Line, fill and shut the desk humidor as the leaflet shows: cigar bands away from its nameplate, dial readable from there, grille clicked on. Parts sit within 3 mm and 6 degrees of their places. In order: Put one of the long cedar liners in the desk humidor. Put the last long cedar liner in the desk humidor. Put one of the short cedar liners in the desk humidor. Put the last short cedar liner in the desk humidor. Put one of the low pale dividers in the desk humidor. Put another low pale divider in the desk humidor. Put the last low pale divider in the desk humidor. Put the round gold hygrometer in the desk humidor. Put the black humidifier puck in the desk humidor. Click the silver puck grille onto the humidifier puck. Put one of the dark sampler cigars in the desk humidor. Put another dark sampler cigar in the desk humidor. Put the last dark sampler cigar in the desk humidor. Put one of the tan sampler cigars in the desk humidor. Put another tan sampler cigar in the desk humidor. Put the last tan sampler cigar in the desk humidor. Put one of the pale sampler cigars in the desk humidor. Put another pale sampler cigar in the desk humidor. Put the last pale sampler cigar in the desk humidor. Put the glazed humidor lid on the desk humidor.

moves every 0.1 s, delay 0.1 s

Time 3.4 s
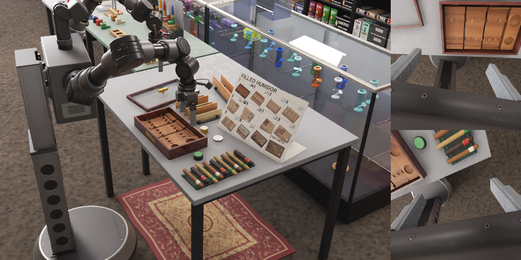C532 R497743661500600500534500406110e447657624 L458736770500600500534500406110e400640798

hold
B504500496
B515500486
B530499473
R504502500 B543498460
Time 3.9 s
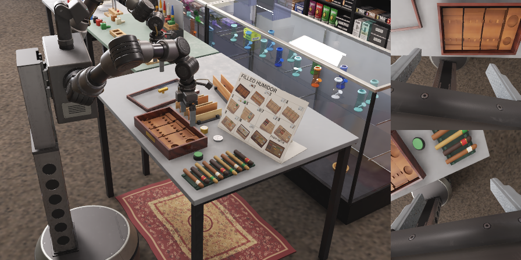C532 R497742658501600500532500405110e448657624 L462735768501600500532500405110e404640798

B554498451
R505503498 L506502498 B559497447
B562497443
B559497445
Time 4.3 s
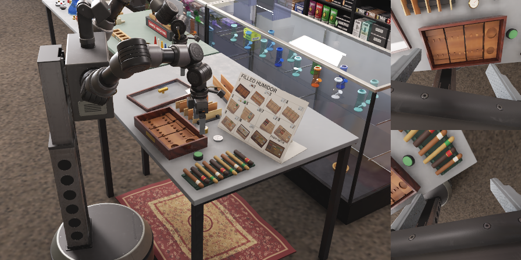C532 R509743644500600500518500402110e453657618 L490736758500600500518500402110e433640796

B553498452
B542498461
R498499501 B530499473
L496499502 B515499487
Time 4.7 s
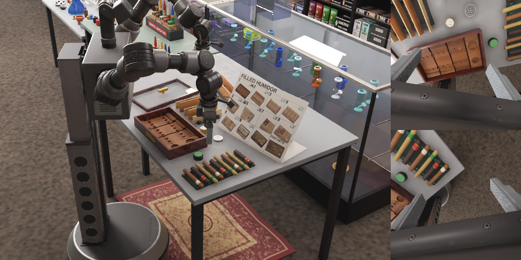C532 R517743629500600500504500400110e457657610 L513736745500600500504500400110e463640790

R496498503
R495497503
L496498502
R501500500
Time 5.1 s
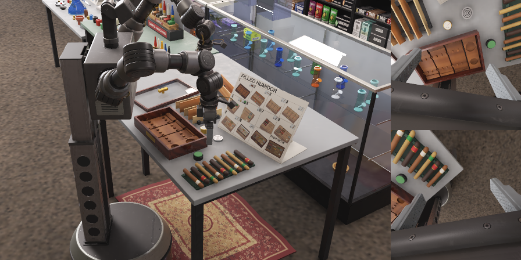C532 R517742629500600500504500400110e459657610 L514736745500600500503500400110e468640789

hold
hold
hold
hold
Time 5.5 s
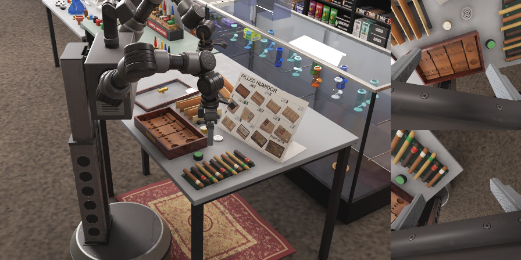C532 R518743629500600500503500400110e459657610 L515736744500600500503500400110e468640789

hold
hold
L503503506500497500460
L505506513500493500460
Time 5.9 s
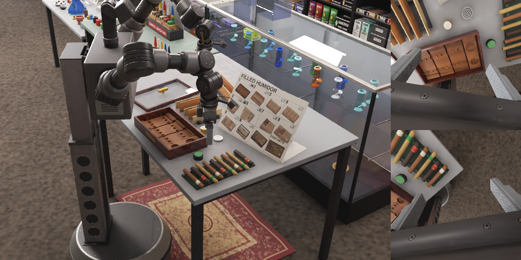C532 R517742629500600500503500400110e459657610 L514736744500600500504500400110e468640789

L506509525500487500460e512506522
L509512534500482500460e517509531
L513517546500477500460e522515543
L516522554500472500468e524521551
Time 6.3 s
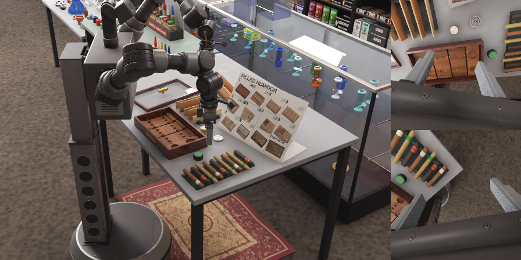C532 R517742629500600500503500400110e459657609 L518740755500600500524500403070e472642797

L517524558500469500500e525528557
L518524561500468500500e524534560
L518524562500468500500e520538559
L518525563501467500500e515540556
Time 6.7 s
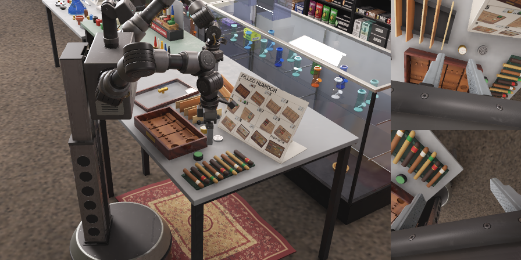C532 R517743629500600500503500400110e459657609 L525749779500600499562499422038e482653819

L518525563501467500500e509538549
L518525561501467500500e504536544
L518525562501467500500e501534540
L518524562501467500500
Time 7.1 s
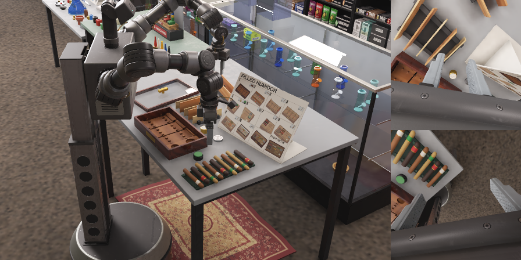C532 R517743629500600500503500400110e459657609 L532760804499600499591500459038e486668840

L518524561501468499500
L518524561501468499500
L518523558500469499500
L517522554500471499500
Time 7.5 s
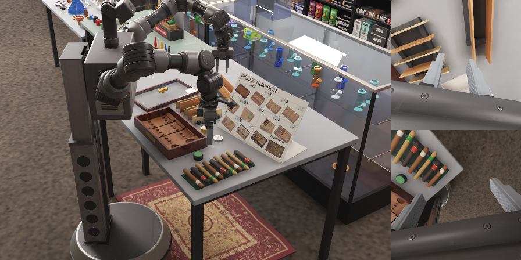C532 R517742629500600500503500400110e459657610 L539770829500600500600500503038e486680853

L514523544500476499500
L511522531501483500500e504523507
L507518517501491500500e504520505
L503514507501496499500
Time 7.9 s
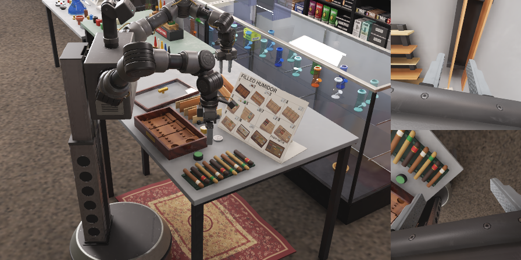C532 R517742629500600500503500400110e459657609 L544779846499600500594501533038e486689858

L501508501500499499500
L500504500
hold
hold
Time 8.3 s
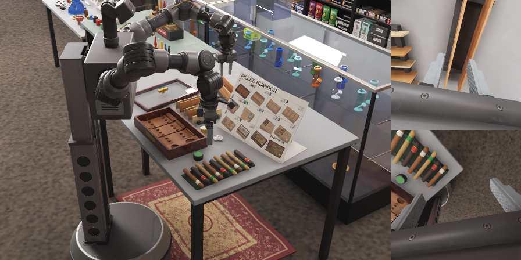C532 R517743629500600500503500400110e459657609 L545782847500600500594500535038e487693859

hold
L500505500500500500483
L499512500
L499522500
L499528499
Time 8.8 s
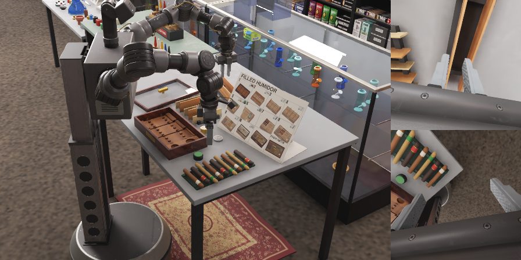C532 R517743629500600500503500400110e459657609 L544786847500600500594500535021e487695859

L499531500e504524503
L499529500e503524503
L500523500
L500518499
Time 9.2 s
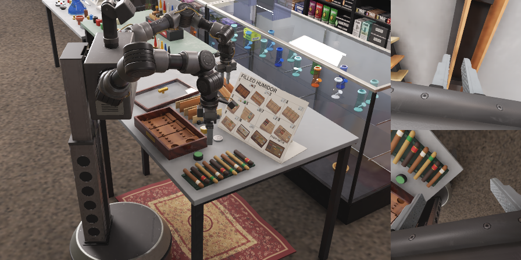C532 R517743629500600500503500400110e459657609 L544798847500600500594500535021e489703860

L500514500
L499511500
L500506500
L500502500
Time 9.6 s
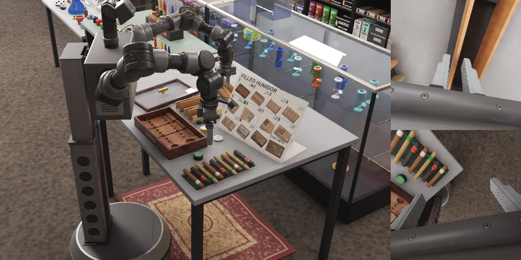C532 R517742629500600500503500400110e458657610 L544803847500600500594500535021e490707860

hold
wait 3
L499500500501500500492
hold
hold
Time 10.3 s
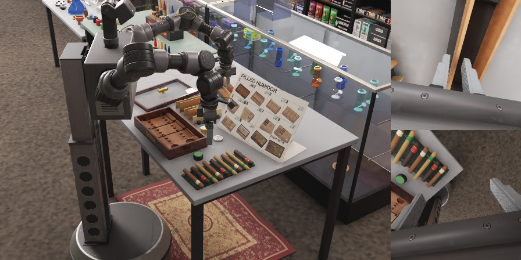C532 R517743629500600500503500400110e458657610 L544803847500600500594500535021e490707860

L500500500500500500495
hold
L500500500500500500497
hold
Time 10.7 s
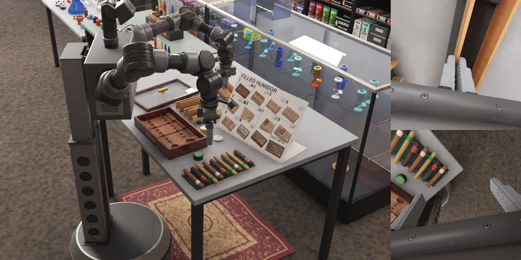C532 R517743629500600500503500400110e458657610 L544803847500600501594500535006e490707860

hold
L500499500
L500493500
L500484500
L500473500
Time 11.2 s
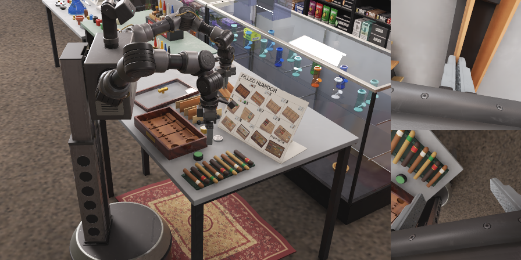C532 R517743629500600500503500400110e458657610 L544803847500600501594500535004e490707860

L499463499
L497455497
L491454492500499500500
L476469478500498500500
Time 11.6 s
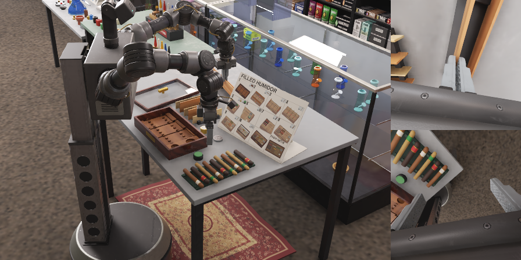C532 R517743629500600500503500400110e459657610 L543786846500600501594499535004e486696861

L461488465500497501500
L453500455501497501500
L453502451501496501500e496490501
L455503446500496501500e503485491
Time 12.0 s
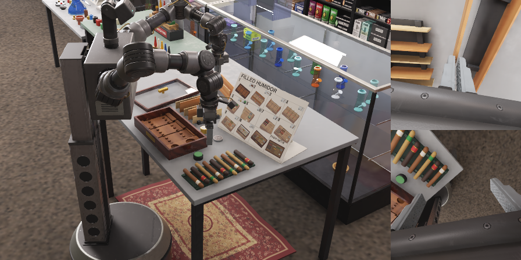C532 R517742629500600500503500400110e458657610 L530781834500600502593499538005e482694865

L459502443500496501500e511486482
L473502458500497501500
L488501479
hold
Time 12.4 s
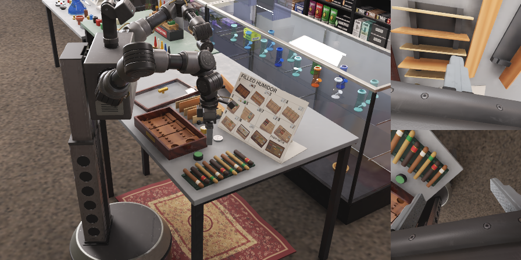C532 R517743629500600500503500400110e459657610 L515781813500600503591498542000e485689859

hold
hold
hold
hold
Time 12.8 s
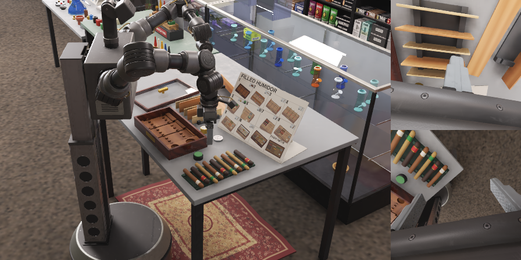C532 R517742629500600500503500400110e459657610 L514782813500600502590499543000e485689859

L505504503500501500540 B500500500
L511510507500502500540
L519517513499503500540
L526523517499504500540
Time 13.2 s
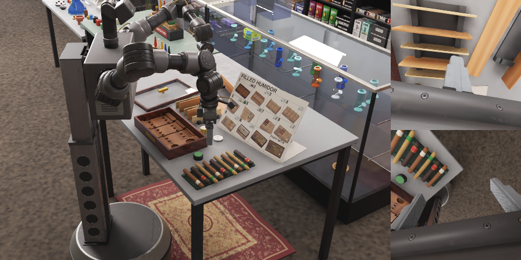C532 R517743629500600500503500400110e459657610 L516783814500600502591500542002e486690859

L533529520499505499540
L538534522499505499532
L533534520499505499500
L525532516500504499500
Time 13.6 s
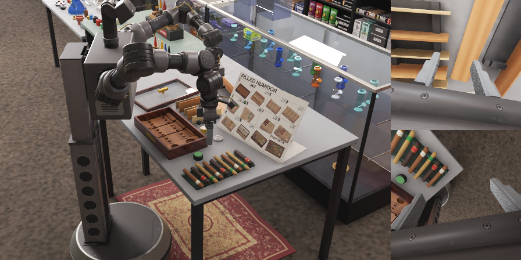C532 R517742629500600500503500400110e459657610 L529795821500600500593500536059e489699859

L514524509
L506517503
L501509500
L500504500
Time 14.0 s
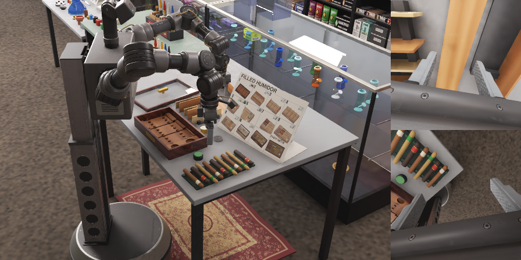C532 R517743629500600500503500400110e459657610 L536805826500600500595500533063e492706856

L500501500500500500500
hold
L500500500
hold
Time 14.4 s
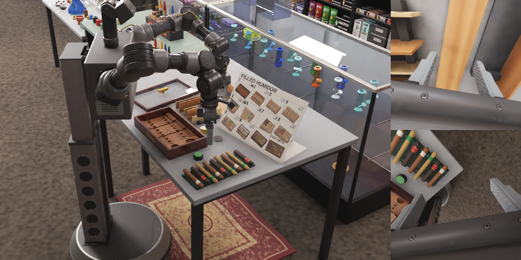C532 R517743629500600500503500400110e459657610 L536806826500600501595500533063e492706856

hold
L500505500
L500511500
L499517501
L499518501499501500500
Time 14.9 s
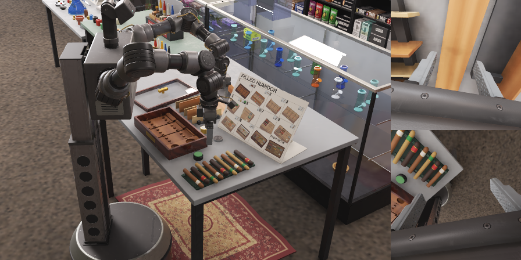C532 R517742629500600500503500400110e459657610 L536809826500600501595500533063e493708856

L500516500e502506498
L500513500e502505498
L500510500
L499508500
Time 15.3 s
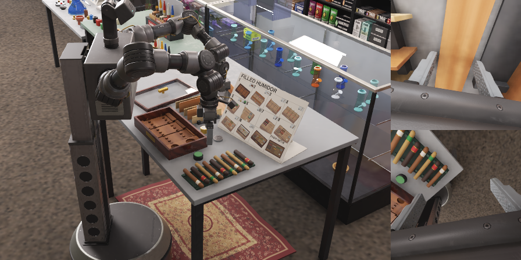C532 R517742629500600500503500400110e458658610 L536815826500600500595500532063e493711855

L500505500
L500505500500500500492
hold
hold
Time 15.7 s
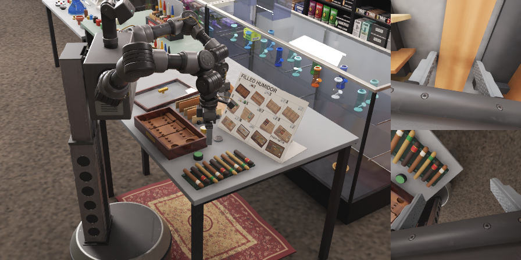C532 R517742629500600500503500400110e459657610 L536816826502600501595498532062e494712855

L499505500499500502492
hold
L499504500499500501492
hold
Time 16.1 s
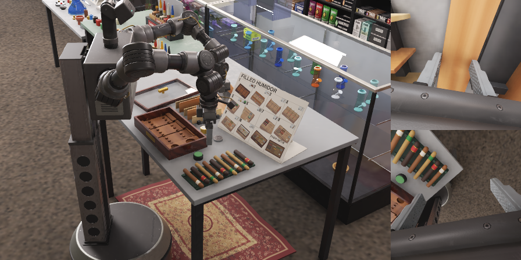C532 R517742629500600500503500400110e459657610 L536816826501600500595499532043e494712855

L499504500500500501492
hold
L500504501500500501492
hold
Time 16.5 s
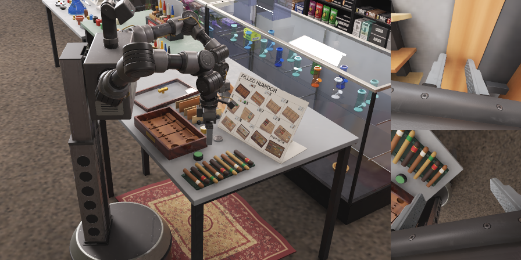C532 R517742629500600500503500400110e459657610 L536816826500600500595500532026e494712855

L500504501500500500492
hold
L500504501500500500493
hold
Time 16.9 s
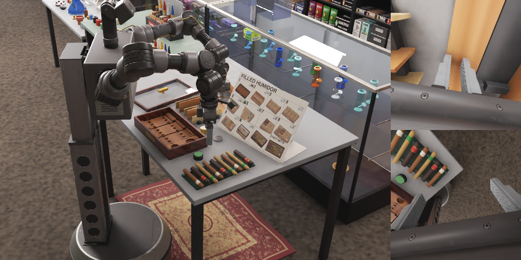C532 R517742629500600500503500400110e459657610 L536816826500600500595500532011e494712855

L499504500500500500497
hold
L500504500500500500497
hold
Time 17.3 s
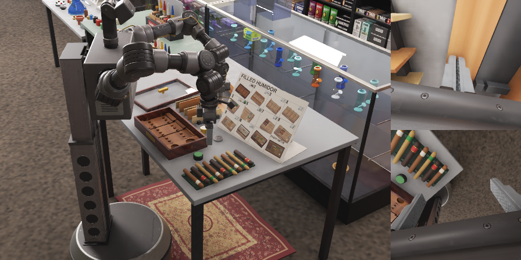C532 R517742629500600500503500400110e459657610 L536816826500600500595500532000e494712855

hold
hold
L499504500
L497503500
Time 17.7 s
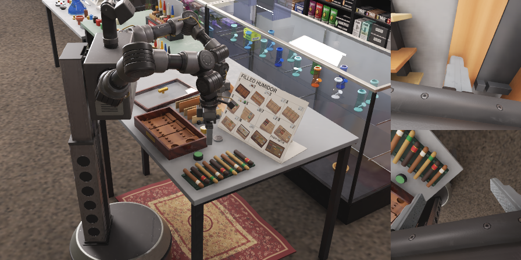C532 R517742629500600500503500400110e459657610 L536816826500600500595499532000e494712855

L494503498
L492503498
L491503497
L492503497
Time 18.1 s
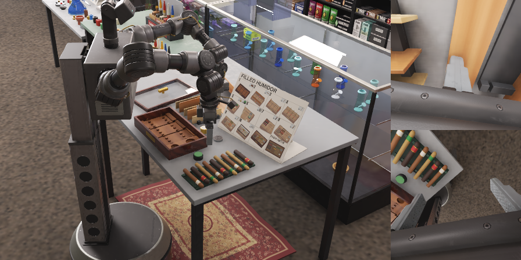C532 R517742629500600500503500400110e459657610 L533816825501600500595499532000e493712856

L493503498
L494503499
L496501500
L497499500
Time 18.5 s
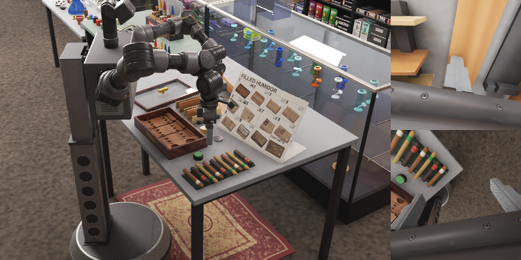C532 R517743629500600500503500400110e459657610 L531816824501600500595499532000e492712857

L499495500500499500500
L502491499500498500540
L507489498500498500540
L511490497500499500540
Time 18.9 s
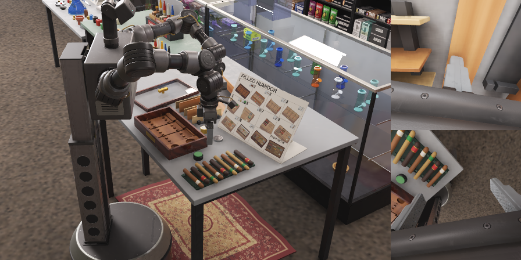C532 R517742629500600500503500400110e459657610 L532813824500600500594500534002e492710857

L512494496500500500540
L509497497500500500540
L505500499500500500539
L502500500
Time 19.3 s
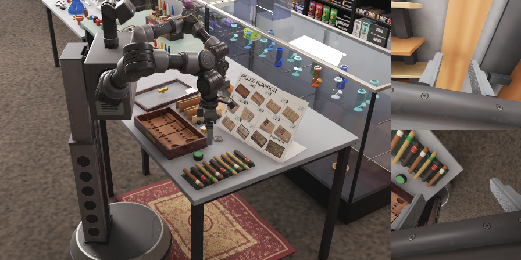C532 R517743629500600500503500400110e459657610 L535812823500600500594500534052e494710855

hold
hold
hold
L499504500
L499508500
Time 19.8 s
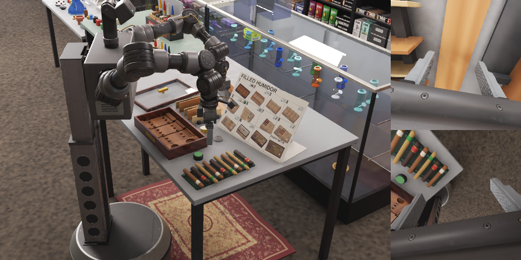C532 R517742629500600500503500400110e459657610 L536812823500600500594500534069e494710854

L499511500
L500510500
L499508500
L499507500
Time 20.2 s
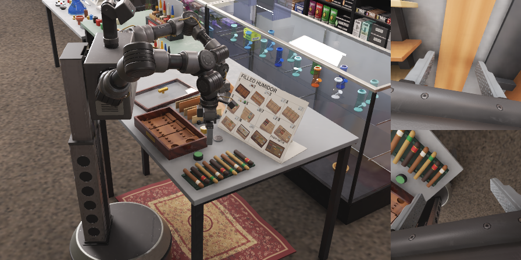C532 R517742629500600500503500400110e459657610 L535816823500600500594500534069e494712854

hold
hold
hold
L500500500500500501492
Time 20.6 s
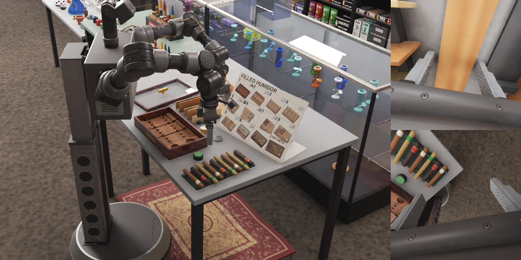C532 R517742629500600500503500400110e459657610 L535817823500600500594500534069e495713854

hold
L500500500500500500492
hold
L500500500500500500492
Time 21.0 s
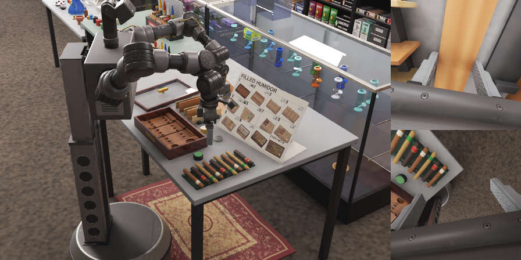C532 R517743629500600500503500400110e459657610 L535817822500600500594500534058e495713853

hold
hold
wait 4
R500499499500499500500
R499498497501498499500
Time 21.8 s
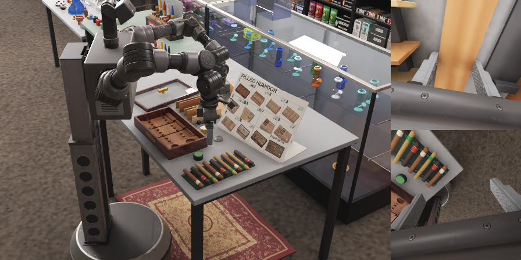C532 R517742629500600500504500400110e458657610 L535817822499600500594501534057e495713853

R499497494502496498500
R498496491504495497500
R498494489504493495500
R497494487505491494500
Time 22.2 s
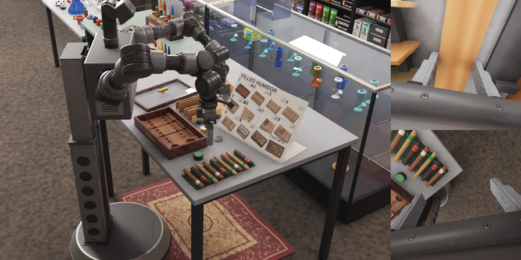C532 R517741627502600503508503400110e456658607 L535817822499600500594501534057e495713853

R497493486505489493500e477506484
R497494485506488492500e475508483
R496494485506486491500
R496496485507484489500
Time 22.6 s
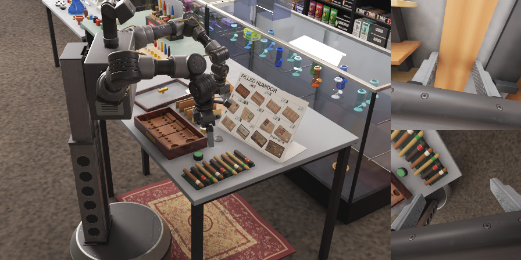C532 R516739621511599511523508403110e446661600 L535817822499600500594501534057e495713853

R497497485507482488500
R498499486507480486500
R499500489507478484500e473530478
R501502493507476481500e473535478
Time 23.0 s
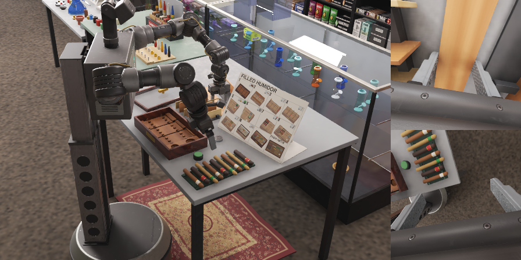C532 R514737615523594525549512413110e435671591 L535817822499600500594501534057e495713853

R503503498506475479500
R506504502505473476500
R510505507504472474500
R514504513503471472500
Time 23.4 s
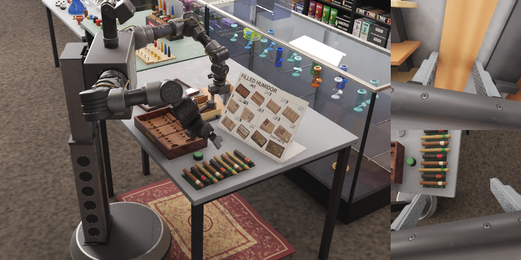C532 R515739614537582544578499437110e426687582 L535817822500600500594501534057e495713853

R517503520502470469500e504552489
R521500528501470466500e512555492
R524496535500470463500e520553495
R526492540499470462500e527547500
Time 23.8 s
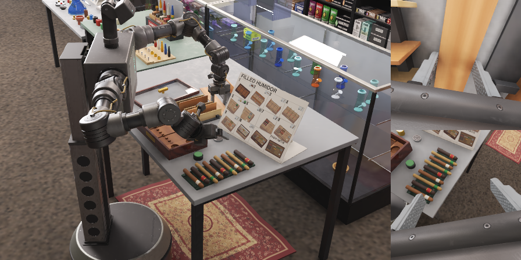C532 R522740621545562564589464473110e427708577 L535817822499600500594501534057e495713853

R527491547499470461500e536544505
R526493554502471465500e544538510
R521500560505473474500e549533515
R516505565508473482500e555527520
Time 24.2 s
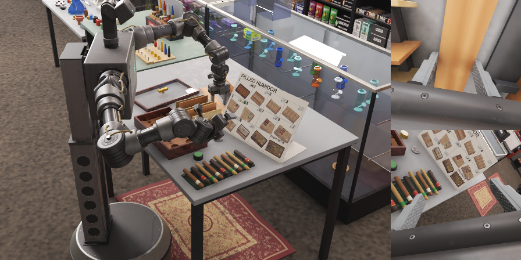C532 R534737643538536585559420508110e446729581 L535817822500600500594500534057e495713853

R511508569508473488500e559519525
R508505573507472490500e563509531
R504501572505472490500e562498535
R499498571503473490500e560491538
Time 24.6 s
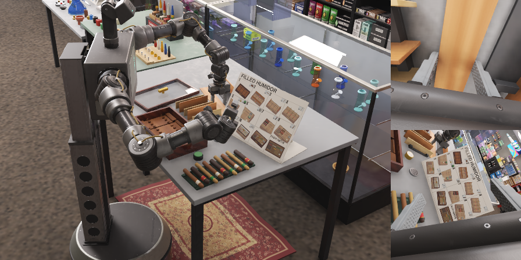C532 R538739667511524597540410517110e465734589 L535817822500600500594500534057e495713853

R496496566501474490500e555482541
R493494562499475489500e551474543
R492493556498476489500e545467545
R491492550497478489500e538463544
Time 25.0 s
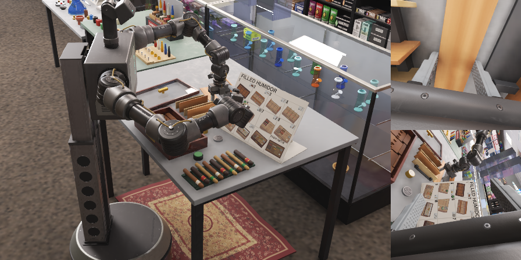C532 R537738695478522595518405526110e488727606 L535817822499600500594501534057e495713853

R491493542496481489500e531463542
R491493535495483489500e525462540
R492493529494484490500e520459540
R494493525494486491500
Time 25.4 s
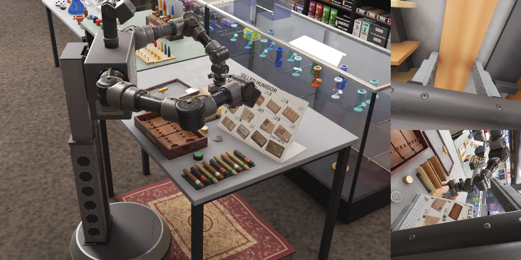C532 R533735713456532584495406533110e502712623 L535817823499600500594501534057e495713853

R495492520494488491500
R496493516494490491500
R497493512494491492500
R499493509494493493500
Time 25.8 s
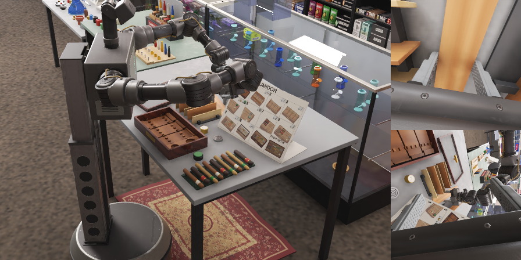C532 R531732722447545572477411538110e506697637 L535817823499600500594501534057e495713853

R499493507495494494500
R500494505496495495500
R500496503497496496500
R500497502498497497500
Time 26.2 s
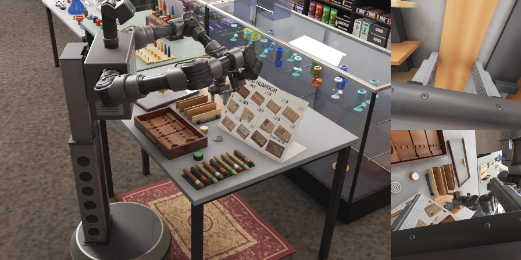C532 R531730725445554564466416542110e506686647 L535817822499600500594501534057e495713853

R500498501499499498500
hold
hold
R500500500500500500460 L503499501
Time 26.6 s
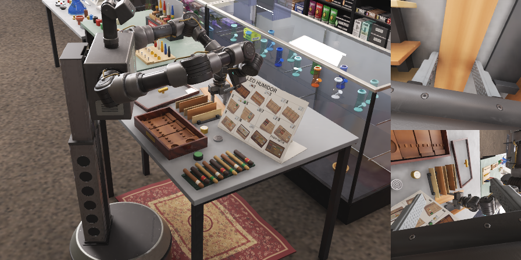C532 R531729725445557561462418543110e506684649 L535817822499600500594501534057e495713853

R500500500500500500460 L505497502
R500500500500500500460 L504490502
L503483501
R499499500500500500460 L501474500
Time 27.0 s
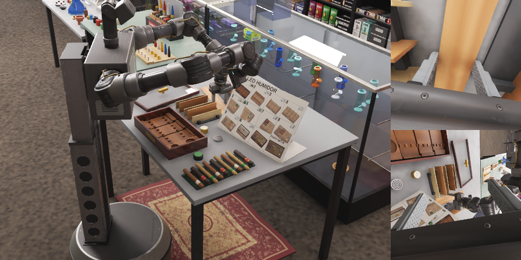C532 R531729725445557561462418543094e506684649 L537816823499600500594501534057e495713853

R499499500500500500460 L500466499
R499500500500500500472 L499457498
L497452495500502499500e492466502
L493454482501507496500
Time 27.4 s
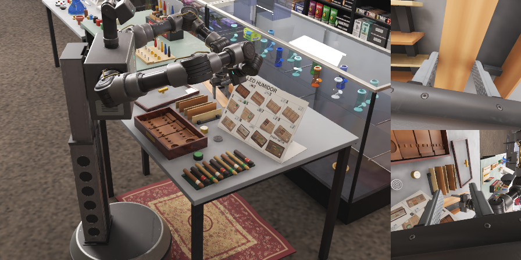C532 R531729725445557561462418543037e506683649 L537803823500600500594500534057e493705855

L488462466502513494500
L486468455503517492500
L486471451502518491500
L486473451501518491500
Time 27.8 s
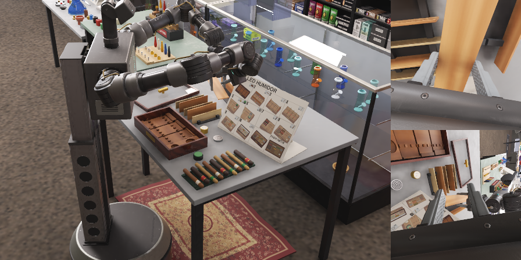C532 R531729725445557561462418543038e506684649 L532785809510599502598490516057e491690851

L485473450500519491500
L484472449500519491500
L484472449499519490500e503476475
L484473449498519491500e502476474
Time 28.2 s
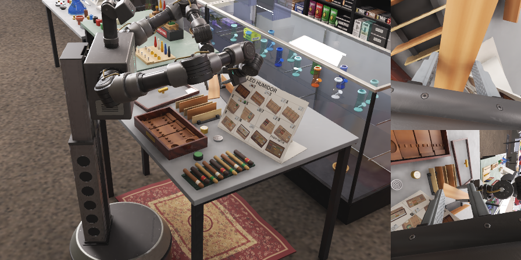C532 R531729725445557561462418543038e506683649 L526774788523597498597477490057e493681842

L485473448497519491500e501478474
L485473449497518491500e501480474
L484473448496519491500e500482473
L484472448496519491500e498481474
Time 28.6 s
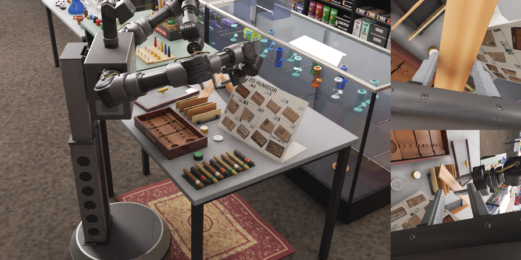C532 R531729725445557561462418543038e506684649 L520764770533594488588465469057e493674833

L483472447495519491500e498483475
L483472447495519492500e498485477
L484472449494518493500e497487479
R500500500 L485475454494516494500
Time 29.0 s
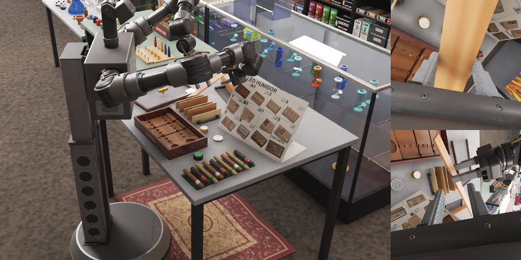C532 R531729725445557561462418543038e506683649 L514753749539588473572452449057e493667823

L487479461495514494500
L490485472496511496500
L494490482497507498500
L497495492498503499500
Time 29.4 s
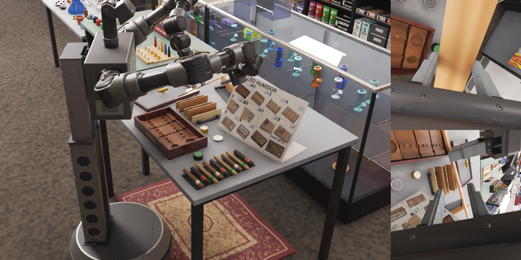C532 R531729725445557561462418543038e506683649 L508744732539583460557444440057e492664816

hold
L500500500
L500500500
hold
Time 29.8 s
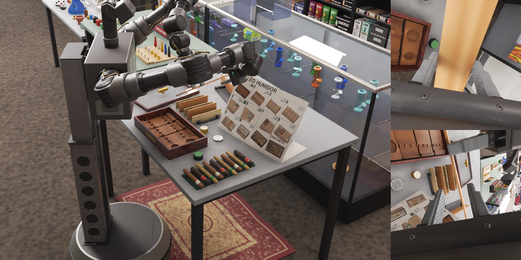C532 R531729725445557561462418543038e506683649 L507743730539582457555442439057e492664816

R498502502
R495504505
R491509510499499499500
R487513514
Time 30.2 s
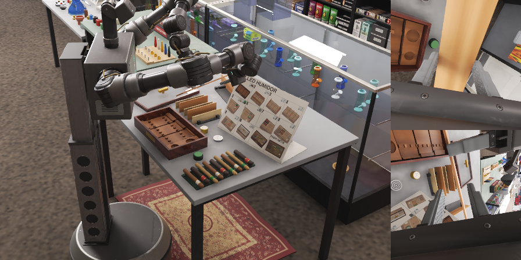C532 R530730727445557561462418543038e506684649 L507743730539582457555442439057e492664816

R485515517499500499500
R485514516
R487512513500500499500
R490510510
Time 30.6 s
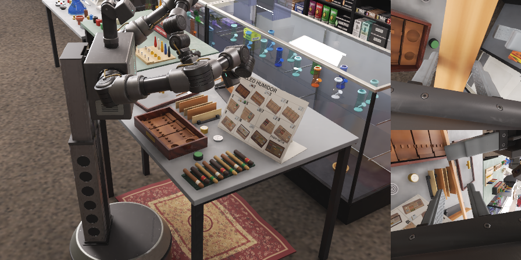C532 R524736733446559560461419544038e508690647 L507743730539582457555442439057e492664816

R492508508
R493507508
R495505506
hold
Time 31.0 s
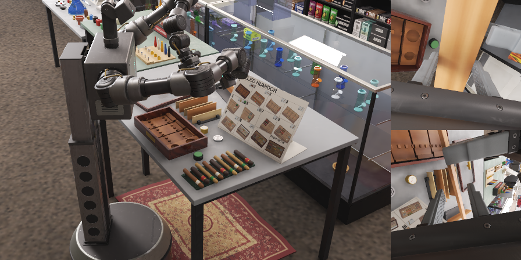C532 R521739736446559560460419543038e509694647 L507743730539582457555442439057e492664816

R499500500
hold
R500500500500500500492
hold
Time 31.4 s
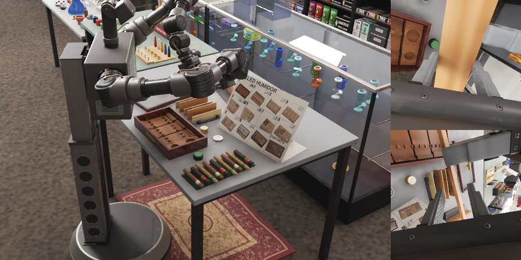C532 R521739737446559560460419543038e509695647 L507743730539582457555442439057e492664816

hold
R499500500500500500492
R499500500500500500492
R500500500500500500492
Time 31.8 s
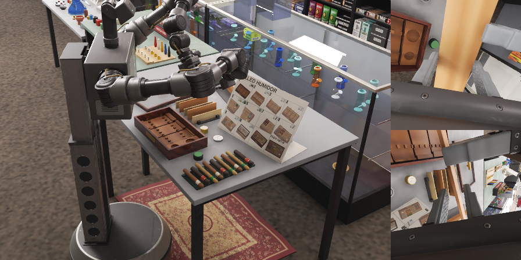C532 R520739737446559560460419543022e509695647 L507743730539582457555442439057e492664816

R500500500500500500492
R500500500500500500492
R500500500500500500494
R500499500500500500496
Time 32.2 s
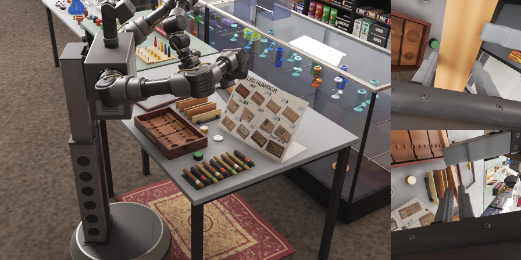C532 R521740737446559560460419543005e509695647 L507743730539582457555442439057e492664816

R499499500500500500497
hold
hold
R500500500
hold
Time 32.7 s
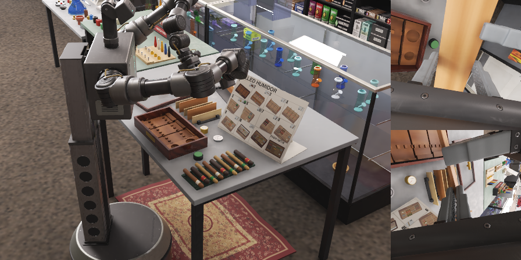C532 R521739737446559560460419543004e509695647 L507743730539582457555442439057e492664816

hold
L500500500500500500517
hold
hold
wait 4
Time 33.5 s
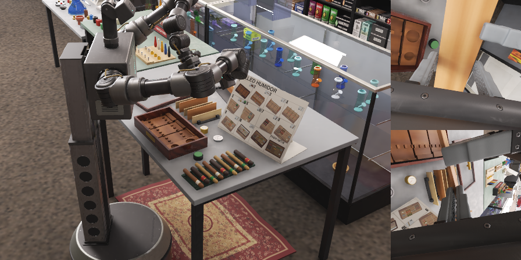C532 R521739737446559560460419543004e509695647 L508743730539582457555442439068e492664816

hold
L498496502
L495491505
L491482509
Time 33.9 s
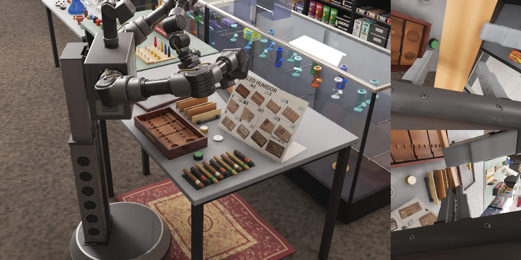C532 R521739737446559560460419543004e509695647 L507742731539582457555442439074e492664816

L487473514
L489476523501498501500
L496491534503493503500e483490525
L505510547505488506500e489498526
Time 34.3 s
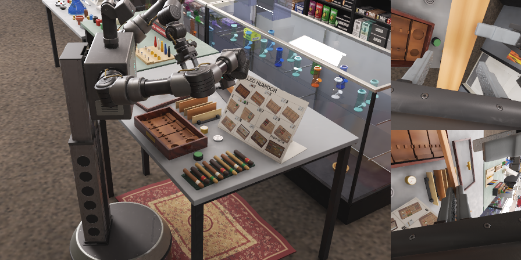C532 R520739737446559560460419543004e509695647 L503733738539582459556443440074e486658823

L511523558507483508500
L512529565507481509500
L509532567507480510500
L505532568506480510500e495518535
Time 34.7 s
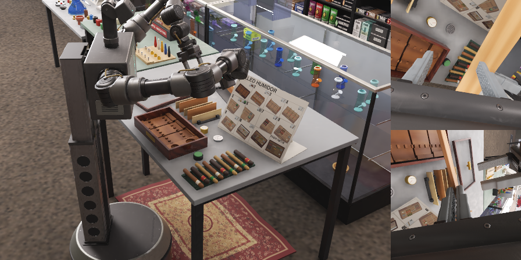C532 R521740737446559560460419543004e509695647 L507743762537589475575455451074e483660835

L501532568506479511500e492519536
R497502500499498499500 L497532568505479511500e490522538
R495506502497495497500 L494532567504479512500e488525539
R490512505495489494500 L491531566503479512500e485526540
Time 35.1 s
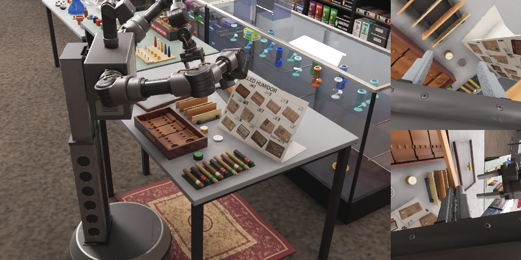C532 R520740737445560559459420543004e509695647 L507756789528596491592471473074e480669850

R485519507493483491500 L487532566502479512500e481529541
R480525510491477488500 L484530564502480511500e478529540
R476531512490472483500 L481529561501481511500e474529539
R473537514490466478500e492474563 L481525554500483510500e473526534
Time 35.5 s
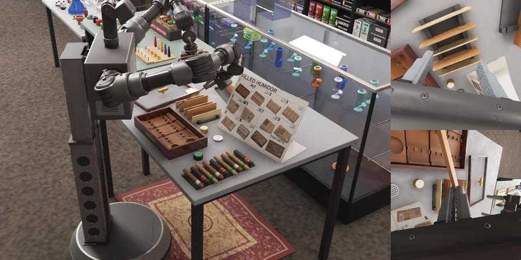C532 R514749740442573537438431537004e509687660 L502768815512599499599488500074e472680867

R471542515492462474500e489478563 L483521544500486508500
R471543517496460473500e486482558 L487515531500490506500
R472543519500460472500 L490510521500493504500
R475540519504462473500 L494505511500496503500
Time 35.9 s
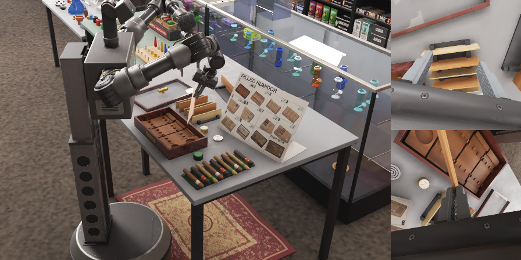C532 R502766747462593503407462499004e505678685 L496777832502600500598499518074e462690879

R477536520507465476500
R480532518507471481500 L500500500
R485529514507479487500
R491525509505486492500
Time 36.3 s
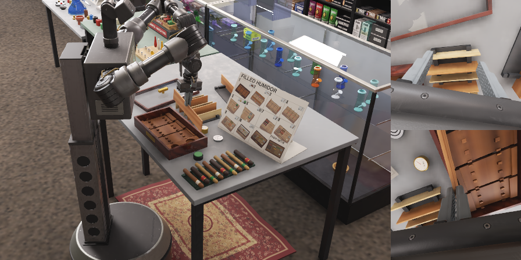C532 R493781755493600500411494454004e500676700 L495777834500600500598500521074e460691881

R496519504
R499511500501498499500
R500505500
hold
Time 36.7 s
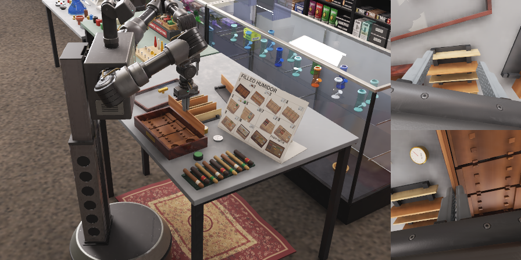C532 R492788756498600503416500446004e500680705 L495777834500600500598500521074e460691881

R499500500
hold
R500500500
hold
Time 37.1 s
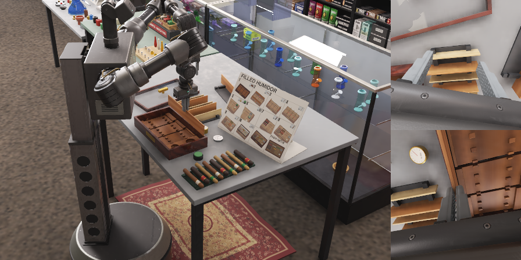C532 R492788756498600503416500446004e501680705 L495777834500600500598500521074e460691881

hold
R500502500
R499504500
R499505500
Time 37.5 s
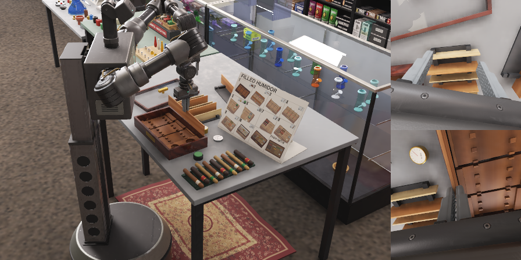C532 R492788756498600503416500446004e501681705 L495777834500600500598500521074e460691881

R500505499
R501505499
R501506499
R500506499
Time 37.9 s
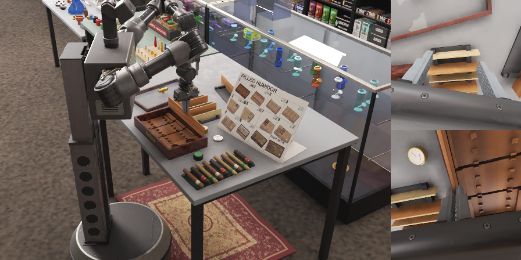C532 R492791756498600503416500446004e501682705 L495777834500600500598500521074e460691881

R500506499
R500507500499500499500
R500508501498500499500e500509508
R500509501498500498500e502512506
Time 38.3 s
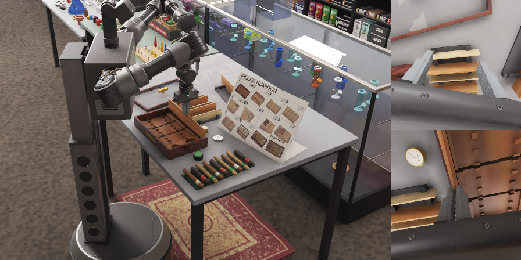C532 R492794756498600502416500446004e502685706 L495777834500600500598500521074e460691881

R500510501498500499500e503514505
R500509501
R500508500
R500509500
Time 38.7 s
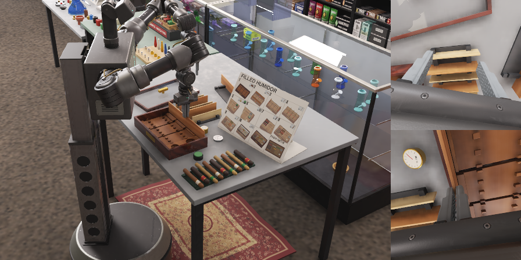C532 R492797757499600500416499446004e502689709 L495777834500600500598500521074e460691881

R500510500e505513499
R500510500e506516498
R500509500e505514498
R500507499e503510499
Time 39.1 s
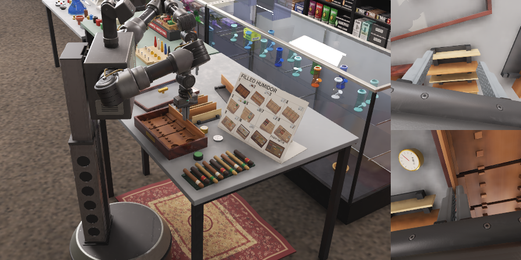C532 R492801757499600500416499446004e504694709 L495777834500600500598500521074e460691881

R500504499e502506499
hold
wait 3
R499501500500500500511
hold
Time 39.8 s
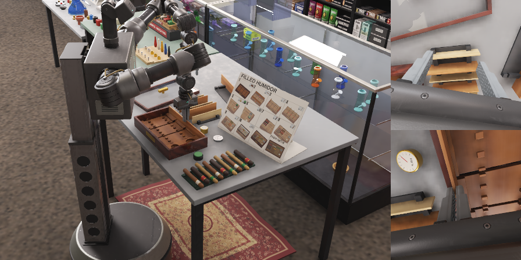C532 R492803757500600500416500446004e505697708 L495777834500600500598500521074e460691881

hold
hold
R500499500 L501500500500500500492
R500492500 L506500502
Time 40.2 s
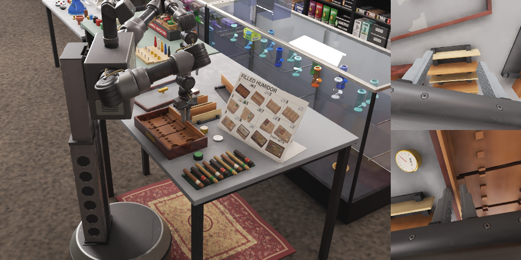C532 R492803757500600500416500446015e505697709 L495777834500600500598500521074e460691881

R501484498 L513499503500499500500
R501476492 L524499506500498500492
R501472482 L534499509500497499500
R503477462 L546499512500497499492
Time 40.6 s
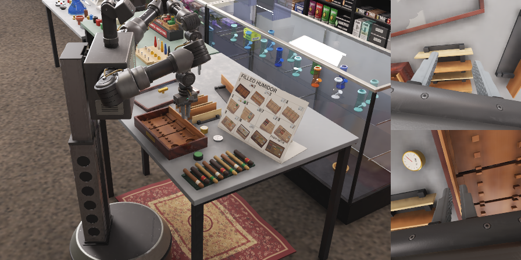C532 R492796755500600500416500446015e505693706 L502777836499600499597501522058e462691880

R505485445 L554499514500496500500e524496482
R507490434500500500500 L561499516501496500492e530495476
R507491430 L565498517501496499500e534496471
R506491428 L566498518501495499492
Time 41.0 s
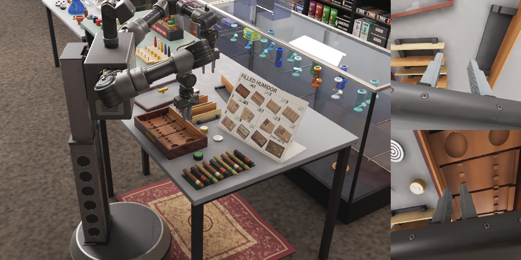C532 R494789733500600500416500446015e508685688 L524777842499600499596501528042e472690873

R505491429e496488430 L565499518500495499500
R505490429e490489428 L562504517500496499492
R506490430e484492426 L554511514501496499500
R506491430e478495425 L535527510501497499495
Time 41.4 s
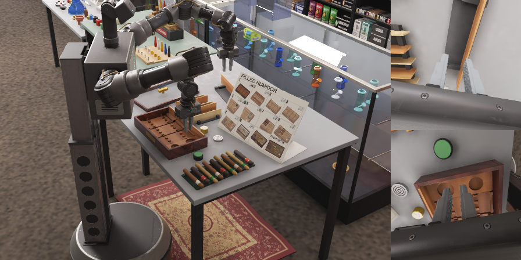C532 R496785701500600501416500446015e505680651 L552778850499600499594501534026e492694852

R506491430e471497426 L516541504
R506490431e465505424 L503545502
R505490433e460514425 L500539502
R505490433e455515431 L499530501e502524503
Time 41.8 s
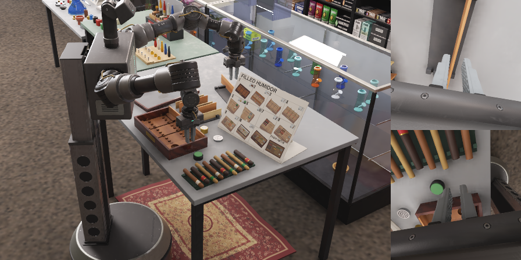C532 R499781672500600501416500446015e490682619 L556795851500600499593501535021e497705849

R505492435e454511443 L500522499
R505493444 L500517499
R504494457 L500513500
R503495471 L500508501
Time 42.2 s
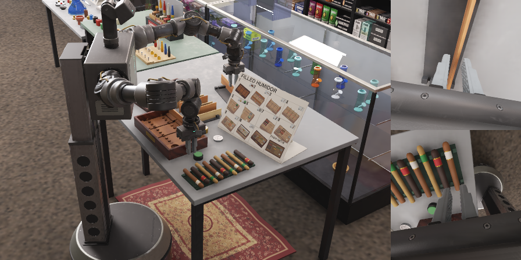C532 R500779651500600501416501446015e476686602 L556802851500600500594500535021e497711849

R503497481
R502498490
hold
hold
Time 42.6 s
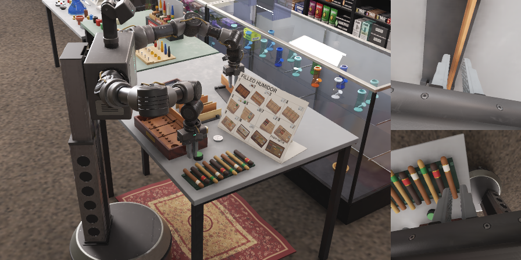C532 R501778644500600500416500446015e470688596 L556803851500600500594500535021e497712849

hold
L500500501501501500500
R500500500 L501501501501501500492
hold
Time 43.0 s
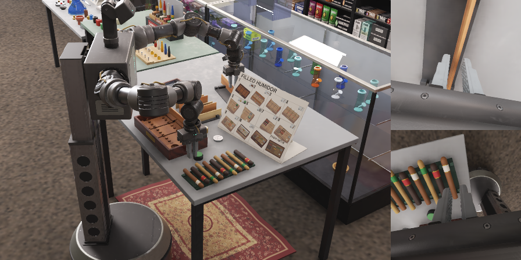C532 R501777644500600500416500446015e470688596 L556803851500600500594500535021e497712849

hold
L500500500500500500494
hold
L499500500500500500497
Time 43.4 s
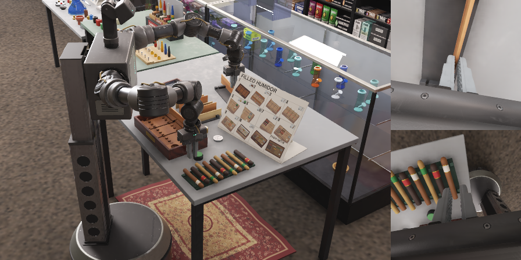C532 R501778644500600500416500446015e470688596 L556803851500600500594500535007e498712849

hold
hold
L500499500
L500493500500500500497
L500485500
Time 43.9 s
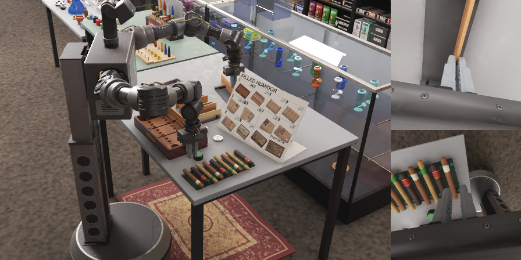C532 R501778644500600500416500446015e470688596 L556803851500600500594500535004e497711849

L500473500
L499463500
L496454499
L491452497
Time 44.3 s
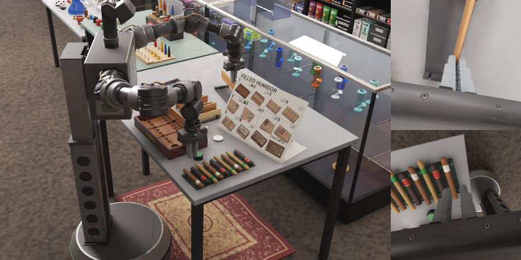C532 R501778644500600500416500446015e470688596 L556791851501600501594499535004e495703850

L474460492
L456473488
L442481485e459477540
L436483484e458479536
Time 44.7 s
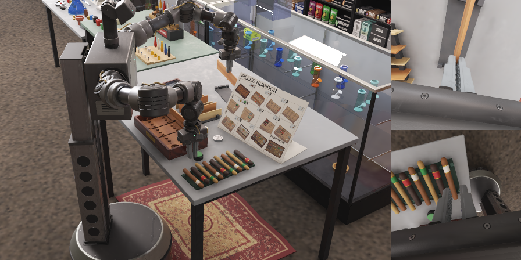C532 R501778644500600500416500446015e470688596 L547778848501600501594499535004e487694859

L434484482e458481531
L435484481e461484526
L437485481e464488522
L440486483e468492519
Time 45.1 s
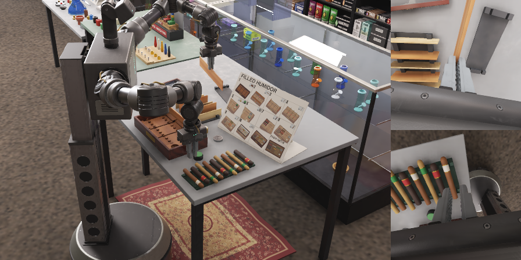C532 R501778644500600500416500446015e470688596 L521771841501600501594498535004e470686872

L449489486e473490512
L458491488e478488507
L470494491e485491504
L481495494
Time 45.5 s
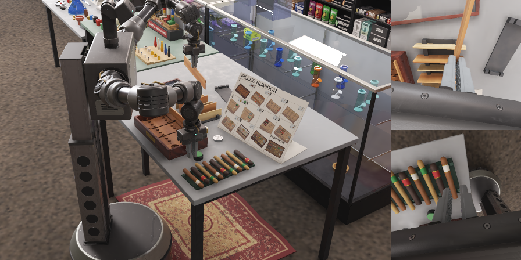C532 R501778644500600500416500446015e470688596 L500766836501600501594499535004e458682878

L490498497
hold
L499500500
hold
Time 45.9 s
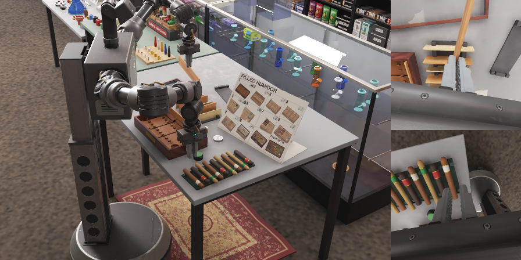C532 R501778644500600500416500446015e470688596 L495765834500600500594500535004e456681879

hold
hold
hold
B494500495
B484500486
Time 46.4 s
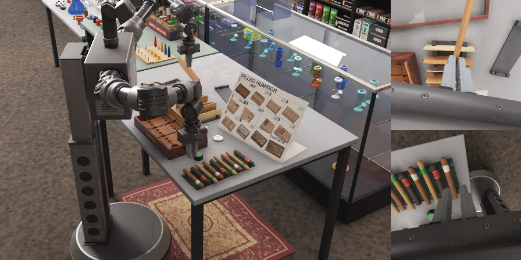C532 R501778644500600500416500446015e470688596 L494765834500600500594500535004e456681879

B471501475
B460501464
R494499498 L496497498 B449502456
B442503450
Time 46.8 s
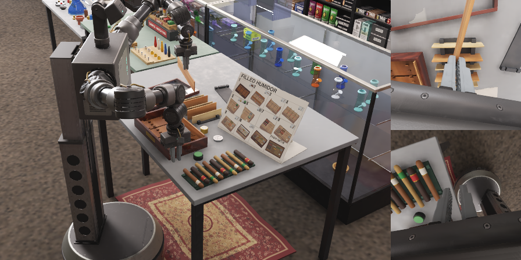C532 R476778635500600500411500455015e440688591 L488765825500600500597500525004e453681873

L500500500500501500500 B435503445
B434503445
R500499501 B433503444
B436503444
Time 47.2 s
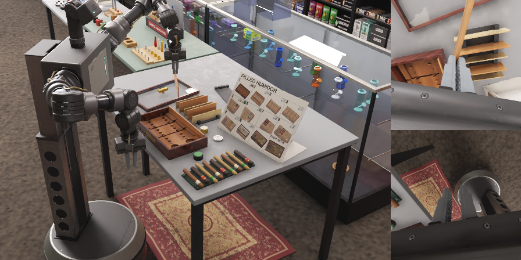C532 R437778626500600500405500468015e402688587 L476765812500600500599500511004e449681866

B441503450
B448502456
B458502465
B469501474
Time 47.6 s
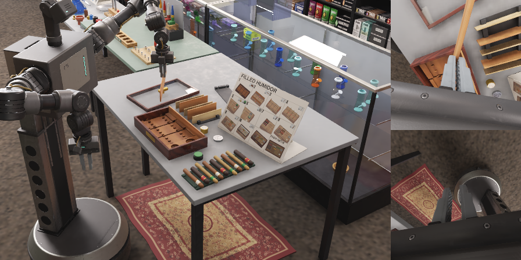C532 R396778623500600500402500481015e354688590 L461765801501600500600499496004e443681858

L502501501 B482501486
R505501500500500500500 L502501501
hold
hold
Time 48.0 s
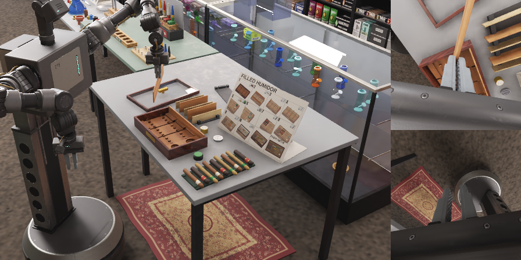C532 R386777623501600500401501485015e338688592 L457765800501600500600499493004e440681856

hold
hold
L498499500
L500500500
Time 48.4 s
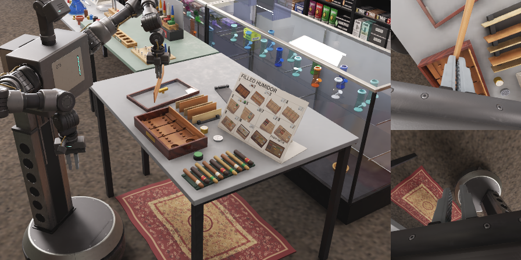C532 R387778623500600500401500485015e338688592 L457765800500600500600500493004e440681856

hold
hold
hold
L499501494500498500500
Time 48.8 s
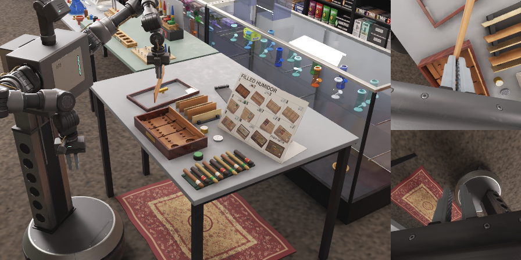C532 R387778623500600500401500485015e338688592 L458765800500600500600500493004e440681856

L498503486500496500500
L498506475501493500500
L498508464501491500500
L498511453501488500500
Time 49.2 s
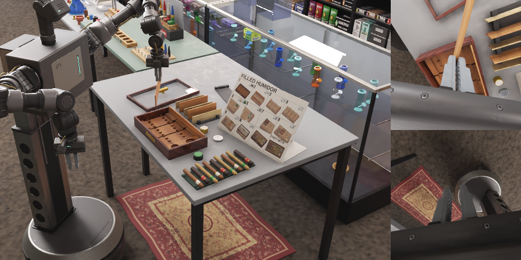C532 R387778623500600500401500485015e338688592 L457767790500600502600500502004e446679846

L497513445500486500500e525494443
L496515439500484500500e524496435
L496515436500483500500e521500432
L496515435500482500500e517506430
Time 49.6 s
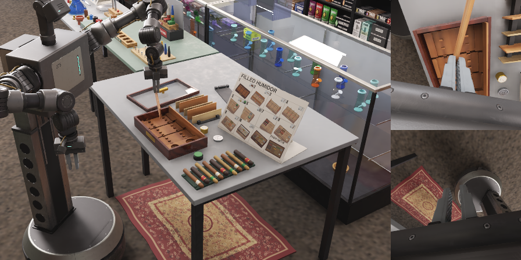C532 R387778623500600500401500485015e338688592 L456773770499600503598500520004e454677828

L496515435500482500500e512509431
L496515438500483500500e507511435
L496515442500484500500
L496517454500488500500
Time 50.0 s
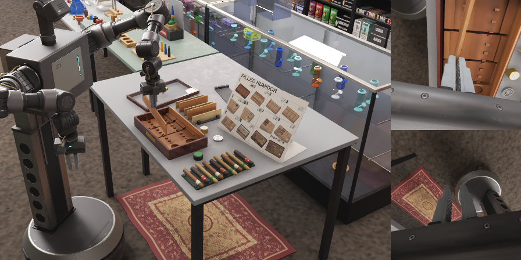C532 R387778623500600500401500485015e338688592 L454779744498600503590500544004e459681800

L498518468500491500500
L499517482
L500514493
L500509499
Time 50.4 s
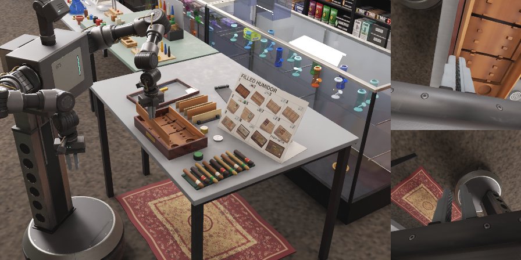C532 R387778623500600500401500485015e338688592 L453786732497600504585500553004e460687784

L501503500500499500500
hold
hold
hold
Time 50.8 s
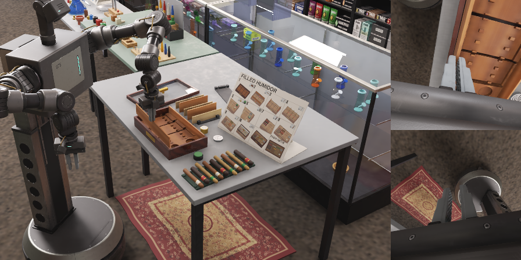C532 R387778623500600500401500485015e338688592 L453788732497600504584500554004e460689783

L501501501
L502503501
L501505500
L500505500500500499500
L500505500
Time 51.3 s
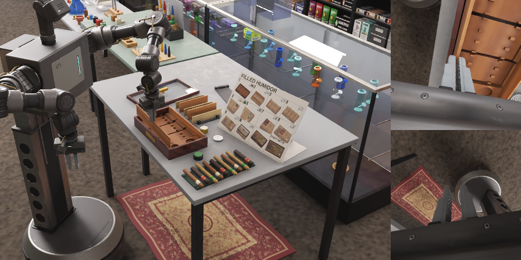C532 R387778623500600500401500485015e338688592 L453789732497600504584500554004e461690783

L501506499
L500506499
L500506500499500500500
L499507501498500499500
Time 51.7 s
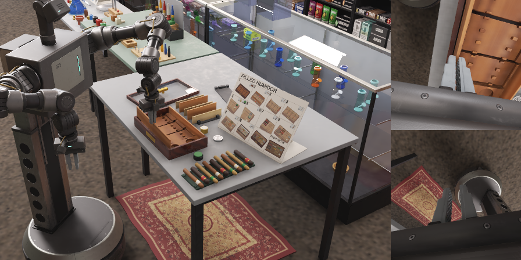C532 R387778623500600500401500485015e338688592 L454791732498600504584499554004e461692782

L499508501498500499500
L498509501498500499500
L498509501498500499500
L499509501
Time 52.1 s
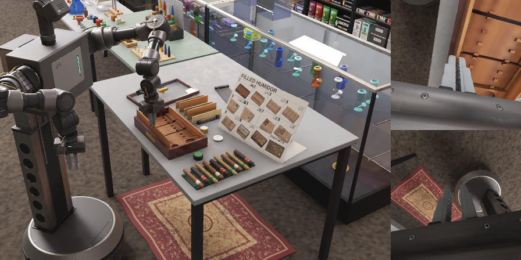C532 R387778623500600500401500485015e338688592 L453794732499600501584500554004e462694783

L500508500
L500509500
L500510500
L500510500
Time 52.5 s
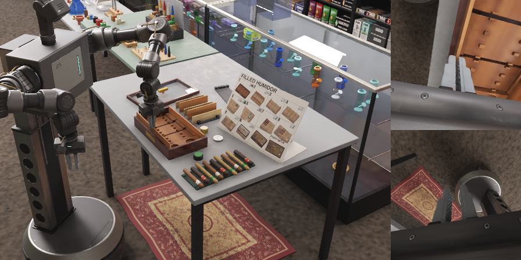C532 R387778623500600500401500485015e338688592 L453799732500600500584500554004e463698783

L500509500
L500507500
L500504500
hold
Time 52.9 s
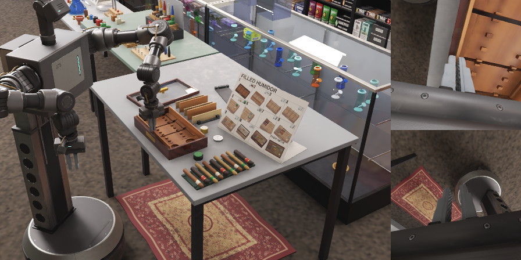C532 R387778623500600500401500485015e338688592 L453802732500600500584500554004e463700783

hold
L500501500500500500511
hold
hold
hold
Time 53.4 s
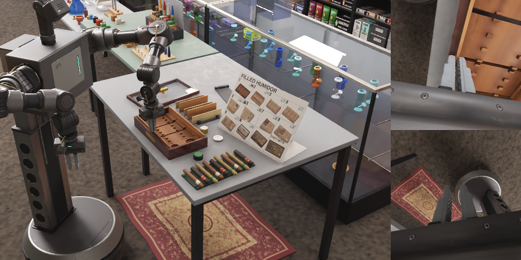C532 R387778623500600500401500485015e338688592 L453802732500600500584500554012e463700783

L500497501
L499490501
L502482503500498500500e497484504
L506475506500495500500
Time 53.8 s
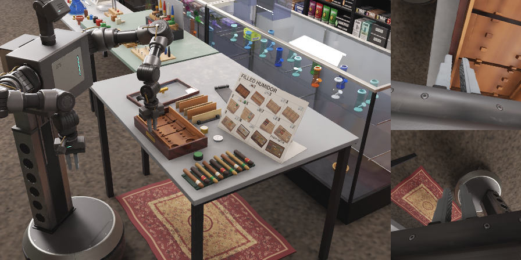C532 R387778623500600500401500485015e338688592 L453801732500600500584500554015e463699783

L516476516500489500519
L527483528500480500500
L538490539500472500500
L544494545500468500500
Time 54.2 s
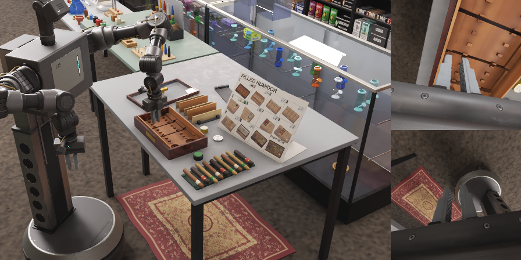C532 R386778623501600500401501485015e338688592 L459792738500600500575500566020e463692792

L546494546500467500500
L546493547500466500500e498501541
L545493546500466500500e496499536
L546493546500466499500
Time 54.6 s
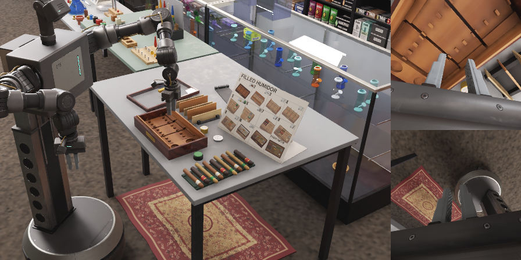C532 R387778623500600500401500485015e338688592 L477789757500600500538500593034e463693810

L546494546501466499500
L546494547501466500500
L544494545501468500500
L541494541500470499500
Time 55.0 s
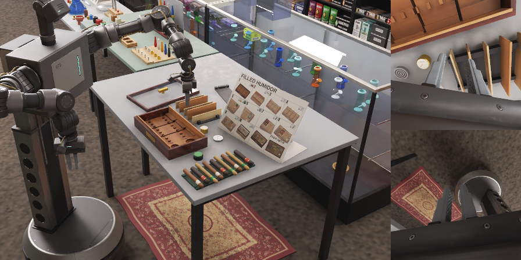C532 R387778623500600500401500485015e338688592 L496787775500600500490500599034e462695821

L536497536500474499500
L527504527500480499500
L518509518501486500500
L510512509501493500500
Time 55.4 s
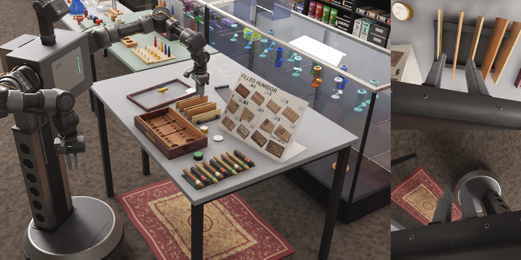C532 R387778623500600500401500485015e338688592 L510786790500600499455500589034e462698824

L504510502
L500506500500500499500
hold
hold
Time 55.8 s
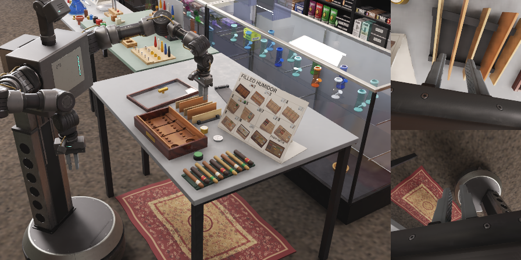C532 R387778623500600500401500485015e338688592 L513790792500600500449500586034e463701823

hold
L501500500
hold
L500501500500500500492
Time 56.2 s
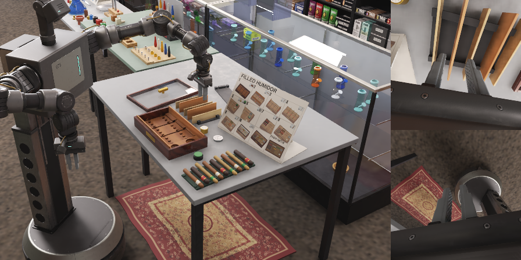C532 R387778623500600500401500485015e338688592 L513790793500600500449500586034e463701823

L500505500
L500511500
L500519499500500500495
L500523499e503510495
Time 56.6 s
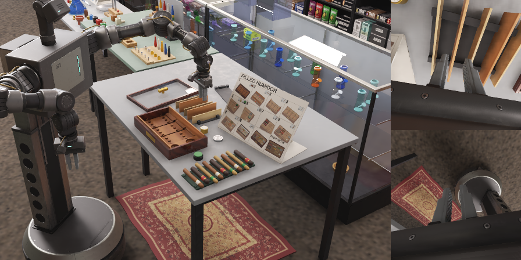C532 R386778623500600500401500485015e338688592 L513792793500600500449500586026e463702823

L500522499e503511495
L500516499500499500500e502511498
L500514500e502515499
L500511501e501513501
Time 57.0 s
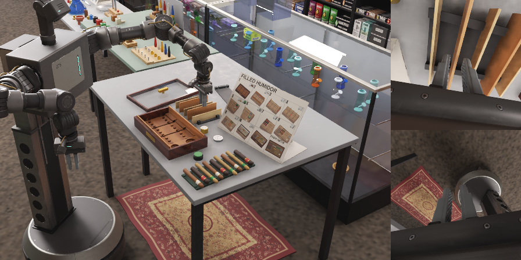C532 R387778623500600500401500485015e338688592 L513800792500600500449500586021e464707821

hold
L500502500
hold
hold
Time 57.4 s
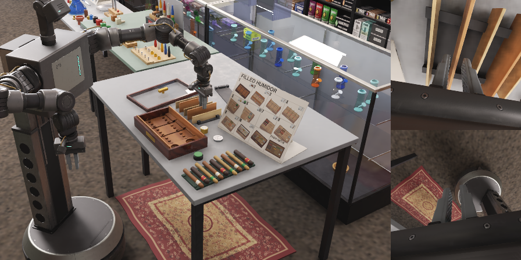C532 R387778623500600500401500485015e338688592 L513803792500600500448500586021e464710822

hold
L499501500500501500500
L498501500500501500494
hold
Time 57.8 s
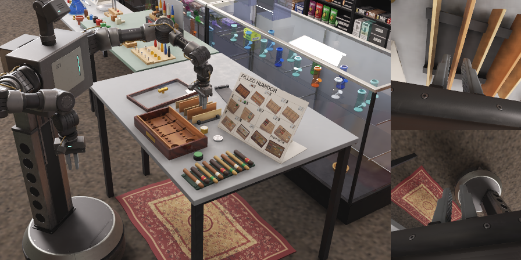C532 R387778623500600500401500485015e338688592 L513803792500600500449500586021e465710822

L499499500500500500494
hold
hold
L500500500500500500495
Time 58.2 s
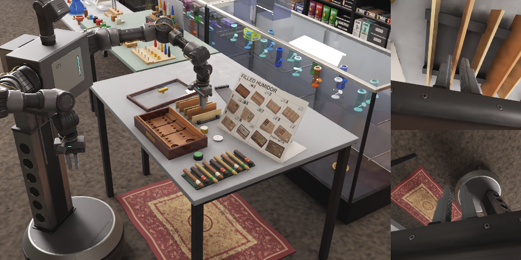C532 R387778623500600500401500485015e338688592 L513803792500600500449500586015e464710822

hold
L500500500500500500497
hold
L500500500500500500497
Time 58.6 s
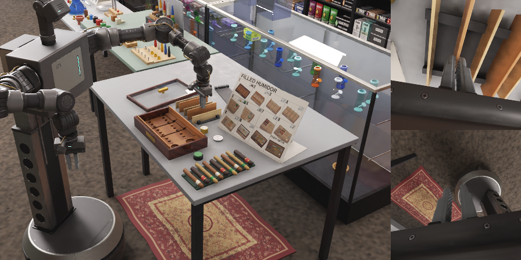C532 R387778623500600500401500485015e338688592 L513803792500600500449500586005e464710822

hold
hold
L500499500500500500504
L500494500
L500486500
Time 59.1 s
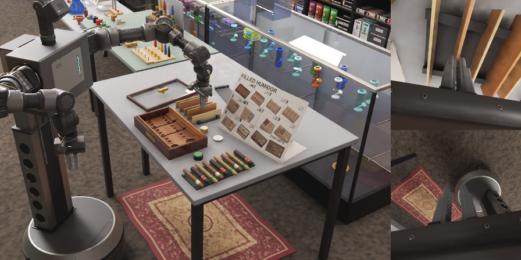C532 R387778623500600500401500485015e338688592 L513803792500600500449500586004e464710822

L499475500
L499466500
L499458498
L498456494
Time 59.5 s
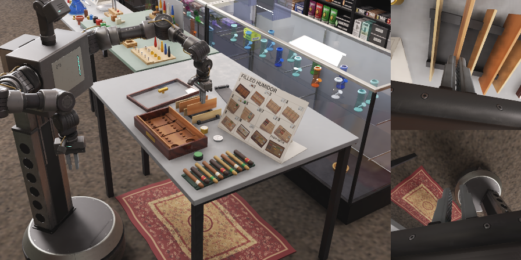C532 R387778623500600500401500485015e338688592 L513794792500600500449500586004e464705823

L495466476500500501500
L491481457e502486473
L488492441499500502500e504488461
L487497436e503491458
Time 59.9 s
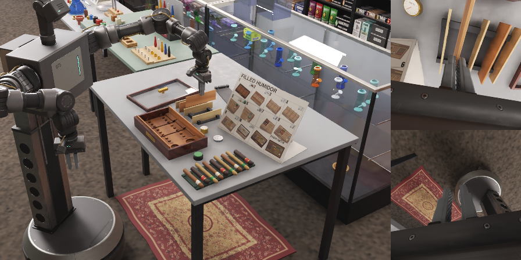C532 R386777624500600500401500485015e338688592 L511781783500600500449500586004e463697818

L486500435499499501500
L485501435499499501500
L486501437
L486500436499499501500
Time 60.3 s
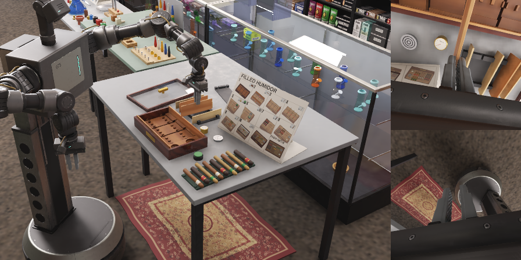C532 R387778623500600500401500485015e338688592 L505780757498600499448500585004e464695800

L486500436499499501500
L486500436499500501500e488503442
L487500440499500501500e483499441
L488500445e481504445
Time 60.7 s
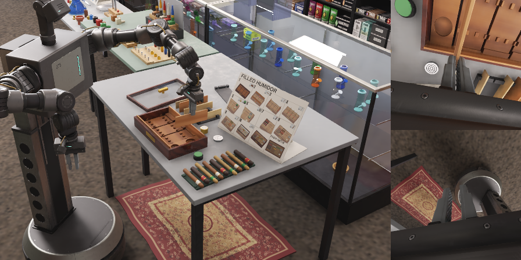C532 R387778623500600500401500485015e338688592 L500780731496600498447500585004e461697777

L490504455499499500500e483511454
L493510468
L496513482
L499512493
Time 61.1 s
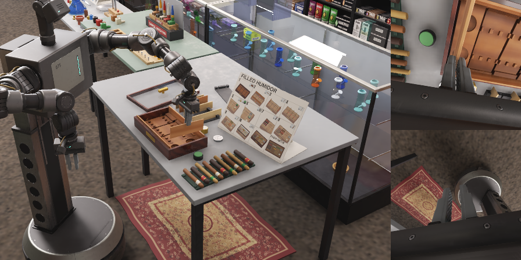C532 R386778623500600500401500485015e338688592 L495782712495600497447500584004e454701758

L500508499
L500503500
hold
L500500500
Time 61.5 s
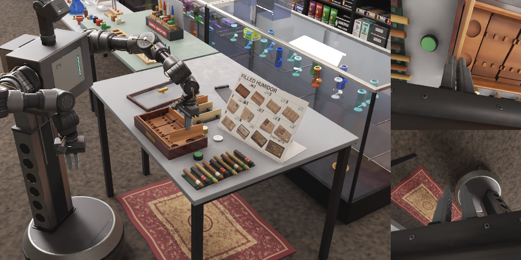C532 R387778623500600500401500485015e338688592 L495786710495600497446500584004e454704756

hold
hold
hold
L500502501
L501504501
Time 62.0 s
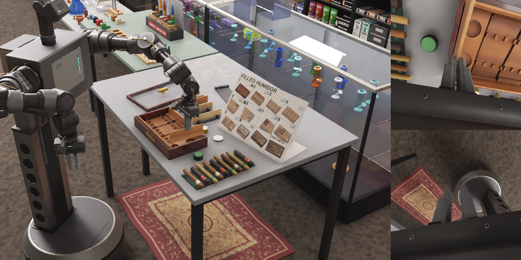C532 R387778623500600500401500485015e338688592 L495786710495600497447500585004e454704756

L501506501
L501506501
L500505501
L501505501
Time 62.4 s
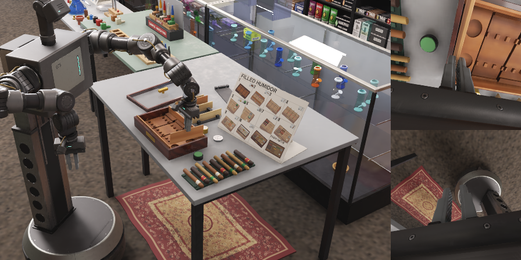C532 R387778623500600500401500485015e338688592 L495788710495600497447500585004e454705756

L500505500
L500506500501500499500
L499508499502500498500
L498512499502500497500
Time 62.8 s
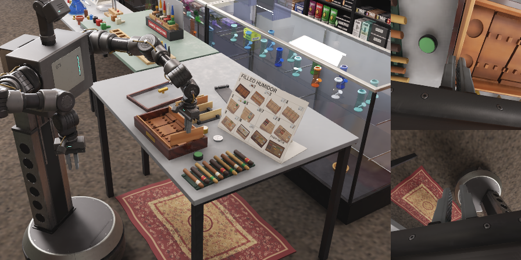C532 R387778623500600500401500485015e338688592 L495790710496600497447500584004e454707755

L498515498502500497500
L499516499
L500514500
L501510500500500499500
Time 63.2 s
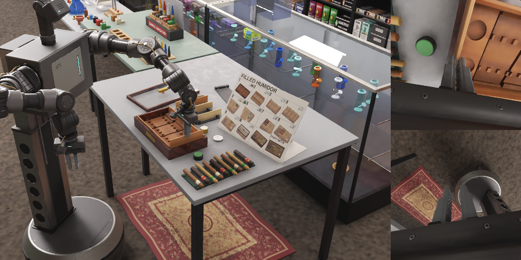C532 R387778623500600500401500485015e338688592 L495796710499600500447499585004e454710754

L500509500
L500510500
L499510500
L500509500
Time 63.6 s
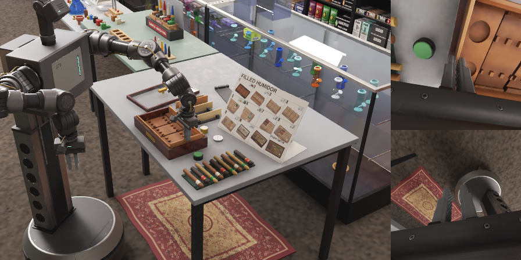C532 R387778623500600500401500485015e338688592 L495800710500600500447500585004e454713754

L500506500
L500504501
hold
hold
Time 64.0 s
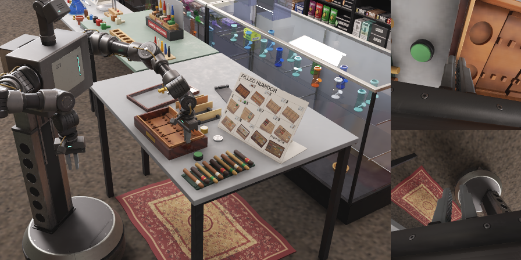C532 R387778623500600500401500485015e338688592 L495803710500600500447500585004e454715753

L500501500500500500511
hold
hold
hold
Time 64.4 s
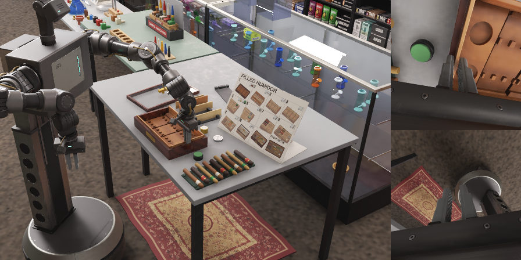C532 R387778623500600500401500485015e338688592 L495803710500600500447500585015e454715754

hold
hold
L500495501
L500488500
L500480505
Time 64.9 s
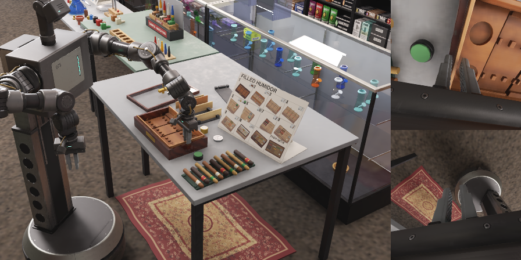C532 R387778623500600500401500485015e338688592 L495803710500600500447500585015e454715754

L500473513
L502473530500500500506
L503482549
L504492564500501501500e521482567
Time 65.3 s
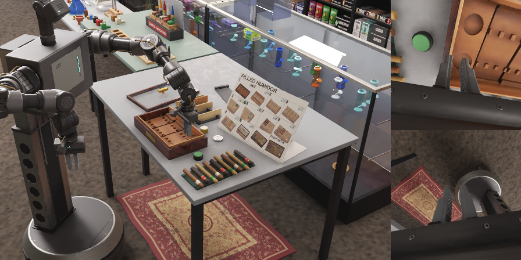C532 R387778623500600500401500485015e338688592 L495793715501600500447500585015e457706762

L505494571e516482571
L505494572
L504493572
L504493570
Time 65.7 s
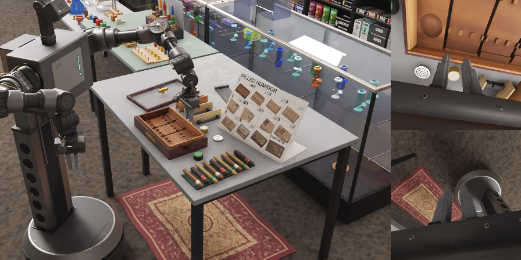C532 R387778623500600500401500485015e338688592 L497790742500600500447500585021e464699790

L504494572
L504494571500501500500
L504494573
L505494573e486494553
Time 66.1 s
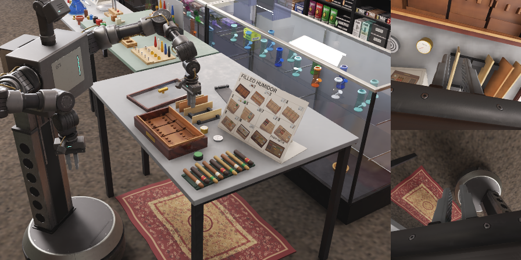C532 R387778623500600500401500485015e338688592 L499788771500600500448500585021e463697816

L505494571
L504498567500501501500
L503505562
L503517545
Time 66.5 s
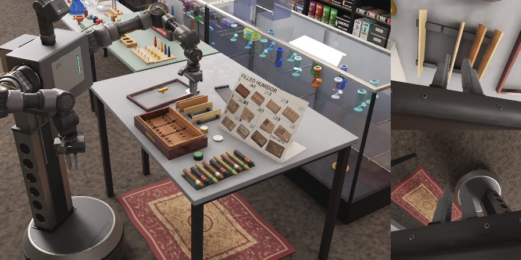C532 R387778623500600500401500485015e338688592 L501786800500600499448501586021e457695838

L502530524
L500535506e504524502
L500529499
L500521499
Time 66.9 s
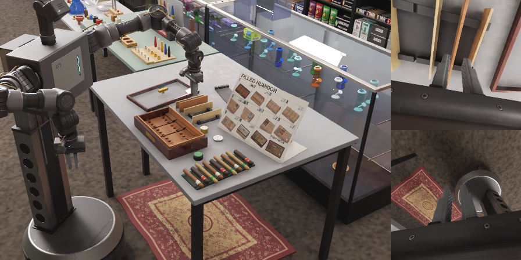C532 R387778623500600500401500485015e338688592 L502797812499600500449500586021e456704844

L500516499
L499511500
L500505500
hold
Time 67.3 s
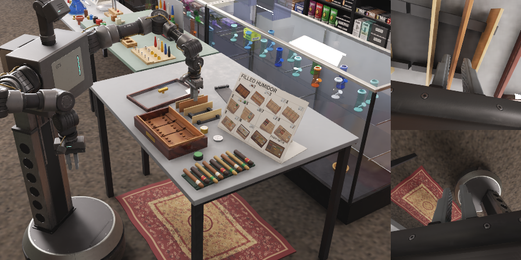C532 R387778623500600500401500485015e338688592 L502803812499600500449500586021e456707843

hold
hold
hold
L500500499500500499494
hold
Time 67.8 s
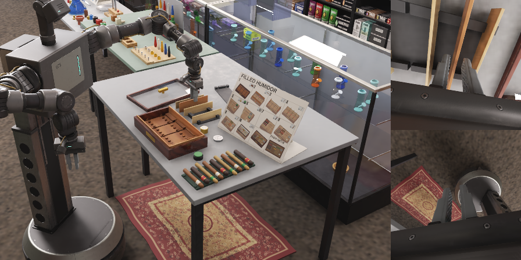C532 R387778623500600500401500485015e338688592 L502803812499600500449500586021e456707844

L500500499501500499494
L500500500501500500494
L500500500500500500496
L500500500500500500497
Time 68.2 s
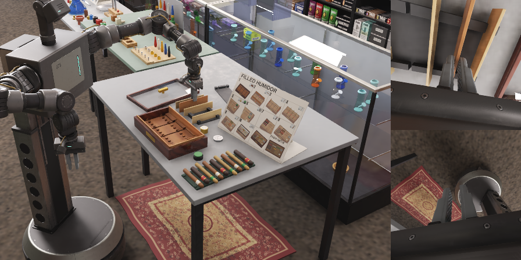C532 R387778623500600500401500485015e338688592 L502803811501600500449500586008e457707843

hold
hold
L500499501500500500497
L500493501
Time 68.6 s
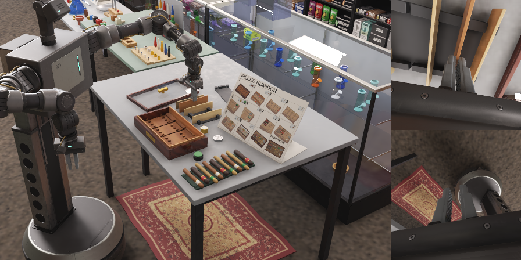C532 R387778623500600500401500485015e338688592 L502803811500600500449500586004e457707843

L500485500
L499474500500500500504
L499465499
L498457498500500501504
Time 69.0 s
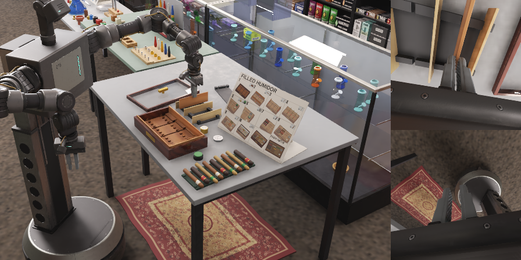C532 R387778623500600500401500485015e338688592 L502796812501600500449500586005e456704844

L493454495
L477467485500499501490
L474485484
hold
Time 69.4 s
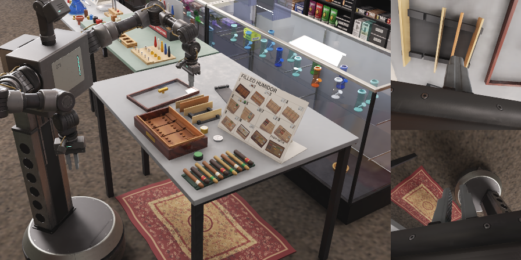C532 R386778623500600500401500485015e338688592 L495780807500600500448500586000e452696847

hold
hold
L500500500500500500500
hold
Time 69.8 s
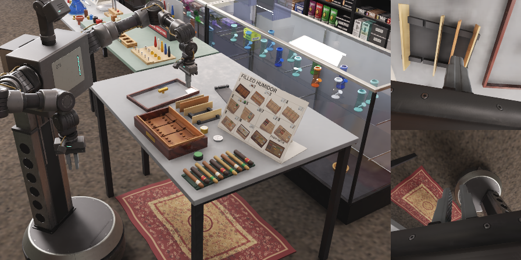C532 R387778623500600500401500485015e338688592 L494781807500600500448500585000e452696847

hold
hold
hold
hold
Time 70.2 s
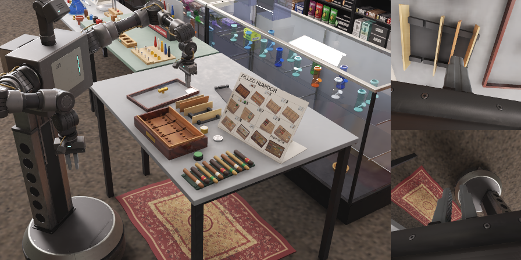C532 R387778623500600500401500485015e338688592 L494780807500600500448500585000e452696848

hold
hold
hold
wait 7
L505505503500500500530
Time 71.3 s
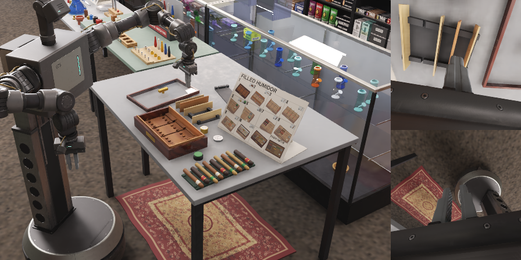C532 R387778623500600500401500485015e338688592 L494780807500600500448500585000e452696848

L510511506
L516520511
L519527512500501500500
L515533510
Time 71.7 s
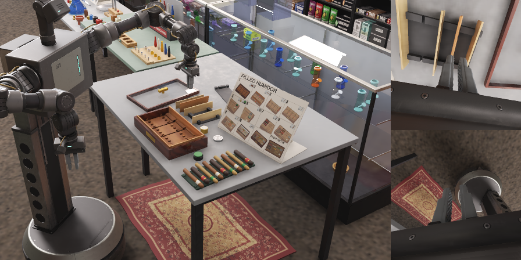C532 R386778623500600500401500485015e338688592 L498785809500600500448500585016e453698846

L508535506
L503531502
L500524500
L500517500
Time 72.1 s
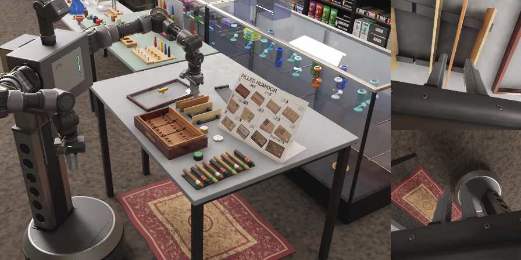C532 R387778623500600500401500485015e338688592 L502798812499600500449499586030e456706844

L499514500
L500508500
hold
hold
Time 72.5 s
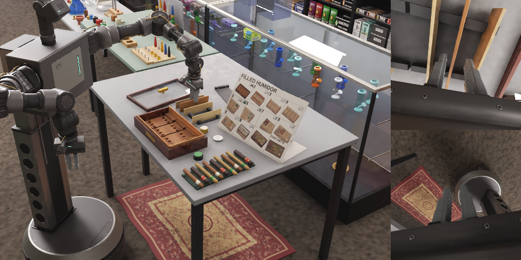C532 R387778623500600500401500485015e338688592 L502804812500600500449500586030e457709844

hold
hold
L500500500500500500494
hold
L500500500500500500494
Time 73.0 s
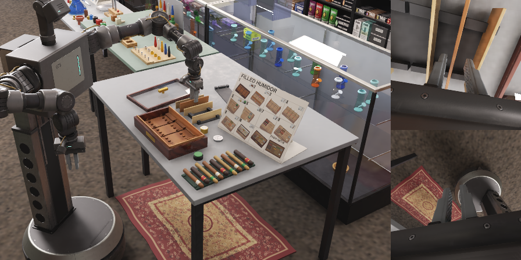C532 R387778623500600500401500485015e338688592 L502804812500600500449500586024e457709844

L500500500500500500494
hold
L500500500500500500494
L500500500500500500494
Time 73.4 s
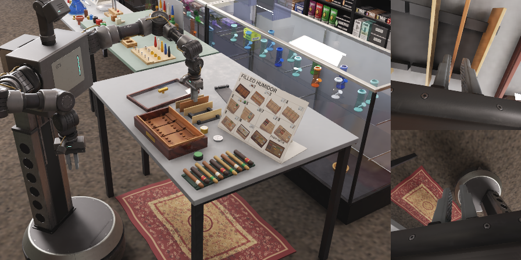C532 R387778623500600500401500485015e338688592 L502804812500600500449500586018e457709844

hold
L499499500500500500496
hold
L500500500500500500497
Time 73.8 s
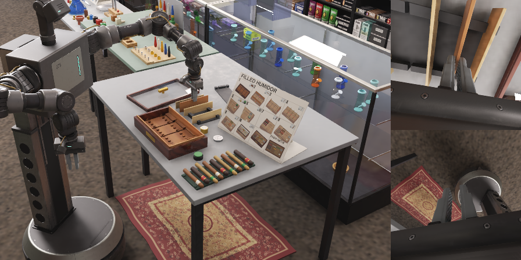C532 R387778623500600500401500485015e338688592 L502804812500600500449500586006e457709844

hold
hold
hold
L500494500
L500486500500500500504
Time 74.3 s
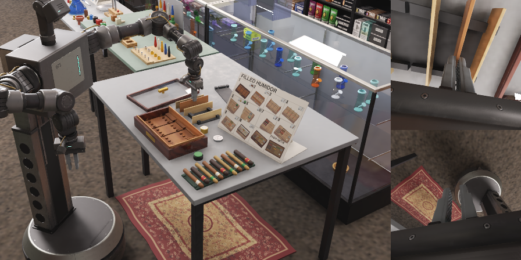C532 R387778623500600500401500485015e338688592 L502804812500600500449500586004e457709844

L500474500e496483503
L500464500
L498456499
L493454495
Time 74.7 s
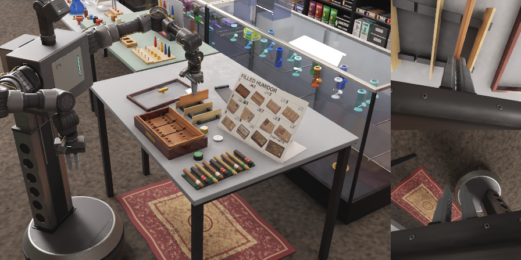C532 R387778623500600500401500485015e338688592 L502792812500600500449500586004e455703845

L476467485499499501500
L459483474e492485507
L448495468499499502500e493486505
L444498465499500503500e497490500
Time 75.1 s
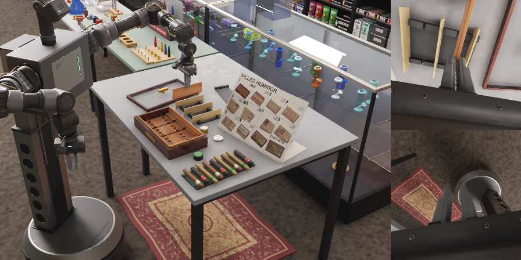C532 R387778623500600500401500485015e338688592 L491781804500600499448500585004e452696848

L441500463499499503500e500496498
L442501463499499502500e503496494
L444501465498499502500
L449501468
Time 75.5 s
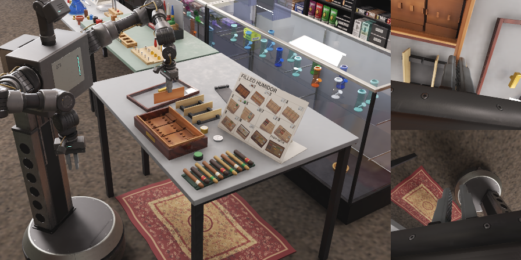C532 R387778623500600500401500485015e338688592 L468781790498600498447500585004e451693847

L458505473499500503500
L468510480
L481514488
L492513494
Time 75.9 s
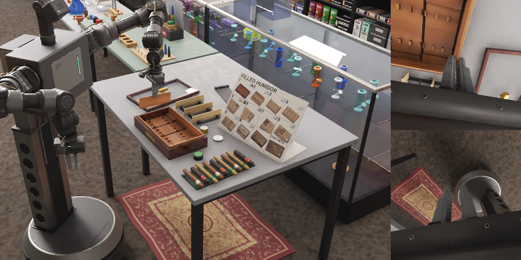C532 R386778623500600500401500485015e338688592 L452783780496600497447500585004e455692840

L498508499
L499504500
hold
hold
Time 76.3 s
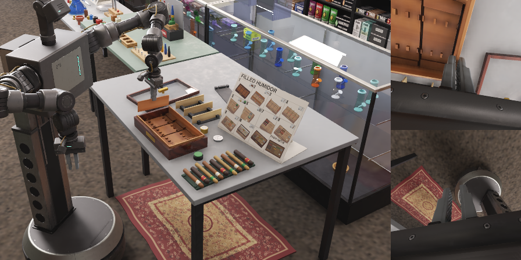C532 R387778623500600500401500485015e338688592 L451786780495600497447500585004e456695838

hold
hold
L500502499499499500500
L500505499499499499500
L500506499
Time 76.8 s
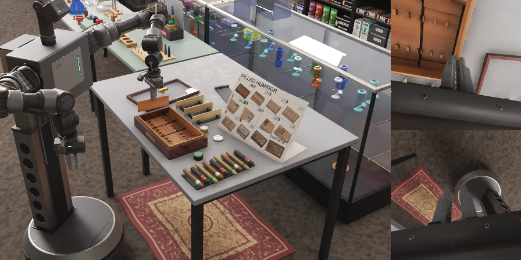C532 R387778623500600500401500485015e338688592 L451786779495600497446500584004e456695838

L500506500
L500505500
L501505501
L501505500
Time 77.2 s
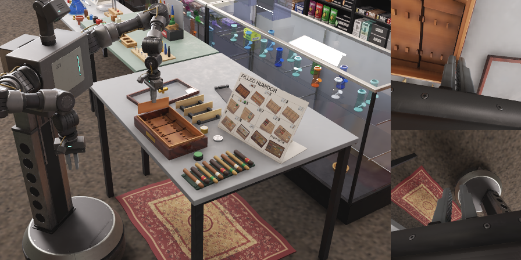C532 R387778623500600500401500485015e338688592 L451789779496600496446501584004e457697838

L500506500501500499500
L498509500502500497500e504500490
L497512499502500497500
L498514499502500497500
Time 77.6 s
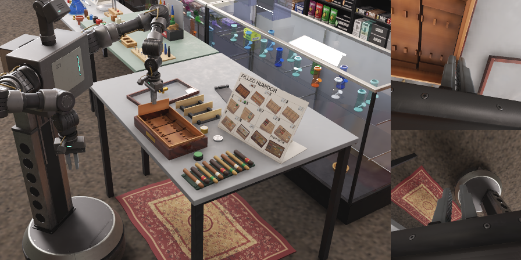C532 R387778623500600500401500485015e338688592 L451792779498600497446501584004e458698836

L498515500
L499514501
L500511501
L500509500
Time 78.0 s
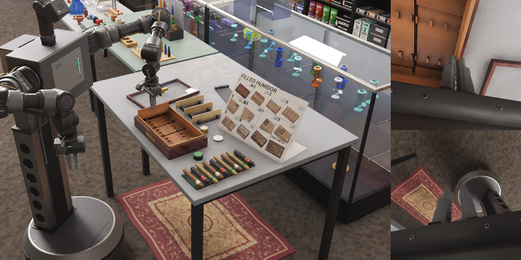C532 R387778623500600500401500485015e338688592 L450798779500600499446501584004e460701833

L500510500
L500510500500500499500
L500508500
L500506500
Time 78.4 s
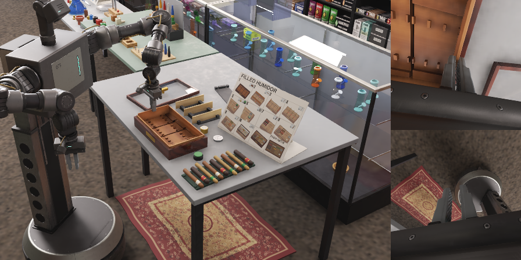C532 R387778623500600500401500485015e338688592 L450802779500600499446501584004e461704832

L500504500
hold
hold
L500501499500500500511
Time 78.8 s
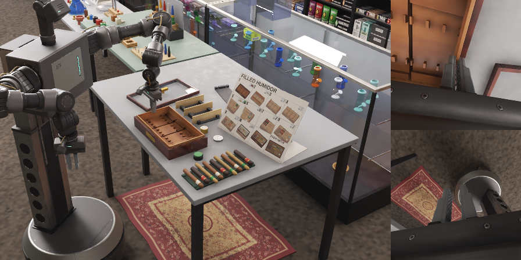C532 R387778623500600500401500485015e338688592 L450803779501600499446501584004e461706832

hold
hold
hold
L499497501
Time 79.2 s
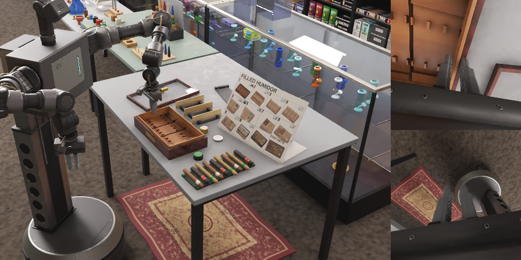C532 R387778623500600500401500485015e338688592 L450803779501600499446501584015e461706832

L499489501
L504480501
L511471501
L527472501500500500506e493480507
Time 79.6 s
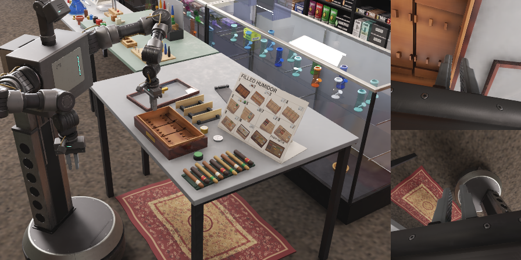C532 R387778623500600500401500485015e338688592 L451798779501600499446501584015e460703833

L547481502500501501500e495486505
L562491503e499495498
L570494504e502498492
L572494504501501500500e505498485
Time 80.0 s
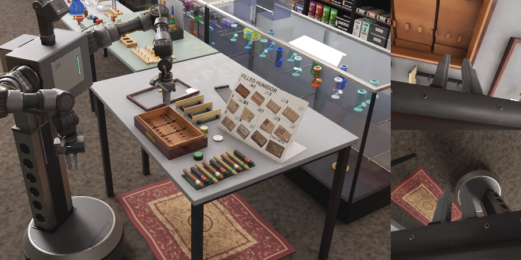C532 R386778623500600500401500485015e338688592 L471791780500600499447500585021e458697835

L571493504e508498475
L571493504e510499467
L572493503
L565501503500501499500
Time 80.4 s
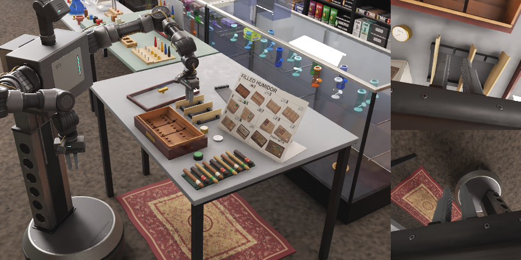C532 R386778623501600500401501485015e338688592 L500788782499600500447500585021e461697826

L551516502
L532530502
L515538501e506532485
L504538501e504530495
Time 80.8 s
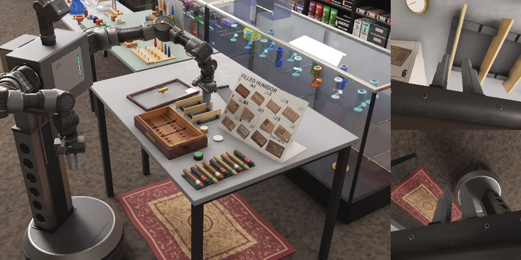C532 R387778623500600500401500485015e338688592 L518795782499600500448500586021e465703810

L499532500
L500522500
L500517500
L500511499
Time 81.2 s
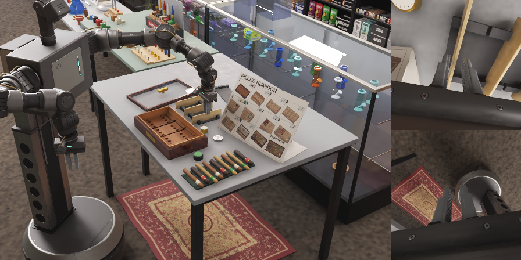C532 R387778623500600500401500485015e338688592 L518807783499600500448500586021e467713808

L499505499
hold
hold
hold
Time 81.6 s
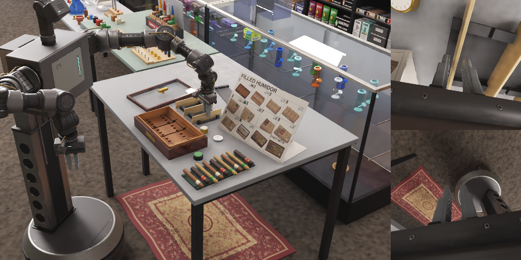C532 R387778623500600500401500485015e338688592 L518809782500600500448500586021e467715808

L501500500
L501500500500500500494
hold
L500500500500500500494
hold
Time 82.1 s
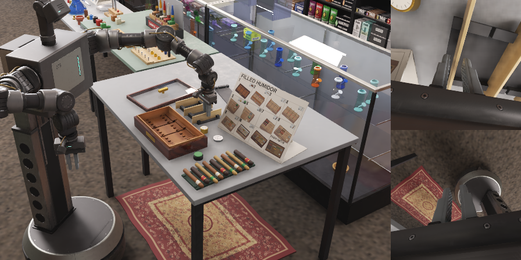C532 R387778623500600500401500485015e338688592 L519809782500600500448500586021e467715807

hold
L500500500500500500494
L500500500500500500494
hold
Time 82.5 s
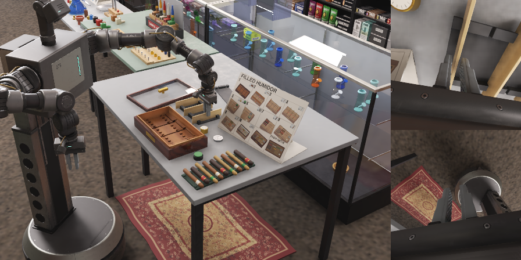C532 R387778623500600500401500485015e338688592 L519809782500600500448500585013e467715807

L500500500500500500497
hold
hold
hold
L499500500500500500497
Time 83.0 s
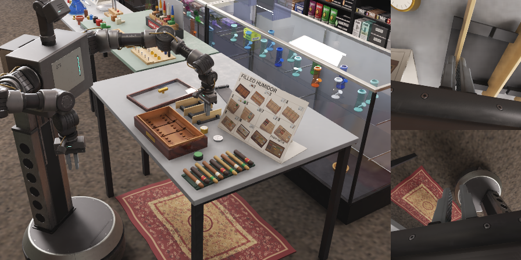C532 R387778623500600500401500485015e338688592 L519809782500600500448500585004e467715807

hold
L500500500
L500500500500500500504
hold
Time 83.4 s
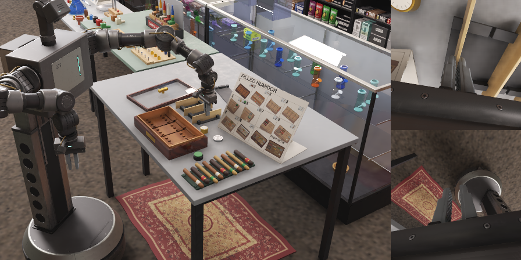C532 R387778623500600500401500485015e338688592 L519809782500600500448500585004e467715807

hold
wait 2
L500493500
L500485500
L500473500
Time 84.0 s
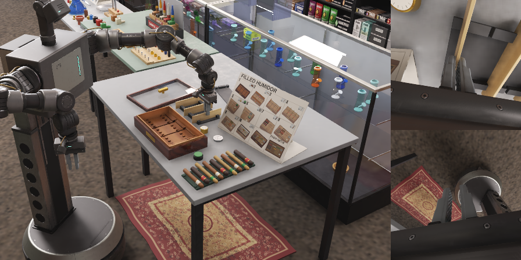C532 R387778623500600500401500485015e338688592 L519807782500600500448500586004e467715807

L499465500
L498456500
L492454498
L474467490
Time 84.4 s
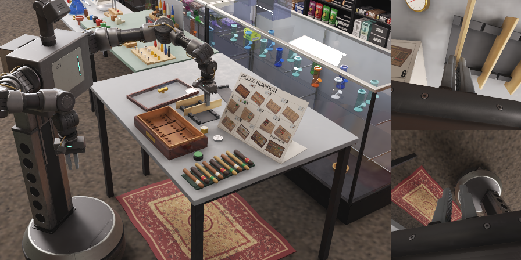C532 R387778623500600500401500485015e338688592 L518792782500600500448500585004e466706810

L455483483500500501500
L442494478500500502500
L438498476499499502500e494488519
L436500475499499502500e495487511
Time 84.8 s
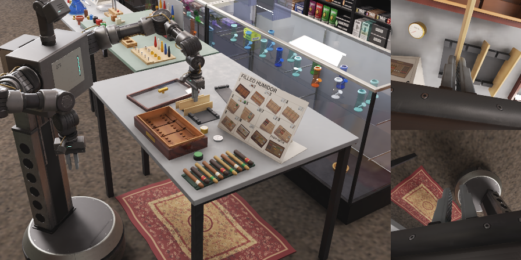C532 R387778623500600500401500485015e338688592 L497785774499600500448500585004e463697821

L436500476499499503500e497492506
L439501477499499503500e499497501
L444502478e501499496
L454506482499500502500e502502493
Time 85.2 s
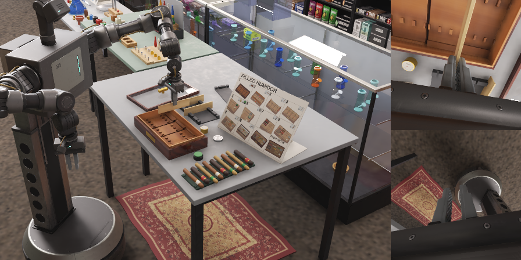C532 R387778623500600500401500485015e338688592 L472785765498600498447500585004e462695822

L465510486499500502500
L479513492
L491513496
L497509499
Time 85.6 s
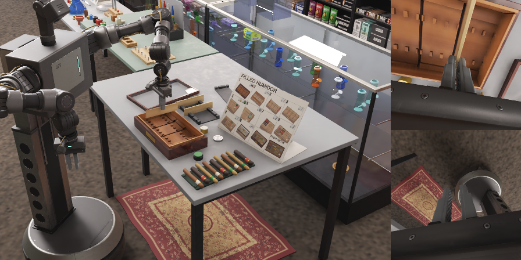C532 R387778623500600500401500485015e338688592 L462789761496600498447500585004e463697819

L500504500
L500501500
hold
hold
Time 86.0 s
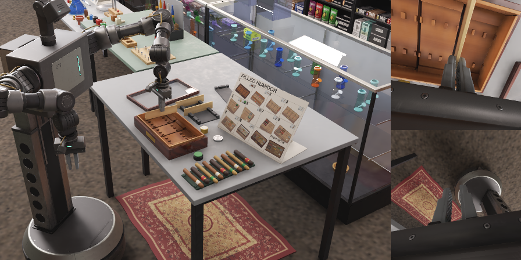C532 R387778623500600500401500485015e338688592 L462791761496600498447500585004e463698819

hold
L500503501499500501500
L500506501
L500507501
L500506500
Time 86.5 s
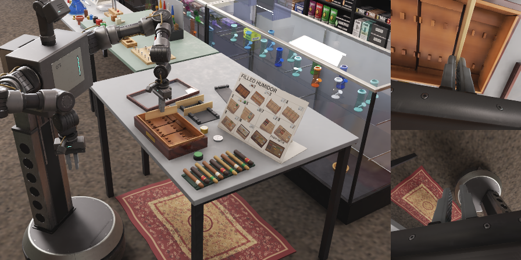C532 R387778623500600500401500485015e338688592 L462792761495600497447500584004e463700819

L500505500
L501504500
L501505500
L500506500500500499500
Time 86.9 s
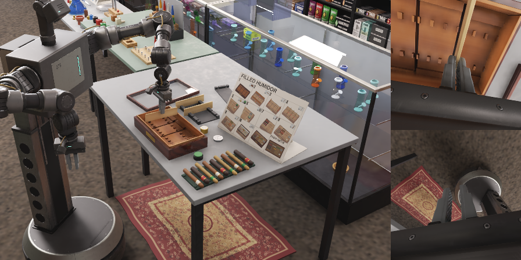C532 R387778623500600500401500485015e338688592 L463794761495600497447500585004e464701819

L499509500501500497500
L499512500502500496500
L498515499502500497500
L499516499
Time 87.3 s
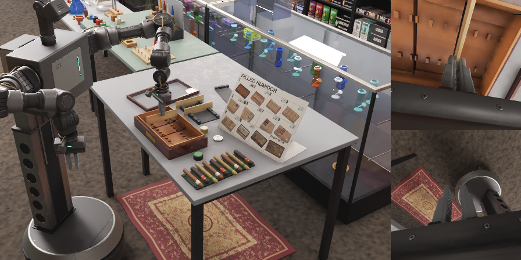C532 R387778623500600500401500485015e338688592 L462798761498600498447501585004e464703817

L500513500501500499500
L500510501
L499510500
L499510500
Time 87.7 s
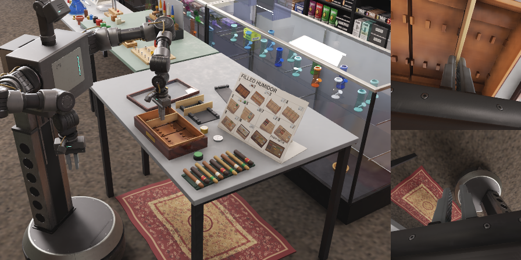C532 R387778623500600500401500485015e338688592 L462803761500600500447500585004e465707815

L500509500
L501508500
L500507500e501502500
L500504500e500500498
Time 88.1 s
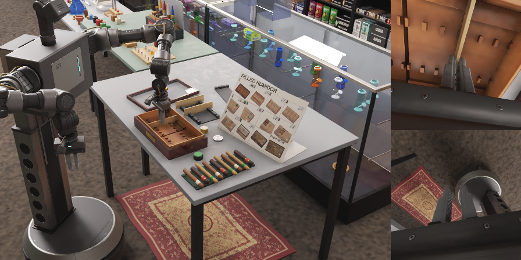C532 R387778623500600500401500485015e338688592 L462807761500600500447500585004e466710814

Le500500499
L500501500
hold
hold
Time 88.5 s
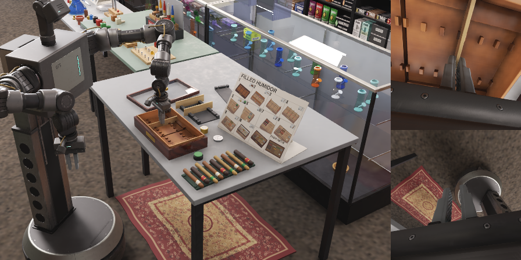C532 R387777623501600500401501485015e338688592 L462808761500600500447500585004e466710814

hold
L500501500500500500511
hold
hold
hold
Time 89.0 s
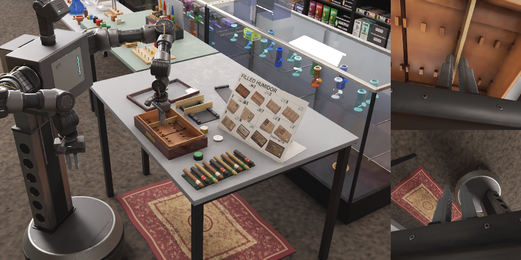C532 R387778623500600500401500485015e338688592 L462808761500600500447500585015e466710814

L500495500
L500488501
L500478501
L500468501
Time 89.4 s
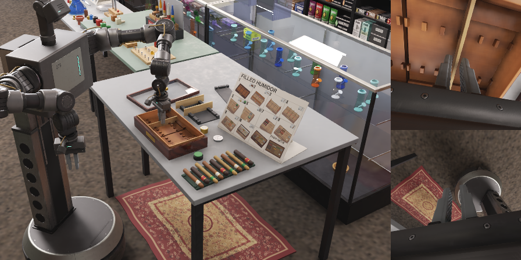C532 R387778623500600500401500485015e338688592 L462807761500600500447500585015e466709814

L509464508500500500506
L524469522e491477525
L539480536e490485534
L548488544e490494535
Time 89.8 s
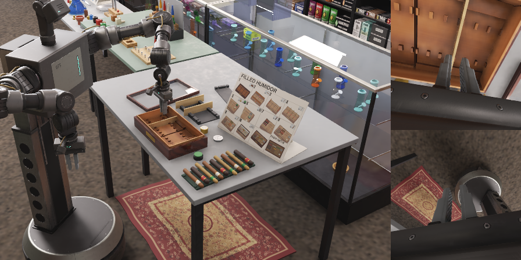C532 R386778623500600500401500485015e338688592 L466794764500600500447500585020e463700820

L552492548500501500500e490498532
L552493548e491498525
L551492548e493498518
L551492547500501499500e496498510
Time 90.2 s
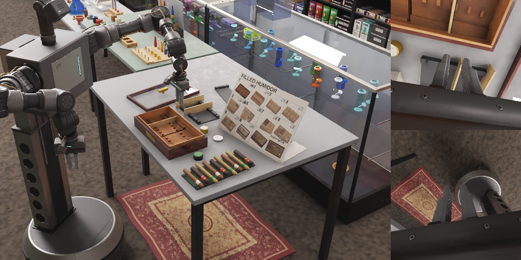C532 R387778623500600500401500485015e338688592 L487790783499600499447500585021e459698833

L546501542
L537516534
L523530521
L511538509
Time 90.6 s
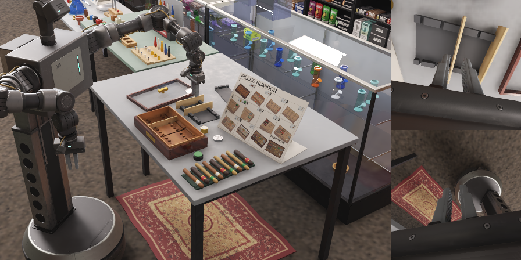C532 R386778623500600500401500485015e338688592 L505790800499600498448501586021e459700835

L502537501e505526497
L499529499e503522499
L499521500e502517499
L500516500
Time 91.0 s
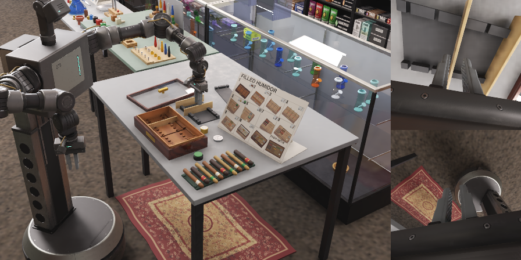C532 R387778623500600500401500485015e338688592 L507804802500600499448501586021e461709834

L500511500
hold
L500501499
hold
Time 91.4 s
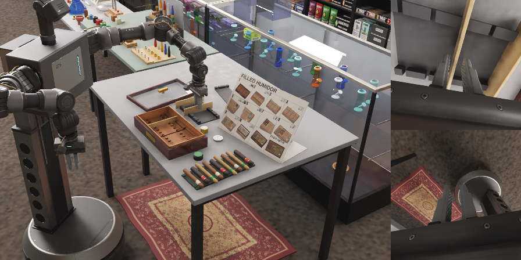C532 R387778623500600500401500485015e338688592 L507809802500600499448501586021e461712834

hold
L500499500501501500500
L500498499501501500494
hold
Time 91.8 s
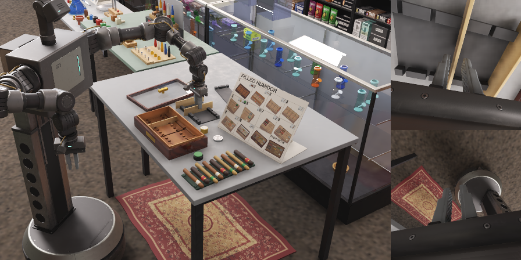C532 R387778623500600500401500485015e338688592 L507809802500600500449500586021e461712833

L500499499500500500494
L500500500500500500494
hold
L500500500500500500496
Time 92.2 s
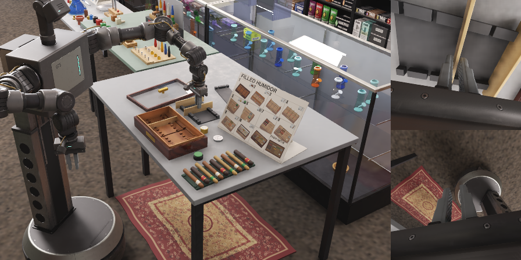C532 R387778623500600500401500485015e338688592 L507809802500600500449500586008e461712833

L500500500500500500497
hold
hold
L500500500500500500497
hold
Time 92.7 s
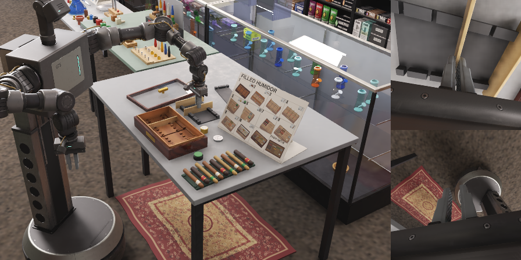C532 R387778623500600500401500485015e338688592 L508809802500600500449500586004e461712833

hold
L500492500500500500504
L500483500
L500471500
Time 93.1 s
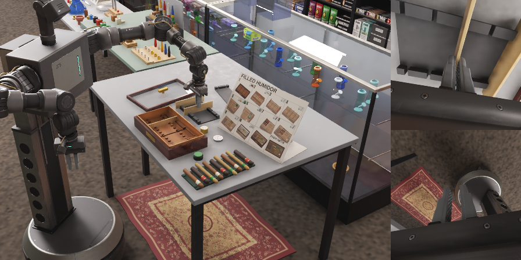C532 R387778623500600500401500485015e338688592 L508805802500600500449500586004e461710833

L499462499
L497454495
L492455487500500501500
L482469468
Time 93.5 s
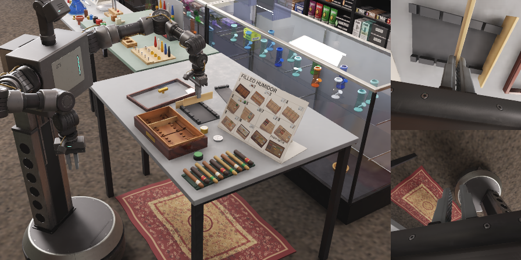C532 R387778623500600500401500485015e338688592 L507791801501600500449500586004e460704835

L472488450500499502500e504488481
L466498439500499502500e506486471
L465500437499499502500e507489467
L465499437498499502500e507494466
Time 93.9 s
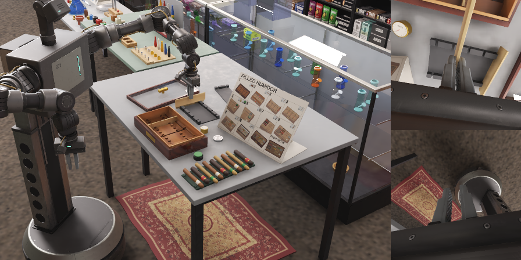C532 R387778623500600500401500485015e338688592 L496785781499600500448499585004e461697828

L464500437498499502500
L467500440499499502500
L468501443499499502500
L473504451
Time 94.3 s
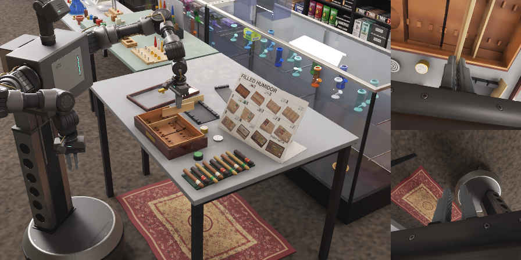C532 R387778623500600500401500485015e338688592 L482785755496600498447499585004e464696813

L479508463499500501500
L488512479499500501500
L495513491
L499510498
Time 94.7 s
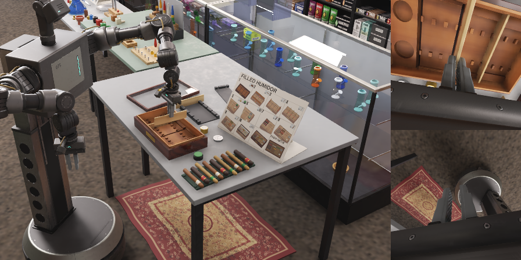C532 R386778623500600500401500485015e338688592 L474789742495600498446499584004e465699801

hold
hold
hold
hold
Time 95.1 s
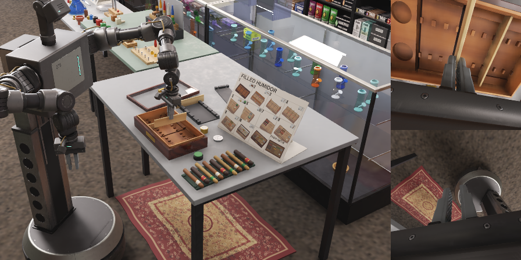C532 R387778623500600500401500485015e338688592 L474791742495600497446500584004e465701800

L500500501
hold
hold
L500503500
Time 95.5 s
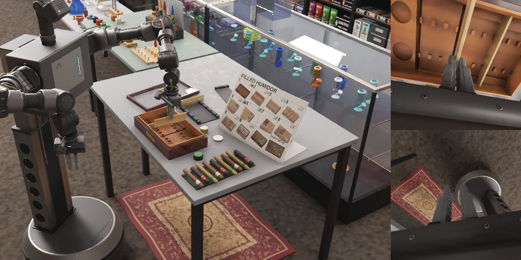C532 R387778623500600500401500485015e338688592 L474791742495600497446500584004e465701800

L500506500
L500507500
L500506500
L500505501
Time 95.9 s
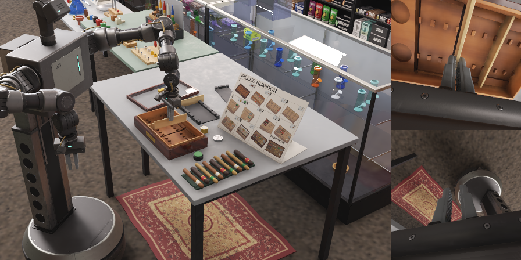C532 R387778623500600500401500485015e338688592 L474793742495600497446500584004e466702800

L500504501
L500505501500500499500
L500506500500500498500
L499509500501500497500e500501495
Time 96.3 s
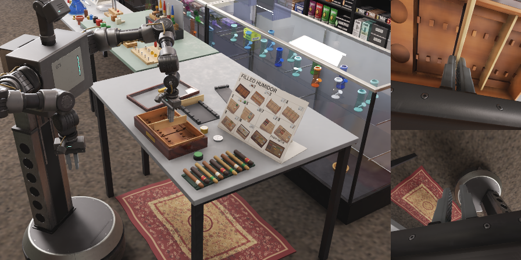C532 R387778623500600500401500485015e338688592 L474795742496600497446500584004e466704800

L499512499502500497500
L499515499502500497500
L499516499
L500513500
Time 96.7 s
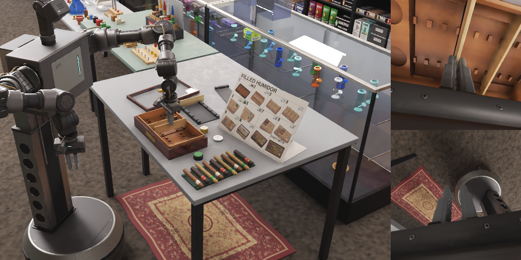C532 R387778623500600500401500485015e338688592 L474800742500600500446500584004e466705797

L500510501
L500510501
L500510500
L500509500
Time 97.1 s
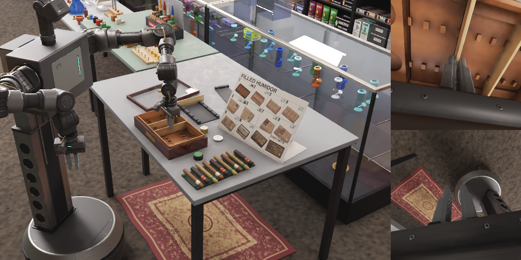C532 R387778623500600500401500485015e338688592 L474805742500600499446500584004e466708797

L500508500
L500507500
L500504500
hold
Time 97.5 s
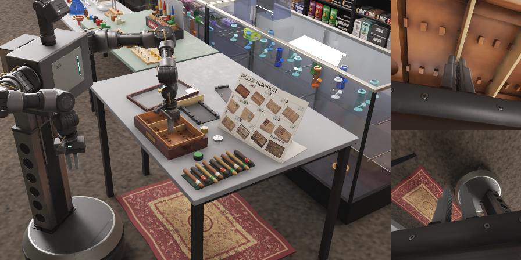C532 R387778623500600500401500485015e338688592 L474808742500600500446500584004e467711796

hold
L500501500501500500511
hold
hold
hold
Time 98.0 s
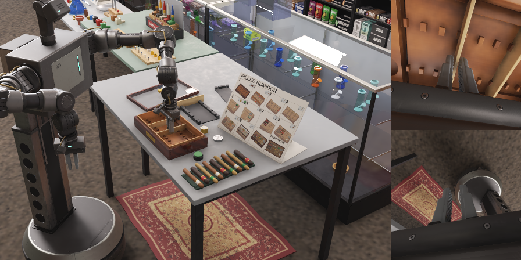C532 R387778623500600500401500485015e338688592 L474808742500600500446500584015e467711795

L500496500
L500489500
L500479501
L500470501
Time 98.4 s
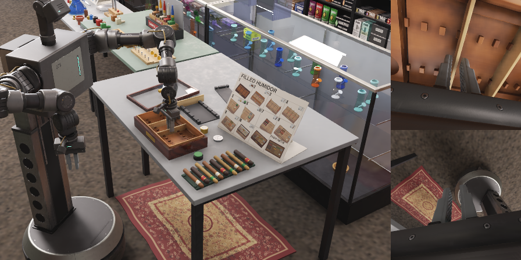C532 R387778623500600500401500485015e338688592 L474807742500600500446500584015e466710796

L502467511500500500506
L507470527e497478530
L512479545e496483543
L516487558500501500500e494489552
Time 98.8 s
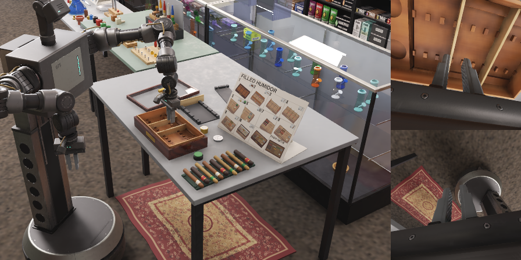C532 R386778623500600500401500485015e338688592 L475795746500600500446500584021e466702802

L517493563e491494555
L518495566e488497556
L518494565e485498555
L517494566500501500500e483499551
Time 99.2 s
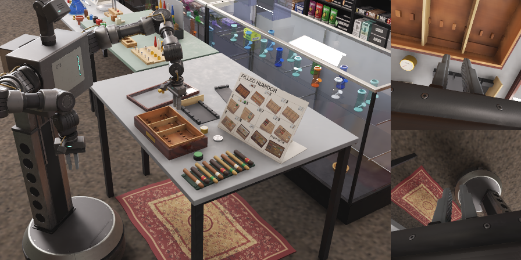C532 R387778623500600500401500485015e338688592 L482790771500600500447500585021e462699824

L517495566e482499545
L518495565
L518495565
L517495564501501500500
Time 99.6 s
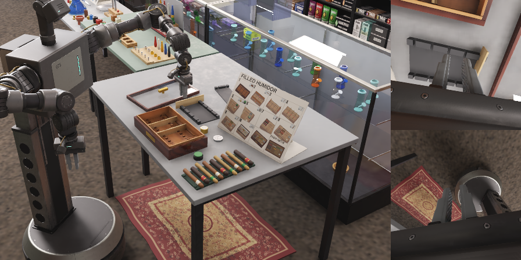C532 R387778623500600500401500485015e338688592 L489788798500600499448501585021e455698844

L515505555
L510522538
L506535521
L503538508
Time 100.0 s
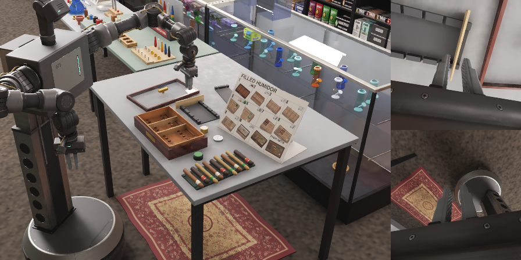C532 R386778623501600500401501485015e338688592 L495791820500600500449500586021e449702854

L501534501
L500526499
L500518499
L499514500
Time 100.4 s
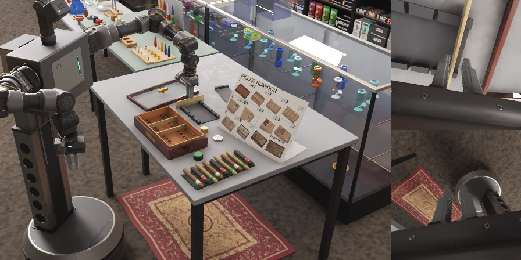C532 R387778623500600500401500485015e338688592 L496804821500600500449500586021e451709853

L500510500
hold
L500501500
hold
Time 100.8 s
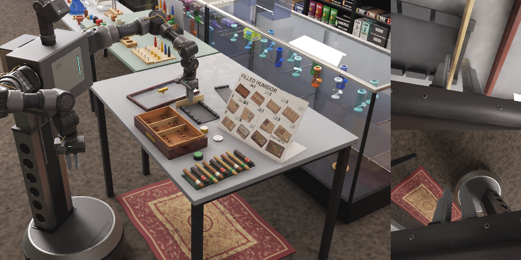C532 R387778623500600500401500485015e338688592 L496809822500600500449500586021e452711853

hold
L500499499
L500499499499500500494
L500499499
L500500499500500500494
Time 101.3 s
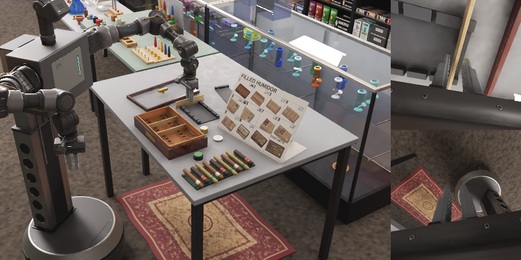C532 R387778623500600500401500485015e338688592 L496809821500600500449500586015e451711853

L500500499500500500494
L500500500
hold
L500499500500500500497
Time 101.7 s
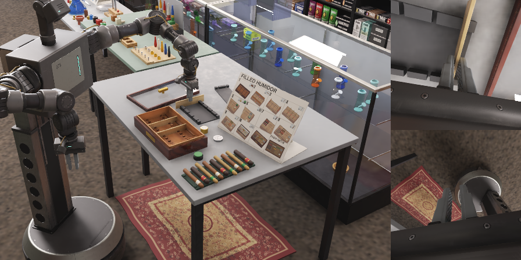C532 R387778623500600500401500485015e338688592 L496809821500600500449500586008e451711853

hold
L500500500
hold
L500500500500500500497
hold
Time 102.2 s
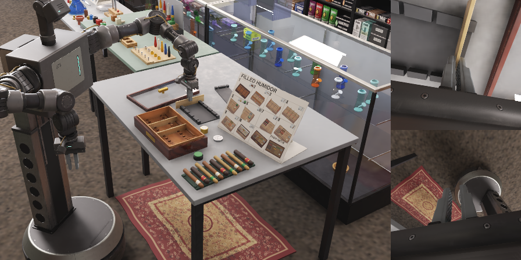C532 R387778623500600500401500485015e338688592 L496809821500600500449500586004e452711853

hold
L500493500500500500504
L500486500
L500475500
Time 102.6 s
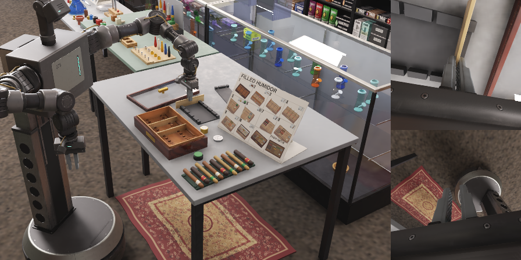C532 R387778623500600500401500485015e338688592 L496808821500600500449500586004e451711853

L499466500
L500457498
L499456493
L497467475
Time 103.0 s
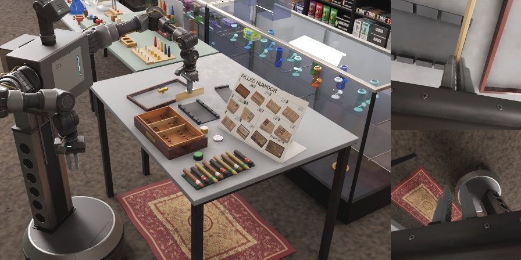C532 R387778623500600500401500485015e338688592 L496795821500600499449501586004e449705855

L495481455500500501500e512484476
L494493441e519484462
L495498435500499502500e520488458
L494500434e520495455
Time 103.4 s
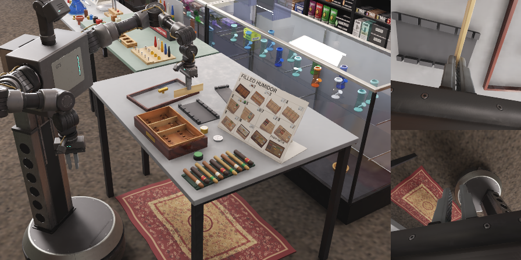C532 R387777623500600500401500485015e338688592 L494785806500600500449500586004e453698847

L493500434e518498454
L493500435499500501500e516499452
L493499435e514500450
L493499433498499501500e511499448
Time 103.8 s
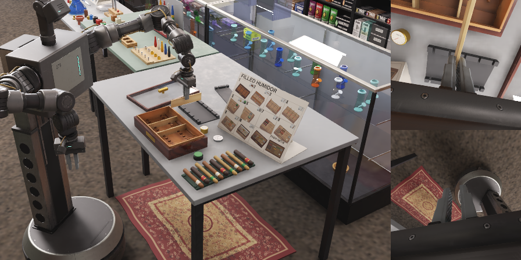C532 R387778623500600500401500485015e338688592 L492785779498600499448499585004e461697827

L493500434
L493500434499499501500
L494500435
L494500438499500501500
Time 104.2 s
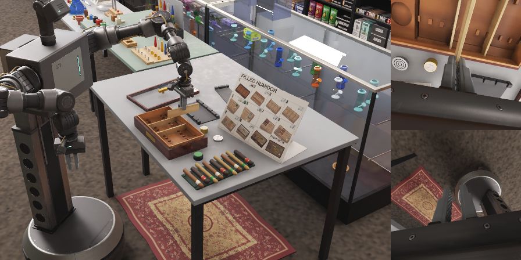C532 R387778623500600500401500485015e338688592 L489785752497600498447500585004e464697805

L494500443
L495505454
L496510467
L498512481499499500500
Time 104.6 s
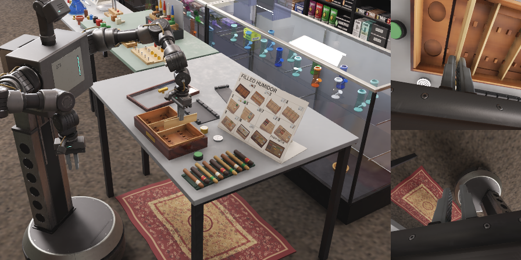C532 R387778623500600500401500485015e338688592 L486786728495600498447500585004e463699783

L500511493
L501508499
hold
L500501500
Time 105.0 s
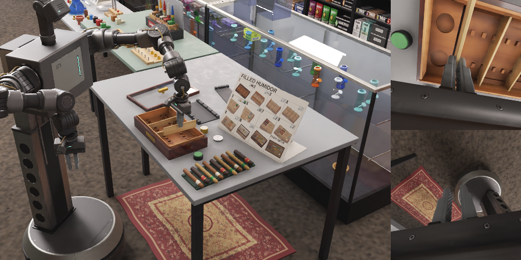C532 R387778623500600500401500485015e338688592 L486790723495600497446500584004e463703778

hold
hold
hold
L499503501
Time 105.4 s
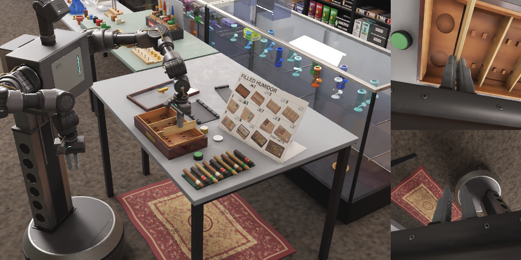C532 R387778623500600500401500485015e338688592 L486791723495600497446500584004e463703778

L498506501
L499507500
L500505500
L501505500
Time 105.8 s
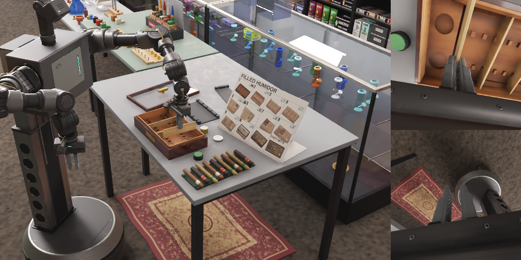C532 R387778623500600500401500485015e338688592 L486793723495600497446500584004e463704778

L501505501
L500505501
L500506500501501499500
L499509500502501498500
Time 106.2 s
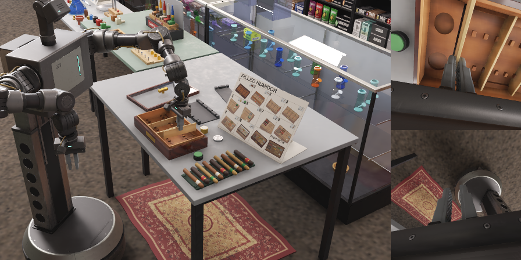C532 R387778623500600500401500485015e338688592 L486795724495600497446500584004e463706778

L499512499502500497500
L498515499502500497500
L499516499
L499513500
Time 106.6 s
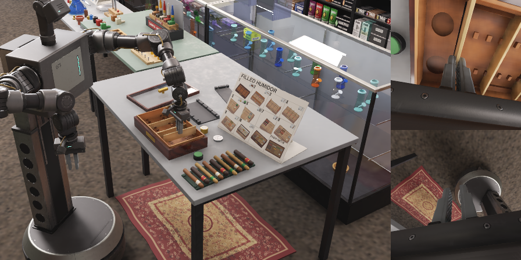C532 R387778623500600500401500485015e338688592 L485800723499600500447500585004e463708776

L500510501500500499500e500503499
L500509501
L500510500
L500510500
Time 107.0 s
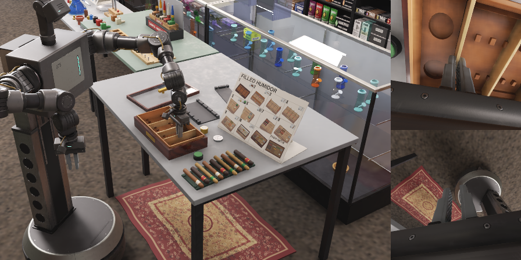C532 R387778623500600500401500485015e338688592 L485805723500600500447500585004e463711775

L500509500
L500506500
L500504500
hold
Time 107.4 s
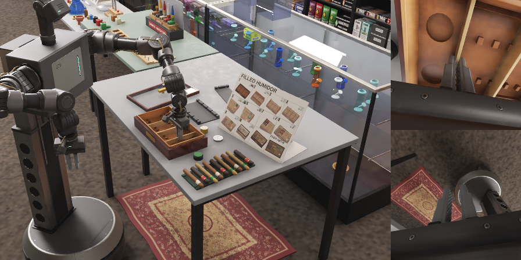C532 R387778623500600500401500485015e338688592 L486808723500600500447500585004e463713775

hold
hold
L500501500500500501511
hold
hold
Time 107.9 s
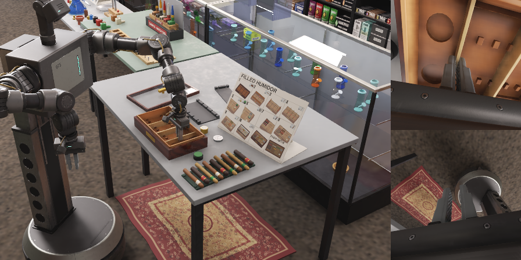C532 R387778623500600500401500485015e338688592 L485808723500600500447500585004e463713774

hold
hold
hold
L500498500
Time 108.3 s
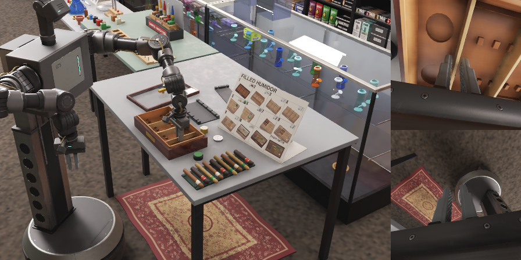C532 R387778623500600500401500485015e338688592 L485809723499600500447500585015e463714774

L500492500
L500484501
L500472501500499500500
L502465504500496500539
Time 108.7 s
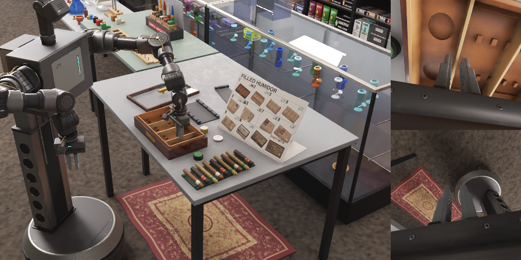C532 R387778623500600500401500485015e338688592 L486804723499600500447500585015e463712775

L513469514500482499500
L525482527500467500500e503490518
L535493537500454501500e504496521
L540500542500448500500e505504522
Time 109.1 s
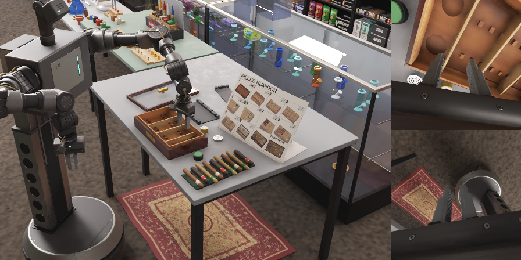C532 R386778623501600500401501485015e338688592 L492794730500600500423500564046e464705780

L541503544500446500500e505509519
L541505544500446500500e503508512
L536510538500452500500
L529518531501460499500
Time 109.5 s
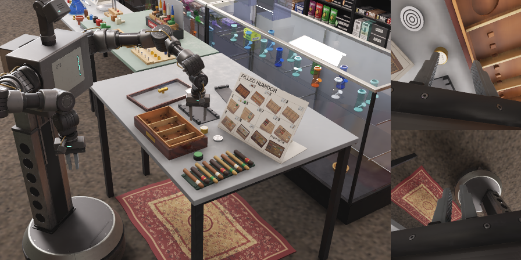C532 R387778623500600500401500485015e338688592 L509795748499600499400499494054e465707787

L517529519501475500500
L507536507
L501533500
L500525499
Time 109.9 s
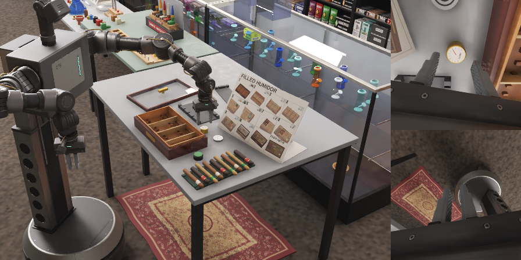C532 R387778623500600500401500485015e338688592 L515808754499600500406499465054e466719786

L500518499
L499514500
L500508501
hold
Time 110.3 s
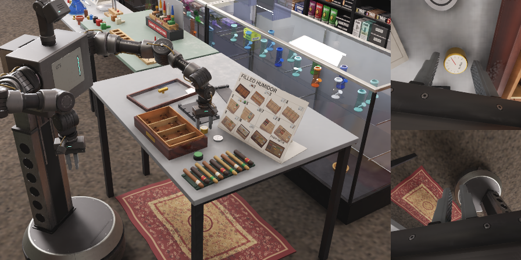C532 R387778623500600500401500485015e338688592 L515814754499600500406499465054e465723784

hold
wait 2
L500500499
L500499498500501499495
hold
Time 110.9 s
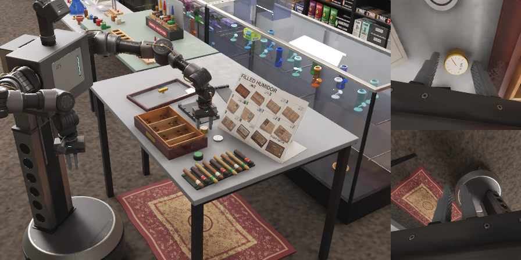C532 R387778623500600500401500485015e338688592 L515814754500600500406500466054e465724784

L500499500500501500495
L500500500500500500500
L500500500500500500495
hold
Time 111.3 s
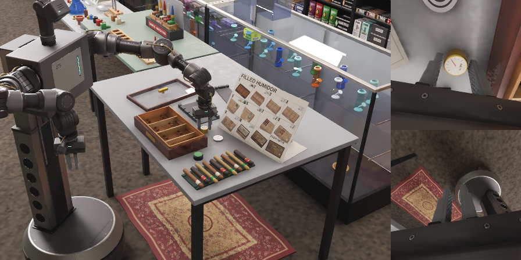C532 R387778623500600500401500485015e338688592 L515814754500600500406500467044e465723784

L500500500500500500495
hold
L499500500500500500495
hold
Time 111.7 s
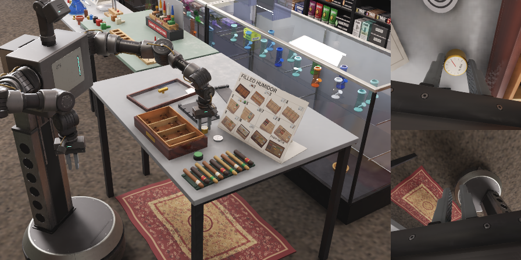C532 R387778623500600500401500485015e338688592 L515814754500600500406500466037e465723784

L500500500500500500495
hold
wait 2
L500494500
L500486500
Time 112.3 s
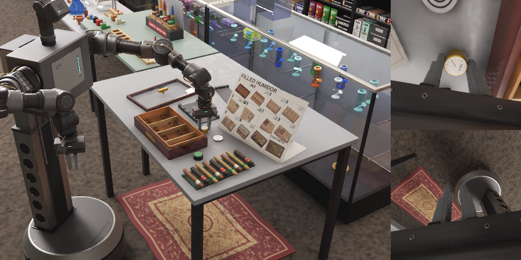C532 R387778623500600500401500485015e338688592 L515814754500600500406500466037e465723784

L500474501
L499466500
L499457500
L497455497
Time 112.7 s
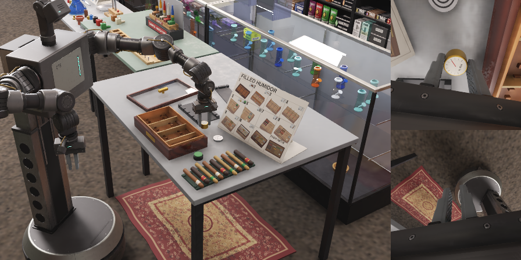C532 R387778623500600500401500485015e338688592 L515803754501600500406501466037e466714787

L488463484500497500500e497469499
L475476468500495501500e496474493
L464490457500494501500e496484486
L461497450500493500500e495490480
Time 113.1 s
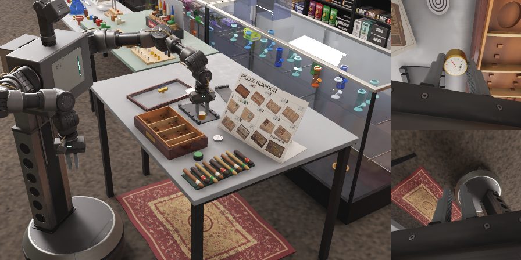C532 R387778623500600500401500485015e338688592 L510791748501600500407501463037e465706787

L459502448500493500500e493493472
L460502448500492501500
L461501451499493501500
L464502455499493500500e490498469
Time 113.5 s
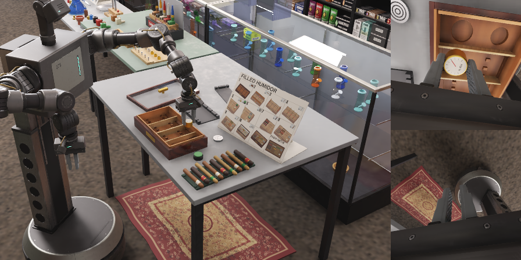C532 R387778623500600500401500485015e338688592 L494790727500600500411500454037e462703777

L471506465500495500500e490499472
L479511474500496500500e492504477
L488513485
L495512494
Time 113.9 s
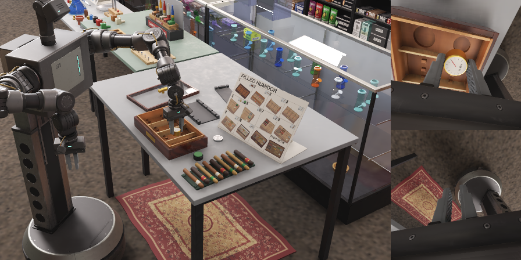C532 R386778623500600500401500485015e338688592 L482793712500600500415501447037e458703765

L499508499
hold
hold
L500500500
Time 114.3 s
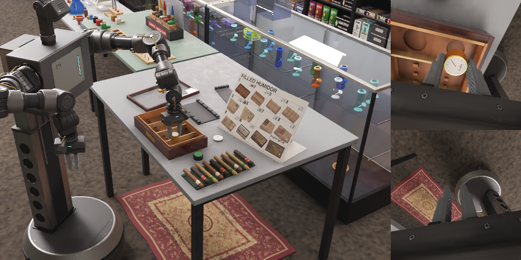C532 R387778623500600500401500485015e338688592 L481796710500600500416500446037e458706764

hold
hold
hold
L500504501
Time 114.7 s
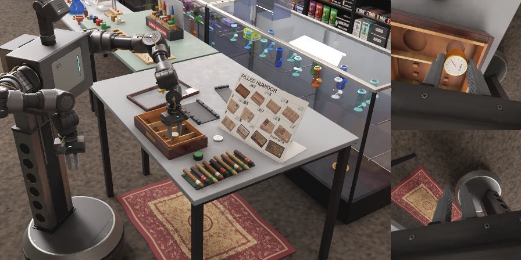C532 R387778623500600500401500485015e338688592 L481796710500600500416500447037e458706764

L501510500
L501516500
L500518500
L500518500
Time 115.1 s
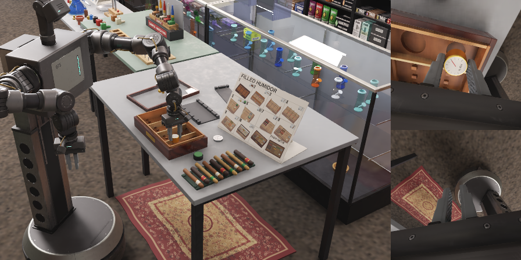C532 R387778623500600500401500485015e338688592 L481800710500600500416500446037e458708763

L500515500
L500511500
L500508500
L500506500
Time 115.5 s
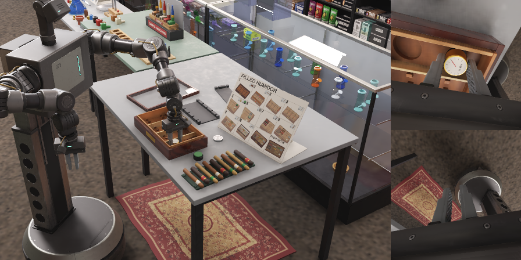C532 R387778623500600500401500485015e338688592 L481806710500600500416500446037e458713762

L500506500
L500505500
L499504500
hold
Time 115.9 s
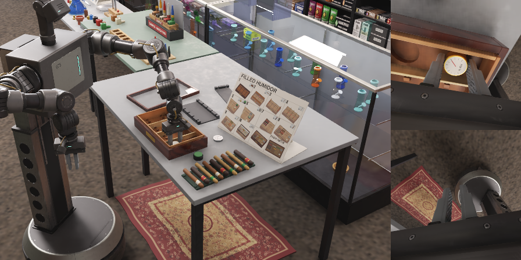C532 R387778623500600500401500485015e338688592 L481809710500600500415500447037e458715762

hold
hold
L500501501500501501510
L500501501500501501509
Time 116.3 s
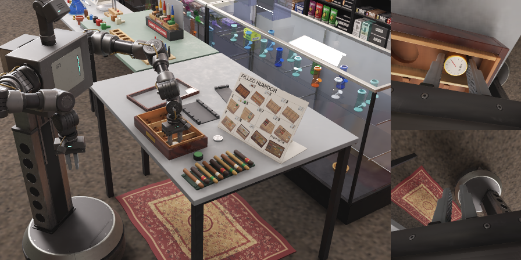C532 R387778623500600500401500485015e338688592 L481809710500600500415500447037e458715762

L500501500500500500500
hold
L500498500
L500492501
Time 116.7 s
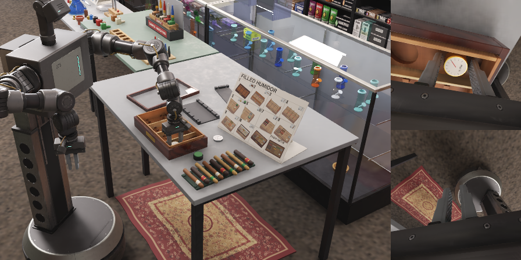C532 R387778623500600500401500485015e338688592 L481809710500600500415500447046e458715762

L500484501
L500472500
L499463503
L495463519e506468525
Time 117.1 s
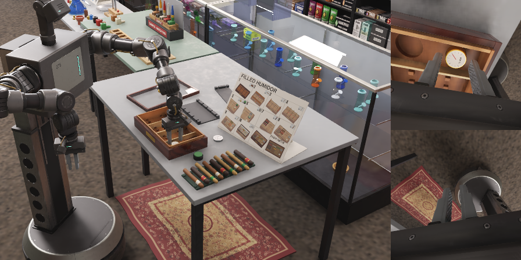C532 R387778623500600500401500485015e338688592 L481801710500600500415500447046e459711763

L490469539e512471546
L486478556e514478561
L484485566
L483488569
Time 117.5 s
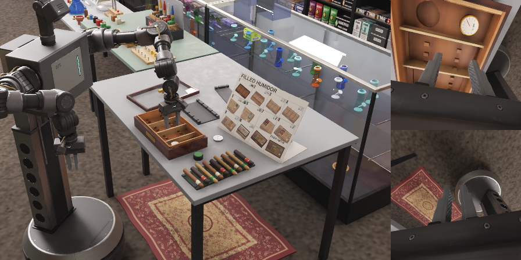C532 R387778623500600500401500485015e338688592 L477790727501600500415500447046e463700779

L482488570e500481568
L481488569e494478566
L481489569e490484567
L481489569e487493568
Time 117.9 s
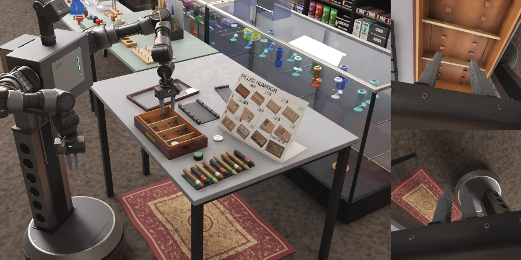C532 R387778623500600500401500485015e338688592 L469785754501600499415500447046e463693808

L482489571e481495570
L482489569
L483491564
L485491553
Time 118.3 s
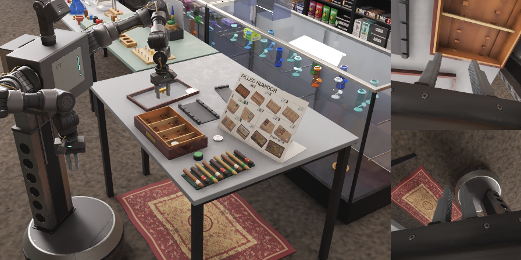C532 R387778623500600500401500485015e338688592 L462780782501600499415500447046e456691836

L488493544
L492495530501500501500e482498527
L495498520e487492515
L497499510e493492506
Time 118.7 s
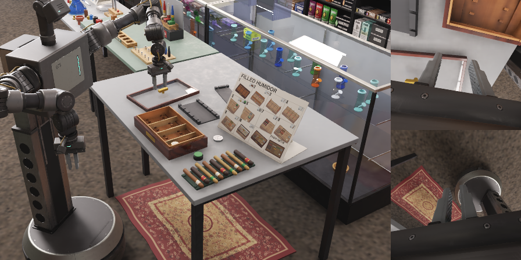C532 R387777623500600500401500485015e338688592 L458778798500600499415500447046e447692854

hold
hold
hold
B500500501
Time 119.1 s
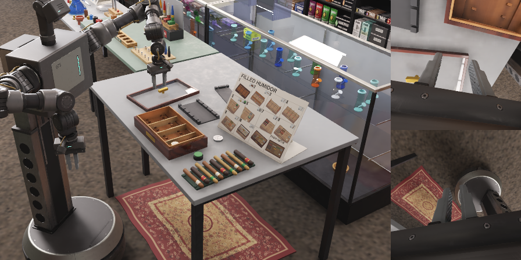C532 R387778623500600500401500485015e338688592 L458778799500600500415500447046e445690856

B504500507
B510500519
B518500531
R504501501 L503502502 B525501539
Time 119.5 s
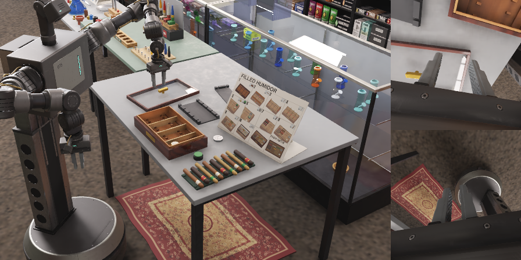C532 R394777625501600500402501480015e345688592 L457777804500600500418500443046e443690859

B531501548
R503500501 B536501556
B538501562
B540502568
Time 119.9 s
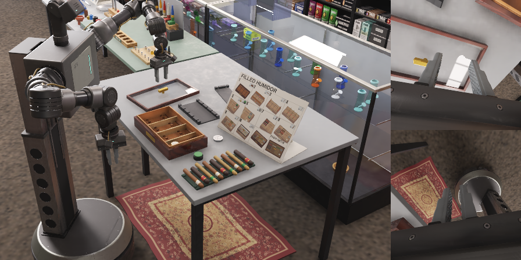C532 R428778634500600500407500464015e382688593 L459778821500600500429500430046e435690872

L499500501 B542502573
L500500502 B541502572
B539501569
B535501563
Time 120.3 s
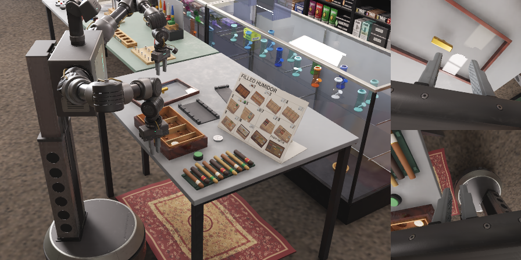C532 R468778654500600500417500444015e431688603 L457778843500600500446500416046e423690887

B531501556
B526500548
B519500535
R499500499 L500500499 B511500522
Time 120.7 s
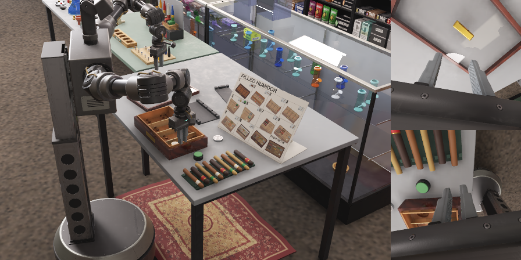C532 R494778674500600500427500432015e472688620 L453778859500600499460499408046e409690898

B504499511
R497499497 L499498497
hold
R499500499
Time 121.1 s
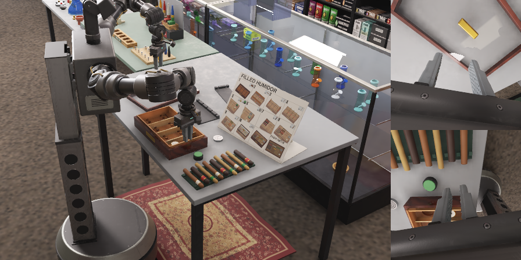C532 R496778675500600500428500431015e474688622 L452777859500600500462500408046e409690898

hold
hold
hold
hold
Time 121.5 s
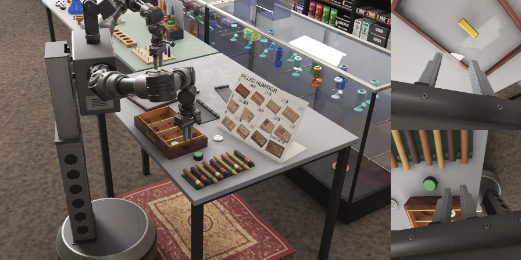C532 R496778675500600500428500430015e475688622 L452778860500600500462499408046e408690898

hold
hold
R501501501500500500540 B500500500
R503504505500500500540
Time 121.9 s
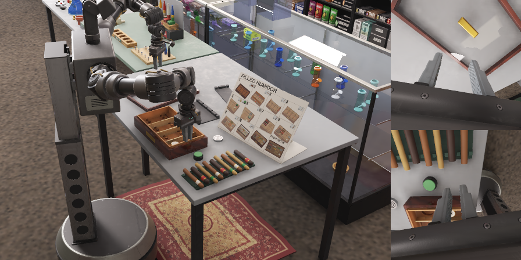C532 R496778675500600500428500430015e475688622 L451777860500600500462500408046e408690898

R505508511500500500540
R510515520500500500534
R515521527
R519527535
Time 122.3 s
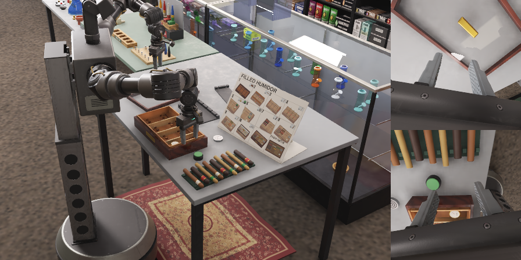C532 R499782681500600500428500430066e479689626 L451777860500600500462500408046e408690898

R520531538
R517532534500500500500e528524533
R513529525e521526526
R508524514
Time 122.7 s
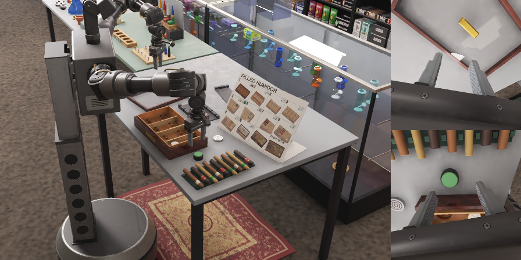C532 R506795695499600500428499430066e492695642 L451778860500600500462500408046e408690898

R503516505
R500509501
R500503500
hold
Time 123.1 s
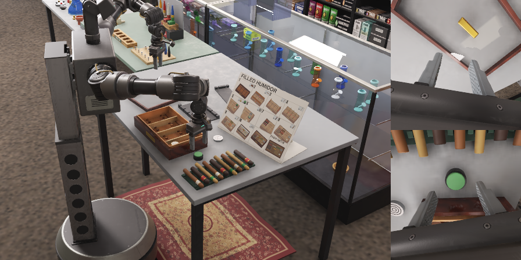C532 R508801697500600500428500430066e496701646 L451777860500600500462500408046e408690898

hold
hold
R499506500500500500496
R499512500
R499519500
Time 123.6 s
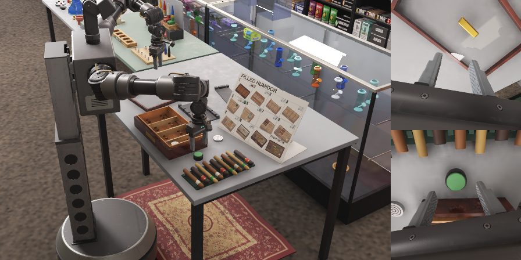C532 R508802697500600500428500430065e496702646 L451777860500600500462500408046e408690898

R500522500
R500522500
R500518500
R500514500
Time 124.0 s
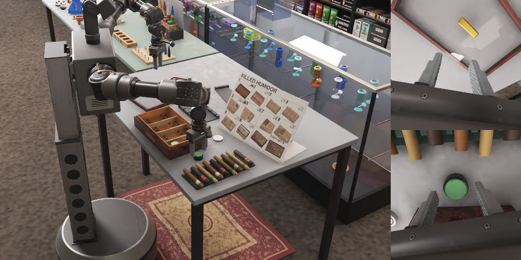C532 R508811698500600500428500430062e497708647 L451778860500600500462500408046e408690898

R500511500
R500506500
hold
hold
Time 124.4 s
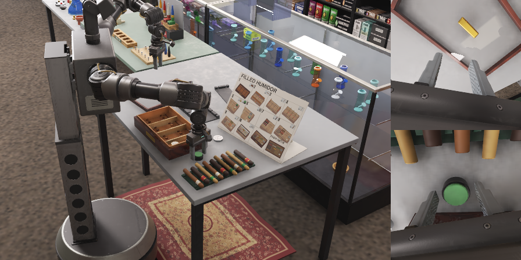C532 R508814697500600500428500430062e498711648 L451778860500600500462500408046e408690898

hold
R500500500500500500495
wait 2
R500500500500500500495
hold
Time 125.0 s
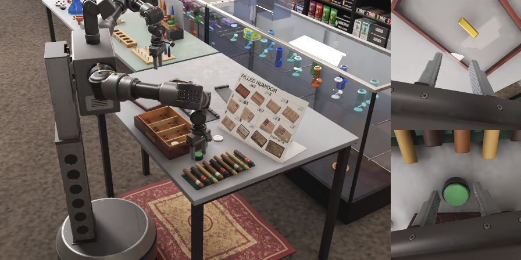C532 R508814697500600500428500430051e498711648 L451778860500600500462500408046e408690898

R499500500500500500495
hold
R500500500500500500495
hold
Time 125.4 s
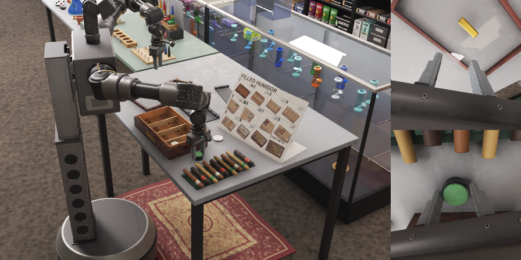C532 R507815698500600500428500430046e498711648 L451778860500600500462500408046e408690898

R500500500500500500495
hold
R500500500500500500495
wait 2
R500493500
R500486500
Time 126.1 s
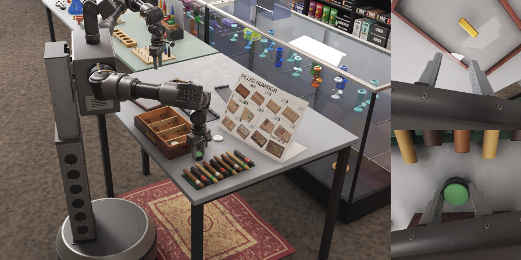C532 R508814698500600500428500430043e498711648 L451778860500600500462500408046e408690898

R500476500
R499468500e495476496
R499460500e493470495
R499456503e493469498
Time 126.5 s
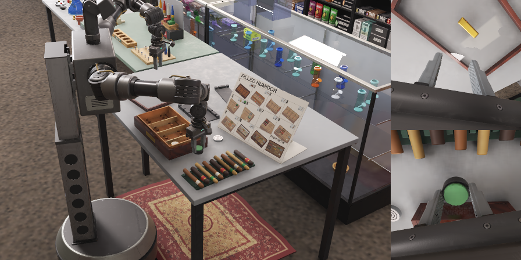C532 R508804697500600500428500430043e496705646 L451777860500600500462500408046e408690898

R494462516500504500500e498474509
R489475531500508500500
R484489543500510500500
R483498548500511500500
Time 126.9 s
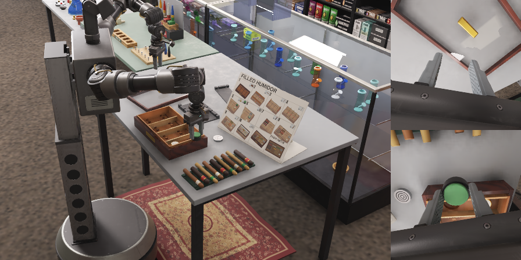C532 R505791705500600500423500436043e496695650 L451777860500600500462500408046e408690898

R485507541500510500500
R489512530500507500500
R494513516501504500500
R497512506
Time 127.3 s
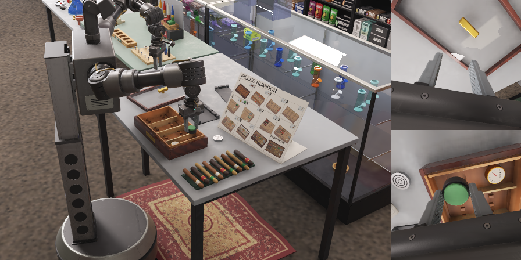C532 R499794721500600500416500446043e502697667 L451778860500600500462500408046e408690898

R499508501
R500504500
hold
hold
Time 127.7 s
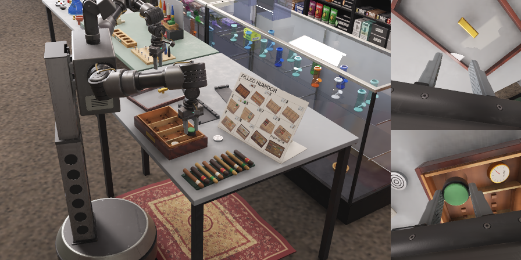C532 R499796722500600500416500446043e502699668 L451777860500600500462500408046e408690898

hold
hold
R499505499
R499511500500501500500
R499517500e503510504
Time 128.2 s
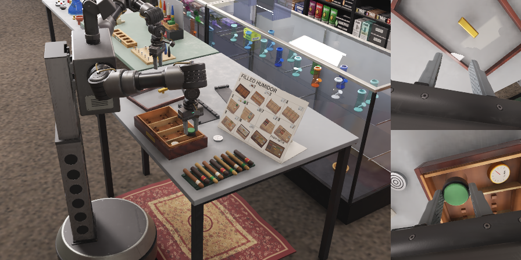C532 R499798721500600500416500446043e502699668 L451777860500600500462500408046e408690898

R500519500
R500518500
R500516500
R500511500500500500500
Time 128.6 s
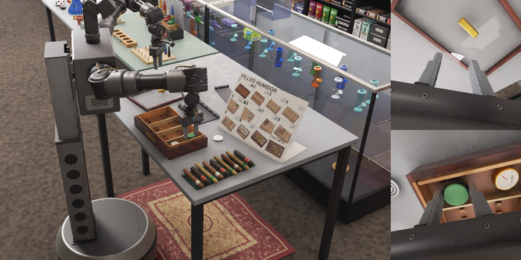C532 R499805721500600500415500447043e503704669 L451778860500600500462500408046e408690898

R500507500
R500506500
R499506500
R499505500
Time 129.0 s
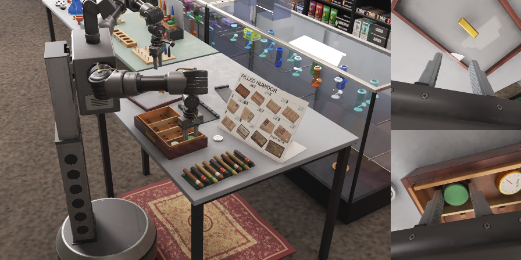C532 R499808721500600500415500447043e504707670 L451778860500600500462500408046e408690898

R500504500
hold
hold
R500501500500500500510
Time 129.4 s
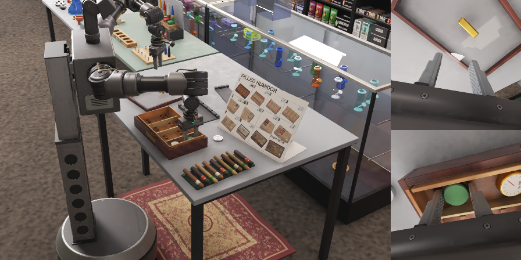C532 R499810721500600500415500447043e504708670 L451777860500600500462500408046e408690898

hold
hold
hold
R500499500
R500494500
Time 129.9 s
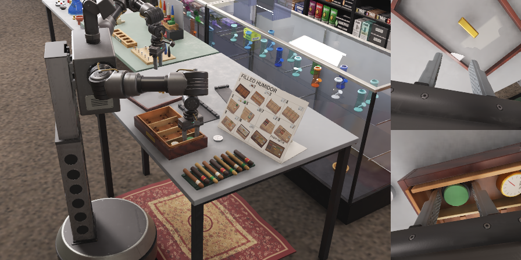C532 R499810721500600500415500447053e504708670 L451778860500600500462500408046e408690898

R500486500
R500476500
R502469501
R511468505
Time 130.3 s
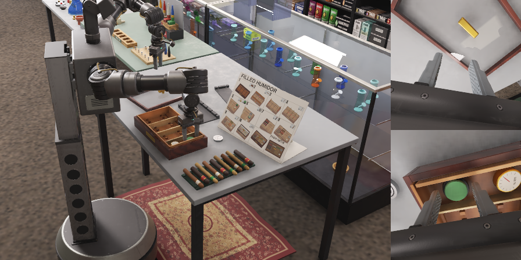C532 R499805722500600500415500447053e504705669 L451778860500600500462500408046e408690898

R524472511500500500509e496477507
R540485518
R552497524
R557505527
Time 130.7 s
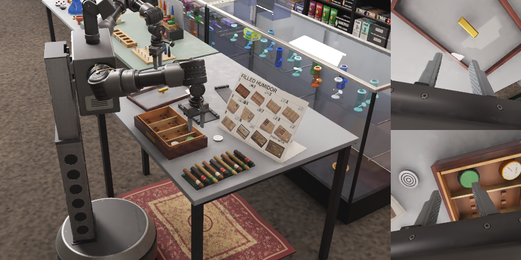C532 R510794727500600500415500447061e503697675 L451777860500600500462500408046e408690898

R555510525
R542521519
R527533512
R512538505
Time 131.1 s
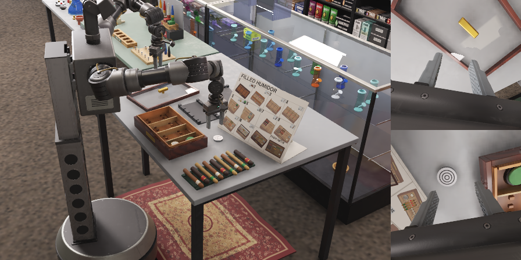C532 R530800736499600500415499447062e505705688 L451778860500600500462500408046e408690898

R505535501
R500527500
R500521500
R499515500
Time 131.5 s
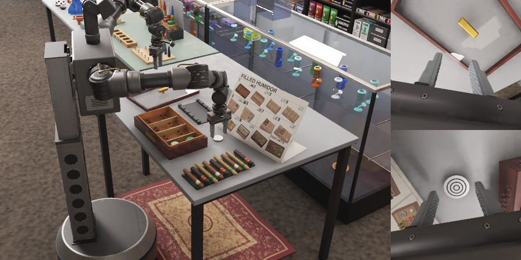C532 R532812737500600500415500447062e506712690 L451778860500600500462500408046e408690898

R500512499
R500508499
hold
hold
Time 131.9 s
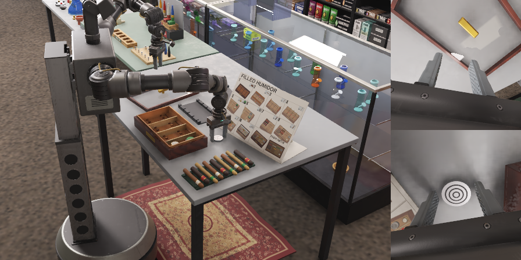C532 R532817736500600500415500447062e506715691 L451778860500600500462500408046e408690898

hold
hold
R499499501
R499498501499499500495
hold
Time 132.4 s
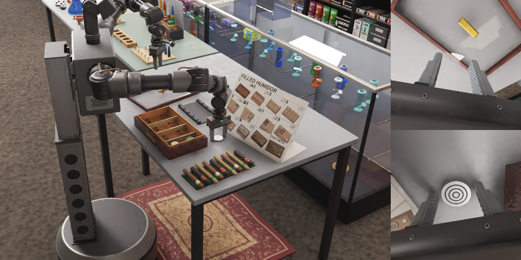C532 R532817737500600500415500447062e506715691 L451778860500600500462500408046e408690898

R500499500500500500500
hold
R500500500500500500495
hold
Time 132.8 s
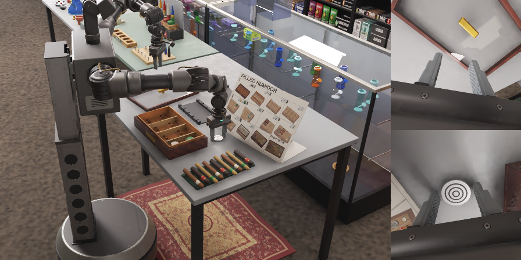C532 R532816737500600500416500446052e506715691 L451778860500600500462500408046e408690898

R499500500500500500495
hold
R500500500500500500495
hold
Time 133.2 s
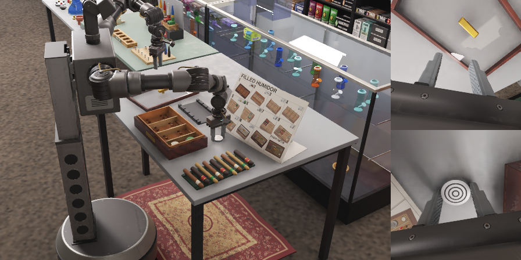C532 R531816737500600500416500446046e506715691 L451778860500600500462500408046e408690898

hold
hold
R500493499500500500495
R500484499
R500471500
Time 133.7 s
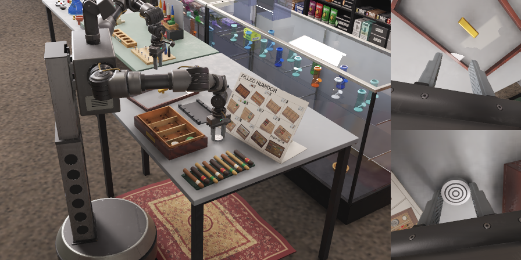C532 R532815737500600500416500446045e506714691 L451778860500600500462500408046e408690898

R499462500
R497453499
R490452496
R472467486e495472475
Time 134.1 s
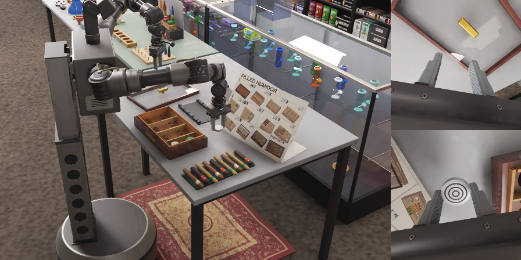C532 R531799737500600500416500446045e505704688 L451778860500600500462500408046e408690898

R452485478e495481464
R442498472
R443502472
R451507476
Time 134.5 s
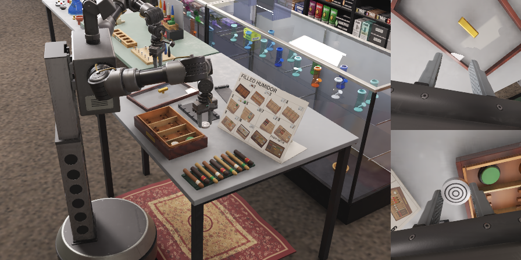C532 R512792728501600500416501446045e503696676 L451777860500600500462500408046e408690898

R462511483
R478514491
R489514496
R497510498
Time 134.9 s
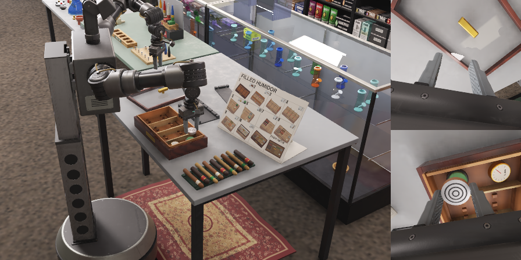C532 R499797722500600499416500446045e502698669 L451777860500600500462500408046e408690898

R499504499501500500500
R500501500
hold
hold
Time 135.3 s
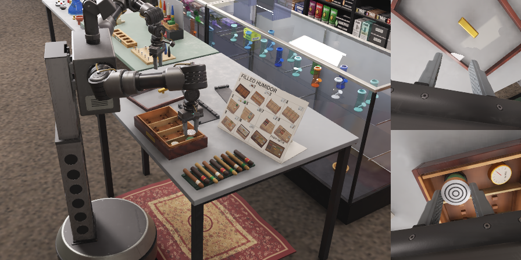C532 R498799722500600500416500446045e503700668 L451777860500600500462500408046e408690898

hold
R500504501
R500509501499501500500
R500513500
R500513500
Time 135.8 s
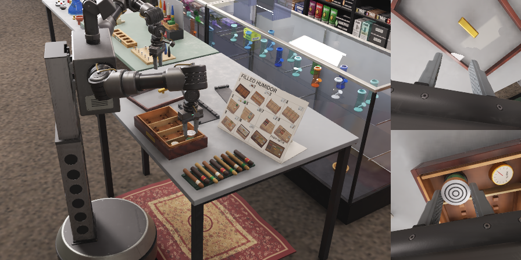C532 R498800722500600500416500447045e503702669 L451778860500600500462500408046e408690898

R500511500
R500508500
R500505500
R499505500
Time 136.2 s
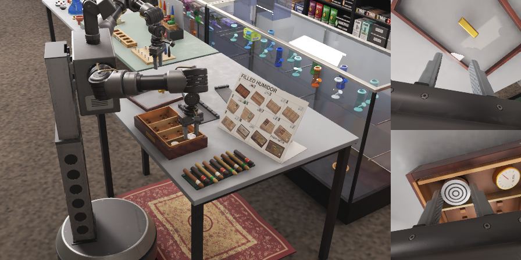C532 R499805722500600499415500447045e504705670 L451778860500600500462500408046e408690898

R500504500
R500503500
hold
R500501500
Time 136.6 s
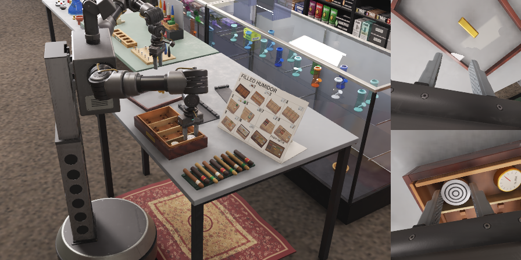C532 R499807722500600499415500447045e504707670 L451778860500600500462500408046e408690898

hold
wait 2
R500501500500500500510
R500501500500500500508
hold
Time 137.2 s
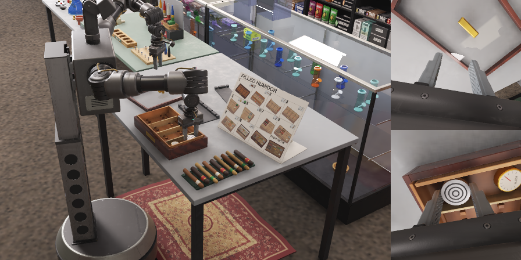C532 R499807722500600499415500447045e504707670 L451778860500600500462500408046e408690898

hold
R500498500
R500493500e499491500
R500489500501500500500
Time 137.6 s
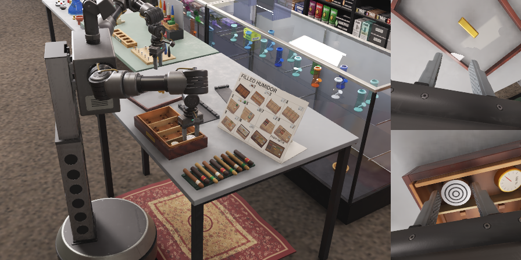C532 R499807722500600499415500447053e504706670 L451778860500600500462500408046e408690898

R500491499
hold
hold
R500500499500500500495
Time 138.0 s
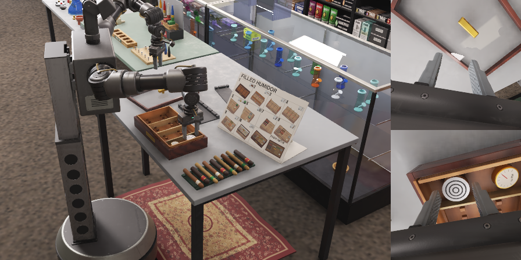C532 R499804722500600500415500447053e503704669 L451777860500600500462500408046e408690898

R500500500
hold
R500500500500500500495
hold
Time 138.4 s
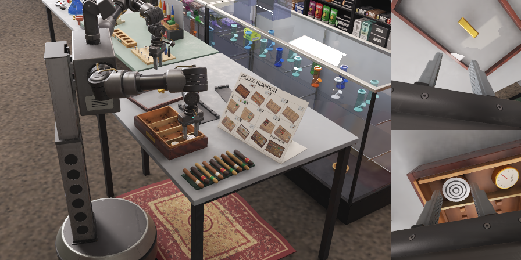C532 R499804722500600500415500447048e503704669 L451778860500600500462500408046e408690898

R500500500500500500495
hold
R500500500500500500495
hold
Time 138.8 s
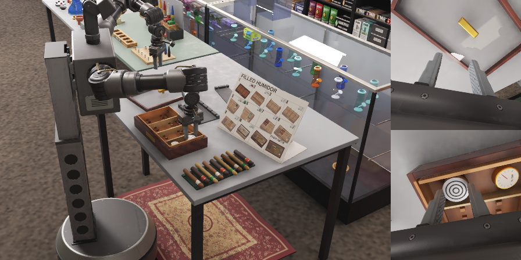C532 R499804722500600500415500447038e503704669 L451778860500600500462500408046e408690898

R500500499500500500495
hold
R500500500500500500495
hold
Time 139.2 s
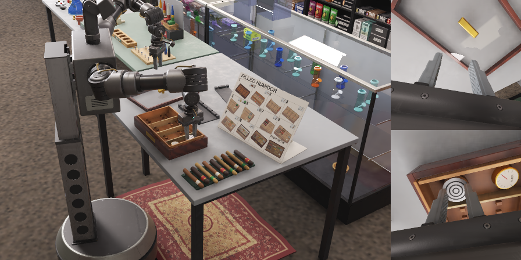C532 R499804722500600500415500447028e503704669 L451778860500600500462500408046e408690898

R500499500500500500497
hold
R500502500
R499507500
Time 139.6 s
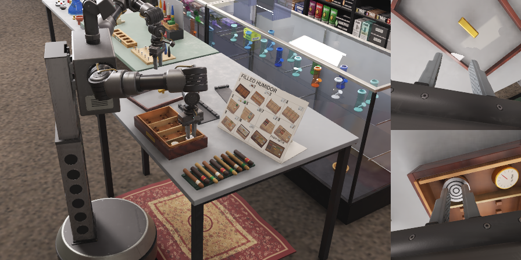C532 R499804722500600500415500447020e503704669 L451778860500600500462500408046e408690898

R499507500
hold
hold
R500507500
R500510500
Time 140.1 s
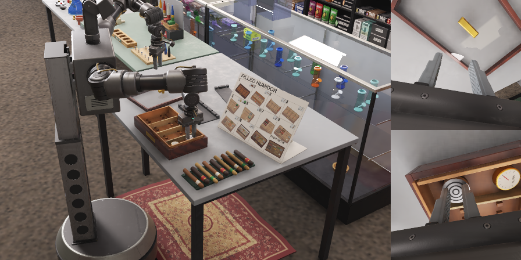C532 R499805722500600500415500447020e504705669 L451778860500600500462500408046e408690898

R500512500
R500513500
hold
hold
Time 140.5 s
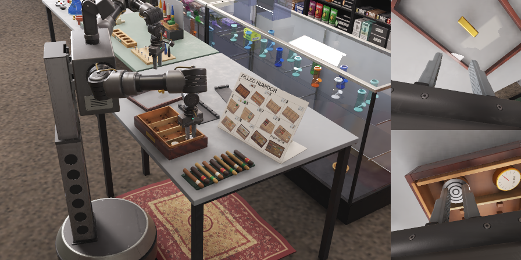C532 R499805722501600500415501447020e504705669 L451777860500600500462500408046e408690898

R500508500
R500503500
R500502500
hold
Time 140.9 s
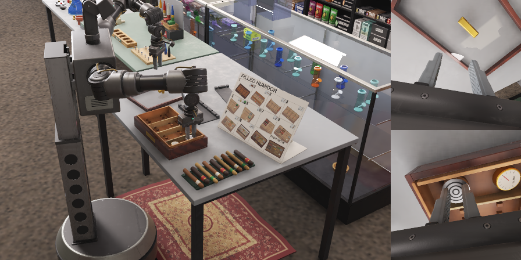C532 R499805722500600500415500447020e504705669 L451778860500600500462500408046e408690898

hold
hold
hold
R500496500
R500487500
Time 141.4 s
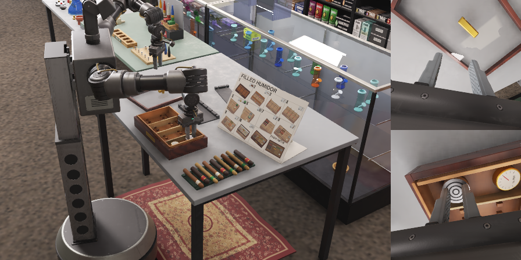C532 R499805722500600500415500447020e504705669 L451777860500600500462500408046e408690898

R501475498500502500500
R501468495500507500505
R502475485500522500500
R504487474500536500500e491490473
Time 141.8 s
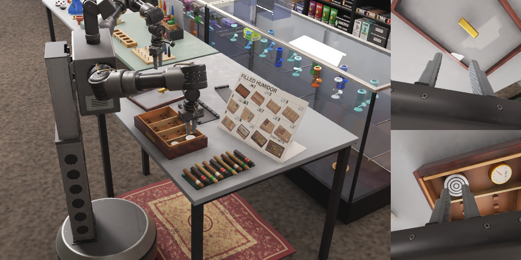C532 R499797721500600500413500450022e502699667 L451778860500600500462500408046e408690898

R506497466500547500500
R507500463500551500500
R507502463500553500500
R506501463500553500500
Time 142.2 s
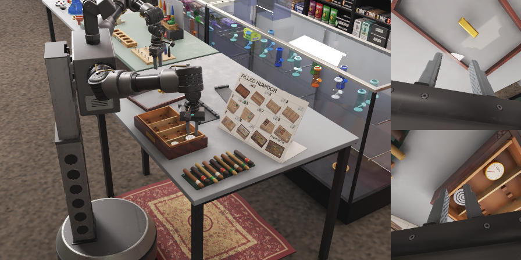C532 R501793709500600500400500508025e498698654 L451777860500600500462500408046e408690898

R506501463500554500500e485505466
R507501462500554500500e483501467
R507501462500554500500
R506501462499554500500
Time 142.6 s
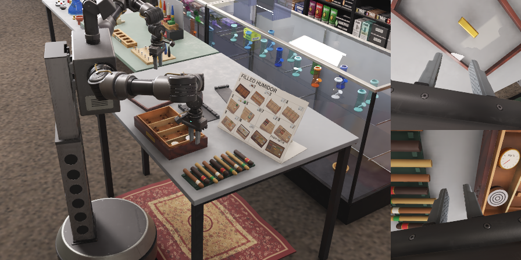C532 R504794694500600500433500574025e492699639 L451777860500600500462500408046e408690898

R506501462499553500500
R507501462500554500500
R507501463500553500500
R506501464499552500500e481505476
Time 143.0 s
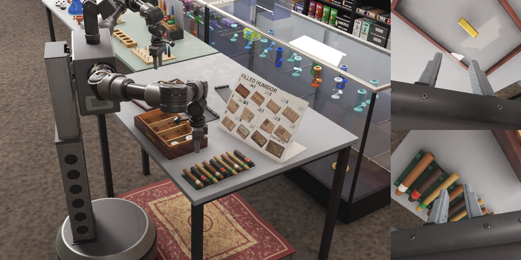C532 R506794678500600500502500600025e484703626 L451778860500600500462500408046e408690898

R506501466499549500500e483503481
R506502470499544499500e484505482
R504509475500536500500e488508487
R502516481500526500500
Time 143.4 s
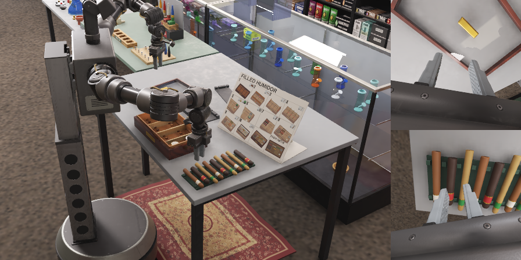C532 R509795664500600500566500575025e476705618 L451778860500600500462500408046e408690898

R501518489500515500500
R501515496
R501509500
hold
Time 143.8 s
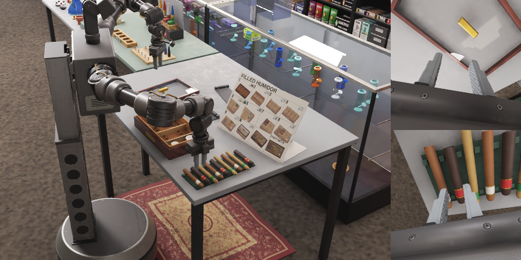C532 R510802659500600500583500556025e475709616 L451777860500600500462500408046e408690898

hold
R499500500
hold
hold
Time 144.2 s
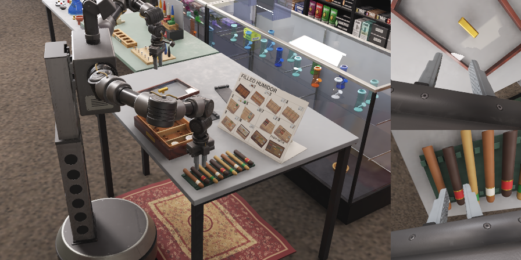C532 R510802659500600500582500557025e475709616 L451778860500600500462500408046e408690898

hold
R500505501
R500511501500501500500
R499517501
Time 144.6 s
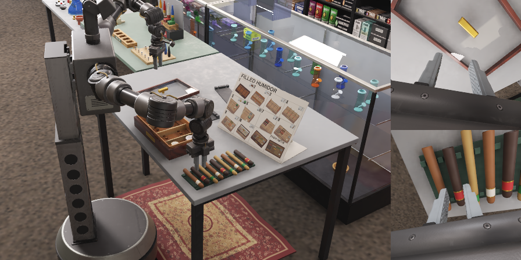C532 R510803659500600500582500557025e475709616 L451777860500600500462500408046e408690898

R500519501
R500519501
R500516501
R499512500
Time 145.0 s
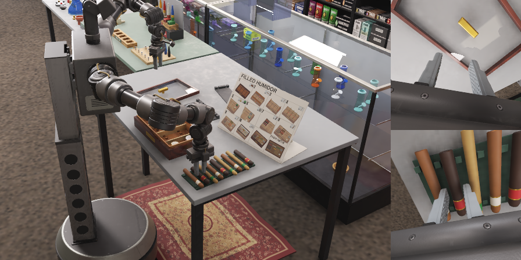C532 R510812660500600500583500556025e477714617 L451778860500600500462500408046e408690898

R499510500
R500506500
hold
hold
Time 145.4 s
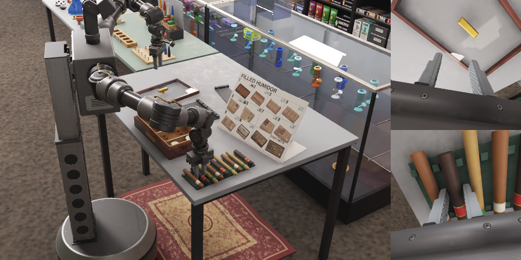C532 R509814660500600500583500556025e477715618 L451777860500600500462500408046e408690898

hold
R500499500
R500499500500500500497
R500499500
hold
R500500500500500500497
hold
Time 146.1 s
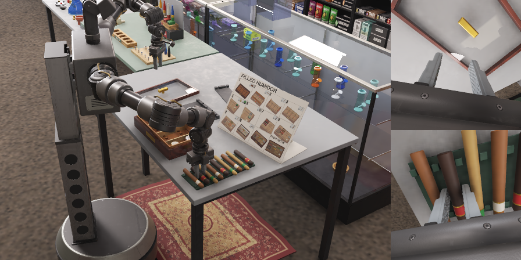C532 R510814660500600500583500556022e477715618 L451778860500600500462500408046e408690898

R500500500500500500497
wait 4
R499493500
R499484500
R500472500e496485498
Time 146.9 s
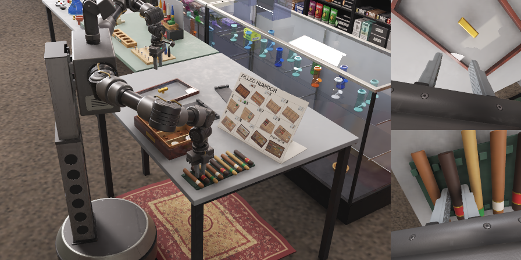C532 R510812660500600500583500556019e477715618 L451778860500600500462500408046e408690898

R499463502500499500500
R495459511500496500500
R489461524500491499500
R481474542501484499500
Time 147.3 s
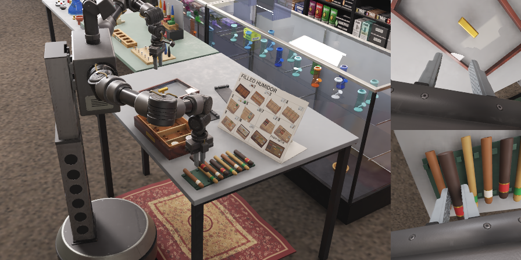C532 R507796664501600500579499561019e476706617 L451777860500600500462500408046e408690898

R474489554502479498500e520488523
R470498562503476498500e527490532
R470500564503475498500e532492541
R469500565503475499500e534493548
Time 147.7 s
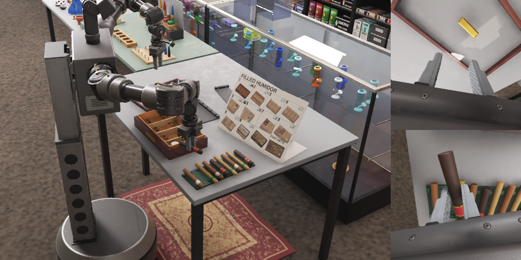C532 R498793684504600503560495580019e482703625 L451778860500600500462500408046e408690898

R469500565504475499500e533495555
R468500565504475499500e531497562
R468499566504475499500e529498567
R468500565504475500500e524500570
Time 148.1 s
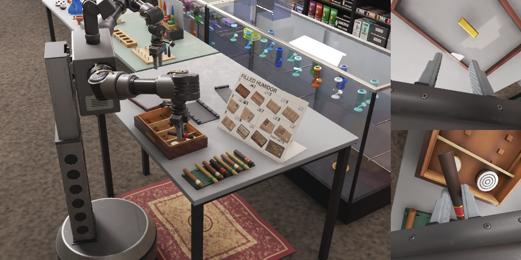C532 R486793710504600509529491595019e496700647 L451778860500600500462500408046e408690898

R468500565505475500500e518500570
R469500564505476501500
R468499564504476501500
R468499563504476501500
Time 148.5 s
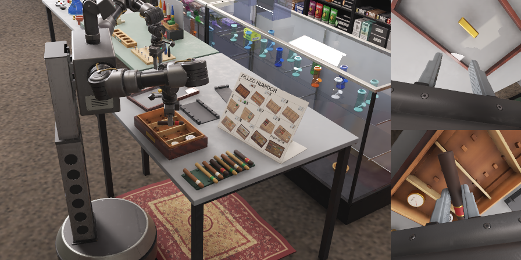C532 R473793737499599515495485599019e504700676 L451778860500600500462500408046e408690898

R468499563504476501500
R469499561504476501500e493504560
R471500557504478501500e489504556
R476504546503482501500
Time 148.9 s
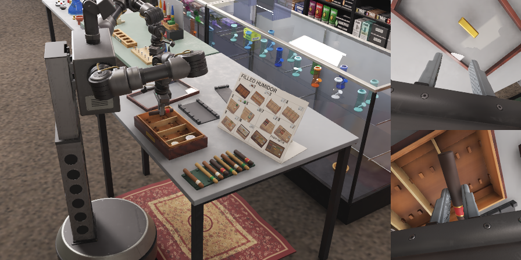C532 R459793765491598518459480589019e502703709 L451778860500600500462500408046e408690898

R482509534503486501500
R490512519502492501500
R496512508
R500508502
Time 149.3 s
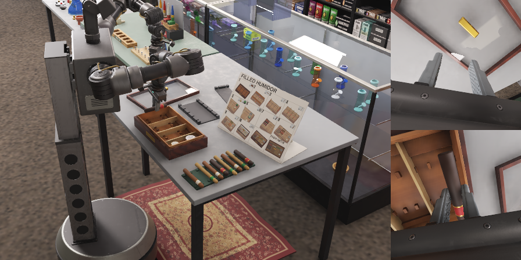C532 R454796774488597519448478582019e500707718 L451778860500600500462500408046e408690898

R500504500
hold
hold
hold
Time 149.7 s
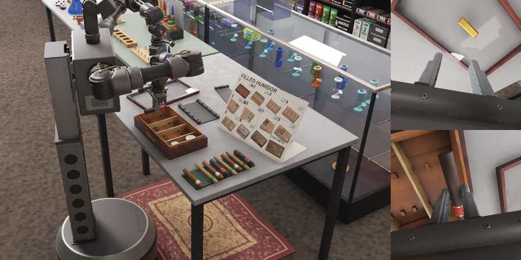C532 R453798775488597519448477582019e500709718 L451778860500600500462500408046e408690898

R500500499500499500500
hold
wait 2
R500506499501501500500
R500513498
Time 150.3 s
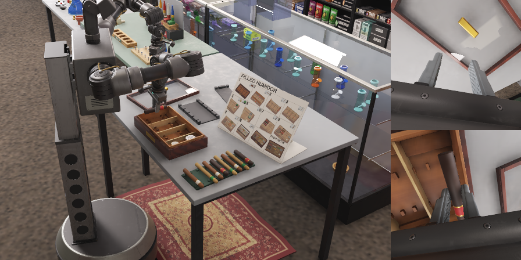C532 R453798774488597519447477582019e500709718 L451778860500600500462500408046e408690898

R499518498
R500519500
R499517501
R499514501
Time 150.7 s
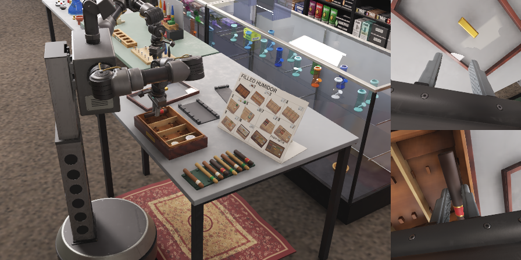C532 R453804774488597520448476582019e500715718 L451778860500600500462500408046e408690898

R499509501
R500507500
R500503500
hold
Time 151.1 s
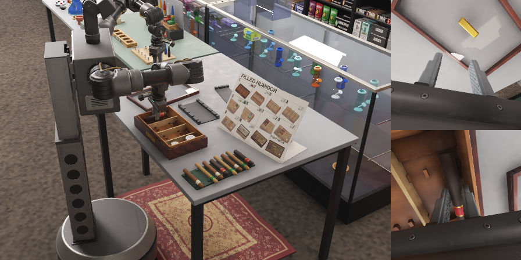C532 R453809775488597520448477582019e500719719 L451778860500600500462500408046e408690898

hold
R500501500500500500503
hold
hold
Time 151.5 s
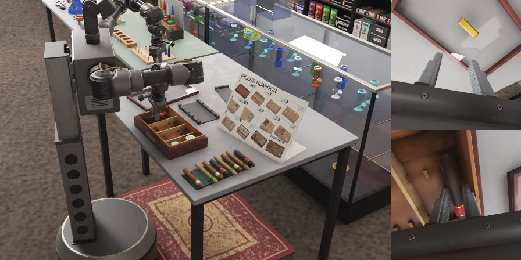C532 R453809775488597520448476582022e500719719 L451778860500600500462500408046e408690898

hold
R500498500
R500495499
R501490498
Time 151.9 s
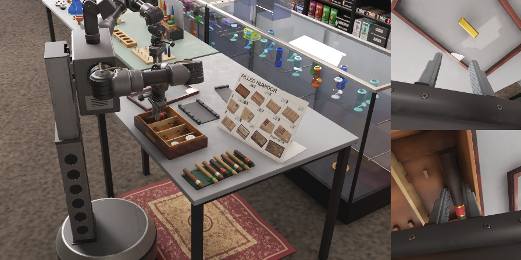C532 R453809775488597520448476582022e500719719 L451778860500600500462500408046e408690898

R502485497
R502477497
R502466496500501500500e499467495
R511467486499506499503
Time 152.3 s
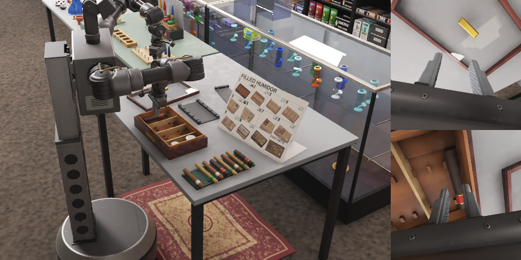C532 R454801773488597520448476582022e500714717 L451778860500600500462500408046e408690898

R524477470498513499500
R536490454497520499500
R543497445497524499500
R546501442496525499500
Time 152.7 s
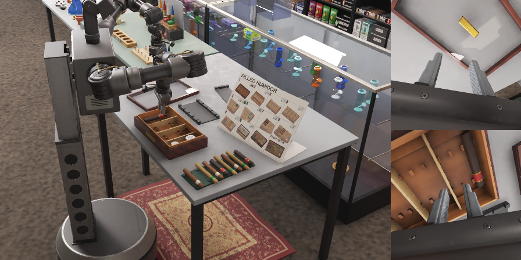C532 R464793760494598520466479592025e503703705 L451778860500600499462499408046e408690898

R545502443496525499500e502495436
R544501444495525500500e498495436
R543501444495525500500e494496438
R544501443496525500500e490498439
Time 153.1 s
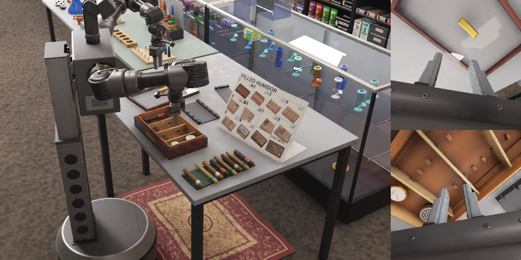C532 R485793734501599514505486599025e503702671 L451777860500600500462499408046e408690898

R544501443496525500500e487500443
R544501443496525501500e484499449
R543501443496525501500
R543500445496525501500
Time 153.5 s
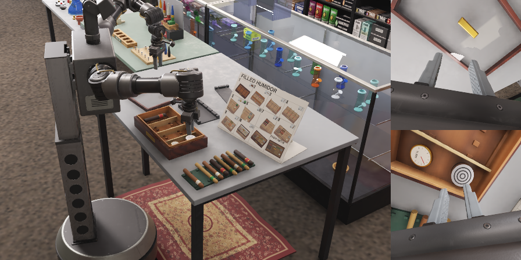C532 R501794714503600509535490593025e499702654 L451778860500600500462500408046e408690898

R542500445496525502500
R543501443496525502500
R543501442496525502500
R540506448497523502500e493503487
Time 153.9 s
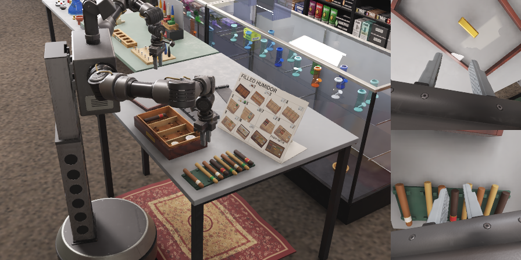C532 R518794691502600503566496575025e492703639 L451777860500600500462500408046e408690898

R535515455497520502500
R525525468498514501500
R512534484499507500500
R504535496
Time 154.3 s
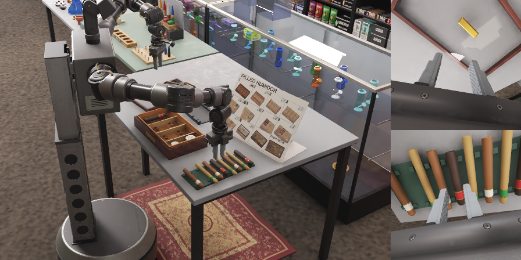C532 R530801674500600500582500557025e491706635 L451778860500600500462500408046e408690898

R500529501
R500521501
R500515501
R500511501
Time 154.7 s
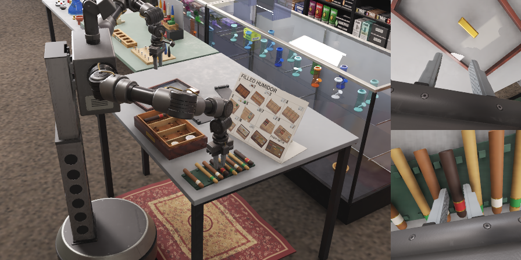C532 R531812674500600500583500556025e492714636 L451778860500600500462500408046e408690898

hold
hold
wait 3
R500500500500500500497
hold
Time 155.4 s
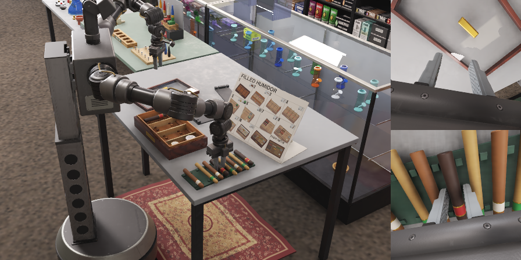C532 R531814674500600500583500556025e492715637 L451778860500600500462500408046e408690898

hold
R500500500500500500497
R500500500500500500497
hold
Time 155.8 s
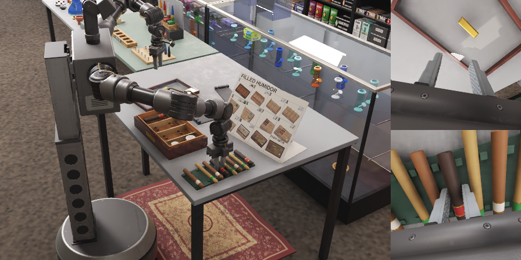C532 R531814674500600500583500556020e492715637 L451778860500600500462500408046e408690898

R499500500500500500497
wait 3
R500493500
R500485500
R501474500
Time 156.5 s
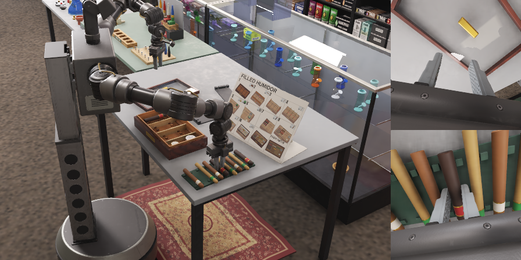C532 R531814674500600500583500556019e492715637 L451778860500600500462500408046e408690898

R499467501e497477499
R494460507500497500500e496475498
R487460516500492501500e497476501
R477471530500485500500
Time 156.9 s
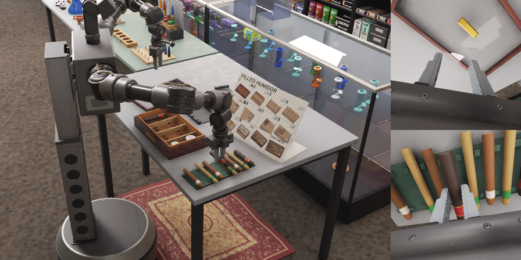C532 R530801675500600500582500557019e491707635 L451778860500600500462500408046e408690898

R467486543499480500500
R460495551499476500500
R459498554500475501500
R459500553500475501500e516493535
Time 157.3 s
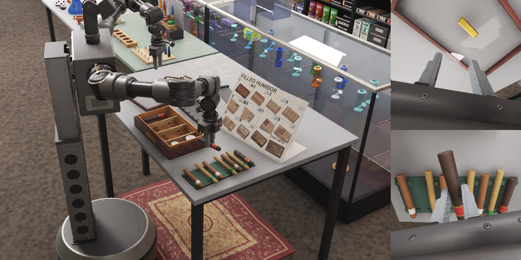C532 R518793691501600499564500576019e493702640 L451777860500600500462500408046e408690898

R459500553500475501500
R458500553500474501500
R458500553500475501500
R459500554501475501500
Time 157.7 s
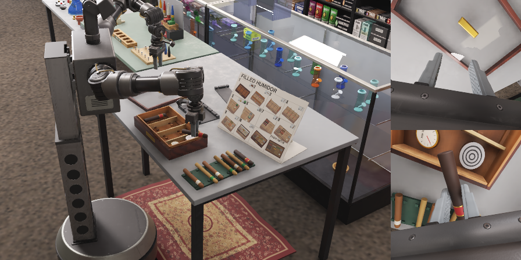C532 R501793712501600499534501594019e500700657 L451777860500600500462500408046e408690898

R459500553501475501500e509496562
R459500552500475500500
R458499553500475500500
R458499553500475501500
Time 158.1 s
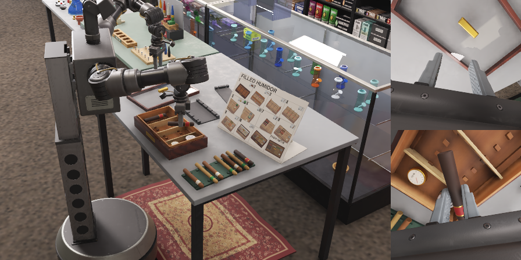C532 R485793733501600499499501600019e504698683 L451777860500600500462500408046e408690898

R459499552501475501500
R462499549501477500500e486498563
R464500546501478500500e482499560
R471504537500482500500e484501547
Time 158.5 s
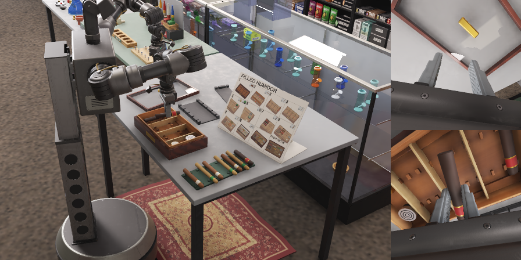C532 R467792757501600500461501592019e498698716 L451778860500600500462500408046e408690898

R478509528500487500500
R488512515500493500500
R495512506
R500509501
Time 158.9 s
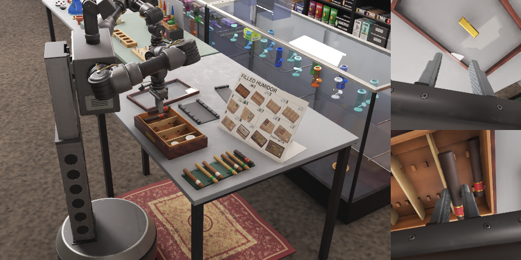C532 R459795767501600499447501585019e495700726 L451778860500600500462500408046e408690898

R500504499501500500500
hold
R500500500
hold
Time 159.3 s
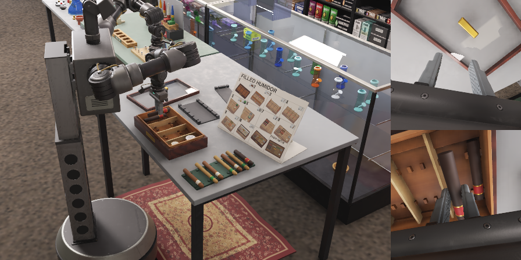C532 R459798767501600500447500585019e495702727 L451778860500600500462500408046e408690898

hold
hold
R499500498
R498502497500499501500
R499507498
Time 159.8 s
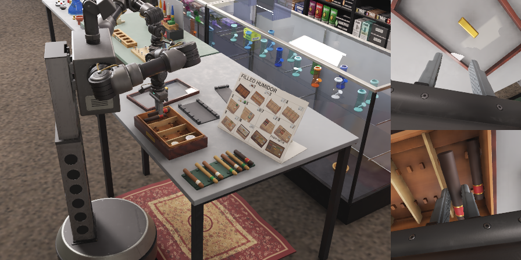C532 R459798767501600500447500585019e495702727 L451778860500600500462500408046e408690898

R500513499
R500517500
R500519500
R500517499
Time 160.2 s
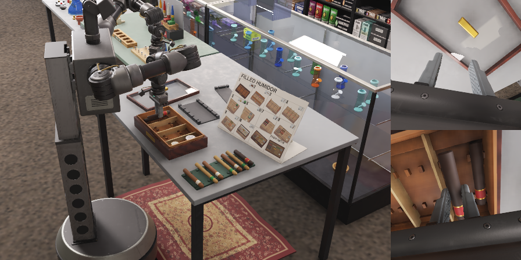C532 R458802766500600500446500584019e496706727 L451778860500600500462500408046e408690898

R501513498
R501509498
R500507499
hold
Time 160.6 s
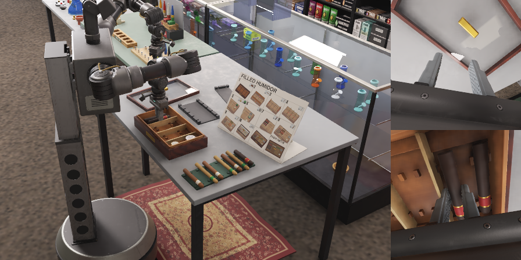C532 R459809766500600500446500584019e496712727 L451778860500600500462500408046e408690898

hold
R500501500500500500503
hold
hold
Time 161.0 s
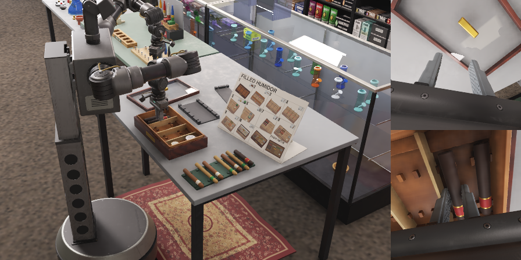C532 R459809766500600500446500584019e496712727 L451778860500600500462500408046e408690898

hold
hold
R499497500
R499493500
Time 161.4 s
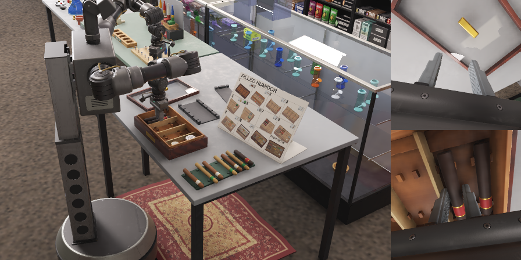C532 R459809766500600500446500584022e496712727 L451778860500600500462500408046e408690898

R499487501
R499482503
R499473502500501500500
R503467498500502500503
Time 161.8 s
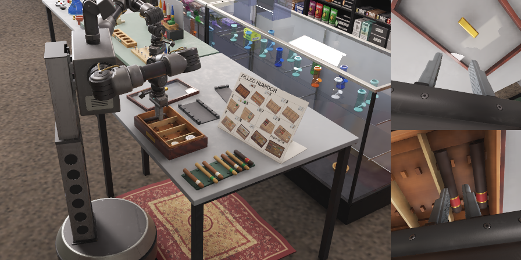C532 R458802767500600500446500584022e496706727 L451778860500600500462500408046e408690898

R519471487500509500500
R536482474500516500500
R549493465500522500500e517491445
R555498461500525500500
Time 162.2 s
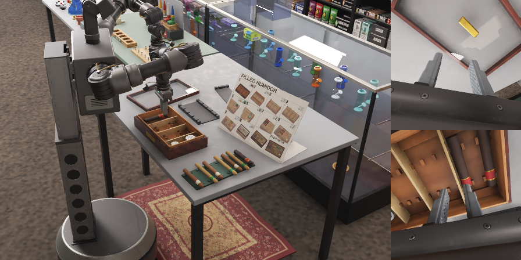C532 R468793760500600500460500592025e498700717 L451778860500600499462499408046e408690898

R556500461500525500500
R556501461500525500500
R555501460499525500500
R556501460499526500500
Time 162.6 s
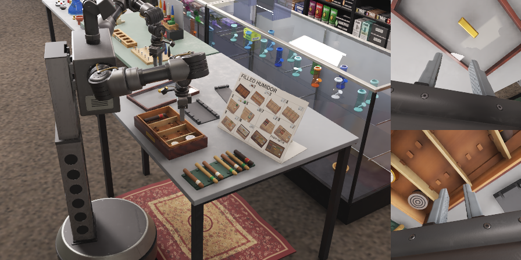C532 R493793742500600500499500600025e504700687 L451778860500600500462500408046e408690898

R557501460500526499500
R556501461500525499500e497500463
R556501461500525499500
R557500461500526500500
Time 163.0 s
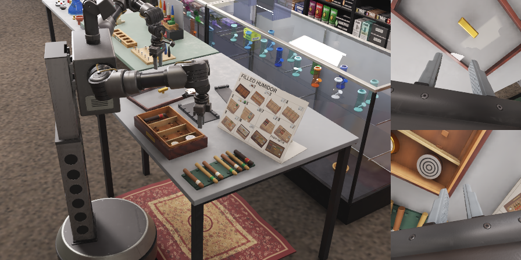C532 R516794726500600500535500594025e503701672 L451778860500600500462500408046e408690898

R557501460500526500500
R556501461500525499500
R556501461499526499500
R555502462499525499500
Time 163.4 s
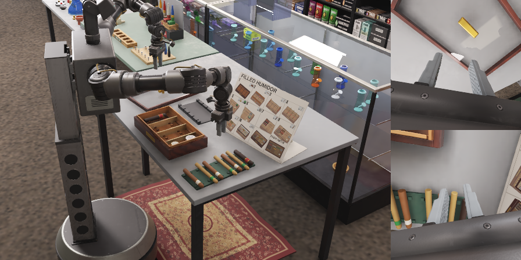C532 R537794712500600500562500578025e503703666 L451777860500600500462500408046e408690898

R548510467499522499500
R538520474500517499500
R522531485500510499500
R509535494
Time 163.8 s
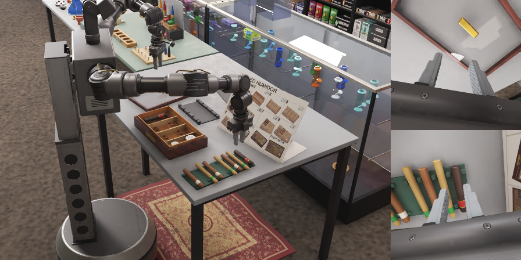C532 R554799699500600500582500557025e504709669 L451778860500600500462500408046e408690898

R502531501
R500523502
R500517502
R499514501
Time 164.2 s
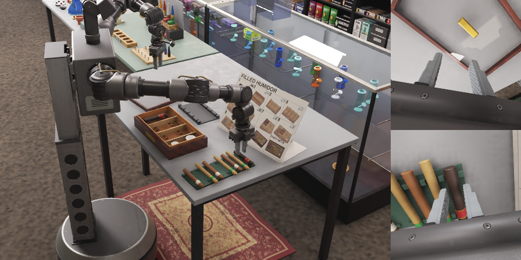C532 R556811698500600500583500556025e505717672 L451777860500600500462500408046e408690898

R500508500500500500500
hold
hold
hold
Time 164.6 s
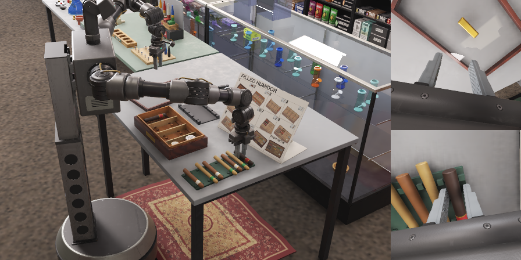C532 R556814698500600500583500556025e505720673 L451778860500600500462500408046e408690898

hold
R499499501
R499499501500500500497e500495501
R499499500
hold
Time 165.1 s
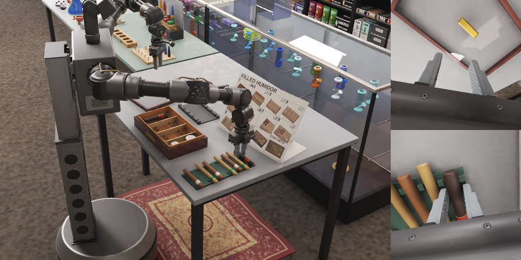C532 R555814698500600500583500556025e505719673 L451777860500600500462500408046e408690898

R499500500500500500497
R500500500500500500497
hold
R500500500500500500497
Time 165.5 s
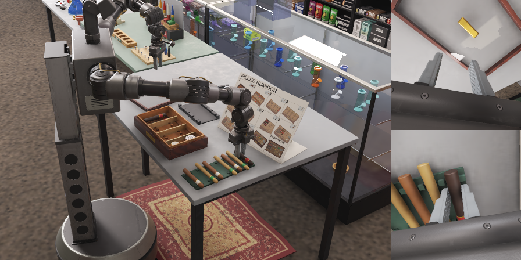C532 R555814698500600500583500556020e505719673 L451778860500600500462500408046e408690898

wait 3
R500493500
R500484500
R500472500
R498464501500499500500
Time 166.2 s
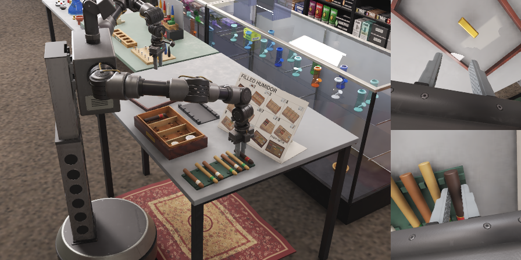C532 R555811698500600500583500556019e505717672 L451778860500600500462500408046e408690898

R490459507500496501500
R478461514501491501500
R462473525502484501500
R450488532502479502500
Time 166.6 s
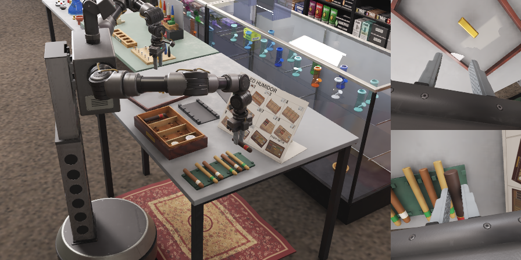C532 R551796702500600500579500561019e504706668 L451778860500600500462500408046e408690898

R442496538501476503500
R442498539501476503500e499491503
R441499540502475503500
R441499539502475503500
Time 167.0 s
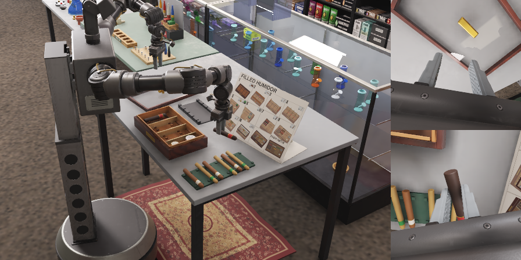C532 R530792715497600502557500582019e502702665 L451777860500600500462500408046e408690898

R440499539501475504500
R440500539501475504500
R441500539501475504500
R440499540501475504500e502496543
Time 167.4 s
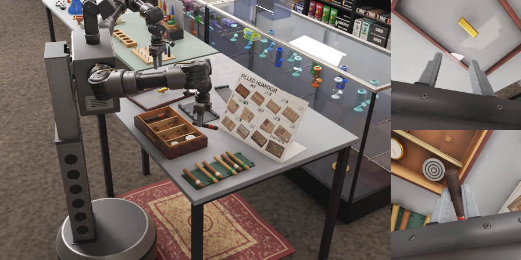C532 R506792731493600502525500597019e504701674 L451777860500600500462500408046e408690898

R440499539500475504500
R441499538500475503500
R440499538500475503500
R442499537500476503500
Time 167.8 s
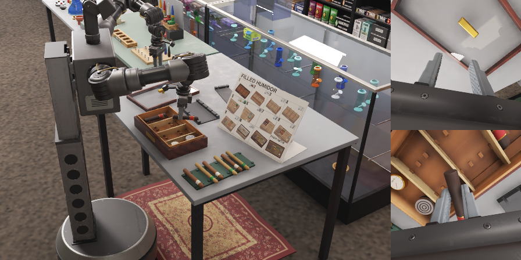C532 R479791749488599498486500599019e503700699 L451778860500600500462500408046e408690898

R444499536499477504500
R448500533499478503500
R458504527499482502500
R468509521500486502500
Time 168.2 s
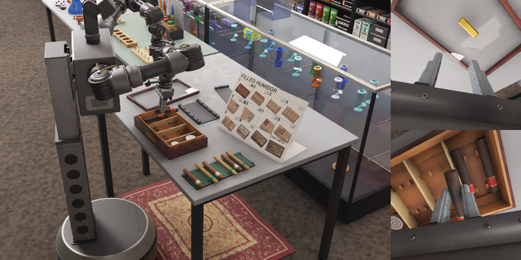C532 R460791761486599493458501591019e499700717 L451778860500600500462500408046e408690898

R481512512500492501500
R492512504
R499508500e499502503
R500504500
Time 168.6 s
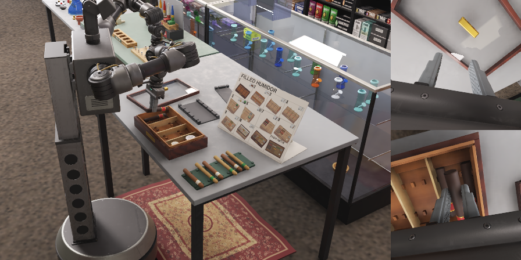C532 R450795767486599490446501584019e494704729 L451778860500600500462500408046e408690898

hold
hold
hold
hold
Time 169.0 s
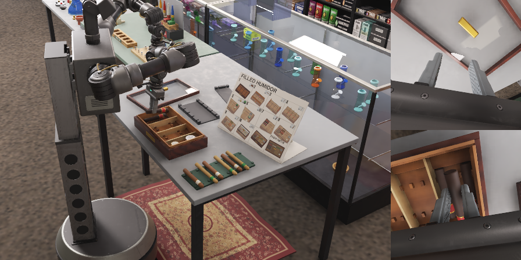C532 R450796767486599491447500585019e494704729 L451778860500600500462500408046e408690898

R501500498
R501501497501499500500
R500505497
R499511498
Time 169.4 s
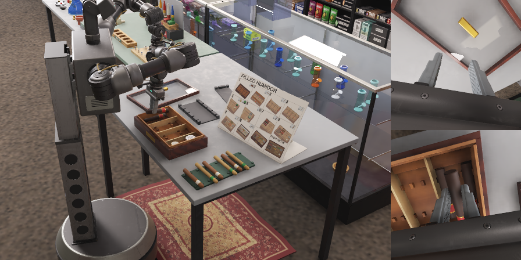C532 R451796767486599491446500584019e494704728 L451778860500600500462500408046e408690898

R500516499
R500519500
R500518500
R500514500
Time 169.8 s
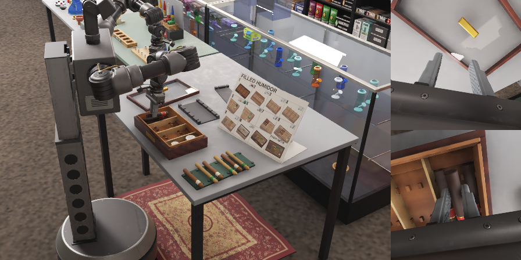C532 R451803766486599491446500584019e495710729 L451778860500600500462500408046e408690898

R500510500
R500507500
hold
hold
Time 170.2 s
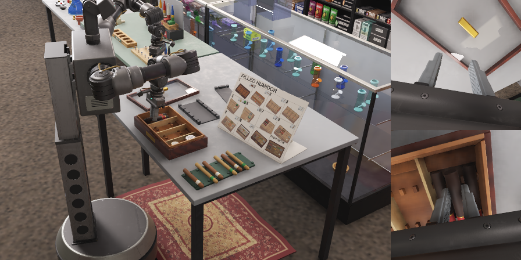C532 R451807766486599491446500584019e495713730 L451778860500600500462500408046e408690898

hold
R500500500500500500505
hold
hold
hold
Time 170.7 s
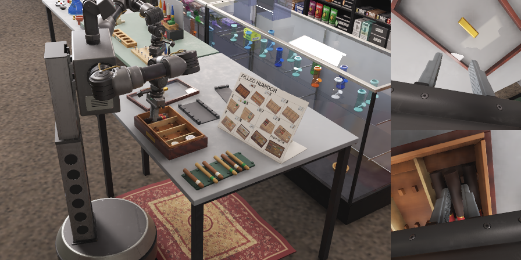C532 R451807767486599491446500584024e495713730 L451778860500600500462500408046e408690898

R500496499
R500489499
R500478499500501500500
R501468499
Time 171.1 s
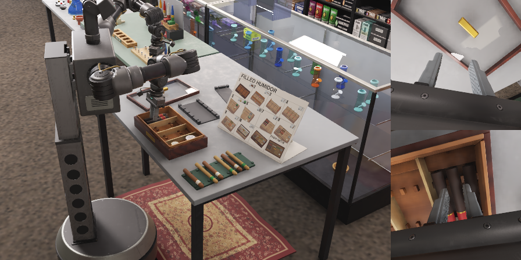C532 R451805767486599491446500584024e495711729 L451778860500600500462500408046e408690898

R511467490500505500500
R527476476500513499500
R543489462501520498500
R551497455501524498500e520495431
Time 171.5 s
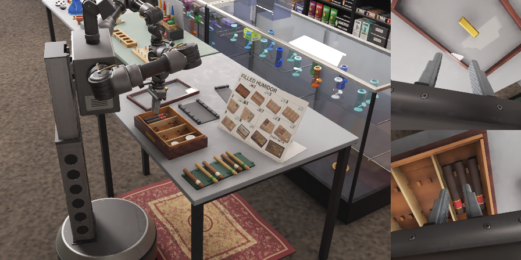C532 R455794763486599493453500588024e498702721 L451778860500600499462499408046e408690898

R553500453501525498500e515498429
R553501454500525498500e509498431
R552501454500525497500
R553501454500525497500
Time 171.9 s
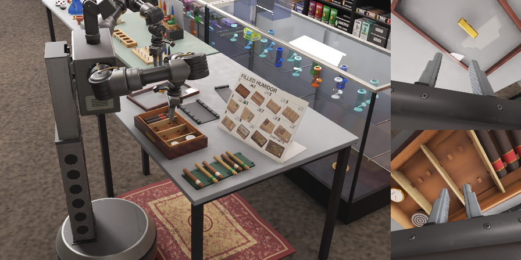C532 R477793744487599499486499599024e504701692 L452777860500600500462500408046e408690898

R553501454499525497500
R554501452499525497500
R554501453499525497500
R554501453499526497500e490501461
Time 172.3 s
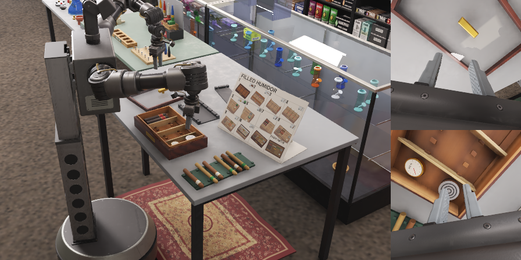C532 R498793725491600502521500598024e503702667 L451777860500600500462500408046e408690898

R554501453498525497500e490499467
R553501453498525497500e491500474
R554501453498525497500
R554500454498525497500
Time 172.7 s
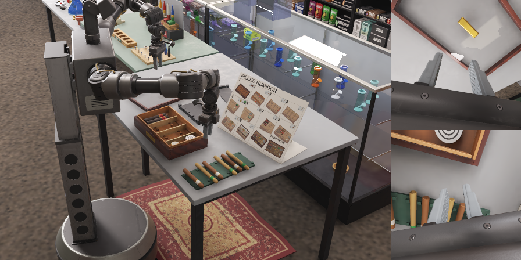C532 R520794705495600503555500584024e499703652 L451778860500600500462500408046e408690898

R551506455497524498500
R545515461497521498500
R532526473498515498500
R516535487
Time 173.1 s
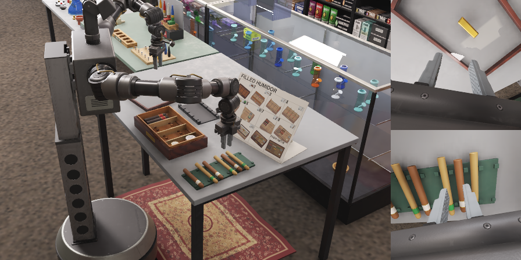C532 R540797687498600501579501561024e498706650 L451777860500600500462500408046e408690898

R505535497
R500529501500500499500
R500521502
R500516502
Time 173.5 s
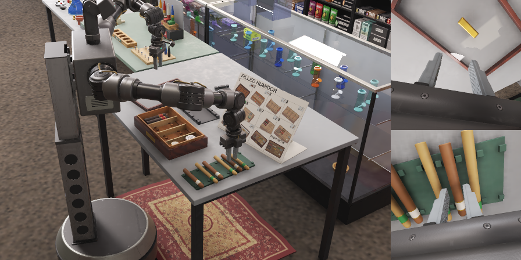C532 R545810684499600500583500556024e500714651 L451777860500600500462500408046e408690898

R500511501
R499506500
hold
hold
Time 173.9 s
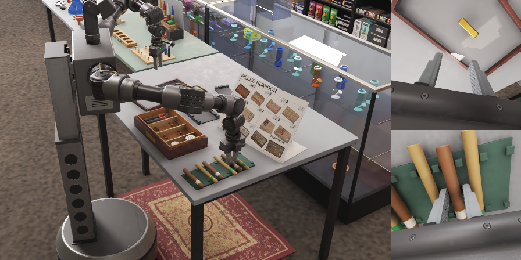C532 R545815684500600500583500556024e500718652 L451778860500600500462500408046e408690898

hold
R501499501500500500497
hold
R500500500
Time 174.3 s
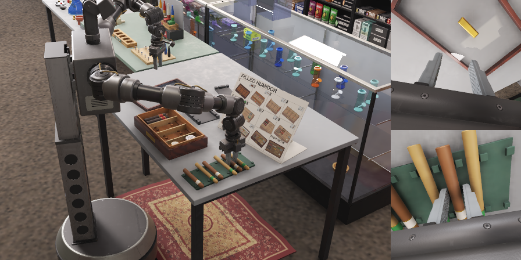C532 R545814684500600500583500556024e500718652 L451778860500600500462500408046e408690898

R499500500500500500497
R499500500500500500497
R500500500
R500500500500500500497
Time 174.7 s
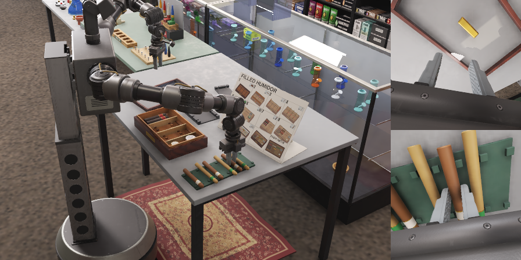C532 R544814684500600500583500556018e500718652 L451778860500600500462500408046e408690898

R500500500
R500500500500500500497
hold
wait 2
R500493500e500492500
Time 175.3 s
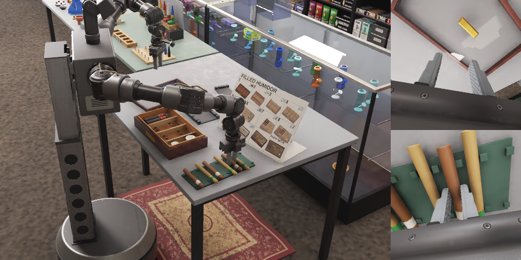C532 R545815684500600500583500556017e500718652 L451778860500600500462500408046e408690898

R500485500
R500474500
R498465501500499500500
R492459507500496500500
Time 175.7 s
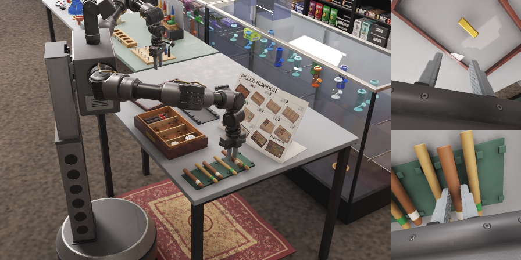C532 R544805684500600501583500556017e499711651 L451778860500600500462500408046e408690898

R483460515500491500500
R469473527500483501500
R458487538499476501500
R451496544499473501500e503490511
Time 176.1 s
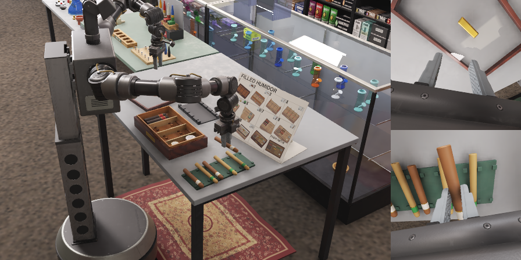C532 R536794692500600500572500569017e498704649 L451777860500600500462500408046e408690898

R450498546500472500500e505492517
R448500546501472501500e506492520
R448500546501471501500e508496528
R449499545500471501500e509495535
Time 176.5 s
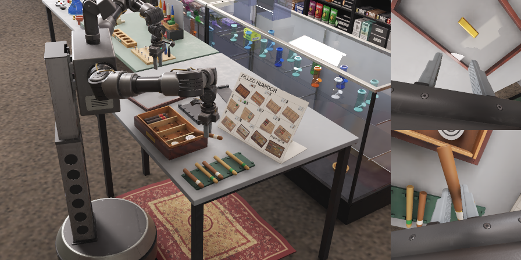C532 R516793710500600500541500591017e499701655 L451778860500600500462500408046e408690898

R449500546500471501500
R449500546500472501500
R448500546500472501500
R449499545500472501500
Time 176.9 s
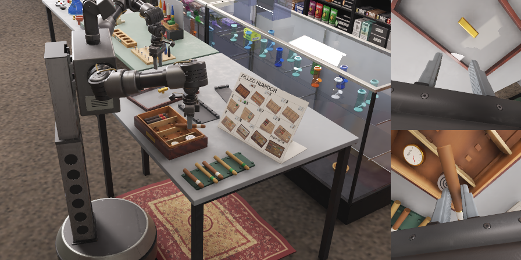C532 R495793729500600500501500600017e503699671 L451778860500600500462500408046e408690898

R450499545501472501500
R452499543501474500500e496496561
R456500539500476500500e492496560
R463504532500480500500e491501551
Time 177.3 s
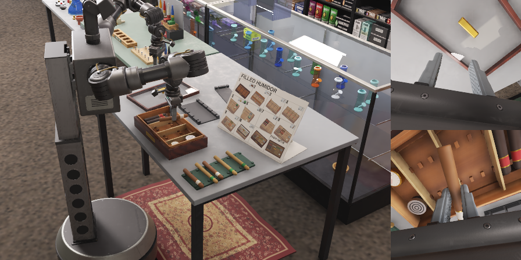C532 R475793747500600500463500593017e503699696 L451777860500600500462500408046e408690898

R473510524500485501500e493509537
R484512514501491501500
R494512505
R499508500
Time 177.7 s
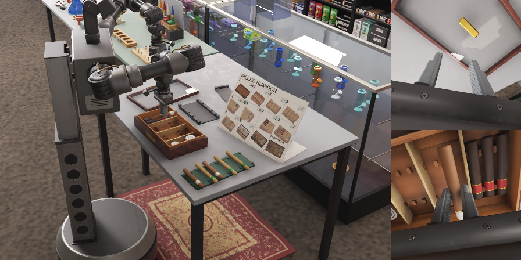C532 R465796756499600500446500584017e500701713 L451778860500600500462500408046e408690898

R500504500500500500500
hold
hold
hold
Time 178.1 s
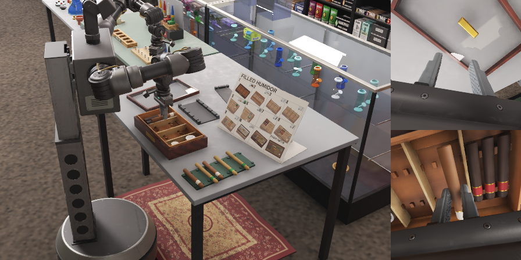C532 R465798756499600500446500584017e500703714 L451778860500600500462500408046e408690898

R500500499
hold
hold
R500507499
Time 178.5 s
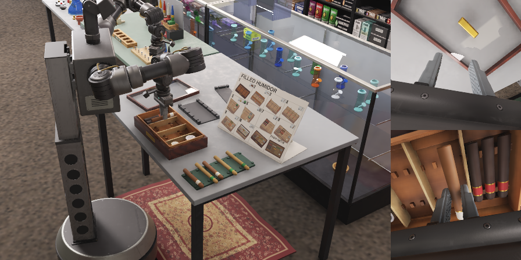C532 R465798755499600500446500584017e500703714 L451778860500600500462500408046e408690898

R500514498
R500519498
R500519499
R499517500
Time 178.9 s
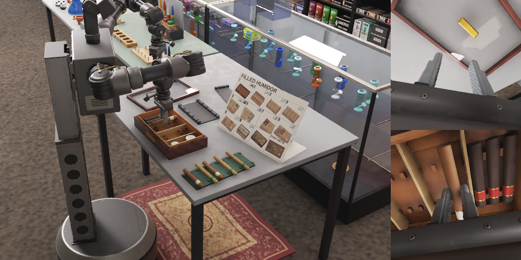C532 R465804755499600500446500584017e501707714 L451778860500600500462500408046e408690898

R498514501
R498510501
R499507501
R500504500
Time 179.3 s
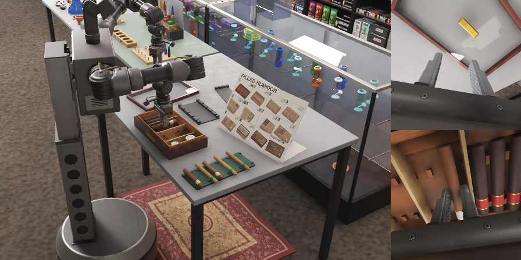C532 R465809755499600500446500584017e501713715 L451778860500600500462500408046e408690898

hold
hold
R500501500500500500503
hold
hold
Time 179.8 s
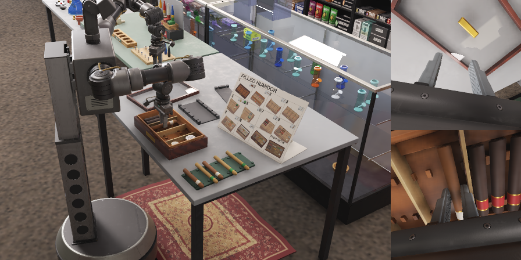C532 R464809755499600500446500584017e501713715 L451778860500600500462500408046e408690898

hold
R500498499
R500495499
R501490498
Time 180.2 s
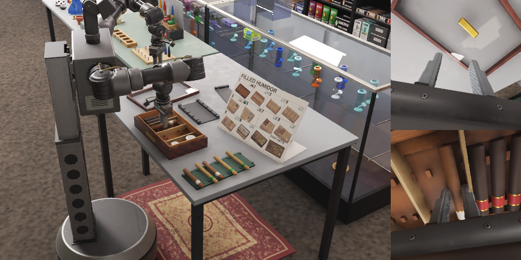C532 R464809755499600500446500584020e501713715 L451778860500600500462500408046e408690898

R502486498
R502479497
R502469497
R508467488500505500503
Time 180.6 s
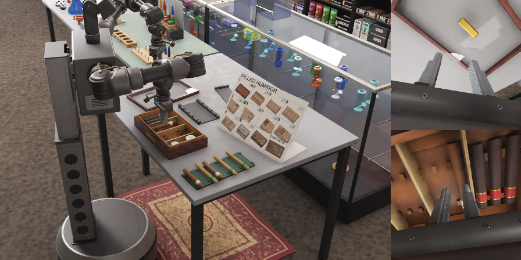C532 R465802754499600500446500584020e501709714 L451778860500600500462500408046e408690898

R519473473500514500500e504472462
R529486458500522500500e508485444
R536494447500527500500e507494432
R538500444500528500500e504501427
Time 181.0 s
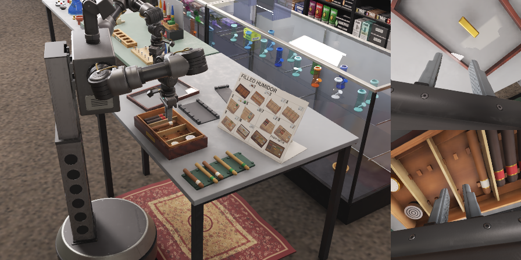C532 R473793743500600500466500594023e503698699 L451778860500600499462499408046e408690898

R539501443499529500500e499503426
R538501444499529500500e493503428
R538501443499530500500e488502429
R539501443500530499500e483504435
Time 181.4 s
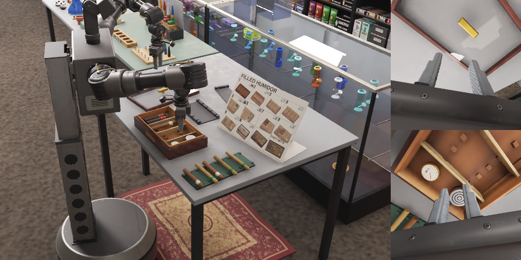C532 R489793719500600500506500600023e503699669 L451778860500600500462499408046e408690898

R539501444500529499500e480504441
R539501444499529500500e479505448
R539500444499529500500e478505453
R538500444499529500500e479505461
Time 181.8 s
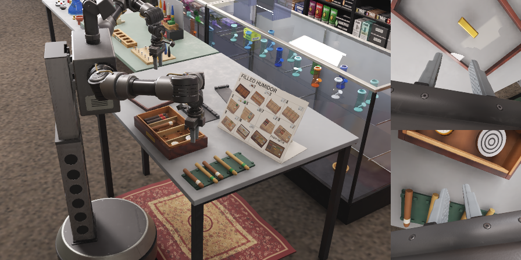C532 R505794696499600500546500589023e495701644 L451777860500600500462500408046e408690898

R538501444499529499500e480504466
R535507449499527499500
R530517458500522499500
R520528472500515500500
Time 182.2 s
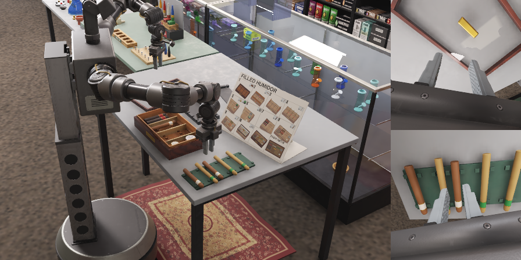C532 R520796675500600500577500564023e487704630 L451777860500600500462500408046e408690898

R510535487
R503534498
R500527501499500499500
R499519502
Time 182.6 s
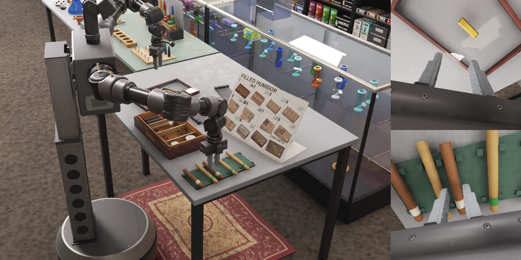C532 R524809669499600500583501556023e487711629 L451778860500600500462500408046e408690898

R499514501
R500510500
hold
R500501500
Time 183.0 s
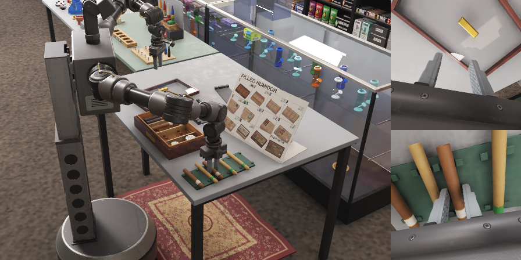C532 R523814669500600499583501556023e488715630 L451777860500600500462500408046e408690898

hold
hold
R500500500500500500497
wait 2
R500500500500500500497
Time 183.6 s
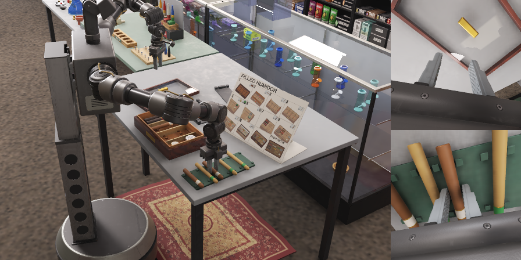C532 R524814669500600499583501556020e488715630 L451778860500600500462500408046e408690898

R500499500500500500497
hold
R500500500500500500497
hold
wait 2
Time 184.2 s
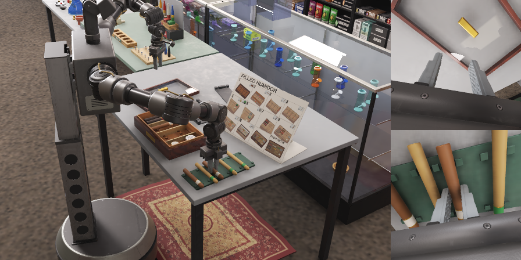C532 R524814669500600499583501556017e488715630 L451778860500600500462500408046e408690898

R500493500
R500484501e498488497
R500472501e496481496
R498465502500499500500
R493460509500495500500
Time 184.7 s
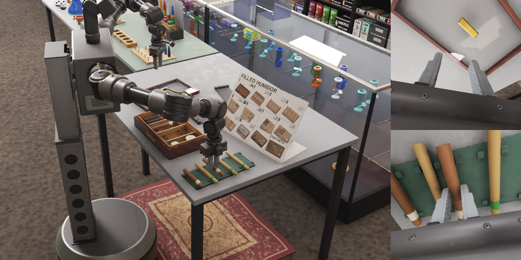C532 R524808669500600500583500556017e488711630 L452777860500600500462500408046e408690898

R487460519500489500500
R477473535500480500500
R467487548500473501500
R462497556500469501500e519491532
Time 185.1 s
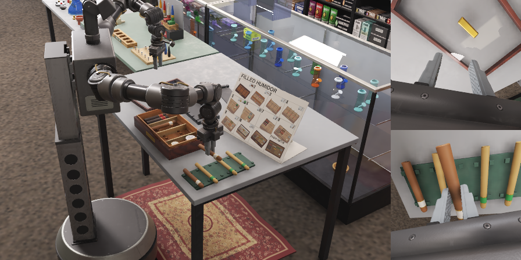C532 R518794677501600500573500568017e487704630 L451777860500600500462500408046e408690898

R461499558500468500500e522492540
R461500558500468500500e523492545
R460500558501468501500e522494551
R460499557501468501500
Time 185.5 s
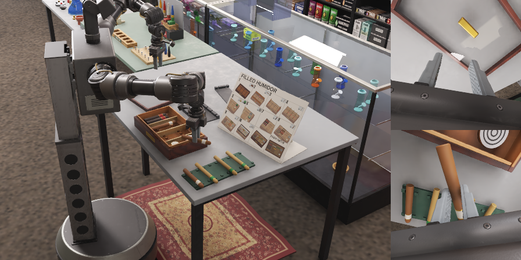C532 R503793700501600499537500593017e495700645 L451778860500600500462500408046e408690898

R460499557500468501500
R460499558500467501500
R461500558501468501500
R463500554501470500500e504496568
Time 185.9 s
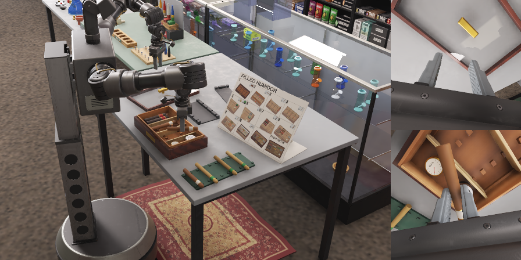C532 R487792723500600499492501600017e503698671 L451777860500600500462500408046e408690898

R465500550501472500500
R472503541500477500500
R479509531500483501500
R488513518501490501500
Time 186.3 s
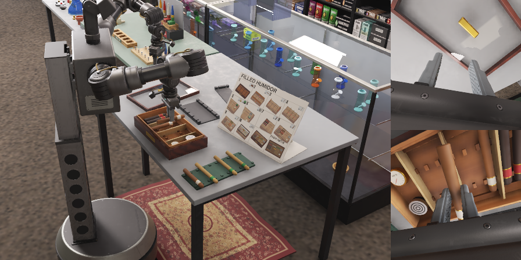C532 R472793745500600500452500588017e503699701 L451778860500600500462500408046e408690898

R495512506501496500500
R499508501
R500504500
hold
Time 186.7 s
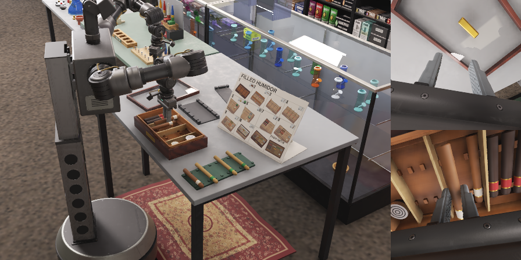C532 R470797748500600500447500585017e503702704 L452778860500600500462500408046e408690898

hold
hold
hold
R500500498500499500500
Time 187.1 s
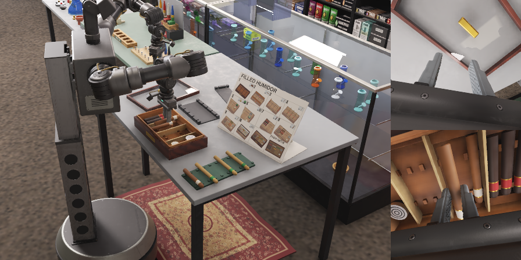C532 R470798748500600500447500585017e503703704 L451778860500600500462500408046e408690898

R500502497
R501507497
R501513499
R500518500
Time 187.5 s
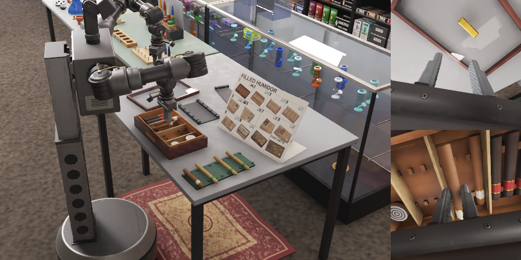C532 R470800747500600500446500584017e503704704 L451778860500600500462500408046e408690898

R500519499
R500517499
R501513499
R500510499
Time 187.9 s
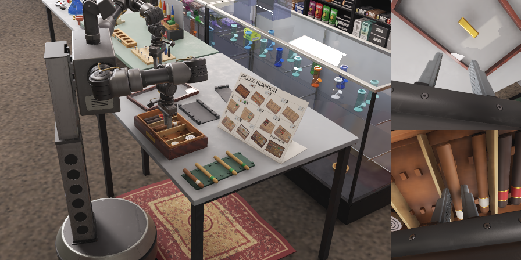C532 R470807747500600500446500584017e504710704 L451778860500600500462500408046e408690898

R500508499
hold
hold
R500501500500500500503
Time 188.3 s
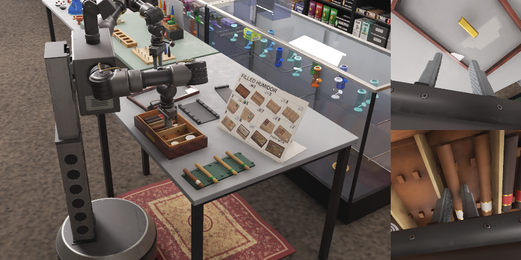C532 R470809747500600500446500584017e504713704 L451777860500600500462500408046e408690898

hold
hold
hold
R500499500
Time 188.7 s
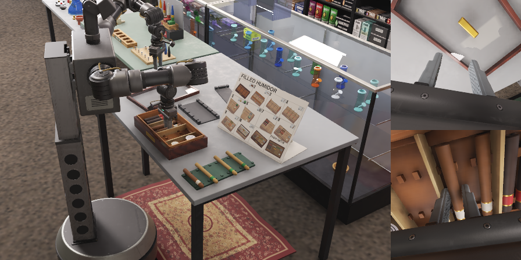C532 R470810747500600500446500584021e504713704 L451778860500600500462500408046e408690898

R500496500
R500492501
R499487502
R498483502e498482502
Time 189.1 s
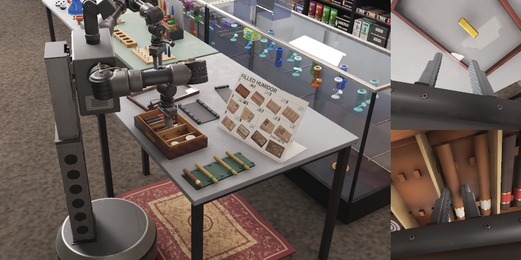C532 R470807747500600500446500584020e504712704 L451778860500600500462500408046e408690898

R498473501e497473500
R501465496500503500503e497467491
R507470478500512500500
R514482457500522500500
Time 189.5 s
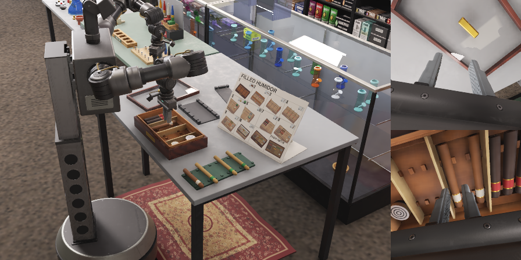C532 R470796747500600501449500586020e503702703 L451778860500600500462499408046e408690898

R520493441500529501500
R523499434500532501500
R522501433500533501500e491501421
R521501434499533500500e485500420
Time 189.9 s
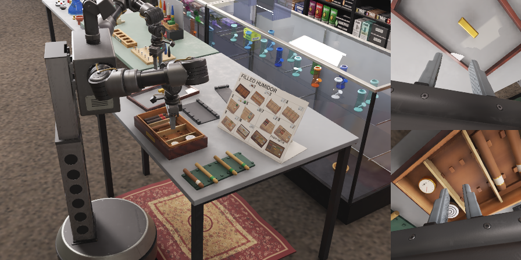C532 R478793723500600501487499599023e504699678 L452778860500600500462500408046e408690898

R521501436499533500500e478503422
R522501434499534500500e471507421
R522501434500533500500e463507425
R522502432499534500500e459508431
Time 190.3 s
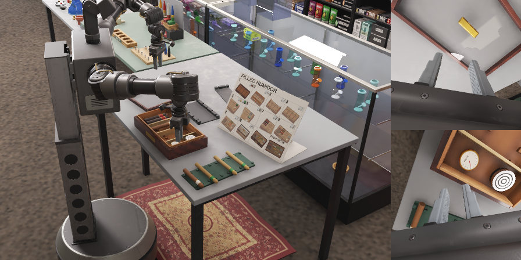C532 R487794697500600501533500594023e495700645 L451778860500600499462499408046e408690898

R521501434499533500500e457511439
R521502436499532500500e458511449
R519510444499528500500
R516521454499524500500
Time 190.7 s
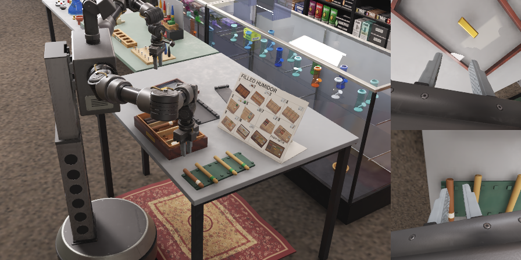C532 R496795670499600501572500569023e477704619 L451777860500600500462500408046e408690898

R510531473499514499500
R505535489499505499500
R501531499
R500522502
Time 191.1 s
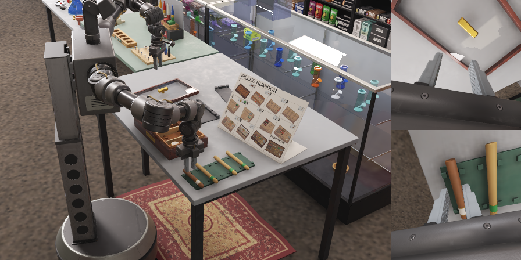C532 R499807660499600500583501556023e471712612 L451777860500600500462500408046e408690898

R500516502
R500513500
R500508500
R500503500
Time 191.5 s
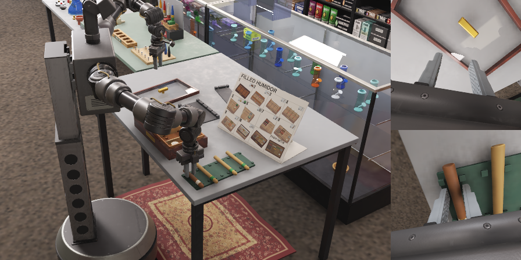C532 R499814660500600500583500556023e473715614 L451777860500600500462500408046e408690898

hold
hold
hold
R500500500500500500497
hold
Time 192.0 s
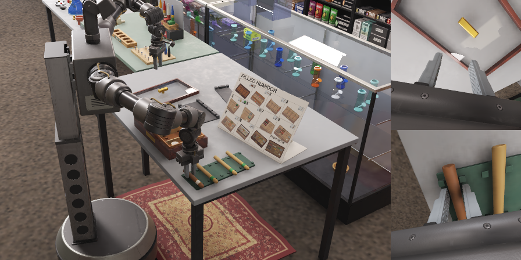C532 R499814660500600500583500556023e473716614 L451778860500600500462500408046e408690898

hold
hold
R500500500500500500497
hold
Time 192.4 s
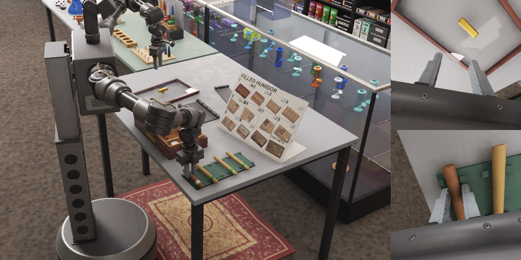C532 R499814660500600500583500556018e473716614 L451778860500600500462500408046e408690898

R500500500500500500497
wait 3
R500493500
R500484500e497491498
R500473500e494485495
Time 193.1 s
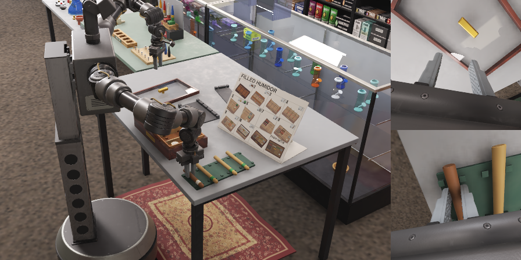C532 R499813660500600500583500556017e473715614 L451778860500600500462500408046e408690898

R499464502500499500500e494482496
R495459511500495500500
R491461522501489501500
R484473540501481502500
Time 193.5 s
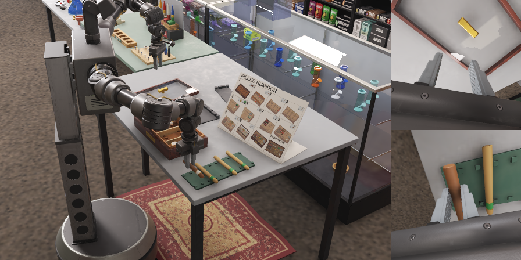C532 R498800662500600500581500558017e471709613 L451777860500600500462500408046e408690898

R478486555501473502500
R474496563501469502500e541485547
R473499565502468503500e542486556
R473499565502468503500
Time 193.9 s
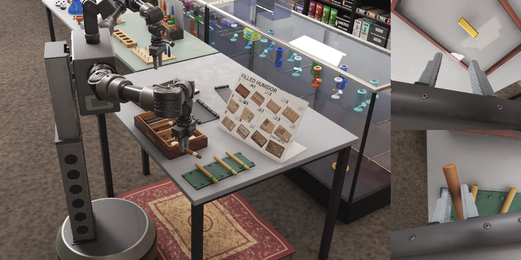C532 R490792681498600501557500582017e482702625 L451777860500600500462500408046e408690898

R472499565502468503500
R472499564501468503500
R473499564501468503500e526494582
R473498565501468503500
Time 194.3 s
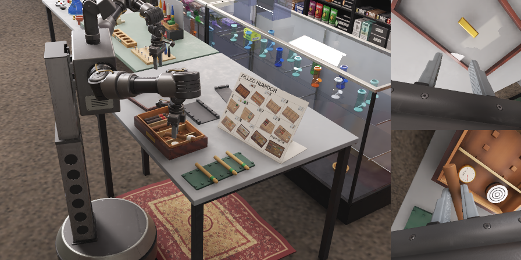C532 R479792707494600501516500599017e498699653 L451777860500600500462500408046e408690898

R473498563500468503500
R473498561500469503500
R475500556500472503500
R480504546500477503500e494502560
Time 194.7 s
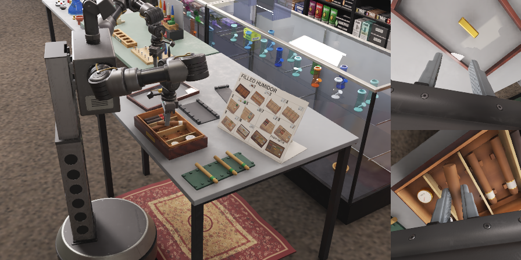C532 R467791736490599496467500594017e503698694 L451778860500600500462500408046e408690898

R485509535500482502500
R492511520500489501500
R497512508
R500509501
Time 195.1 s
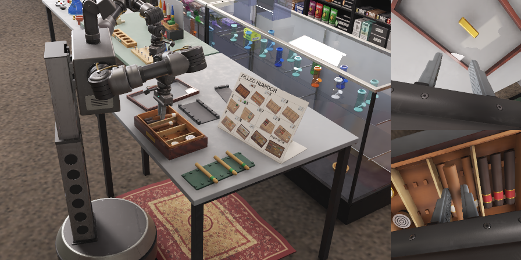C532 R462794748489599493447500585017e501699707 L451778860500600500462500408046e408690898

hold
R500501499501500499500
hold
hold
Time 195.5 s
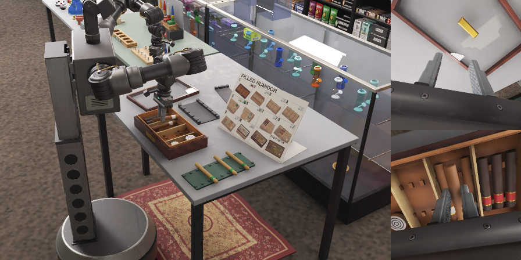C532 R462796748489599493447500585017e502702708 L451777860500600500462500408046e408690898

hold
hold
R501500499499500501500
R501501498
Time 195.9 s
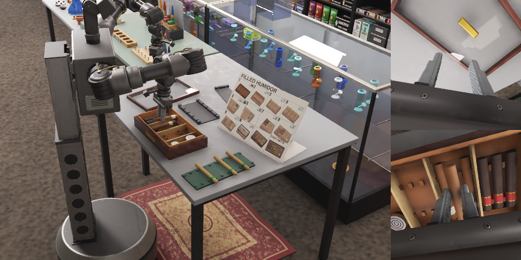C532 R462796748489599494446500584017e502702708 L451778860500600500462500408046e408690898

R501506498
R500511499
R500516500
R499519500
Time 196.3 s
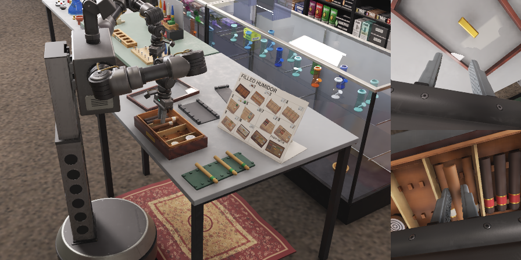C532 R462799748488599493447500585017e502704708 L451778860500600500462500408046e408690898

R500519500
R500516500
R500511500
R499507499
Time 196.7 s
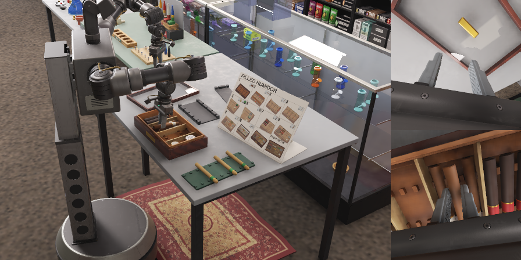C532 R462807748488599493447500585017e503710709 L451778860500600500462500408046e408690898

R500504500
hold
R500500500
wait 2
R500500500500500500505
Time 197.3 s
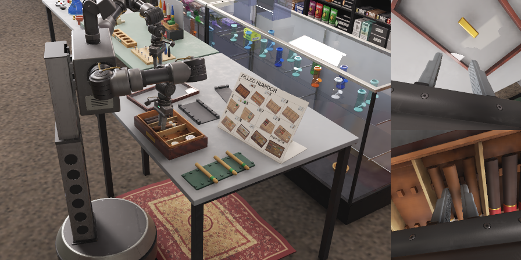C532 R462808748489599493446500584017e503712709 L451778860500600500462500408046e408690898

hold
hold
hold
R500497499
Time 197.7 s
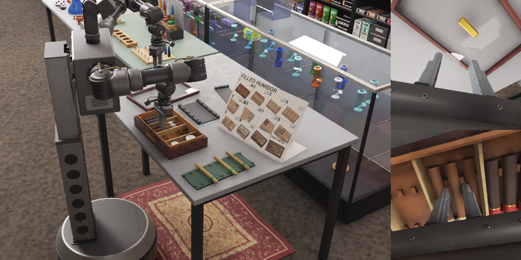C532 R462808748489599493446500584022e503712709 L451778860500600500462500408046e408690898

R500490499
R500480500
R500470500
R505467492500504500500
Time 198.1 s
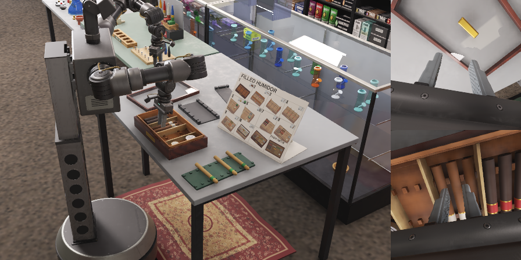C532 R462803748489599493446500584022e503709709 L451778860500600500462500408046e408690898

R515472477500512499500e503474463
R525483461500521499500e505482443
R532494450501526498500e504492429
R536500444501529498500
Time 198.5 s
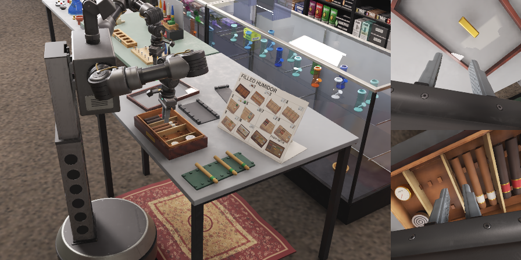C532 R469793737489599496464500593022e503699695 L451778860500600499462499408046e408690898

R537501443500530498500
R536501443499530498500
R536501444499530497500
R537501444499530497500e478503434
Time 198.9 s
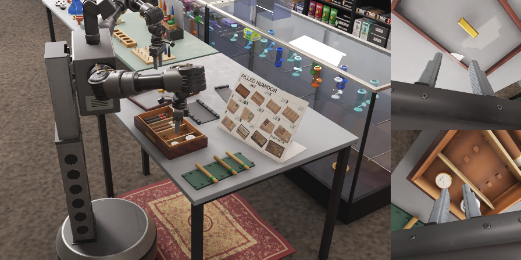C532 R486793712492600501511500599022e499700656 L451778860500600500462499408046e408690898

R537501443499530497500e474502439
R537501443499530497500e473504448
R537502443498530497500e473505453
R537501444498529497500e475505462
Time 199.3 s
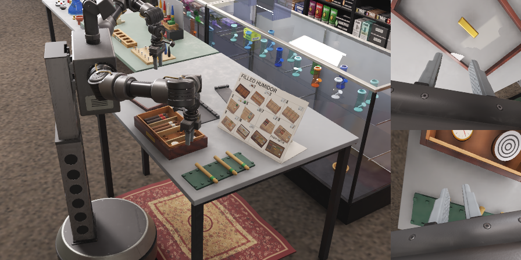C532 R499794691495600502547500588022e491701637 L451777860500600500462500408046e408690898

R536501444498529497500e477506469
R533508449498526498500
R527520459498522498500
R518530473498514499500
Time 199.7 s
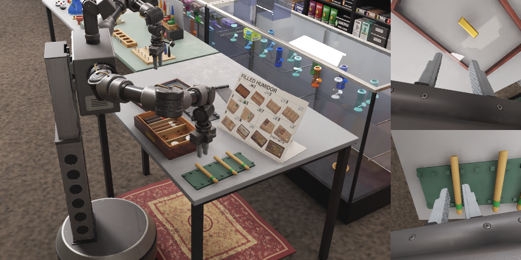C532 R513796669499600502577500564022e481704623 L451777860500600500462500408046e408690898

R509535488498507499500
R502532498
R500525502
R500519502
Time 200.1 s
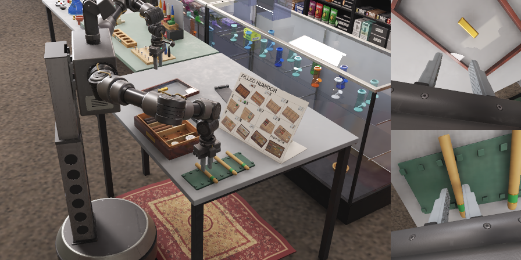C532 R516809664499600500583501556022e482711623 L451778860500600500462500408046e408690898

R500515501
R500510500
R500504500
hold
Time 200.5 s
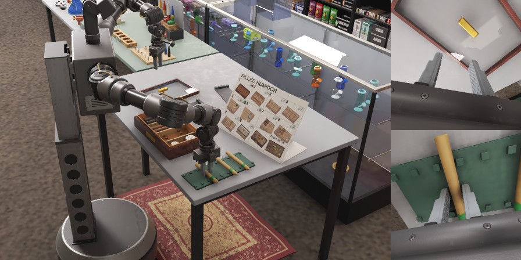C532 R516815664500600500583501556022e483715624 L451777860500600500462500408046e408690898

hold
R500500500
R500500500500500500497
hold
R500500500500500500497
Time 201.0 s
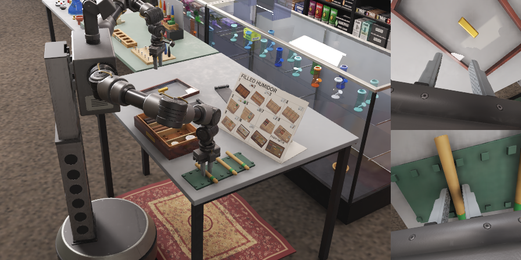C532 R516815664500600500583501556019e483715624 L451778860500600500462500408046e408690898

R500500500500500500497
hold
R500500500500500500497
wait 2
R500500500500500500497
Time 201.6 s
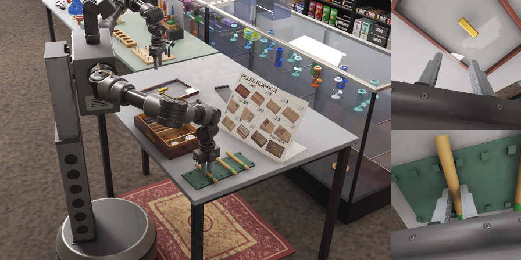C532 R516815664500600500583501556016e483715624 L451778860500600500462500408046e408690898

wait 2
R500493500
R500484500e497489497
R500472500e496483497
R498464502500499500500e494481495
R494459511500494500500e496479498
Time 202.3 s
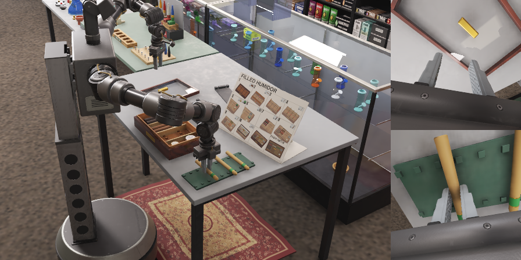C532 R516807664500600500583500556016e482709622 L451777860500600500462500408046e408690898

R488461522500486500500e501480505
R480473539500476500500e510482516
R472487552500468501500e519487527
R468496559500464501500e525490536
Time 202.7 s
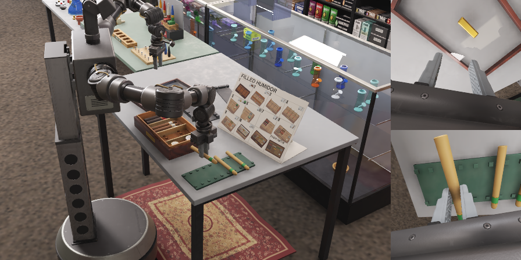C532 R510794676501600500567500574016e485702628 L451777860500600500462500408046e408690898

R467498561500463501500e528492544
R466500562500463500500e530493553
R466500562501463500500e528495559
R466499561501463501500e524494563
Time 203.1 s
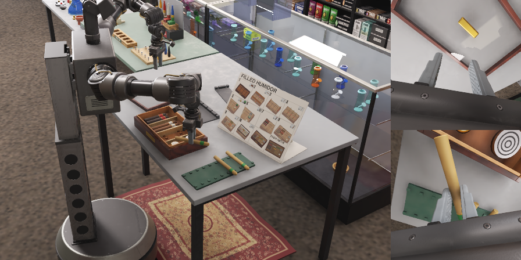C532 R499793697500600499527500596016e494700642 L451777860500600500462500408046e408690898

R466499562501462501500e520495570
R468499559500464501500
R470500554501467500500
R475504545501473500500
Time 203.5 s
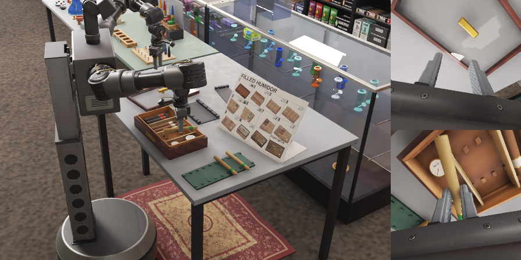C532 R485793722500600500475500597016e502697670 L451778860500600500462500408046e408690898

R481509533501480500500
R489512520500488501500
R495512508500495501500
R499509501
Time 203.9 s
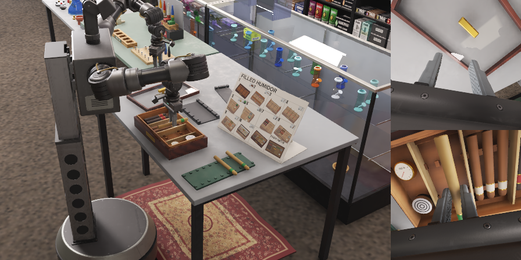C532 R477796737500600500447500585016e504700689 L451778860500600500462500408046e408690898

R500504500501500500500
hold
R500500500
hold
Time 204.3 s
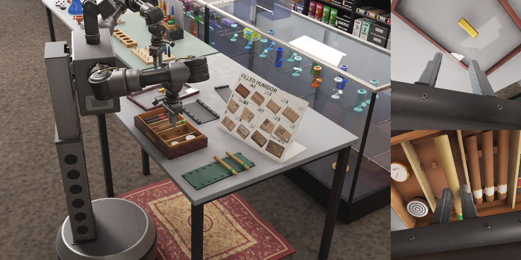C532 R477798737499600500446499584016e505703689 L451777860500600500462500408046e408690898

hold
hold
R500507498500500499500
R501514498
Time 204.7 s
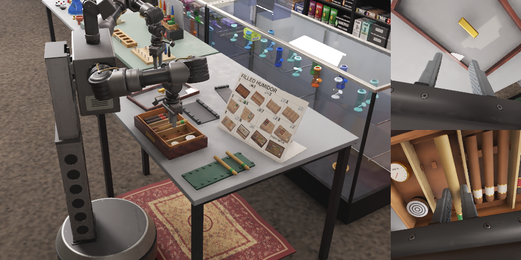C532 R477799737500600501446499584016e505703689 L451778860500600500462500408046e408690898

R500518498
R500519499e501512505
R499518500e501512505
R500514502
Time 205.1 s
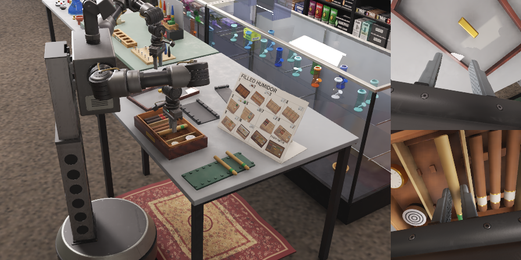C532 R477806736500600500446500584016e505708690 L451777860500600500462500408046e408690898

R499510501
R500507501
R500504500
hold
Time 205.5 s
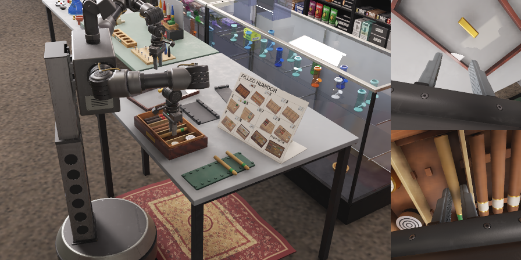C532 R477810737500600500446500584016e506712691 L451778860500600500462500408046e408690898

hold
R499500500500500500503
hold
hold
hold
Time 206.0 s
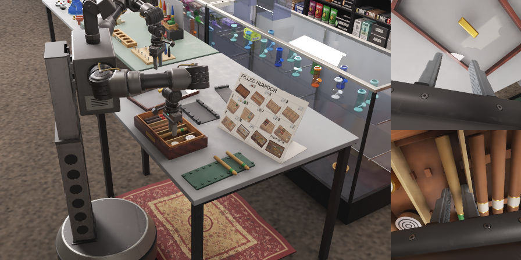C532 R477810737500600500446500584019e506712692 L451778860500600500462500408046e408690898

R500499499
R501495499
R501490499
R502484498
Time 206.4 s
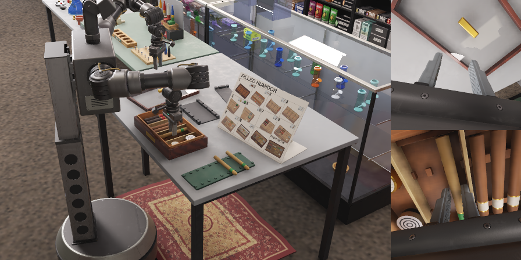C532 R477809737500600500446500584019e506712691 L451778860500600500462500408046e408690898

R502475496
R503465496500501500500
R513465488499509500504
R528477473499521500500
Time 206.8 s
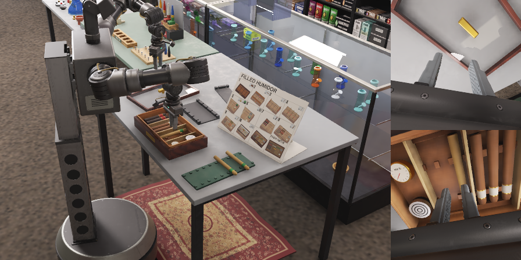C532 R478797735500600501448500585019e505703688 L451778860500600500462500408046e408690898

R543489459500531500500
R550498452500536500500e491498438
R553501449500538500500
R552502450500538500500
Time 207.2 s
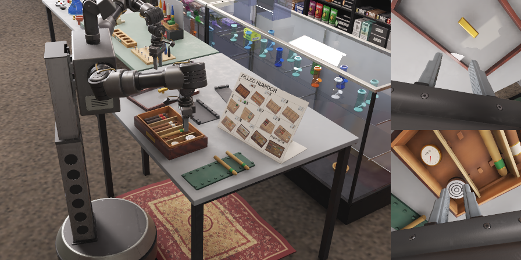C532 R495793719500600500489500599023e502699668 L451778860500600500462500408046e408690898

R552501451500538500500
R551501452499538500500
R551502451499538499500e489504472
R552502450499538499500e492504481
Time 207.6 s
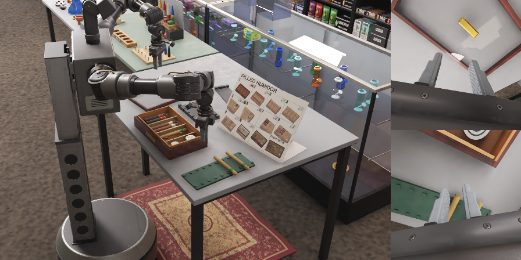C532 R516794699499600500542500591023e497701648 L451777860500600500462500408046e408690898

R550506453499536499500e495507487
R544514459500532500500
R531525471500523500500
R516535485499512499500
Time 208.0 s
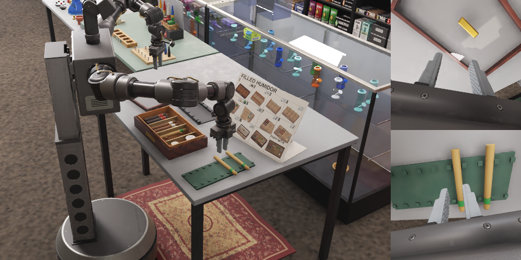C532 R535798681499600500579501561023e494705642 L451778860500600500462500408046e408690898

R505537497
R501530501
R500522502
R500516501
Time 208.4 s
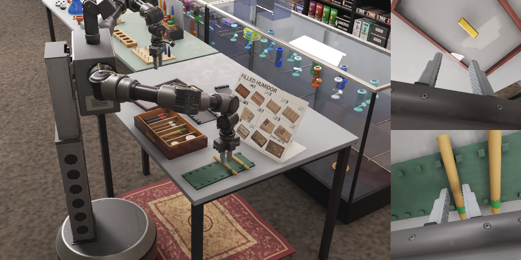C532 R538811678499600499583501556023e496713644 L451778860500600500462500408046e408690898

R500511500
R499506500
hold
hold
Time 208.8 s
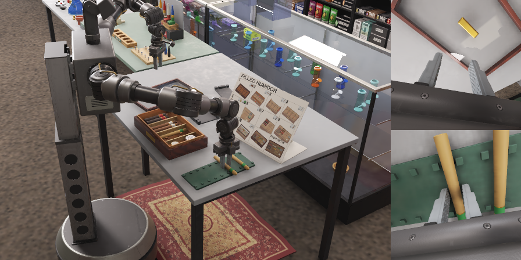C532 R538815678500600499583501556023e497716644 L451778860500600500462500408046e408690898

hold
hold
R501500500500500500497
hold
hold
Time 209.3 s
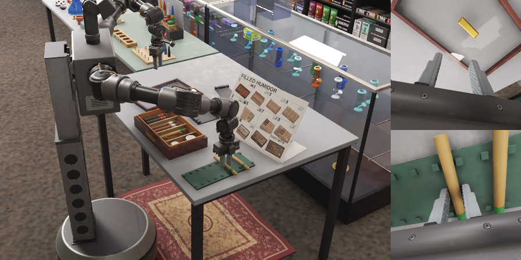C532 R538815679500600499583500556023e497716644 L451778860500600500462500408046e408690898

R499500500500500500497
hold
R500499500500500500497
hold
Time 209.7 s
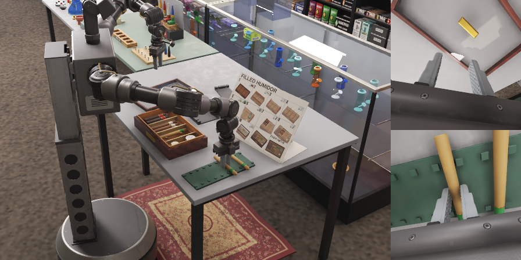C532 R538815679500600499583501556016e497716644 L451778860500600500462500408046e408690898

R500500500500500500497
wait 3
R500493500
R500486500
R500475500
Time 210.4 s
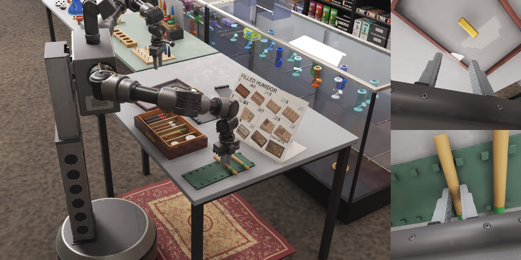C532 R538814679500600499583501556016e497716644 L451778860500600500462500408046e408690898

R498467501500499500500e497479497
R494460506500495500500e496474497
R486460512500489500500e495473497
R472471525500479501500
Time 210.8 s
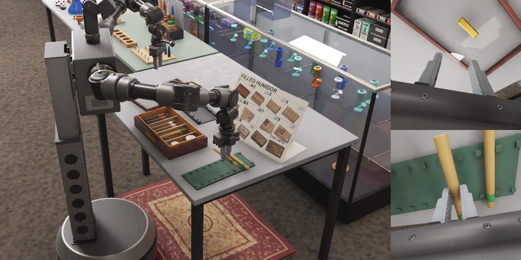C532 R537801680500600499581500559016e495708643 L451777860500600500462500408046e408690898

R461485536500470501500
R454495542500464501500
R452498544500461500500
R451499544500461500500e509492523
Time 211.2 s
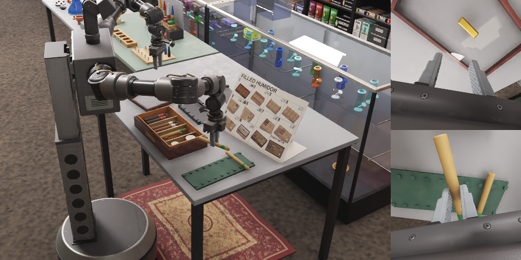C532 R523793692500600499553501585016e495702644 L451778860500600500462500408046e408690898

R451500545501461501500e511493531
R450499546501461501500e512493537
R451500545501462501500
R453500542500463501500
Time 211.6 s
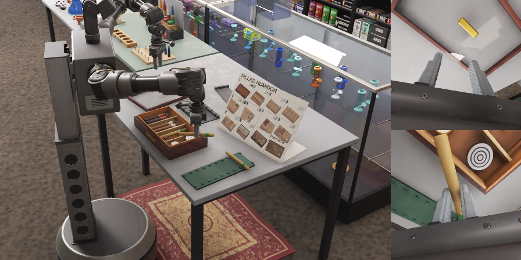C532 R503793710501600500501500600016e499699656 L451778860500600500462500408046e408690898

R457501539500466501500
R465505532500473501500
R474509524501480501500
R485512513501489500500
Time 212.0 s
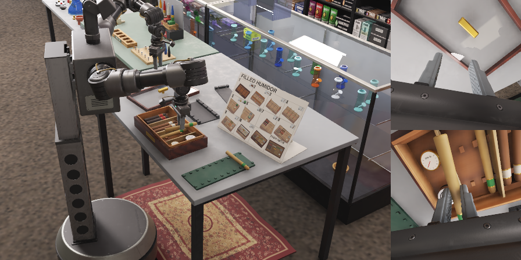C532 R486794726500600499456501590016e503698674 L451778860500600500462500408046e408690898

R493512505501495500500
R498508500
R500504500
R501501500500500500500
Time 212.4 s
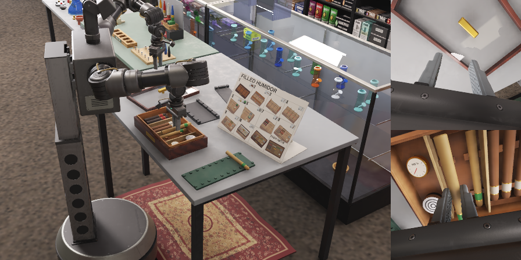C532 R482798729500600500447500585016e504702680 L451778860500600500462500408046e408690898

hold
hold
hold
R500506499
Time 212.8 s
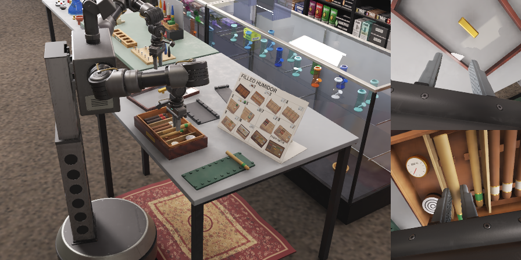C532 R482798729500600500446500584016e504703680 L451778860500600500462500408046e408690898

R500513499e501508503
R500518499
R500519499
R500517499
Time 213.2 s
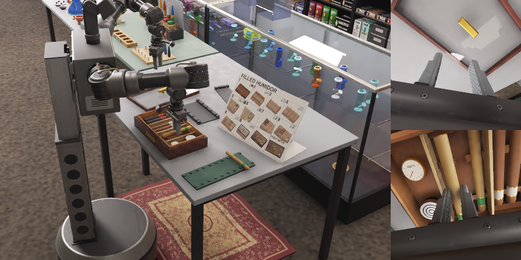C532 R482804729500600500447500585016e505705680 L451778860500600500462500408046e408690898

R501515498
R501511498
R500508499
hold
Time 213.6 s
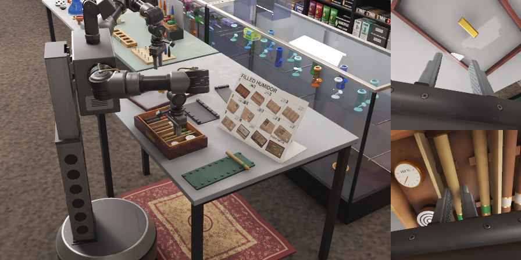C532 R482809728500600500447500584016e506711680 L451777860500600500462500408046e408690898

R500501500
hold
hold
R500500500500500500503
hold
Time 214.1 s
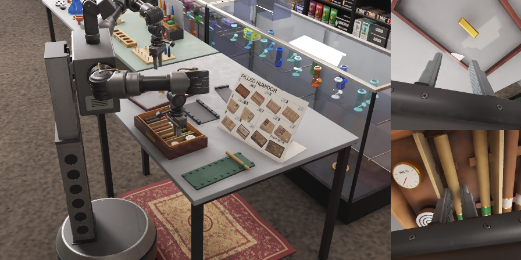C532 R482810729500600500447500585016e506712680 L451778860500600500462500408046e408690898

hold
hold
R500498500
R500495500
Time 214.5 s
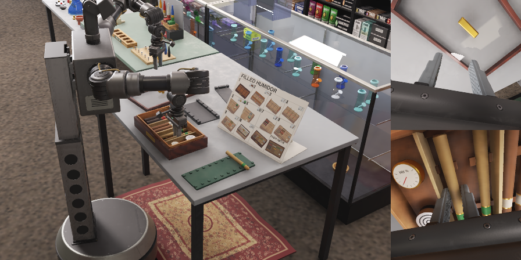C532 R482810729500600500447500584019e506712680 L451778860500600500462500408046e408690898

R499491501
R498486502
R498478502
R499468502
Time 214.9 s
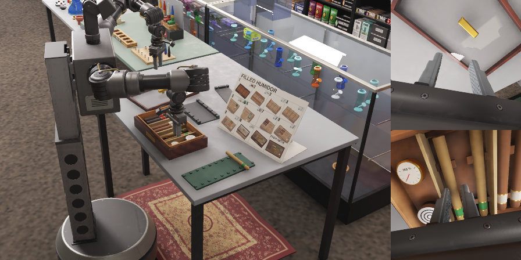C532 R482805729500600500446500584019e505709681 L451778860500600500462500408046e408690898

R510467496500507500504
R527474485500519500500
R544486476500529500500e493488460
R556495469500536500500e492496459
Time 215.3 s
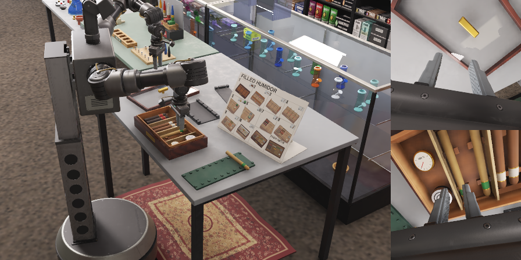C532 R489794726500600500461500592023e503700675 L451778860500600499462499408046e408690898

R561501467500540500500e493503463
R560502467500540500500e494507471
R560501468500540500500e495506478
R560502467500540499500
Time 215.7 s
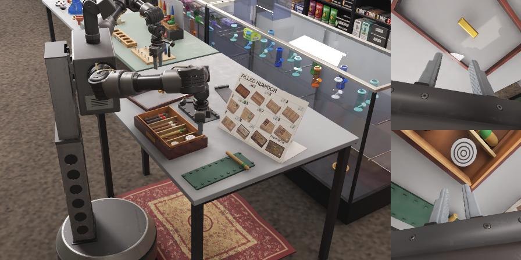C532 R513793713500600500515500599023e501700660 L451777860500600500462500408046e408690898

R561502467499540499500
R560502467499540499500
R557507470500537500500
R548517475500531499500
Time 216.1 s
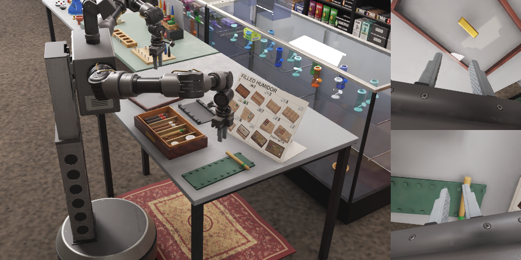C532 R537794699500600500566500575023e500703656 L451777860500600500462500408046e408690898

R532528484499521499500
R515535492499511499500
R504534499
R500528501
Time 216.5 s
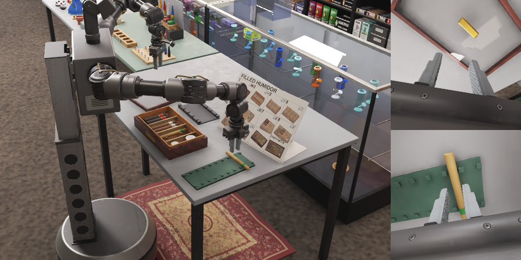C532 R548805693499600500583500556023e502711660 L451778860500600500462500408046e408690898

R500521501
R500515500
R499511501
R500505501
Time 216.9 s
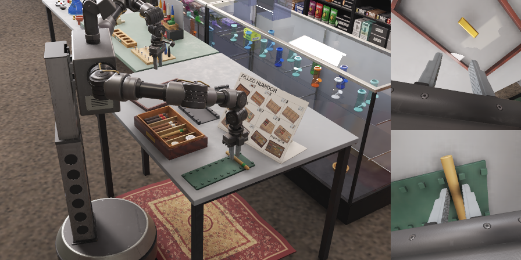C532 R548813693500600500583500556023e503718662 L451778860500600500462500408046e408690898

hold
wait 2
R499500500
R498500499500500500497
hold
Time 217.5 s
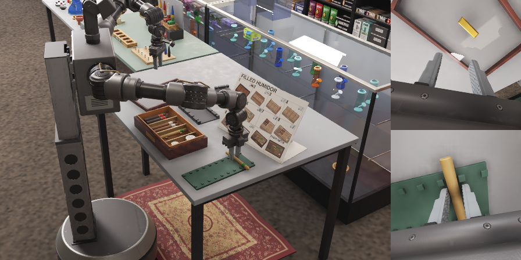C532 R548814694500600500583500556023e503718662 L451778860500600500462500408046e408690898

hold
R500500500500500500497
hold
R500500500500500500497
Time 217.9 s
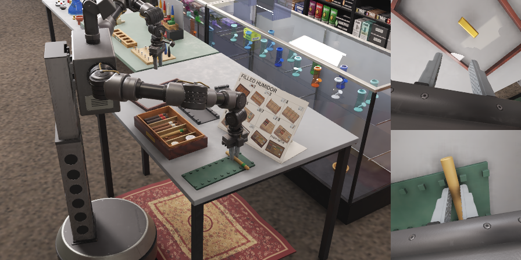C532 R548814693500600500583500556017e503718661 L451778860500600500462500408046e408690898

hold
R500500500500500500497
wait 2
R499493500e500492499
R499484500
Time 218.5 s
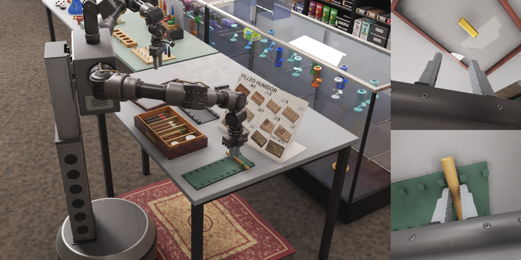C532 R548814693500600500583500556016e503718661 L451778860500600500462500408046e408690898

R500472500
R498464501500499501500
R490459506500494501500
R478460512501487501500
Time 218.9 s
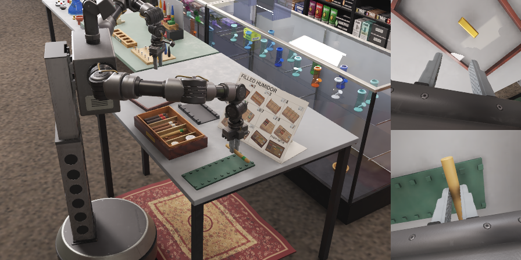C532 R547802694500600500582500557016e502712660 L451777860500600500462500408046e408690898

R461473519501477501500
R447487526501468502500e494484489
R439495530501464502500e496488494
R437498532501462503500e499490501
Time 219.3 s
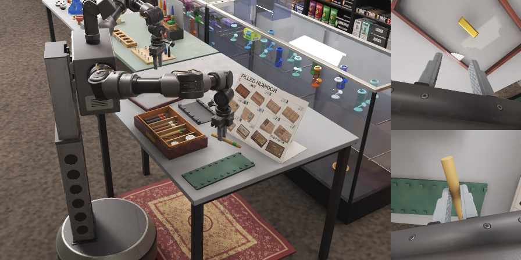C532 R531793702499600501557500582016e500703655 L451777860500600500462500408046e408690898

R436499532501462503500
R436499532501462504500
R436498531501462504500
R437498531500462504500
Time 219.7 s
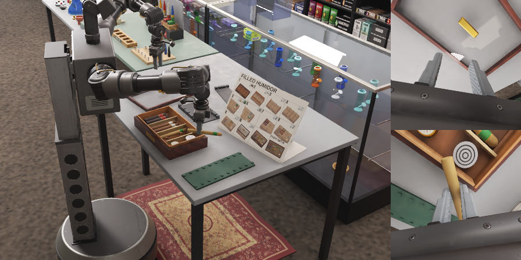C532 R505792715495600500509500600016e500700658 L451778860500600500462500408046e408690898

R439499530500464503500e507494543
R443500528499466503500
R452504523499472503500
R464509518500478502500
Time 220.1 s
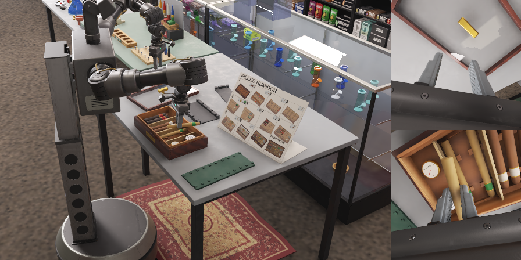C532 R482791726493600496460501592016e503697674 L451778860500600500462500408046e408690898

R479512510500487502500
R490513504500494501500
R498509501
R499504501
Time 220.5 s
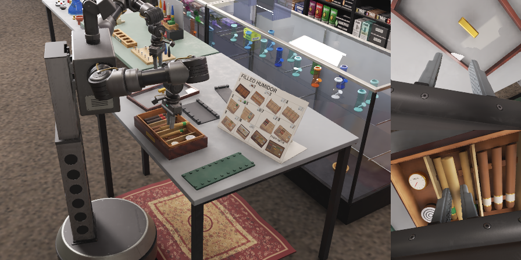C532 R474796730492600494446501584016e504701685 L451778860500600500462500408046e408690898

hold
R499500500
hold
hold
hold
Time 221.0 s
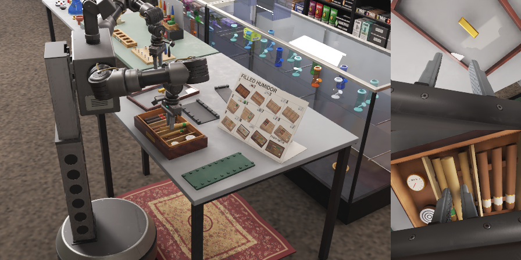C532 R474797730492600494446501584016e504702685 L451778860500600500462500408046e408690898

R501500499
R501502498501500500500
R501506498
R500511498
R501516499
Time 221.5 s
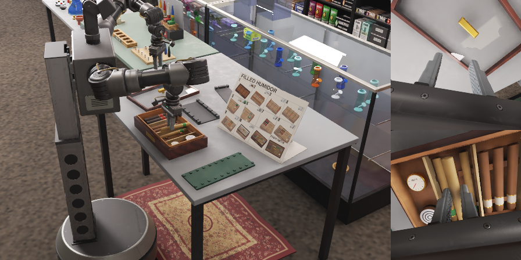C532 R474798729492600495446500584016e505704684 L451778860500600500462500408046e408690898

R500520500
R500519501
R499517500
R500512500
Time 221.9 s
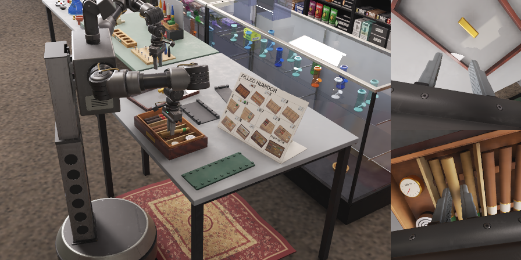C532 R474805729492600495446500584016e506709685 L451778860500600500462500408046e408690898

R500508500
R500504500
hold
hold
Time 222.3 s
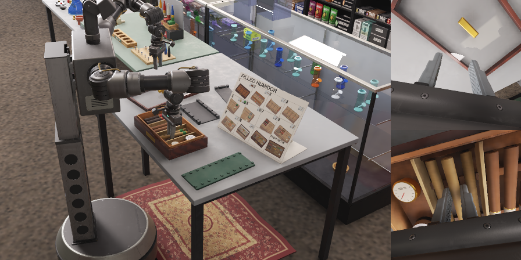C532 R474809729492600495446500584016e506713685 L451778860500600500462500408046e408690898

R500500500500500500505
hold
hold
hold
R500499500 L500500500500501500495
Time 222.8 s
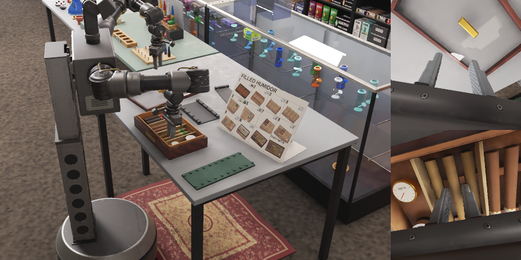C532 R475809729492600495446500584021e506713685 L451778860500600500462500408046e408690898

R500493499 L501501499500505500500
R500485499e499484498 L501502498500511500500
R500473500e497472499 L502504496500520500495
R501465498 L502505495500528500500
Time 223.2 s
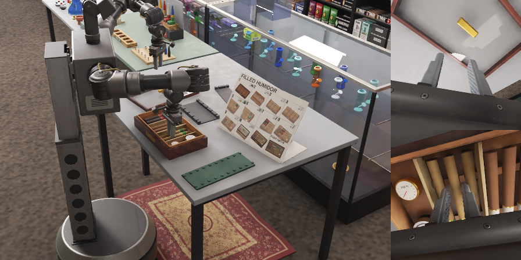C532 R474806729492600495446500584021e506710685 L452778859500600500455500410041e409690898

R506463485 L503507494500536500500
R512466468501500499500 L505509493500544500500
R519474451502500498500 L506510491500550500500e512502497
R523480442502500498500 L506509490500553499500e512501495
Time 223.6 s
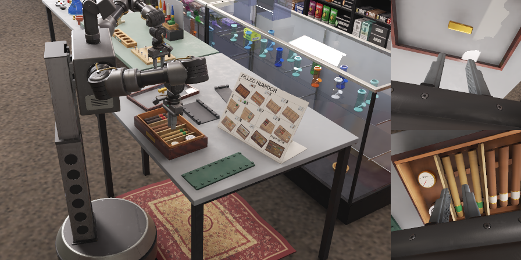C532 R477792724493600496446500584021e503697675 L453781858499600500418499442036e413691897

R524483437501500498500e472482425 L506510490500556499497e513501495
R523483439501500497500e466483430 L506510491500556500500e514503495
R522483442501500497500e463490434 L506511492500556500500e514504495
R521485447501500498500 L505512492499553500500e513505495
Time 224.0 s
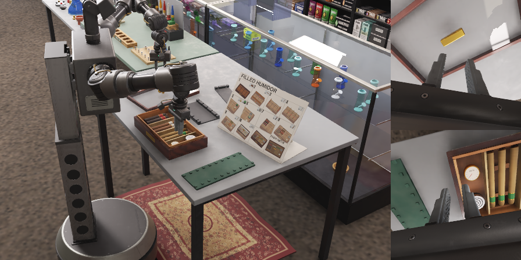C532 R486784699496600498446499584021e492691645 L456785853500600500401500516033e418692895

R519487453500500498500 L505519492499546499500e513509496
R516490462500500498500 L504527494500536499500
R511493473 L502536497500522500500
R507495483500500499500 L500539500e509534503
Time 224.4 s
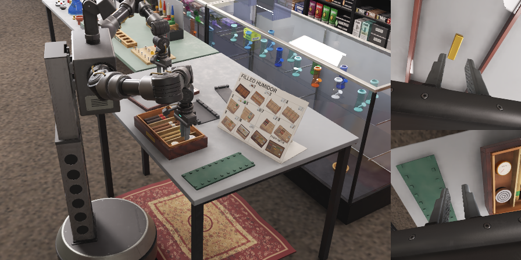C532 R494779680499600500446499584021e479691624 L458793850500600500431500572033e424696893

R504497493 L500532501e504531504
R501499498 L499525501
L500517500
L500514500
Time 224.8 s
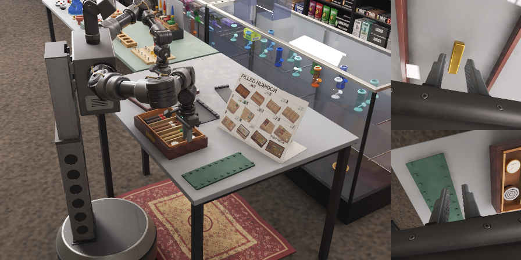C532 R496777675500600500446500584021e475693620 L458806850499600500437500577033e427707894

L500508500
hold
hold
hold
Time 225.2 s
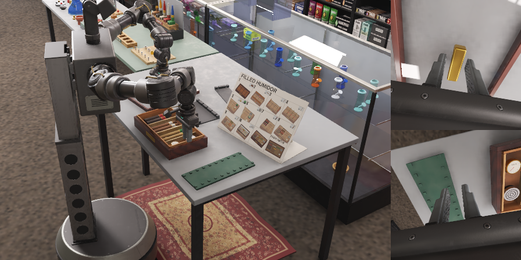C532 R496778675500600500446500584021e475693620 L458810850500600500437500577033e428710893

L500500500500500499467
hold
L500500500500500500500
hold
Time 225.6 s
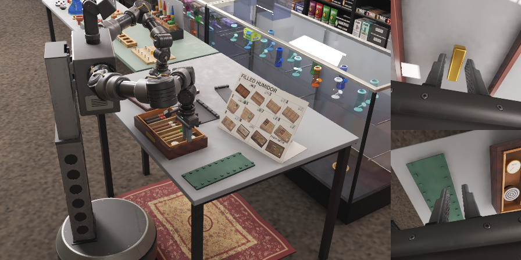C532 R496777675500600500446500584021e475693620 L458810850500600500437500577031e428710894

hold
hold
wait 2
L500492500
L500484500
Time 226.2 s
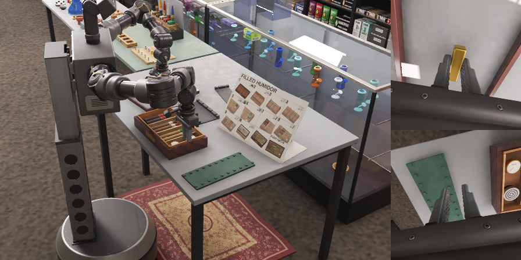C532 R496777675500600500446500584021e475693620 L458810850500600500437500577018e428710894

L500471500
L500459499
L501450497500499500500e491466498
L501450491500497500500
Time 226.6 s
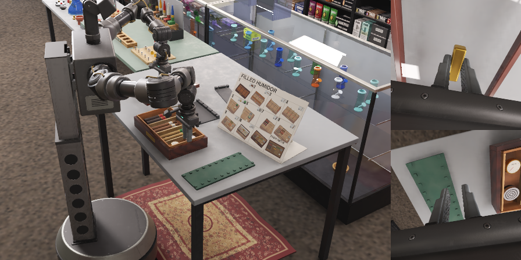C532 R496777675500600500446500584021e475693620 L458797850500600500436500577018e425704894

L504463471500489500500
L507480450501481500500
R501500499 L510493436501476500500e555486457
L511498431500475500500e556489449
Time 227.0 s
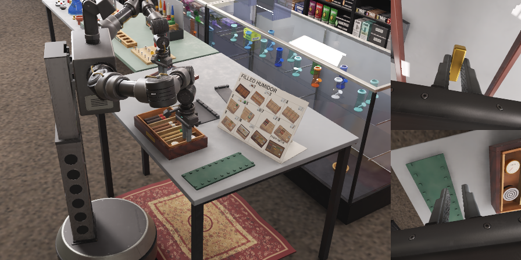C532 R495777676500600500446500584021e475693621 L459785837500600501422500563018e431693888

L510499428499475500500e554491443
L509499428499474500500e550494438
L509498429499474500500e544496435
L509499429499474500500e537497433
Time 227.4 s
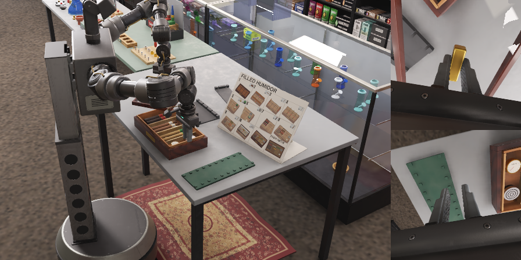C532 R496777675500600500446500584021e475692621 L464785805500600500403500524018e458689858

L510499429499474500500e531500433
L509499429499474500500e525502432
L509499430499474500500e519502433
L509499431499474500500
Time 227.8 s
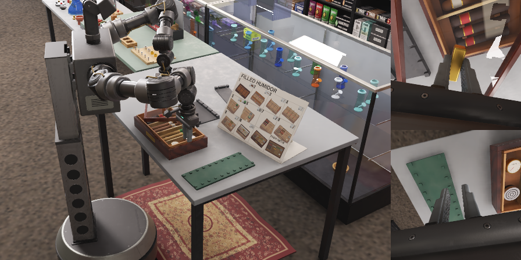C532 R496777675500600500446500584021e475692621 L468786779500600500400500491018e467689838

L509498433499474499500
L508499437500476499500
L507503448500481499500
L505508461499486500500
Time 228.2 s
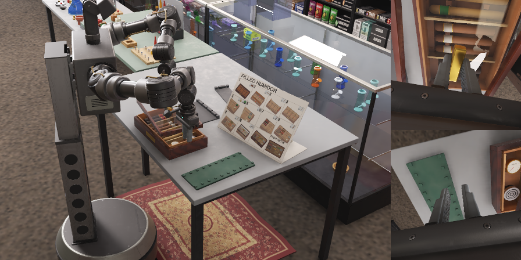C532 R496777675500600500446500584021e475692621 L471786753500600500410500456018e471691811

L503511478499492500500
L502511492
L501507500500499499500
hold
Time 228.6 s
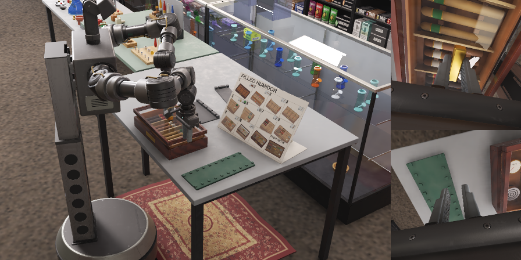C532 R496777675500600500446500584021e475692620 L472791744500600500415500447018e472697800

L500500501500500500500
L500499500
hold
hold
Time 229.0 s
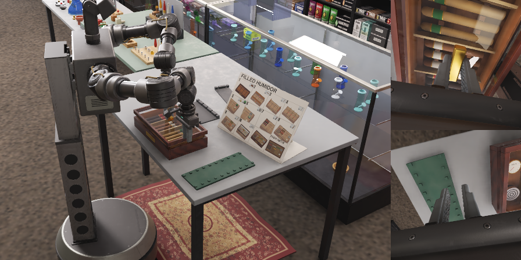C532 R496777675500600500446500584021e475693620 L472791744500600500416500446018e472698801

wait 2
L499501501
L500504501
L500505500
L500503500
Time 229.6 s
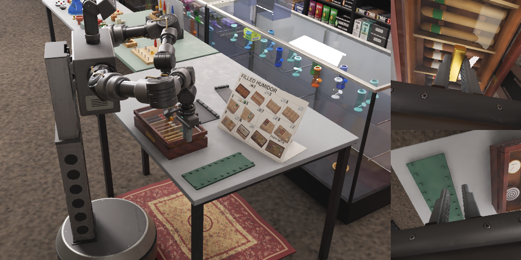C532 R496777675500600500446500584021e475693620 L472792744500600500416500446018e472698801

L499502500
L499502500
L499503500e500500499
L500503500e500500499
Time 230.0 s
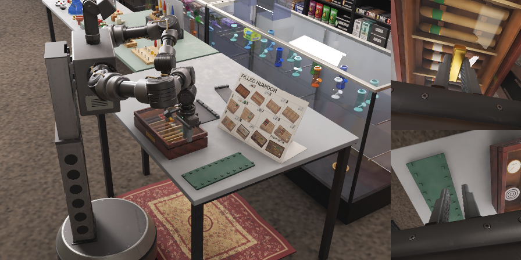C532 R496777675500600500446500584021e475693620 L472794744500600500416500446018e473700800

L500503500e500501498
L500502500e500501499
hold
hold
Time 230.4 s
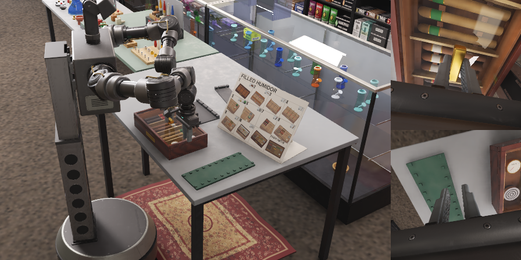C532 R496777675500600500446500584021e475692620 L472796744500600500416500446018e473700800

hold
L499500500500499500518
hold
hold
hold
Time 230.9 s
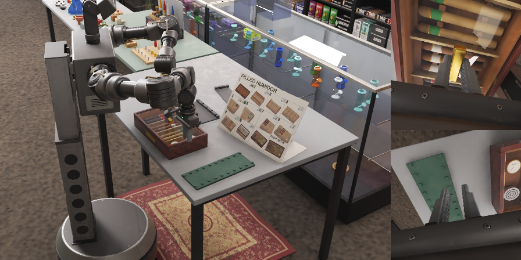C532 R496777675500600500446500584021e475692620 L472796744500600500416500446024e473700799

L500500501
hold
L500499501
L500493500
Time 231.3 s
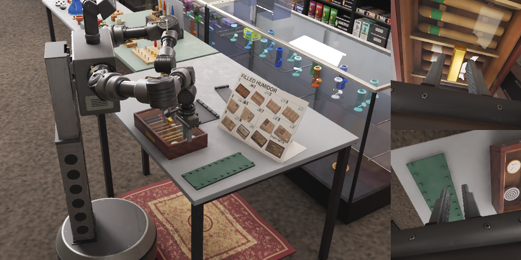C532 R496777675500600500446500584021e475693620 L472796744500600500416500446036e473700800

L500485500
L499473501
L496463502500500500534
L487457507
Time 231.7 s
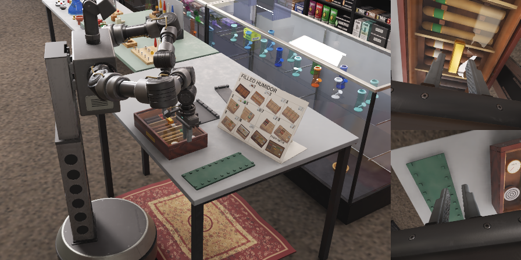C532 R496777675500600500446500584021e475693620 L472788744500600500416500446036e472696801

L476457514e491466517
L465462520e490468521
L460469524e487466521
L462475523e485465518
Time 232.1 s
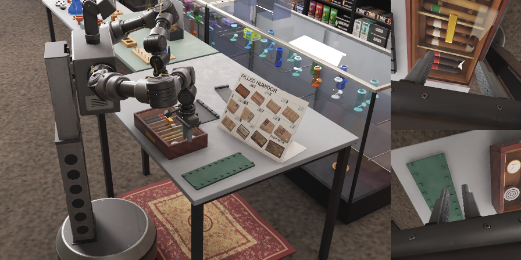C532 R496777675500600500446500584021e475692620 L462772750501600499416500446070e469684807

L467480519e486471514
L476486514
L484491509
L492495505
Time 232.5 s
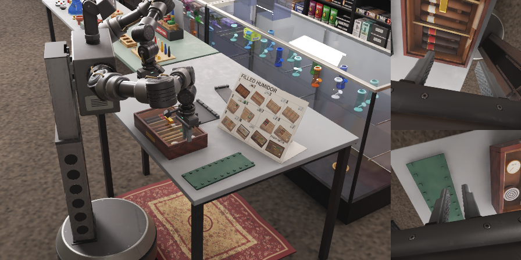C532 R496777675500600500446500584021e475693620 L450764757501600500416500446070e463672813

hold
hold
hold
hold
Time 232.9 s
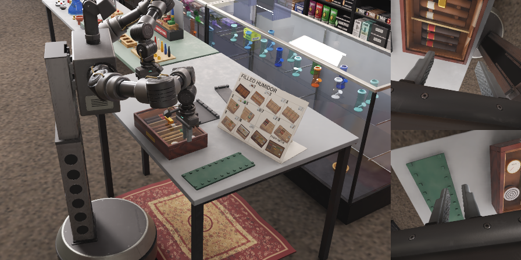C532 R496777675500600500446500584021e475693620 L449764758500600500416500446070e463671814

hold
hold
hold
hold
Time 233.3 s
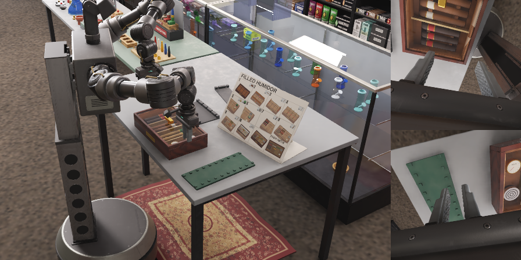C532 R496777675500600500446500584021e475693620 L449764758500600500416500446070e463671814

hold
hold
hold
hold
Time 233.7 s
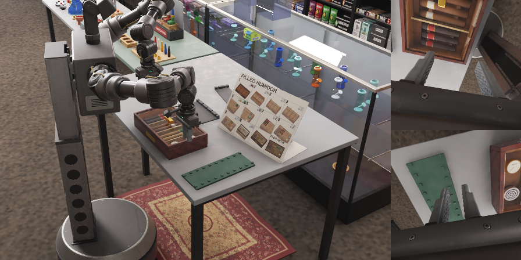C532 R496777675500600500446500584021e475693620 L449764758500600500416500446070e463671814

done
